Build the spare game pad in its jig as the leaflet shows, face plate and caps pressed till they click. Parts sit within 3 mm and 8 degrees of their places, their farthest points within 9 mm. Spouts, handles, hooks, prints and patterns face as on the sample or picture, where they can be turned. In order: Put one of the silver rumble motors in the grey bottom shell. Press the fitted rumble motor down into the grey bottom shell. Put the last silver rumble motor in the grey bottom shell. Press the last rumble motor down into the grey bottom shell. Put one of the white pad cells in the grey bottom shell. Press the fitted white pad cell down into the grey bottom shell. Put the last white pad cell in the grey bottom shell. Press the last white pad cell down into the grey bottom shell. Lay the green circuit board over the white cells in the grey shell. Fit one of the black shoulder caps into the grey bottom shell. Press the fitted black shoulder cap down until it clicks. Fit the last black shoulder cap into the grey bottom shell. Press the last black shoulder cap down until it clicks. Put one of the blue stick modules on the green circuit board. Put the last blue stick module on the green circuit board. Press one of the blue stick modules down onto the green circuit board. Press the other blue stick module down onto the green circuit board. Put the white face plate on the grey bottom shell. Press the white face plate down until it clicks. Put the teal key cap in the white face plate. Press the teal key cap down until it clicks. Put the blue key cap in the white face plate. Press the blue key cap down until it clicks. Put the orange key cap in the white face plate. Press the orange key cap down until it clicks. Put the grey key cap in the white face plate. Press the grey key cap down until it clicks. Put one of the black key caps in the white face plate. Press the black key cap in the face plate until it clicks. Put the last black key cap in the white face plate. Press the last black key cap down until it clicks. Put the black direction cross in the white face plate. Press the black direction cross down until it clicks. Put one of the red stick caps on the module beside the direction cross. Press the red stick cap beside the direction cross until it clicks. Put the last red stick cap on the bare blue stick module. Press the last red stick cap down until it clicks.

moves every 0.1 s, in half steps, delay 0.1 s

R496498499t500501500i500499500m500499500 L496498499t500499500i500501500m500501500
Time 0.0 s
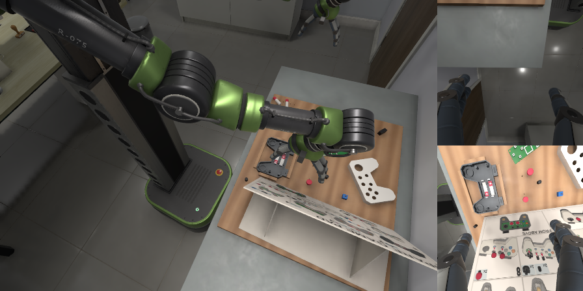C558 R543660327500600500588500452126t500425646i512574647m488574647e477578330 L588660473500600500412500548126t500575645i512426647m488426647e520585448

R497502505500502490500t500509500i500491500m500491500 L495498489501494491500t500491500i500509500m500509500
R490500515495508475500t500512500i500488500m500488500 L489498473502486475500t500488500i500512500m500512500
R470496538494512462500t500511500i500489500m500489500 L482498452501472460500t500489500i500511500m500511500
R445490564494514455500t500510499i500490499m500490499 L472498430497454447500t500489500i500511500m500511500
R410484577497512457500t500511500i500489500m500489500 L468496415491436446500t500489500i500511500m500511500
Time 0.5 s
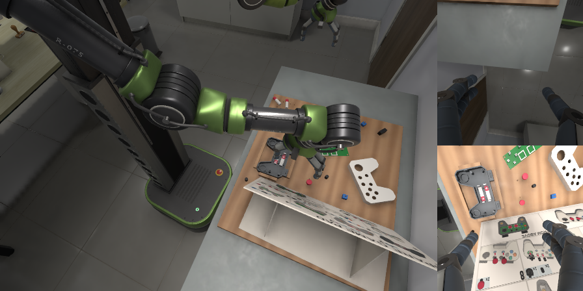C558 R542660331513599497585488448106t500438646i512561647m488561647e467586332 L587660469514599502409512540107t500563646i512439647m488439647e513591445

R374480569497510464500t500511500i500489500m500489500 L466498404483420454500t500489500i500511500m500511500
R344478552496508471500t500512500i500488500m500488500 L466498400475408466500t500489500i500511500m500511500
R328478526495504475500t500511500i500489500m500489500 L464500396466402482500t500489500i500511500m500511500
R321478504495502479500t500511500i500489500m500489500 L459500393463400497500t500489500i500511500m500511500
R318476488491500484500t500512500i500488500m500488500 L451500390461400512500t500489500i500511500m500511500
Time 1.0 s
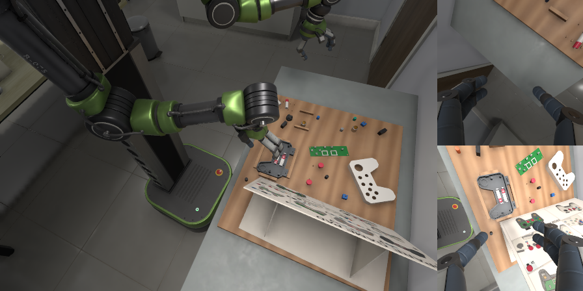C558 R516656342536593493576467444072t500455646i512544647m488544647e427604338 L582660450538592505410538481073t500545646i512456647m488456647e492601439

R314476478489498488500t500512500i500488500m500488500 L440500382463404526500t500489500i500512500m500512500
R316474472488498489500t500512500i500488500m500488500 L425500375468408541500t500488500i500512500m500512500
R318474469487496494500t500512500i500488500m500488500 L411500367472412549500t500488500i500512500m500512500
R320474466487496498500t500508498i500494499m500494499 L397500363479412549500t500487500i500513500m500513500
R322476464487494505500t500503500i500498500m500498500 L387500368486414539500t500495499i500504499m500504499
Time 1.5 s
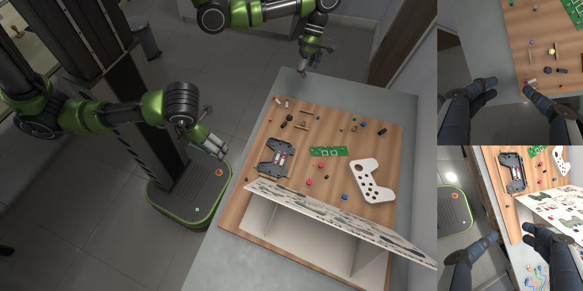C558 R479651337543589487574457448037t500473646i512526647m488526647e386602340 L568660425514599503438511422038t500528646i512473647m488473647e485603436

R323476462488494511500t500507498i500494499m500494499 L386500379492416523500t500486495i500511497m500511497
R330476462488494514500t500516495i500487497m500487497 L397500402493424510500t500497499i500502499m500502499
R345478465492496516500t500503499i500497499m500497499 L418500428496438502500t500488496i500510497m500510497
R369482472494496513500t500495502i500503501m500503501 L445500453497456501500t500503502i500499501m500499501
R402486480496498509500 Lt500497500i500503500m500503500
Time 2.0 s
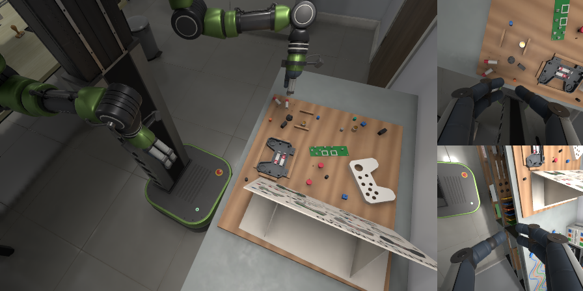C558 R448647329539591482578458454016t500485642i512517645m488517645e357587353 L549660404500600501482501402018t500517643i512482645m488482645e467605435

R436490488i500503501m500503501 L490500491t500506503i500497502m500497502
R467494492499500504500
hold
hold
hold
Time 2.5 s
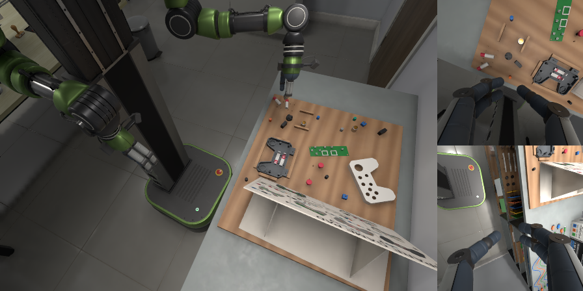C558 R434645326534592482581461455029t500476645i512523646m488523646e354580370 L545660401500600500493500400022t500520646i512481646m488481646e462605436

L497500501
hold
hold
hold
L499500502
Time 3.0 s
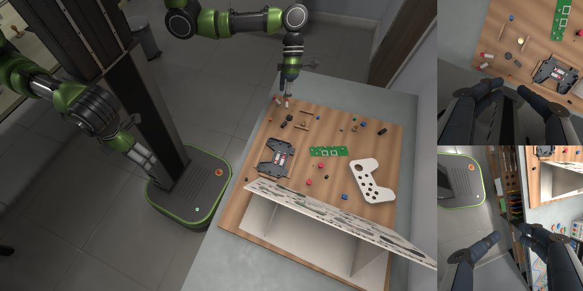C558 R434645326534592482581461455029t500476645i512523646m488523646e354580370 L545660401500600500492500400022t500520646i512481646m488481646e462605436

hold
hold
B499502498
B496507490
R499500502 B492515478
B488524464
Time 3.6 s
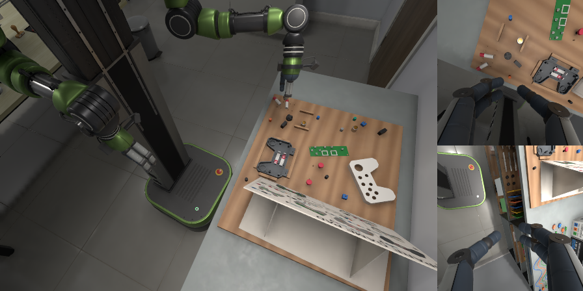C558 R433645327534592481580461454029t500476645i512523646m488523646e354580372 L545661401500600501491501400022t500520646i512481646m488481646e462605437

B484532453
L500500510 B481539443
B479545435
B477550428
B475553423
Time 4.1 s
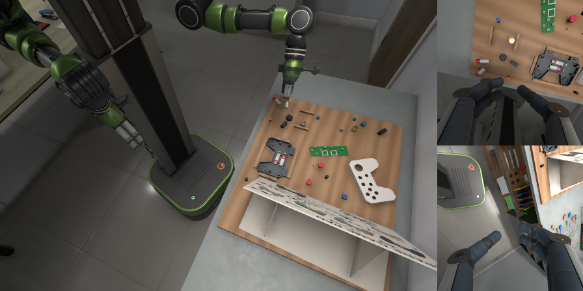C558 R421645348530592475569461439029t500476645i512523646m488523646e352580403 L545660398500600500471500404022t500520646i512481646m488481646e470605448

B475555420
B476555420
B476554422
B477550426
B478546432
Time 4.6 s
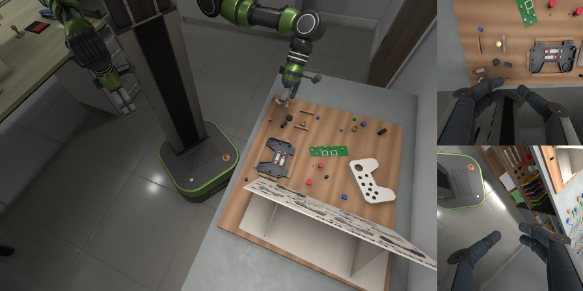C558 R412645381521592467549461422029t500476645i512523646m488523646e361580453 L545660393500600500445500416022t500520646i512481646m488481646e487605462

B481541441
B483534450
B487526461
B491518473
R494502494500500500500 B495509486
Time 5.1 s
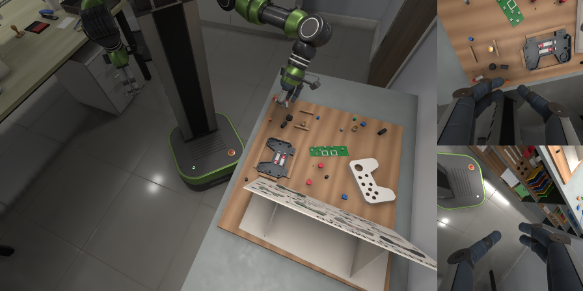C558 R411645402515592464535461415029t500476645i512523646m488523646e376580486 L545661390500600500431500427022t500520646i512481646m488481646e501605469

R496502495
hold
hold
hold
hold
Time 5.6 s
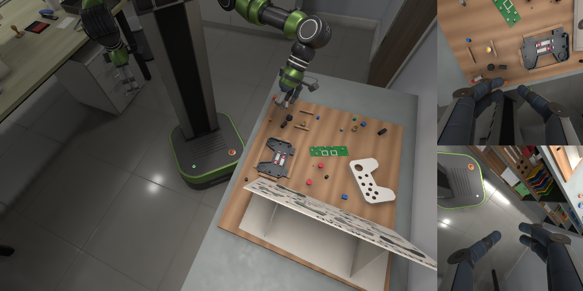C558 R410646404514592464532461414029t500476645i512523646m488523646e378580489 L544661389500600500429500429022t500520646i512481646m488481646e503605469

hold
hold
hold
hold
L503500499500498500500
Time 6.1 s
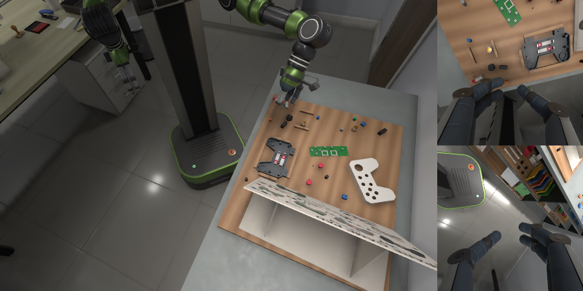C558 R411645404514592463533461414029t500476645i512523646m488523646e377580489 L544661390500600500430500429022t500520646i512481646m488481646e503605469

L523510498500486500500
L553520497500470500500
L591536494500448500500
L624550492498430499500
L645560489498418499500
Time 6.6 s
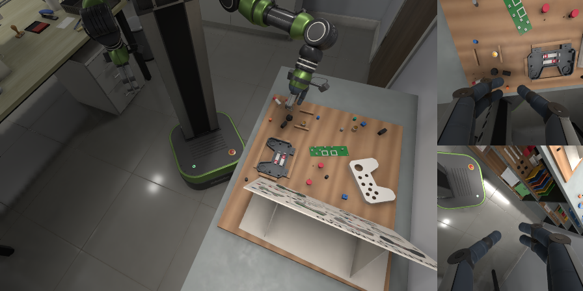C558 R411645404514592464532461414029t500476645i512523646m488523646e377580489 L551663389500600500440500420022t500520646i512481646m488481646e505605467

L658564488498412499500
L660564488498408499500
L662564489499408497500
L662564489499408497500
L659562489499408497500
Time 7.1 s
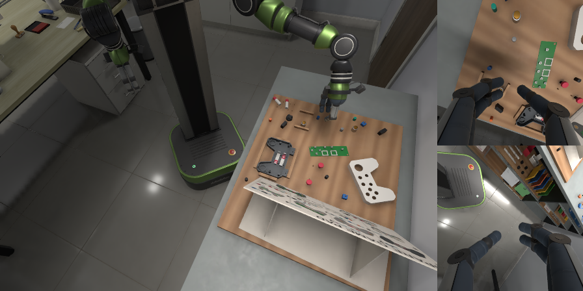C558 R411645404514592464532461414029t500476645i512523646m488523646e377580489 L582676387499600500496500400022t500520646i512481646m488481646e517604458

L645556489498416496500
L628548490498426496500
L598536491498444496500
L571526495499458497500
L540514498499476497500
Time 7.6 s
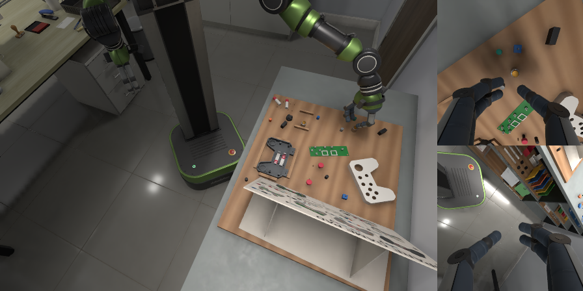C558 R411645404514592464533461414029t500476645i512523646m488523646e377580489 L612688384500600499552499415022t500520646i512481646m488481646e537597446

hold
hold
hold
hold
L497498501500500500500
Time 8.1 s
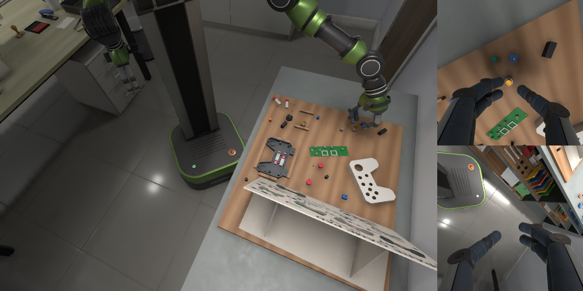C558 R411645404514592464533461414029t500476645i512523646m488523646e377580489 L615690384501600499558498419022t500520646i512481646m488481646e542594442

L497504501500496500500
L497512501500490500500
L497520501500484500500
L496522499500482500500
L497522498500486500500
L498524499
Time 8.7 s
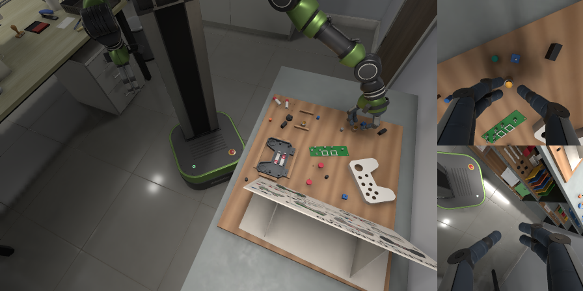C558 R411645404514592464533461414029t500476645i512523646m488523646e377580489 L615692384501600499564499423022t500520646i512481646m488481646e543593441

L499522502
L498518503500498500500
L499510502
hold
hold
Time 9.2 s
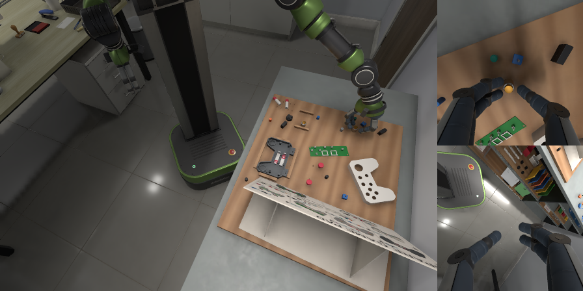C558 R411645404514592464533461414029t500476645i512523646m488523646e377580489 L615697384501600499567499426022t500520646i512481646m488481646e546590438

hold
Lt500494500i500505500m500505500
hold
Lt500494500i500505500m500505500
Lt500494500i500505500m500505500
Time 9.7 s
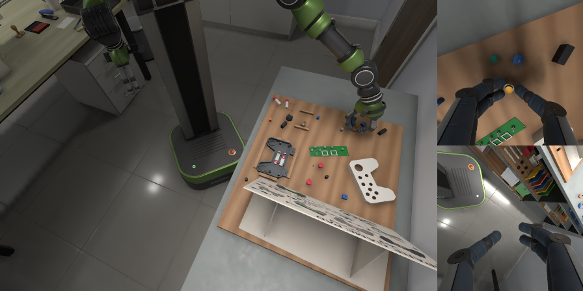C558 R411645404514592464533461414029t500476645i512523646m488523646e377580489 L615697384501600499567499426014t500516646i512485647m488485647e547590438

Lt500499500i500501500m500505500
Lt500498499m500501500
Lt500494497i500504498m500503498
Lt500491497i500506498m500504498
Lt500493497m500504498
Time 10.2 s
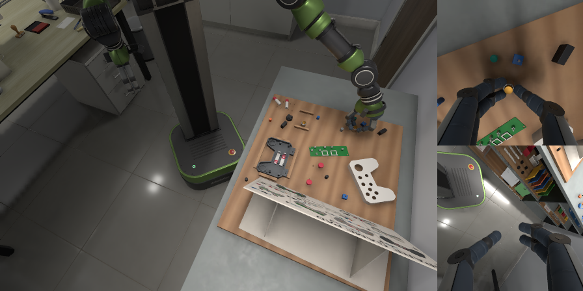C558 R411645404514592464533461414029t500476645i512523646m488523646e377580489 L615697384501600499567499426010t500514646i512486647m488487647e547590438

Lt500494498
Lt500495498
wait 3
Lt500494498
L497496501i500506498
Lm500505499
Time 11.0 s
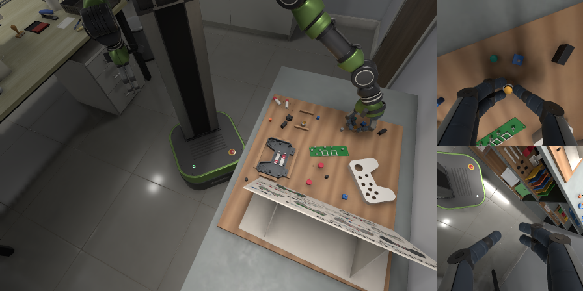C558 R411645404514592464533461414029t500476645i512523646m488523646e377580489 L615697384501600499567499426010t500513645i512486647m488487646e547590438

hold
Lm500505498
hold
Lt500493498i500507498
hold
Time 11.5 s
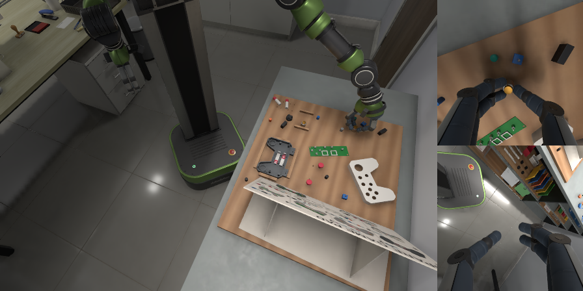C558 R411645404514592464533461414029t500476645i512523646m488523646e377580489 L615697384501600499567499426010t500513646i512486647m488487646e546590438

L496484499
L492458497500502500500
L465442488501516498500t500493497i500507497m500505498
L421446471501536498500
L374462454501554498500
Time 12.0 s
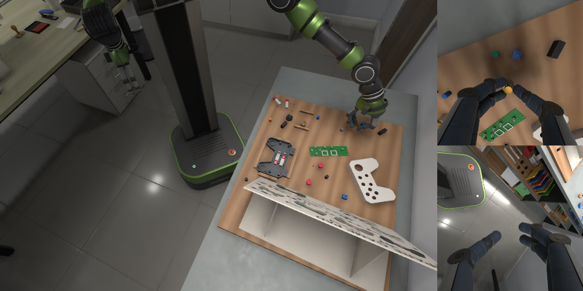C558 R411645404514592464533461414029t500476645i512523646m488523646e377580489 L613691383501600499564499423009t500513646i512486647m488487646e541593441

L346480442503566499500
L335490437503574499500
L332496435502576501500
L330498433502576501500
L331500432503576502500
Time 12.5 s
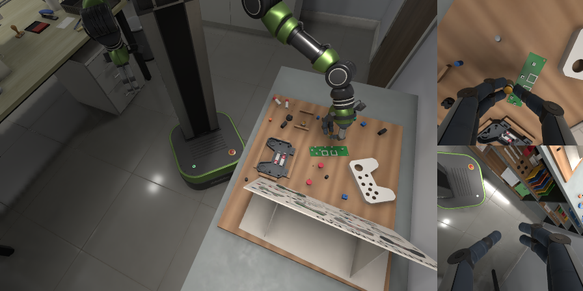C558 R411645404514592464533461414029t500476645i512523646m488523646e377580489 L582688370502600501522500402009t500513646i512486647m488487646e524601447

L331500432503576502500
L330500433503576502500
L330500433502576504500
L331500432502576504500
L341498436504572505500
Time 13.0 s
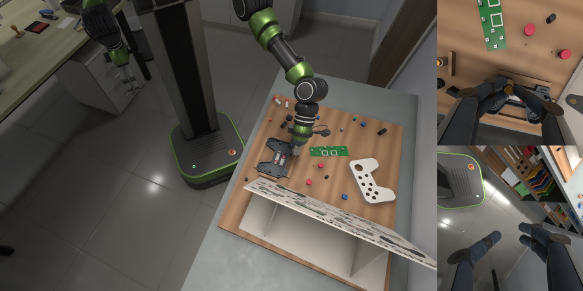C558 R411645404514592464533461414029t500476645i512523646m488523646e377580489 L548688357502600503469503405009t500513646i512486647m488487646e517602445

L355498443503566502500
L382504454502552504500
L418514468502538504500
L451518479501522503500
hold
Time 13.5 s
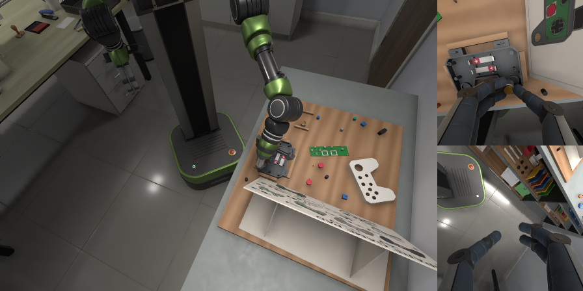C558 R411645404514592464533461414029t500476645i512523646m488523646e377580489 L523689346502600504435505424009t500513646i512486647m488487646e513599435

hold
hold
L499498502
hold
L501500503
L502508504499500502500
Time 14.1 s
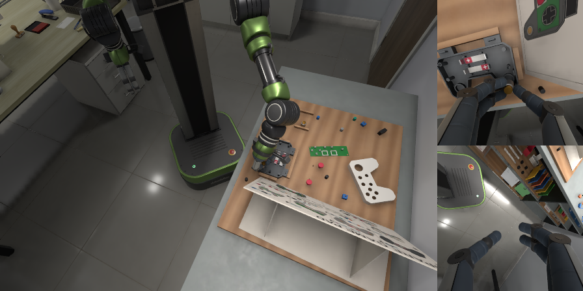C558 R411645404514592464532461414029t500476645i512523646m488523646e377580489 L522690346502600504433504426009t500513646i512486647m488487646e513598433

L504516505
L502518504
L502516504499500502500
L501514503
L501512503
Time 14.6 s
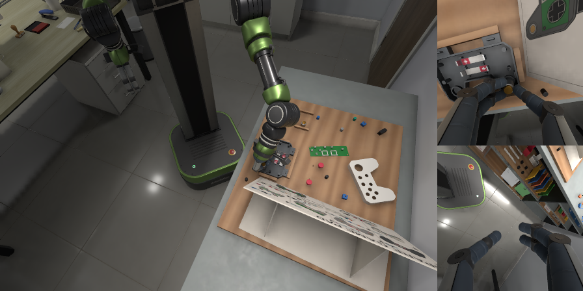C558 R411645404514592464532461414029t500476645i512523646m488523646e377580489 L522693346501600504433503426009t500513646i512486647m488487646e514597431

L499510502
L499508502
hold
hold
hold
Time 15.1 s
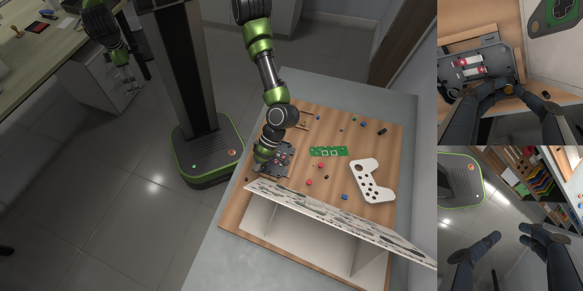C558 R411645404514592464532461414029t500476645i512523646m488523646e377580489 L522695346500600503433503426009t500513646i512486647m488487646e514597430

hold
L501504503t500489496i500510496m500509497
L501508503t500486494i500513495m500511496
L502514501
L501516503
L501516503
L501512503m500512495
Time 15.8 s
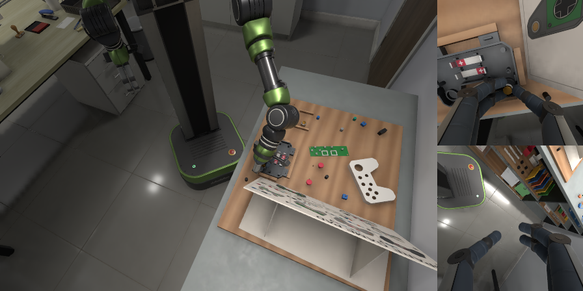C558 R411645404514592464532461414029t500476645i512523646m488523646e377580489 L522696346500600503433502426007t500511644i512486646m488487646e515596429

L501504503
L501496503t500492497i500511496m500509496
L501494503t500497499i500504499m500503499
Lt500501500i500499500m500499500
Lt500502500i500498500m500498500
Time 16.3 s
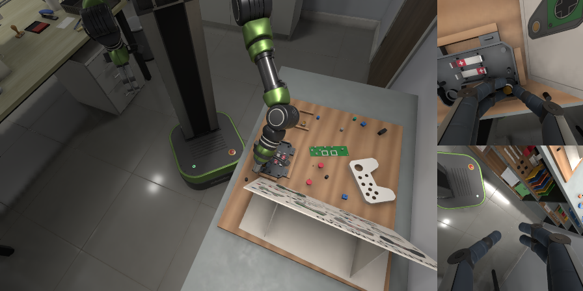C558 R411645404514592464532461414029t500476645i512523646m488523646e377580489 L522696346500600503433503426008t500512645i512486647m488487646e515596429

Li500498500m500498500
L499496502
Lm500499500
hold
L500496500
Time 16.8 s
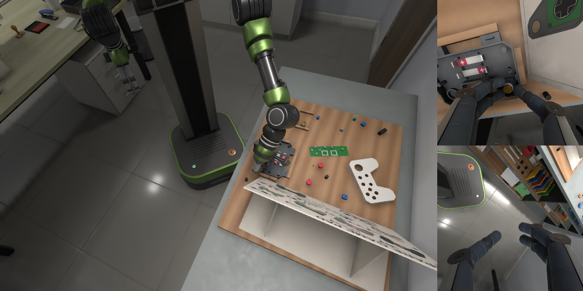C558 R411645404514592464532461414029t500476645i512523646m488523646e377580489 L522696346500600503433503426013t500514645i512483647m488484647e515596430

L499480502
L501466506501500498500
L509462516509500490500t500501500
L516472526515500481500t500502500
L516488523515500481500t500503501
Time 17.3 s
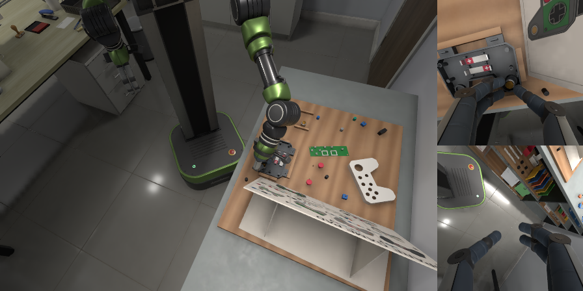C558 R411645404514592464533461414029t500476645i512523646m488523646e377580489 L523692346502600504433504426014t500514645i512483647m488484647e514598432

L510504514
L502516504
L497522498t500501500
L495524497
L495526497t500502501
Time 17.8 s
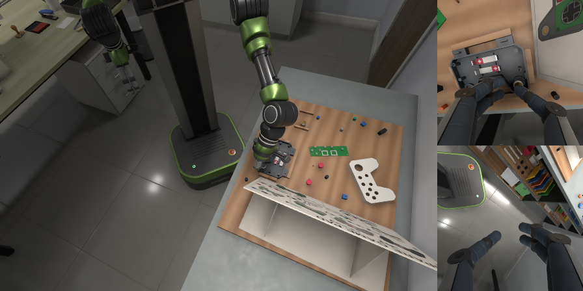C558 R411645404514592464532461414029t500476645i512523646m488523646e377580489 L524692349510599511434515426015t500515645i512483647m488484647e513598432

L494526498t500504502
L496528499t500507503
L501528503t500511504
L504522508t500514506
L510504514t500517507
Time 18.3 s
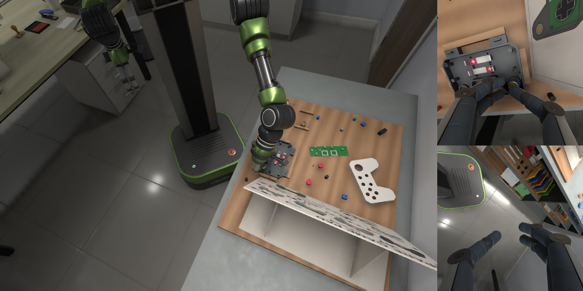C558 R410645405514592463532461414029t500476645i512523646m488523646e377580489 L523694347510599510434514426007t500507640i512483647m488484647e513596428

L512482515t500520508
L506470509t500520507
L497462501t500518505
L493468496t500505501
Lt500493498
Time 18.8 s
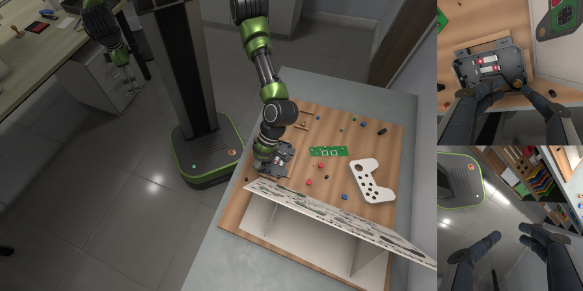C558 R411645404514592464533461414029t500476645i512523646m488523646e377580489 L524689348510599511434515427028t500528648i512483647m488484647e513598432

Lt500490497
Lt500492498
hold
hold
hold
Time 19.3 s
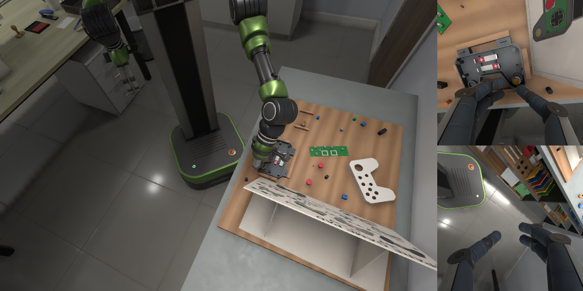C558 R411645404514592464532461414029t500476645i512523646m488523646e377580489 L524688348510599511434515427018t500519646i512483647m488484647e512598433

hold
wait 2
L520500521501512503500t500502500i500498500m500497500
L542502545499528504500
L576504578500546507500
L596506604500562510500
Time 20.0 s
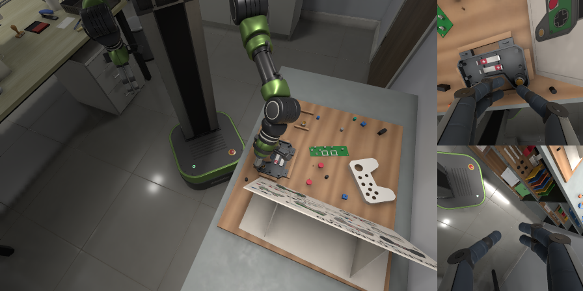C558 R411645404514592464532461414029t500476645i512523646m488523646e377580489 L526688350510599511430514430020t500519646i512482647m488482647e513599434

L614504618498572513500
L620506627497578515500
L620504629495580514500
L620506629495578514500
L611504618495572514500
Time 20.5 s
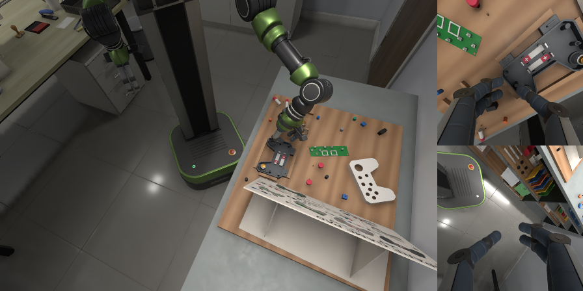C558 R411645404514592464532461414029t500476645i512523646m488523646e378580489 L548689373505600505405507471022t500520646i512481647m488481647e520601443

L596506604495562511500
L571512577497548508500
L546518553498532506500
L525516527
hold
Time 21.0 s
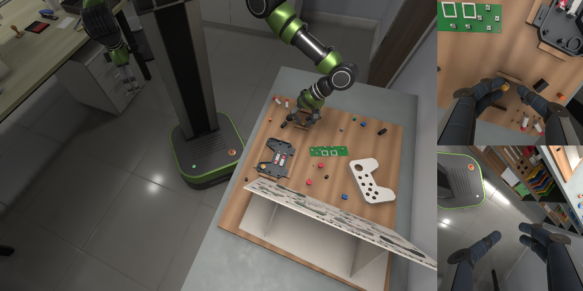C558 R411645404514592464533461414029t500476645i512523646m488523646e377580489 L566691392499600500401499511022t500520646i512481647m488481647e528599445

L503502502501502498500
hold
hold
L498504503
L498510503500498500500
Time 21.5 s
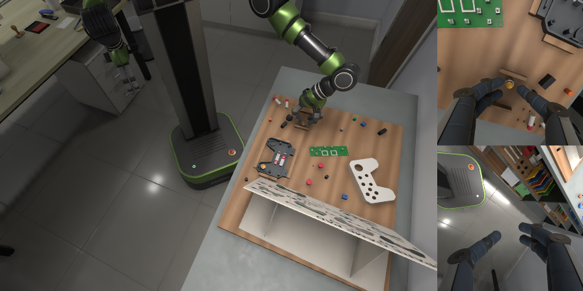C558 R411645404514592464533461414029t500476645i512523646m488523646e377580489 L567692393498600500401498514022t500520646i512481647m488481647e530599444

L499518502
L499524502
L500522500
L499516502
hold
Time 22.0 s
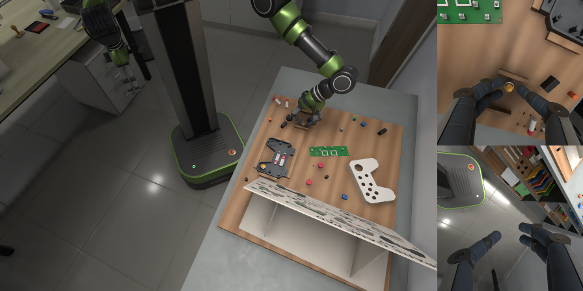C558 R411645404514592464533461414029t500476645i512523646m488523646e377580489 L567696394498600500401498514022t500520646i512481647m488481647e531598442

hold
hold
Lt500495500i500506500m500504500
Lt500494500m500505500
Lt500494500i500506500m500505500
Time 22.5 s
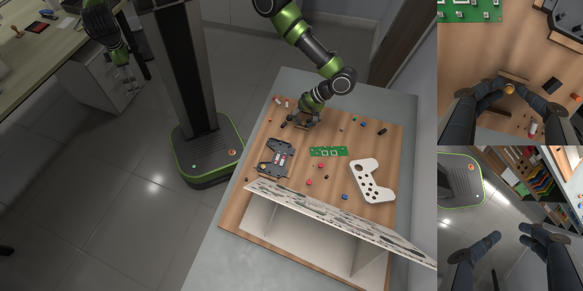C558 R411645404514592464533461414029t500476645i512523646m488523646e377580489 L567697394498600500401498514018t500518646i512483647m488483647e532597442

Lt500494500i500507500m500505500
Lt500499499i500502499m500505500
Lt500500499m500505500
Lt500495498i500505498m500501499
Lt500491497i500507498m500502498
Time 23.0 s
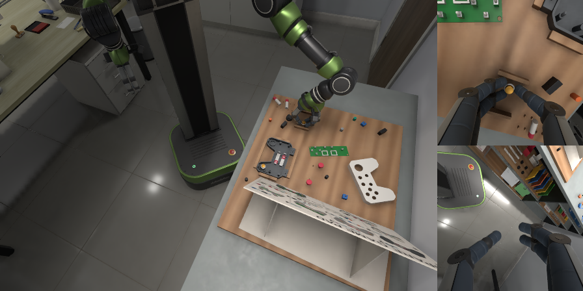C558 R411645404514592464533461414029t500476645i512523646m488523646e377580489 L567697394498600500401498514011t500516646i512486647m488488647e532597442

Li500507498
Lm500504499
Lt500493498i500508498m500504499
hold
hold
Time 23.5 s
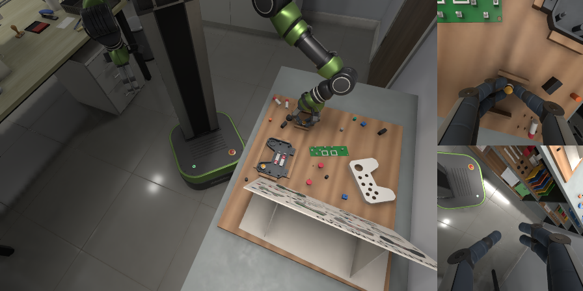C558 R411645404514592464533461414029t500476645i512523646m488523646e377580489 L567697394498600500401498514009t500513646i512486648m488487647e532597442

Li500508497m500505498
hold
L497484501501502498500t500492497
L494456498501506498500i500508497
L481440489498524499500
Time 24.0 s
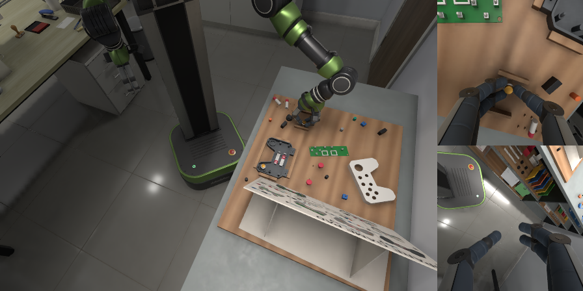C558 R411645404514592464533461414029t500476645i512523646m488523646e377580489 L567696394498600501401498514009t500514646i512487648m488488646e532597442

L458448476498554499500
L437468465498582499500t500491497i500509497m500505498
L425486457498600499500m500506498
L420494453498606499500
L419498455499608497500
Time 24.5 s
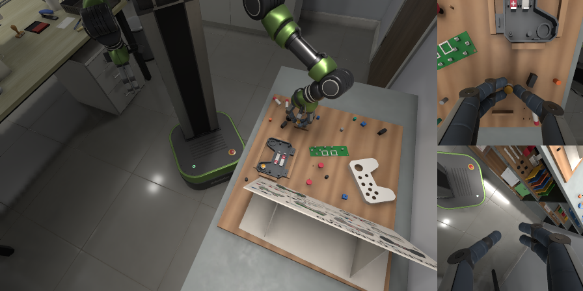C558 R411645404514592464533461414029t500476645i512523646m488523646e377580489 L558688388500600500417500556009t500513646i512487648m488488646e525599442

L419498455498608496500
L419498455498608496500
L423498457499604497500
L428498461499596497500
L442504468499578497500
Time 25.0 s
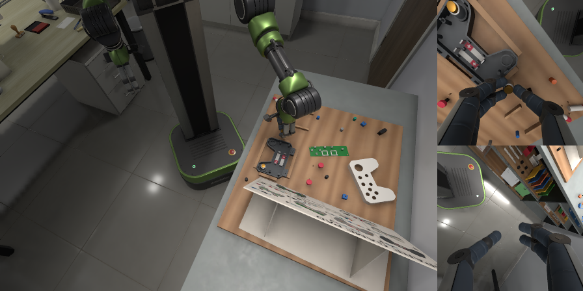C558 R411645404514592464533461414029t500476645i512523646m488523646e377580489 L543688379501600498471502596009t500513646i512487648m488488646e517599437

L457514478499556497500
L475518488498534499500
hold
hold
L499500502500502500500
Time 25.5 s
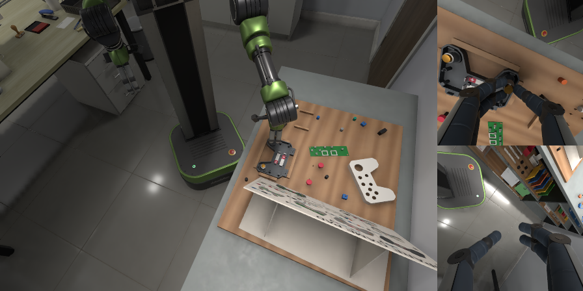C558 R411645404514592464532461414029t500476645i512523646m488523646e377580489 L535691374502600497511503599009t500513646i512487648m488488646e513599434

hold
hold
L500508500499500504500
L503516499500500507500
L503520499500500507500
L502516501499500504500
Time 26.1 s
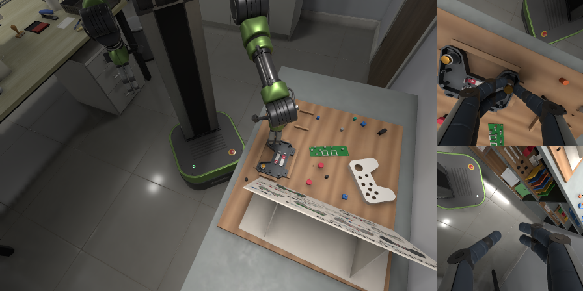C558 R411645404514592464532461414029t500476645i512523646m488523646e377580489 L535692374500600497511503599009t500513646i512487648m488488646e513598433

L500512500
L499512502
L499510502
hold
hold
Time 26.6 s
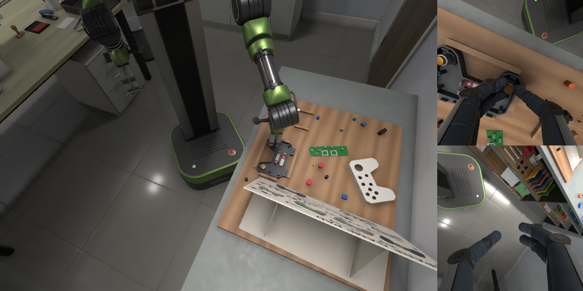C558 R411645404514592464533461414029t500476645i512523646m488523646e377580489 L535695374498600497511503599009t500513646i512487648m488488646e514597431

hold
L502506501t500490496i500511495m500507497
L502512501t500485494i500515494m500510496
L502516501t500484493m500511495
L502520501i500515494
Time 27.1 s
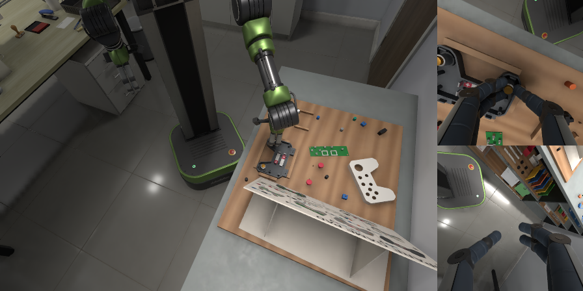C558 R411645404514592464532461414029t500476645i512523646m488523646e377580489 L535696374498600497511503599008t500512645i512487647m488488646e515597430

hold
hold
L501508503
L501500503t500489495i500511496m500508497
L501498503t500496499i500504499m500503499
Lt500501500i500499500m500499500
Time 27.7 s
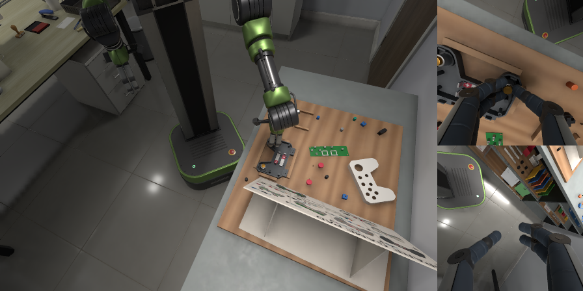C558 R411646404514592463532461414029t500476645i512523646m488523646e377580489 L535696374498600497511503599007t500512645i512487647m488488646e515596429

Lt500502500i500498500m500498500
Lt500504500i500497500m500497500
hold
hold
Lt500504501i500497500
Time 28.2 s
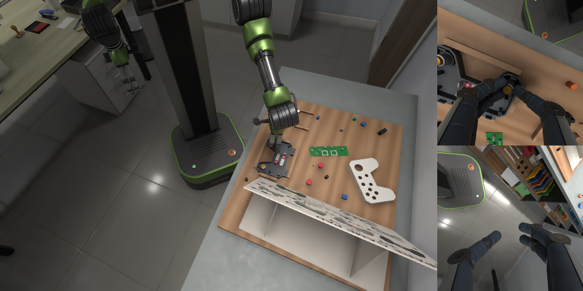C558 R411645404514592464532461414029t500476645i512523646m488523646e377580489 L535696374498600497511503599011t500513644i512485647m488485646e515597430

Lt500504501m500501499
Lt500504501i500496500
L499496502t500504501i500496501m500501500
L501480503t500504501
L500466500497500501500t500504501i500499501
L497462486486500500500t500501501m500499500
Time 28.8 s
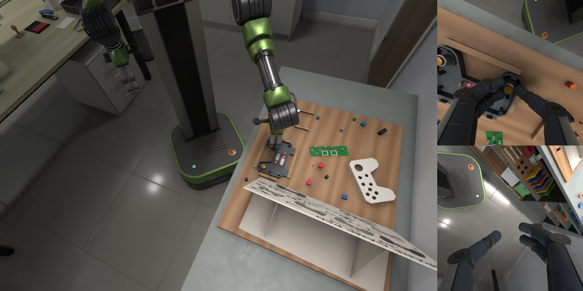C558 R411645404514592464532461414029t500476645i512523646m488523646e377580489 L535695374498600497511503599016t500517645i512482647m488485646e514597431

L495472475476500500500i500501499
L494488477477500499500t500499500i500502499
L495504487
L497516498
L499524504
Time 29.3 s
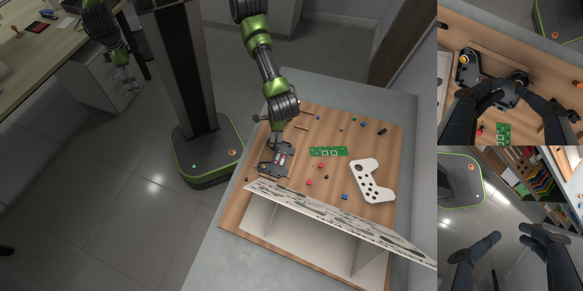C558 R411645404514592464532461414029t500476645i512523646m488523646e377580489 L534691370499599486511514598017t500518645i512483647m488484646e513600437

L502524508
L502528511t500502501
L502528511
L502530508t500506503
L502530504499500502500t500509505
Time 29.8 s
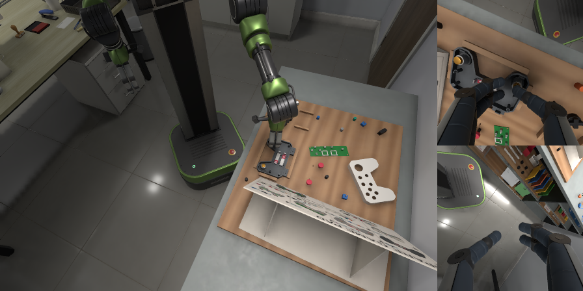C558 R410645405514592463532461414029t500476645i512523646m488523646e377580489 L534693371499599485511515598011t500511642i512483647m488484646e513599437

L501526498t500512506
L498506492t500514507
L499486487t500517508
L499472494t500517507
L502466508t500515505
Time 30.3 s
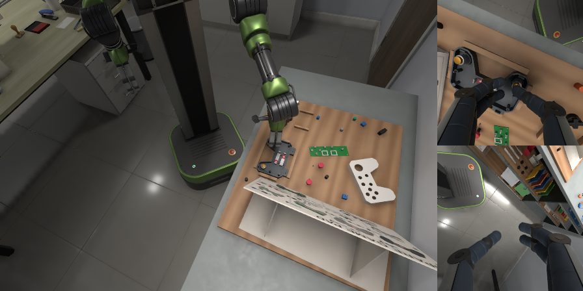C558 R410645405514592463532461414029t500476645i512523646m488523646e377580489 L534693371499599485511515598011t500512643i512483647m488484646e513600437

L501470513
Lt500496498
Lt500491497
L499496504
hold
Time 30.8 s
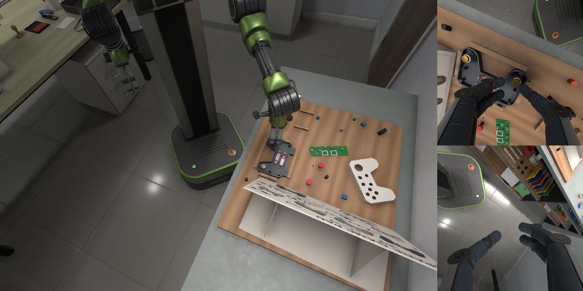C558 R411645404514592464532461414029t500476645i512523646m488523646e377580489 L535688372498599485511515598022t500522647i512483647m488484646e512601441

Lt500498499
L500500500
hold
L499500504500502500500t500501500i500499500m500498501
L504500527501512498500
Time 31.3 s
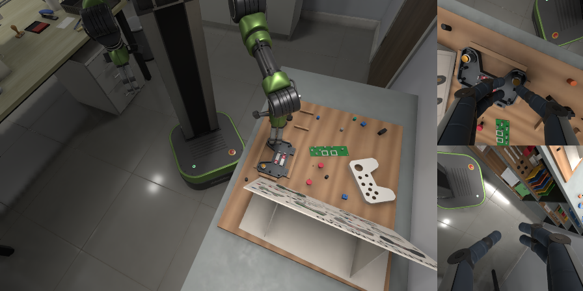C558 R411645404514592464533461414029t500476645i512523646m488523646e377580489 L535688372498599485511515598017t500518645i512483647m488484646e512601441

L510502557503526495500
L516504598504544493500t500501500i500499500m500499500
L522504631507560490500
L526504655509570490500
L528504666512576489500
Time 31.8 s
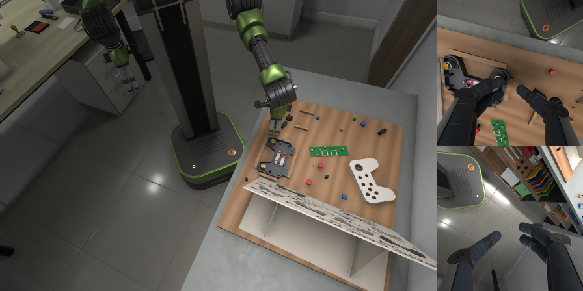C558 R411645404514592464533461414029t500476645i512523646m488523646e377580489 L537689384498599487531513594020t500519646i512482647m488482647e509604453

L528506669514578490500
L528506666516578491500
L523510651516570491500
L521514630514560493500
L513526588509542494500
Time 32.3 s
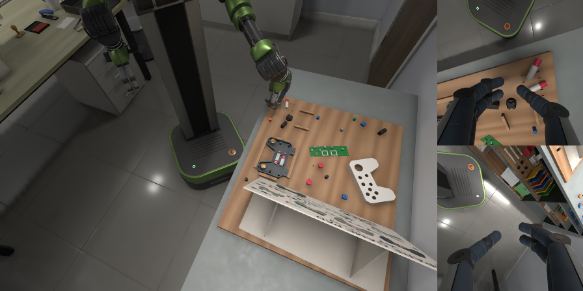C558 R411645404514592464532461414029t500476645i512523646m488523646e377580489 L542690417500600497575502566021t500519646i512482647m488482647e498604482

L510534550505524496500
L503530521
hold
L500506500501500498500
hold
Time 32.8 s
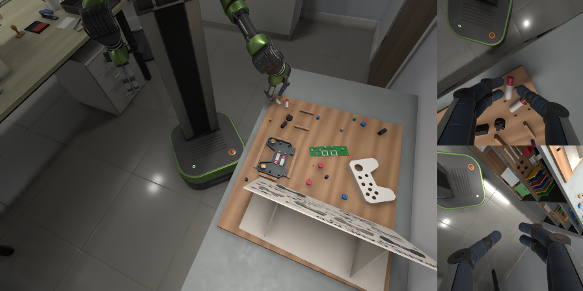C558 R411645404514592463532461414029t500476645i512523646m488523646e377580489 L544695429502600501586498550021t500519646i512482647m488482647e494602490

hold
hold
L501504498
L501510498
L501518498
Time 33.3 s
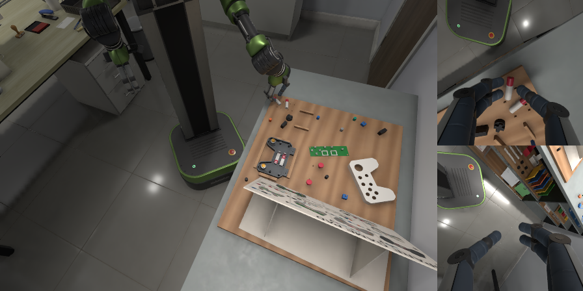C558 R411645404514592463532461414029t500476645i512523646m488523646e377580489 L544695429503600501586497550021t500519646i512482647m488482647e494602489

L500524500
L500522500
L500516500
hold
hold
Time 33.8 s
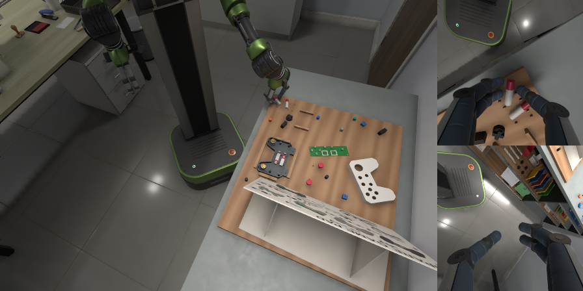C558 R411645404514592464532461414029t500476645i512523646m488523646e377580489 L544699429503600501586497551021t500519646i512482647m488482647e495603488

hold
Lt500495500i500505500m500505500
hold
Lt500495500i500505500m500505500
Lt500495500i500505500m500506500
Lt500495500i500505500m500506500
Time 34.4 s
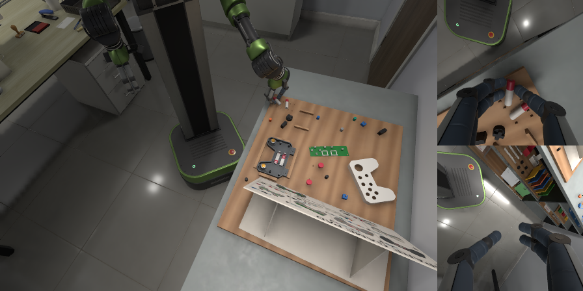C558 R411645404514592464532461414029t500476645i512523646m488523646e377580489 L544699429503600501586497550012t500515646i512486647m488485647e495603487

Lt500500499i500501500
Lt500497498i500503498m500504498
Lt500494497i500505498m500506497
Lt500493498m500505498
hold
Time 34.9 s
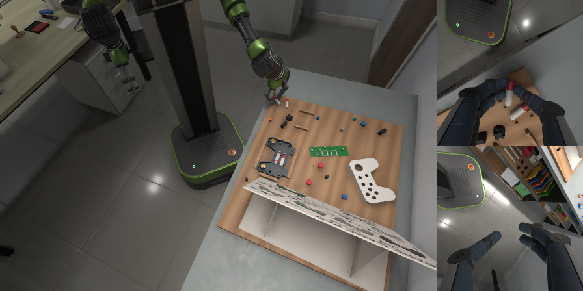C558 R411645404514592464532461414029t500476645i512523646m488523646e377580489 L544699429503600501586497550010t500514645i512488647m488487647e495603488

hold
Lt500495498i500505498m500505498
hold
hold
L501474498
L500450493500494500500
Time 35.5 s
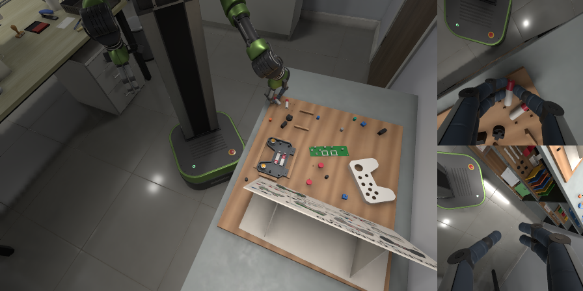C558 R411645404514592464532461414029t500476645i512523646m488523646e377580489 L544699429503600501586497551009t500513645i512488647m488487647e495603487

L496436463500470500500
L493440432500442500500
L490454401500418500500
L488468386502406501500
L487478380496400502500
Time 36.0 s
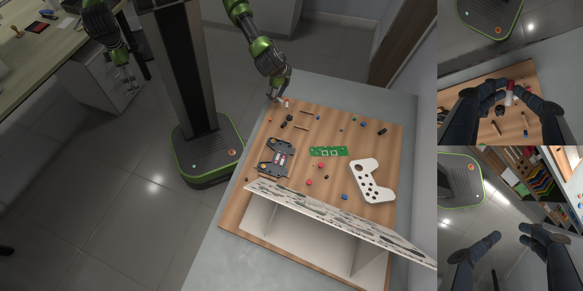C558 R411645405514592463532461414029t500476645i512523646m488523646e377580489 L544690423503600501575497566009t500513645i512488647m488487647e499604482

L486480377492400502500
L486482382483400500500
L485482383476402500500
L485482391474402502500
L486482392479402505500
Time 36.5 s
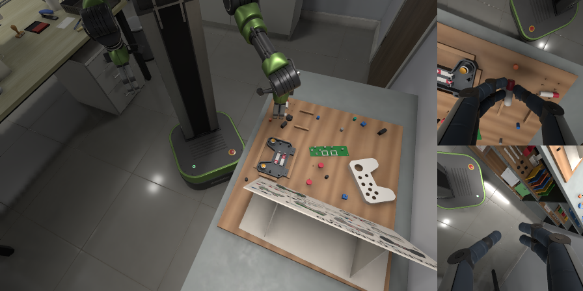C558 R411645404514592464533461414029t500476645i512523646m488523646e377580489 L541685396503600495509505599009t500513645i512488647m488487647e508605459

L488482393492400509500
L489484391504402512500
L490484390515402517500
L490484390521406519500
L490482397519412515500
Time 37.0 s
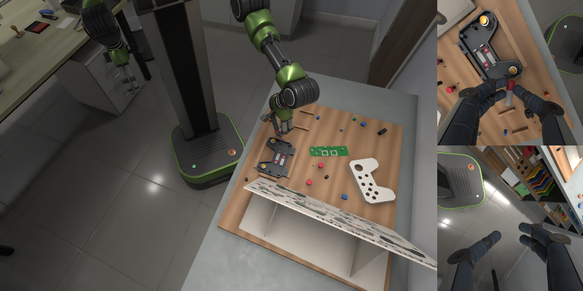C558 R411645404514592464532461414029t500476645i512523646m488523646e377580489 L538682374504600492444508582009t500513645i512488647m488487647e516600440

L489482408512422511500
L491486431506438506500
L492490451502454504500
L496494473499472502500
hold
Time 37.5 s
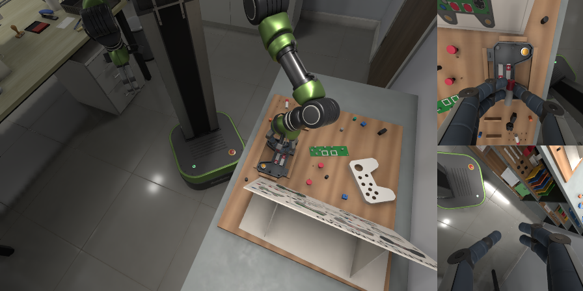C558 R411645404514592464533461414029t500476645i512523646m488523646e377580489 L537680356497600502410497544009t500513645i512488647m488487647e524590421

L499498497
hold
L499498502500500500500
hold
L499498502
hold
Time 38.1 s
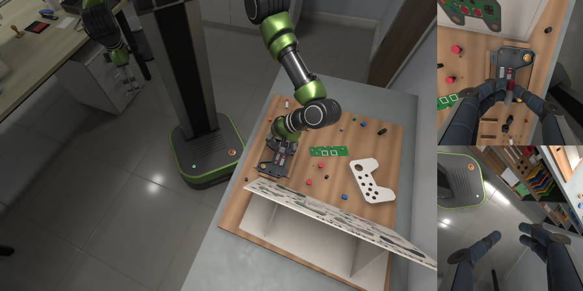C558 R411645404514592464533461414029t500476645i512523646m488523646e377580489 L536680354497600501408497538009t500513645i512488647m488487647e524590420

hold
R499504502 L499502502
R499518502e500518500 L499516502e501518498
R499536502e500536500 L499536502e501534498
R499552502e498552499 L499552502e502548497
R499558502e500556500 L500558500e501552496
R499556502e500556500 L500554500e500556500
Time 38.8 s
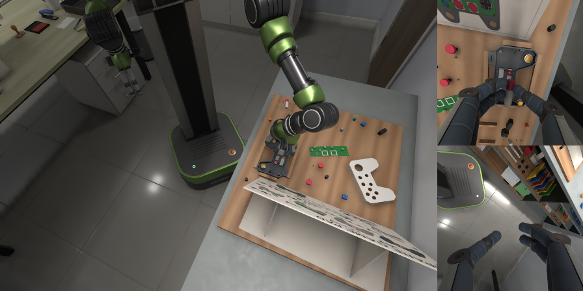C558 R411649404514592464532461414029t500476645i512523646m488523646e378584489 L536683354497600501408497538009t500513645i512488647m488487647e524593419

R501542503e500548500 L499540502e498552503
Le498536506
hold
hold
hold
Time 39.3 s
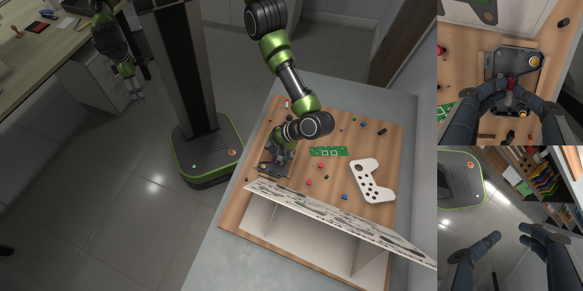C558 R411658404514592464533461414029t500476645i512523646m488523646e377592489 L536692354497600501408497538009t500513645i512488647m488487647e524602420

L501506503
L501510503
R499500502 L501510503
hold
hold
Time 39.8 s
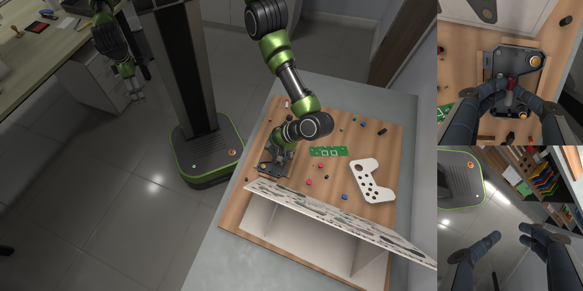C558 R411658404514592464533461414029t500476645i512523646m488523646e377592489 L536693354497600501408497538009t500513645i512488647m488487647e524602419

hold
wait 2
L499504502500498500500
L499508504
L499510504
L501508503
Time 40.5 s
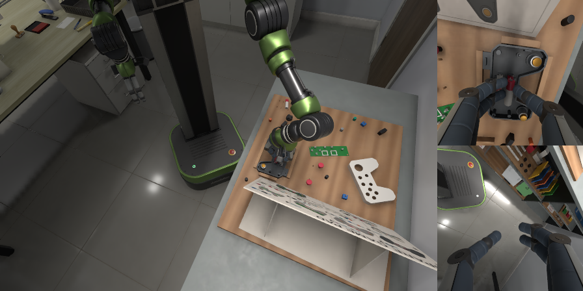C558 R411658404514592464533461414029t500476645i512523646m488523646e377592489 L536694354497600501407497537009t500513645i512488647m488487647e525601419

L499506502
L499506502
hold
hold
hold
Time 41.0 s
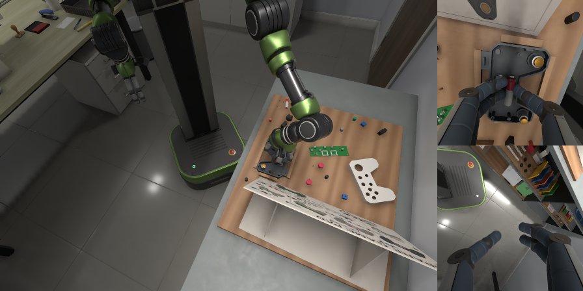C558 R411658404514592464533461414029t500476645i512523646m488523646e377592489 L536696354497600501407497537009t500513645i512488647m488487647e525601418

Lt500496499i500504498m500503499
Lt500499500i500501500m500501500
Lt500501500i500499500m500499500
Lt500502500i500498500m500498500
Lt500504500i500497500m500497500
Lt500503500
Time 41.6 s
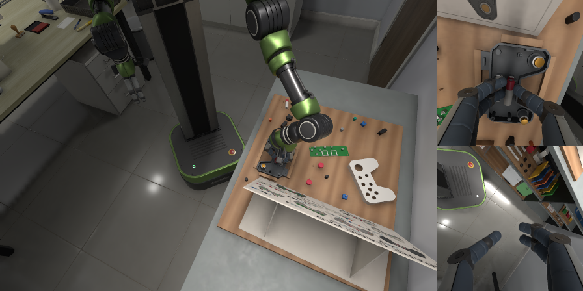C558 R411658404514592464533461414029t500476645i512523646m488523646e377592489 L536696354497600501407497537010t500513645i512486647m488485647e525601418

Lt500503500m500499500
Lt500502500
hold
hold
L499496502
L499484502m500501499
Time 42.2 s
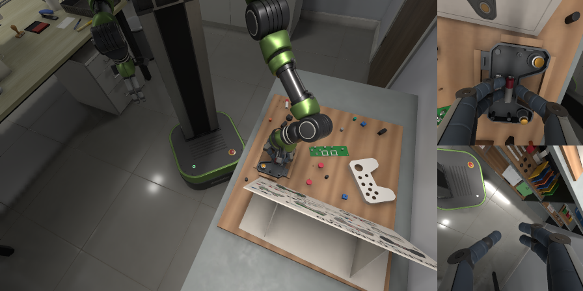C558 R411658404514592464533461414029t500476645i512523646m488523646e377592489 L536696354497600501407497537017t500517645i512484647m488483647e525601418

L502472501498500496500m500500499
L517468504492500480500
L530474509487500465500
L528488509488500468500
L517504507
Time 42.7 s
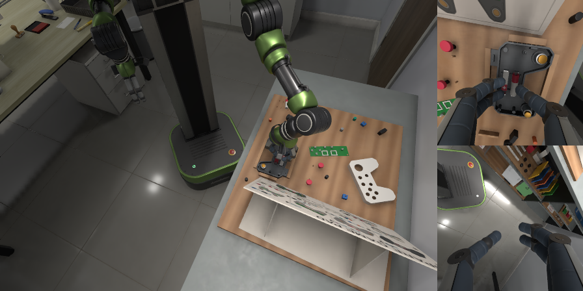C558 R411658404514592464533461414029t500476645i512523646m488523646e377592489 L539692355508600497408509537017t500517645i512484647m488483646e522605424

L505522503
L499536502
L496536502
L496530502
L498534503t500502502
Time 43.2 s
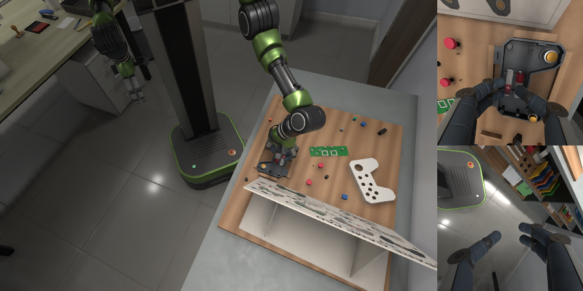C558 R411658404514592463532461414029t500476645i512523646m488523646e377592489 L540695355513599495408514537015t500515644i512484647m488483646e520607427

L499534502t500504503
L502530501
L504526501t500507504
L511508498t500509505
L514486497t500511506
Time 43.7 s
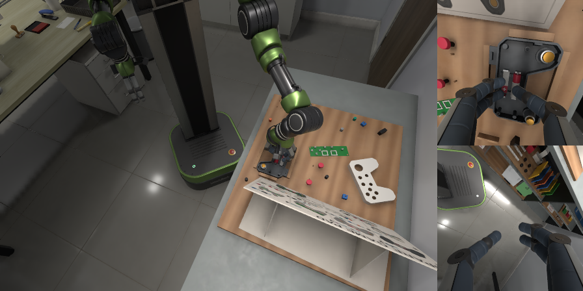C558 R410658405514592463532461414029t500476645i512523646m488523646e377592489 L539696356513599494408514537011t500512642i512484647m488483646e520606426

L507472500t500511506
L495464504t500509504
L488468507t500500499
L490478508t500496497
Lt500495497
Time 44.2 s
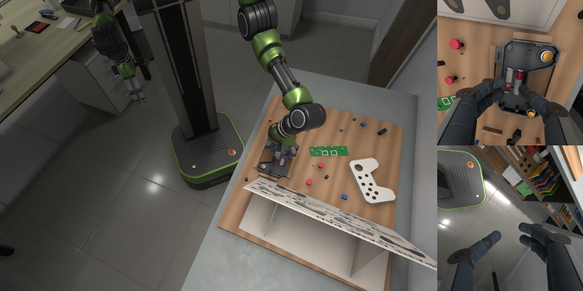C558 R411658404514592464533461414029t500476645i512523646m488523646e377592489 L540691355514599495408515537021t500522647i512484647m488483646e519608429

Lt500497499
hold
hold
hold
L505498525498484499500t500504500i500496500m500496501
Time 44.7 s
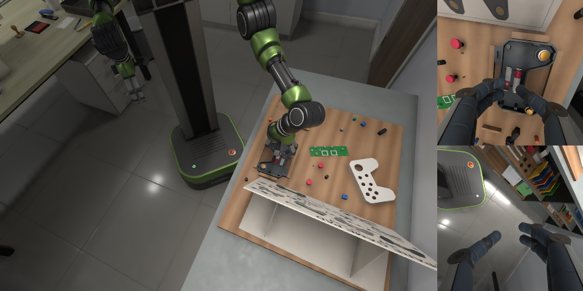C558 R411658404514592464533461414029t500476645i512523646m488523646e377592489 L539690356514599495408515537017t500518646i512484647m488483646e519609430

L513496552497464501500t500512500i500487500m500488501
L522498592493438503500t500518500i500481500m500482500
L532498621492418504500
L537498641491404506500
L541498651492396509500
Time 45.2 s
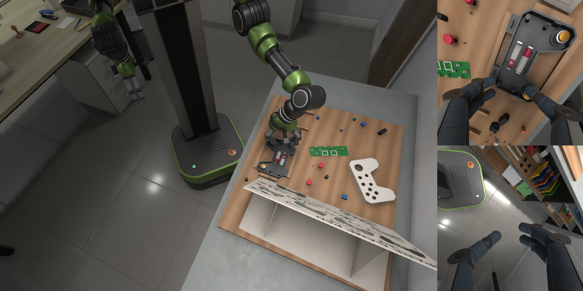C558 R411658404514592464533461414029t500476645i512523646m488523646e377592489 L543690370514599497401514503051t500535646i512466647m488467647e516614444

L541498653492394512500
L540498655494394513500
L540500652494394513500
L539500649495396514500
L537502638497404512500
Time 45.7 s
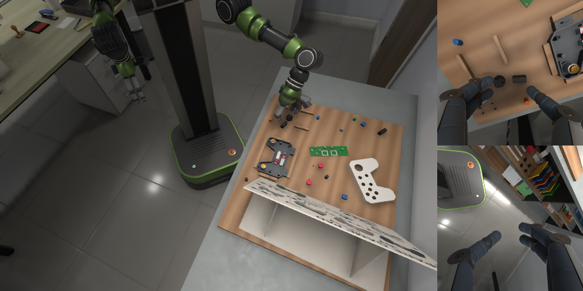C558 R411658404514592464532461414029t500476645i512523646m488523646e377592489 L551690398507600499420505440055t500536646i512464647m488465647e502618470

L534506622497416512500
L523522588499442509500
L515534553499464504500
L506532523502484501500
hold
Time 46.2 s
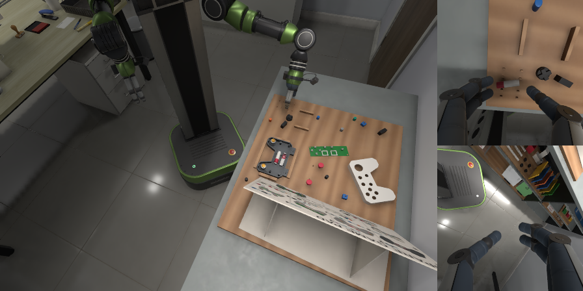C558 R411658404514592463532461414029t500476645i512523646m488523646e377592489 L556693421499600498463498407055t500536646i512464647m488465647e489616476

hold
L500502500
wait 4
L501500498
hold
hold
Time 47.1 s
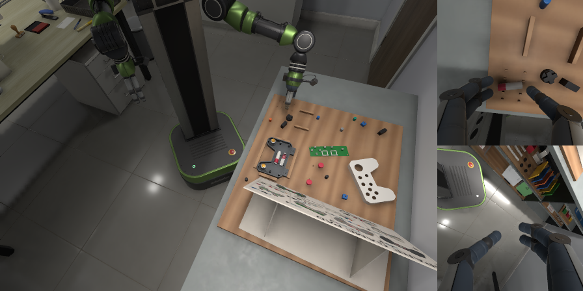C558 R411658404514592464533461414029t500476645i512523646m488523646e377592489 L557695422500600499464499407055t500536646i512464647m488465647e489616476

hold
L500504500
L499510502
L499518502
L497524501
L498522499
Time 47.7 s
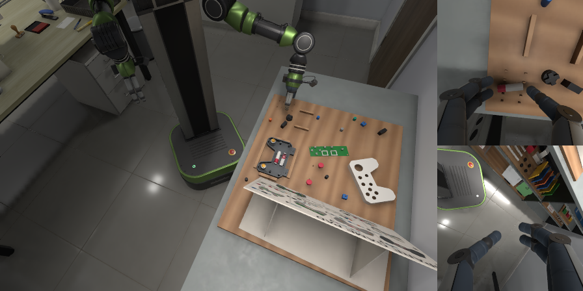C558 R411658404514592464532461414029t500476645i512523646m488523646e377592489 L557697422499600499464499407055t500536646i512464647m488465647e489616475

L498516499
hold
hold
Lt500496500i500505500m500504500
Lt500495500m500505500
Lt500495500i500505500m500505500
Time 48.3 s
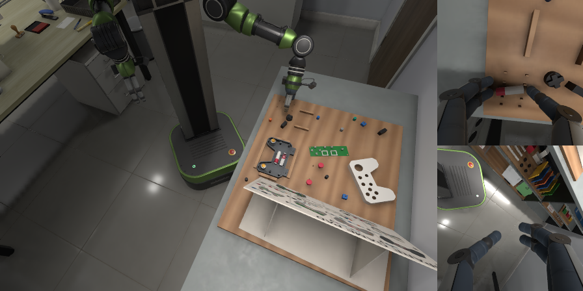C558 R411658404514592464532461414029t500476645i512523646m488523646e377592489 L556699422500600499464499407054t500536646i512464647m488465647e490617475

L500502500t500495500i500505500m500505500
Li500506500
Lt500499500m500501500
Lm500499500
Lt500498499i500501499m500501499
Lt500494499i500504499m500504499
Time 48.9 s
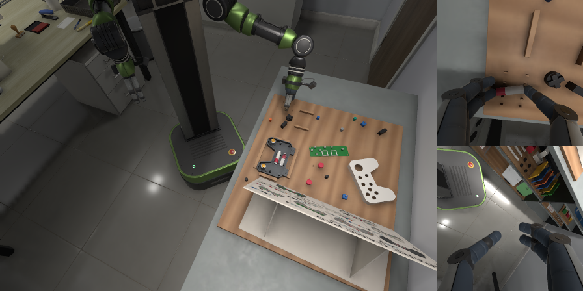C558 R411658404514592463532461414029t500476645i512523646m488523646e377592489 L557699422500600499464499407047t500532646i512467647m488469647e490617475

Lt500493498i500505499m500506499
hold
hold
Lt500495499
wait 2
L501474498
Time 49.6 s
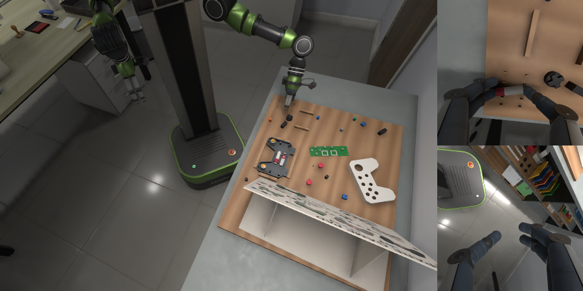C558 R411658404514592464532461414029t500476645i512523646m488523646e377592489 L556699422500600499464499407042t500529645i512472646m488469646e490617475

L499448487
L491438446500506500500
L479450399500512500500i500501500m500507499
L469470356503518499500
L465486334503520499500
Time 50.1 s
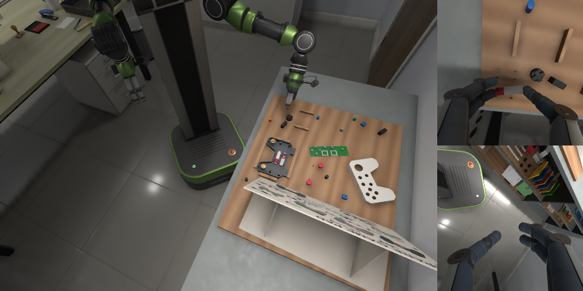C558 R411658404514592463532461414029t500476645i512523646m488523646e377592489 L555691415500600499462499408042t500529645i512472646m488469647e491617476

L462496324503520499500
L461498322500520500500
L461498322500520500500
L462498324500520500500
L466498337500518500500
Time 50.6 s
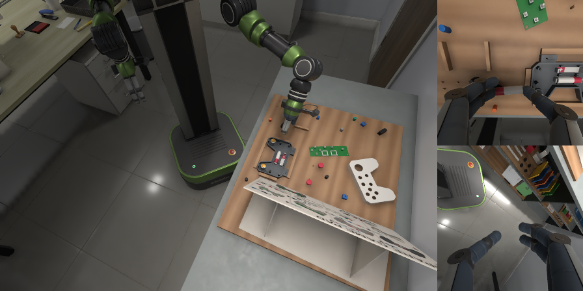C558 R411658404514592464533461414029t500476645i512523646m488523646e377592489 L549690381501600502449502414041t500529645i512472646m488469647e507618464

L468502358502516501500
L477514398500512500500
L487524438
L494524474
hold
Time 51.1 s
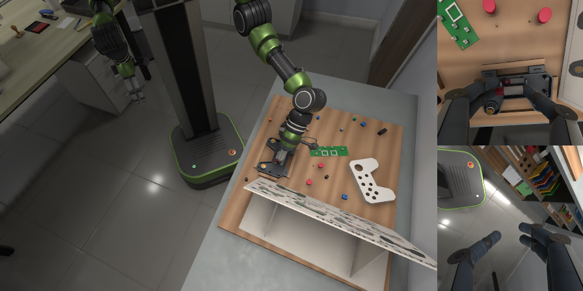C558 R411658404514592464533461414029t500476645i512523646m488523646e377592489 L544691355501600503441503419041t500529645i512472646m488469647e517613442

hold
hold
hold
L500498500
hold
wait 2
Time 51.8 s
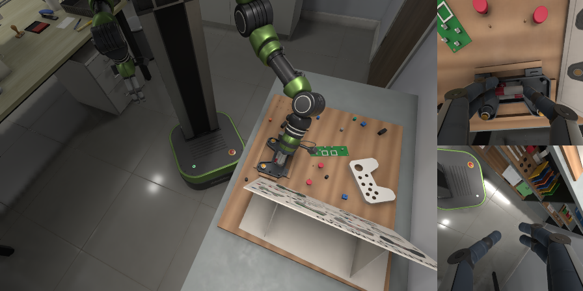C558 R411658404514592464532461414029t500476645i512523646m488523646e377592489 L543694353501600502441502420041t500529645i512472646m488469647e517613440

hold
L497502501504500498500t500496500m500508499
L494506501507500497500
L494508501507500497500
L497508501
L499508502
L499508502
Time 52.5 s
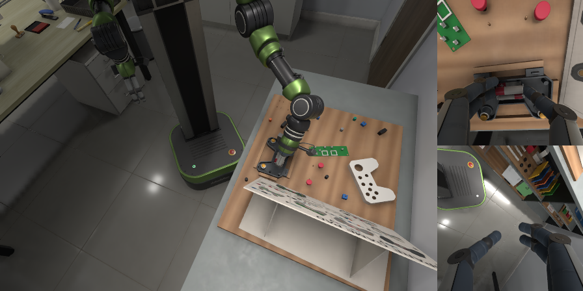C558 R411658404514592464533461414029t500476645i512523646m488523646e377592489 L543695353502600505441506420041t500529646i512472646m488470647e518612439

hold
hold
hold
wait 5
Lt500498500m500504499
Lt500499500m500501500
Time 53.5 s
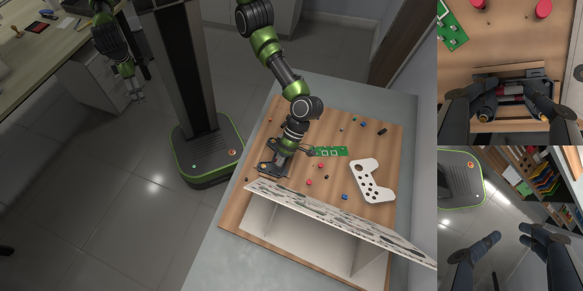C558 R411658404514592464533461414029t500476645i512523646m488523646e377592489 L543696353502600506441506420041t500529646i512472646m488470647e518612438

Lt500501500i500498500m500498500
Lt500503500i500497500m500497500
Lt500504500i500495500m500496500
Lt500504500m500497500
Lm500499500
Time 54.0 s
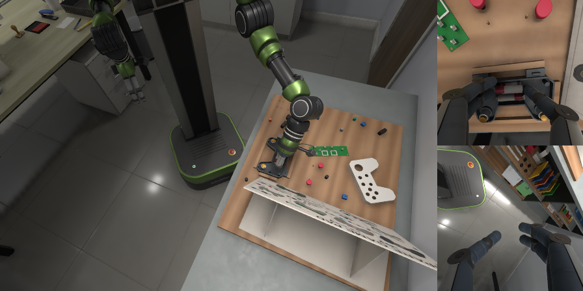C558 R411658404514592464533461414029t500476645i512523646m488523646e377592489 L543696353502600506441506420048t500533646i512469646m488466647e518612438

Li500498501
hold
Li500499500
L499490502
L499474502
L512466518501514498500
L535468545501536496500
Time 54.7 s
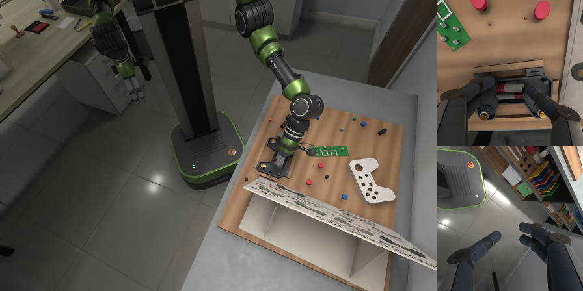C558 R411658404514592464533461414029t500476645i512523646m488523646e377592489 L542694353502600506440506420052t500535646i512467646m488465647e518612439

L544482556501544496500
L535498545
L516516523500516500500
L503530507
L498534499
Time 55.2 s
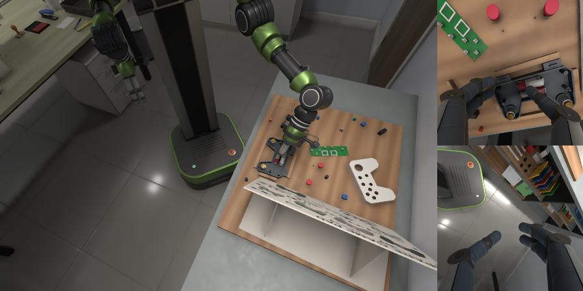C558 R411658404514592464533461414029t500476645i512523646m488523646e377592489 L548692361505600505426507433052t500535646i512466646m488465647e518613443

L495532497
L496534499
L497534501t500504501
L498534503t500507501
L499534504t500509502
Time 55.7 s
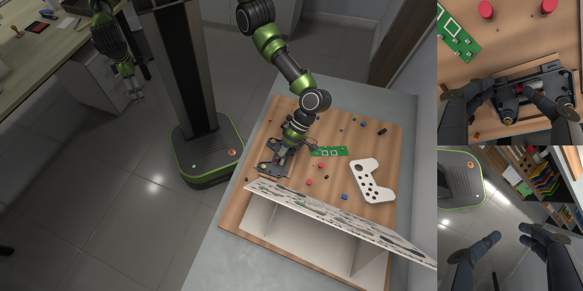C558 R410658405514592463532461414029t500476645i512523646m488523646e377592489 L548695359504600503425505434046t500529643i512466646m488465647e519612441

L500518507t500510503
L505498511t500511504
L502480508t500512504
L494466501t500511503
L489462495
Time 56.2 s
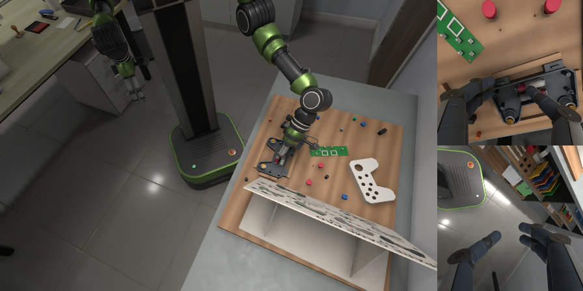C558 R411658404514592464533461414029t500476645i512523646m488523646e377592489 L548694360504600504425505434055t500538646i512466646m488465647e519613442

Lt500498499
Lt500494498
L497494501
hold
hold
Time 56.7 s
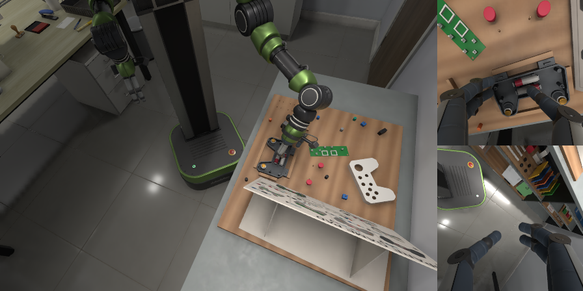C558 R411658404514592464532461414029t500476645i512523646m488523646e377592489 L547690359505600505425507434053t500536645i512466646m488465647e518613442

hold
hold
Lt500501501i500498501m500499500
Lt500511503i500488503m500489502
Lt500524503i500475503m500478502
Lt500532501i500466500m500466500
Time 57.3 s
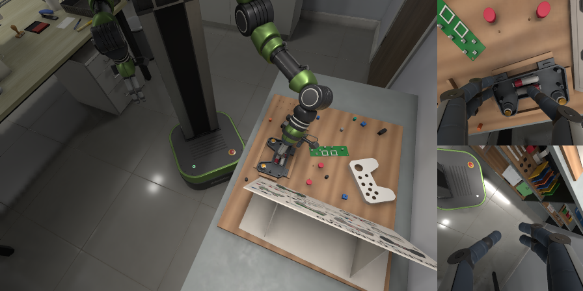C558 R411658404514592464533461414029t500476645i512523646m488523646e377592489 L547690359505600505425507434059t500539646i512463648m488463648e518613442

Lt500528497i500475498m500475498
Lt500517497i500483497m500482497
hold
hold
hold
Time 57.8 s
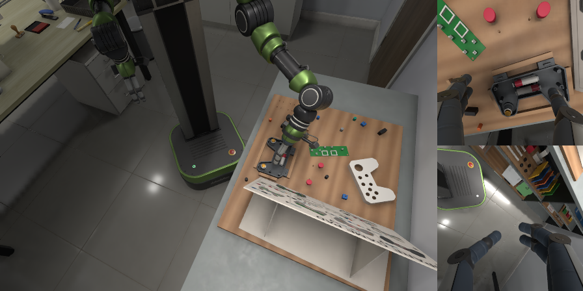C558 R411658404514592464533461414029t500476645i512523646m488523646e377592489 L547690359505600505425507434126t500574646i512428648m488429647e518613442

L522498503498486499500t500492500i500508500m500508500
L552498506497468501500t500488500i500512500m500512500
L593498509494444501500t500489499i500510499m500511499
L623498511494426501500t500490499i500509499m500510499
L644498513492414502500t500489500i500510500m500511500
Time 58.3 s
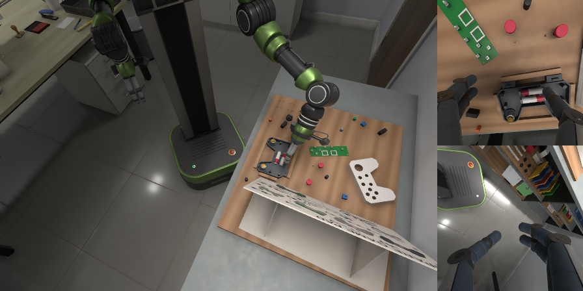C558 R411658404514592464532461414029t500476645i512523646m488523646e377592489 L556690360504600504439506421107t500563646i512438647m488439647e520613443

L651502513493410503500t500488500i500511500m500512500
L635514511493420503500t500488500i500511500m500512500
L609532511494434501500t500489497i500511499m500512496
L569544508496458499500t500488492i500511494m500512491
L535546505t500487486i500512489m500514485
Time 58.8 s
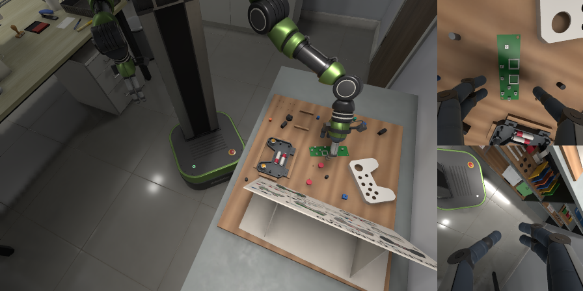C558 R411658404514592464533461414029t500476645i512523646m488523646e377592489 L583693362499600501490501400072t500545644i512455646m488457645e529610440

L512532503498492499500t500489487i500512486
L502516501t500494499i500504499m500503500
Lt500499497i500500497m500500498
Lt500497498i500502499m500502498
Lt500488493i500510495m500509495
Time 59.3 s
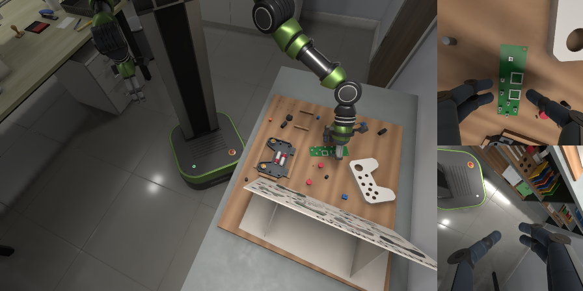C558 R411658404514592464533461414029t500476645i512523646m488523646e377592489 L586698362500600500497500400049t500533633i512466636m488468633e532608438

Lt500500499i500501498m500498500
Lt500503500i500500497m500498500
L499504502m500497500
L499512502t500502500m500499499
L499522502
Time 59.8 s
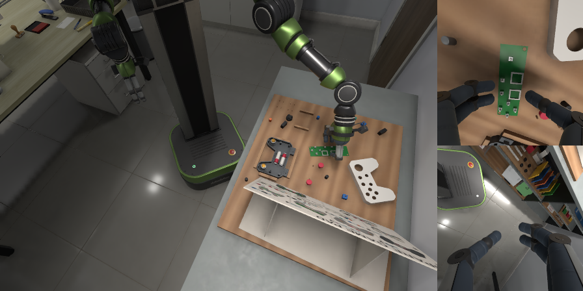C558 R411658404514592464533461414029t500476645i512523646m488523646e377592489 L586699362500600500496500400045t500531630i512470631m488470631e532608438

L499526502
L497524501
L499516502
L497510501
hold
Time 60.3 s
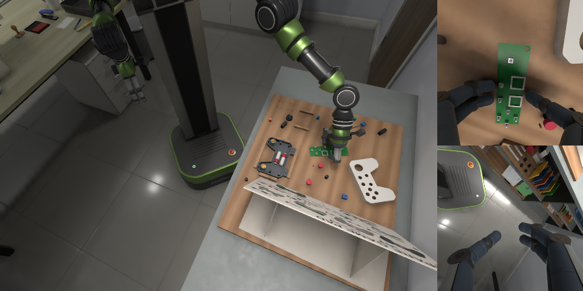C558 R411658404514592464533461414029t500476645i512523646m488523646e377592489 L586703362500600500496500400045t500531630i512470631m488469631e534607436

Lt500501500
Lt500499500i500502500m500502500
Lt500495501i500505500m500505500
hold
Lt500495500i500505500m500505500
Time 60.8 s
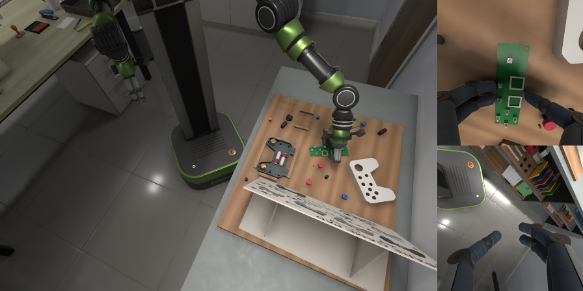C558 R411658404514592464532461414029t500476645i512523646m488523646e377592489 L586703362500600499496499400040t500529630i512472631m488472631e535607435

Lt500495500i500500499m500505500
Lt500495500i500499500m500505500
Lt500495500m500505500
Lt500495500m500505500
Lt500495500m500500499
L498504506t500498499i500502500m500502499
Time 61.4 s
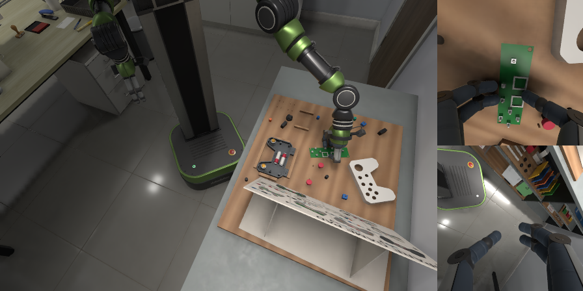C558 R411658404514592464532461414029t500476645i512523646m488523646e377592489 L586703362500600499496499400033t500526630i512473631m488478631e535607435

Lt500496498i500503499m500504498
hold
Li500502499
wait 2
L498496506
L498488506
L498480503
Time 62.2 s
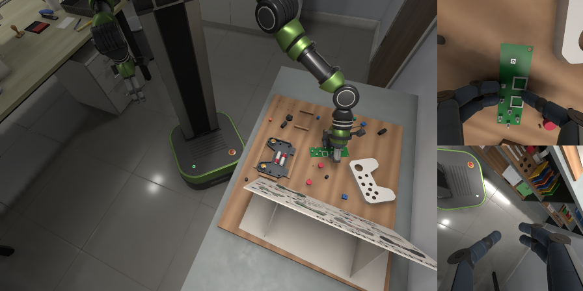C558 R411658404514592464533461414029t500476645i512523646m488523646e377592489 L586703362500600500496500400032t500525629i512476630m488477631e535607436

L499474502
L497472501
L499474502
L499480502
hold
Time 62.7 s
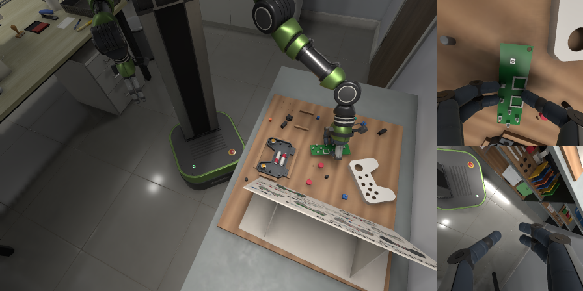C558 R411658404514592464533461414029t500476645i512523646m488523646e377592489 L586699362500600500496500400031t500525629i512476630m488477631e533608438

hold
L499498502
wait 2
L496472499500504500500
L488448499500512500500
L466446496500536500500
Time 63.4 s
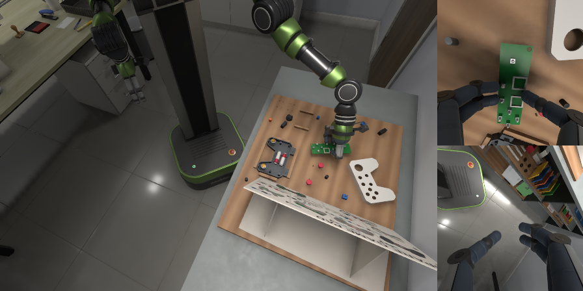C558 R411658404514592464533461414029t500476645i512523646m488523646e377592489 L586697362500600500496500400031t500525629i512476630m488477631e532609438

L444460494500564500500
L426480491500586500500
L420490490500596500500
L419496488500600500500
L417498487500602500500
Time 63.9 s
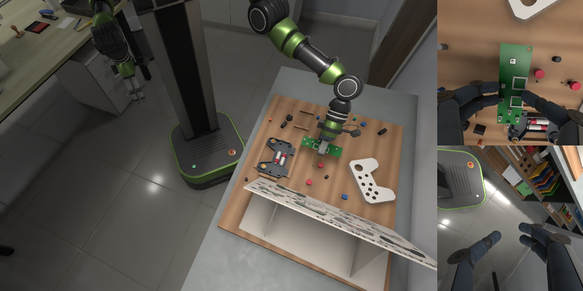C558 R411658404514592464533461414029t500476645i512523646m488523646e377592489 L574690361501600500449501414031t500525629i512476630m488477631e529610439

L417498487499602502500
L416498489499602502500
L416498489502602501500
L416498489502602501500
L417496487502600501500
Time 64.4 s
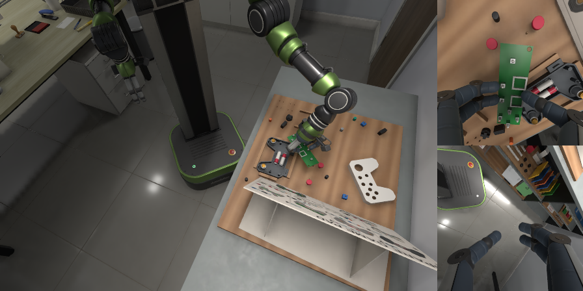C558 R411658404514592464533461414029t500476645i512523646m488523646e377592489 L559690358501600500407501462031t500525629i512476630m488477631e528608433

L417498490502598501500
L425502490502590501500
L434508494502578501500
L455520496500556500500
L472532498500534500500
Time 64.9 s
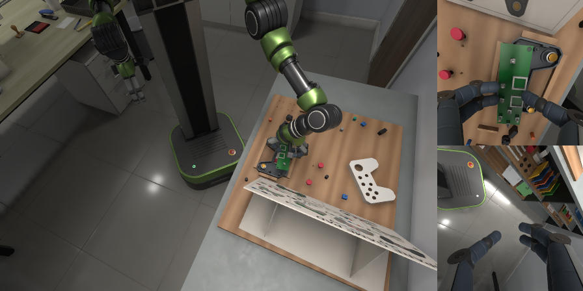C558 R411658404514592464533461414029t500476645i512523646m488523646e377592489 L542691355501600500405501532031t500525629i512476630m488477631e525604424

L487528501
hold
hold
hold
hold
L500506500
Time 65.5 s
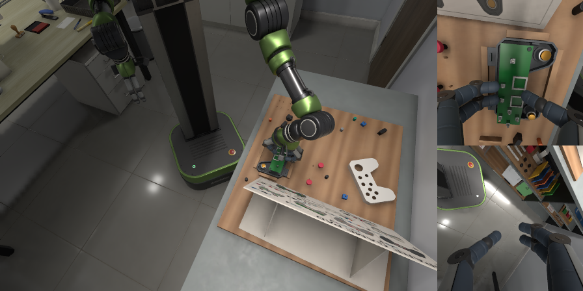C558 R411658404514592464533461414029t500476645i512523646m488523646e377592489 L540695355501600500409501541031t500525629i512476630m488477631e525602420

L500512500500498500500
L502514501
L502512501
L502510501
L499510502
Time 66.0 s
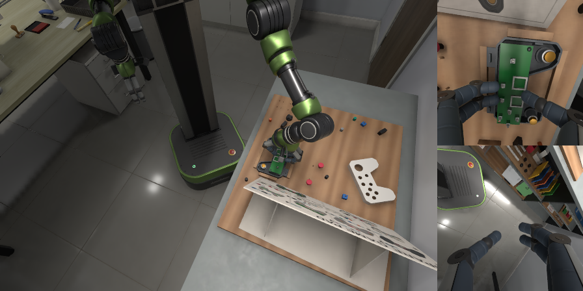C558 R411658404514592464533461414029t500476645i512523646m488523646e377592489 L540698355501600500409501541031t500525629i512476630m488477631e526601418

L499508502
hold
hold
hold
Lm500506497
hold
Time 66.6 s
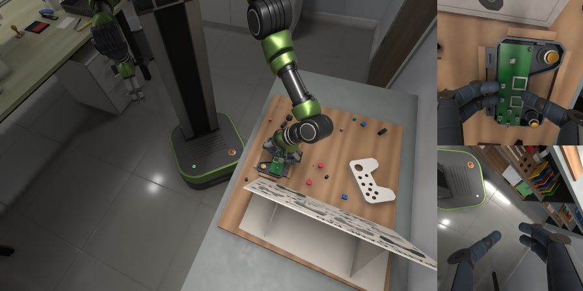C558 R411658404514592464533461414029t500476645i512523646m488523646e377592489 L540699355501600500409501541031t500525629i512476630m488477631e526599416

Lt500498500m500503499
Lt500499500m500500501
Lt500502500i500498500m500498500
Lt500503500i500497500m500497500
Lt500505500i500495500m500495500
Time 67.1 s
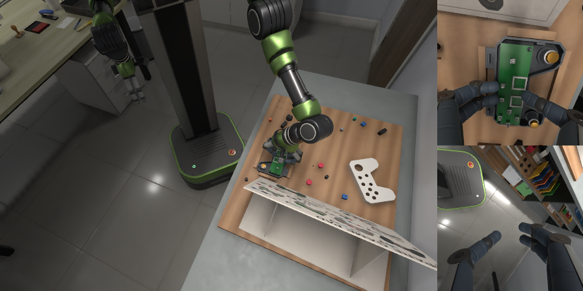C558 R411658404514592464533461414029t500476645i512523646m488523646e377592489 L540699355501600500409501541033t500526630i512476630m488476631e526599416

Lt500505500i500495500m500494500
hold
Li500498501
Lm500499499
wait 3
L499488502
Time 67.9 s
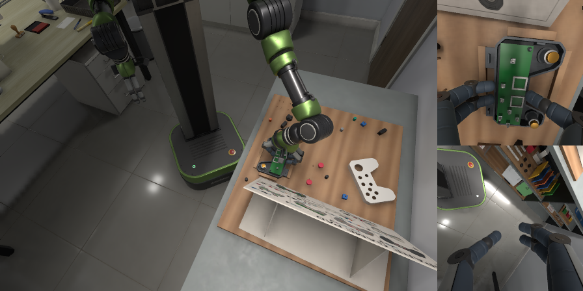C558 R411658404514592464533461414029t500476645i512523646m488523646e377592489 L540699355501600500409501541044t500531630i512470631m488470631e526599416

L499468502
L499450502
L499438502
L499446504
L499464502
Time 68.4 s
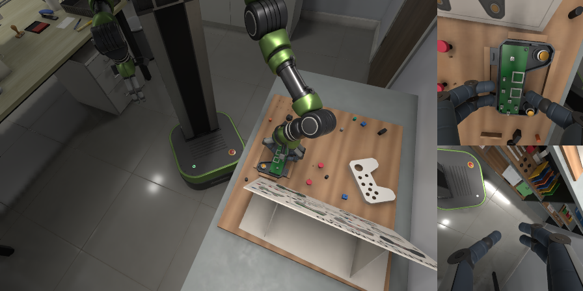C558 R411658404514592464533461414029t500476645i512523646m488523646e377592489 L540691355501600500409501541044t500531630i512470631m488470631e524603421

hold
hold
hold
hold
hold
Lt500506506i500495506m500495506
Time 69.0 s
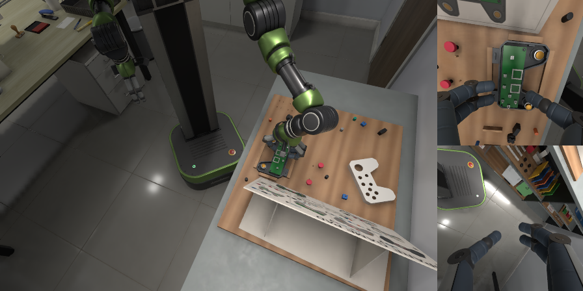C558 R411658404514592464533461414029t500476645i512523646m488523646e377592489 L540688355501600500409501541044t500531630i512470631m488470631e523604423

Lt500520514i500481514m500481514
Lt500534515i500466515m500466515
Lt500533510i500464509m500464509
hold
Lt500512500m500489500
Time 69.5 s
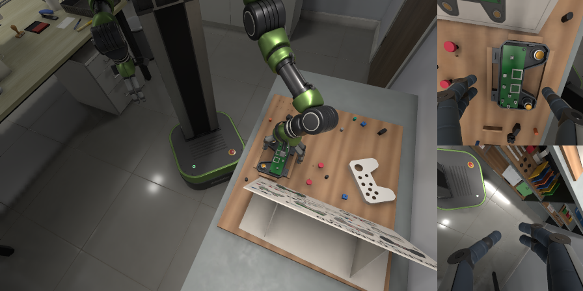C558 R411658404514592464533461414029t500476645i512523646m488523646e377592489 L540689355501600500409501541118t500567646i512432647m488432647e524604423

Li500497500
Lt500503499i500499500
L503498502500498500500t500496499i500504500m500505500
L522496507500484500500t500488500i500512500m500512500
L549494514500466500500t500489500m500511500
L584492523498442499500t500489499i500510499m500510499
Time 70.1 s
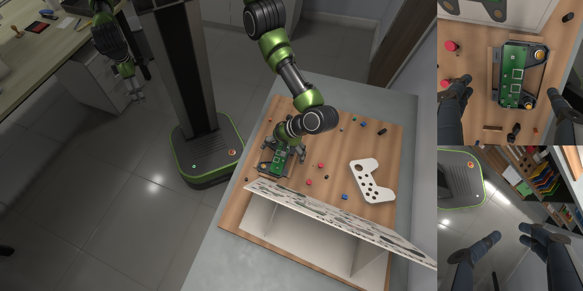C558 R411658404514592464532461414029t500476645i512523646m488523646e377592489 L541688355501600500408501539121t500570646i512432647m488432647e524604423

L612488530497422501500t500490499i500510499m500511499
L631486535497408501500t500489500i500511500m500511500
L640484536497400501500t500488500i500512500m500512500
L643484539498398499500t500487500i500512500m500513500
L644484537498396499500t500488500i500512500m500512500
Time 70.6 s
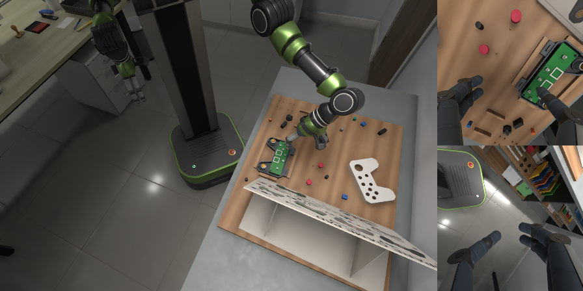C558 R411658404514592464533461414029t500476645i512523646m488523646e377592489 L562686360501600499401501488086t500552646i512449647m488449647e531606430

L644484537498396499500t500488500i500512500m500512500
L644484537496398499500t500488500i500512500m500512500
L643484539496398499500t500488500i500512500m500512500
L643484539496398499500t500488500i500512500m500512500
L644484537497398501500t500488500i500512500m500512500
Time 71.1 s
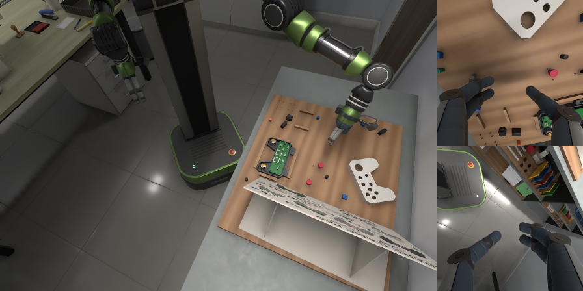C558 R411658404514592464533461414029t500476645i512523646m488523646e377592489 L592684368501600499434500425049t500533646i512467647m488467647e540605437

L644484537497398501500t500492500m500508500
L642484536497398501500t500492498i500506499m500506499
L640484536496398499500t500497500i500503500m500503500
L629484534496406499500t500494498i500505499m500505499
L612486530497418498500t500484494i500513496m500513496
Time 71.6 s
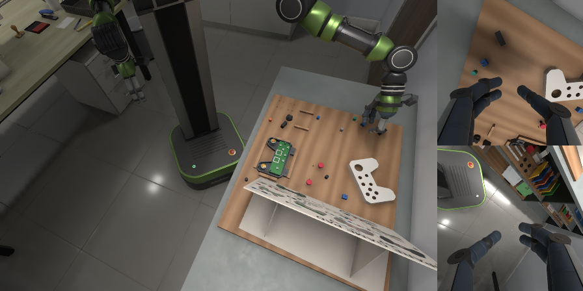C558 R411658404514592464533461414029t500476645i512523646m488523646e377592489 L621681375500600497501497400023t500520645i512479646m488480646e551600439

L588488523498436499500t500498500i500502500m500502500
L564490516498454499500t500493498i500507498m500507498
L535492509500474500500t500509504i500495502m500495502
L515494503501488498500
L502496501501496498500
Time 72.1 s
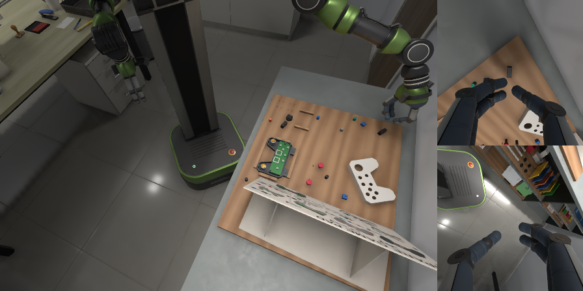C558 R411658404514592464533461414029t500476645i512523646m488523646e377592489 L639679380501600496544496410008t500512643i512487645m488487645e560593437

hold
hold
hold
hold
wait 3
R497504501 L496502502
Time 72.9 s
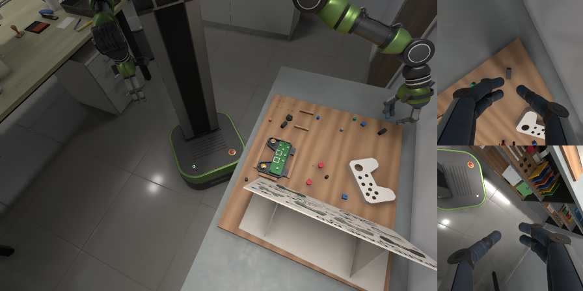C558 R411658404514592464533461414029t500476645i512523646m488523646e377592489 L640679380502600497545496411020t500519646i512482646m488483646e560593437

R497518501e502518501 L496514502e499518502
R497536501e502534501 L497534501e500534500
R496554502e502550501 L497550501e503548499
R496560502e500554500 L497560501e504550498
R496560502e500554500 L500556500e504552498
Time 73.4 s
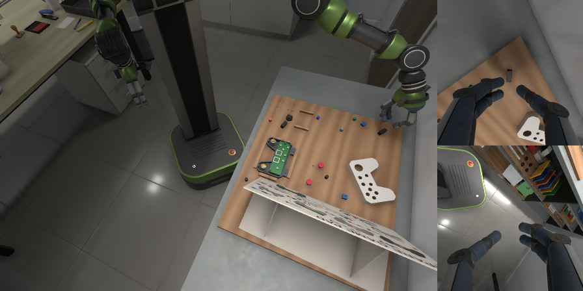C558 R411664404514592464533461414029t500476645i512523646m488523646e377597489 L639685380502600497545496411020t500519646i512482646m488483646e560597437

R499548502e500556500 L499546502e497558501
R499530502e500540500 L497526501e495546504
Le495528504
L497500501
hold
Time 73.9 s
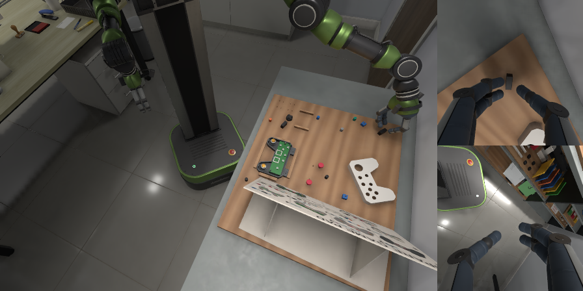C558 R411672404514592464533461414029t500476645i512523646m488523646e377606489 L640692380502600497545496411020t500519646i512482646m488483646e560607437

hold
hold
L499502502
L499506502
hold
L499502502
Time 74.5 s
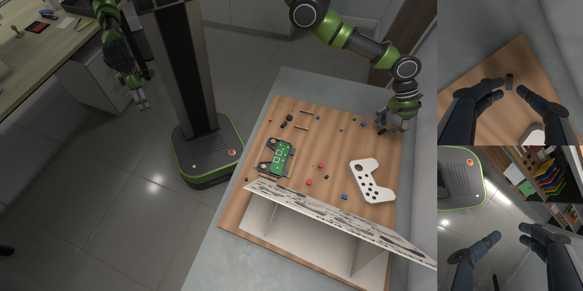C558 R411672404514592464533461414029t500476645i512523646m488523646e377606489 L639693380502600497545496411020t500519646i512482646m488483646e560607437

hold
hold
hold
L496502502
L496508502
L496516502
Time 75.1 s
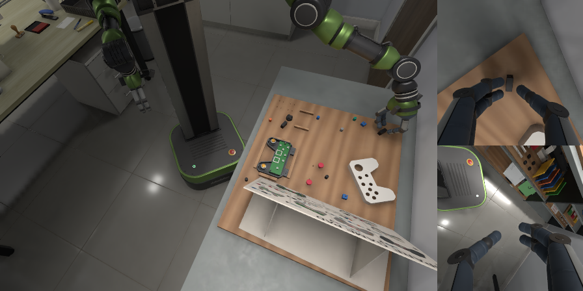C558 R411672404514592464533461414029t500476645i512523646m488523646e377606489 L639694380502600497545496411020t500519646i512482646m488483646e560606437

L499520502
L499520502
L499514502
hold
R496500502
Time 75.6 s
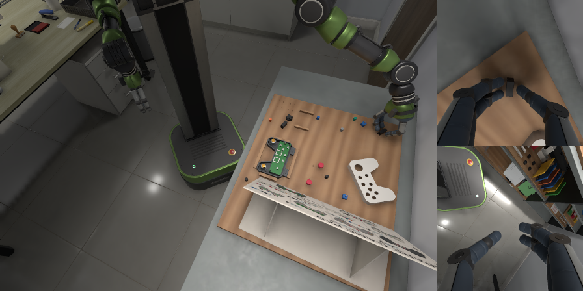C558 R411672404514592464533461414029t500476645i512523646m488523646e377606489 L640698380502600497545496411020t500519646i512482646m488483646e563603435

hold
Lt500495500i500503501m500503501
R497500501 Li500504501m500504501
Lt500494500i500505500m500505500
Lt500494500i500506500m500506500
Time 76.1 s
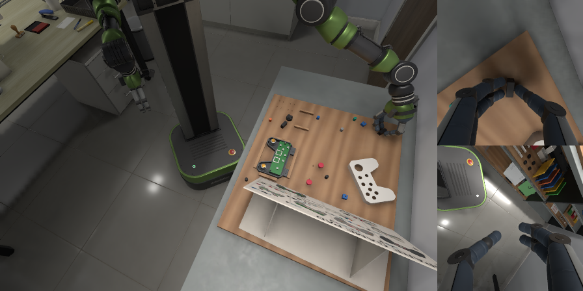C558 R411672404514592464533461414029t500476645i512523646m488523646e377606489 L640698380502600497545496411013t500515646i512484647m488485647e564602435

Lt500494500i500506500m500506500
Lt500498499i500502499m500502499
Lt500495497i500504497m500504497
Lt500492495i500507496m500507496
Lt500491496
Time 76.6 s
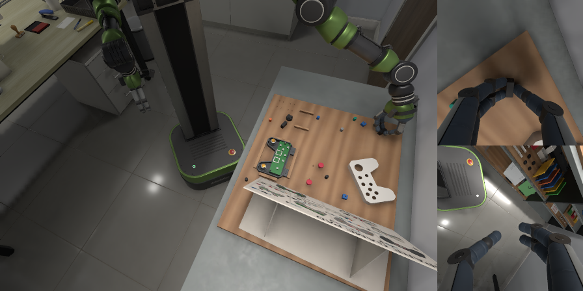C558 R411672404514592464533461414029t500476645i512523646m488523646e377606489 L640698380502600497545496411009t500513646i512487647m488487647e564602435

hold
hold
L496482502494500491500
L496468502487500479500
L489456502485504468500
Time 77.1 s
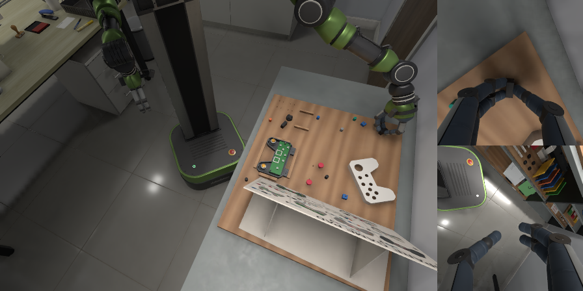C558 R411672404514592464533461414029t500476645i512523646m488523646e377606489 L640697380504600495545494411008t500512645i512487646m488487646e563603435

L478446500488516453500
L466448494498530443500
L451464486515548438500
L443482481530560438500
L438494477541568439500
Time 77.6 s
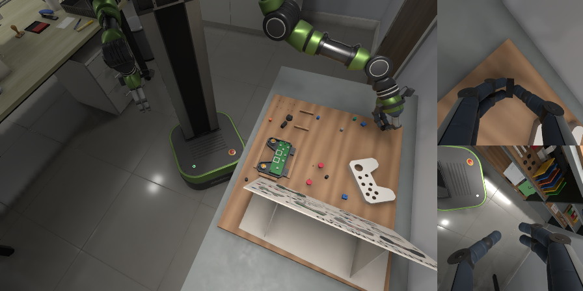C558 R411672404514592464533461414029t500476645i512523646m488523646e377606489 L635688379535593490523481405008t500512645i512487646m488487646e542621445

L436500476545572441500
L435500478546572442500
L435502478548572443500
L435502478547574445500
L435502478547574445500
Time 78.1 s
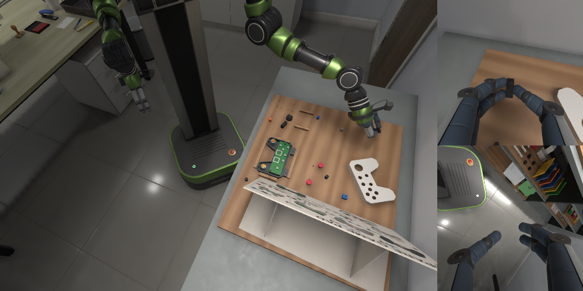C558 R411672404514592464533461414029t500476645i512523646m488523646e377606489 L623688374566574491472514405008t500512645i512487646m488487646e527627449

L435502478546576446500
L437502479546576446500
L436502481546576446500
L436500481546576446500
L436502481545576448500
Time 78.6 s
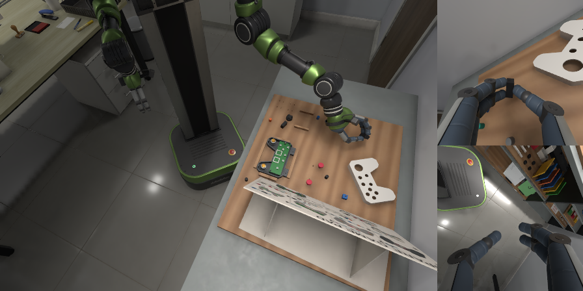C558 R411672404514592464533461414029t500476645i512523646m488523646e377606489 L611688369581551472444557440008t500512645i512487646m488487646e518630455

L437502479545578448500
L437502479544578450500
L437500479544580450500
L437500479544580450500
L437500479544580450500
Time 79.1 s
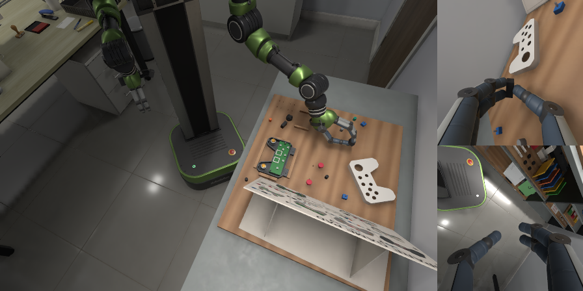C558 R411672404514592464533461414029t500476645i512523646m488523646e377606489 L598688364573536442452588494008t500512645i512487646m488487646e512631460

L436498476542582451500
L438498477542582451500
L439498476542582451500
L439498476542582451500
L438498477544582453500
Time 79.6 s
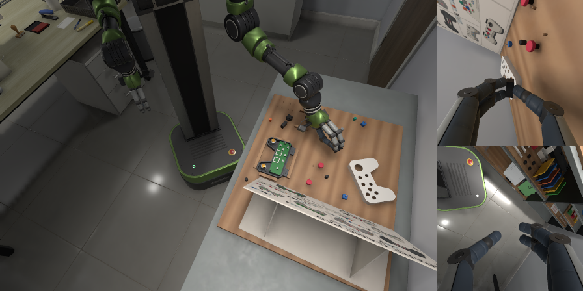C558 R411672404514592464533461414029t500476645i512523646m488523646e377606489 L585688358544537418495592539008t500512645i512487646m488487646e509631462

L439498476543582454500
L439496476543582454500
L440496474543582454500
L440496474543582454500
L441496472545584455500
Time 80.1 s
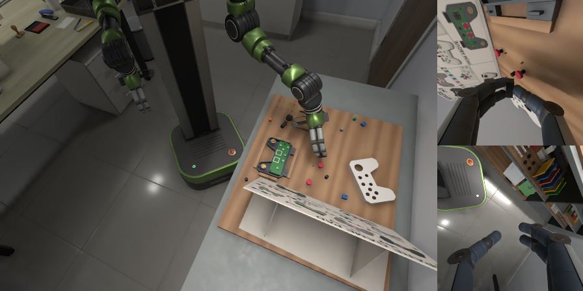C558 R411672404514592464533461414029t500476645i512523646m488523646e377606489 L572688353510554417550570551008t500512645i512487646m488487646e509631461

L441496472544584457500
L441496472545584458500
L441496472545582458500
L440496471548582458500
L440494471548582458500
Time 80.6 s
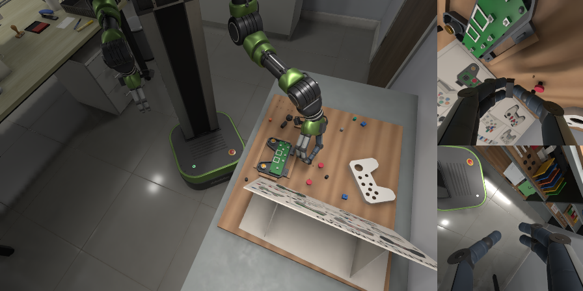C558 R411672404514592464533461414029t500476645i512523646m488523646e377606489 L561688348488576436587539530008t500512645i512487646m488487646e512630454

L440494471550582459500
L440496471550582461500
L443496474549578463500
L448496477547570466500
L457502481542558473500
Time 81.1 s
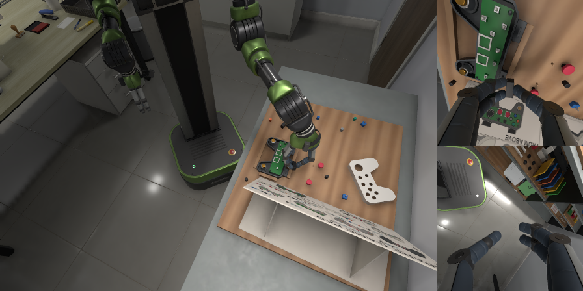C558 R411672404514592464533461414029t500476645i512523646m488523646e377606489 L548688343488597479597507478008t500512645i512487646m488487646e513627442

L470514487536540483500
L481520492526524491500
L491518499
L497508501507504500500
hold
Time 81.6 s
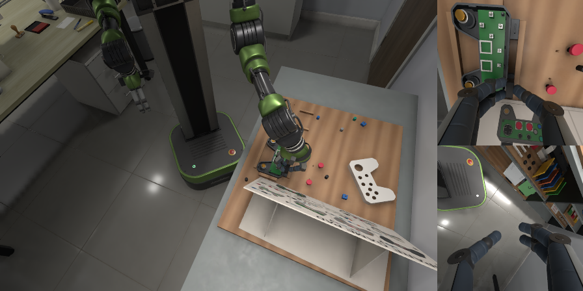C558 R411672404514592464532461414029t500476645i512523646m488523646e377606489 L543691341496600501590504457008t500512645i512487646m488487646e512624432

hold
L499500502500500500500
hold
L499500502
L499504502497498498500
L499508502493498496500
L499512502493498496500
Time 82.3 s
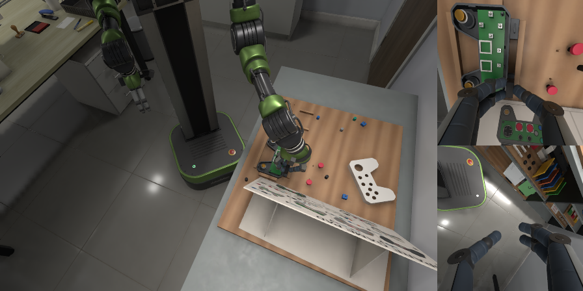C558 R411672404514592464532461414029t500476645i512523646m488523646e377606489 L543691341496600502590505457008t500512645i512487646m488487646e512624431

L499510502
L499510502
L501512503
hold
hold
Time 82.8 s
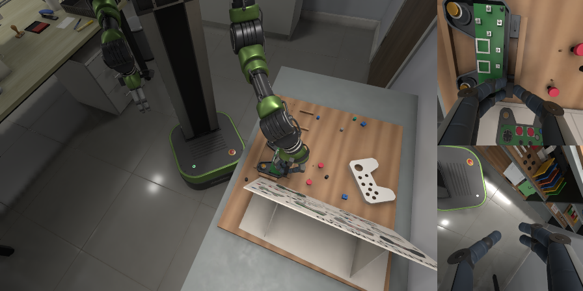C558 R411672404514592464532461414029t500476645i512523646m488523646e377606489 L543694341498600499591502458008t500512645i512487646m488487646e511624432

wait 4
L502500501
hold
hold
hold
Lt500494498i500506498
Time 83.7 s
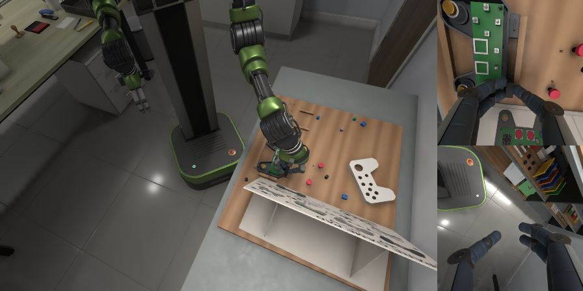C558 R411672404514592464532461414029t500476645i512523646m488523646e377606489 L543695341498600499591502458008t500512645i512487646m488487646e512624432

Lt500498499i500503499m500503499
Lt500501500i500499500m500499500
Lt500502500i500498500m500498500
Lt500503500i500497500m500497500
hold
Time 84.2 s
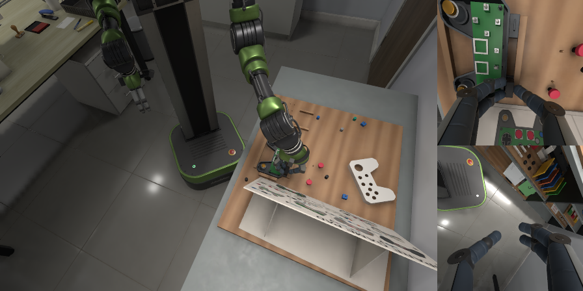C558 R411672404514592464532461414029t500476645i512523646m488523646e377606489 L543695341498600499591502458012t500514645i512485647m488486647e512624432

Lt500502500
Lm500499500
Lt500501500
Lt500501500
L499496502
L499486502
L499472502
L488466507506500509500
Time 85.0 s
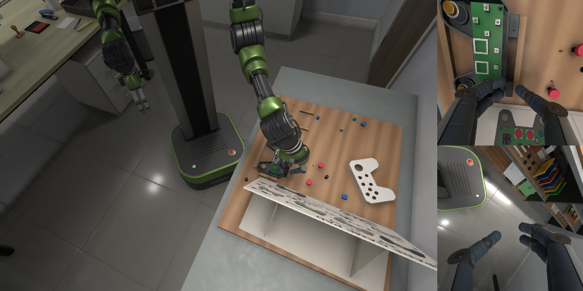C558 R411672404514592464533461414029t500476645i512523646m488523646e377606489 L543694341498600499591502458017t500517645i512484647m488484647e512624432

L478470512513500521500
L475486512514500522500
L484502509
L494516506504500508500
L502524501
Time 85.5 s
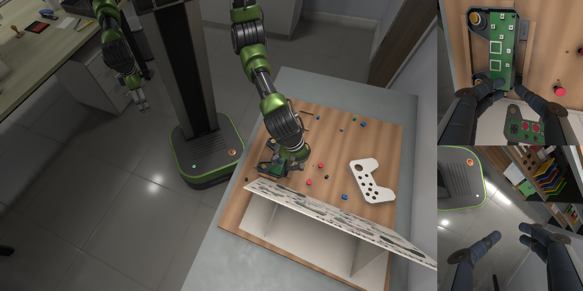C558 R411672404514592464532461414029t500476645i512523646m488523646e377606489 L540690342488599505590513458017t500517645i512484647m488484647e512623430

L506526499
L506532499t500502501
L506536499t500504502
L506540499t500507504
L502538501t500510505
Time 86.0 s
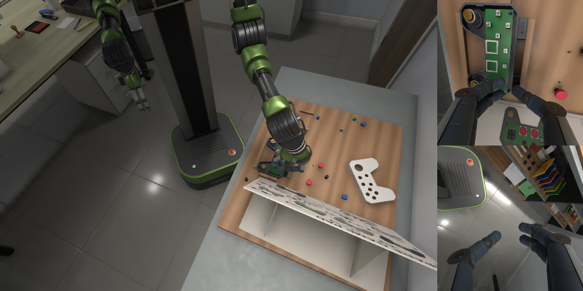C558 R411672404514592463532461414029t500476645i512523646m488523646e377606489 L541692341488599505590513458011t500511642i512484647m488484647e513622428

L494534506t500514507
L484514509t500519508
L481488511t500521509
L487472508t500522508
L502464501t500520506
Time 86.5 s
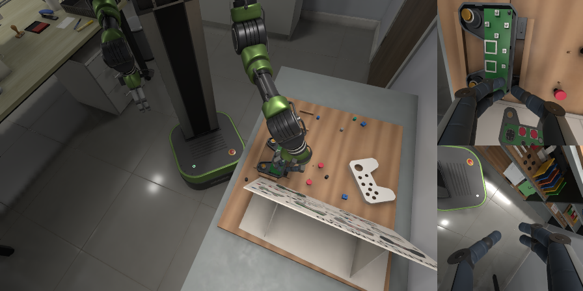C558 R411672405514592463532461414029t500476645i512523646m488523646e377606489 L541692342488599505590513458012t500512643i512484647m488484647e513622429

L509468497
L508476498t500497499
Lt500489497
Lt500488497
hold
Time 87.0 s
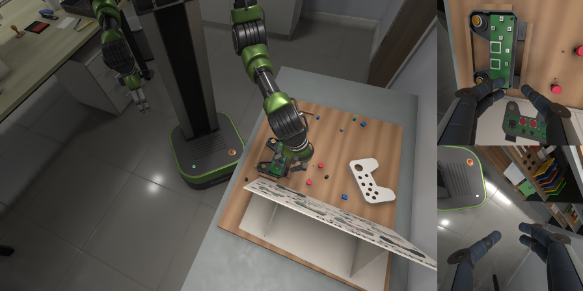C558 R411672404514592464532461414029t500476645i512523646m488523646e377606489 L541687341487599506590515458024t500525648i512483647m488484647e513623429

Lt500497499
L502500508500502500500t500500499i500498500m500498500
L505500532499506497500
L508502563496510495500
L513502603493516493500
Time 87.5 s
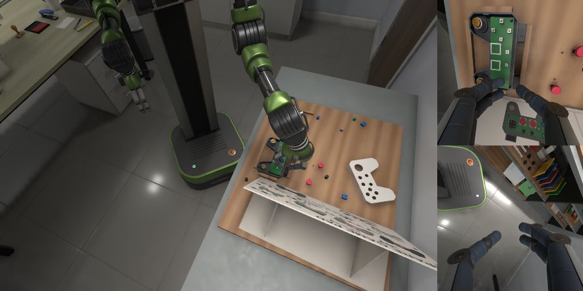C558 R411672404514592464533461414029t500476645i512523646m488523646e377606489 L541687342487599506589514457019t500519645i512482647m488482647e513623431

L515504631491522489500
L519504650491526489500
L521504659492528487500
L521504659492528487500
L519506650492526487500
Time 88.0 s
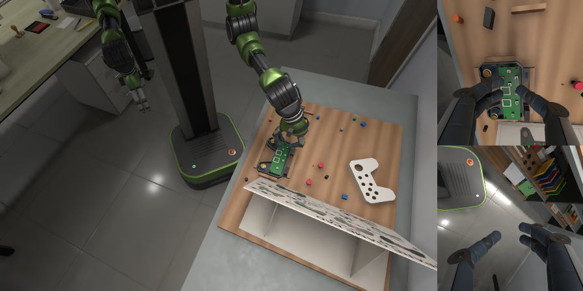C558 R411672404514592464532461414029t500476645i512523646m488523646e377606489 L545688367494600502583506444020t500519645i512482647m488482647e507631458

L517510635492524487500
L514516608495518489500
L508526570497512493500
L504530537
L503524514
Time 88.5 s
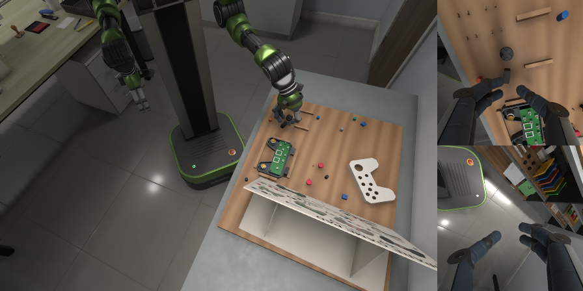C558 R411672404514592463532461414029t500476645i512523646m488523646e377606489 L548691393502600497573497432020t500519645i512482647m488482647e497630484

hold
hold
hold
hold
hold
hold
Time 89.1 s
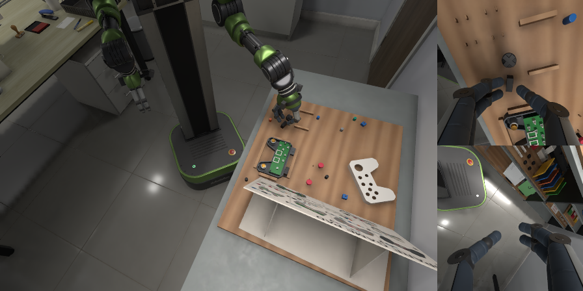C558 R411672404514592464532461414029t500476645i512523646m488523646e377606489 L549694394503600497573496431020t500519645i512482647m488482647e496630485

hold
hold
L499502497
hold
L500500500
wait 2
L499504502
L497510501499500497500
L497518501
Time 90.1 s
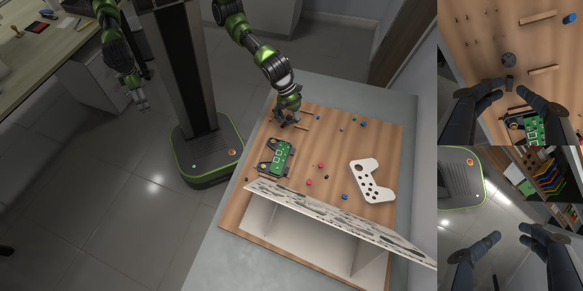C558 R411672404514592464532461414029t500476645i512523646m488523646e377606489 L549694394502600497573496431020t500519645i512482647m488482647e496630485

L498524499
L500520500500500500500
L500516500
hold
hold
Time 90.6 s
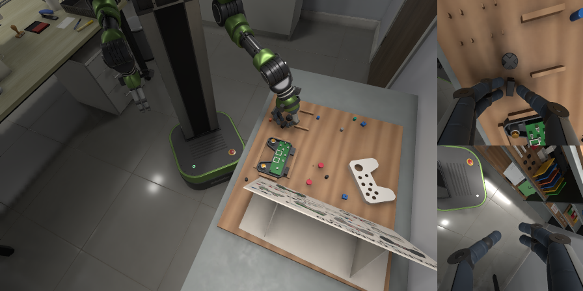C558 R411672404514592464532461414029t500476645i512523646m488523646e377606489 L548698394503600497573496431020t500519645i512482647m488482647e496630485

hold
L500500500t500496500i500504500m500504500
Lt500495500i500505500m500505500
Li500505500m500505500
Lt500495500i500505500m500505500
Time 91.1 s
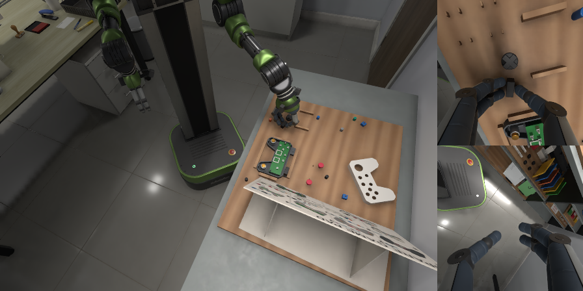C558 R411672404514592464532461414029t500476645i512523646m488523646e377606489 L548698394503600497573496431013t500515645i512485647m488485647e496630484

Lt500495500i500505500m500505500
Lt500499500i500501500m500501500
Lt500497498i500503498m500503498
Lt500493496i500505497m500506497
Lt500491496i500507497m500507497
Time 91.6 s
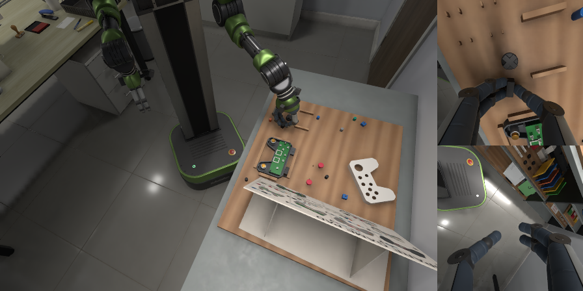C558 R411672404514592464532461414029t500476645i512523646m488523646e377606489 L548698394503600497573496431009t500514645i512487647m488487647e496630484

hold
hold
L500476500
L500454493500498500500
L504440462501490503500
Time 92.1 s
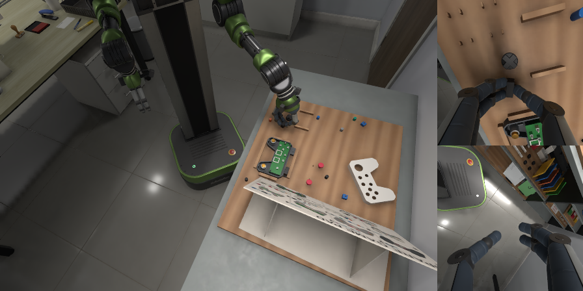C558 R411672404514592464532461414029t500476645i512523646m488523646e377606489 L548697394503600497573496431008t500513645i512487646m488488647e496630484

L509444426501478506500
L516460387501466506500
L519480365503460507500
L519492365503460507500
L515500382501464506500
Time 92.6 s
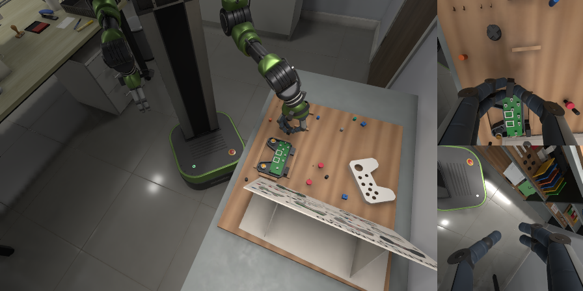C558 R411672404514592463532461414029t500476645i512523646m488523646e377606489 L551688377500600498584499446008t500513645i512487646m488488647e503632470

L510510417501474503500
L506520451
L502518479500494500500
hold
hold
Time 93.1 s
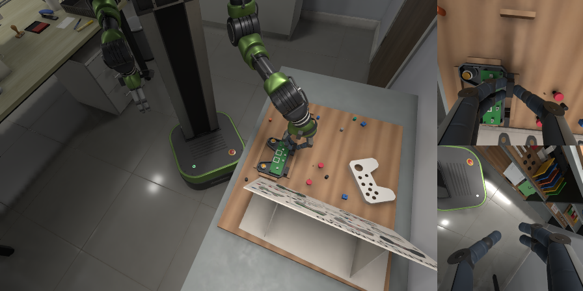C558 R411672404514592464533461414029t500476645i512523646m488523646e377606489 L553691363499600499591501458008t500513645i512487646m488488647e510630452

L500500500
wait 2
L500504500501500503500
L502510501499500504500
L502512501
L501512503
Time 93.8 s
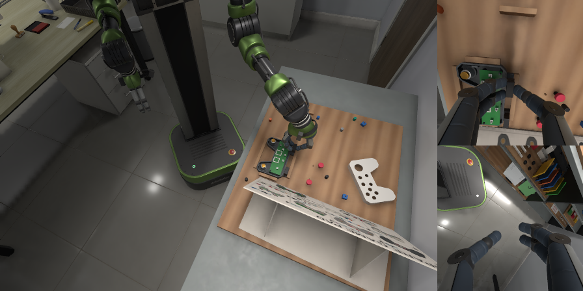C558 R411672404514592464532461414029t500476645i512523646m488523646e377606489 L553692362497600499591502459008t500513645i512487646m488488647e510630451

L499510502
L499508502
L499506502
hold
L499504502
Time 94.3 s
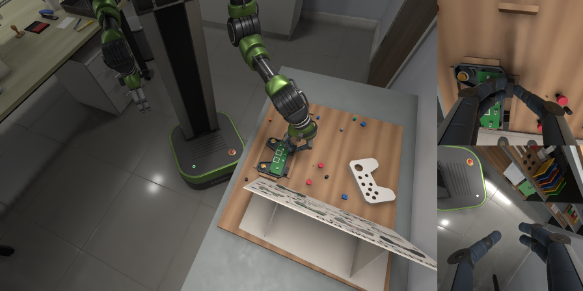C558 R411672404514592464532461414029t500476645i512523646m488523646e377606489 L553694362497600499591502458008t500513645i512487646m488488646e510630451

hold
hold
L499502502t500497499i500503499m500504499
Lt500500501i500500501m500500501
L499500502t500502500i500498500m500498500
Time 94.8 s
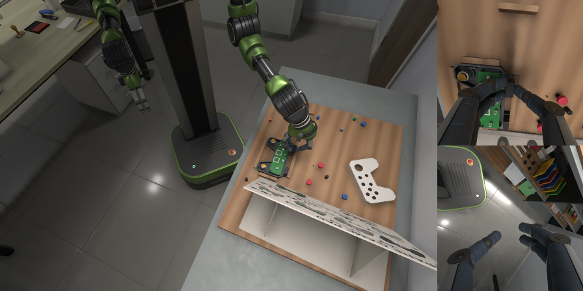C558 R411672404514592464532461414029t500476645i512523646m488523646e377606489 L553694362497600499591502459009t500513645i512487646m488487647e510630451

L499498502t500502500i500497500m500497500
L499488502t500502499
L499478502501500503500
L495474504507500514500t500501500i500499500m500498500
L491478506515500527500t500501501i500499500
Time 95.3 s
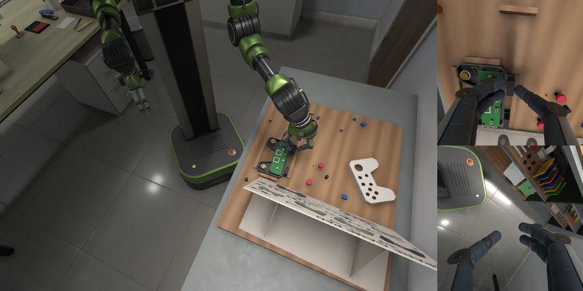C558 R411672404514592464533461414029t500476645i512523646m488523646e377606489 L553693362497600499591503458014t500516645i512485646m488485647e510630451

L487484505521500536500t500502501
L487488505523500537500
L491496503517502528500
L495508504
L499518502
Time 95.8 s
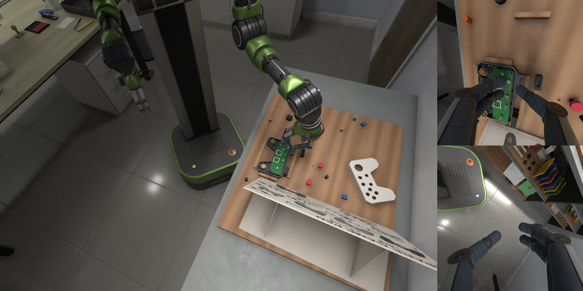C558 R411672404514592464532461414029t500476645i512523646m488523646e377606489 L550689363476596511588526460017t500518646i512484647m488483647e514628444

L502524501
L506526499
L509526497
L509526497
L509522497
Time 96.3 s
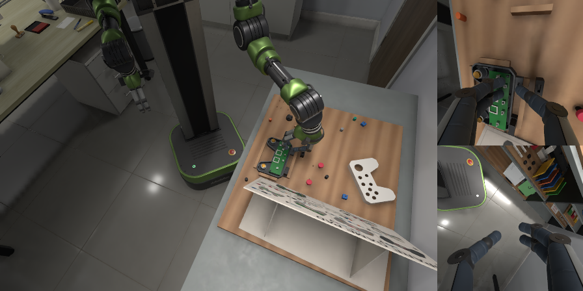C558 R411672404514592464532461414029t500476645i512523646m488523646e377606489 L551694363473595513587530460017t500518646i512484647m488483647e516627442

L503516499
L495504504
L488482507
L487458508m500501500
L495444504
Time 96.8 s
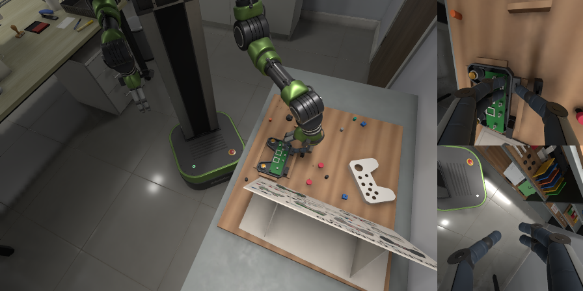C558 R411672404514592464533461414029t500476645i512523646m488523646e377606489 L551695363473596512587529460018t500518646i512483646m488483647e516627441

L506446499
L508464498
hold
L503492499
hold
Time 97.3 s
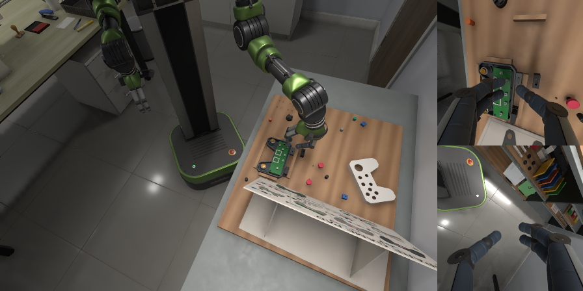C558 R411672404514592464532461414029t500476645i512523646m488523646e377606489 L551687363473596512587529460018t500518646i512483646m488483647e516627442

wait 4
L498498503
hold
hold
hold
L502498501499482502500
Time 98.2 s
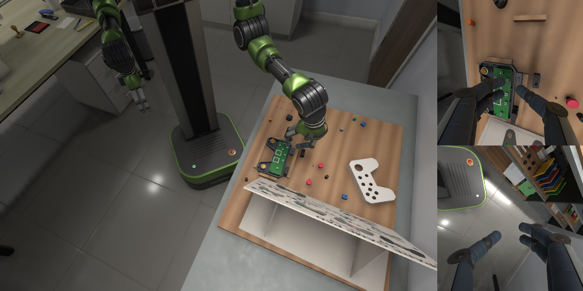C558 R411672404514592464533461414029t500476645i512523646m488523646e377606489 L551687363473596512587529460018t500518646i512483646m488483647e516627442

L503500502499462504500
L506500502500436507500
L509500501500416510500
L510500500502404511500
L510502500505396511500
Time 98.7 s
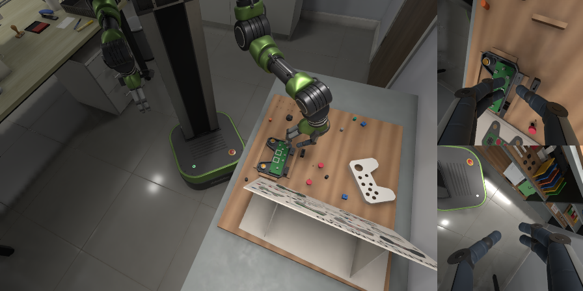C558 R411672404514592464533461414029t500476645i512523646m488523646e377606489 L552687363467594501594533493018t500518646i512483646m488483647e517627441

L509502501507394512500
L509502501509394511500
L509500501509394511500
L510500500511394512500
L510500500513394513500
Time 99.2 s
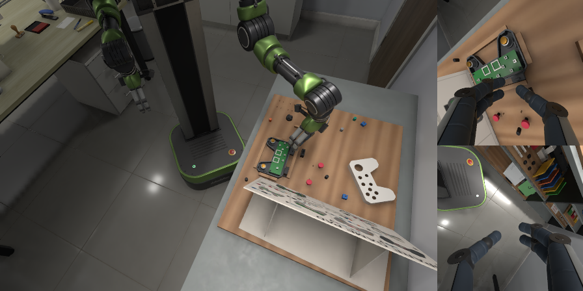C558 R411672404514592464533461414029t500476645i512523646m488523646e377606489 L554688362466592480571539559018t500518646i512483646m488483647e520626439

L507500500514394515500
L507500500511394512500
L507500500508392510500
L506502502503392509500
L506502502500392510500
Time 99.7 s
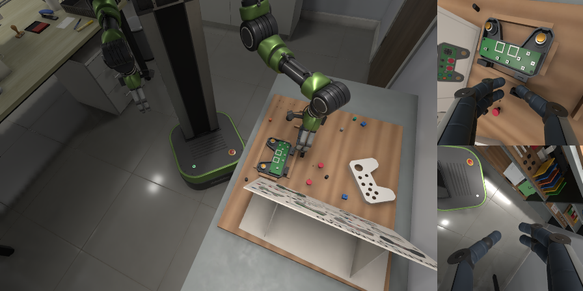C558 R411672404514592464533461414029t500476645i512523646m488523646e377606489 L556688361479591465507537592018t500518646i512483646m488483647e522625438

L507500500501394513500
L506500499506394516500
L507500497513396521500
L507500497519396525500
L508500496526400530500
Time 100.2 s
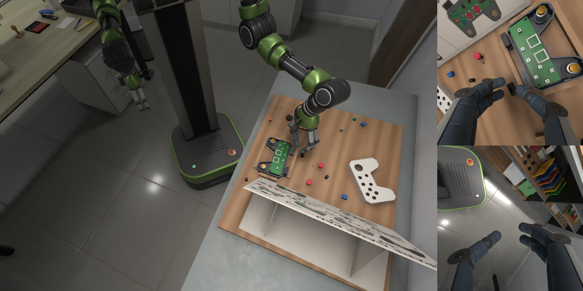C558 R411672404514592464533461414029t500476645i512523646m488523646e377606489 L558688361499592461439531573018t500518646i512483646m488483647e521626442

L508500496535404534500
L511500495543408534500
L512498493545408533500
L512498493545406530500
L511500495541404525500
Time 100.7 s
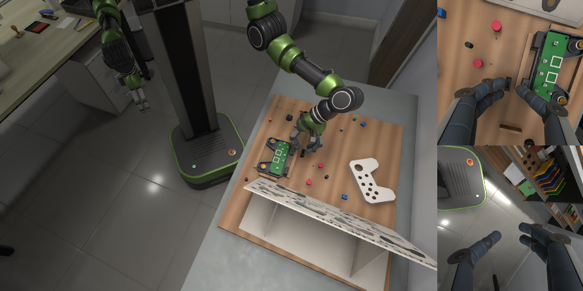C558 R411672404514592464533461414029t500476645i512523646m488523646e377606489 L560689360497599485402500521018t500518646i512483646m488483647e528622435

L509500497540402522500
L509500497540404520500
L507500497538410516500
L508500496534420514500
L504506498527440511500
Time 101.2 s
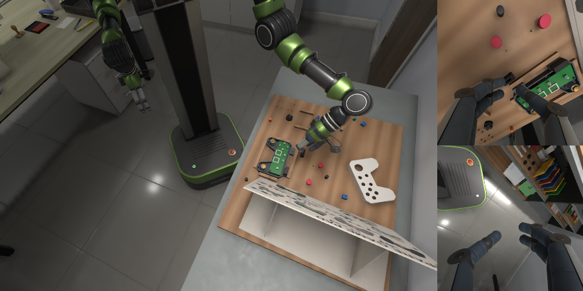C558 R411672404514592464533461414029t500476645i512523646m488523646e377606489 L562689359485599506409489460018t500518646i512483646m488483647e534618430

L504508501519458508500
L502508501509476504500
hold
hold
hold
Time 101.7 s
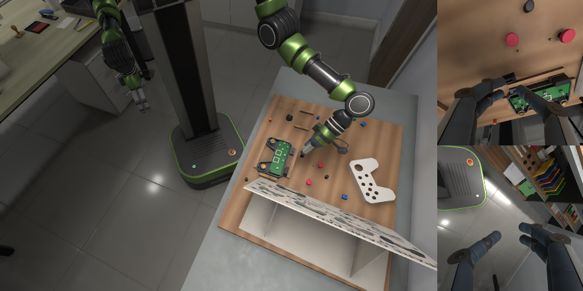C558 R411672404514592464533461414029t500476645i512523646m488523646e377606489 L563691359477596513426491434018t500518646i512483646m488483647e536617428

hold
L499514502
L498530503
L498538503
L498536503
L499526502
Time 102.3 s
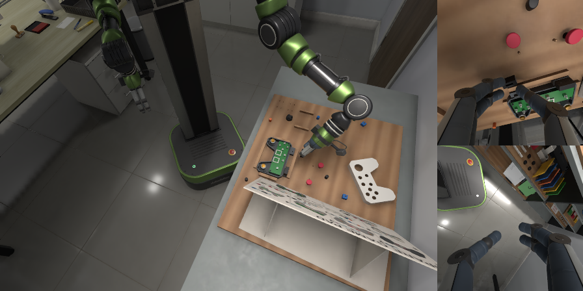C558 R411672404514592464533461414029t500476645i512523646m488523646e377606489 L562694359477596513426491433018t500518646i512483646m488483647e537616428

L499516502
hold
Li500505500
L499510502
Li500505500
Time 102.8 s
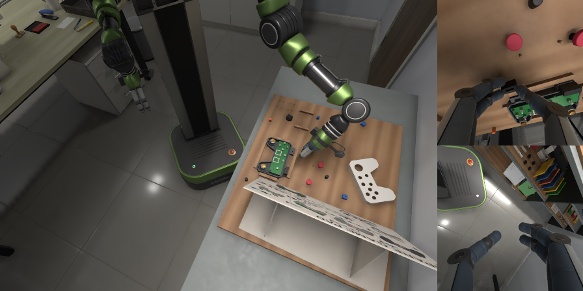C558 R411672404514592463532461414029t500476645i512523646m488523646e377606489 L562697359477597513426491434018t500518645i512484646m488483646e538615426

Li500505500
Li500505500
Li500505500
Li500505500
Lt500498499i500501499m500502499
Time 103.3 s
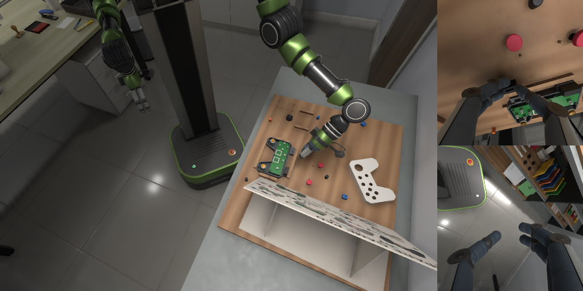C558 R411672404514592463532461414029t500476645i512523646m488523646e377606489 L562697359477596513426491433014t500518645i512491647m488483646e538615426

Lt500497499i500500499
hold
L499504502
L498496503
L498484503
L499468502
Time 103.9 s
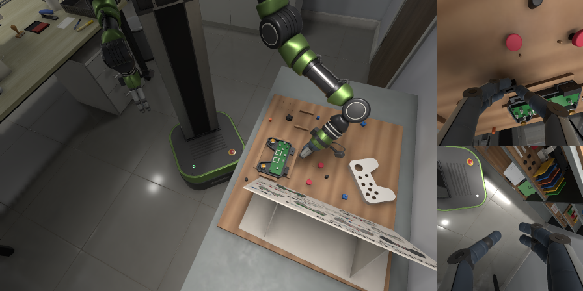C558 R411672404514592464532461414029t500476645i512523646m488523646e377606489 L562697359477596513426491433012t500517645i512493646m488483646e538615426

L499464502m500502500
L499472502t500499500
hold
Lt500497501i500503501m500503501
hold
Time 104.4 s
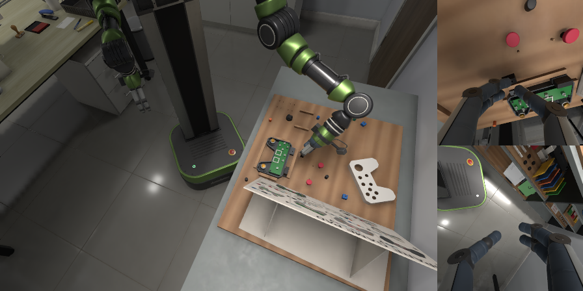C558 R411672404514592464533461414029t500476645i512523646m488523646e377606489 L562692359477597513426491434009t500515645i512493646m488485646e536617428

Lt500497501m500504501
Lt500495500i500501500m500505500
L499498502499500497500t500495500m500505500
L499494504497500491500t500495500m500506500
Lt500495500m500505500
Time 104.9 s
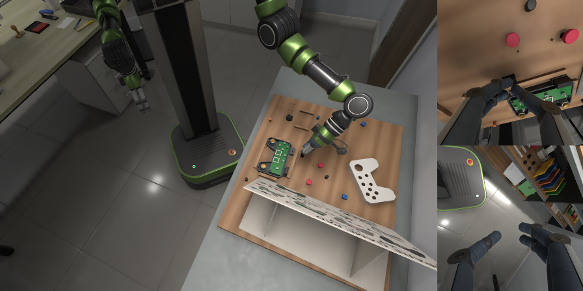C558 R411672404514592464533461414029t500476645i512523646m488523646e377606489 L562692359477597513426492434000t500510646i512496647m488490647e536617428

Lt500498499i500502499m500502499
Lt500497499i500503499m500502499
L500498500501500498500t500497499m500502499
Lt500497499
hold
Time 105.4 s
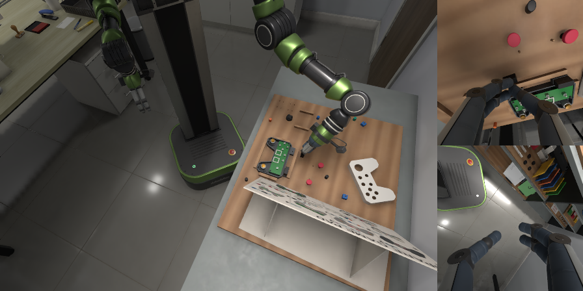C558 R411672404514592464533461414029t500476645i512523646m488523646e377606489 L563691359481598512425494434000t500506645i512496647m488495646e534618430

hold
hold
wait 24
L498498503497488491500t500499499i500501499m500500499
L496498502494478484500t500505500i500495500m500494500
L495498504493472478500t500515501i500485501m500485501
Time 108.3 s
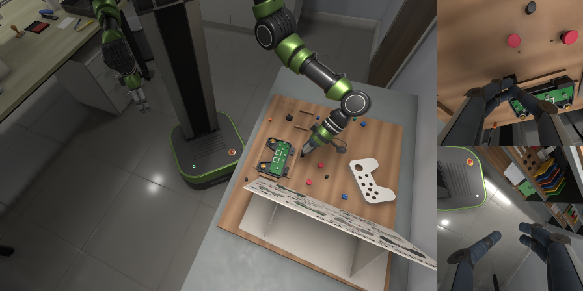C558 R411672404514592464533461414029t500476645i512523646m488523646e377606489 L563691359482598512426495433000t500506645i512496647m488495646e534619431

L495498504492474480500t500519500i500480500m500482501
L496498502493482486500t500515500m500486501
L497498501496490492500m500492500
hold
hold
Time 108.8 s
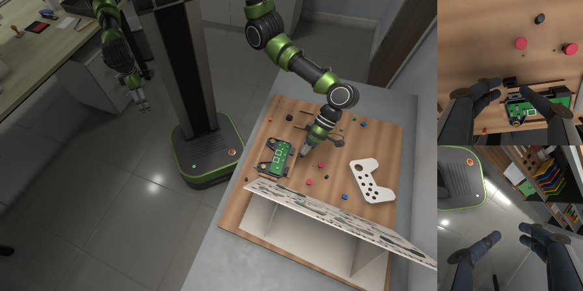C558 R411672404514592464532461414029t500476645i512523646m488523646e377606489 L562691359493600505437499422031t500525645i512477646m488477647e526624438

hold
hold
L498514503
L499530504
L501538503
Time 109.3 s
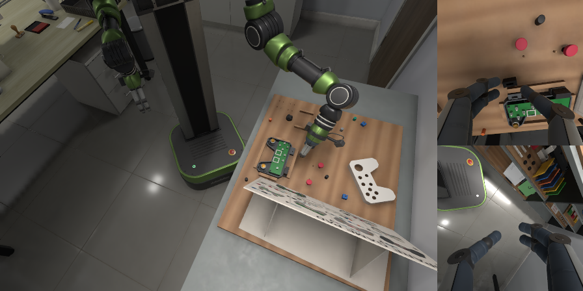C558 R411672404514592464533461414029t500476645i512523646m488523646e377606489 L562692359493600505438500422033t500526645i512476646m488475647e526624438

L502536501
L500526500
L499518502
hold
hold
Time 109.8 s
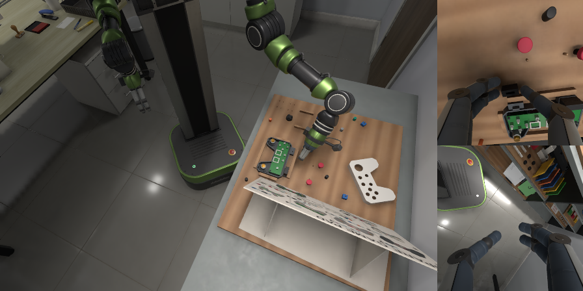C558 R411672404514592464533461414029t500476645i512523646m488523646e377606489 L563698359493600505438500422033t500526645i512476646m488475647e527623437

hold
Lt500496500i500504500m500504500
Lt500495500m500505500
Lt500495500i500505500m500505500
Lt500495500i500505500m500505500
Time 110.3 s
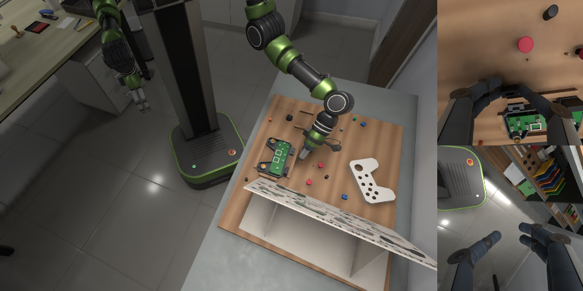C558 R411672404514592464533461414029t500476645i512523646m488523646e377606489 L563699359493600505438500422026t500522645i512479646m488479647e527623437

Lt500501500i500505500m500501500
Lt500501500i500505500
Li500505500
Li500505500
Li500505500
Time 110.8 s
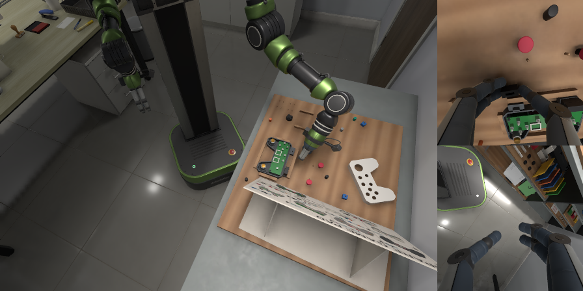C558 R411672404514592464533461414029t500476645i512523646m488523646e377606489 L563699359493600505438500422023t500522646i512486646m488479647e527623437

Li500505500
Li500505500
Li500505500
Li500505500
Lt500497499i500501499m500503499
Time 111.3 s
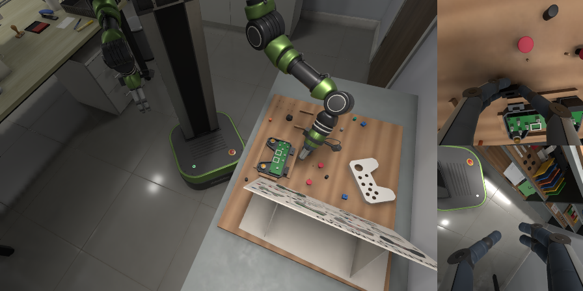C558 R411672404514592464533461414029t500476645i512523646m488523646e377606489 L563699359493600505438500422020t500522646i512492647m488479647e527623437

Lt500496499i500500499m500504499
L499490502t500496499i500500499
L499480502m500504499
L499468502
L499460502
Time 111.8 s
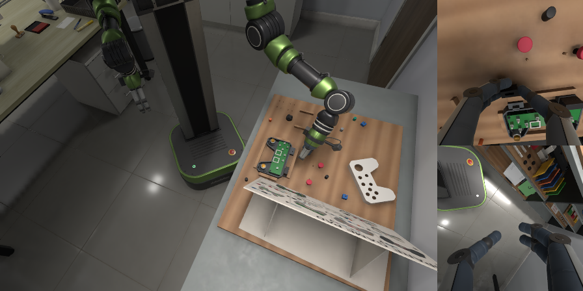C558 R411672404514592464533461414029t500476645i512523646m488523646e377606489 L563698359493600505437500422017t500521645i512494646m488480647e527623438

L499468502
hold
hold
hold
hold
L499490504497498486500
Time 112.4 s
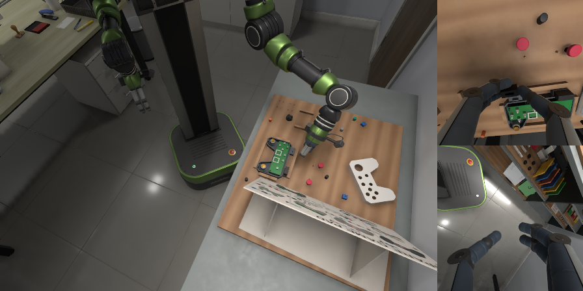C558 R411672404514592464533461414029t500476645i512523646m488523646e377606489 L563693359493600505438500422017t500521645i512494646m488480647e526624438

L502482508495496472500
L504482512491494456500
L504488515488492443500
L505496518486490435500
L507498519483490433500
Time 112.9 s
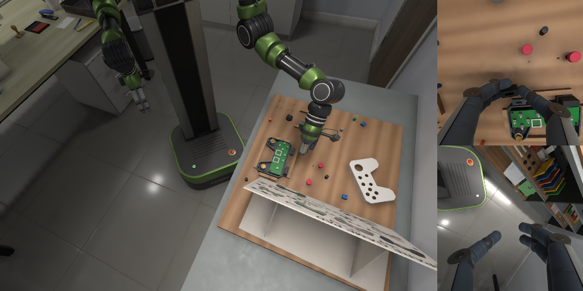C558 R411672404514592464533461414029t500476645i512523646m488523646e377606489 L564691361517598501442511419017t500521645i512494646m488480647e519627445

L509500518481492432500
L509500518478492432500
L510502517477494431500
L509502518475494433500
L509504518475496433500
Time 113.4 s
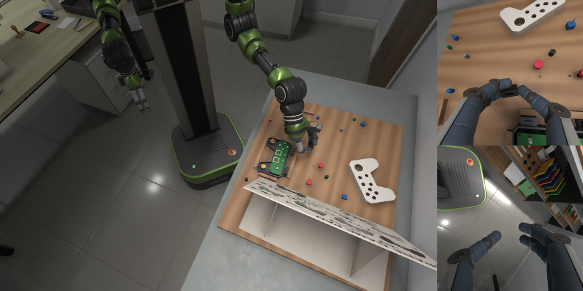C558 R411672404514592464533461414029t500476645i512523646m488523646e377606489 L567691364561579491456525414017t500521645i512494646m488480647e507631461

L510510517475498437500
L507524512479502452500
L503538507485504468500
L500540500
L500536500
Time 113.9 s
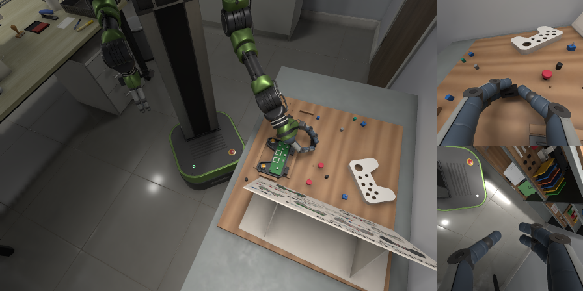C558 R411672404514592464532461414029t500476645i512523646m488523646e377606489 L569693367583553484466526410017t500521645i512494646m488480647e504632469

L498524499
L499516502
Lt500499500m500501500
Lt500501500i500499500m500499500
L500500500t500502500i500497500m500498500
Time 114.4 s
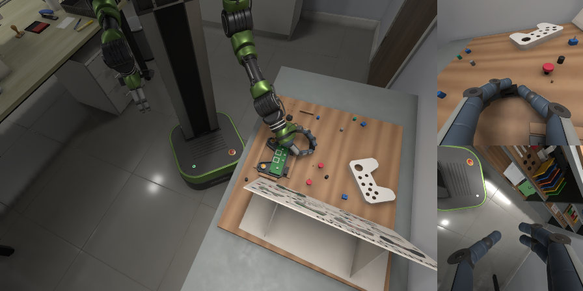C558 R411672404514592464532461414029t500476645i512523646m488523646e377606489 L569699366585550482466526410017t500521645i512494646m488479647e504632468

Lt500504500i500496500m500497500
Lt500505500i500495500m500496500
Lt500506500i500484501m500495500
Lt500506500i500484501m500498500
Lt500506501
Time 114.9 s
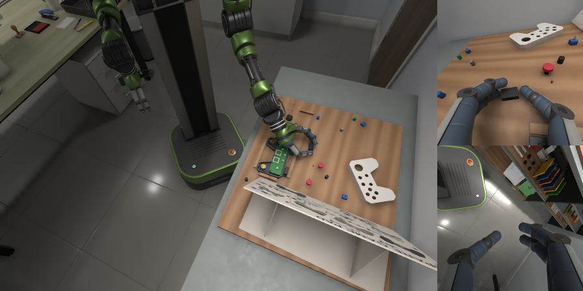C558 R411672404514592464533461414029t500476645i512523646m488523646e377606489 L569699366585550482466526410030t500526645i512484646m488474647e504632468

Lt500506500
L500500500
L500494500
L500486500t500505501
L500474500
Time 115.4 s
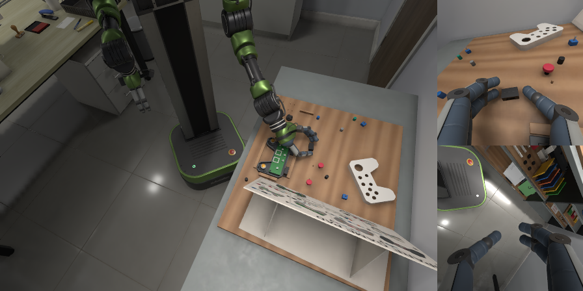C558 R411672404514592464532461414029t500476645i512523646m488523646e377606489 L569698366585550482466526410039t500531645i512475647m488474647e504632468

L500468500t500497500
L500460500t500495500
L499460502t500495500
L499470502t500497500
hold
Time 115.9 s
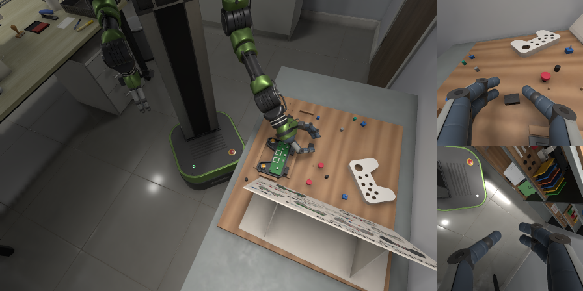C558 R411672404514592464532461414029t500476645i512523646m488523646e377606489 L569692366585550482466526410037t500528645i512475647m488474647e504632470

hold
hold
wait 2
L504500501504500515500m500502499
L507498500512500532500t500499500i500501500m500501499
L512498501518500558500
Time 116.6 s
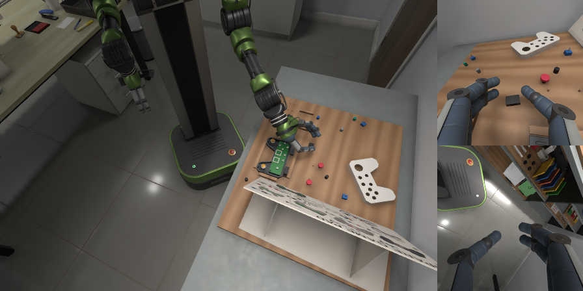C558 R411672404514592464532461414029t500476645i512523646m488523646e377606489 L569690367584551483466526410036t500527645i512475647m488474647e503631471

L511498498523502576500t500499500
L512498493523502591500
L513498492523502598500
L513498492520500596500
L513496495518500587500
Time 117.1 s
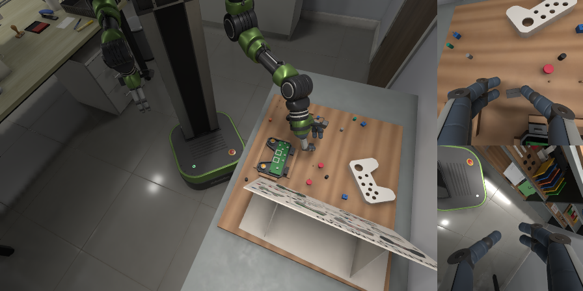C558 R411672404514592464532461414029t500476645i512523646m488523646e377606489 L571692367548587493454518413034t500526645i512476646m488475646e509631460

L510496500513500569500
L509496501510500553500
L503496502508498532500
hold
L499498502501500506500
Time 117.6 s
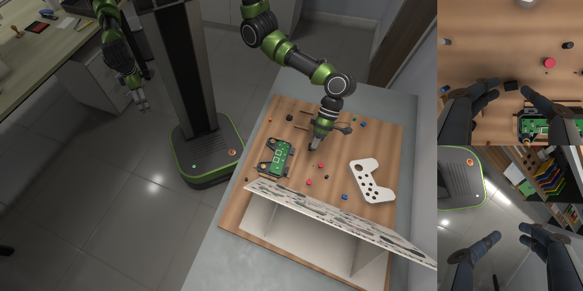C558 R411672404514592464533461414029t500476645i512523646m488523646e377606489 L572692366505600501449504414034t500526645i512476646m488475646e524627445

hold
hold
hold
L497516501
L497530501
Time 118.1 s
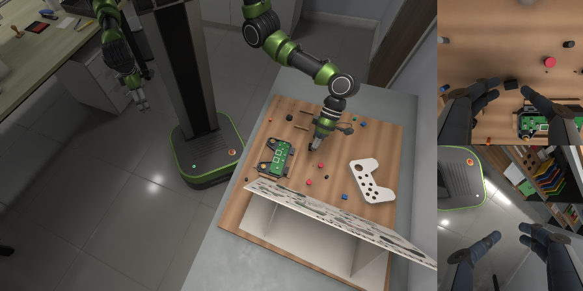C558 R411672404514592464533461414029t500476645i512523646m488523646e377606489 L572692366501600502449502414034t500526645i512476646m488475646e525626445

L496538502
L497536501
L497526501
L499518502
L499508502
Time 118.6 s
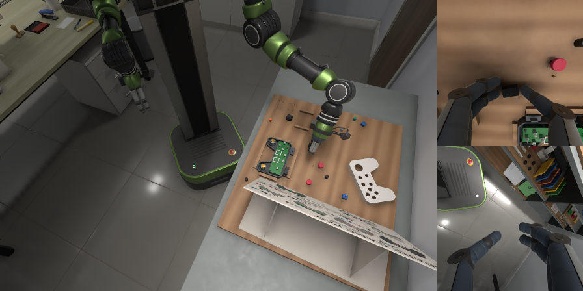C558 R411672404514592464533461414029t500476645i512523646m488523646e377606489 L572699366501600503449503414034t500526645i512476646m488475646e525626444

hold
hold
Lt500495500i500505500m500504500
hold
Lt500495500i500505500m500504500
Lt500495500i500505500m500504500
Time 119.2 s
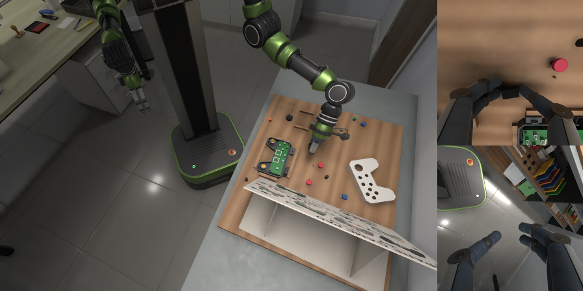C558 R411672404514592464532461414029t500476645i512523646m488523646e377606489 L572699366501600502449502414028t500524646i512479647m488478646e525626444

Lt500495500i500505500m500504500
Lt500499500i500505500m500499500
Li500505500m500499500
Li500505500
Li500505500
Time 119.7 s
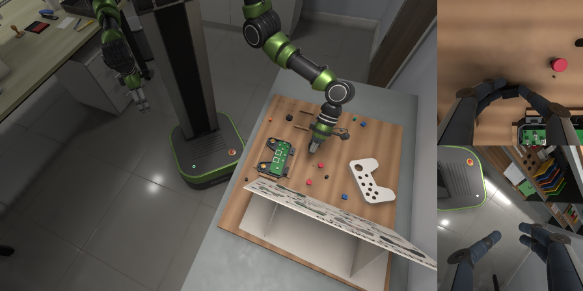C558 R411672404514592464532461414029t500476645i512523646m488523646e377606489 L572699366501600502449502414023t500522646i512485647m488479647e525626444

Li500505500
Li500505500
Li500505500
Lt500498500i500501500m500501500
Lt500495499i500501499m500503500
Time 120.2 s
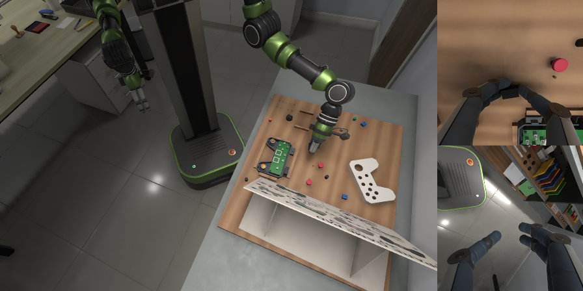C558 R411672404514592464533461414029t500476645i512523646m488523646e377606489 L572699366501600502449502414019t500522646i512493647m488478647e525626444

L499496502i500501499m500503499
L499488502m500503499
L499476502t500496499m500504499
L500462500t500497499
L499462502
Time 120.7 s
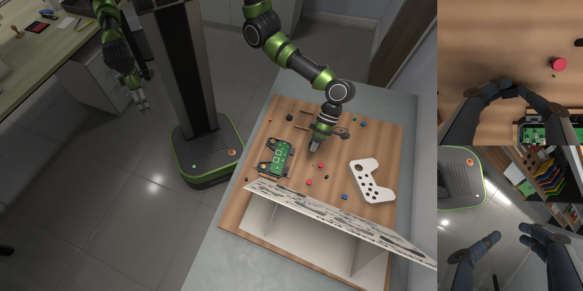C558 R411672404514592464533461414029t500476645i512523646m488523646e377606489 L572698366501600502449502414016t500520646i512494646m488479647e525626444

hold
L499486502
hold
hold
hold
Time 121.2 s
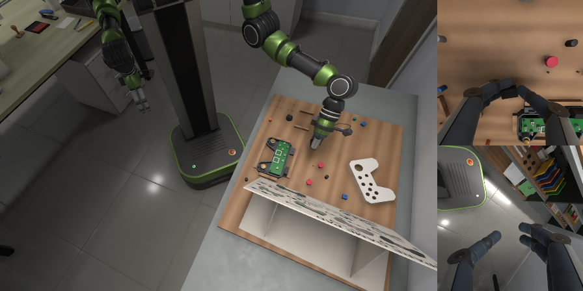C558 R411672404514592464533461414029t500476645i512523646m488523646e377606489 L572693366501600502449502414016t500519645i512494646m488478647e525626445

L499494502490508493500
L497490505479518488500
L496490507466530482500
L494494508457538478500
L494498508453542473500
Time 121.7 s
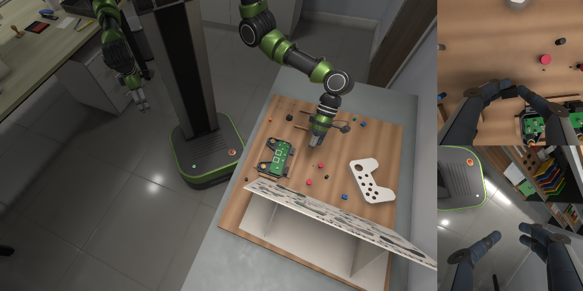C558 R411672404514592464533461414029t500476645i512523646m488523646e377606489 L572692366506600493442498418016t500519645i512494646m488478647e522628448

L494500508451544469500
L494502508453542466500
L494502508453542463500
L494502508455540460500
L496502507454538457500
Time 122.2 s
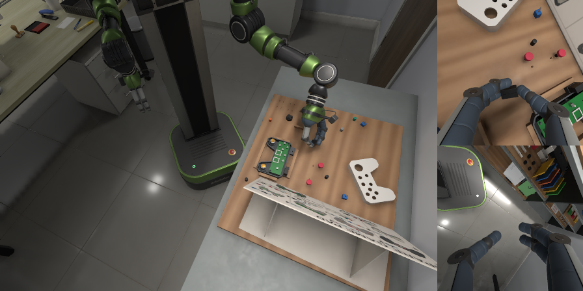C558 R411672404514592464533461414029t500476645i512523646m488523646e377606489 L571692367520587455418490444016t500519645i512494646m488478647e514631459

L496502507455536455500
L496504507456534454500
L496502507458534452500
L496504507459532450500
L497504505457528449500
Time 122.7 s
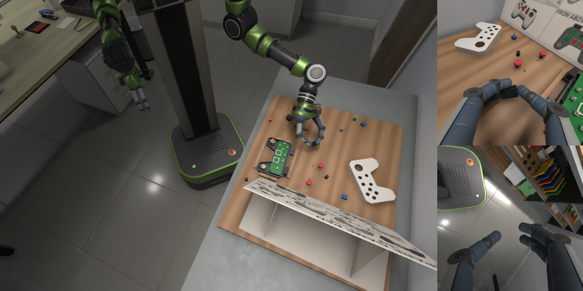C558 R411672404514592464533461414029t500476645i512523646m488523646e377606489 L571692367528560426405505468016t500519645i512494646m488478647e508631465

L495506504459524450500
L497514505468518459500
L498524503479514471500
L499530502488508482500
L500530500
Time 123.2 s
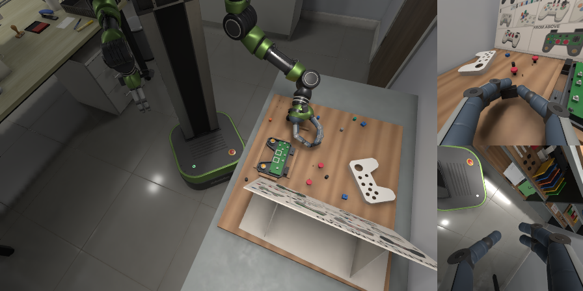C558 R411672404514592464532461414029t500476645i512523646m488523646e377606489 L570694368530533410406526478016t500519645i512494646m488478647e507631466

L498522499
L500514500t500499500m500504499
L497508501m500501500
Lt500501500i500499500m500499500
Lt500502500i500497500m500498500
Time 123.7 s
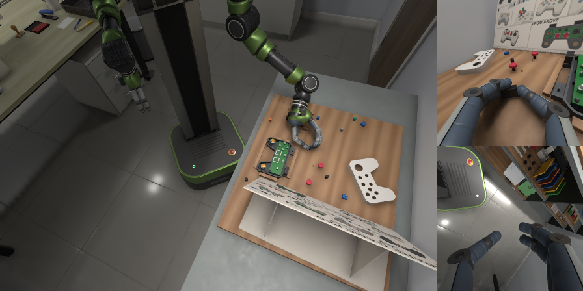C558 R411672404514592464533461414029t500476645i512523646m488523646e377606489 L570698368530530410406528479017t500520646i512494646m488478647e510631464

Lt500504500i500496500m500497500
Lt500504500i500495500m500495500
Lt500506500i500484501m500494500
Lt500504500i500484501m500498500
Lt500502500m500501500
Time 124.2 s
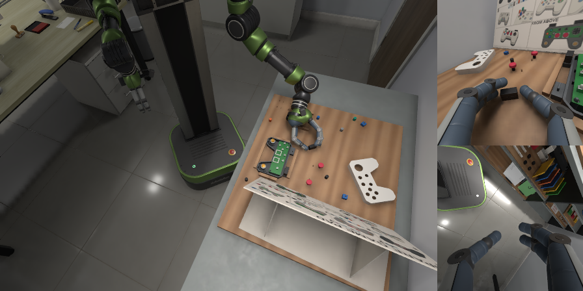C558 R411672404514592464533461414029t500476645i512523646m488523646e377606489 L570698368530531410406528479031t500526646i512484646m488472647e510631464

hold
hold
L500492500
L500484500i500499500
L499474502
L499466502
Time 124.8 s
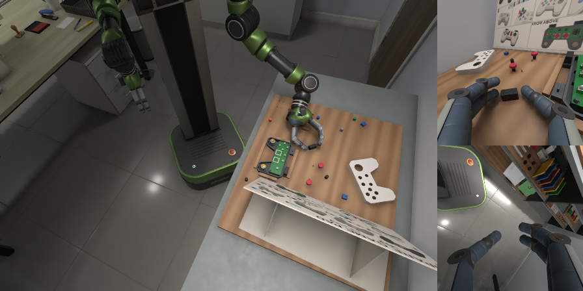C558 R411672404514592464533461414029t500476645i512523646m488523646e377606489 L570698368530531410406528479036t500527646i512475647m488474647e509631464

L499460502
L500460500
L500472500
L500484500
hold
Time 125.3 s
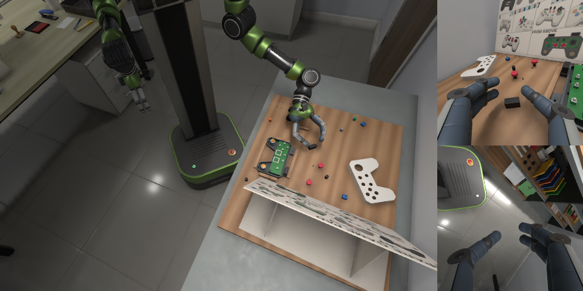C558 R411672404514592464533461414029t500476645i512523646m488523646e377606489 L570691368530531410406528479036t500527646i512474647m488474647e506631467

hold
hold
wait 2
L505496521511504491500t500494500i500506500m500506500
L513494545524510482500
L522490578545518470500t500494500m500506500
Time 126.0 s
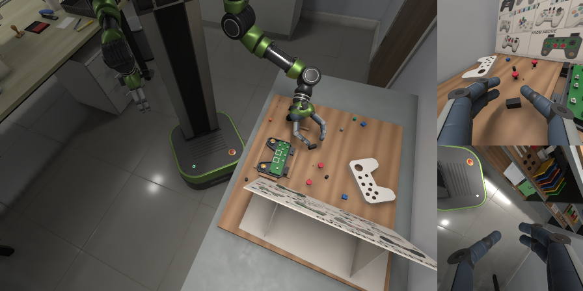C558 R411672404514592464533461414029t500476645i512523646m488523646e377606489 L571690369529532410407531481031t500524646i512477647m488476647e506632467

L532490603560522461500t500496499i500503499m500504499
L538488622575524457500t500489496i500509497m500509497
L542488630585522461500t500499500i500502500m500501500
L543486633591518465500
L542486630594514472500
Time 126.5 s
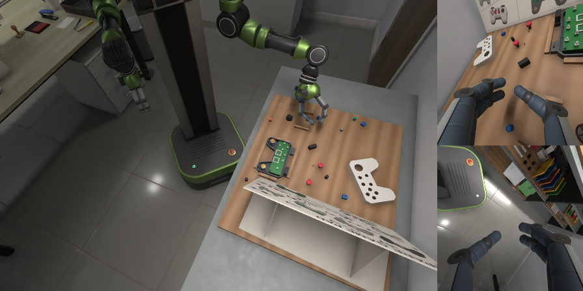C558 R411672404514592464532461414029t500476645i512523646m488523646e377606489 L577689391528562427418555515015t500516644i512484646m488484646e501631470

L539486621589508478500
L535488606579502483500
L527490581563500489500
L518492558546498493500
L511494534529498496500
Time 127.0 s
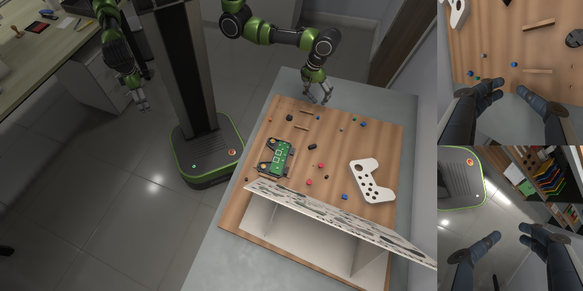C558 R411672404514592464533461414029t500476645i512523646m488523646e377606489 L584687414535588468426547547020t500519646i512482647m488482647e503632469

hold
hold
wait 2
L498500499
hold
hold
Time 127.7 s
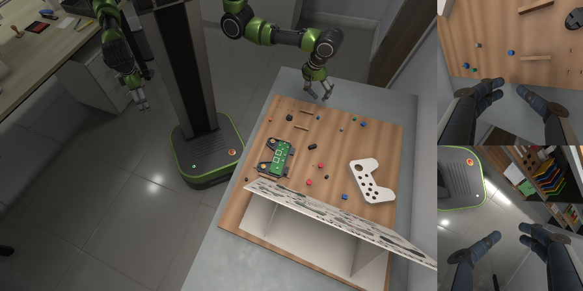C558 R411672404514592464533461414029t500476645i512523646m488523646e377606489 L585687417537590476426544551020t500519646i512482647m488482647e505632468

L499502497
hold
hold
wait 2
B504496500
L497498501 B511489500
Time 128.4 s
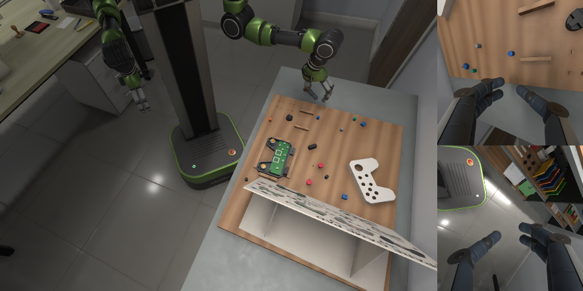C558 R411672404514592464533461414029t500476645i512523646m488523646e377606489 L585687417537590476426544551020t500519646i512482647m488482647e505632467

L497498498 B519481500
B526474500
B533468500
B539462500
B544457501
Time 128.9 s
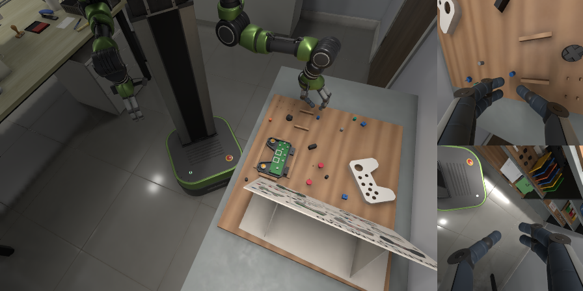C558 R405672391514592463532461414029t500476645i512523646m488523646e372606476 L579687403537590476426544551020t500519646i512482647m488482647e499632454

B547454501
B548452500
B549451500
B549452500
B547454501
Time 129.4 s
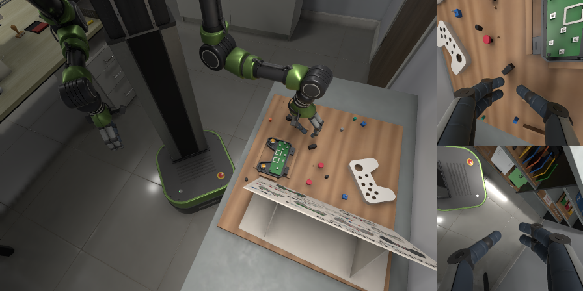C558 R391672359514592464533461414029t500476645i512523646m488523646e357606444 L565687372537590476426544551020t500519646i512482647m488482647e485632423

B544457500
B540461500
B534466500
B528472501
B521479500
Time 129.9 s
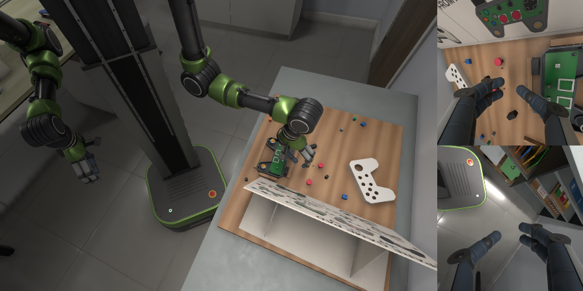C558 R378672330514592464533461414029t500476645i512523646m488523646e345606416 L552687343537590477426544551020t500519646i512482647m488482647e473632394

B513487500
hold
hold
hold
hold
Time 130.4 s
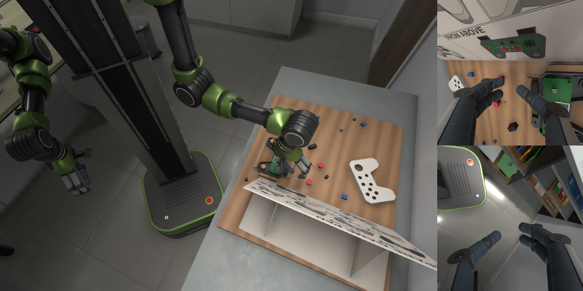C558 R375672322514592464533461414029t500476645i512523646m488523646e341606408 L549687335537590477426544551020t500519646i512482647m488482647e469632386

hold
hold
hold
hold
hold
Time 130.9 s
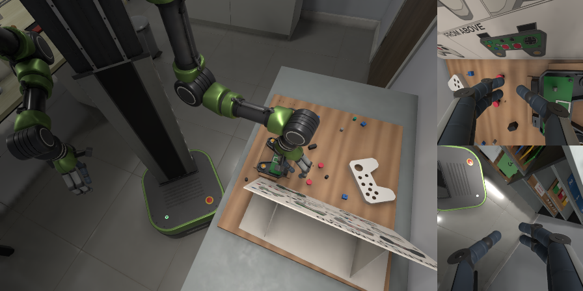C558 R375672323514592464533461414029t500476645i512523646m488523646e341606408 L549687336537590477426544551020t500519646i512482647m488482647e469632386

hold
L504500508496484499500
L510500514494466498500
L516502526488440499500
L523502535484420499500
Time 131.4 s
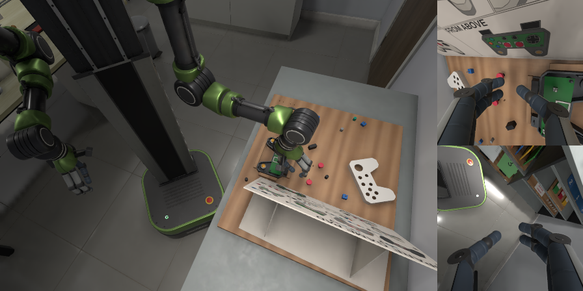C558 R375672323514592464533461414029t500476645i512523646m488523646e341606408 L549687336538590477424544548020t500519646i512482647m488482647e469632387

L528504541480406501500
L531504543478398504500
L533504544477396506500
L533504544476396510500
L535502545475398512500
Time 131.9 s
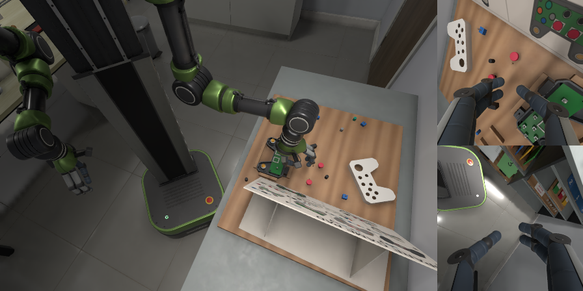C558 R375672323514592464533461414029t500476645i512523646m488523646e341606408 L555688344547588492412546493020t500519646i512482647m488482647e467632387

L535502545474398514500
L535502545473400518500
L535502545472400520500
L535502545472402524500
L535502548470402526500
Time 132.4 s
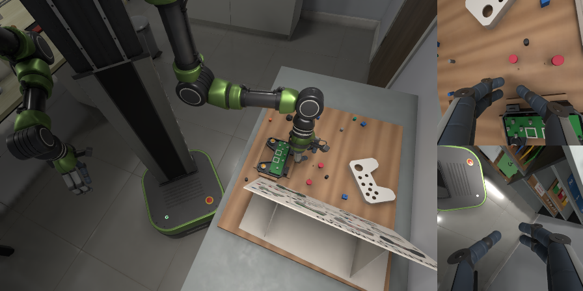C558 R375672323514592464533461414029t500476645i512523646m488523646e341606408 L562689354536593508442529424020t500519646i512482647m488482647e470632386

L535502548471404529500
L535502548470406530500
L533502544472414531500
L529504539474424528500
L521516529481446521500
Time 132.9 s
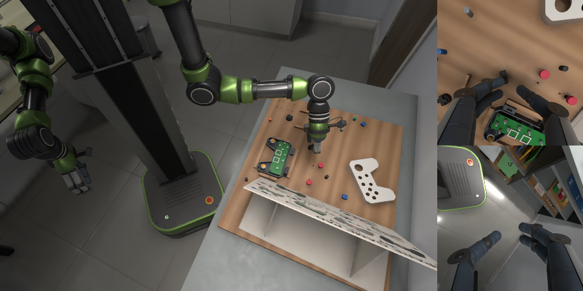C558 R375672323514592464533461414029t500476645i512523646m488523646e341606408 L569689363511599504501503400020t500519646i512482647m488482647e477631386

L512528518488466514500
L504526508496482507500
hold
hold
hold
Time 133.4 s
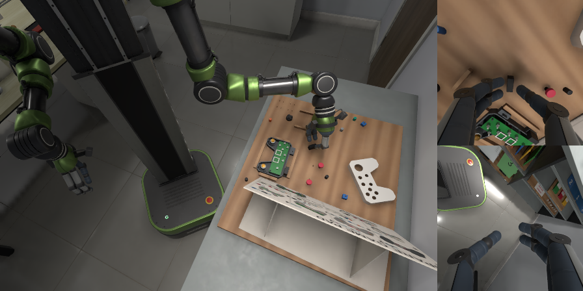C558 R375672323514592464533461414029t500476645i512523646m488523646e341606408 L572693367501600496527496404020t500519646i512482647m488482647e481631387

hold
L496504499
L494510498498502499500
L494518498
L497522498
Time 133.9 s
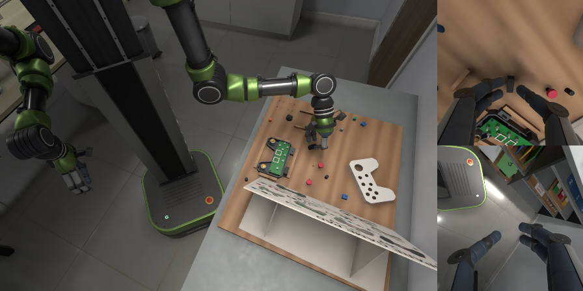C558 R375672323514592464533461414029t500476645i512523646m488523646e341606408 L572694367501600496527496404020t500519646i512482647m488482647e480631387

L498520499
L498516499
hold
hold
hold
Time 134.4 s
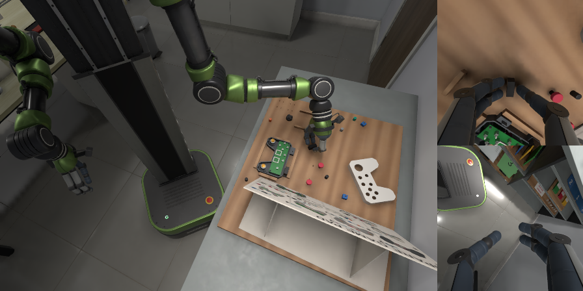C558 R375672323514592464533461414029t500476645i512523646m488523646e341606408 L571698367501600496526495404020t500519646i512482647m488482647e481631387

Lt500496500i500504500m500505500
Lt500495500i500505500
Lt500495500i500505500m500506500
Lt500495500i500505500m500506500
Lt500497500i500505500m500506500
Lt500498499i500501499m500502499
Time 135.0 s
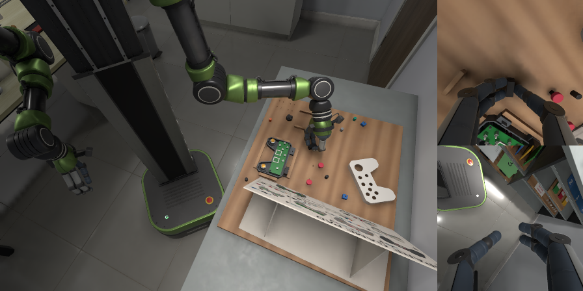C558 R375672323514592464533461414029t500476645i512523646m488523646e341606408 L571698367501600496526495404010t500514646i512487647m488487647e480631387

Lt500495497i500503498m500503498
L500500500t500491496i500505497m500505497
Lt500491496i500507497m500507497
Lt500492497
hold
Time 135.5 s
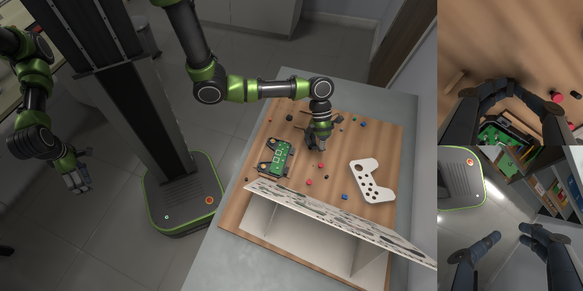C558 R375672323514592464533461414029t500476645i512523646m488523646e341606408 L571698367501600496526495404008t500513645i512488646m488488647e481631387

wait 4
L499496502
hold
hold
L498500499
L498500499
hold
L498482499
L498454499502498501500
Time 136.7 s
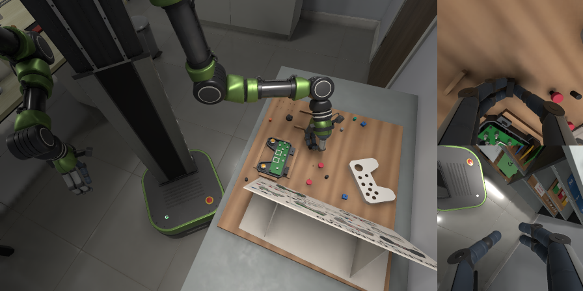C558 R375672323514592464533461414029t500476645i512523646m488523646e341606408 L571698367501600496526495404008t500513645i512488646m488488647e481631387

L485438497502480501500
L462440491504452505500
L439458487506422506500
L426476484507404507500
L425488483508400506500
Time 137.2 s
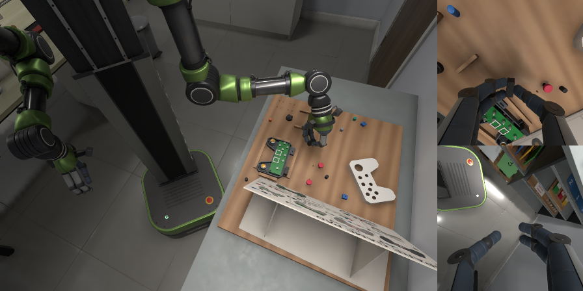C558 R375672323514592464533461414029t500476645i512523646m488523646e341606408 L568690366500600497540497408008t500513645i512488646m488488647e473631387

L432496483508406506500
L445504485507424504500
L462518489503446502500
L478524493502468501500
hold
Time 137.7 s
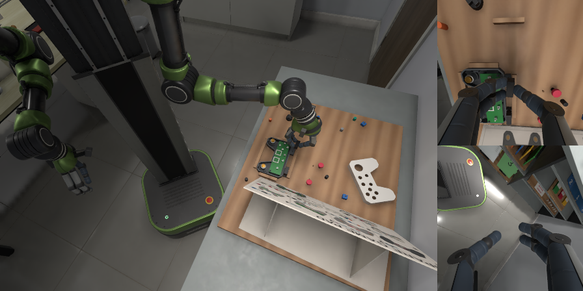C558 R375672323514592464533461414029t500476645i512523646m488523646e341606408 L554688363496600502588505453008t500513645i512488646m488488647e457631389

hold
hold
hold
L497504501498498499500
L494508501496496499500
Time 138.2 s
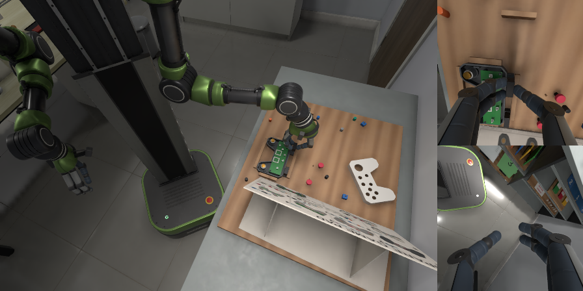C558 R375672323514592464533461414029t500476645i512523646m488523646e341606408 L553691363495600502591505459008t500513645i512488646m488488647e456631390

L494510501
L497510501
hold
L500504500
hold
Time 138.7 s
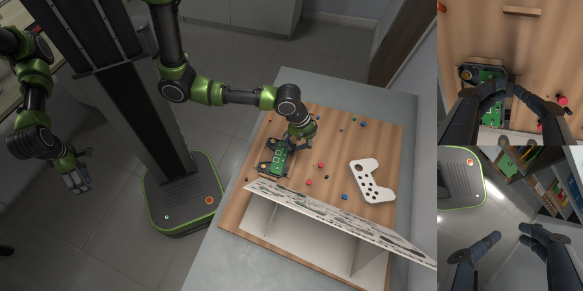C558 R375672323514592464533461414029t500476645i512523646m488523646e341606408 L552693363495600500592504460008t500513645i512488646m488488647e455631390

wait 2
L500502500
L500504500498500499500
L500506500
L498508499
Lt500493498m500508497
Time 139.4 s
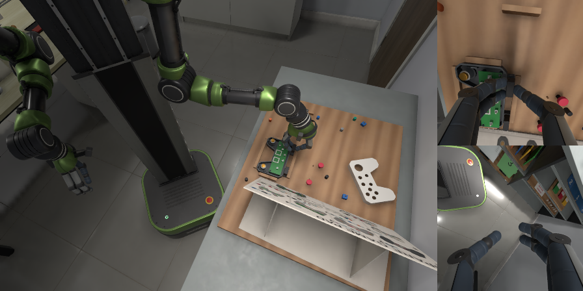C558 R375672323514592464533461414029t500476645i512523646m488523646e341606408 L552693363496600499592503460008t500513645i512488646m488488647e455631390

L498504499
hold
hold
hold
Lt500496499i500503499m500504499
Lt500500499i500501500m500501500
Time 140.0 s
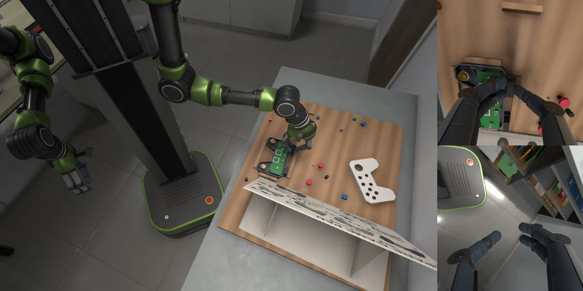C558 R375672323514592464533461414029t500476645i512523646m488523646e341606408 L552694363496600499592503460008t500513645i512488646m488488647e455631390

Lt500501500i500498500m500498500
Lt500503500i500497500m500497500
Lt500503500i500497500m500497500
hold
Lm500498500
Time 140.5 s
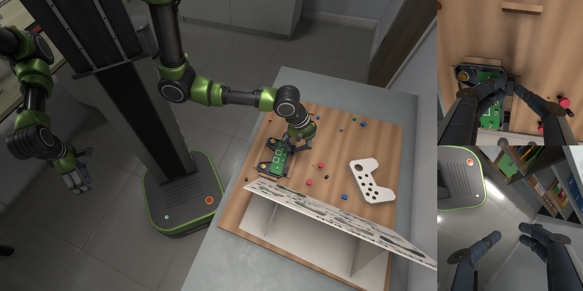C558 R375672323514592464533461414029t500476645i512523646m488523646e341606408 L552694363496600499592503460014t500516645i512485646m488485647e455631390

hold
Li500499500
hold
L499492502
L499480502
L496472502503508502500
L491476506507518507500
L487482508511528512500
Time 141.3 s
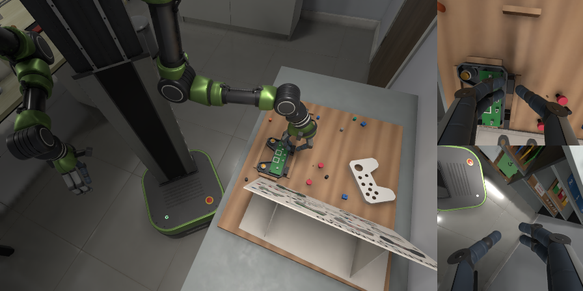C558 R375672323514592464533461414029t500476645i512523646m488523646e341606408 L552692363496600499591504460017t500517645i512483647m488483647e455630390

L483488510512534515500
L486496510511530512500
L489504505507520507500
L496516502
L498524499
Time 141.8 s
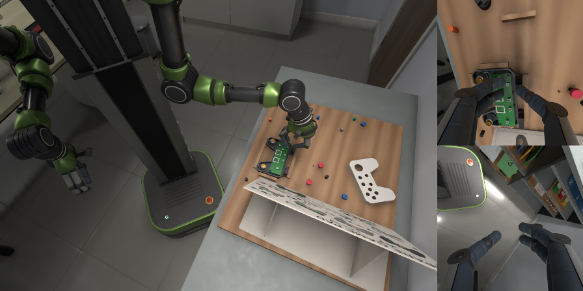C558 R375672323514592464533461414029t500476645i512523646m488523646e341606408 L549690365489599508581514444017t500518645i512483647m488483647e457631389

L504528498
L505530496
L505536496501500503500t500503502
L505540496t500506503
L501540498t500510505
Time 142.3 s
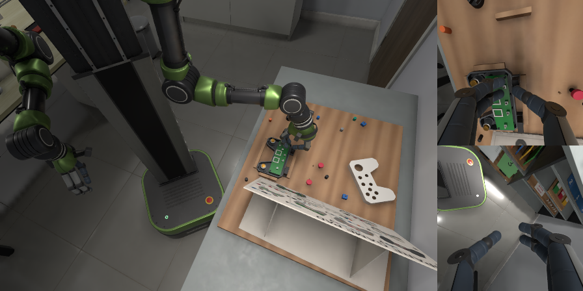C558 R374672323514592464533461414029t500476645i512523646m488523646e341606408 L551693364490599508581513442010t500511642i512483647m488483647e459631389

L492538504t500514507
L484522509t500518508
L479494513t500521509
L483476510t500523509
L496466502t500521507
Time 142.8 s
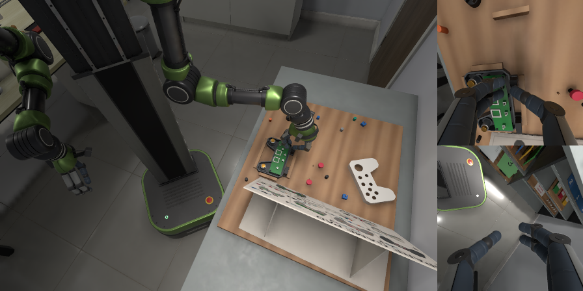C558 R374672323514592464533461414029t500476645i512523646m488523646e341606408 L551693364490599508581513442011t500511642i512483647m488483647e459631389

L506466494t500517505
L507474493t500502500
Lt500490497
Lt500488496
L500498500t500491497
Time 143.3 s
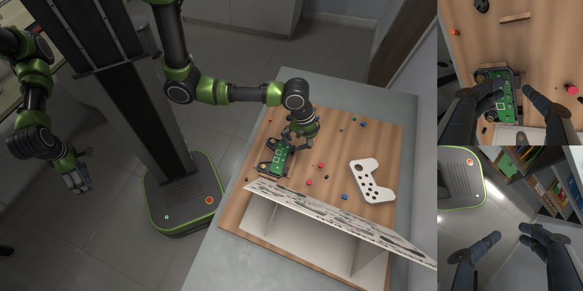C558 R375672323514592464533461414029t500476645i512523646m488523646e341606408 L550687364488599509580515442027t500527648i512483647m488483647e459631389

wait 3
L500500500
L500500500
hold
hold
L517502478497518501500t500502500i500498500m500498500
L536502454494538501500
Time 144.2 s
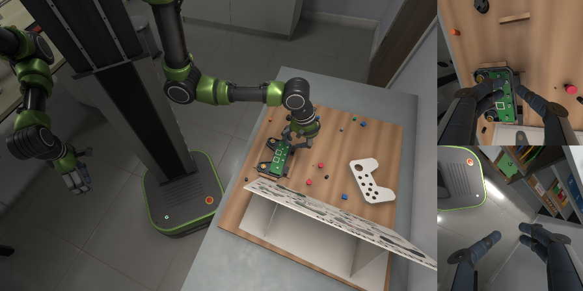C558 R375672323514592464533461414029t500476645i512523646m488523646e341606408 L551687364488599509580515442018t500518645i512483647m488483647e459631389

L563504422492564502500
L582504396489584502500
L596504379486598500500
L602504371484606499500
L603504369482608495500
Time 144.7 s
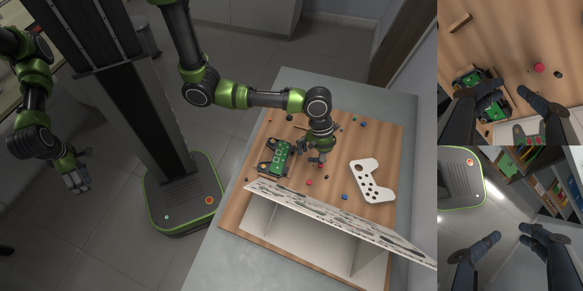C558 R375672323514592464533461414029t500476645i512523646m488523646e341606408 L563688349490599508549512414022t500520646i512481647m488481647e477631384

L603502369480606494500
L595500378480600494500
L583502392483588493500
L560512422486566495500
L536522450491542496500
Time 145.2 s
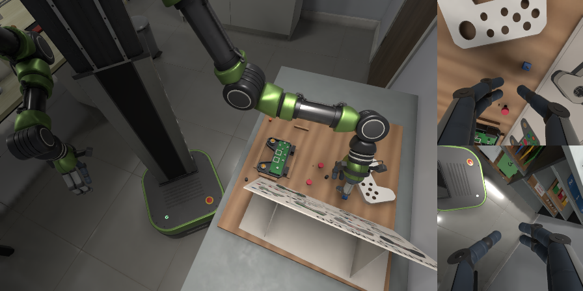C558 R375672323514592464533461414029t500476645i512523646m488523646e341606408 L584690323497600501479501402022t500520646i512481647m488481647e509621371

L516520477
L504512491497508498500
hold
hold
hold
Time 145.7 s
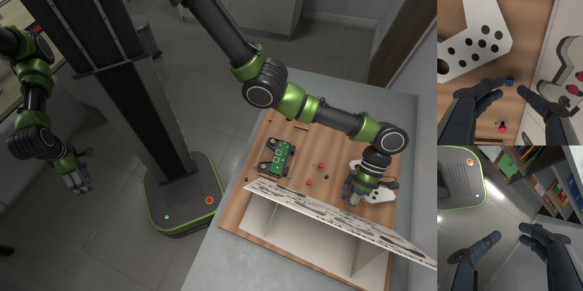C558 R375672323514592464533461414029t500476645i512523646m488523646e341606408 L589693317499600497461497408022t500520646i512481647m488481647e519614366

hold
hold
hold
L496496502
hold
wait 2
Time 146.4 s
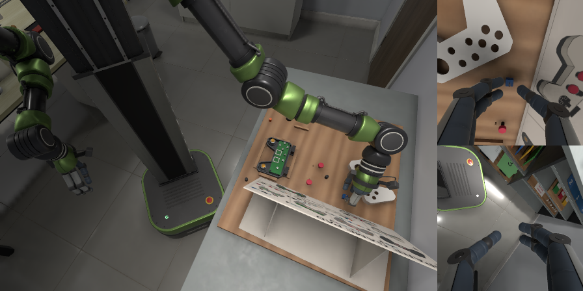C558 R375672323514592464533461414029t500476645i512523646m488523646e341606408 L588693317499600497462497408022t500520646i512481647m488481647e519614366

hold
L497510501
L497522501500498500500
L497530501
L496530502
L496524502500498500500
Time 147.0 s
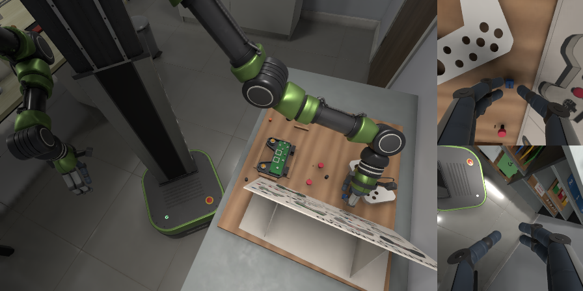C558 R375672323514592464533461414029t500476645i512523646m488523646e341606408 L588696317499600497462497408022t500520646i512481647m488481647e520613366

L496516502
hold
hold
hold
Lt500496500i500504500m500505500
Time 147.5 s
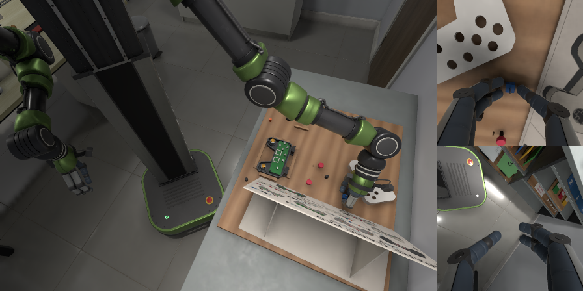C558 R375672323514592464533461414029t500476645i512523646m488523646e341606408 L588699317499600497463497407022t500520646i512481647m488481647e521612365

Lt500495500i500505500
Lt500495500i500505500m500506500
Lt500495500i500505500m500506500
Lt500495500i500505500m500506500
Lt500500499i500500499m500507500
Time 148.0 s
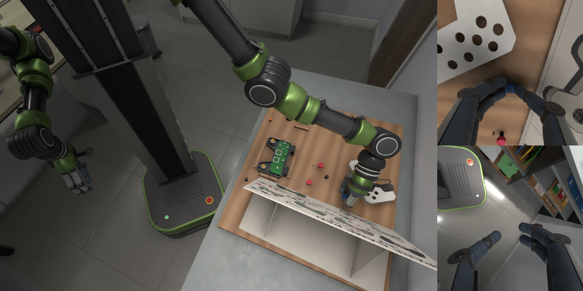C558 R375672323514592464533461414029t500476645i512523646m488523646e341606408 L588699317499600497463497407012t500515646i512486647m488486647e521612365

Lt500497499i500503499m500503499
Lt500495498i500504498m500504497
Lm500503498
L498500499
hold
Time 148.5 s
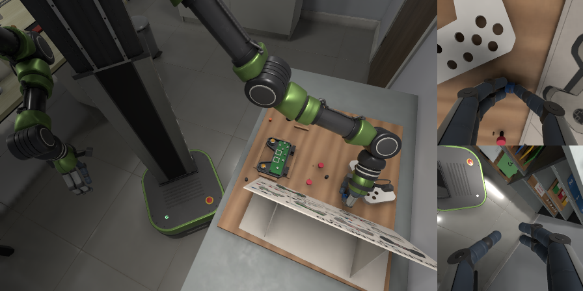C558 R375672323514592464533461414029t500476645i512523646m488523646e341606408 L588699317499600497463497407010t500514646i512486647m488487647e521612365

hold
hold
L497470501498502499500
L493442503498508499500
L478434514498534499500
L459446528500564500500
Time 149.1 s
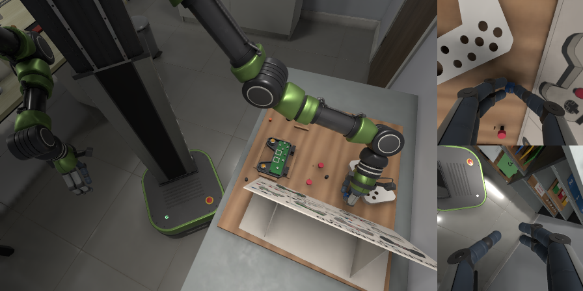C558 R375672323514592464533461414029t500476645i512523646m488523646e341606408 L588694317499600497461497408010t500514646i512486647m488487647e519614366

L445468538500588500500
L438484542500600500500
L434494545498604489500
L430496547497602476500
L425500546495596458500
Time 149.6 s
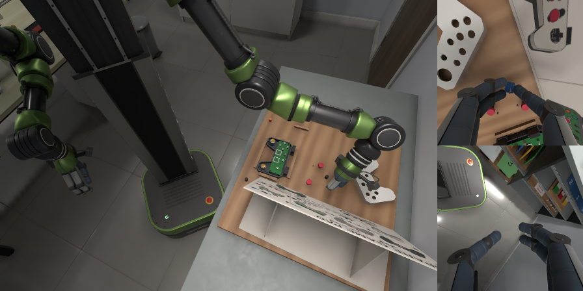C558 R375672323514592464533461414029t500476645i512523646m488523646e341606408 L579689324500600497419498442010t500514646i512486647m488487647e515617368

L428498546494590448500
L430498542498590446500
L437496540502592451500
L444498537511598459500
L448500535517600468500
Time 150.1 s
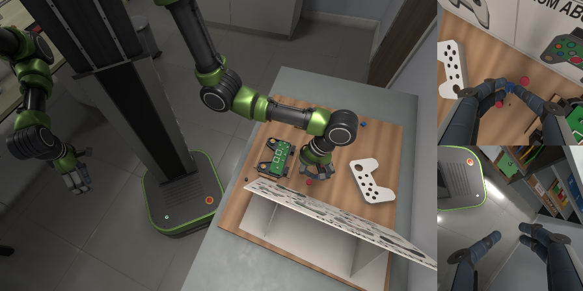C558 R375672323514592464533461414029t500476645i512523646m488523646e341606408 L564689333529594485405531509010t500514646i512486647m488487647e490628377

L450500534524602475500
L450500534528602483500
L450498534533602491500
L449498533537602496500
L448498535540600505500
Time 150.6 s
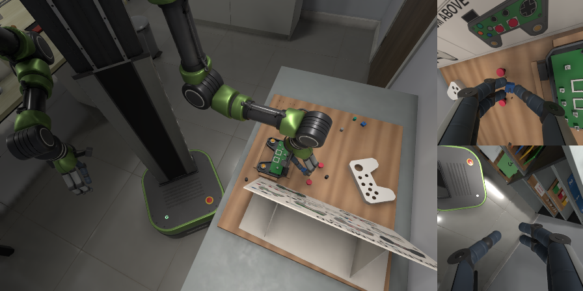C558 R375672323514592464533461414029t500476645i512523646m488523646e341606408 L555689340529593479441535573010t500514646i512486647m488487647e475631383

L445498538543598512500
L442498540541596521500
L438500542541594528500
L439500541535588526500
L444500537527578521500
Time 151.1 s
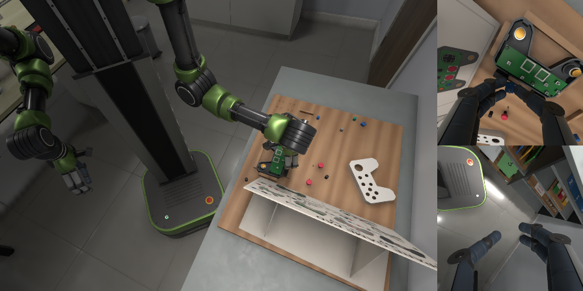C558 R375672323514592464533461414029t500476645i512523646m488523646e341606408 L544689347511599490495510599010t500514646i512486647m488487647e470632386

L457504529515562513500
L469508520507544507500
L482508512502526504500
hold
L497502501500504500500
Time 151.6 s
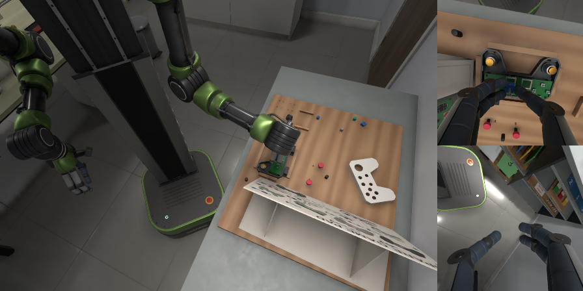C558 R375672323514592464533461414029t500476645i512523646m488523646e341606408 L535690352499600501536500593010t500514646i512486647m488487647e464631391

L500500500
L500500500
hold
L500500500500496500500
L502502501501490498500
L503504502501488498500
L503510502
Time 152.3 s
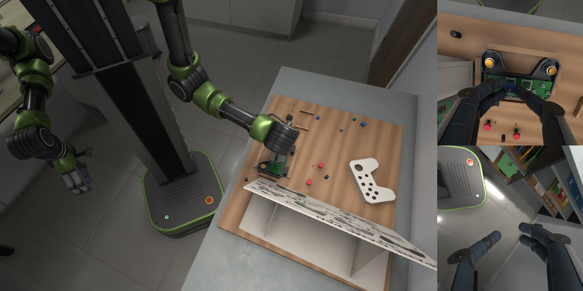C558 R375672323514592464533461414029t500476645i512523646m488523646e341606408 L535690353499600501536499593010t500514646i512486647m488487647e463631391

L502514501
L499518502
L497516501
L497512501
L500508500
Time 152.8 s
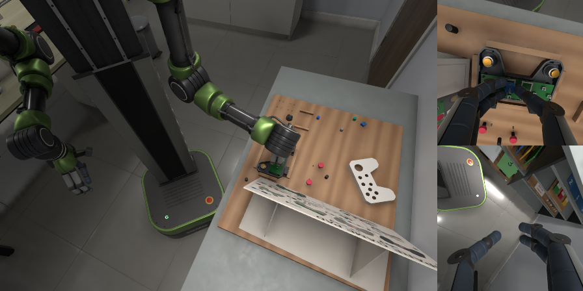C558 R375672323514592464533461414029t500476645i512523646m488523646e341606408 L536693353499600501532499595010t500514646i512486647m488487647e464631390

L500504500
hold
hold
L500504500t500493497i500506498m500506498
L500510500t500489495i500510497m500509497
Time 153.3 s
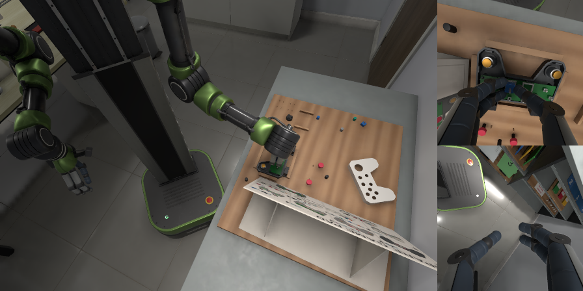C558 R375672323514592464533461414029t500476645i512523646m488523646e341606408 L535694353500600501532499595010t500514646i512486647m488487647e464631390

L499520502t500487494i500511496m500510496
L499528502i500511496
L499530502
L499524502m500509498
L501514503
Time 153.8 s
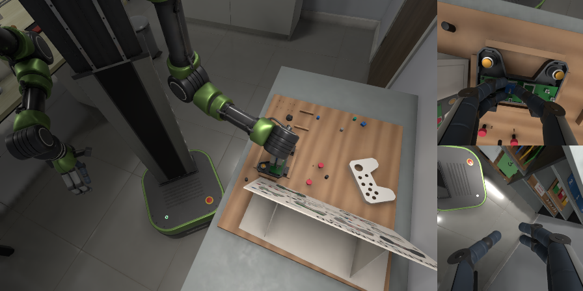C558 R374672323514592464533461414029t500476645i512523646m488523646e341606408 L535695353500600501532499595008t500513644i512488646m488489644e464631390

L501504503t500490497i500508498m500506499
L501502503t500497499i500503499m500502500
Lt500501500i500499500m500499500
Lt500502500i500498500m500498500
Lt500502500
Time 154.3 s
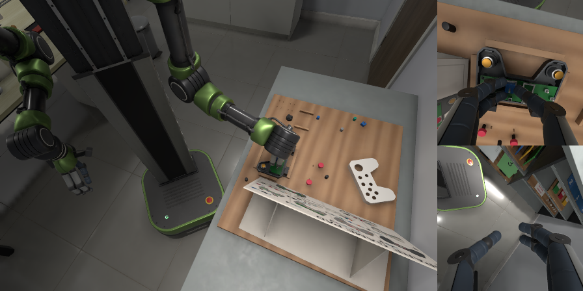C558 R375672323514592464533461414029t500476645i512523646m488523646e341606408 L536695353500600501532499595010t500514645i512486647m488489645e464631390

hold
Li500499500
hold
L499500502m500498501
L499488502
L499472502
L499460502m500498500
L500458500i500499500m500500499
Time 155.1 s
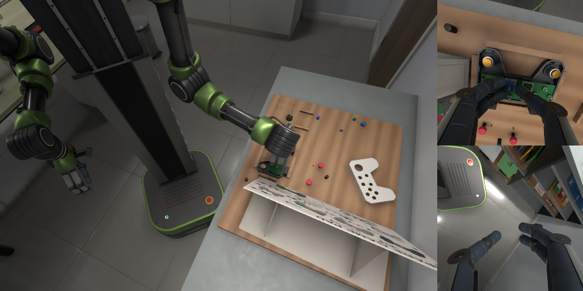C558 R375672323514592464533461414029t500476645i512523646m488523646e341606408 L535693353499600501532499595013t500516645i512484647m488487645e464631390

L500470500t500501501m500499501
Lt500502501m500498502
Li500499500m500497502
L500498500
hold
Lm500499500
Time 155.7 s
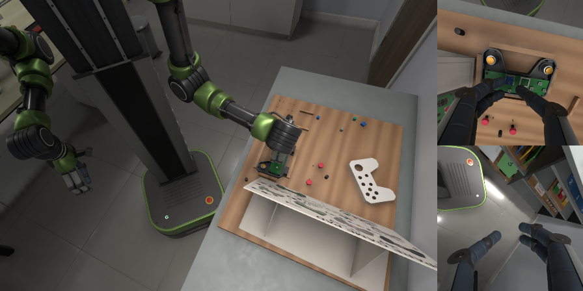C558 R375672323514592464533461414029t500476645i512523646m488523646e341606408 L536688353499600501532499595017t500518646i512483647m488484646e464631390

L509496504500502500500t500502500i500498500m500497500
L530490513500506500500
L564488526500514500500
L600492541500522500500
L630496554501528498500
L649498562501532498500
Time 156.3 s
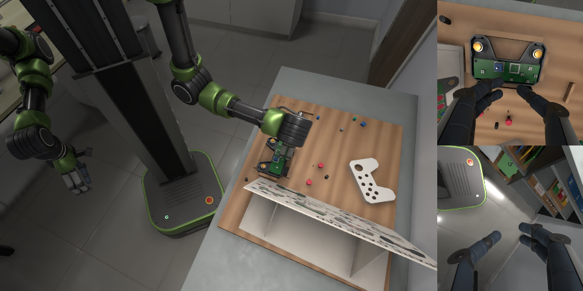C558 R375672323514592464533461414029t500476645i512523646m488523646e341606408 L544686356499600501538499593021t500520646i512481647m488481647e467632388

L657498565499534497500
L660498567501536496500
L660498567501536496500
L660498567501536496500
L660498567502534497500
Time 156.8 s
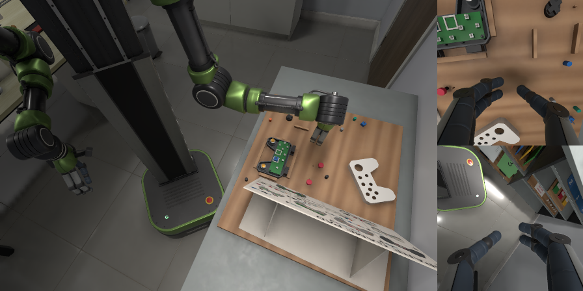C558 R375672323514592464533461414029t500476645i512523646m488523646e341606408 L578686370500600501560499580021t500520646i512481647m488481647e483630382

L658498566502534497500
L658498566502534497500
L657498565499534497500
L647502561499532497500
L630510554499528497500
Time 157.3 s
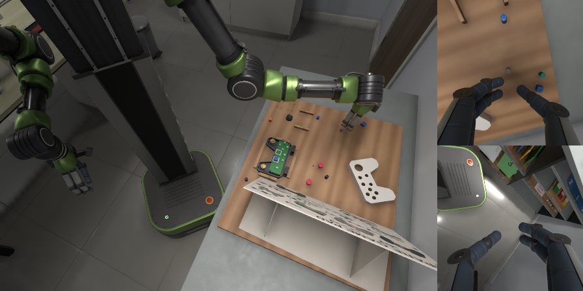C558 R375672323514592464533461414029t500476645i512523646m488523646e341606408 L610687384501600502578498563021t500520646i512481647m488481647e508623382

L596522541501522496500
L556534524
L525534510499508497500
L506522502
hold
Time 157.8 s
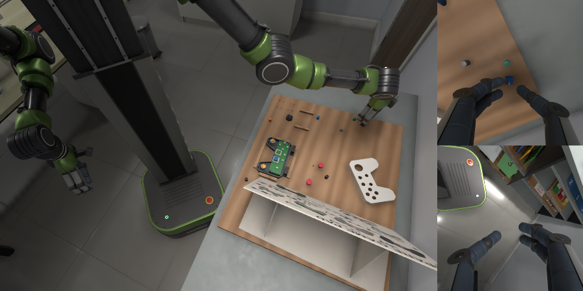C558 R375672323514592464533461414029t500476645i512523646m488523646e342606408 L626692391502600501585497553021t500520646i512481647m488481647e527611384

hold
hold
L497512501501498498500
L496524499
L496532499
L498530499500498500500
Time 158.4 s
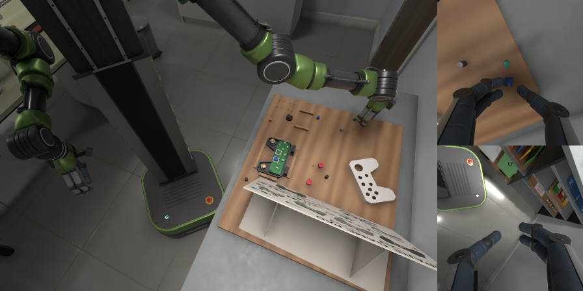C558 R375672323514592464533461414029t500476645i512523646m488523646e342606408 L626694391503600502584497553021t500520646i512481647m488481647e528610384

L498524499
L498516499
hold
hold
hold
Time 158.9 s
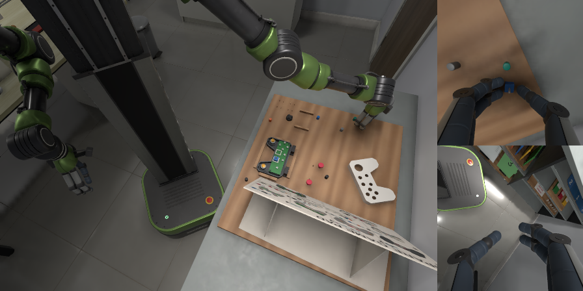C558 R375672323514592464533461414029t500476645i512523646m488523646e342606408 L626699390503600502584497554021t500520646i512481647m488481646e532607384

Lt500495500i500504500m500504500
Li500505500
Lt500495500m500505500
Lt500495500i500506500m500505500
Lt500495500i500506500m500505500
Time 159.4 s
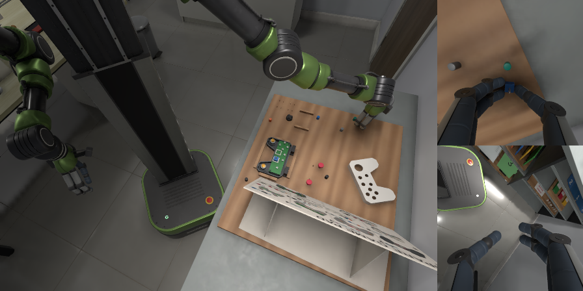C558 R375672323514592464533461414029t500476645i512523646m488523646e341606408 L626699390502600502584497554014t500515646i512483647m488485646e532607384

Lt500499500m500502500
Lt500498499i500503499
L499502502t500495498i500504498m500503499
hold
Li500505498
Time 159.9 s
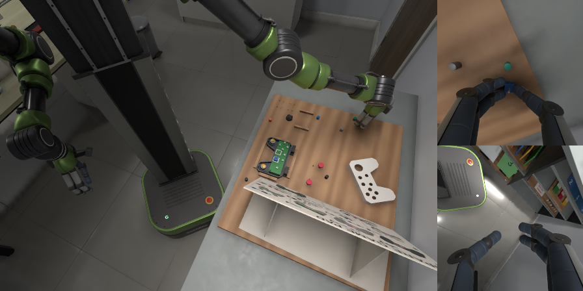C558 R375672323514592464533461414029t500476645i512523646m488523646e341606408 L626699390502600502584497554011t500513646i512484648m488486647e532607384

Lm500504499
hold
hold
L499474502
L493448500
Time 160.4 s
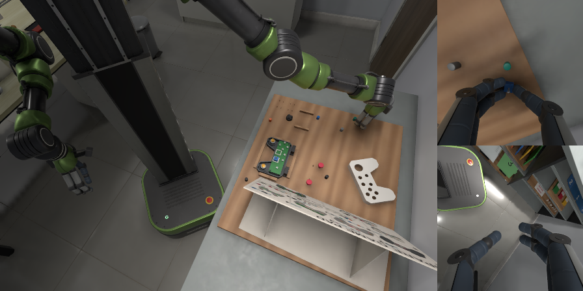C558 R375672323514592464533461414029t500476645i512523646m488523646e341606408 L626699390503600502584497554010t500512646i512484647m488486647e532607384

L470424491500494500500
L434420480500488500500
L391442465500478500500
L358466453499470502500
L338488446499464502500
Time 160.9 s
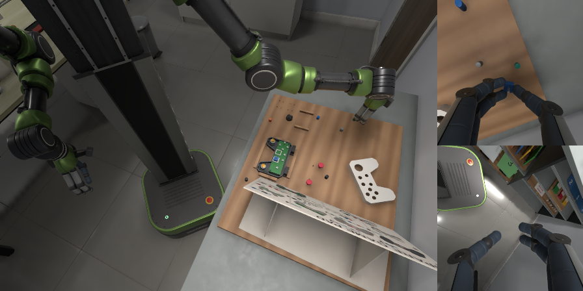C558 R375672323514592464533461414029t500476645i512523646m488523646e342606408 L618687388503600502581497559009t500512646i512484647m488488647e517618383

L331496443499462502500
L328500444499462502500
L328500444498462503500
L328498444498462503500
L328498444499462504500
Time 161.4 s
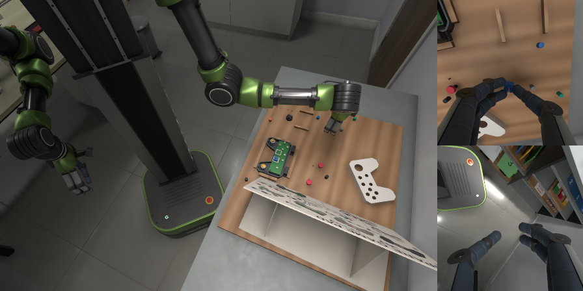C558 R375672323514592464533461414029t500476645i512523646m488523646e341606408 L585686376502600501564498577009t500512646i512484647m488488647e489629382

L328500444499462504500
L331500446499462504500
L345502451499466502500
L364506459499470502500
L404518471499478502500
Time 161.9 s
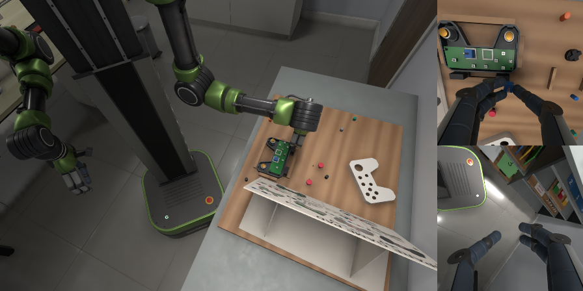C558 R375672323514592464533461414029t500476645i512523646m488523646e341606408 L555686366500600501544499590009t500512646i512484647m488488647e467632388

L442530482
L474528492501494503500
hold
L497508498
L498502499499500502500
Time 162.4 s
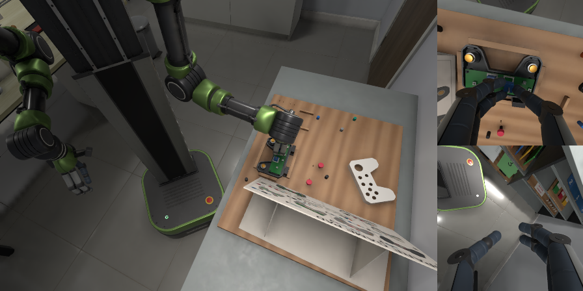C558 R375672323514592464533461414029t500476645i512523646m488523646e341606408 L539690361500600501533499594009t500512646i512484647m488488647e461631391

hold
hold
hold
L500500500498494499500
L502502501499488497500
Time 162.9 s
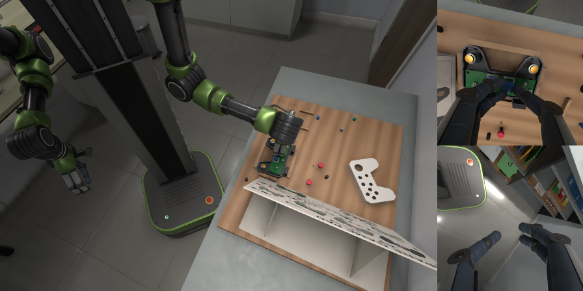C558 R375672323514592464533461414029t500476645i512523646m488523646e341606408 L539690361499600500533500594009t500512646i512484647m488488647e462631391

L500506500
L500512500
L500516500
L500518500
L500514500
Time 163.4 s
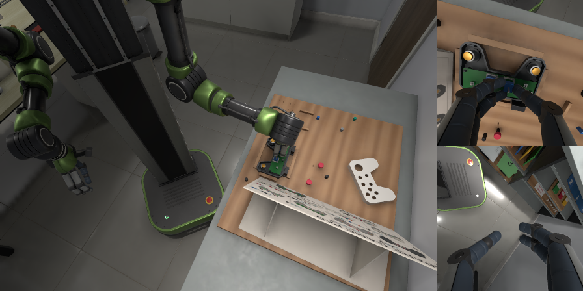C558 R375672323514592464533461414029t500476645i512523646m488523646e341606408 L539692361500600500528500596009t500512646i512484647m488488647e462631391

L500510500
hold
Li500503500m500502499
hold
hold
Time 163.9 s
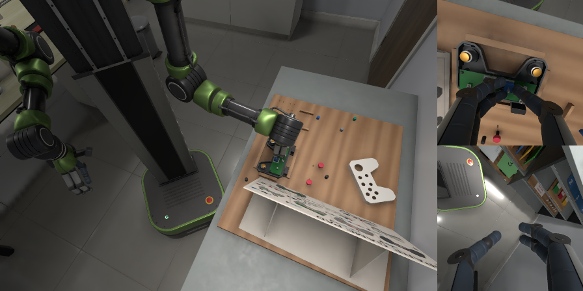C558 R375672323514592464533461414029t500476645i512523646m488523646e341606408 L539694361500600500528500596008t500512646i512485647m488489646e462631391

L498496499
L498490499
hold
L500492500
Li500504498m500501499
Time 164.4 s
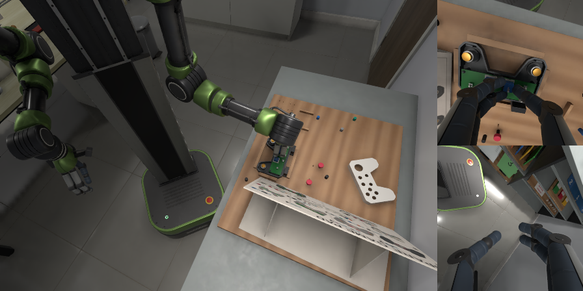C558 R375672323514592464533461414029t500476645i512523646m488523646e341606408 L539693361500600500528500596008t500512646i512484648m488489646e462631391

hold
hold
hold
L501502498497498501500
L502504497497496501500
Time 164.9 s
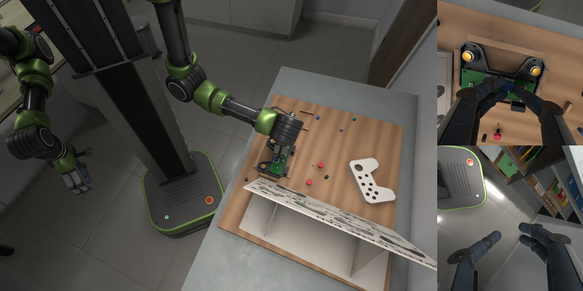C558 R375672323514592464533461414029t500476645i512523646m488523646e341606408 L539692361500600500528500596008t500512646i512484647m488489646e462631391

L501506498497496501500
L501506498
L498506499
L498506499
hold
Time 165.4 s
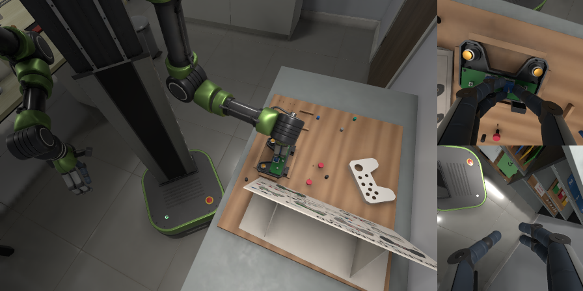C558 R375672323514592464533461414029t500476645i512523646m488523646e341606408 L539693361500600498526502597008t500512646i512485647m488489646e462631391

hold
hold
L501506498t500495498i500505499
L501510498t500491496i500508497m500505498
L500520500t500487494i500511496m500508497
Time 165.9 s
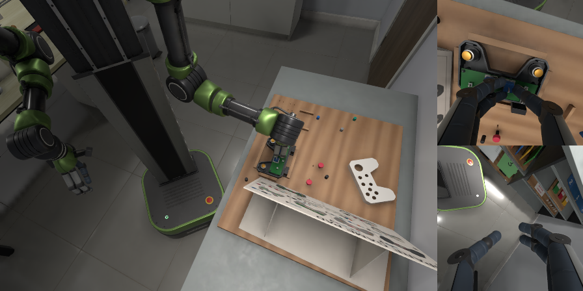C558 R375672323514592464533461414029t500476645i512523646m488523646e341606408 L539694361500600498526502597008t500512645i512485647m488489646e462631391

L498526499
L498526499m500505499
Lm500505498
L497514501
L497504501t500491497i500508498m500503499
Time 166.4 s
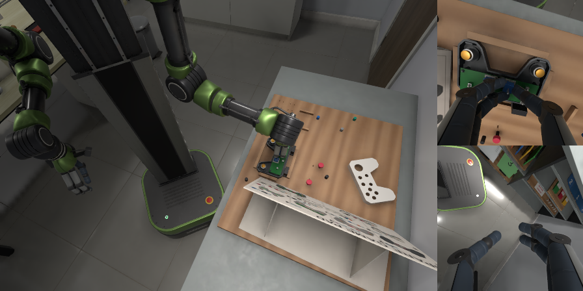C558 R374672323514592463533461414029t500476645i512523646m488523646e341606408 L539695361500600497526503597004t500510644i512486646m488493644e463631390

L498502499t500497499i500503499m500501500
Lt500501500i500499500m500499500
Lt500502500i500498500m500498500
Lt500503500i500496500m500496500
hold
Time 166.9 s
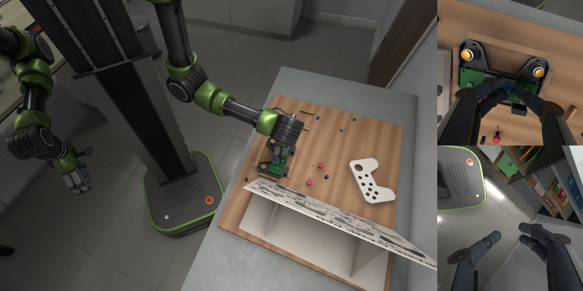C558 R375672323514592464533461414029t500476645i512523646m488523646e341606408 L539695361500600498526502597007t500513645i512485646m488491645e462631391

hold
Li500495501
Li500495501m500497500
L498502499i500494502m500497501
L498500499
L498488499i500493502
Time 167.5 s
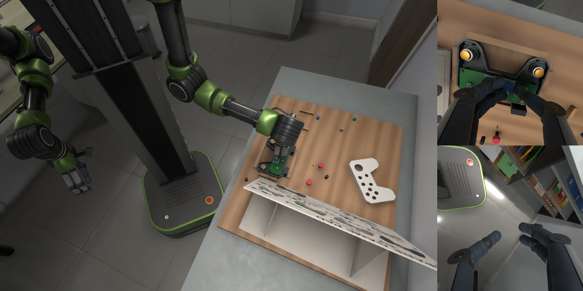C558 R375672323514592464533461414029t500476645i512523646m488523646e341606408 L539695361500600498526502597011t500514645i512484645m488489644e462631391

L498474499
L498460499i500493501m500498500
L498458499t500501500i500497501
L500468500t500503500i500503500m500498501
Li500506499m500497501
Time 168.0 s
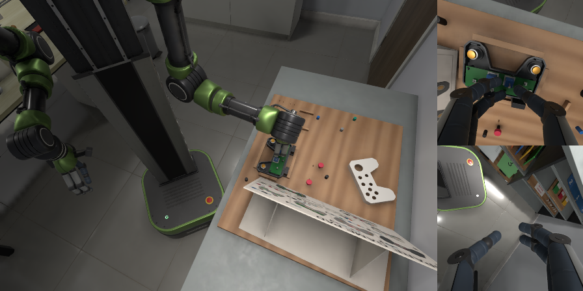C558 R375672323514592464533461414029t500476645i512523646m488523646e341606408 L539690360500600499526501597016t500515645i512477647m488487645e462631391

Li500505499
Lt500502501m500498501
Li500501500
hold
hold
L498504499499514504500t500501500i500498500m500498500
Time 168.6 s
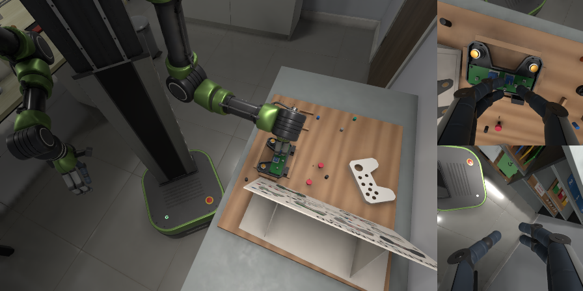C558 R375672323514592464533461414029t500476645i512523646m488523646e341606408 L539687361500600499526501597018t500519646i512483646m488483647e462631391

L497508498499528509500
L497514498499534512500i500499500
L497520498500530510500
L497526501
L497528501501510503500
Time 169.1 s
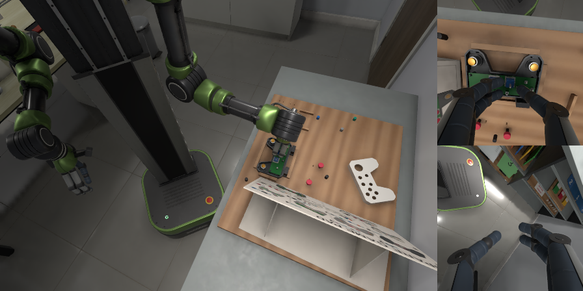C558 R375672323514592464533461414029t500476645i512523646m488523646e341606408 L539690360494600499542503591021t500519646i512481646m488481647e462631391

L500524500
L500518500
hold
hold
Lt500501500
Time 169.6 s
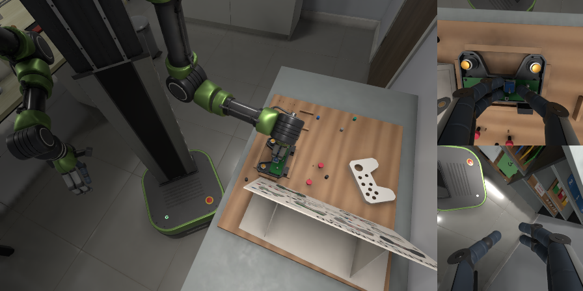C558 R375672323514592464533461414029t500476645i512523646m488523646e341606408 L539694360493600499544504590020t500519646i512481646m488482646e462631391

Lt500495500i500504500m500504500
hold
Lt500495500i500504500m500504500
Lt500494500i500504500m500505500
Lt500497500i500504500m500499500
Lt500498499i500501500m500501500
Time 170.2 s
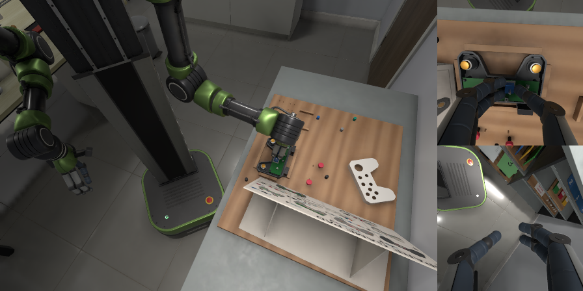C558 R375672323514592464533461414029t500476645i512523646m488523646e341606408 L539694360493600499544504590012t500515646i512485647m488485647e462631391

Lt500495498i500503499m500504499
Lt500491496i500506498m500508498
Lt500488495i500508497m500510497
Lt500489495
Li500509496m500510496
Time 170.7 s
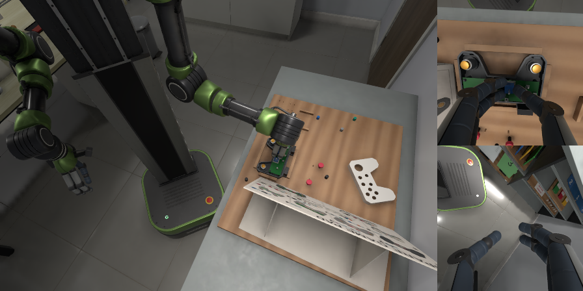C558 R375672323514592464533461414029t500476645i512523646m488523646e341606408 L539694360493600499544504590009t500512645i512486647m488486647e462631391

Lt500493497i500506497m500507497
L502500501t500493498i500506498
L502502501
L502504501499500497500
L500504500503500492500
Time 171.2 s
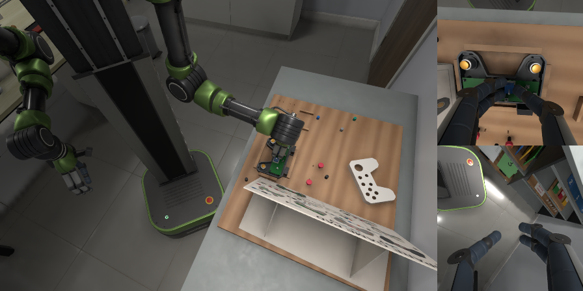C558 R375672323514592464533461414029t500476645i512523646m488523646e341606408 L539694360493600499544504590009t500513645i512486646m488486647e462631391

L498508499505500489500t500492497i500507497m500508497
L497512498506500487500t500491496i500508497m500509496
L496518499505500489500t500490496i500509497m500510496
L496524499503500492500i500508498
L497526501m500508497
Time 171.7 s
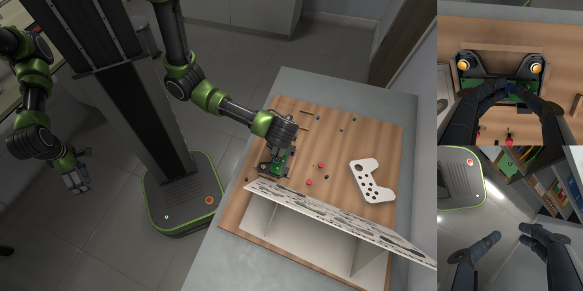C558 R375672323514592464533461414029t500476645i512523646m488523646e341606408 L539694360500600502544499590009t500513645i512487645m488487646e461631392

L497526501t500489496
L497520501
L499508502
L499502502t500494498i500503500m500504499
Lt500500499i500501500m500500499
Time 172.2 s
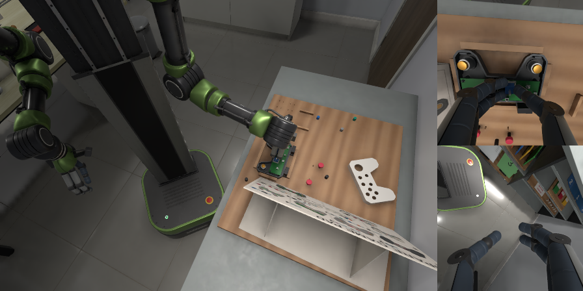C558 R374672323514592463533461414029t500476645i512523646m488523646e341606408 L538694360502600501544498590009t500513645i512488645m488487646e460631393

Lt500502500i500499500m500499500
Lt500502500i500497500m500497500
hold
Lt500501500i500498500
hold
Lm500497500
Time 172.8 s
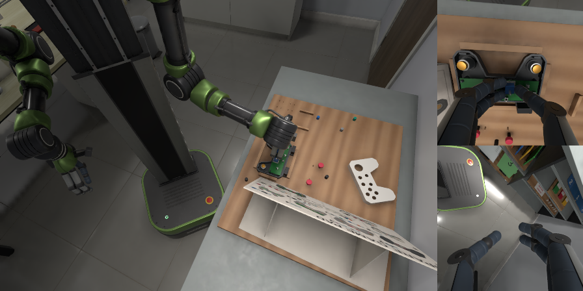C558 R375672323514592464533461414029t500476645i512523646m488523646e341606408 L538694360501600502544497590013t500516645i512486645m488486645e460631393

L498498499t500501500i500499500
L497488501
L497474501m500496501
L500456500i500502500
L500456500t500501500i500500501m500500501
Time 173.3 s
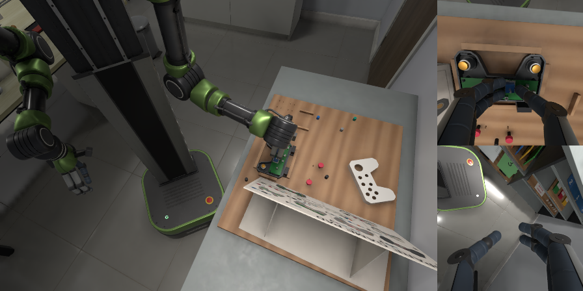C558 R375672323514592464533461414029t500476645i512523646m488523646e341606408 L538693360501600502544497590016t500517645i512485645m488484645e460631393

Li500499501
Lt500501500i500498501m500500501
L499496502
hold
hold
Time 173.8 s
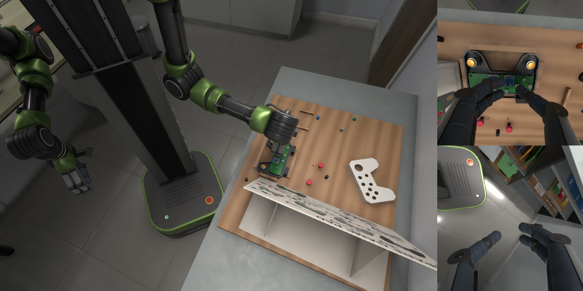C558 R375672323514592464533461414029t500476645i512523646m488523646e341606408 L538687360501600502544497590018t500518645i512484646m488483647e460631393

L502500504511498495500
L506500509521496490500
L507502512525494488500
L507504512524494490500
L504514508516496491500
L502520504
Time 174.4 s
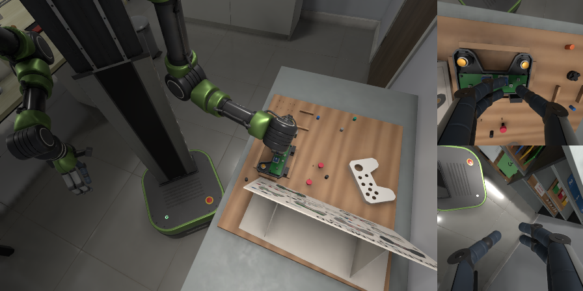C558 R375672323514592464533461414029t500476645i512523646m488523646e341606408 L539688362506599514541484590018t500518645i512484646m488483647e462631392

L501522503
L500518500
L498518499
L499518497
L498520496i500498501
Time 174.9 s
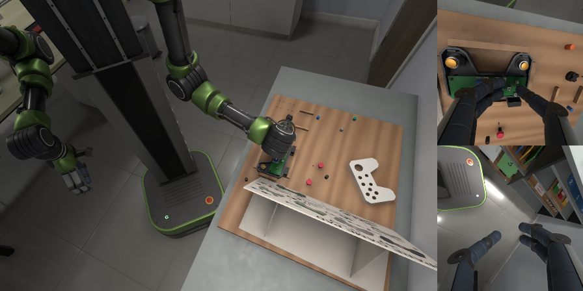C558 R375672323514592464533461414029t500476645i512523646m488523646e341606408 L540691363509598518540480589017t500518645i512485646m488483647e462631392

L497522498
L498526499i500494503
L497528501i500492504m500496501
L499526502i500490506
L499520504i500488507m500493502
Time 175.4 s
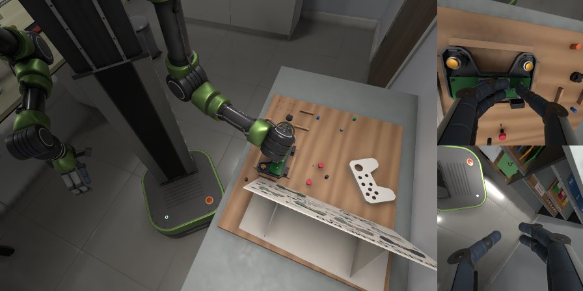C558 R374672323514592464533461414029t500476645i512523646m488523646e341606408 L540693361509598517540480590012t500518645i512490642m488487645e463631391

L502504508i500485508m500491503
L502484511i500483509m500490504
L499466504i500481509
L494454494502500501500i500482507m500494502
L492460490i500487504m500502499
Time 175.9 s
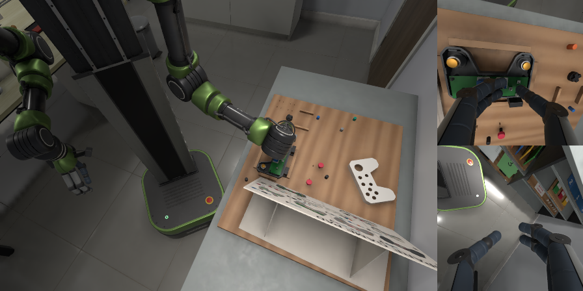C558 R375672323514592464533461414029t500476645i512523646m488523646e341606408 L540691362508598518540480590020t500518645i512483648m488480648e462631392

Li500503498m500504498
Li500510496
Li500510496
hold
Lm500501500
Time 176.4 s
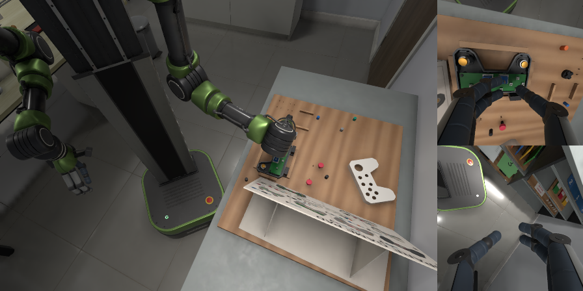C558 R375672323514592464533461414029t500476645i512523646m488523646e341606408 L539686361508598518540480589020t500518645i512480648m488482646e463631392

hold
hold
L501500498
hold
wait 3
L495506489493500503500t500509500i500492500m500492500
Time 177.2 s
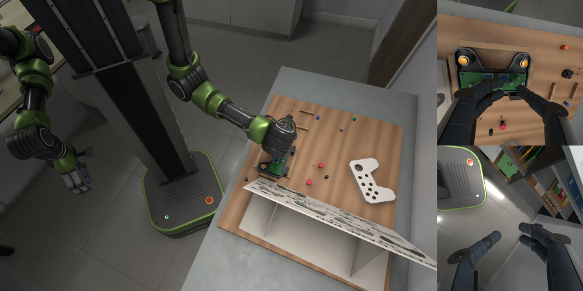C558 R375672323514592464533461414029t500476645i512523646m488523646e341606408 L539686361508598518540480589018t500518645i512482647m488483646e463631392

L491510482489500505500m500491500
L491512482
L493510488
hold
L498504499
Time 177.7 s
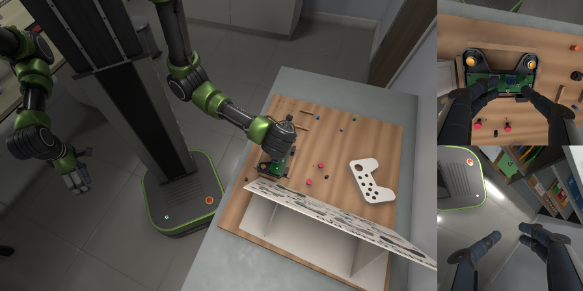C558 R375672323514592464533461414029t500476645i512523646m488523646e341606408 L538688358506599514540485590035t500527645i512474647m488474646e463631392

L500508500
L499514502
L500518500
L500518500
L500520500
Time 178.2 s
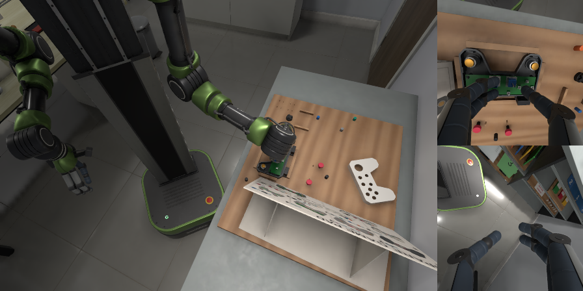C558 R375672323514592464533461414029t500476645i512523646m488523646e341606408 L538690358506599514540485590036t500527645i512474647m488474646e463631392

L500522500i500499500
L500522500
L500524500i500495502
L500528500
L499530502i500492504m500497502
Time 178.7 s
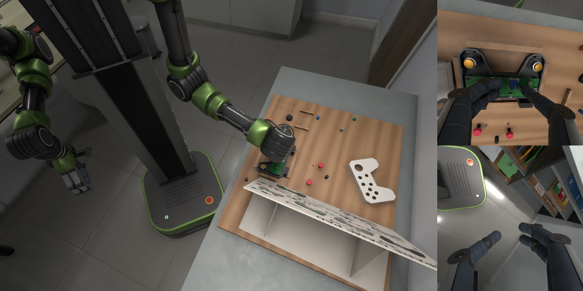C558 R374672323514592464533461414029t500476645i512523646m488523646e341606408 L538692357506599513540486590032t500527645i512480644m488476645e463631391

Li500490505
L499524504i500487506m500494503
L500508507i500485506m500493503
L500490507i500483507m500492503
L496470499i500482507m500492503
L492454487i500483505m500494501
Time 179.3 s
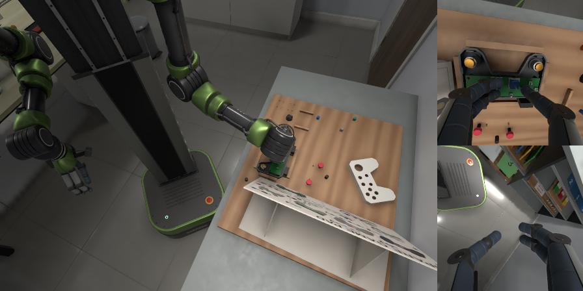C558 R374672323514592464533461414029t500476645i512523646m488523646e341606408 L538692357506599512540486590031t500527645i512480644m488477646e463631391

L493458486i500487503m500500499
Li500503499m500503499
L497488498i500509497m500503499
Li500510497
hold
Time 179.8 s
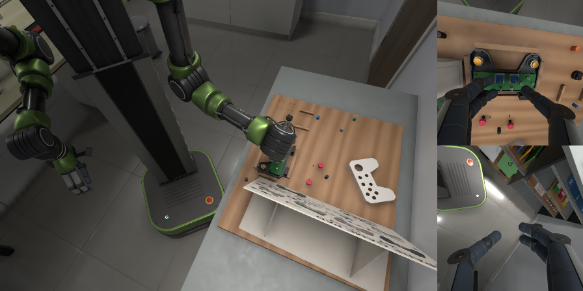C558 R375672323514592464533461414029t500476645i512523646m488523646e341606408 L537686356506599514540485590041t500527645i512466649m488472647e464631391

hold
L527500489499512502500t500509500i500493500m500492500
L556500478498524503500t500516500i500486500m500486500
L600500463498542506500t500514500
L631502453498554506500
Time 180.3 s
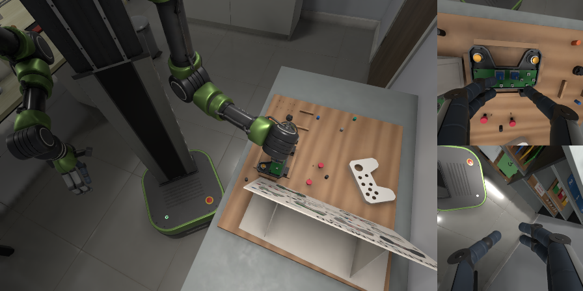C558 R375672323514592464533461414029t500476645i512523646m488523646e341606408 L540685354506599513545486588050t500534646i512467647m488467647e465631390

L655502443497564508500
L667502439496570507500
L670500438496572507500i500499500m500499500
L671498440494572506500
L671498440491570506500
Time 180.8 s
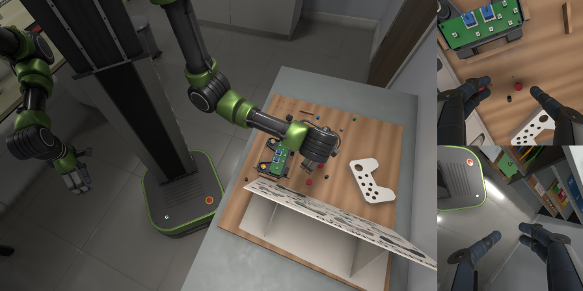C558 R375672323514592464533461414029t500476645i512523646m488523646e341606408 L570686343504600509578491562066t500542646i512460647m488460647e483630377

L668500440491570506500
L652510446491562503500
L627522455491554503500
L583536469494536501500
L544542484496520499500
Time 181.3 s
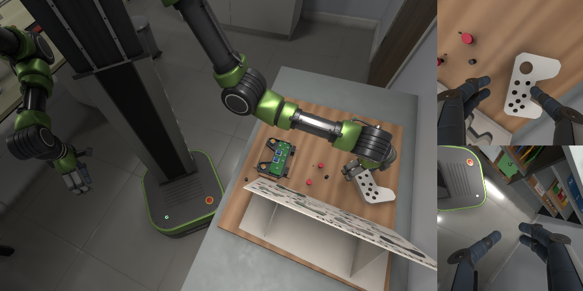C558 R375672323514592464533461414029t500476645i512523646m488523646e341606408 L602688332501600502598498521066t500542646i512459647m488459647e508620366

L514532493
hold
L497504501
hold
hold
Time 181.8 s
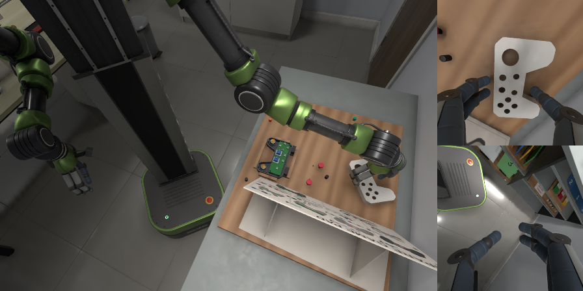C558 R375672323514592464533461414029t500476645i512523646m488523646e341606408 L608694330502600500599498512066t500542646i512459647m488459647e515616364

hold
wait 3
L496496502
hold
hold
L497498501
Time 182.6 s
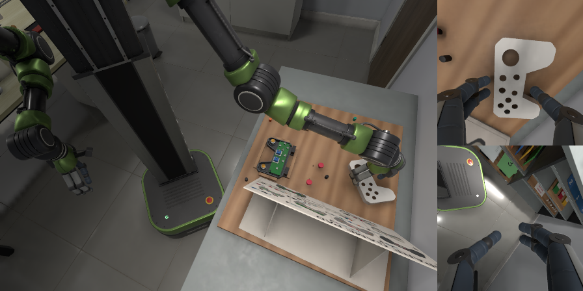C558 R375672323514592464533461414029t500476645i512523646m488523646e341606408 L608694330502600500599498512066t500542646i512459647m488459647e514616364

hold
L497500501
L497504501
L496512499
L496520499
L496524499
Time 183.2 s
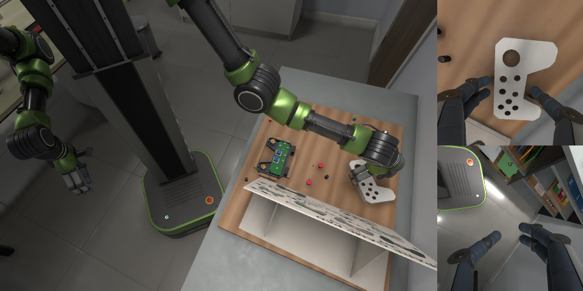C558 R375672323514592464533461414029t500476645i512523646m488523646e341606408 L608695330502600500599498512066t500542646i512459647m488459647e514616364

L497520501
L499514502
hold
hold
hold
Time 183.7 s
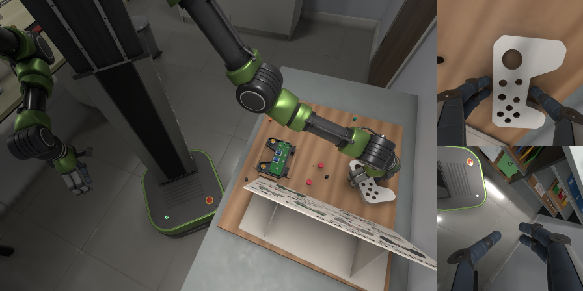C558 R375672323514592464533461414029t500476645i512523646m488523646e341606408 L608699330502600500599498512066t500542646i512459647m488459647e516615364

Lt500496500i500504500m500504500
Lt500495500i500505500m500505500
Lt500495500
Lt500495500i500505500m500505500
Lt500495500i500505500m500505500
Lt500495500i500505500m500505500
Lt500499500i500501500m500501500
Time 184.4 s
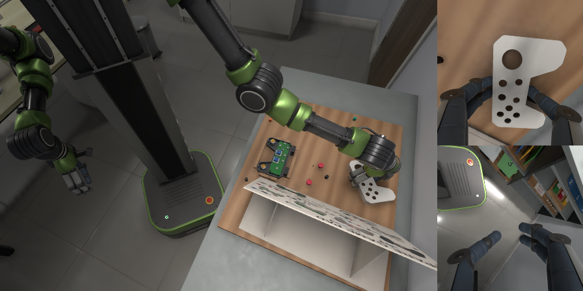C558 R375672323514592464533461414029t500476645i512523646m488523646e341606408 L608699330502600500599498512053t500536646i512466647m488466647e516615364

Lt500493499i500505499m500505499
Lt500486497i500510498m500510498
Lt500482496i500513497m500513497
Li500513497
Lt500483496i500514497m500514497
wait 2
L497470501
L496444499500496500500
L486422493500482500500
L472418484499462502500
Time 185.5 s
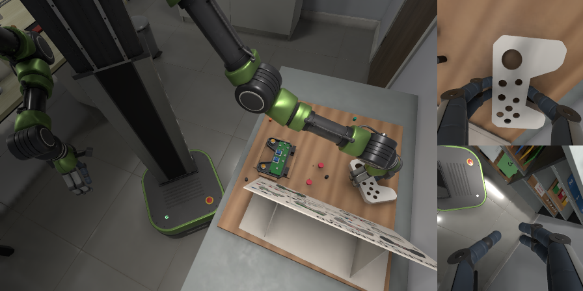C558 R375672323514592464533461414029t500476645i512523646m488523646e341606408 L608697330502600500599498512050t500534645i512467647m488467647e515616364

L457436471499436502500
L448456463499416502500
L441476458500404500500
L440482457500402500500
L445486460502410501500
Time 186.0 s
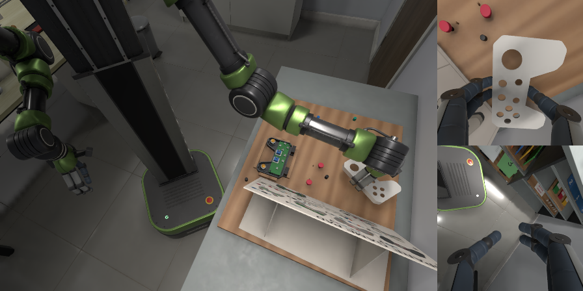C558 R375672323514592464533461414029t500476645i512523646m488523646e341606408 L601684325501600499588500547050t500534645i512467647m488467647e512616360

L450488466501420503500
L460488473501438503500
L469492481501454503500
L481494489500472500500
L491496496500486500500
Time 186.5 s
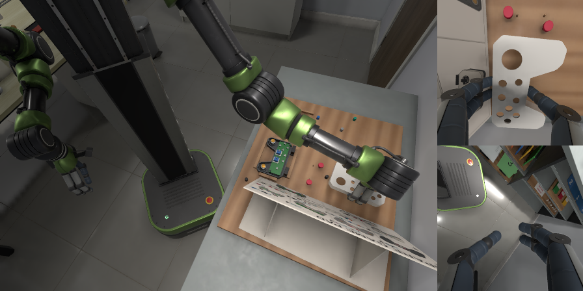C558 R375672323514592464533461414029t500476645i512523646m488523646e341606408 L591682317500600500547500588050t500534645i512467647m488467647e514612353

hold
hold
hold
B499501500
B494506500
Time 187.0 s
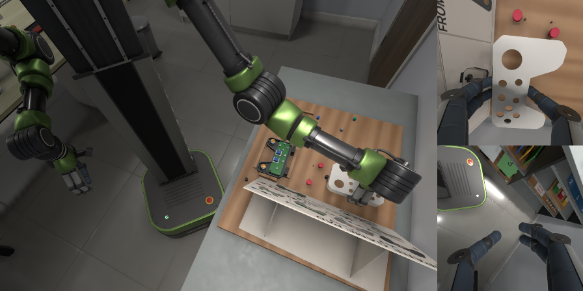C558 R375672323514592464533461414029t500476645i512523646m488523646e341606408 L590682316500600500541500591050t500534645i512467647m488467647e514612352

B487513500
B479521500
B473527500
B467533500
B462538499
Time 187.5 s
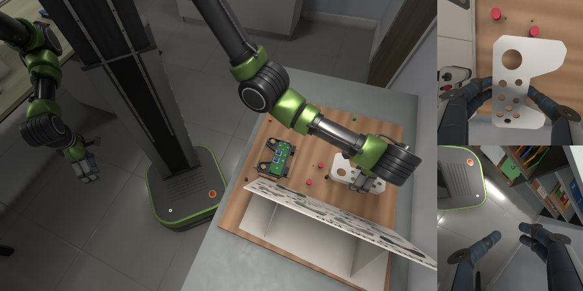C558 R380672335514592464533461414029t500476645i512523646m488523646e346605418 L595682328500600500541500591050t500534645i512467647m488467647e519612362

B458542499
B455545499
B452548500
B450550500
B449551500
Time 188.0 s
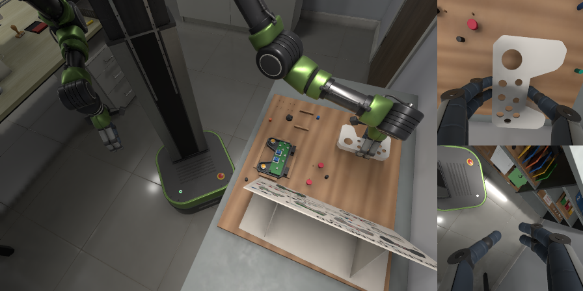C558 R392672361514592464533461414029t500476645i512523646m488523646e359606447 L607682355500600500541500591050t500534645i512467647m488467647e532612391

B450550499
B451549499
B454546500
B457543500
B462538500
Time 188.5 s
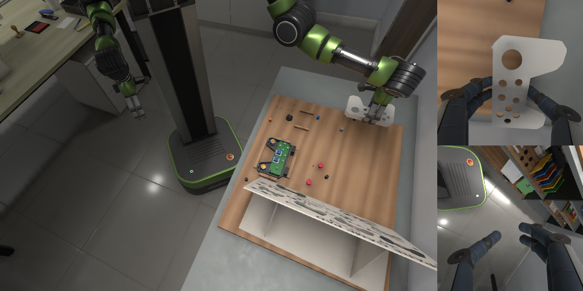C558 R409672398514592463533461414029t500476645i512523646m488523646e374606480 L623682391500600500541500591050t500534645i512467647m488467647e547612424

B467533500
B473527500
B478522499
B485515499
B492508500
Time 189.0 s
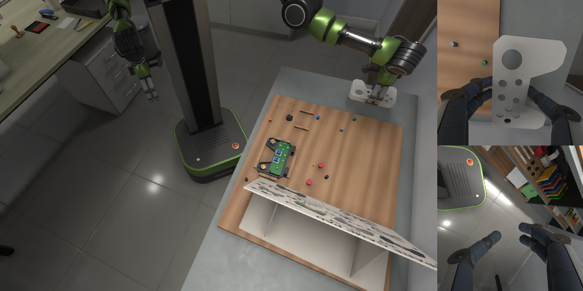C558 R418672418514592463532461414029t500476645i512523646m488523646e384606502 L632682411500600500542500591050t500534645i512467647m488467647e556612445

hold
hold
hold
hold
hold
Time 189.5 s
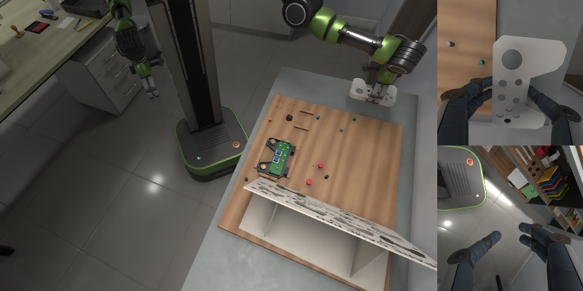C558 R418672419514592464532461414029t500476645i512523646m488523646e385606504 L632682411500600500542500591050t500534645i512467647m488467647e557612448

hold
hold
hold
hold
hold
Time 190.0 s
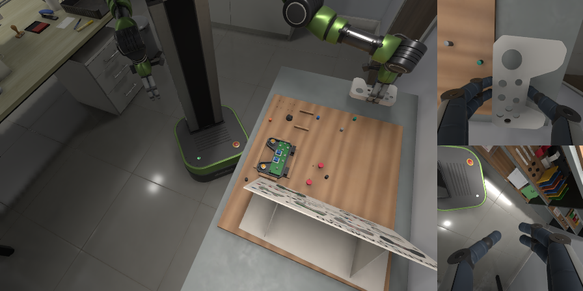C558 R418672419514592464532461414029t500476645i512523646m488523646e385606504 L633682412500600500542500591050t500534645i512467647m488467647e558612448

hold
hold
L493498500500498500500
L473498487500488500500
L444500469500474500500
L404500445500456500500
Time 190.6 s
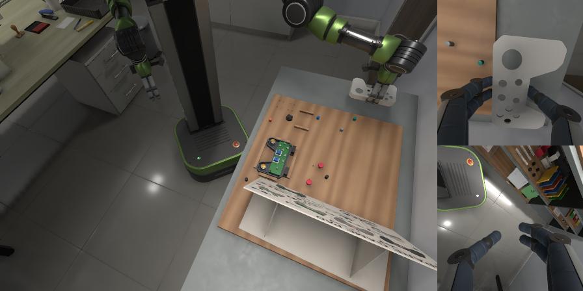C558 R418672419514592464532461414029t500476645i512523646m488523646e385606504 L632682411500600500540500592050t500534645i512467647m488467647e557612447

L372502425497442498500
L351504414480440491500
L340504411462442481500
L334504414449440480500
L332504416442432485500
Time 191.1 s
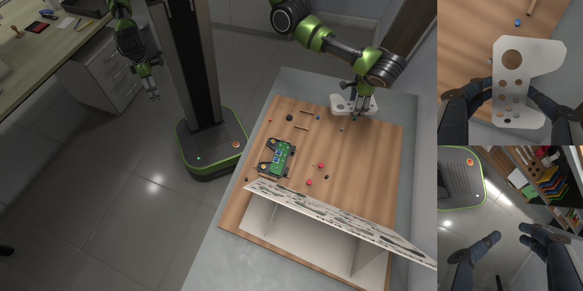C558 R418672419514592464532461414029t500476645i512523646m488523646e385606504 L608683396506600492506507600050t500534645i512467647m488467647e545617446

L334504414447420500500
L339504410457410514500
L342504408471406529500
L344504406488406540500
L345504405507410546500
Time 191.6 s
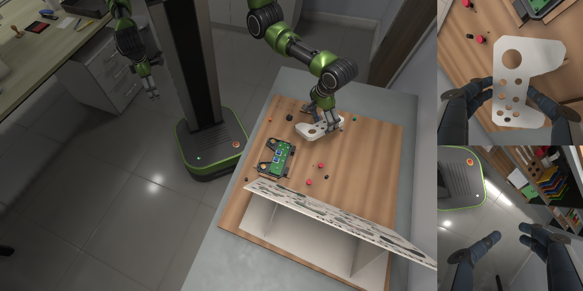C558 R418672419514592463532461414029t500476645i512523646m488523646e385606504 L576684377521593468455538581050t500534645i512467647m488467647e528626455

L346504403528420548500
L354504409539434543500
L371508420541450535500
L406520443532468524500
L443530466519482515500
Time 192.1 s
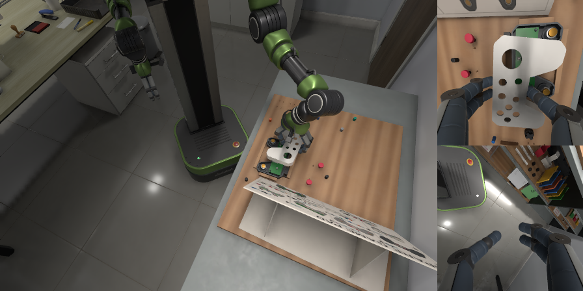C558 R418672419514592464532461414029t500476645i512523646m488523646e385606504 L549686361507599488414512550050t500534645i512467647m488467647e529617436

L475526488
hold
hold
L499500502
hold
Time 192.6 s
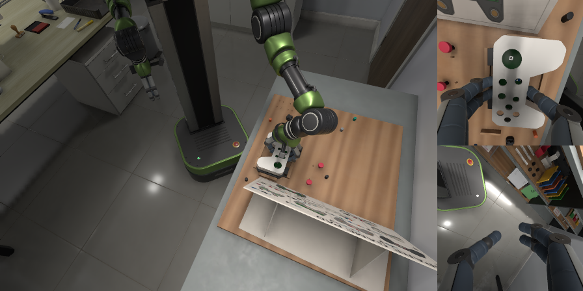C558 R418672419514592464532461414029t500476645i512523646m488523646e385606504 L539690355499600500409499540050t500534645i512467647m488467647e530611427

hold
L499500502499500497500
L499504504498500496500
L499508504
L499510504
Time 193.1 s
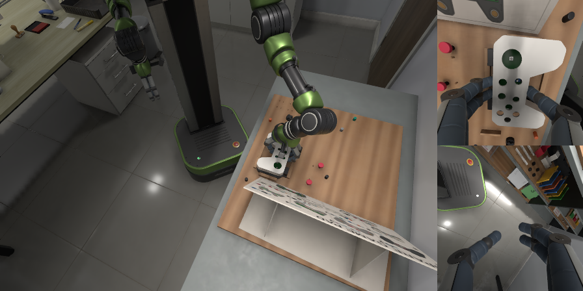C558 R418672419514592464532461414029t500476645i512523646m488523646e385606504 L539691355501600499409501540050t500534645i512467647m488467647e530611427

L501512503
L502512501
L502510501
L502506501
L501508503
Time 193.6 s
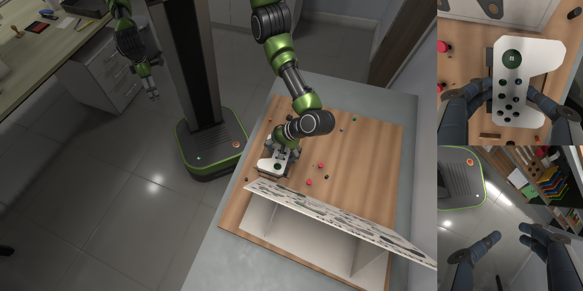C558 R418672419514592464532461414029t500476645i512523646m488523646e385606504 L539693355501600499409501540050t500534645i512467647m488467647e530611427

L499508502
L499508502
hold
hold
hold
L499502502t500480495i500517496m500517496
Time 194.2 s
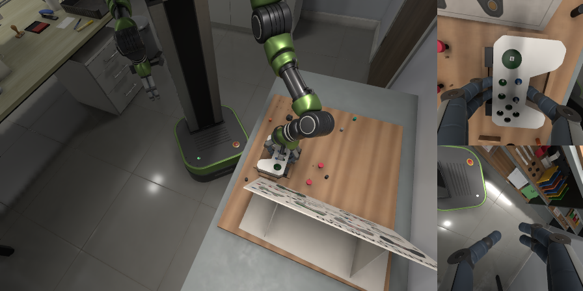C558 R418672419514592464532461414029t500476645i512523646m488523646e385606504 L539695355501600499409501540050t500534645i512467647m488467647e530610426

L499508502t500470490i500525493m500525493
L499522502t500468488i500526492m500526492
L499538502i500526492m500526492
L499540502i500526493m500526493
L499534502
L499516502
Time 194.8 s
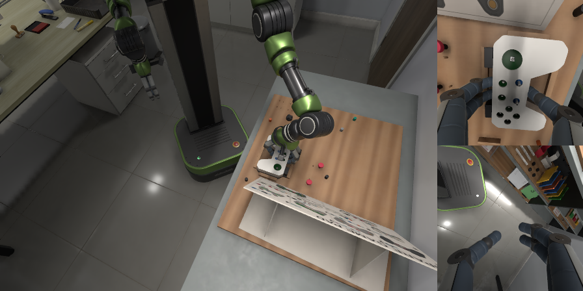C558 R418672420514592463532461414029t500476645i512523646m488523646e385606504 L539696355501600499409502540049t500533644i512468645m488468645e531608424

L499500502t500475493i500519496m500519496
L499496502t500492498i500507499m500507499
Lt500501500i500499500m500499500
Lt500502500i500498500m500498500
Lt500502500i500497500m500497500
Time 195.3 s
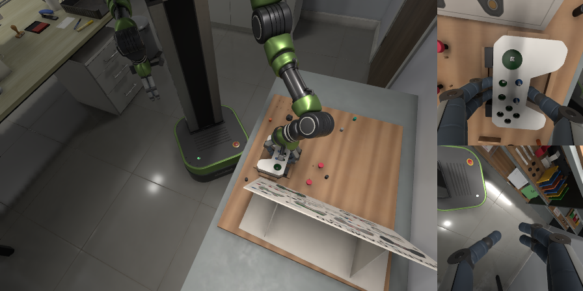C558 R418672419514592464532461414029t500476645i512523646m488523646e385606504 L540695355501600499409501540052t500535644i512467646m488467646e530610426

Lt500503500i500497500m500497500
hold
Li500498500m500498500
Lt500501501i500498501m500498501
Lt500501502
L501496503
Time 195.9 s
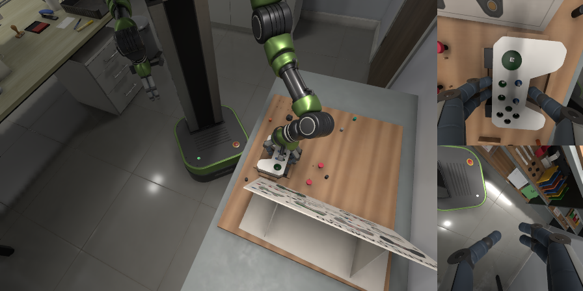C558 R418672419514592464532461414029t500476645i512523646m488523646e385606504 L539695355501600499409501540060t500539644i512462646m488462646e530610426

L501482503t500501501m500499500
L499468502
L499458502
L499458502
L501470503
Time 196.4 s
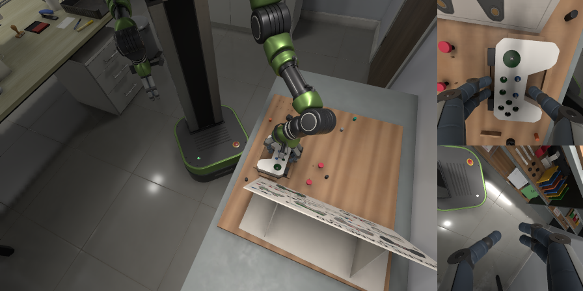C558 R418672419514592464532461414029t500476645i512523646m488523646e385606504 L539691355501600499409501540062t500540645i512461647m488461646e529611428

L501482503
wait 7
L501500503
hold
hold
L521500497499490497500
L543500490499478494500
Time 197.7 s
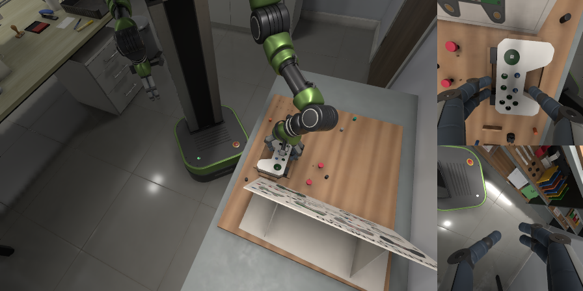C558 R418672419514592464532461414029t500476645i512523646m488523646e385606504 L540688355501600499409501540062t500540645i512461647m488461646e529612429

L561500485498468492500i500499500
L563502485498466492500
L546508490497474493500
L524514497
L504522501
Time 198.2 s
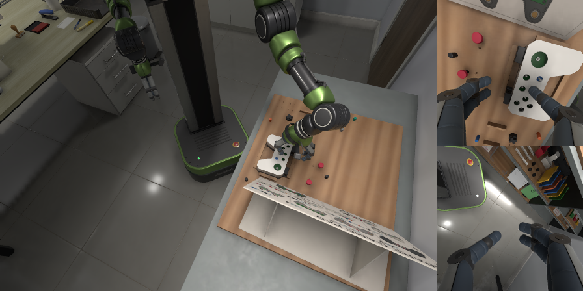C558 R418672419514592464532461414029t500476645i512523646m488523646e385606504 L550689353505600499403506523062t500540645i512461646m488461646e533610427

L496530502
L493530503
L493536503
L493544503t500502501
L495548504t500504502
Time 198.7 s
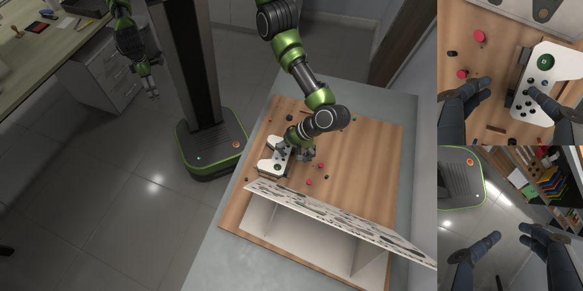C558 R418672420514592463532461414029t500476645i512523646m488523646e385606504 L550691353505600498402505521060t500537644i512461646m488461646e534608426

L496548502
L498542503t500507503
L504518501501498491500t500509504
L509492501t500510504
L502476501t500511504
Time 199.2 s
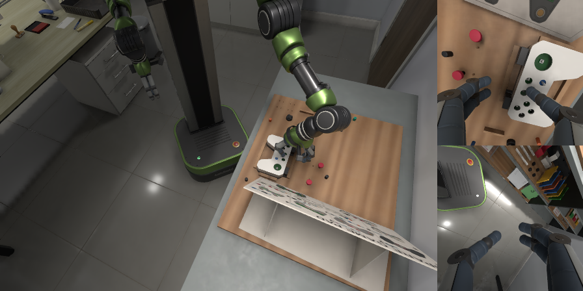C558 R418672420514592463532461414029t500476645i512523646m488523646e385606504 L549691353502600499402502522058t500535643i512461646m488461646e535607424

L491466503t500509502
L487466505t500506501
Lt500498499
Lt500495498
Lt500495498
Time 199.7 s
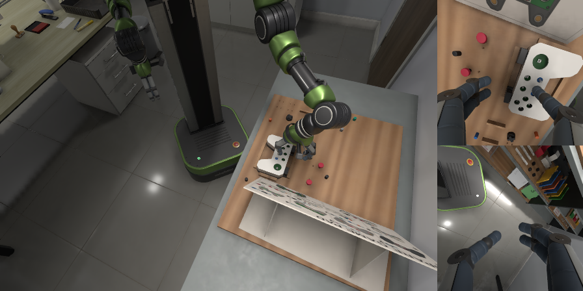C558 R418672419514592464532461414029t500476645i512523646m488523646e385606504 L549686353506600499402506521068t500546647i512461646m488461646e532612429

Lt500497499
hold
hold
L519498515500518500500t500496500i500504500m500504500
L543498529499536497500t500488500i500512500m500512500
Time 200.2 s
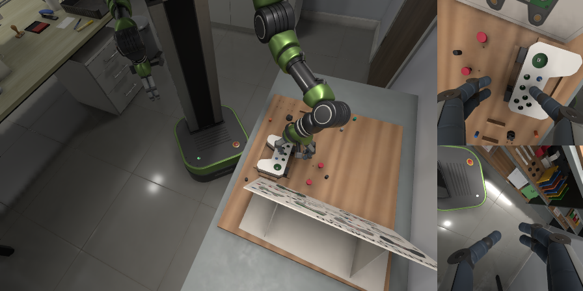C558 R418672419514592464532461414029t500476645i512523646m488523646e385606504 L549686353506600499402507521063t500541645i512461646m488461646e532612429

L577498550492560490500t500488500i500512500m500512500
L601500566483578482500t500488500i500512500m500512500
L611500575477590473500t500488500i500512500m500512500
L613500576478594468500t500488500i500512500m500512500
L609498574487598469500t500496499i500503499m500502499
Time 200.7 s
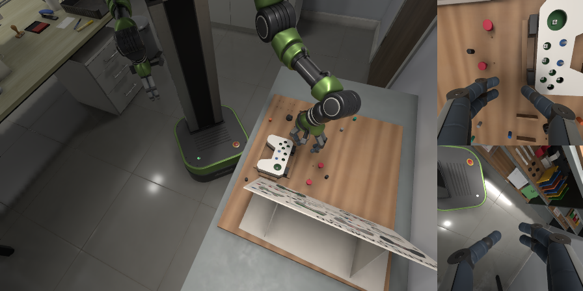C558 R418672419514592464532461414029t500476645i512523646m488523646e385606504 L564686362512598488419517556032t500525646i512476647m488476646e534616436

L607498570503600473500t500487495i500510497m500510497
L609498567521600483500t500498500i500502500m500501500
L612498563538598494500t500488496i500510498m500510498
L618498565547594505500t500503502i500500501m500499501
L623498568550592512500t500496499i500504499m500504499
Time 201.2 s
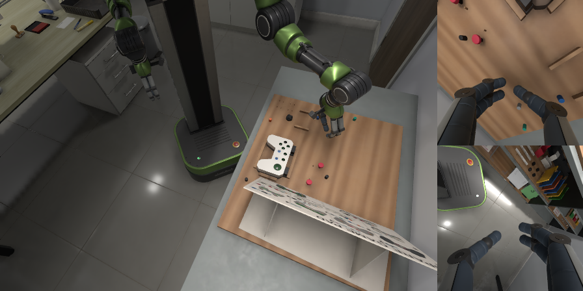C558 R418672419514592464532461414029t500476645i512523646m488523646e385606504 L586686376514597480477523594011t500513643i512486645m488485645e537619443

L628498575539596510500t500506503i500497502m500498502
L629498577527600506500
L618508575516596501500
L602518564512584501500
L569534544507560500500
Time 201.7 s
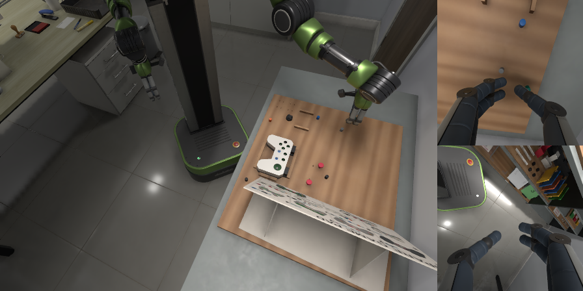C558 R418672419514592464532461414029t500476645i512523646m488523646e385606504 L611687390501600500541500591014t500516645i512485647m488485647e549612439

L538542523
L514536507
L503520502499504497500
hold
L499500502
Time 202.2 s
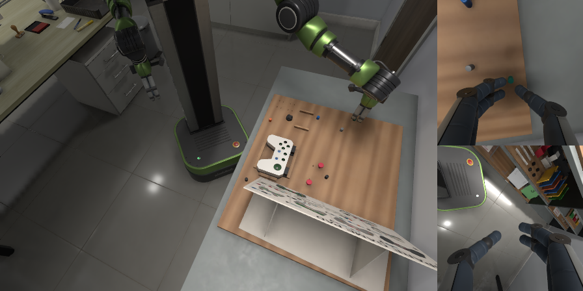C558 R418672419514592464532461414029t500476645i512523646m488523646e385606504 L620693396501600503563497577014t500516646i512485647m488485647e552611440

hold
hold
L500502500500510500500
L500508500500518500500
L499516502498518499500
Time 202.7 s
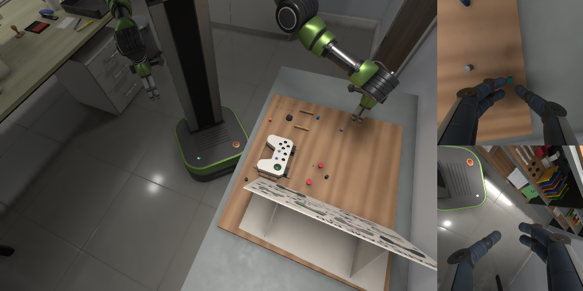C558 R418672419514592464532461414029t500476645i512523646m488523646e385606504 L620694396502600503564497577014t500516646i512485647m488485647e552611441

L498522503498512499500
L498520503
L499514502
L500506500
hold
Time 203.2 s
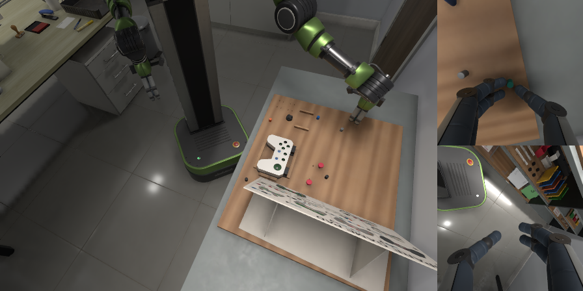C558 R418672419514592464532461414029t500476645i512523646m488523646e385606504 L620698396502600502570497571014t500516646i512485647m488485647e551612441

hold
Lt500496500i500505500m500505500
Lt500495500i500506500
Lt500495500i500506500m500506500
Lt500495500i500506500m500506500
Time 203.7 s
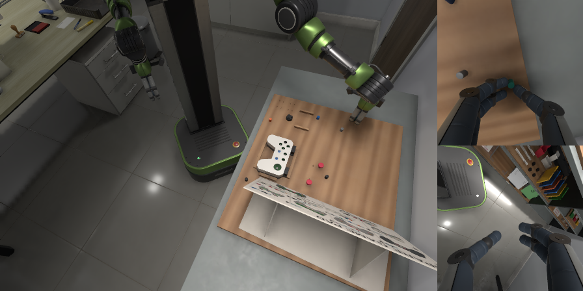C558 R418672419514592464532461414029t500476645i512523646m488523646e385606504 L620698396502600502570497571008t500514646i512488647m488488647e551612441

Lt500500499i500501500m500506500
Lt500498499i500503498m500501499
Lt500496498i500505497m500501498
Lm500500499
Li500504499
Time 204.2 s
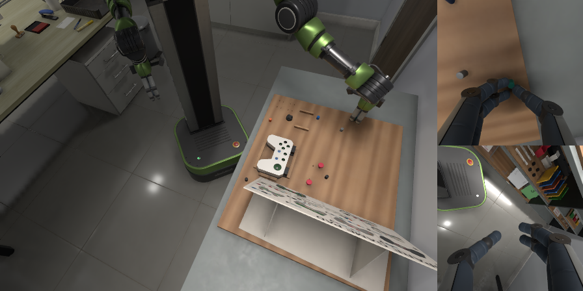C558 R418672419514592464532461414029t500476645i512523646m488523646e385606504 L620698396502600502570497571003t500512645i512490647m488494646e551612441

hold
hold
L499470502i500506498
L494444498500502500500
L467424488500510500500
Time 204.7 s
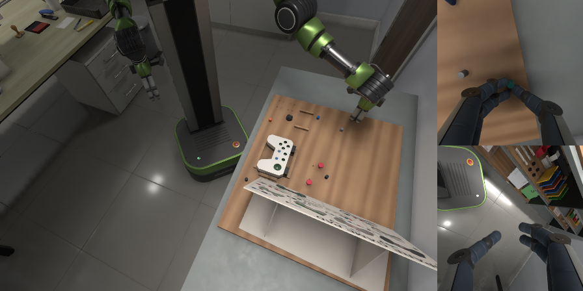C558 R418672419514592464532461414029t500476645i512523646m488523646e385606504 L620696396502600502570497571002t500511645i512490647m488494646e551612441

L431426473502522501500
L390446455501538503500
L360470439501548503500
L341488431501556503500
L333496428499558504500
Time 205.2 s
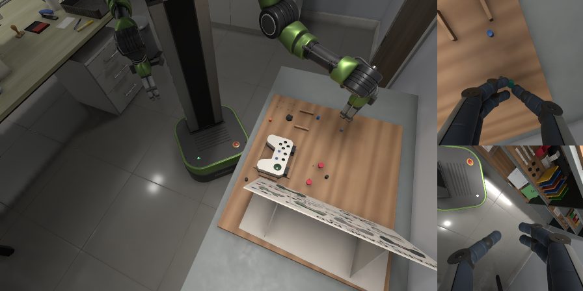C558 R418672419514592464532461414029t500476645i512523646m488523646e385606504 L603685388502600502583498555002t500511645i512490647m488494646e539620447

L333498428499558504500
L333500428499558504500
L333500428499558504500
L337500431498558506500
L348500436498554506500
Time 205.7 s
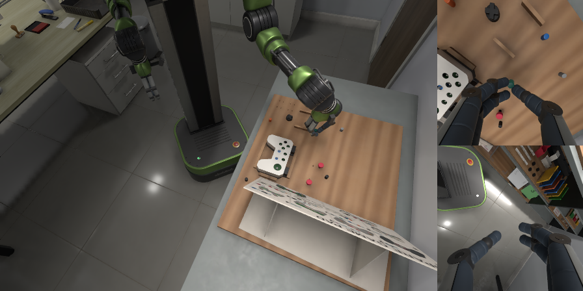C558 R418672419514592464532461414029t500476645i512523646m488523646e385606504 L573685374501600502598499521002t500511645i512490647m488494646e524625450

L368502445498546506500
L404512459498534503500
L442524475499520502500
L472522488499510502500
hold
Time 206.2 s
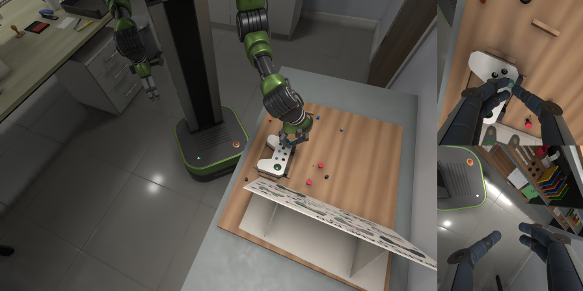C558 R418672419514592464532461414029t500476645i512523646m488523646e385606504 L548688363499600502600502490002t500511645i512490647m488494646e517625449

L497504501
hold
L501500503
hold
L502500501502500501500
L502500501504500505500
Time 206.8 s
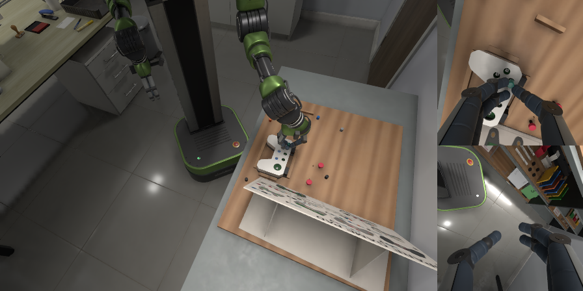C558 R418672419514592464532461414029t500476645i512523646m488523646e385606504 L547689363498600501599502489002t500511645i512490647m488494646e517625449

L502502501506500506500
L500504500506500506500
L499508502
L499508502
L499508502
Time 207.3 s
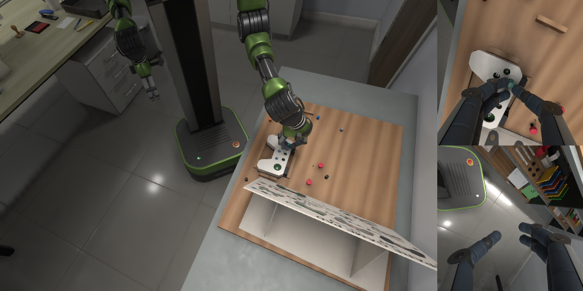C558 R418672419514592464532461414029t500476645i512523646m488523646e385606504 L547690363495600505599506490002t500511645i512490647m488494646e518624447

hold
hold
hold
Lt500499500i500503499
Lt500499500i500501500
Lt500502500i500498500m500498500
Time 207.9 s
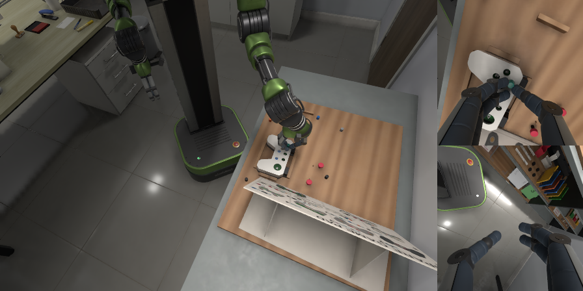C558 R418672419514592464532461414029t500476645i512523646m488523646e385606504 L547691363495600505599506490002t500511645i512490647m488494646e518624446

Lt500503500i500497500m500497500
Lt500505500i500496499m500495500
hold
Li500498500
Lt500502500
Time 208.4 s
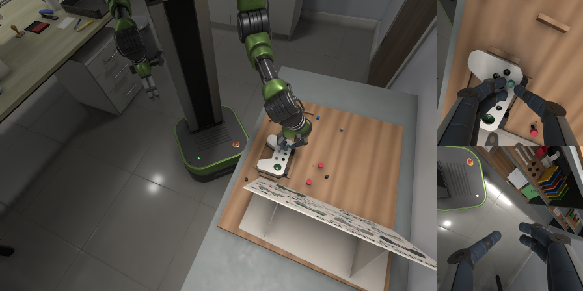C558 R418672419514592464532461414029t500476645i512523646m488523646e385606504 L547691363495600505599506490010t500515645i512486647m488490646e518624446

Lt500499500m500498500
Lt500499500i500500499m500497500
L501492503i500501499m500497501
L501482503
L493474507498500506500t500502500i500498500m500497501
L480474515494500515500i500498500
L474484516494500520500m500498500
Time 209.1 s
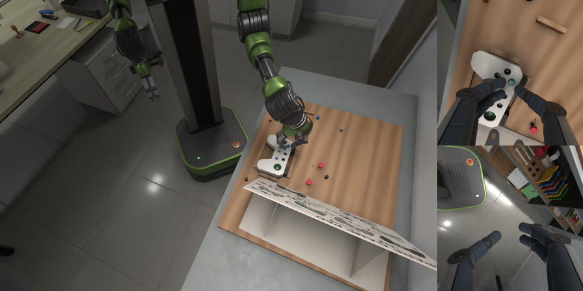C558 R418672419514592464532461414029t500476645i512523646m488523646e385606504 L547688363493600504599507490014t500516645i512484647m488485647e518624447

L480500515
L490512508
L499522504
L503524502499498502500
L506524502
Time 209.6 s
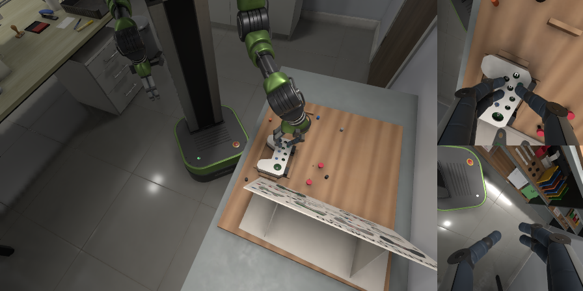C558 R418672419514592464532461414029t500476645i512523646m488523646e385606504 L543689365485599502598515489016t500517645i512483647m488484647e518626450

L507528500t500503502
L511530502
L506530502t500507504
L496530502t500511505
L488516504t500514506
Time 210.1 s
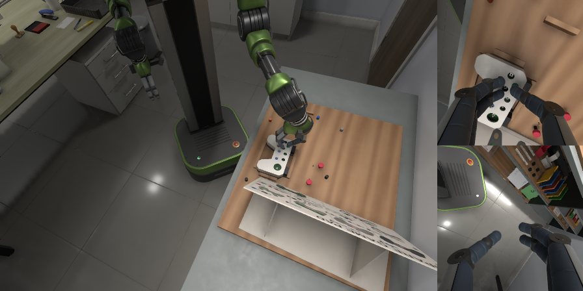C558 R418672420514592463532461414029t500476645i512523646m488523646e385606504 L546690365486599500599514490008t500508641i512483647m488483647e519625450

L482494505t500517507
L488478504t500518507
L502466501t500516506
L512466501t500512503
L512474501t500500499
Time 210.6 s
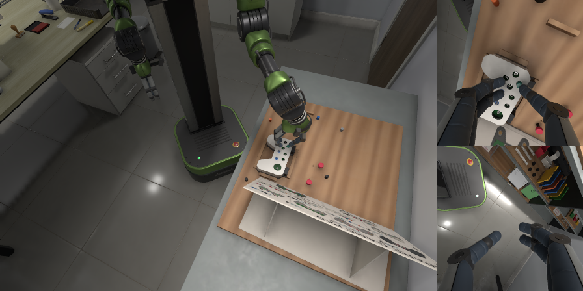C558 R418672419514592464532461414029t500476645i512523646m488523646e385606504 L544687365485599501598515490025t500525649i512483647m488483647e518626451

Lt500493497
Lt500491497
hold
L499498502
L502498504
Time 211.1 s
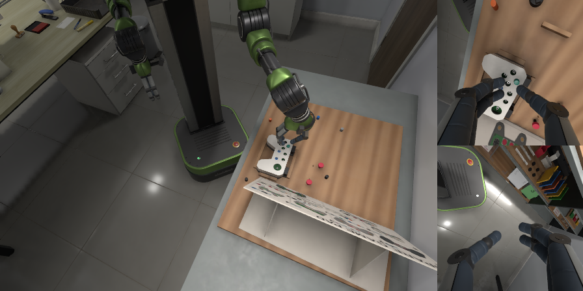C558 R418672419514592464532461414029t500476645i512523646m488523646e385606504 L545684365485599501598515490019t500519646i512483647m488483647e519625450

L517500518501496498500t500496499i500503499m500503499
L537500537502490494500t500499500i500501500m500501500
L568502563501482491500t500495499i500504499m500504499
L593502584502474487500t500500501i500500501m500500501
L610504598503470485500
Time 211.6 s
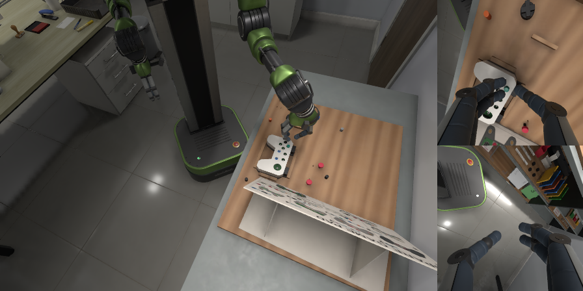C558 R418672419514592464532461414029t500476645i512523646m488523646e385606504 L552685371488599501599512496012t500515645i512486646m488486646e519626453

L616504607503468485500i500499500m500499500
L619504609501468484500t500501500
L616506607501468484500
L600518592501472484500
L579534575502478487500
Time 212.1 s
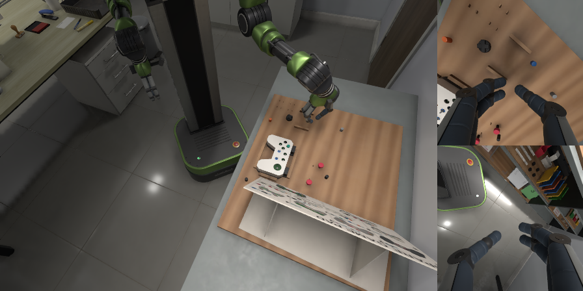C558 R418672419514592464532461414029t500476645i512523646m488523646e385606504 L576686392498600500598502518014t500516646i512485646m488485646e520629464

L551544546
L525544527
L508532510499498497500
hold
hold
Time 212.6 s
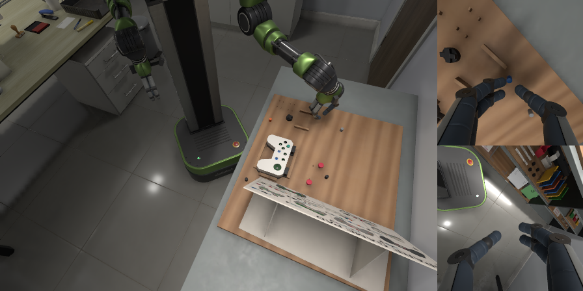C558 R418672419514592464532461414029t500476645i512523646m488523646e385606504 L585693400502600501597498526014t500516646i512485646m488485646e521630468

hold
hold
L498504499500508500500
L497510498500516500500
L497518498500516500500
L497522501
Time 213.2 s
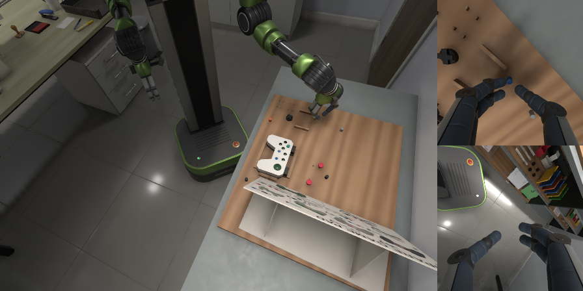C558 R418672419514592464532461414029t500476645i512523646m488523646e385606504 L584694400503600501597497524014t500516646i512485646m488485646e521630468

L499520502
L499514502
hold
L500502500
hold
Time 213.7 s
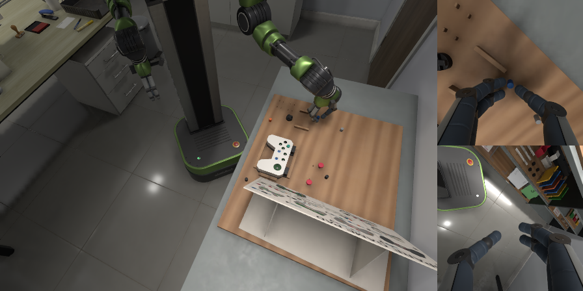C558 R418672419514592464532461414029t500476645i512523646m488523646e385606504 L584698400503600501598497518014t500516646i512485646m488485646e520630469

Lt500495500i500503500m500503500
Li500504500m500504500
Lt500494500i500504500m500504500
Lt500494500i500504500m500504500
Lt500499500i500499500m500504500
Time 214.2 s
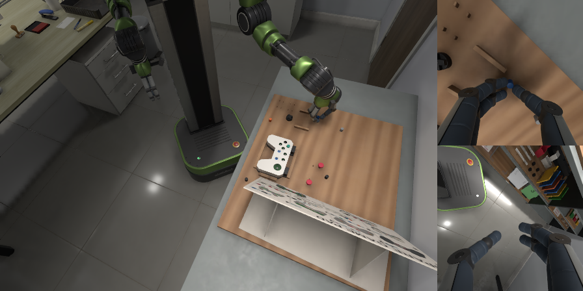C558 R418672419514592464532461414029t500476645i512523646m488523646e385606504 L584698400503600501598497518007t500512646i512488646m488488646e520630468

Lm500504500
Lm500505500
Lt500498499i500501500m500499500
Lt500495498i500503499m500501499
hold
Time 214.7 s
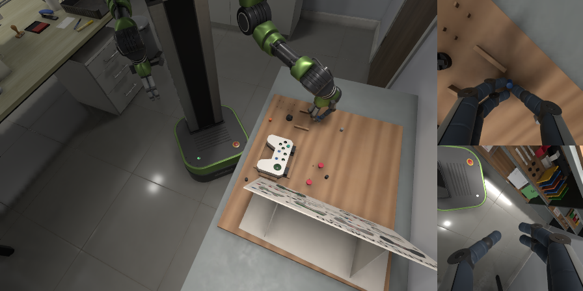C558 R418672419514592464532461414029t500476645i512523646m488523646e385606504 L584698400503600501598497518004t500511646i512487647m488493646e520630468

hold
Li500504499
hold
Lt500498500
hold
hold
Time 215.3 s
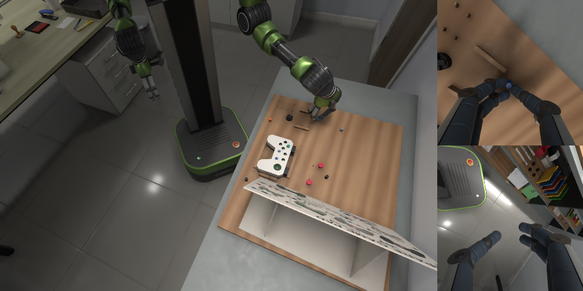C558 R418672419514592464532461414029t500476645i512523646m488523646e385606504 L584698400503600501598497518002t500509645i512487647m488493646e520630468

hold
L499470502
L494442498
L471422478
L439424454501500503500
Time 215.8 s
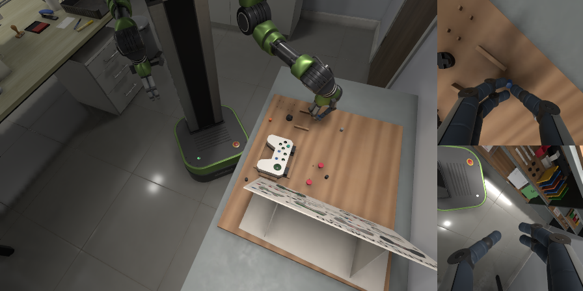C558 R418672419514592464532461414029t500476645i512523646m488523646e385606504 L584696400503600501598497518002t500509646i512487647m488493646e520630469

L402446424499500504500
L375470403500498507500
L358488389499496509500
L354498387500496510500
L361500394500496510500
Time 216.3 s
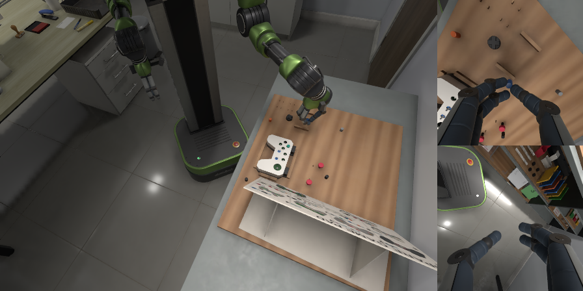C558 R418672419514592464532461414029t500476645i512523646m488523646e385606504 L569685387501600500598499519002t500509646i512487647m488493646e519629462

L377502407499498509500
L409514434
L443524459499500504500
L473524482
hold
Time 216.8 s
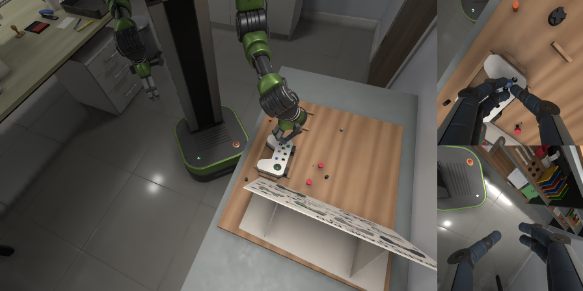C558 R418672419514592464532461414029t500476645i512523646m488523646e385606504 L543687367496600500598504521002t500509646i512487647m488493646e516625449

hold
hold
hold
L501500503503500507500
L502500501504500512500
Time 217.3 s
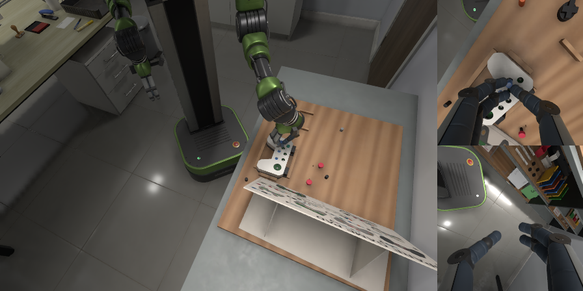C558 R418672419514592464532461414029t500476645i512523646m488523646e385606504 L542689366495600500598505521002t500509646i512487647m488493646e516625447

L503504499
L501506498i500505498
L500510500
L499510502
hold
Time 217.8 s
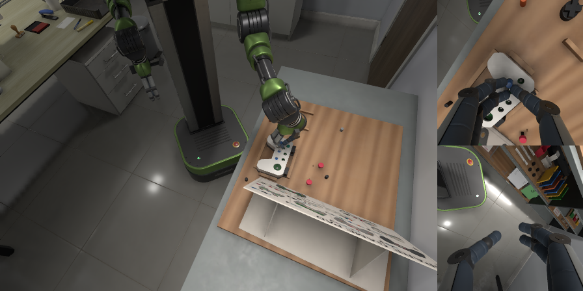C558 R418672419514592464532461414029t500476645i512523646m488523646e385606504 L542690366489599502597510521001t500509646i512487647m488493646e517624446

hold
L501504503
hold
hold
L499494502
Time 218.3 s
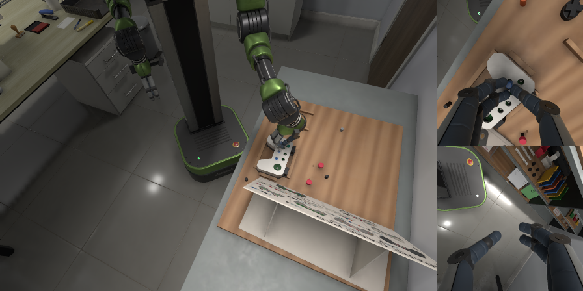C558 R418672419514592464532461414029t500476645i512523646m488523646e385606504 L542690366489599502597510521001t500508645i512487647m488493646e517624446

L499488502
L499486502
hold
hold
hold
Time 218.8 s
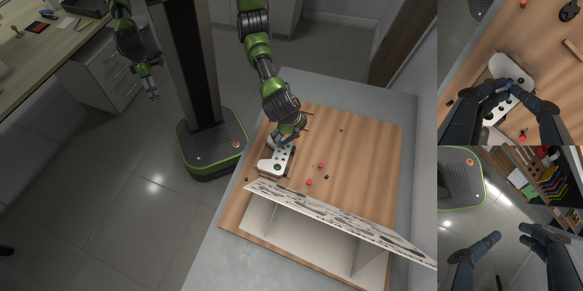C558 R418672419514592464532461414029t500476645i512523646m488523646e385606504 L542689366489599502597510521001t500509646i512487647m488493646e517624446

hold
L499500502502500501500
L499502502503500502500
L500504500
L502506501
L501508503
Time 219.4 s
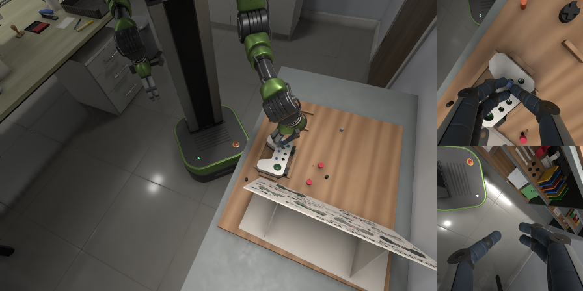C558 R418672419514592464532461414029t500476645i512523646m488523646e385606504 L542689366489599503597510521001t500509646i512487647m488493646e517624445

L501510503
hold
hold
L499500502
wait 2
Lt500499499i500502499
Lt500499500i500501500
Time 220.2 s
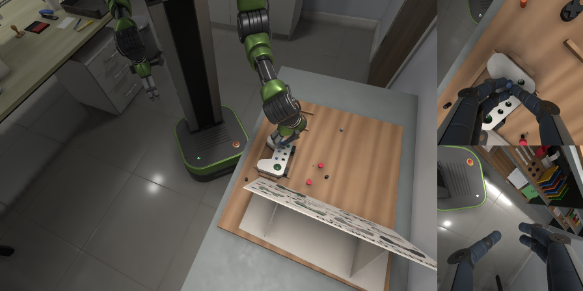C558 R418672419514592464532461414029t500476645i512523646m488523646e385606504 L542691366489599503597511521001t500509646i512487647m488493646e518623445

Lt500502500i500498500m500498500
Lt500503500i500497500m500497500
Lt500505500i500496500m500495500
hold
Lt500504500i500499500
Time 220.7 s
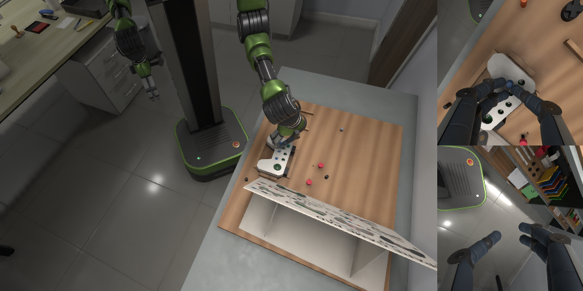C558 R418672419514592464532461414029t500476645i512523646m488523646e385606504 L542691366489599503597511521005t500510645i512485647m488492646e518623445

Li500503499
Lt500503501i500503500
Lt500503501
L501494503i500501500
L501484503
L491476503496498502500t500506501i500498500m500496501
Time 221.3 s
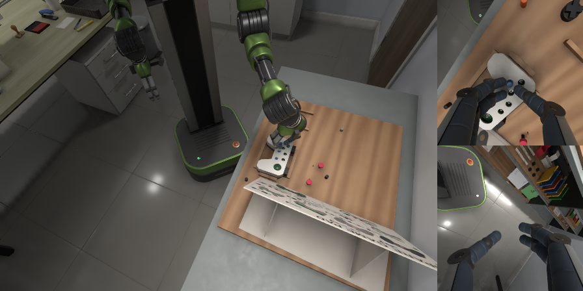C558 R418672419514592464532461414029t500476645i512523646m488523646e385606504 L542690366489599503597511521011t500515646i512485647m488488646e518623445

L472474505489498505500t500503500
L464484507486498507500t500501500m500496501
L471498507t500499499
L485512504
L496520502
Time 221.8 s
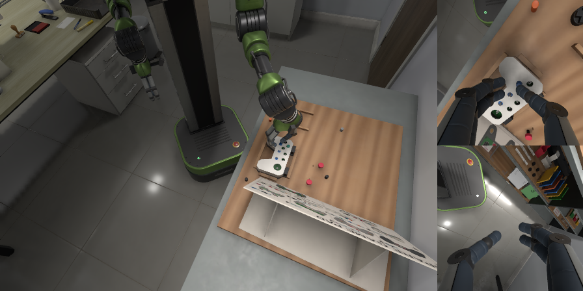C558 R418672419514592464532461414029t500476645i512523646m488523646e385606504 L537687367486599498597514521017t500518646i512483647m488485647e516625450

L503524502
L506524502
L509528504
L511530505t500504503
L508530503t500507504
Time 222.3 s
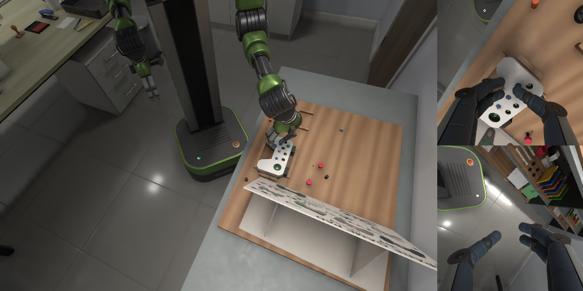C558 R418672419514592463532461414029t500476645i512523646m488523646e385606504 L538690367486599496597515521012t500513643i512483647m488484647e516625450

L497528501t500510505
L488516499t500514506
L486494500t500516507
L490476500t500517507
L503466502t500516506
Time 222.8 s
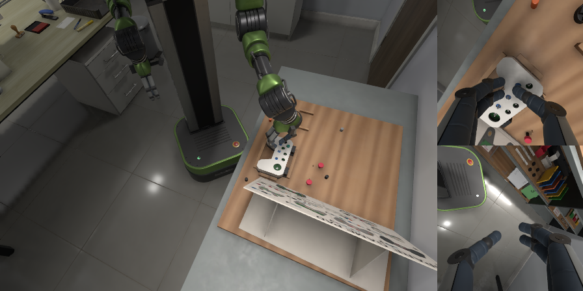C558 R418672420514592463532461414029t500476645i512523646m488523646e385606504 L538690367486599496597514521012t500512643i512483647m488484647e516625450

L512466503t500512504
L511474505t500499500
Lt500492497
Lt500491497
hold
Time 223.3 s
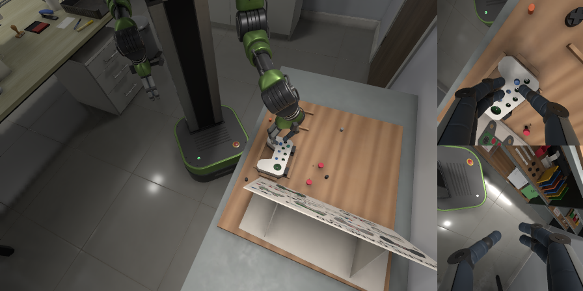C558 R418672419514592464532461414029t500476645i512523646m488523646e385606504 L539685367485599497597515521021t500521647i512483647m488484647e517626450

hold
L497500529501510496500t500497499i500501500m500501500
L492502565500520490500t500498500
L488504615500536483500t500499500
L482506647498546477500i500501500
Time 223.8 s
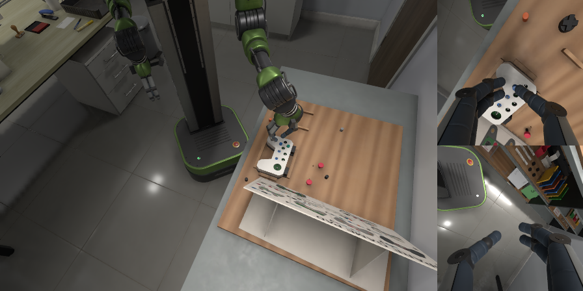C558 R418672419514592464532461414029t500476645i512523646m488523646e385606504 L538685372488599498598512515015t500516646i512484647m488485647e516627454

L484518656500550476500
L485530640500546478500
L491542595501532484500
L496548553
L498538521
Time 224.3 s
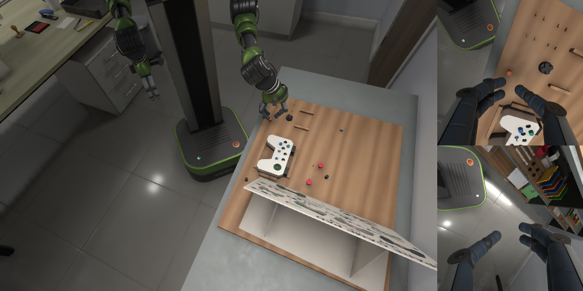C558 R418672419514592463532461414029t500476645i512523646m488523646e385606504 L536689398501600499599498487015t500516646i512485647m488485647e511631486

hold
hold
hold
hold
L498504499
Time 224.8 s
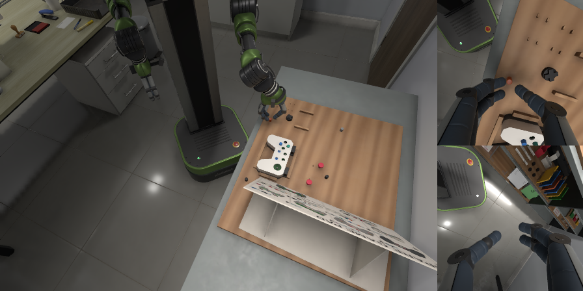C558 R418672419514592464532461414029t500476645i512523646m488523646e385606504 L535694400503600499599497484015t500516646i512485647m488485647e511631489

L498512496
L498520496
L498524499
L500522500
L499516502
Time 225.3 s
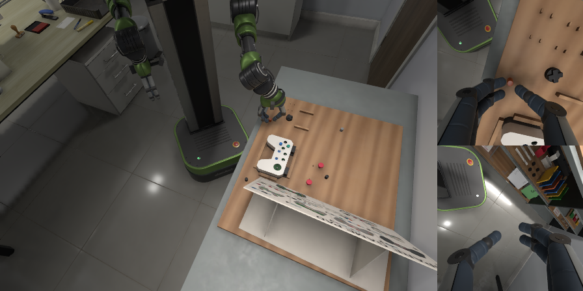C558 R418672419514592464532461414029t500476645i512523646m488523646e385606504 L535697400503600499599497484015t500516646i512485647m488485647e511631488

hold
hold
hold
L500500500t500495500i500505500m500504500
Lt500494500m500505500
Lt500494500i500506500m500505500
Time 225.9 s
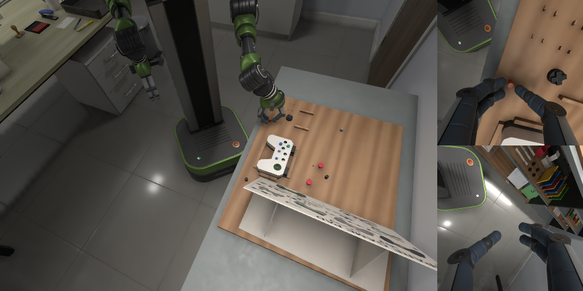C558 R418672419514592464532461414029t500476645i512523646m488523646e385606504 L535698400503600499599497484014t500516646i512485647m488485647e511631488

Lt500494500i500506500m500505500
Lt500499500i500501500m500505500
Lt500500499m500505500
Lt500495498i500505498m500501499
Lt500493498i500506498m500501499
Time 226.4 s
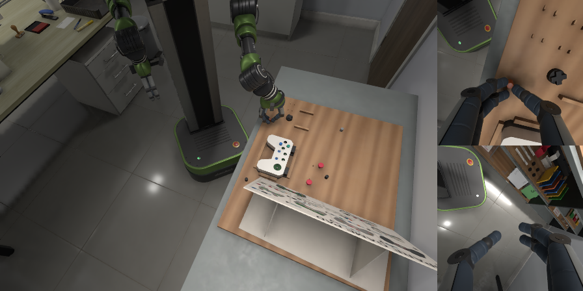C558 R418672419514592464532461414029t500476645i512523646m488523646e385606504 L535698400503600499599497484004t500511647i512488648m488493647e511631488

Lt500494498m500500499
hold
hold
hold
hold
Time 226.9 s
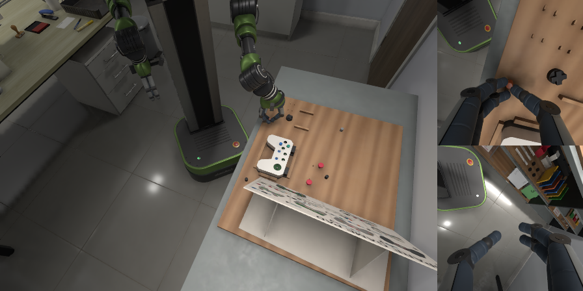C558 R418672419514592464532461414029t500476645i512523646m488523646e385606504 L535698400503600499599497484001t500509646i512488648m488494646e511631488

hold
L500502500
hold
hold
L500474500
L502446497
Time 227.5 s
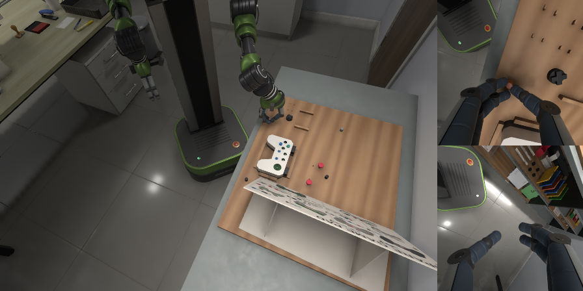C558 R418672419514592464532461414029t500476645i512523646m488523646e385606504 L535698400503600499599497484001t500509646i512488648m488494646e511631488

L509424472501498503500
L520422441501492506500
L535444398502486508500t500497499i500507497
L546470367502480511500
L549490357502480511500
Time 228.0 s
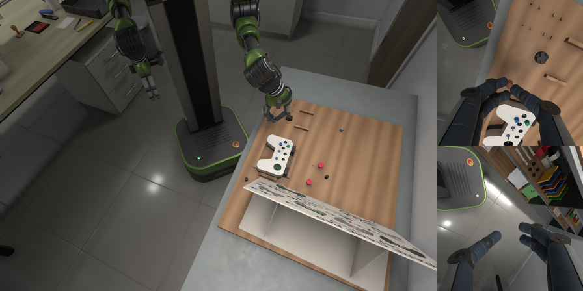C558 R418672419514592463532461414029t500476645i512523646m488523646e385606504 L538686390500600500599500489001t500509646i512488648m488494646e512631480

L545498369503480509500
L532512406
L521522444501492503500
L508522477499496502500
hold
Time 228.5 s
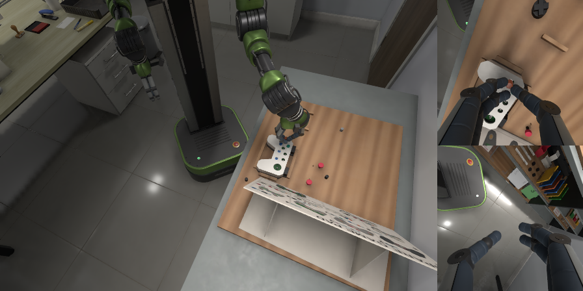C558 R418672419514592464532461414029t500476645i512523646m488523646e385606504 L546688368494600502600506499001t500509646i512488648m488494646e517627453

L500504500
hold
hold
hold
L500500500503500499500
L500502500506500499500
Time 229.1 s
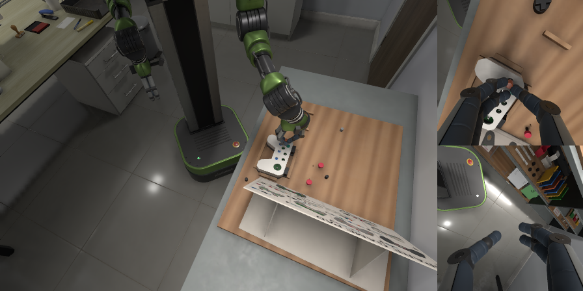C558 R418672419514592464532461414029t500476645i512523646m488523646e385606504 L546689368494600501600506500001t500509646i512488648m488494646e517626452

L500504500
L500506500
L499508502
L499510502
hold
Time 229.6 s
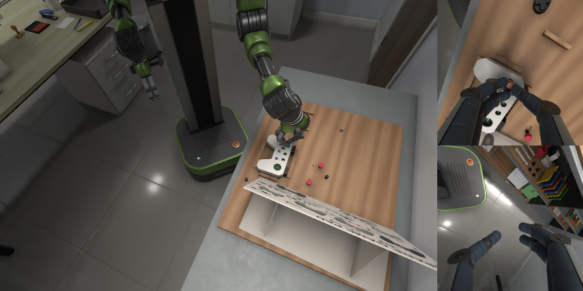C558 R418672419514592464532461414029t500476645i512523646m488523646e385606504 L546690367494600504600506500001t500509646i512488648m488494646e517625450

hold
hold
hold
L502496501
L501488503
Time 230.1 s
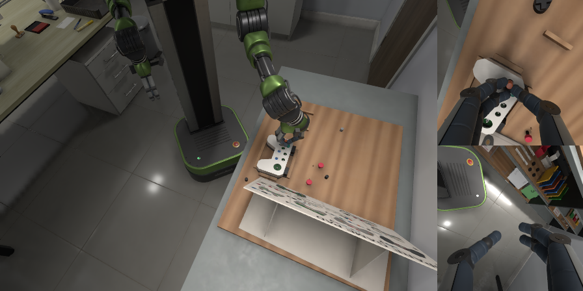C558 R418672419514592464532461414029t500476645i512523646m488523646e385606504 L546690367494600504600506500001t500509645i512488647m488494646e517625450

L501488503
L499490502
hold
hold
hold
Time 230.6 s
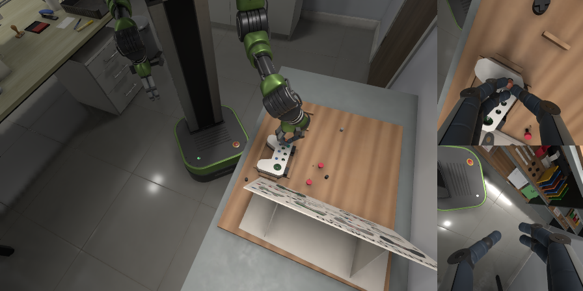C558 R418672419514592464532461414029t500476645i512523646m488523646e385606504 L546689367494600504600506500001t500509646i512488647m488494646e517626450

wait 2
L501500503501500498500
L501502503499500497500
L499504502
L499506502
L499508502
L499510502
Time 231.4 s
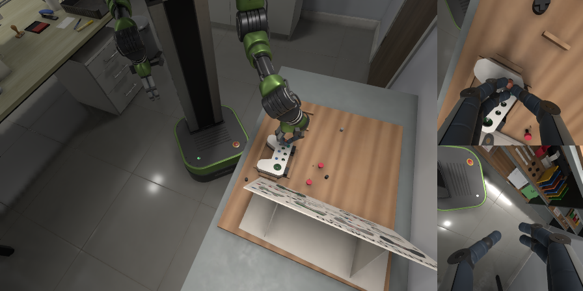C558 R418672419514592464532461414029t500476645i512523646m488523646e385606504 L546690367496600503600504500001t500509646i512488647m488494646e517626450

hold
L500504500
hold
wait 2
Lt500499500i500504499
Lt500501500i500501500
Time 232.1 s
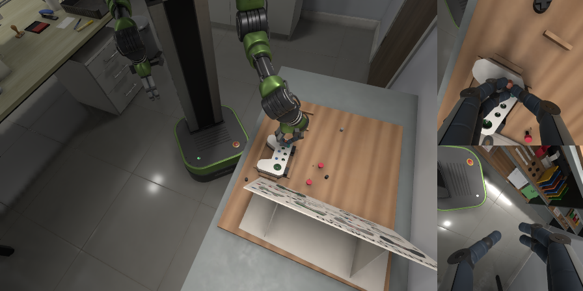C558 R418672419514592464532461414029t500476645i512523646m488523646e385606504 L546691368496600503600504500001t500509646i512488647m488494646e517625450

Lt500502500i500499500m500498500
Lt500503500i500498499m500497500
Lt500505500i500496499m500495500
Lt500506500i500496499m500494500
Lt500507501i500498500m500495501
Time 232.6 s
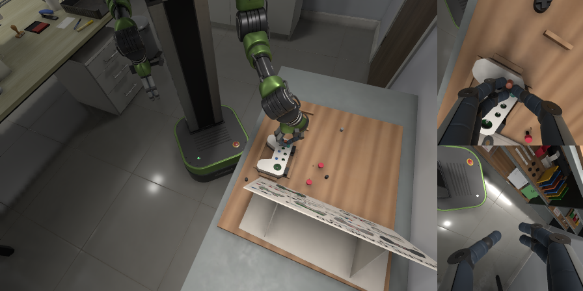C558 R418672419514592464532461414029t500476645i512523646m488523646e385606504 L546691367496600503600504500005t500510645i512485647m488492646e517626450

Lt500506501i500501500m500496501
Lt500505501
L501500503t500505501
L501494503
L501482503
L492476504498500506500t500504501i500499500m500497500
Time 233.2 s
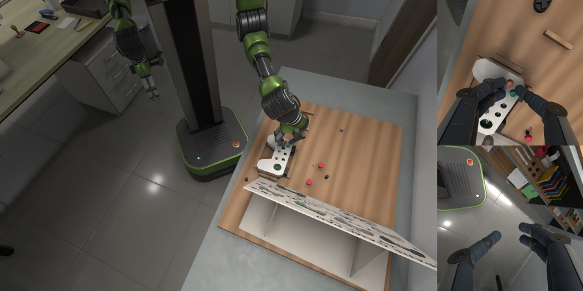C558 R418672419514592464532461414029t500476645i512523646m488523646e385606504 L546691367496600503600504500015t500517645i512485647m488486646e517626450

L476474510495500518500t500501500
L470484516493500522500t500499500m500498500
L477498513493500517500
L488510507
L496520502
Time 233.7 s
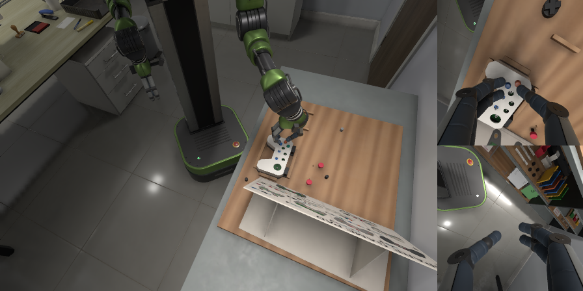C558 R418672419514592464532461414029t500476645i512523646m488523646e385606504 L542687369487599500599513500018t500519646i512484647m488484646e517627454

L502524501t500499499
L504526501
L507530500502500501500t500501500
L511532502t500503502
L506532502t500505504
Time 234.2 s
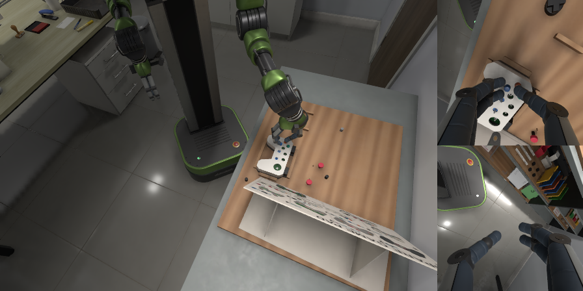C558 R418672419514592463532461414029t500476645i512523646m488523646e385606504 L543690369486599499599514500013t500514643i512484647m488484646e517627454

L496530502t500508505
L486518503t500511506
L483496503t500513507
L489478502t500515507
L502468501t500513506
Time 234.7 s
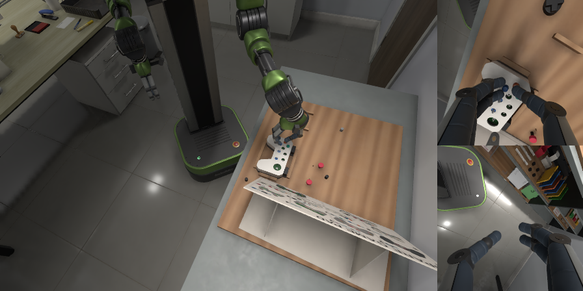C558 R418672420514592463532461414029t500476645i512523646m488523646e385606504 L543689369486599499599514500012t500513643i512484647m488483646e517627453

L511466502t500510503
Lt500500499
L505486503t500494497
Lt500493497
hold
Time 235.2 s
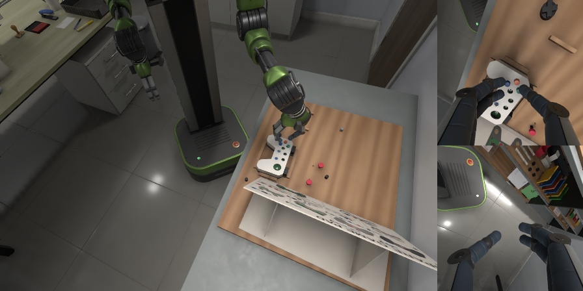C558 R418672419514592464532461414029t500476645i512523646m488523646e385606504 L543685369485599500599515500022t500522647i512484647m488483646e517627454

hold
L529500507499496497500i500501499
L561500517501492496500t500496499i500504499m500502500
L606502528501486491500t500498500i500501500m500501500
L638502535503482488500t500497499i500503499m500502499
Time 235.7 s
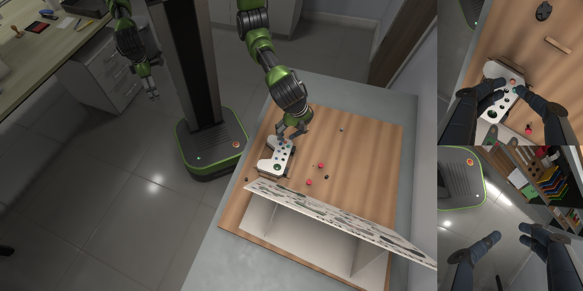C558 R418672419514592464532461414029t500476645i512523646m488523646e385606504 L547685370486599500599514502016t500517645i512485646m488484646e518627454

L662504539503478485500t500501500i500499500m500501500
L672504542503478485500
L677504542501476484500m500500501
L676504544501478484500
L659514540501480484500
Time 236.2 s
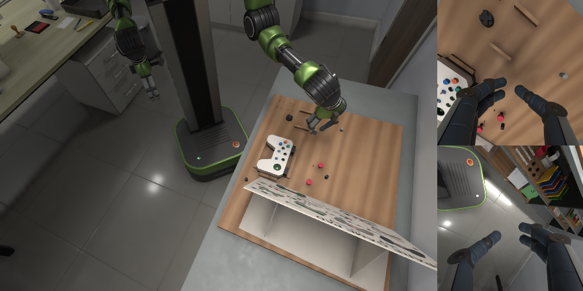C558 R418672419514592464532461414029t500476645i512523646m488523646e385606504 L578686377494600500599506516014t500516645i512486646m488485646e527625452

L632526534500484486500
L588540523500488490500
L547544513
L517536507
hold
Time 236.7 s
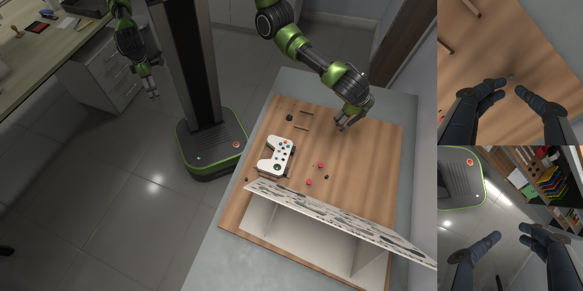C558 R418672419514592464532461414029t500476645i512523646m488523646e385606504 L603690383502600501596498526014t500517645i512485646m488485647e536621448

hold
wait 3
L497498501
hold
hold
L496502502501510498500
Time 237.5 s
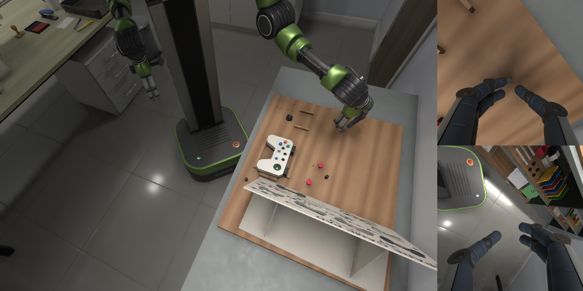C558 R418672419514592464532461414029t500476645i512523646m488523646e385606504 L604694383503600500596497527014t500517645i512485646m488485647e537621447

L494508501501518498500
L494516501501518498500
L497520501
L499518502
L499514502
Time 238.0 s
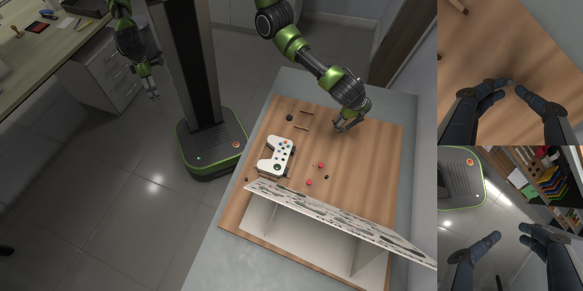C558 R418672419514592464532461414029t500476645i512523646m488523646e385606504 L603696383503600501598497519014t500517645i512485646m488485647e536622448

hold
hold
hold
Lt500497501i500503501m500505500
Lt500496501i500504501m500506500
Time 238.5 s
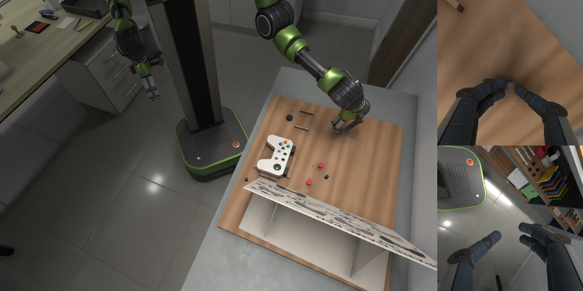C558 R418672419514592464532461414029t500476645i512523646m488523646e385606504 L603698383503600501598496518014t500516645i512485646m488485647e536621448

Lt500496500i500505500m500506500
Lt500494500i500506500m500506500
Lt500494500i500506500m500506500
Lt500498499i500503499m500502499
Lt500498498i500504498
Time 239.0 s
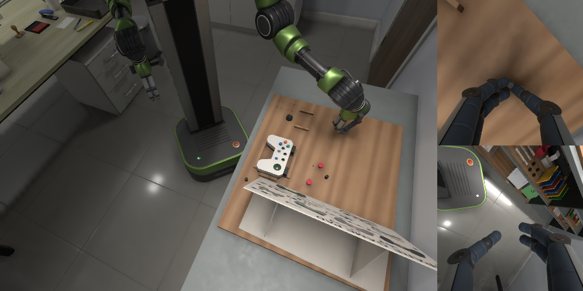C558 R418672419514592464532461414029t500476645i512523646m488523646e385606504 L603698383503600501598496519002t500511647i512490648m488494647e536621448

Li500504497m500500499
Li500503498
hold
hold
L499470502
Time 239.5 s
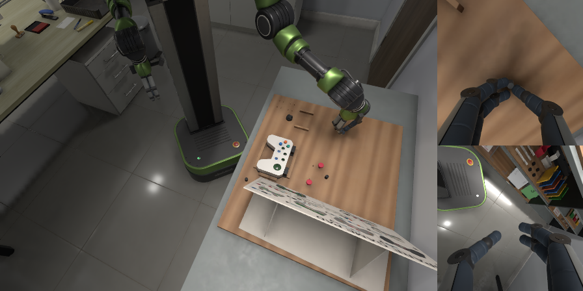C558 R418672419514592464532461414029t500476645i512523646m488523646e385606504 L603698383503600501598496519003t500512645i512489647m488494646e536621448

L493444500
L470422491499502502500
L437422479
L394444464499504502500
L359468451501506503500
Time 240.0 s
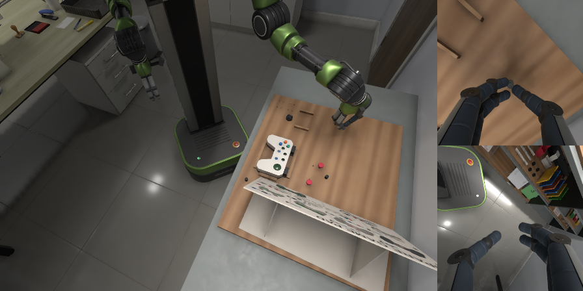C558 R418672419514592464532461414029t500476645i512523646m488523646e385606504 L600688382503600500598497518003t500511645i512489647m488494646e533623450

L337488445501506503500
L330494441501506503500
L327498441499506504500
L332500442499506504500
L344500448499506504500
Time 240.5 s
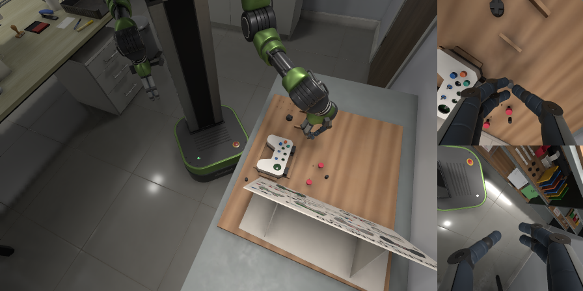C558 R418672419514592464532461414029t500476645i512523646m488523646e385606504 L569684371502600500599498514003t500511645i512489647m488494646e523625450

L364502454499506504500
L401514467
L439524480
L470522491
hold
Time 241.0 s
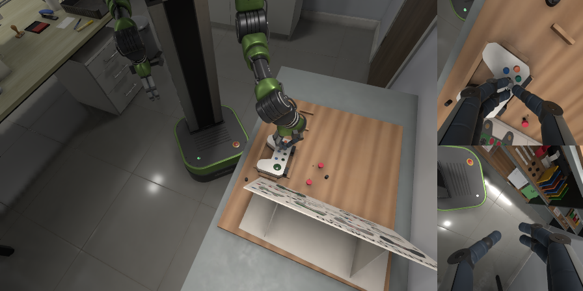C558 R418672419514592464532461414029t500476645i512523646m488523646e385606504 L543687361500600500599500511003t500511645i512489647m488494646e516624445

L497504501
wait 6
L501500503
hold
hold
L502502501
L503504502
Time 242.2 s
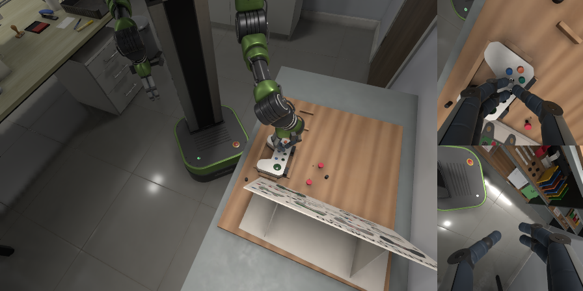C558 R418672419514592464532461414029t500476645i512523646m488523646e385606504 L542688361499600500599501511003t500511645i512489647m488494646e516623445

L503506502
L501506503
L499510502
L499510502
L499508502
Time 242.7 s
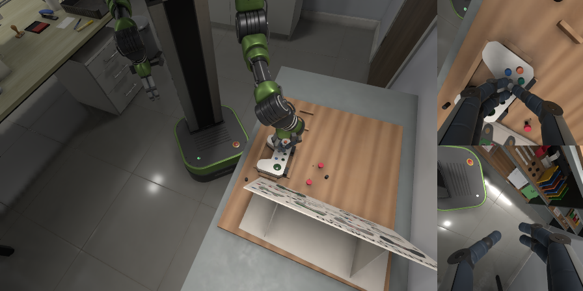C558 R418672419514592464532461414029t500476645i512523646m488523646e385606504 L543689361499600500599501511003t500511645i512489647m488494646e516623445

Li500504498
hold
hold
Lt500499500i500503499
Li500501500
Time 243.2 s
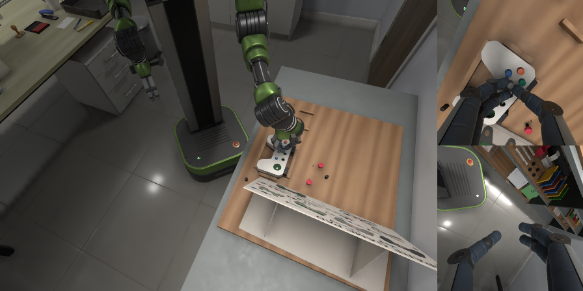C558 R418672419514592464532461414029t500476645i512523646m488523646e385606504 L543691361499600500599501511003t500511645i512490647m488494646e516623444

Lt500501500i500499500m500499500
Lt500502500i500498500m500497500
Lt500504500i500497500m500496500
Li500497500m500496500
hold
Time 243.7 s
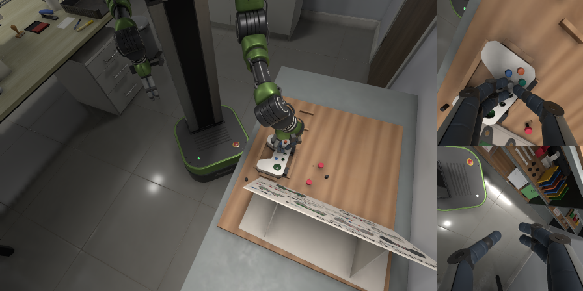C558 R418672419514592464532461414029t500476645i512523646m488523646e385606504 L543691361499600500599501511007t500514645i512487647m488492646e516623444

Lt500502500
Lt500502500
Lt500502500
L501496503t500502500
L501488503
L498478503501500503500t500504500i500498499m500495500
L487474505499500516500t500502500
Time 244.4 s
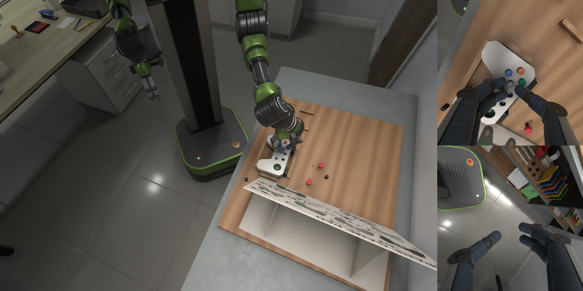C558 R418672419514592464532461414029t500476645i512523646m488523646e385606504 L543691361499600500599500511012t500516645i512485647m488489646e516623444

L474476509497500529500t500500501i500498500
L476490508497500527500m500497501
L484504506498500518500t500499500
L495516504
L501524503
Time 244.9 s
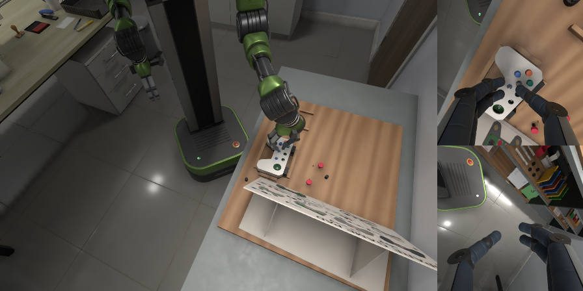C558 R418672419514592464532461414029t500476645i512523646m488523646e385606504 L539687362486599499598514511017t500518646i512483647m488484647e517624446

L503524502
L506526502
L511528502t500503502
L511530502t500505503
L503530502t500508504
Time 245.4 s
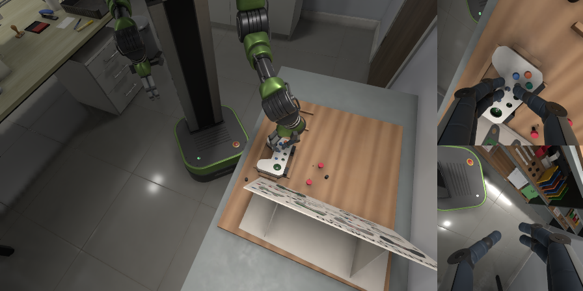C558 R418672419514592463532461414029t500476645i512523646m488523646e385606504 L540690362486599498598514511012t500512642i512483647m488484647e517624446

L492526502t500511505
L486506500t500514507
L486484500t500516507
L494470501t500516507
L508464503t500513504
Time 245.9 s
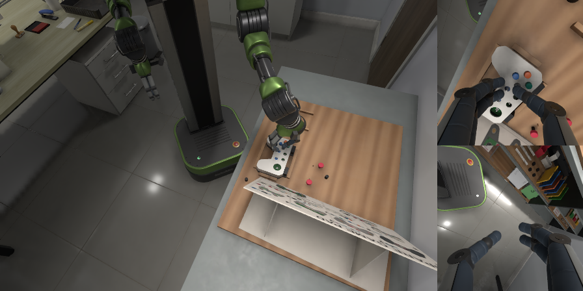C558 R418672419514592463532461414029t500476645i512523646m488523646e385606504 L539689362486599498598514511014t500514645i512483647m488484647e517624446

L512468503t500507502
Lt500495498
Lt500492497
hold
hold
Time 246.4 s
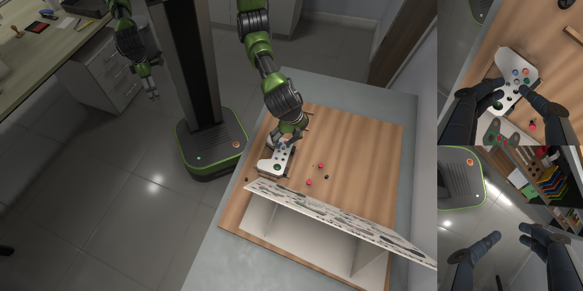C558 R418672419514592464532461414029t500476645i512523646m488523646e385606504 L541684363485599499598515510021t500521647i512483647m488484647e517624447

Lt500498499
L494500501497508501500t500497499i500502499m500502499
L483500503496522502500t500494498i500504499m500505499
L466500504492542504500t500498499i500502499m500502499
L449500504489564505500t500495498i500504499m500504499
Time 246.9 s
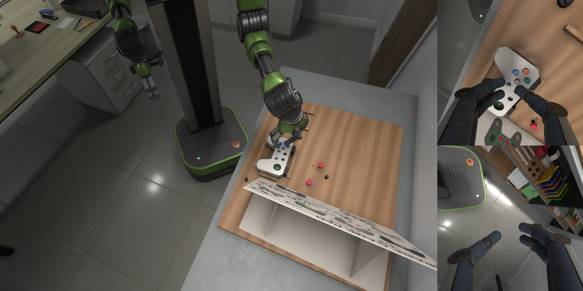C558 R418672419514592464532461414029t500476645i512523646m488523646e385606504 L540684362485599498599515507014t500516645i512485646m488485646e517624448

L437502501485580504500t500502501i500499501m500498501
L433502496484590502500m500498501
L432502486482594498500
L431502473483594493500
L433502457481594489500
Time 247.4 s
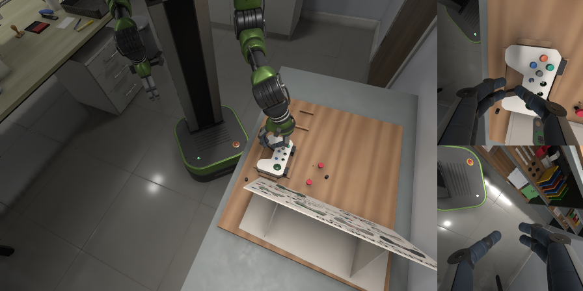C558 R418672419514592464532461414029t500476645i512523646m488523646e385606504 L528685362482598499588516454014t500516645i512485647m488485647e514628456

L431502441480594484500
L431502424479592481500
L426502409477590477500
L430510404481582478500
L438524410487570479500
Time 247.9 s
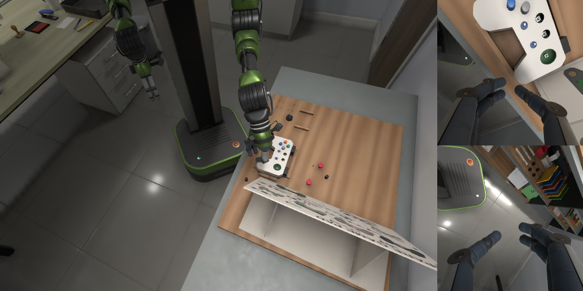C558 R418672419514592464532461414029t500476645i512523646m488523646e385606504 L514686349492600495541499409014t500516645i512485647m488485647e512627454

L453536430497550483500
L471544457506530492500
L486538481509514497500
L496524495
hold
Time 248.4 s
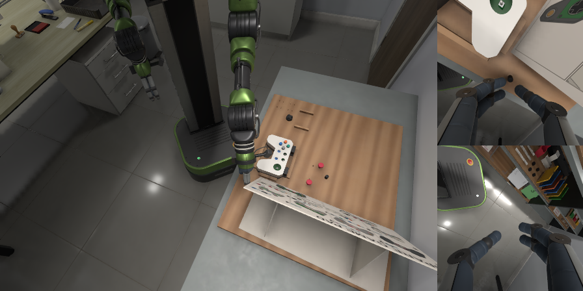C558 R418672419514592464532461414029t500476645i512523646m488523646e385606504 L505692336500600495508495400014t500516645i512485647m488485647e509622441

hold
hold
hold
L502504501
L500510500501500498500
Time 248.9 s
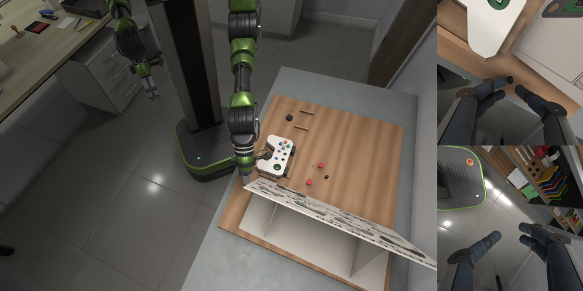C558 R418672419514592464532461414029t500476645i512523646m488523646e385606504 L505694335500600497507497400014t500516645i512485647m488485647e509621439

L500518500
L499522502
L501520503
L499514502
L501508503
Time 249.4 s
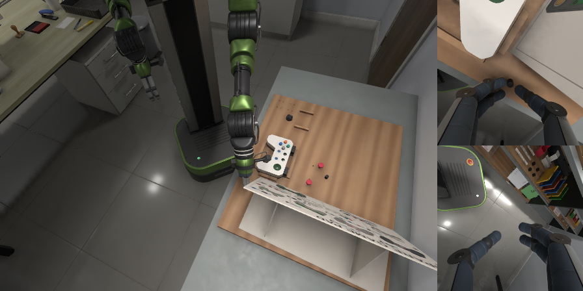C558 R418672419514592464532461414029t500476645i512523646m488523646e385606504 L505698335501600497507497400014t500516645i512485647m488485647e509620438

hold
hold
Lt500496500i500504500m500504500
Li500505500m500505500
Lt500495500i500505500m500505500
Lt500495500i500505500m500506500
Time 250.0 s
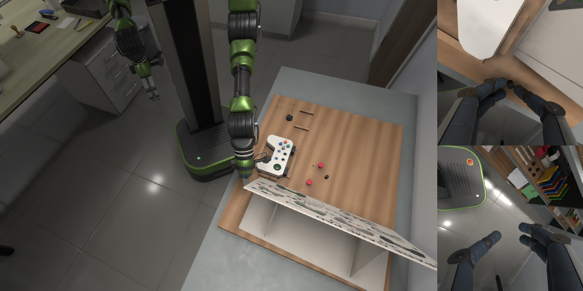C558 R418672419514592464532461414029t500476645i512523646m488523646e385606504 L505699335501600497507497400009t500514645i512487647m488488647e509620438

Lt500501500i500501500m500505500
Lt500501500m500505500
Lt500496498i500504498m500501498
Lm500500499
hold
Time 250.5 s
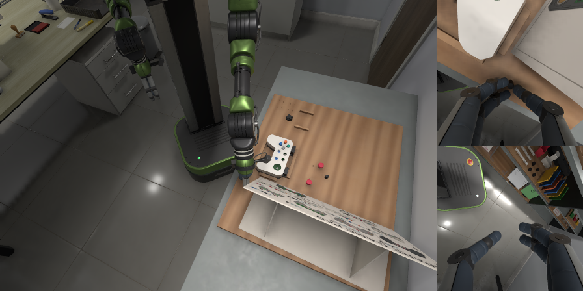C558 R418672419514592464532461414029t500476645i512523646m488523646e385606504 L505698335501600497507497400004t500513646i512489647m488494647e509620438

hold
L501472503490500500500
L504448505482498502500i500505499
L523426516476486503500
L549422531479470505500
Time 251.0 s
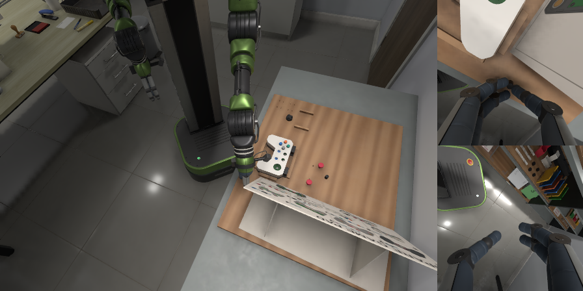C558 R418672419514592464532461414029t500476645i512523646m488523646e385606504 L505695335500600493507493400002t500511645i512489647m488494646e509622441

L587442549494448508500
L617466562509428508500
L636488570518416510500
L636496570519410508500
L623500564515414506500
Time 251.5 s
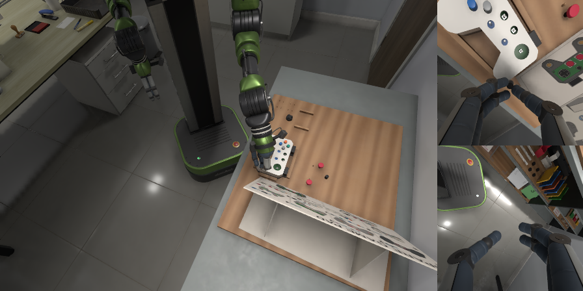C558 R418672419514592464532461414029t500476645i512523646m488523646e385606504 L522685344499599490542491410002t500511645i512489648m488494646e513626452

L604504556513424502500
L572514539513446499500
L544524525516466498500
L521522512
hold
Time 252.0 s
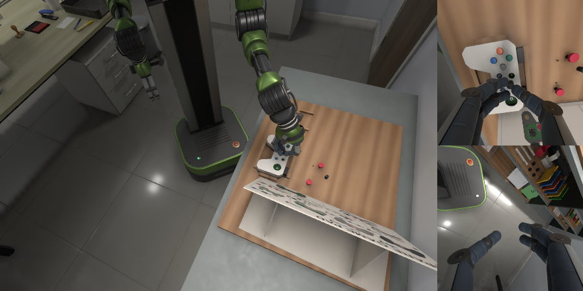C558 R418672419514592464532461414029t500476645i512523646m488523646e385606504 L542687355499600499579500439002t500511645i512489648m488494646e516626451

hold
hold
hold
L500500500509500501500
L501502498517500504500
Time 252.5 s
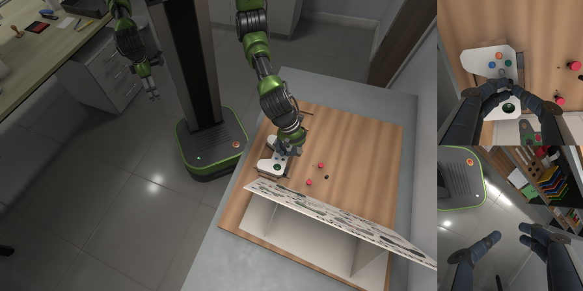C558 R418672419514592464532461414029t500476645i512523646m488523646e385606504 L543689355499600502581502441002t500511645i512489648m488494646e516625450

L499504497t500498500i500506497
L500508500509500504500
L499510502
L501510503
Li500504499
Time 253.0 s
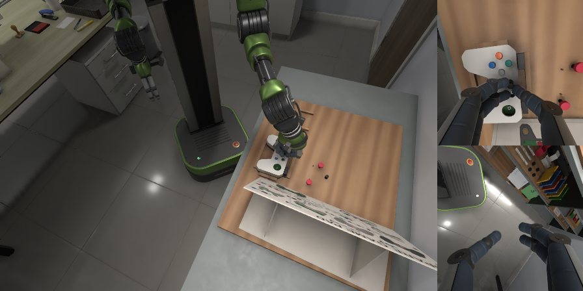C558 R418672419514592464532461414029t500476645i512523646m488523646e385606504 L543690355497599510581508441003t500512646i512490647m488494646e517623445

L499504502
hold
hold
hold
Lt500499500i500503499
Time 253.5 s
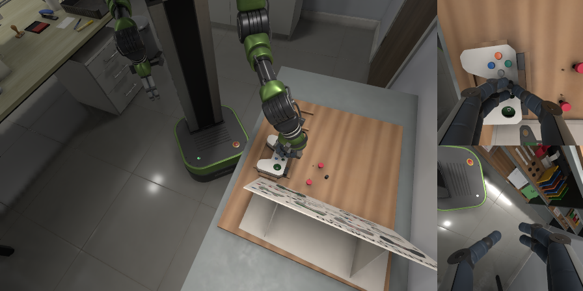C558 R418672419514592464532461414029t500476645i512523646m488523646e385606504 L543691355497599510581508441002t500511645i512489647m488494646e517623444

L498500503t500501500i500501500
Lt500502500i500499500m500498500
Lt500503500i500497500m500497500
Lt500504500i500496499m500495500
Lt500504500
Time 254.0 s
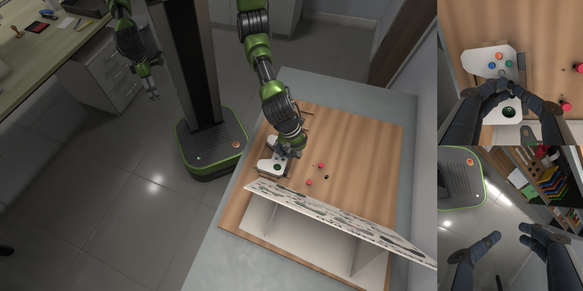C558 R418672419514592464532461414029t500476645i512523646m488523646e385606504 L543691355497599510581508441004t500512645i512488648m488493646e517623445

Lt500505501
hold
Lt500504501
Lt500504501
L502494501
L502484501
L496476509499500504500t500505501i500498500m500496500
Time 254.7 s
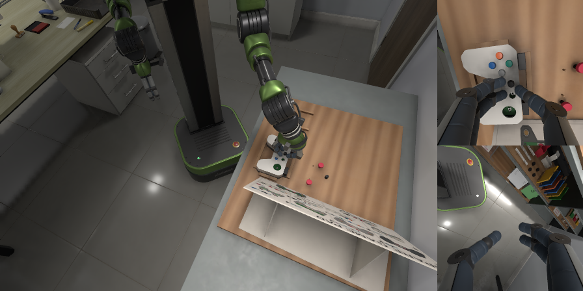C558 R418672419514592464532461414029t500476645i512523646m488523646e385606504 L543690355497599510581508441013t500517645i512485647m488489646e517623445

L487474523500500514500t500501500m500495501
L483484529498498518500t500499500i500499500
L487498523
L494512513499500509500
L499520504
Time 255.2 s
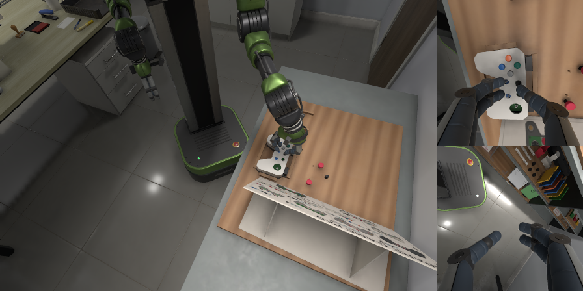C558 R418672419514592464532461414029t500476645i512523646m488523646e385606504 L540687358489599509580514442018t500519646i512483647m488484647e518625449

L503524499
L504526498500500500500
L504530498
L507532497
L503532499t500507503
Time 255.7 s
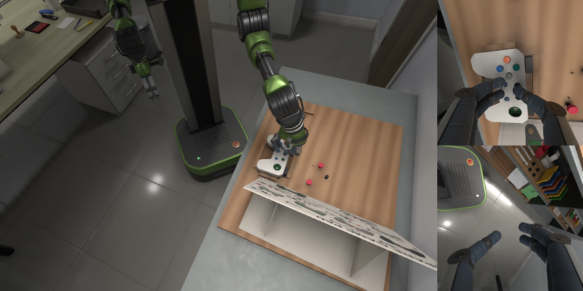C558 R418672419514592463532461414029t500476645i512523646m488523646e385606504 L541689358488599508580514442013t500513644i512483647m488484647e518624448

L495530504t500511505
L488516511t500514506
L484494513t500516507
L489478509t500517507
L500466500t500515506
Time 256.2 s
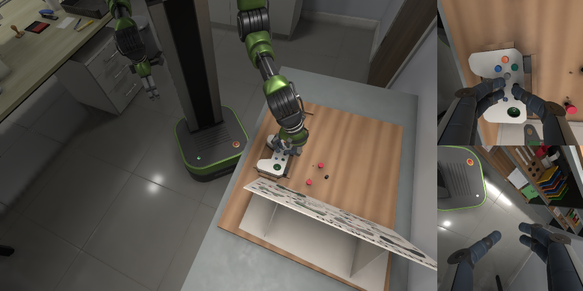C558 R418672419514592463532461414029t500476645i512523646m488523646e385606504 L541690358489599508580514442012t500513643i512483647m488484647e518625448

L509466494t500512503
Lt500500499
L504486501t500493498
Lt500492498
Lt500494498
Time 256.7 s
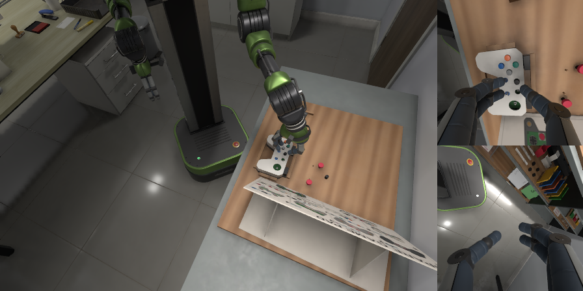C558 R418672419514592464532461414029t500476645i512523646m488523646e385606504 L542685357488599509580515442023t500524647i512483647m488484647e518625448

hold
L503498499t500497499i500501500m500501500
L519496489499500497500i500502500
L540494474496498495500
L570490453494498491500
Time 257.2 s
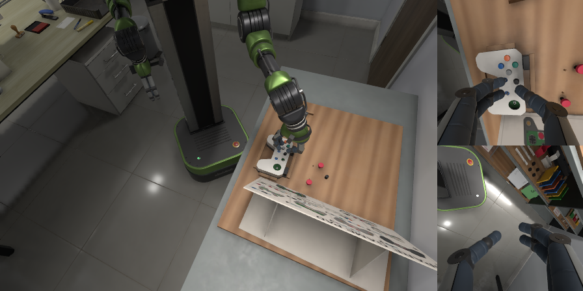C558 R418672419514592464532461414029t500476645i512523646m488523646e385606504 L542684357488599509580515442016t500517645i512484647m488484647e518624447

L596488437491498489500
L614486425490498486500
L619484421488496485500
L611484425488496485500
L596486437490498486500
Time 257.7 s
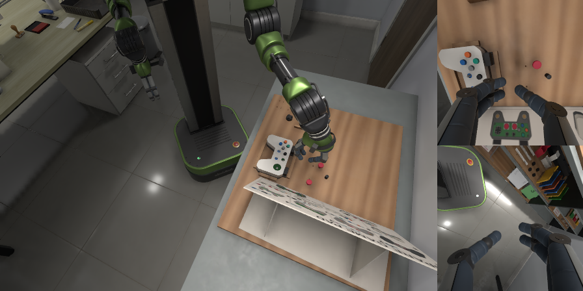C558 R418672419514592464532461414029t500476645i512523646m488523646e385606504 L561682345495600504582506442014t500516645i512485647m488485647e525617435

L573488453492498490500
L552490465496498492500
L532494481496498495500
hold
hold
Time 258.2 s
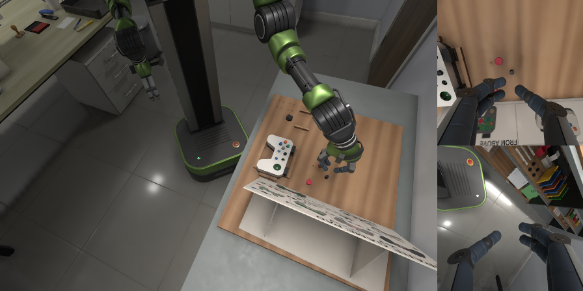C558 R418672419514592464532461414029t500476645i512523646m488523646e385606504 L576680334502600499583498444014t500516645i512485647m488485647e532609425

hold
hold
hold
R499510502e501512498 L499508502e500510500
R499526502e501528498 L499524502e500526500
R499546502e501544498 L499544502e500542500
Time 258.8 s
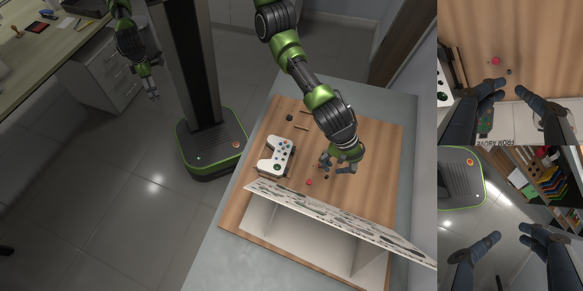C558 R418673419514592464532461414029t500476645i512523646m488523646e385606504 L577681334503600499583497444014t500516645i512485647m488485647e532609425

R499556502e501554498 L499556502e501552498
R499556502e500558500 L499556502e500556500
R499548502e500552500 L499546502e500552500
Re500536500 L499526502e500536500
hold
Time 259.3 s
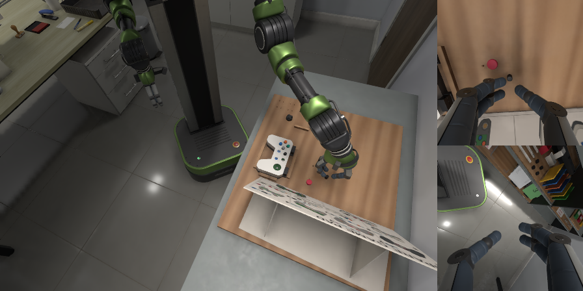C558 R418683419514592464532461414029t500476645i512523646m488523646e385616504 L577692334503600499583497444014t500516645i512485647m488485647e532618425

hold
hold
L499506502500502500500
L499510502
L501510503
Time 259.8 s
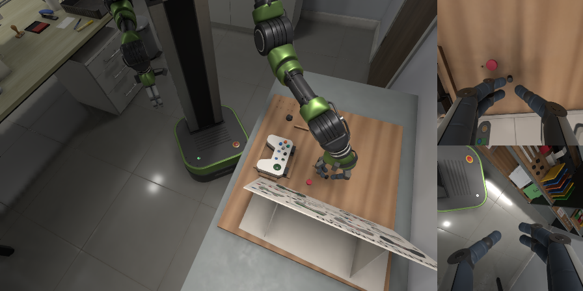C558 R418684419514592464532461414029t500476645i512523646m488523646e385618504 L577693334503600499583497444014t500516645i512485647m488485647e532621425

hold
hold
hold
L499504502498490499500
L500510500498482499500
L500518500500482500500
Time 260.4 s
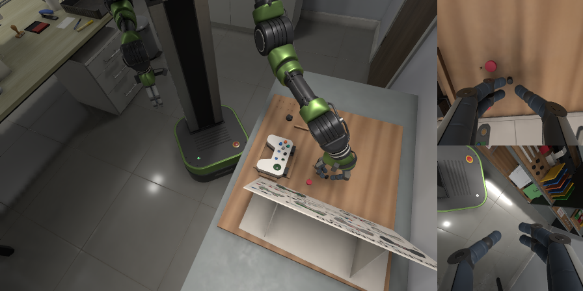C558 R418684419514592464532461414029t500476645i512523646m488523646e385618504 L577694334503600499583497444014t500516645i512485647m488485647e532620424

L499522502
L498520503
L499514502
R501500503
hold
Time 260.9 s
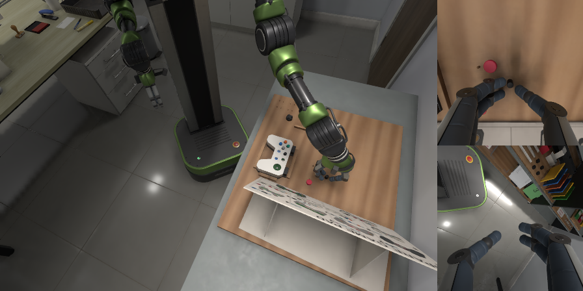C558 R418684419514592464532461414029t500476645i512523646m488523646e385618504 L577698334503600499587497451014t500516645i512485647m488485647e533618422

hold
Lt500496500i500505500m500504500
Lm500505500
Lt500495500i500506500m500505500
Lt500495500i500506500m500506500
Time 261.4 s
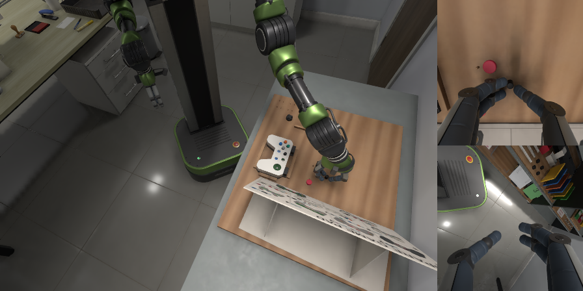C558 R418684419514592464532461414029t500476645i512523646m488523646e385618504 L577699334503600499587497451011t500514645i512487647m488487647e533618421

Lt500501500i500501500m500505500
Lt500501500m500506500
Lt500496499i500505498m500501499
Lt500494498
Lm500500499
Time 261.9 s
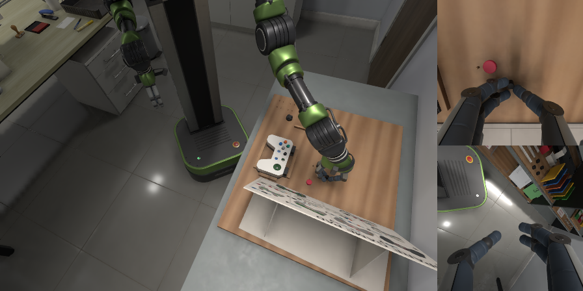C558 R418684419514592464532461414029t500476645i512523646m488523646e385618504 L577699334503600499587497451004t500513646i512490647m488495647e533618421

Li500505498
Lt500497499
hold
hold
L499468502
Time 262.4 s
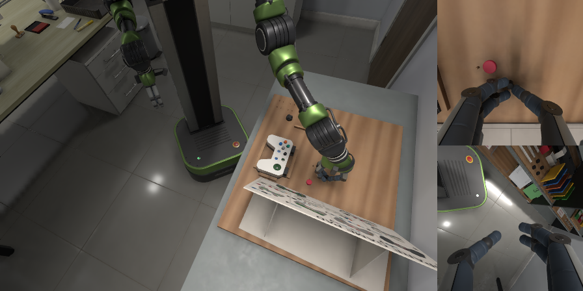C558 R418684419514592464532461414029t500476645i512523646m488523646e385618504 L577699334503600499587497451002t500511645i512490647m488494646e533618421

L492440504
L463420516500504500500
L424424533502506501500
L379448554505512503500
L351470566507514504500
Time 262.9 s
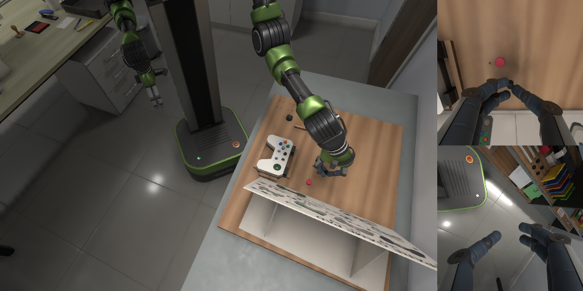C558 R418684419514592464532461414029t500476645i512523646m488523646e385618504 L572689336503600499586497450002t500511645i512490647m488494646e529623427

L344490571509514504500
L357500565508514503500
L393514548
L431526531503506502500
L466524515
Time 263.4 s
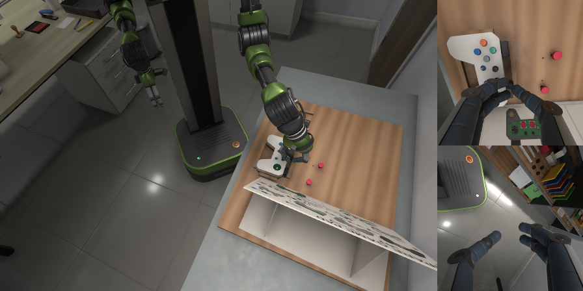C558 R418684419514592464532461414029t500476645i512523646m488523646e385618504 L546685347501600503582501442002t500511645i512490647m488494646e517634442

L487516508
hold
hold
L499500502502500501500
L499498502
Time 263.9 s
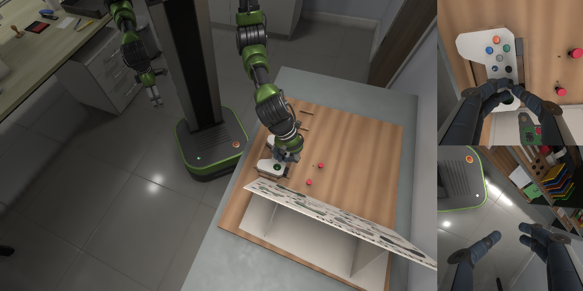C558 R418684419514592464532461414029t500476645i512523646m488523646e385618504 L540689350500600504581502441002t500511645i512490647m488494646e516635444

L499498502
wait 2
L500500500503500502500
L500502500
L500504500
L501508503
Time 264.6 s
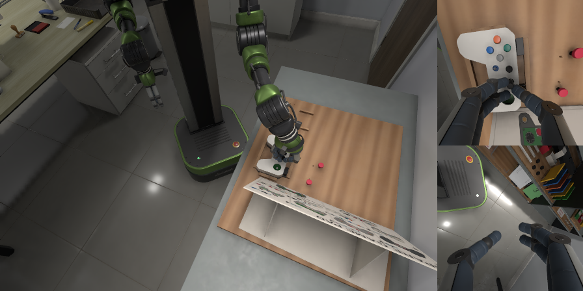C558 R418684419514592464532461414029t500476645i512523646m488523646e385618504 L540689350499600505581504441002t500511645i512490647m488494646e516634442

L501510503
L501508503
hold
hold
L499500502
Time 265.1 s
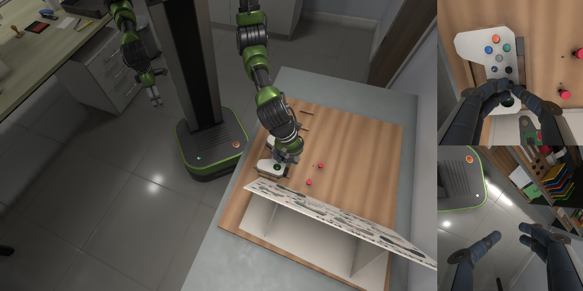C558 R418684419514592464532461414029t500476645i512523646m488523646e385618504 L540691349499600506581504441002t500511645i512490647m488494646e516634442

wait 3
Lt500498500i500504499
Lt500499500i500501500
Lt500501500i500499500m500499500
Lt500503500i500498500m500497500
Lt500504500i500497499m500496500
Lt500505500i500497499m500496500
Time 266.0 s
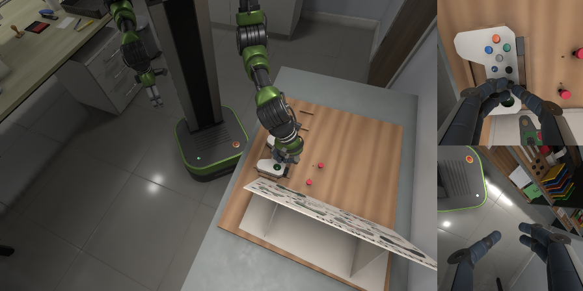C558 R418684419514592464532461414029t500476645i512523646m488523646e385618504 L540691349499600506581504441004t500511645i512487648m488493646e516634442

Lm500497500
Lt500504500
hold
Lt500503501
L501496503
L501488503
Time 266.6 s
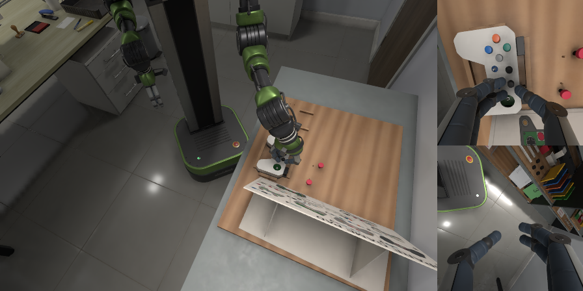C558 R418684419514592464532461414029t500476645i512523646m488523646e385618504 L540691349499600506581504441012t500516645i512485647m488489646e516634442

L499478504501500503500t500504501i500497500m500495500
L492472516503500514500t500501500i500498500
L485476526506500523500t500499500i500499500m500495501
L485490526505500521500
L492504516t500499500
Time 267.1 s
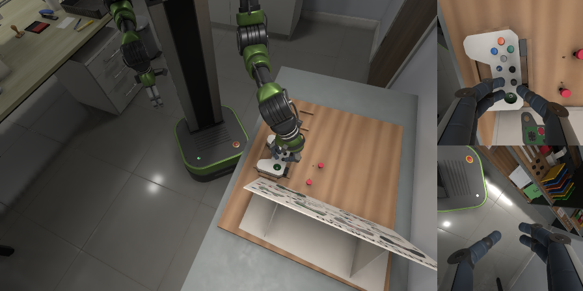C558 R418684419514592464532461414029t500476645i512523646m488523646e385618504 L539688350495600507581508441018t500519646i512483647m488486646e517635443

L497516508501500506500
L502522501
L504524498
L504528498
L507528497t500503501
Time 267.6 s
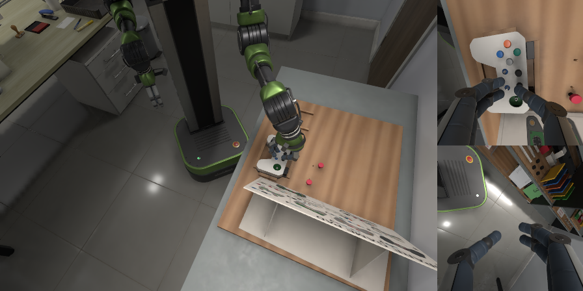C558 R418684419514592464532461414029t500476645i512523646m488523646e385618504 L538689353488599508580515441015t500515645i512483647m488484647e518635444

L507530497t500506503
L502530501t500509504
L493524507t500512505
L488506511t500515506
L488484511t500517507
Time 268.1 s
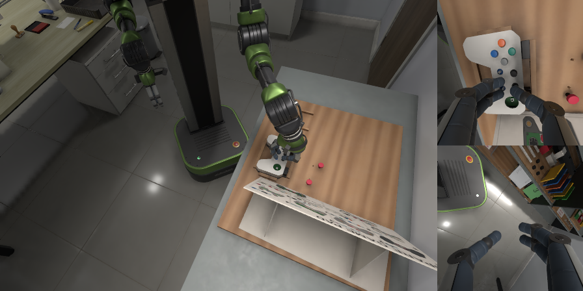C558 R418684420514592463532461414029t500476645i512523646m488523646e385618504 L539690352488599508580514441009t500509641i512483647m488483647e518634442

L497470505t500516507
L507464497t500514505
L511468495t500507502
Lt500495498
Lt500491497
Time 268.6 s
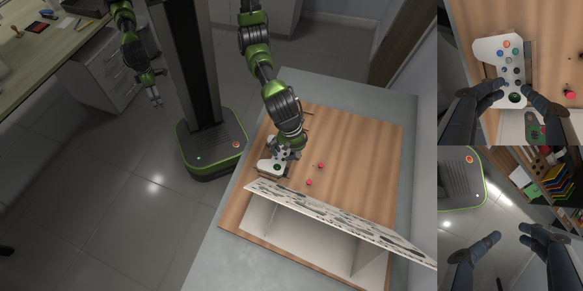C558 R418684419514592464532461414029t500476645i512523646m488523646e385618504 L538686352488599509580515441026t500526649i512483647m488483647e518635443

Lt500492497
hold
hold
L508500524499500497500t500505500i500495500m500494500
L515500553496500495500
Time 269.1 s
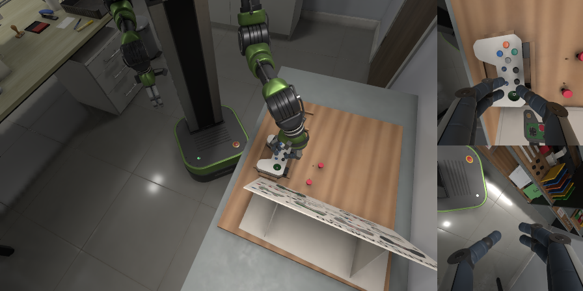C558 R418684419514592464532461414029t500476645i512523646m488523646e385618504 L539684352488599509580515441018t500518646i512483647m488483647e518634442

L528502594494498491500
L539502625492498490500m500498500
L546504647492498487500
L548504658490498486500
L548504661490500486500
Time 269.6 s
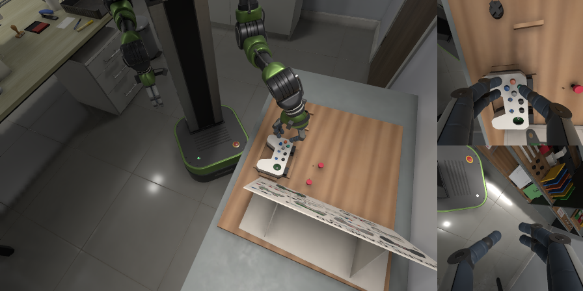C558 R418684419514592464532461414029t500476645i512523646m488523646e385618504 L545685370493600505581508442028t500523646i512478647m488478647e516641461

L549506656490500486500
L541520636493500488500
L533534609494498491500
L521546569
L511546534
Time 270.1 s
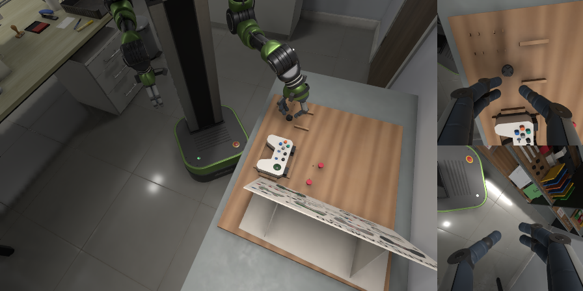C558 R418684419514592463532461414029t500476645i512523646m488523646e385618504 L554688399502600498581498442028t500523646i512478647m488478647e509643490

L504536512
L501520503501500498500
hold
hold
hold
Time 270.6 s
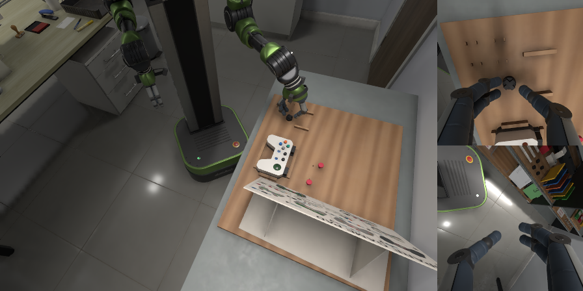C558 R418684419514592464532461414029t500476645i512523646m488523646e385618504 L555694403503600498582496442028t500523646i512478647m488478647e507643495

L500504500
L499510497500498500500
L499518497
L499522497
L500520500
L500516500
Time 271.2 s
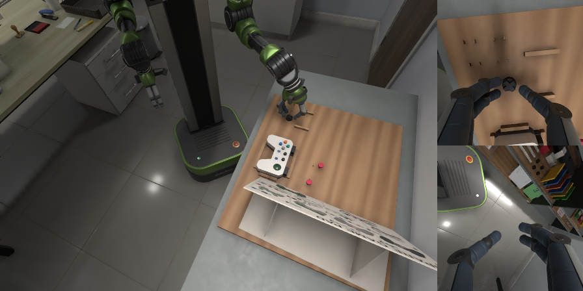C558 R418684419514592464532461414029t500476645i512523646m488523646e385618504 L555697403503600498582496443028t500523646i512478647m488478647e507643494

hold
hold
hold
Lt500495500i500505500m500505500
Lt500494500i500506500
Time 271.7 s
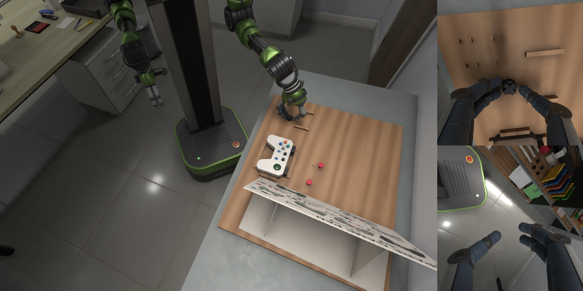C558 R418684419514592464532461414029t500476645i512523646m488523646e385618504 L555699403503600498582496443028t500523646i512478647m488478647e507643494

Lt500494500i500506500m500506500
Lt500494500i500506500m500506500
Lt500499500i500502500m500506500
Lt500497499i500503499m500502499
Lt500494497i500505497m500503498
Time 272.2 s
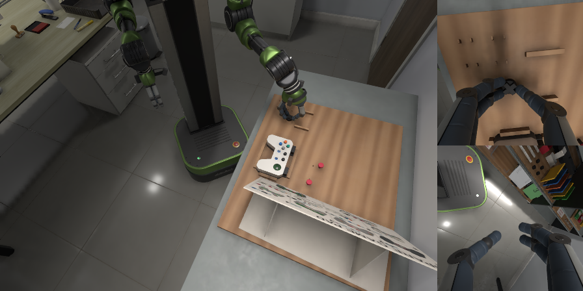C558 R418684419514592464532461414029t500476645i512523646m488523646e385618504 L555698403503600498582496443017t500518646i512483648m488484648e507643494

Lt500493497i500505498
Lt500495498i500504499
Li500504499
hold
hold
L499472502i500505498
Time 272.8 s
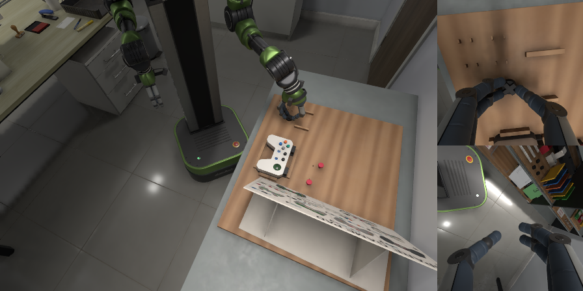C558 R418684419514592464532461414029t500476645i512523646m488523646e385618504 L555699403503600498582496443016t500517645i512484647m488484647e507643494

L498446496500502500500
L489424473500508500500t500495498m500504499
L480422441500518500500
L465442399500530500500
L454468365501540503500
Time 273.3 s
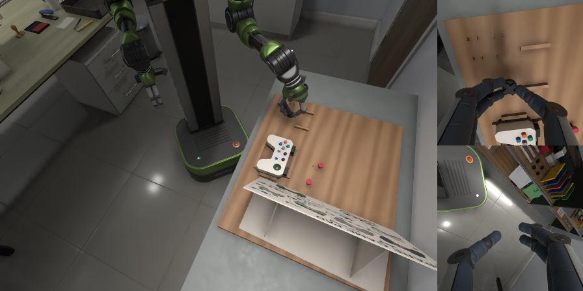C558 R418684419514592463532461414029t500476645i512523646m488523646e385618504 L554689400503600498580496440016t500517645i512484647m488484646e508643492

L445488342501546503500
L441496334499548504500t500494498
L440498332498550503500
L441498337498548503500
L447498350498544503500
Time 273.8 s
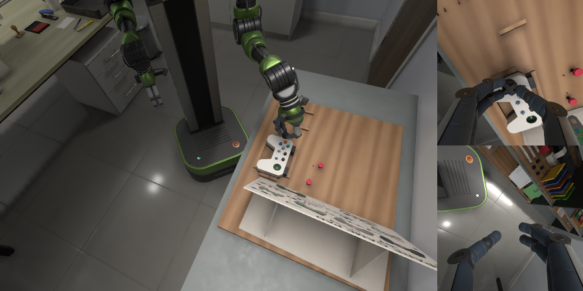C558 R418684419514592464532461414029t500476645i512523646m488523646e385618504 L545685373501600498561497421016t500517645i512484647m488484647e515643468

L453502369498538503500
L467512405498528503500
L479524442498518503500
L491522474
L496514492
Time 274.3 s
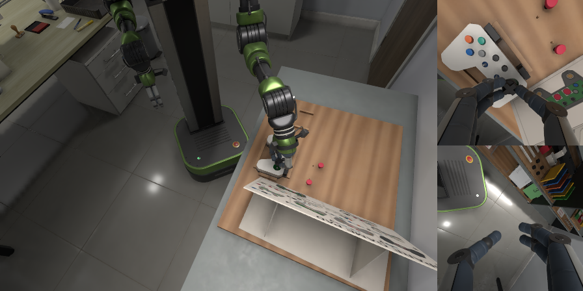C558 R418684419514592464532461414029t500476645i512523646m488523646e385618504 L535687344498600497536498407016t500517645i512484647m488484647e517637448

hold
L499500502498500499500
hold
hold
hold
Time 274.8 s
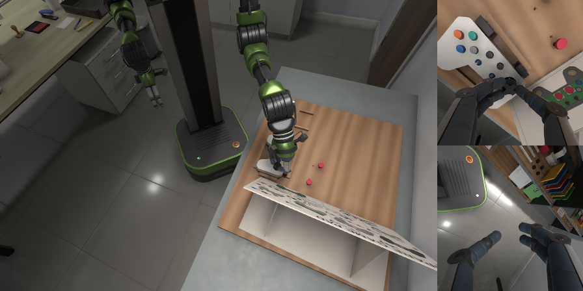C558 R418684419514592464532461414029t500476645i512523646m488523646e385618504 L535689343498600497535498406016t500517645i512484647m488484647e517636447

L501502503499500502500
L502504504498500503500
L502506504
L501508503
L501508503
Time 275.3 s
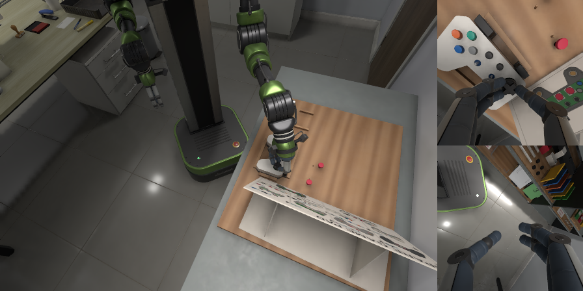C558 R418684419514592464532461414029t500476645i512523646m488523646e385618504 L535689343497600496535497406016t500517645i512484647m488484647e517637447

L501508503
L501506503
hold
hold
Lt500495499i500504499
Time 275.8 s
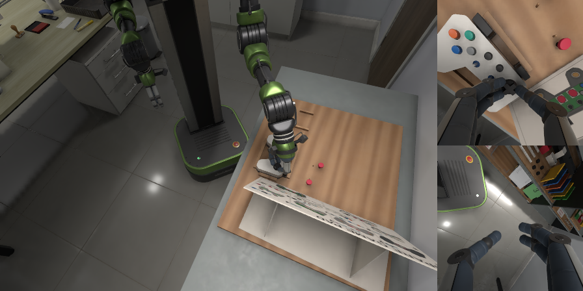C558 R418684419514592464532461414029t500476645i512523646m488523646e385618504 L535691343497600496535497406016t500517645i512484646m488484647e517637448

Lt500498500i500501500m500501500
Lt500501500i500499500m500499500
Lt500502499i500497500m500497500
Lt500503499i500496500m500496500
L499498502t500503500i500495501m500496500
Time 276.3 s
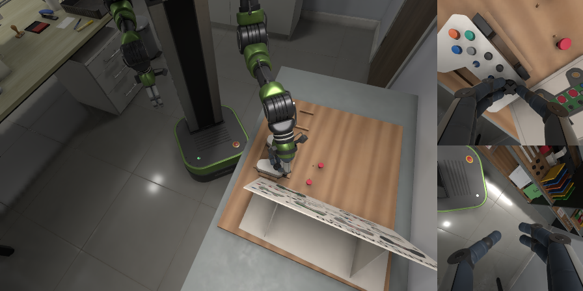C558 R418684419514592464532461414029t500476645i512523646m488523646e385618504 L535691343497600496535497406019t500519645i512484646m488483647e517637448

hold
L499498502i500495501
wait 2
L499498502i500497501
L501488503
L499478504503500502500
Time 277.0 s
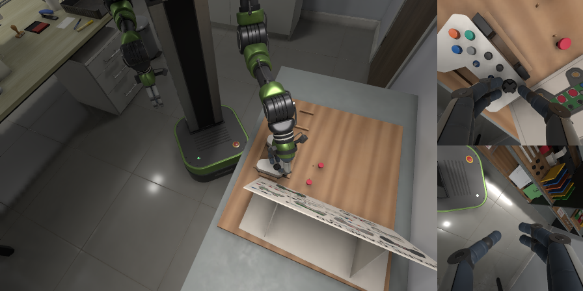C558 R418684419514592464532461414029t500476645i512523646m488523646e385618504 L535691343497600496535497406025t500521646i512479647m488479647e517637448

L491472520516500501500i500499500
L484476535531500501500i500501499
L485490533529500500500
L491504520
L496518509
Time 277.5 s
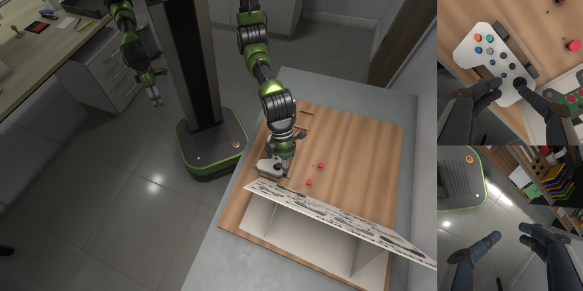C558 R418684419514592464532461414029t500476645i512523646m488523646e385618504 L533687348496600509535510407025t500521646i512479646m488479647e517636445

L501524503
L501526498
L502532497
L504534493t500504501
L506536492t500507502
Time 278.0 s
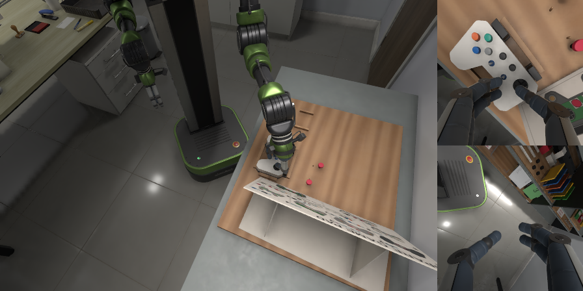C558 R418684419514592463532461414029t500476645i512523646m488523646e385618504 L533690347496600509535510407020t500516643i512479646m488479647e517635444

L502536501t500510504
L497530512t500514506
L495508518t500516507i500502501
L495486518t500518507i500502501
L499470509t500518506
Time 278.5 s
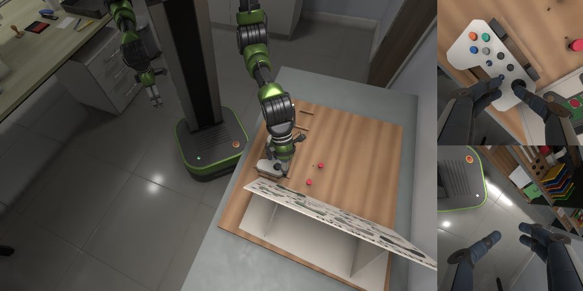C558 R418684419514592463532461414029t500476645i512523646m488523646e385618504 L533689347497600509535510407021t500516643i512478647m488479647e517635443

L503464495t500516504
L504468491t500508502
L502478494t500495499
Lt500490497
hold
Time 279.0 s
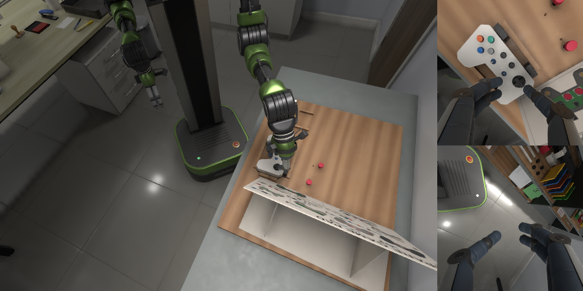C558 R418684419514592464532461414029t500476645i512523646m488523646e385618504 L533685347496599511535512407033t500529648i512479647m488479647e517635442

L501498503t500495498
hold
L513500495498492499500t500498499i500503499m500502499
L538502480496480495500t500495498i500505498m500504498
L572502457491460492500t500499500i500502499m500501500
L606504436486442488500t500495499i500504499m500504500
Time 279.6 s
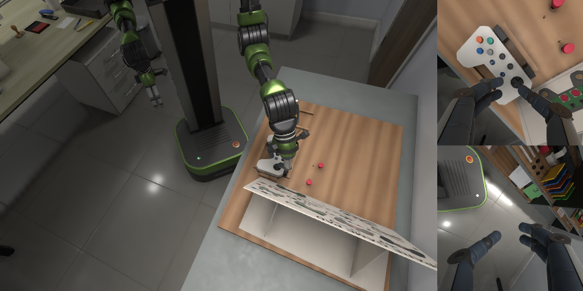C558 R418684419514592464532461414029t500476645i512523646m488523646e385618504 L535684346496599510538511408023t500521645i512482646m488481646e518634441

L625512425483432489500t500492497i500506498m500506498
L624522427482432488500t500501501i500497501m500499501
L599534443485446490500
L560544465488466492500
L527540485
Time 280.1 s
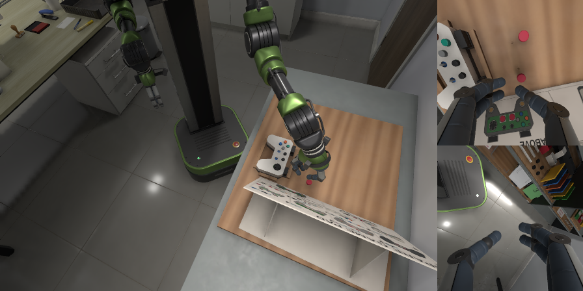C558 R418684419514592464532461414029t500476645i512523646m488523646e385618504 L558688332501600500573499432019t500518645i512482646m488483646e524625428

L509526497m500499500
hold
hold
hold
L497504501
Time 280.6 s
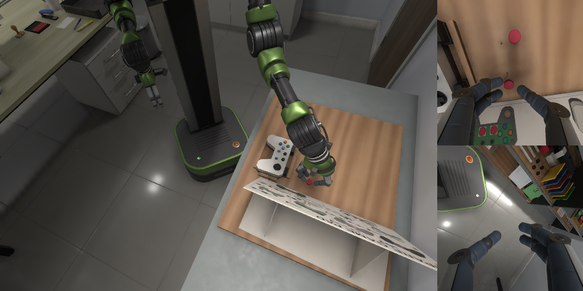C558 R418684419514592464532461414029t500476645i512523646m488523646e385618504 L561693330503600497578496437023t500520645i512480647m488481647e526623425

L497510501
L497518501
L499522502
L499520502
L499514502
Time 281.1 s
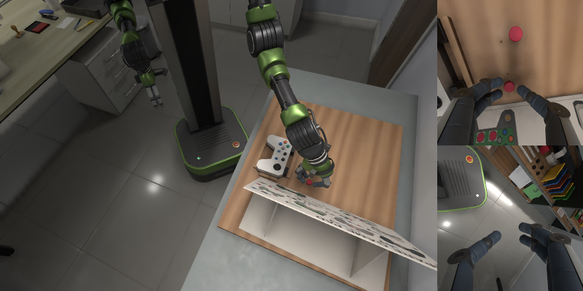C558 R418684419514592464532461414029t500476645i512523646m488523646e385618504 L561696330503600497577496437023t500520645i512480647m488481647e526622424

L501508503
L501504503
hold
Lt500496500i500504500m500504500
Lt500495500i500505500m500505500
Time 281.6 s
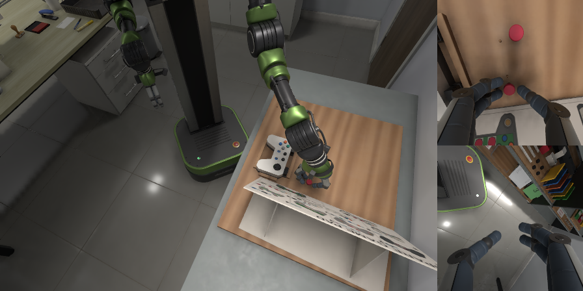C558 R418684419514592464532461414029t500476645i512523646m488523646e385618504 L561698330503600497578496437023t500520645i512480647m488481647e526621424

Lt500495500i500505500m500505500
Lt500495500i500505500m500505500
Lt500495500i500505500m500505500
Lt500501500i500502500m500503500
L499498502t500497499i500503499m500503499
Lt500495498i500503498m500503498
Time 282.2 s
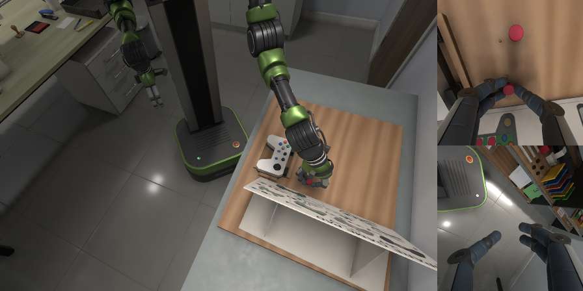C558 R418684419514592464532461414029t500476645i512523646m488523646e385618504 L561698330503600497577496437011t500514646i512486647m488486647e526621424

Lt500493497i500504498m500504498
Lt500494498
hold
hold
L501472503
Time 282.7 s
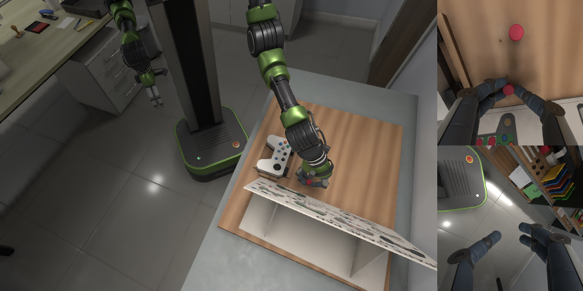C558 R418684419514592464532461414029t500476645i512523646m488523646e385618504 L561698330503600497577496437010t500514645i512486647m488487647e526621424

L497448505
L479426520502502501500
L456424540502508501500
L422442568503514502500
L399468589503518502500
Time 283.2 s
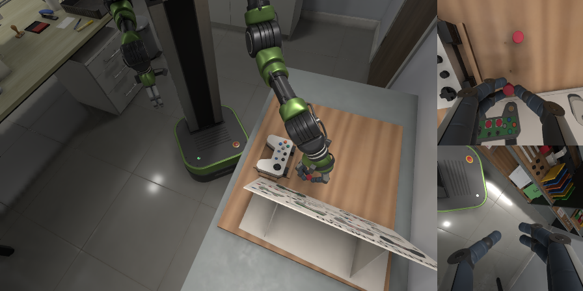C558 R418684419514592464532461414029t500476645i512523646m488523646e385618504 L560690331503600498577496437010t500514645i512486647m488487647e524625428

L392488596505520503500
L401498590504518505500
L423504571504514505500
L445508550503510502500
L471508529502506501500
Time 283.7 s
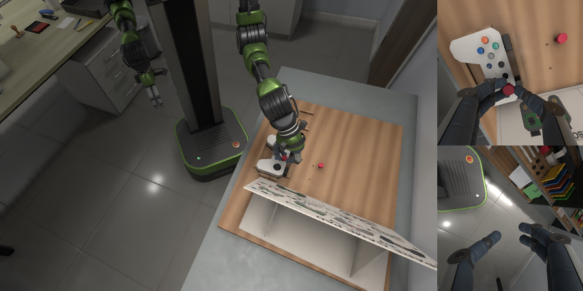C558 R418684419514592464532461414029t500476645i512523646m488523646e385618504 L539685349501600499568499427010t500514645i512486647m488487647e516637447

hold
L497502505
hold
hold
L499502502
L499506502498500499500
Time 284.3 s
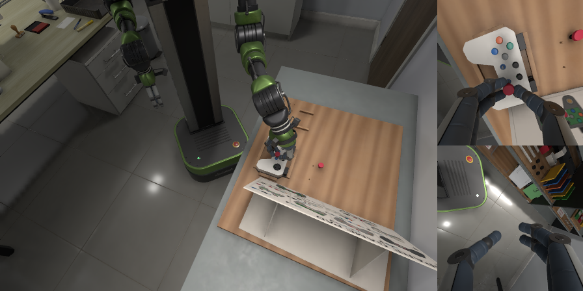C558 R418684419514592464532461414029t500476645i512523646m488523646e385618504 L535686352500600500567500425010t500514645i512486647m488487647e515638451

L499508502
L499508502
L499508502
L501510503
L501512503
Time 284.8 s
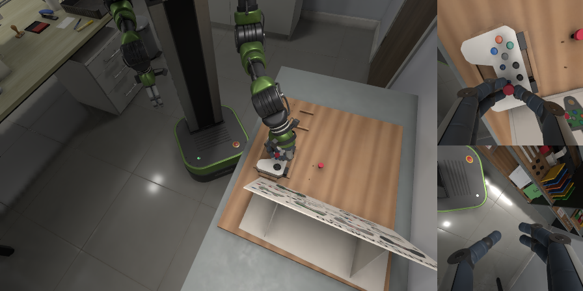C558 R418684419514592464532461414029t500476645i512523646m488523646e385618504 L535687352501600499567499425010t500514645i512486647m488487647e515638451

L501512503
hold
L500504500
hold
hold
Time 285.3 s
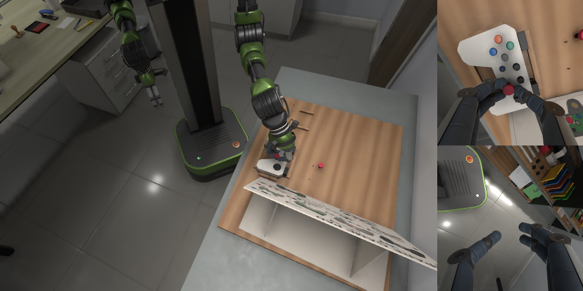C558 R418684419514592464532461414029t500476645i512523646m488523646e385618504 L535690352501600499566499425010t500514645i512486647m488487647e515638451

hold
Lt500496499i500503499m500503499
Lt500499500i500501500m500501500
Lt500501500i500499500m500499500
Lt500502500i500498500m500498500
Lt500503500i500497500m500497500
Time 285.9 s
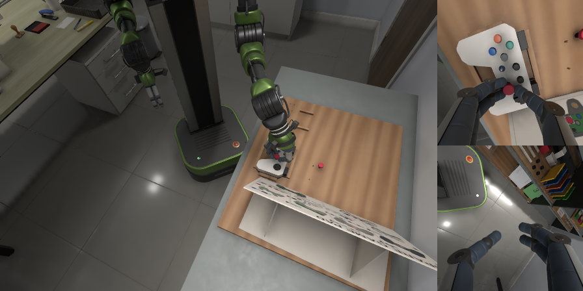C558 R418684419514592464532461414029t500476645i512523646m488523646e385618504 L535690352501600499567499425012t500515646i512486647m488486647e515638451

Lt500503500i500496500m500496500
hold
Lt500502500i500499500
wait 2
L501496503
L501482503
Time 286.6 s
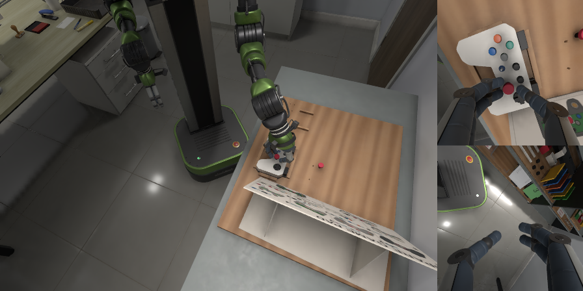C558 R418684419514592464532461414029t500476645i512523646m488523646e385618504 L535690352501600499567499425020t500519646i512482647m488482647e515638451

L497466505502500501500
L487462515512500511500
L478470526523500520500
L482488524523500520500
L489506517
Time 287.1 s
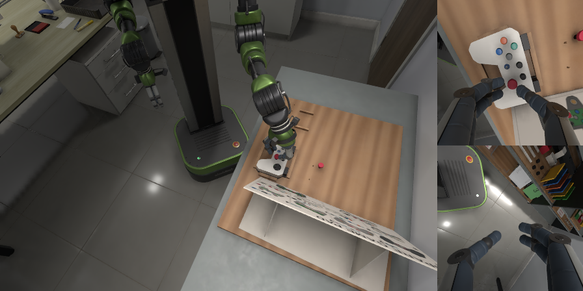C558 R418684419514592464532461414029t500476645i512523646m488523646e385618504 L534685354496600504566506426020t500519646i512482647m488482647e515638450

L497518505
L500524500
L504526498
L505532496
L507536497t500505502
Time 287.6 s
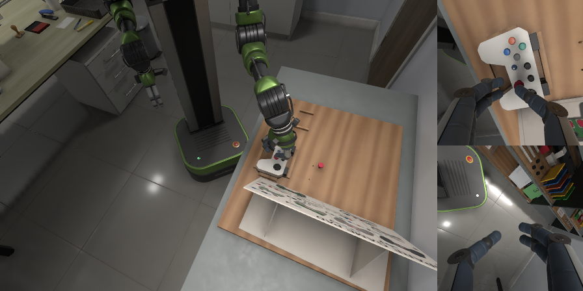C558 R418684419514592464532461414029t500476645i512523646m488523646e385618504 L532686355491599510566513426017t500515644i512482647m488482647e516637447

L507538497t500507503
L501538503t500511504
L495530511t500514506
L490506515t500517507
L489482517t500519508
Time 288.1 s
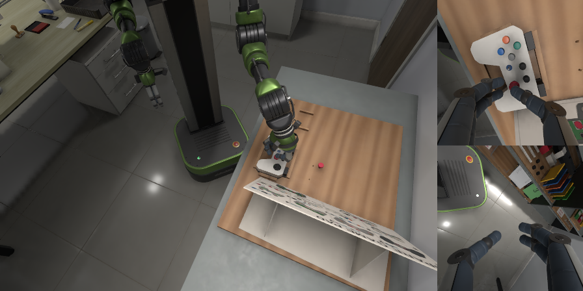C558 R418684420514592463532461414029t500476645i512523646m488523646e385618504 L534688353492599509566512426011t500509641i512482647m488482647e516636446

L496470509t500519507
L504462498t500516505
L507468493t500507502
Lt500494498
Lt500490497
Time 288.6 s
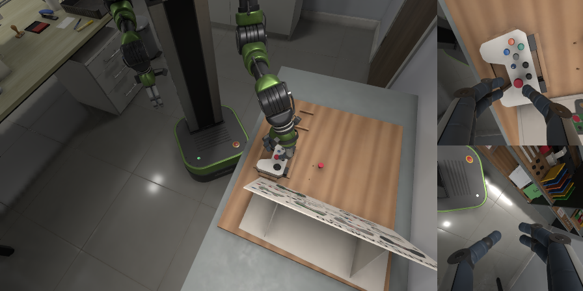C558 R418684419514592464532461414029t500476645i512523646m488523646e385618504 L533683354491599511566514426031t500530649i512482647m488482647e516636446

Lt500491497
hold
hold
L527500496498488496500t500501500i500499500m500499500
L557502490497476493500t500501500
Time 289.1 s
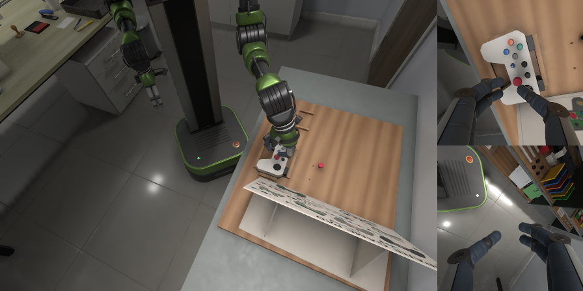C558 R418684419514592464532461414029t500476645i512523646m488523646e385618504 L533682354491599511566514426021t500520646i512482647m488482647e516636446

L602504482495458489500
L632508476493446486500i500499500
L654508472491436482500
L660512471489434481500
L642524473488442482500
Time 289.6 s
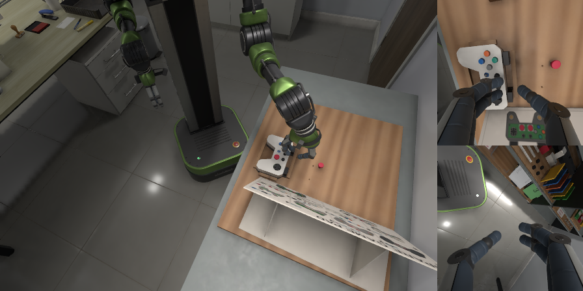C558 R418684419514592464532461414029t500476645i512523646m488523646e385618504 L553683350495600506585507447023t500521646i512481647m488481647e521633440

L613542480490454486500
L570552489492470490500
L534552496
L512536501
hold
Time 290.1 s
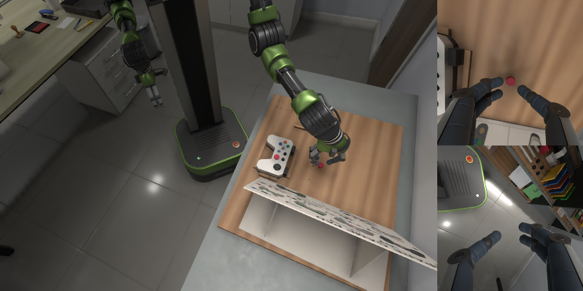C558 R418684419514592464532461414029t500476645i512523646m488523646e385618504 L574691346503600499597497475023t500521646i512480647m488481647e528627432

hold
hold
L499500502
hold
L499502502
L499506502
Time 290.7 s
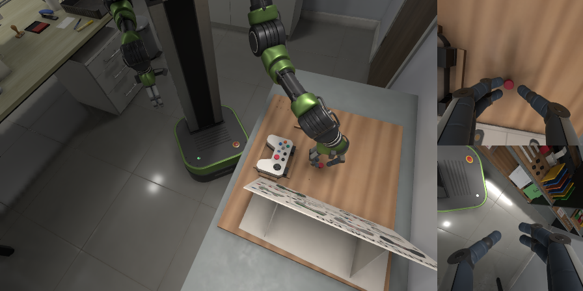C558 R418684419514592464532461414029t500476645i512523646m488523646e385618504 L575694346504600499597496475023t500521646i512480647m488481647e528627432

L499512502
L499520502
L499522502
L499518502
L499510502
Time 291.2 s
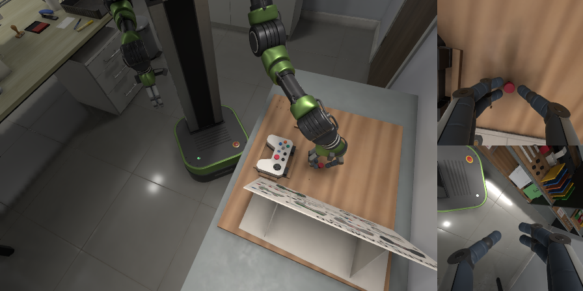C558 R418684419514592464532461414029t500476645i512523646m488523646e385618504 L575697346504600499597496476023t500521646i512480647m488481647e529627431

hold
L500500500
hold
Lt500494500i500506500m500506500
hold
Lt500494500i500506500m500506500
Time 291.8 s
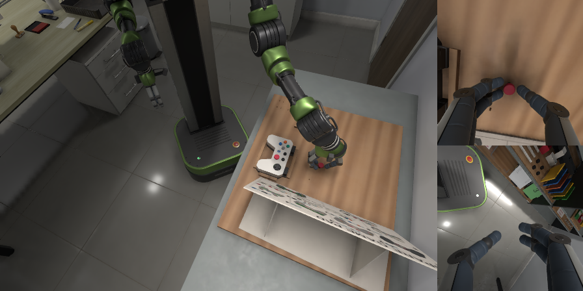C558 R418684419514592464532461414029t500476645i512523646m488523646e385618504 L575698346504600499597496475018t500518646i512483647m488483647e529626431

Lt500494500i500506500m500506500
Lt500499499i500501499m500506499
Lt500498499i500502499m500502499
Lt500494498i500505498m500504498
Lt500494498i500504499m500502499
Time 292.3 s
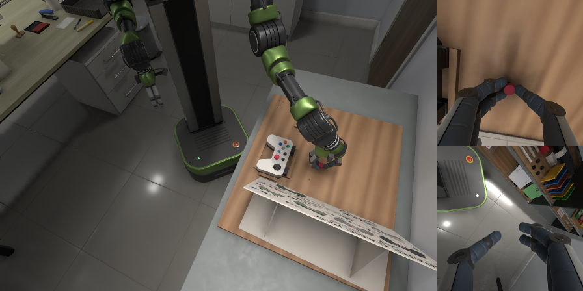C558 R418684419514592464532461414029t500476645i512523646m488523646e385618504 L575698346504600499597496475012t500516646i512486647m488488647e529626431

hold
Lm500503499
Lt500496499
hold
hold
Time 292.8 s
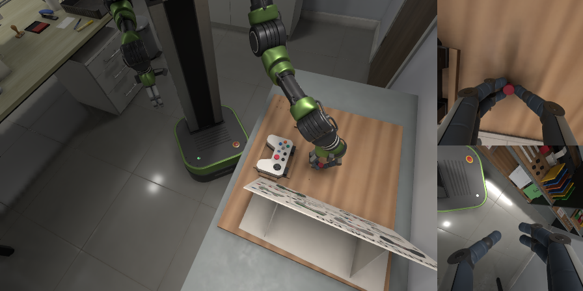C558 R418684419514592464532461414029t500476645i512523646m488523646e385618504 L575698346504600499597496475011t500514646i512486647m488487647e529626431

L499476502
L498450503
L489422505
L475410512502498501500i500505498m500504498
L436428527501494503500
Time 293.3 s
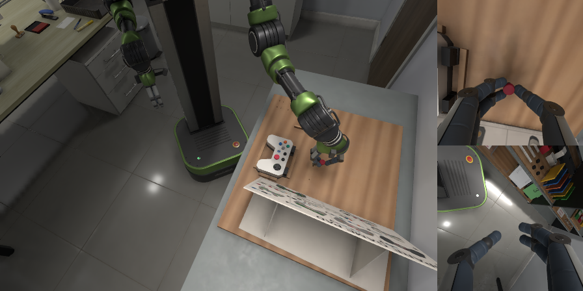C558 R418684419514592464532461414029t500476645i512523646m488523646e385618504 L574690346504600499597496476011t500514646i512486647m488487647e528627432

L397454542502488504500t500495498
L367482555501486506500
L360492557503484507500
L369498554504484505500
L387504546504486505500
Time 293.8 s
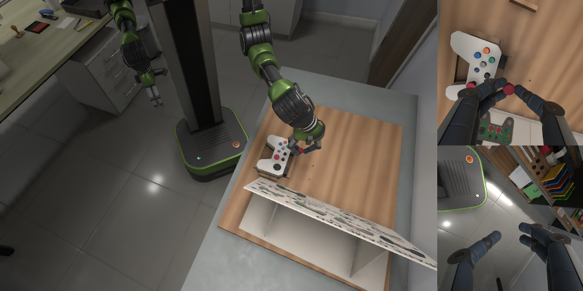C558 R418684419514592464532461414029t500476645i512523646m488523646e385618504 L552682354501600500599499484010t500514646i512486647m488488647e520634441

L419514534
L449522521501494503500
L475520512
hold
L498504503
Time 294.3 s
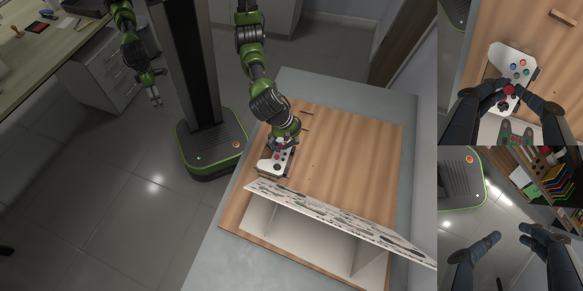C558 R418684419514592464532461414029t500476645i512523646m488523646e385618504 L539685359500600501599500489010t500514646i512486647m488488647e515636447

hold
hold
hold
L499504502502500497500
L497506501503500492500
L497508501
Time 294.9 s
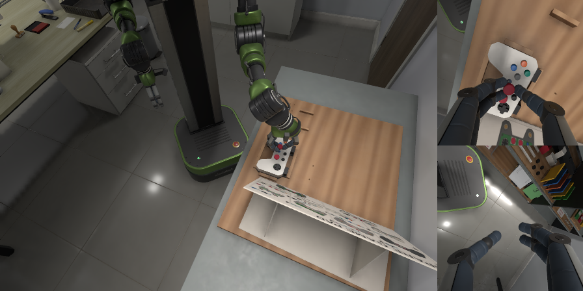C558 R418684419514592464532461414029t500476645i512523646m488523646e385618504 L539686360500600501599500489010t500514646i512486647m488488647e514637447

L498508499
L500510500
L502512501
L501512503
L501512503
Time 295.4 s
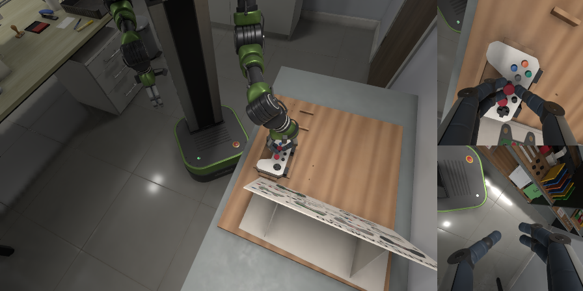C558 R418684419514592464532461414029t500476645i512523646m488523646e385618504 L538688359503600502599497489010t500514646i512486647m488488647e514636446

hold
hold
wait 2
Lt500497499i500502499m500502499
Lt500501500i500501500m500501500
Lt500502500i500499500m500499500
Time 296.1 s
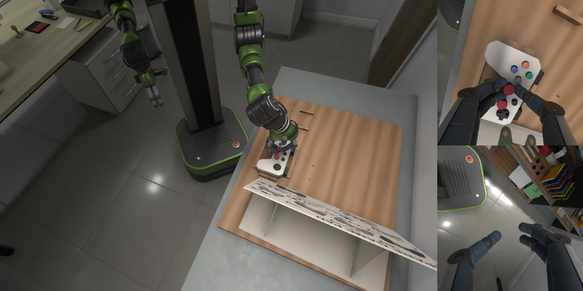C558 R418684419514592464532461414029t500476645i512523646m488523646e385618504 L538690359503600502599497489010t500514646i512486647m488488647e514636446

Lt500503500i500497500m500497500
Lt500503500i500496500m500496500
Lt500503500i500496500m500496500
hold
Li500499500
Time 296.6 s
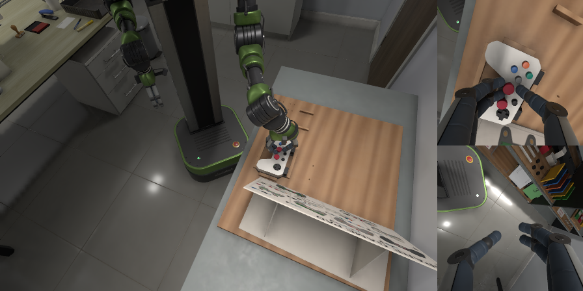C558 R418684419514592464532461414029t500476645i512523646m488523646e385618504 L538690360503600502599497489018t500518646i512483647m488484647e514636446

Lm500499500
hold
L499490502
L499472502
L491462503499500509500
L475464505498500528500
L471480507499500533500
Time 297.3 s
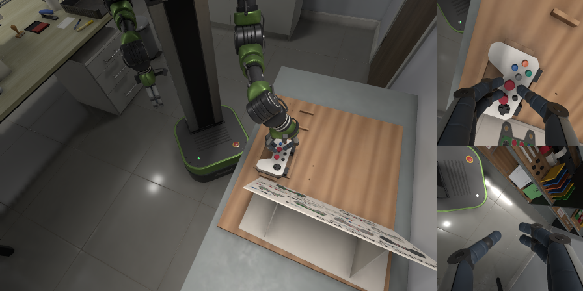C558 R418684419514592464532461414029t500476645i512523646m488523646e385618504 L538687359502600502599498489021t500519646i512481647m488482647e514636446

L477496506501500527500
L489512505
L499522502
L504526501
L506530502
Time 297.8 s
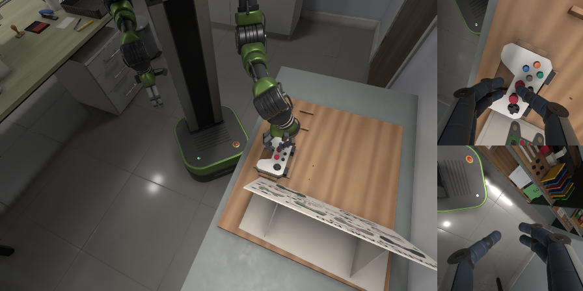C558 R418684419514592464532461414029t500476645i512523646m488523646e385618504 L534686360487599502599514489020t500518645i512481647m488482647e515636446

R500500500 L508534503
L509538501t500504502
L505538503t500507503
L498536503t500510505
L488520504t500514506
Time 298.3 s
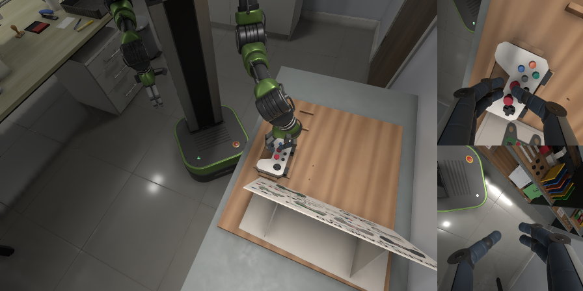C558 R418684419514592463532461414029t500476645i512523646m488523646e385618504 L536688360488599501599512489012t500511641i512481647m488482647e516636446

L482494505t500516507
L485476504t500517508
L501466503t500515506
L511466502t500511504
L511472502t500500499
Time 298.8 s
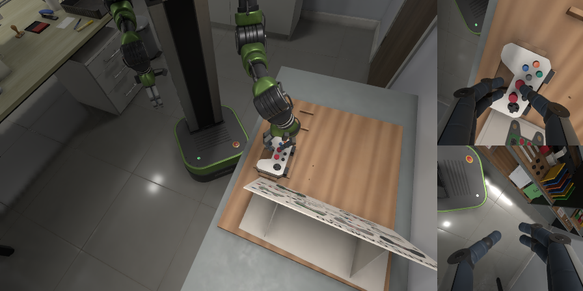C558 R418684419514592464532461414029t500476645i512523646m488523646e385618504 L535684360487599502599513489028t500527649i512481647m488482647e515636446

Lt500493497
Lt500492497
Lt500494498
hold
L501498503t500502500i500497500m500496500
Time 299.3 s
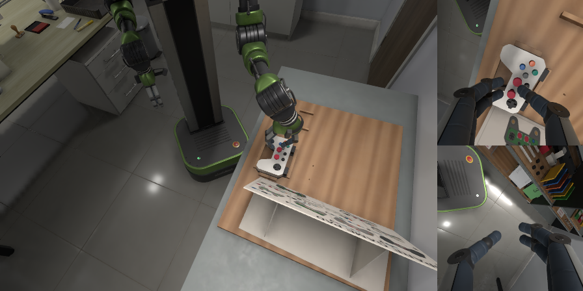C558 R418684419514592464532461414029t500476645i512523646m488523646e385618504 L536682360486599502598514489021t500520646i512481647m488482647e516636446

L502488523t500512500i500488500m500487500
L505478547t500514500i500486500m500485500
L506478584
L507484611
L509492629
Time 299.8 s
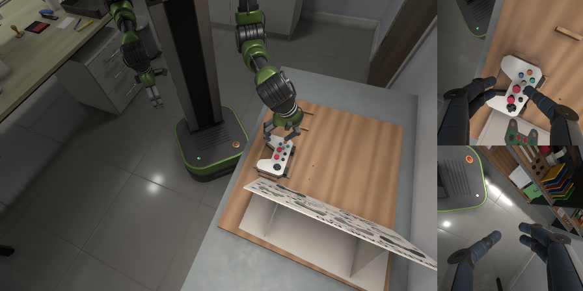C558 R418684419514592464532461414029t500476645i512523646m488523646e385618504 L536679366486599502598514489046t500532646i512469647m488469647e516638451

L509496637
L509496634
L508498628
L508498607
L504498583
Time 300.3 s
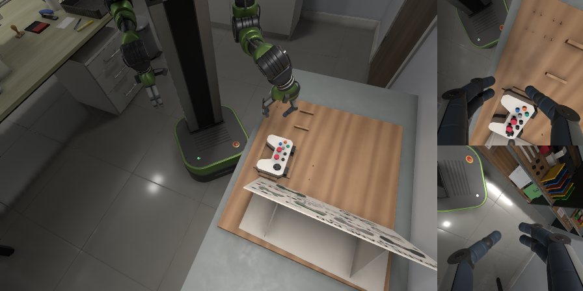C558 R418684419514592464532461414029t500476645i512523646m488523646e385618504 L538678394486599501598514489050t500534646i512467647m488467647e513643475

L502498550
hold
hold
hold
hold
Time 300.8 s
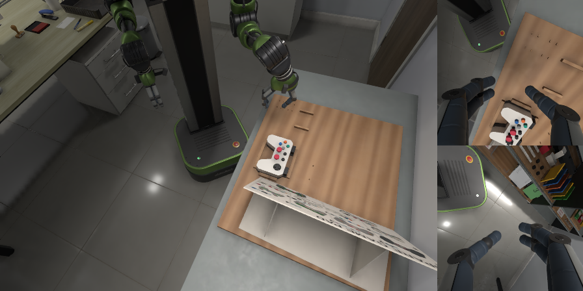C558 R418684419514592464532461414029t500476645i512523646m488523646e385618504 L538678403486599502598514489050t500534646i512467647m488467647e511644485

hold
hold
hold
hold
hold
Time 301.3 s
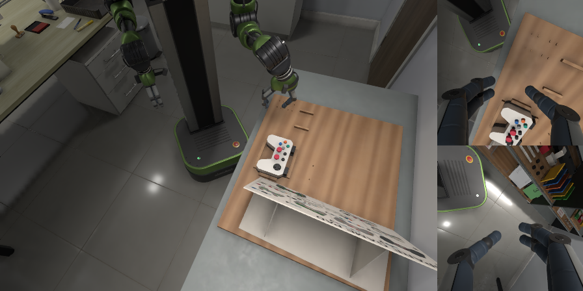C558 R418684419514592464532461414029t500476645i512523646m488523646e385618504 L538678403486599502598514489050t500534646i512467647m488467647e511644484

hold
hold
hold
hold
hold
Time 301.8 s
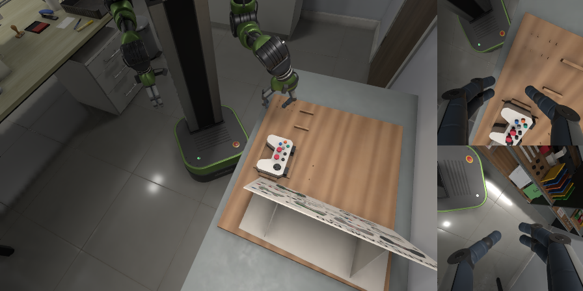C558 R418684419514592464532461414029t500476645i512523646m488523646e385618504 L538678403486599502598514489050t500534646i512467647m488467647e511644484

done
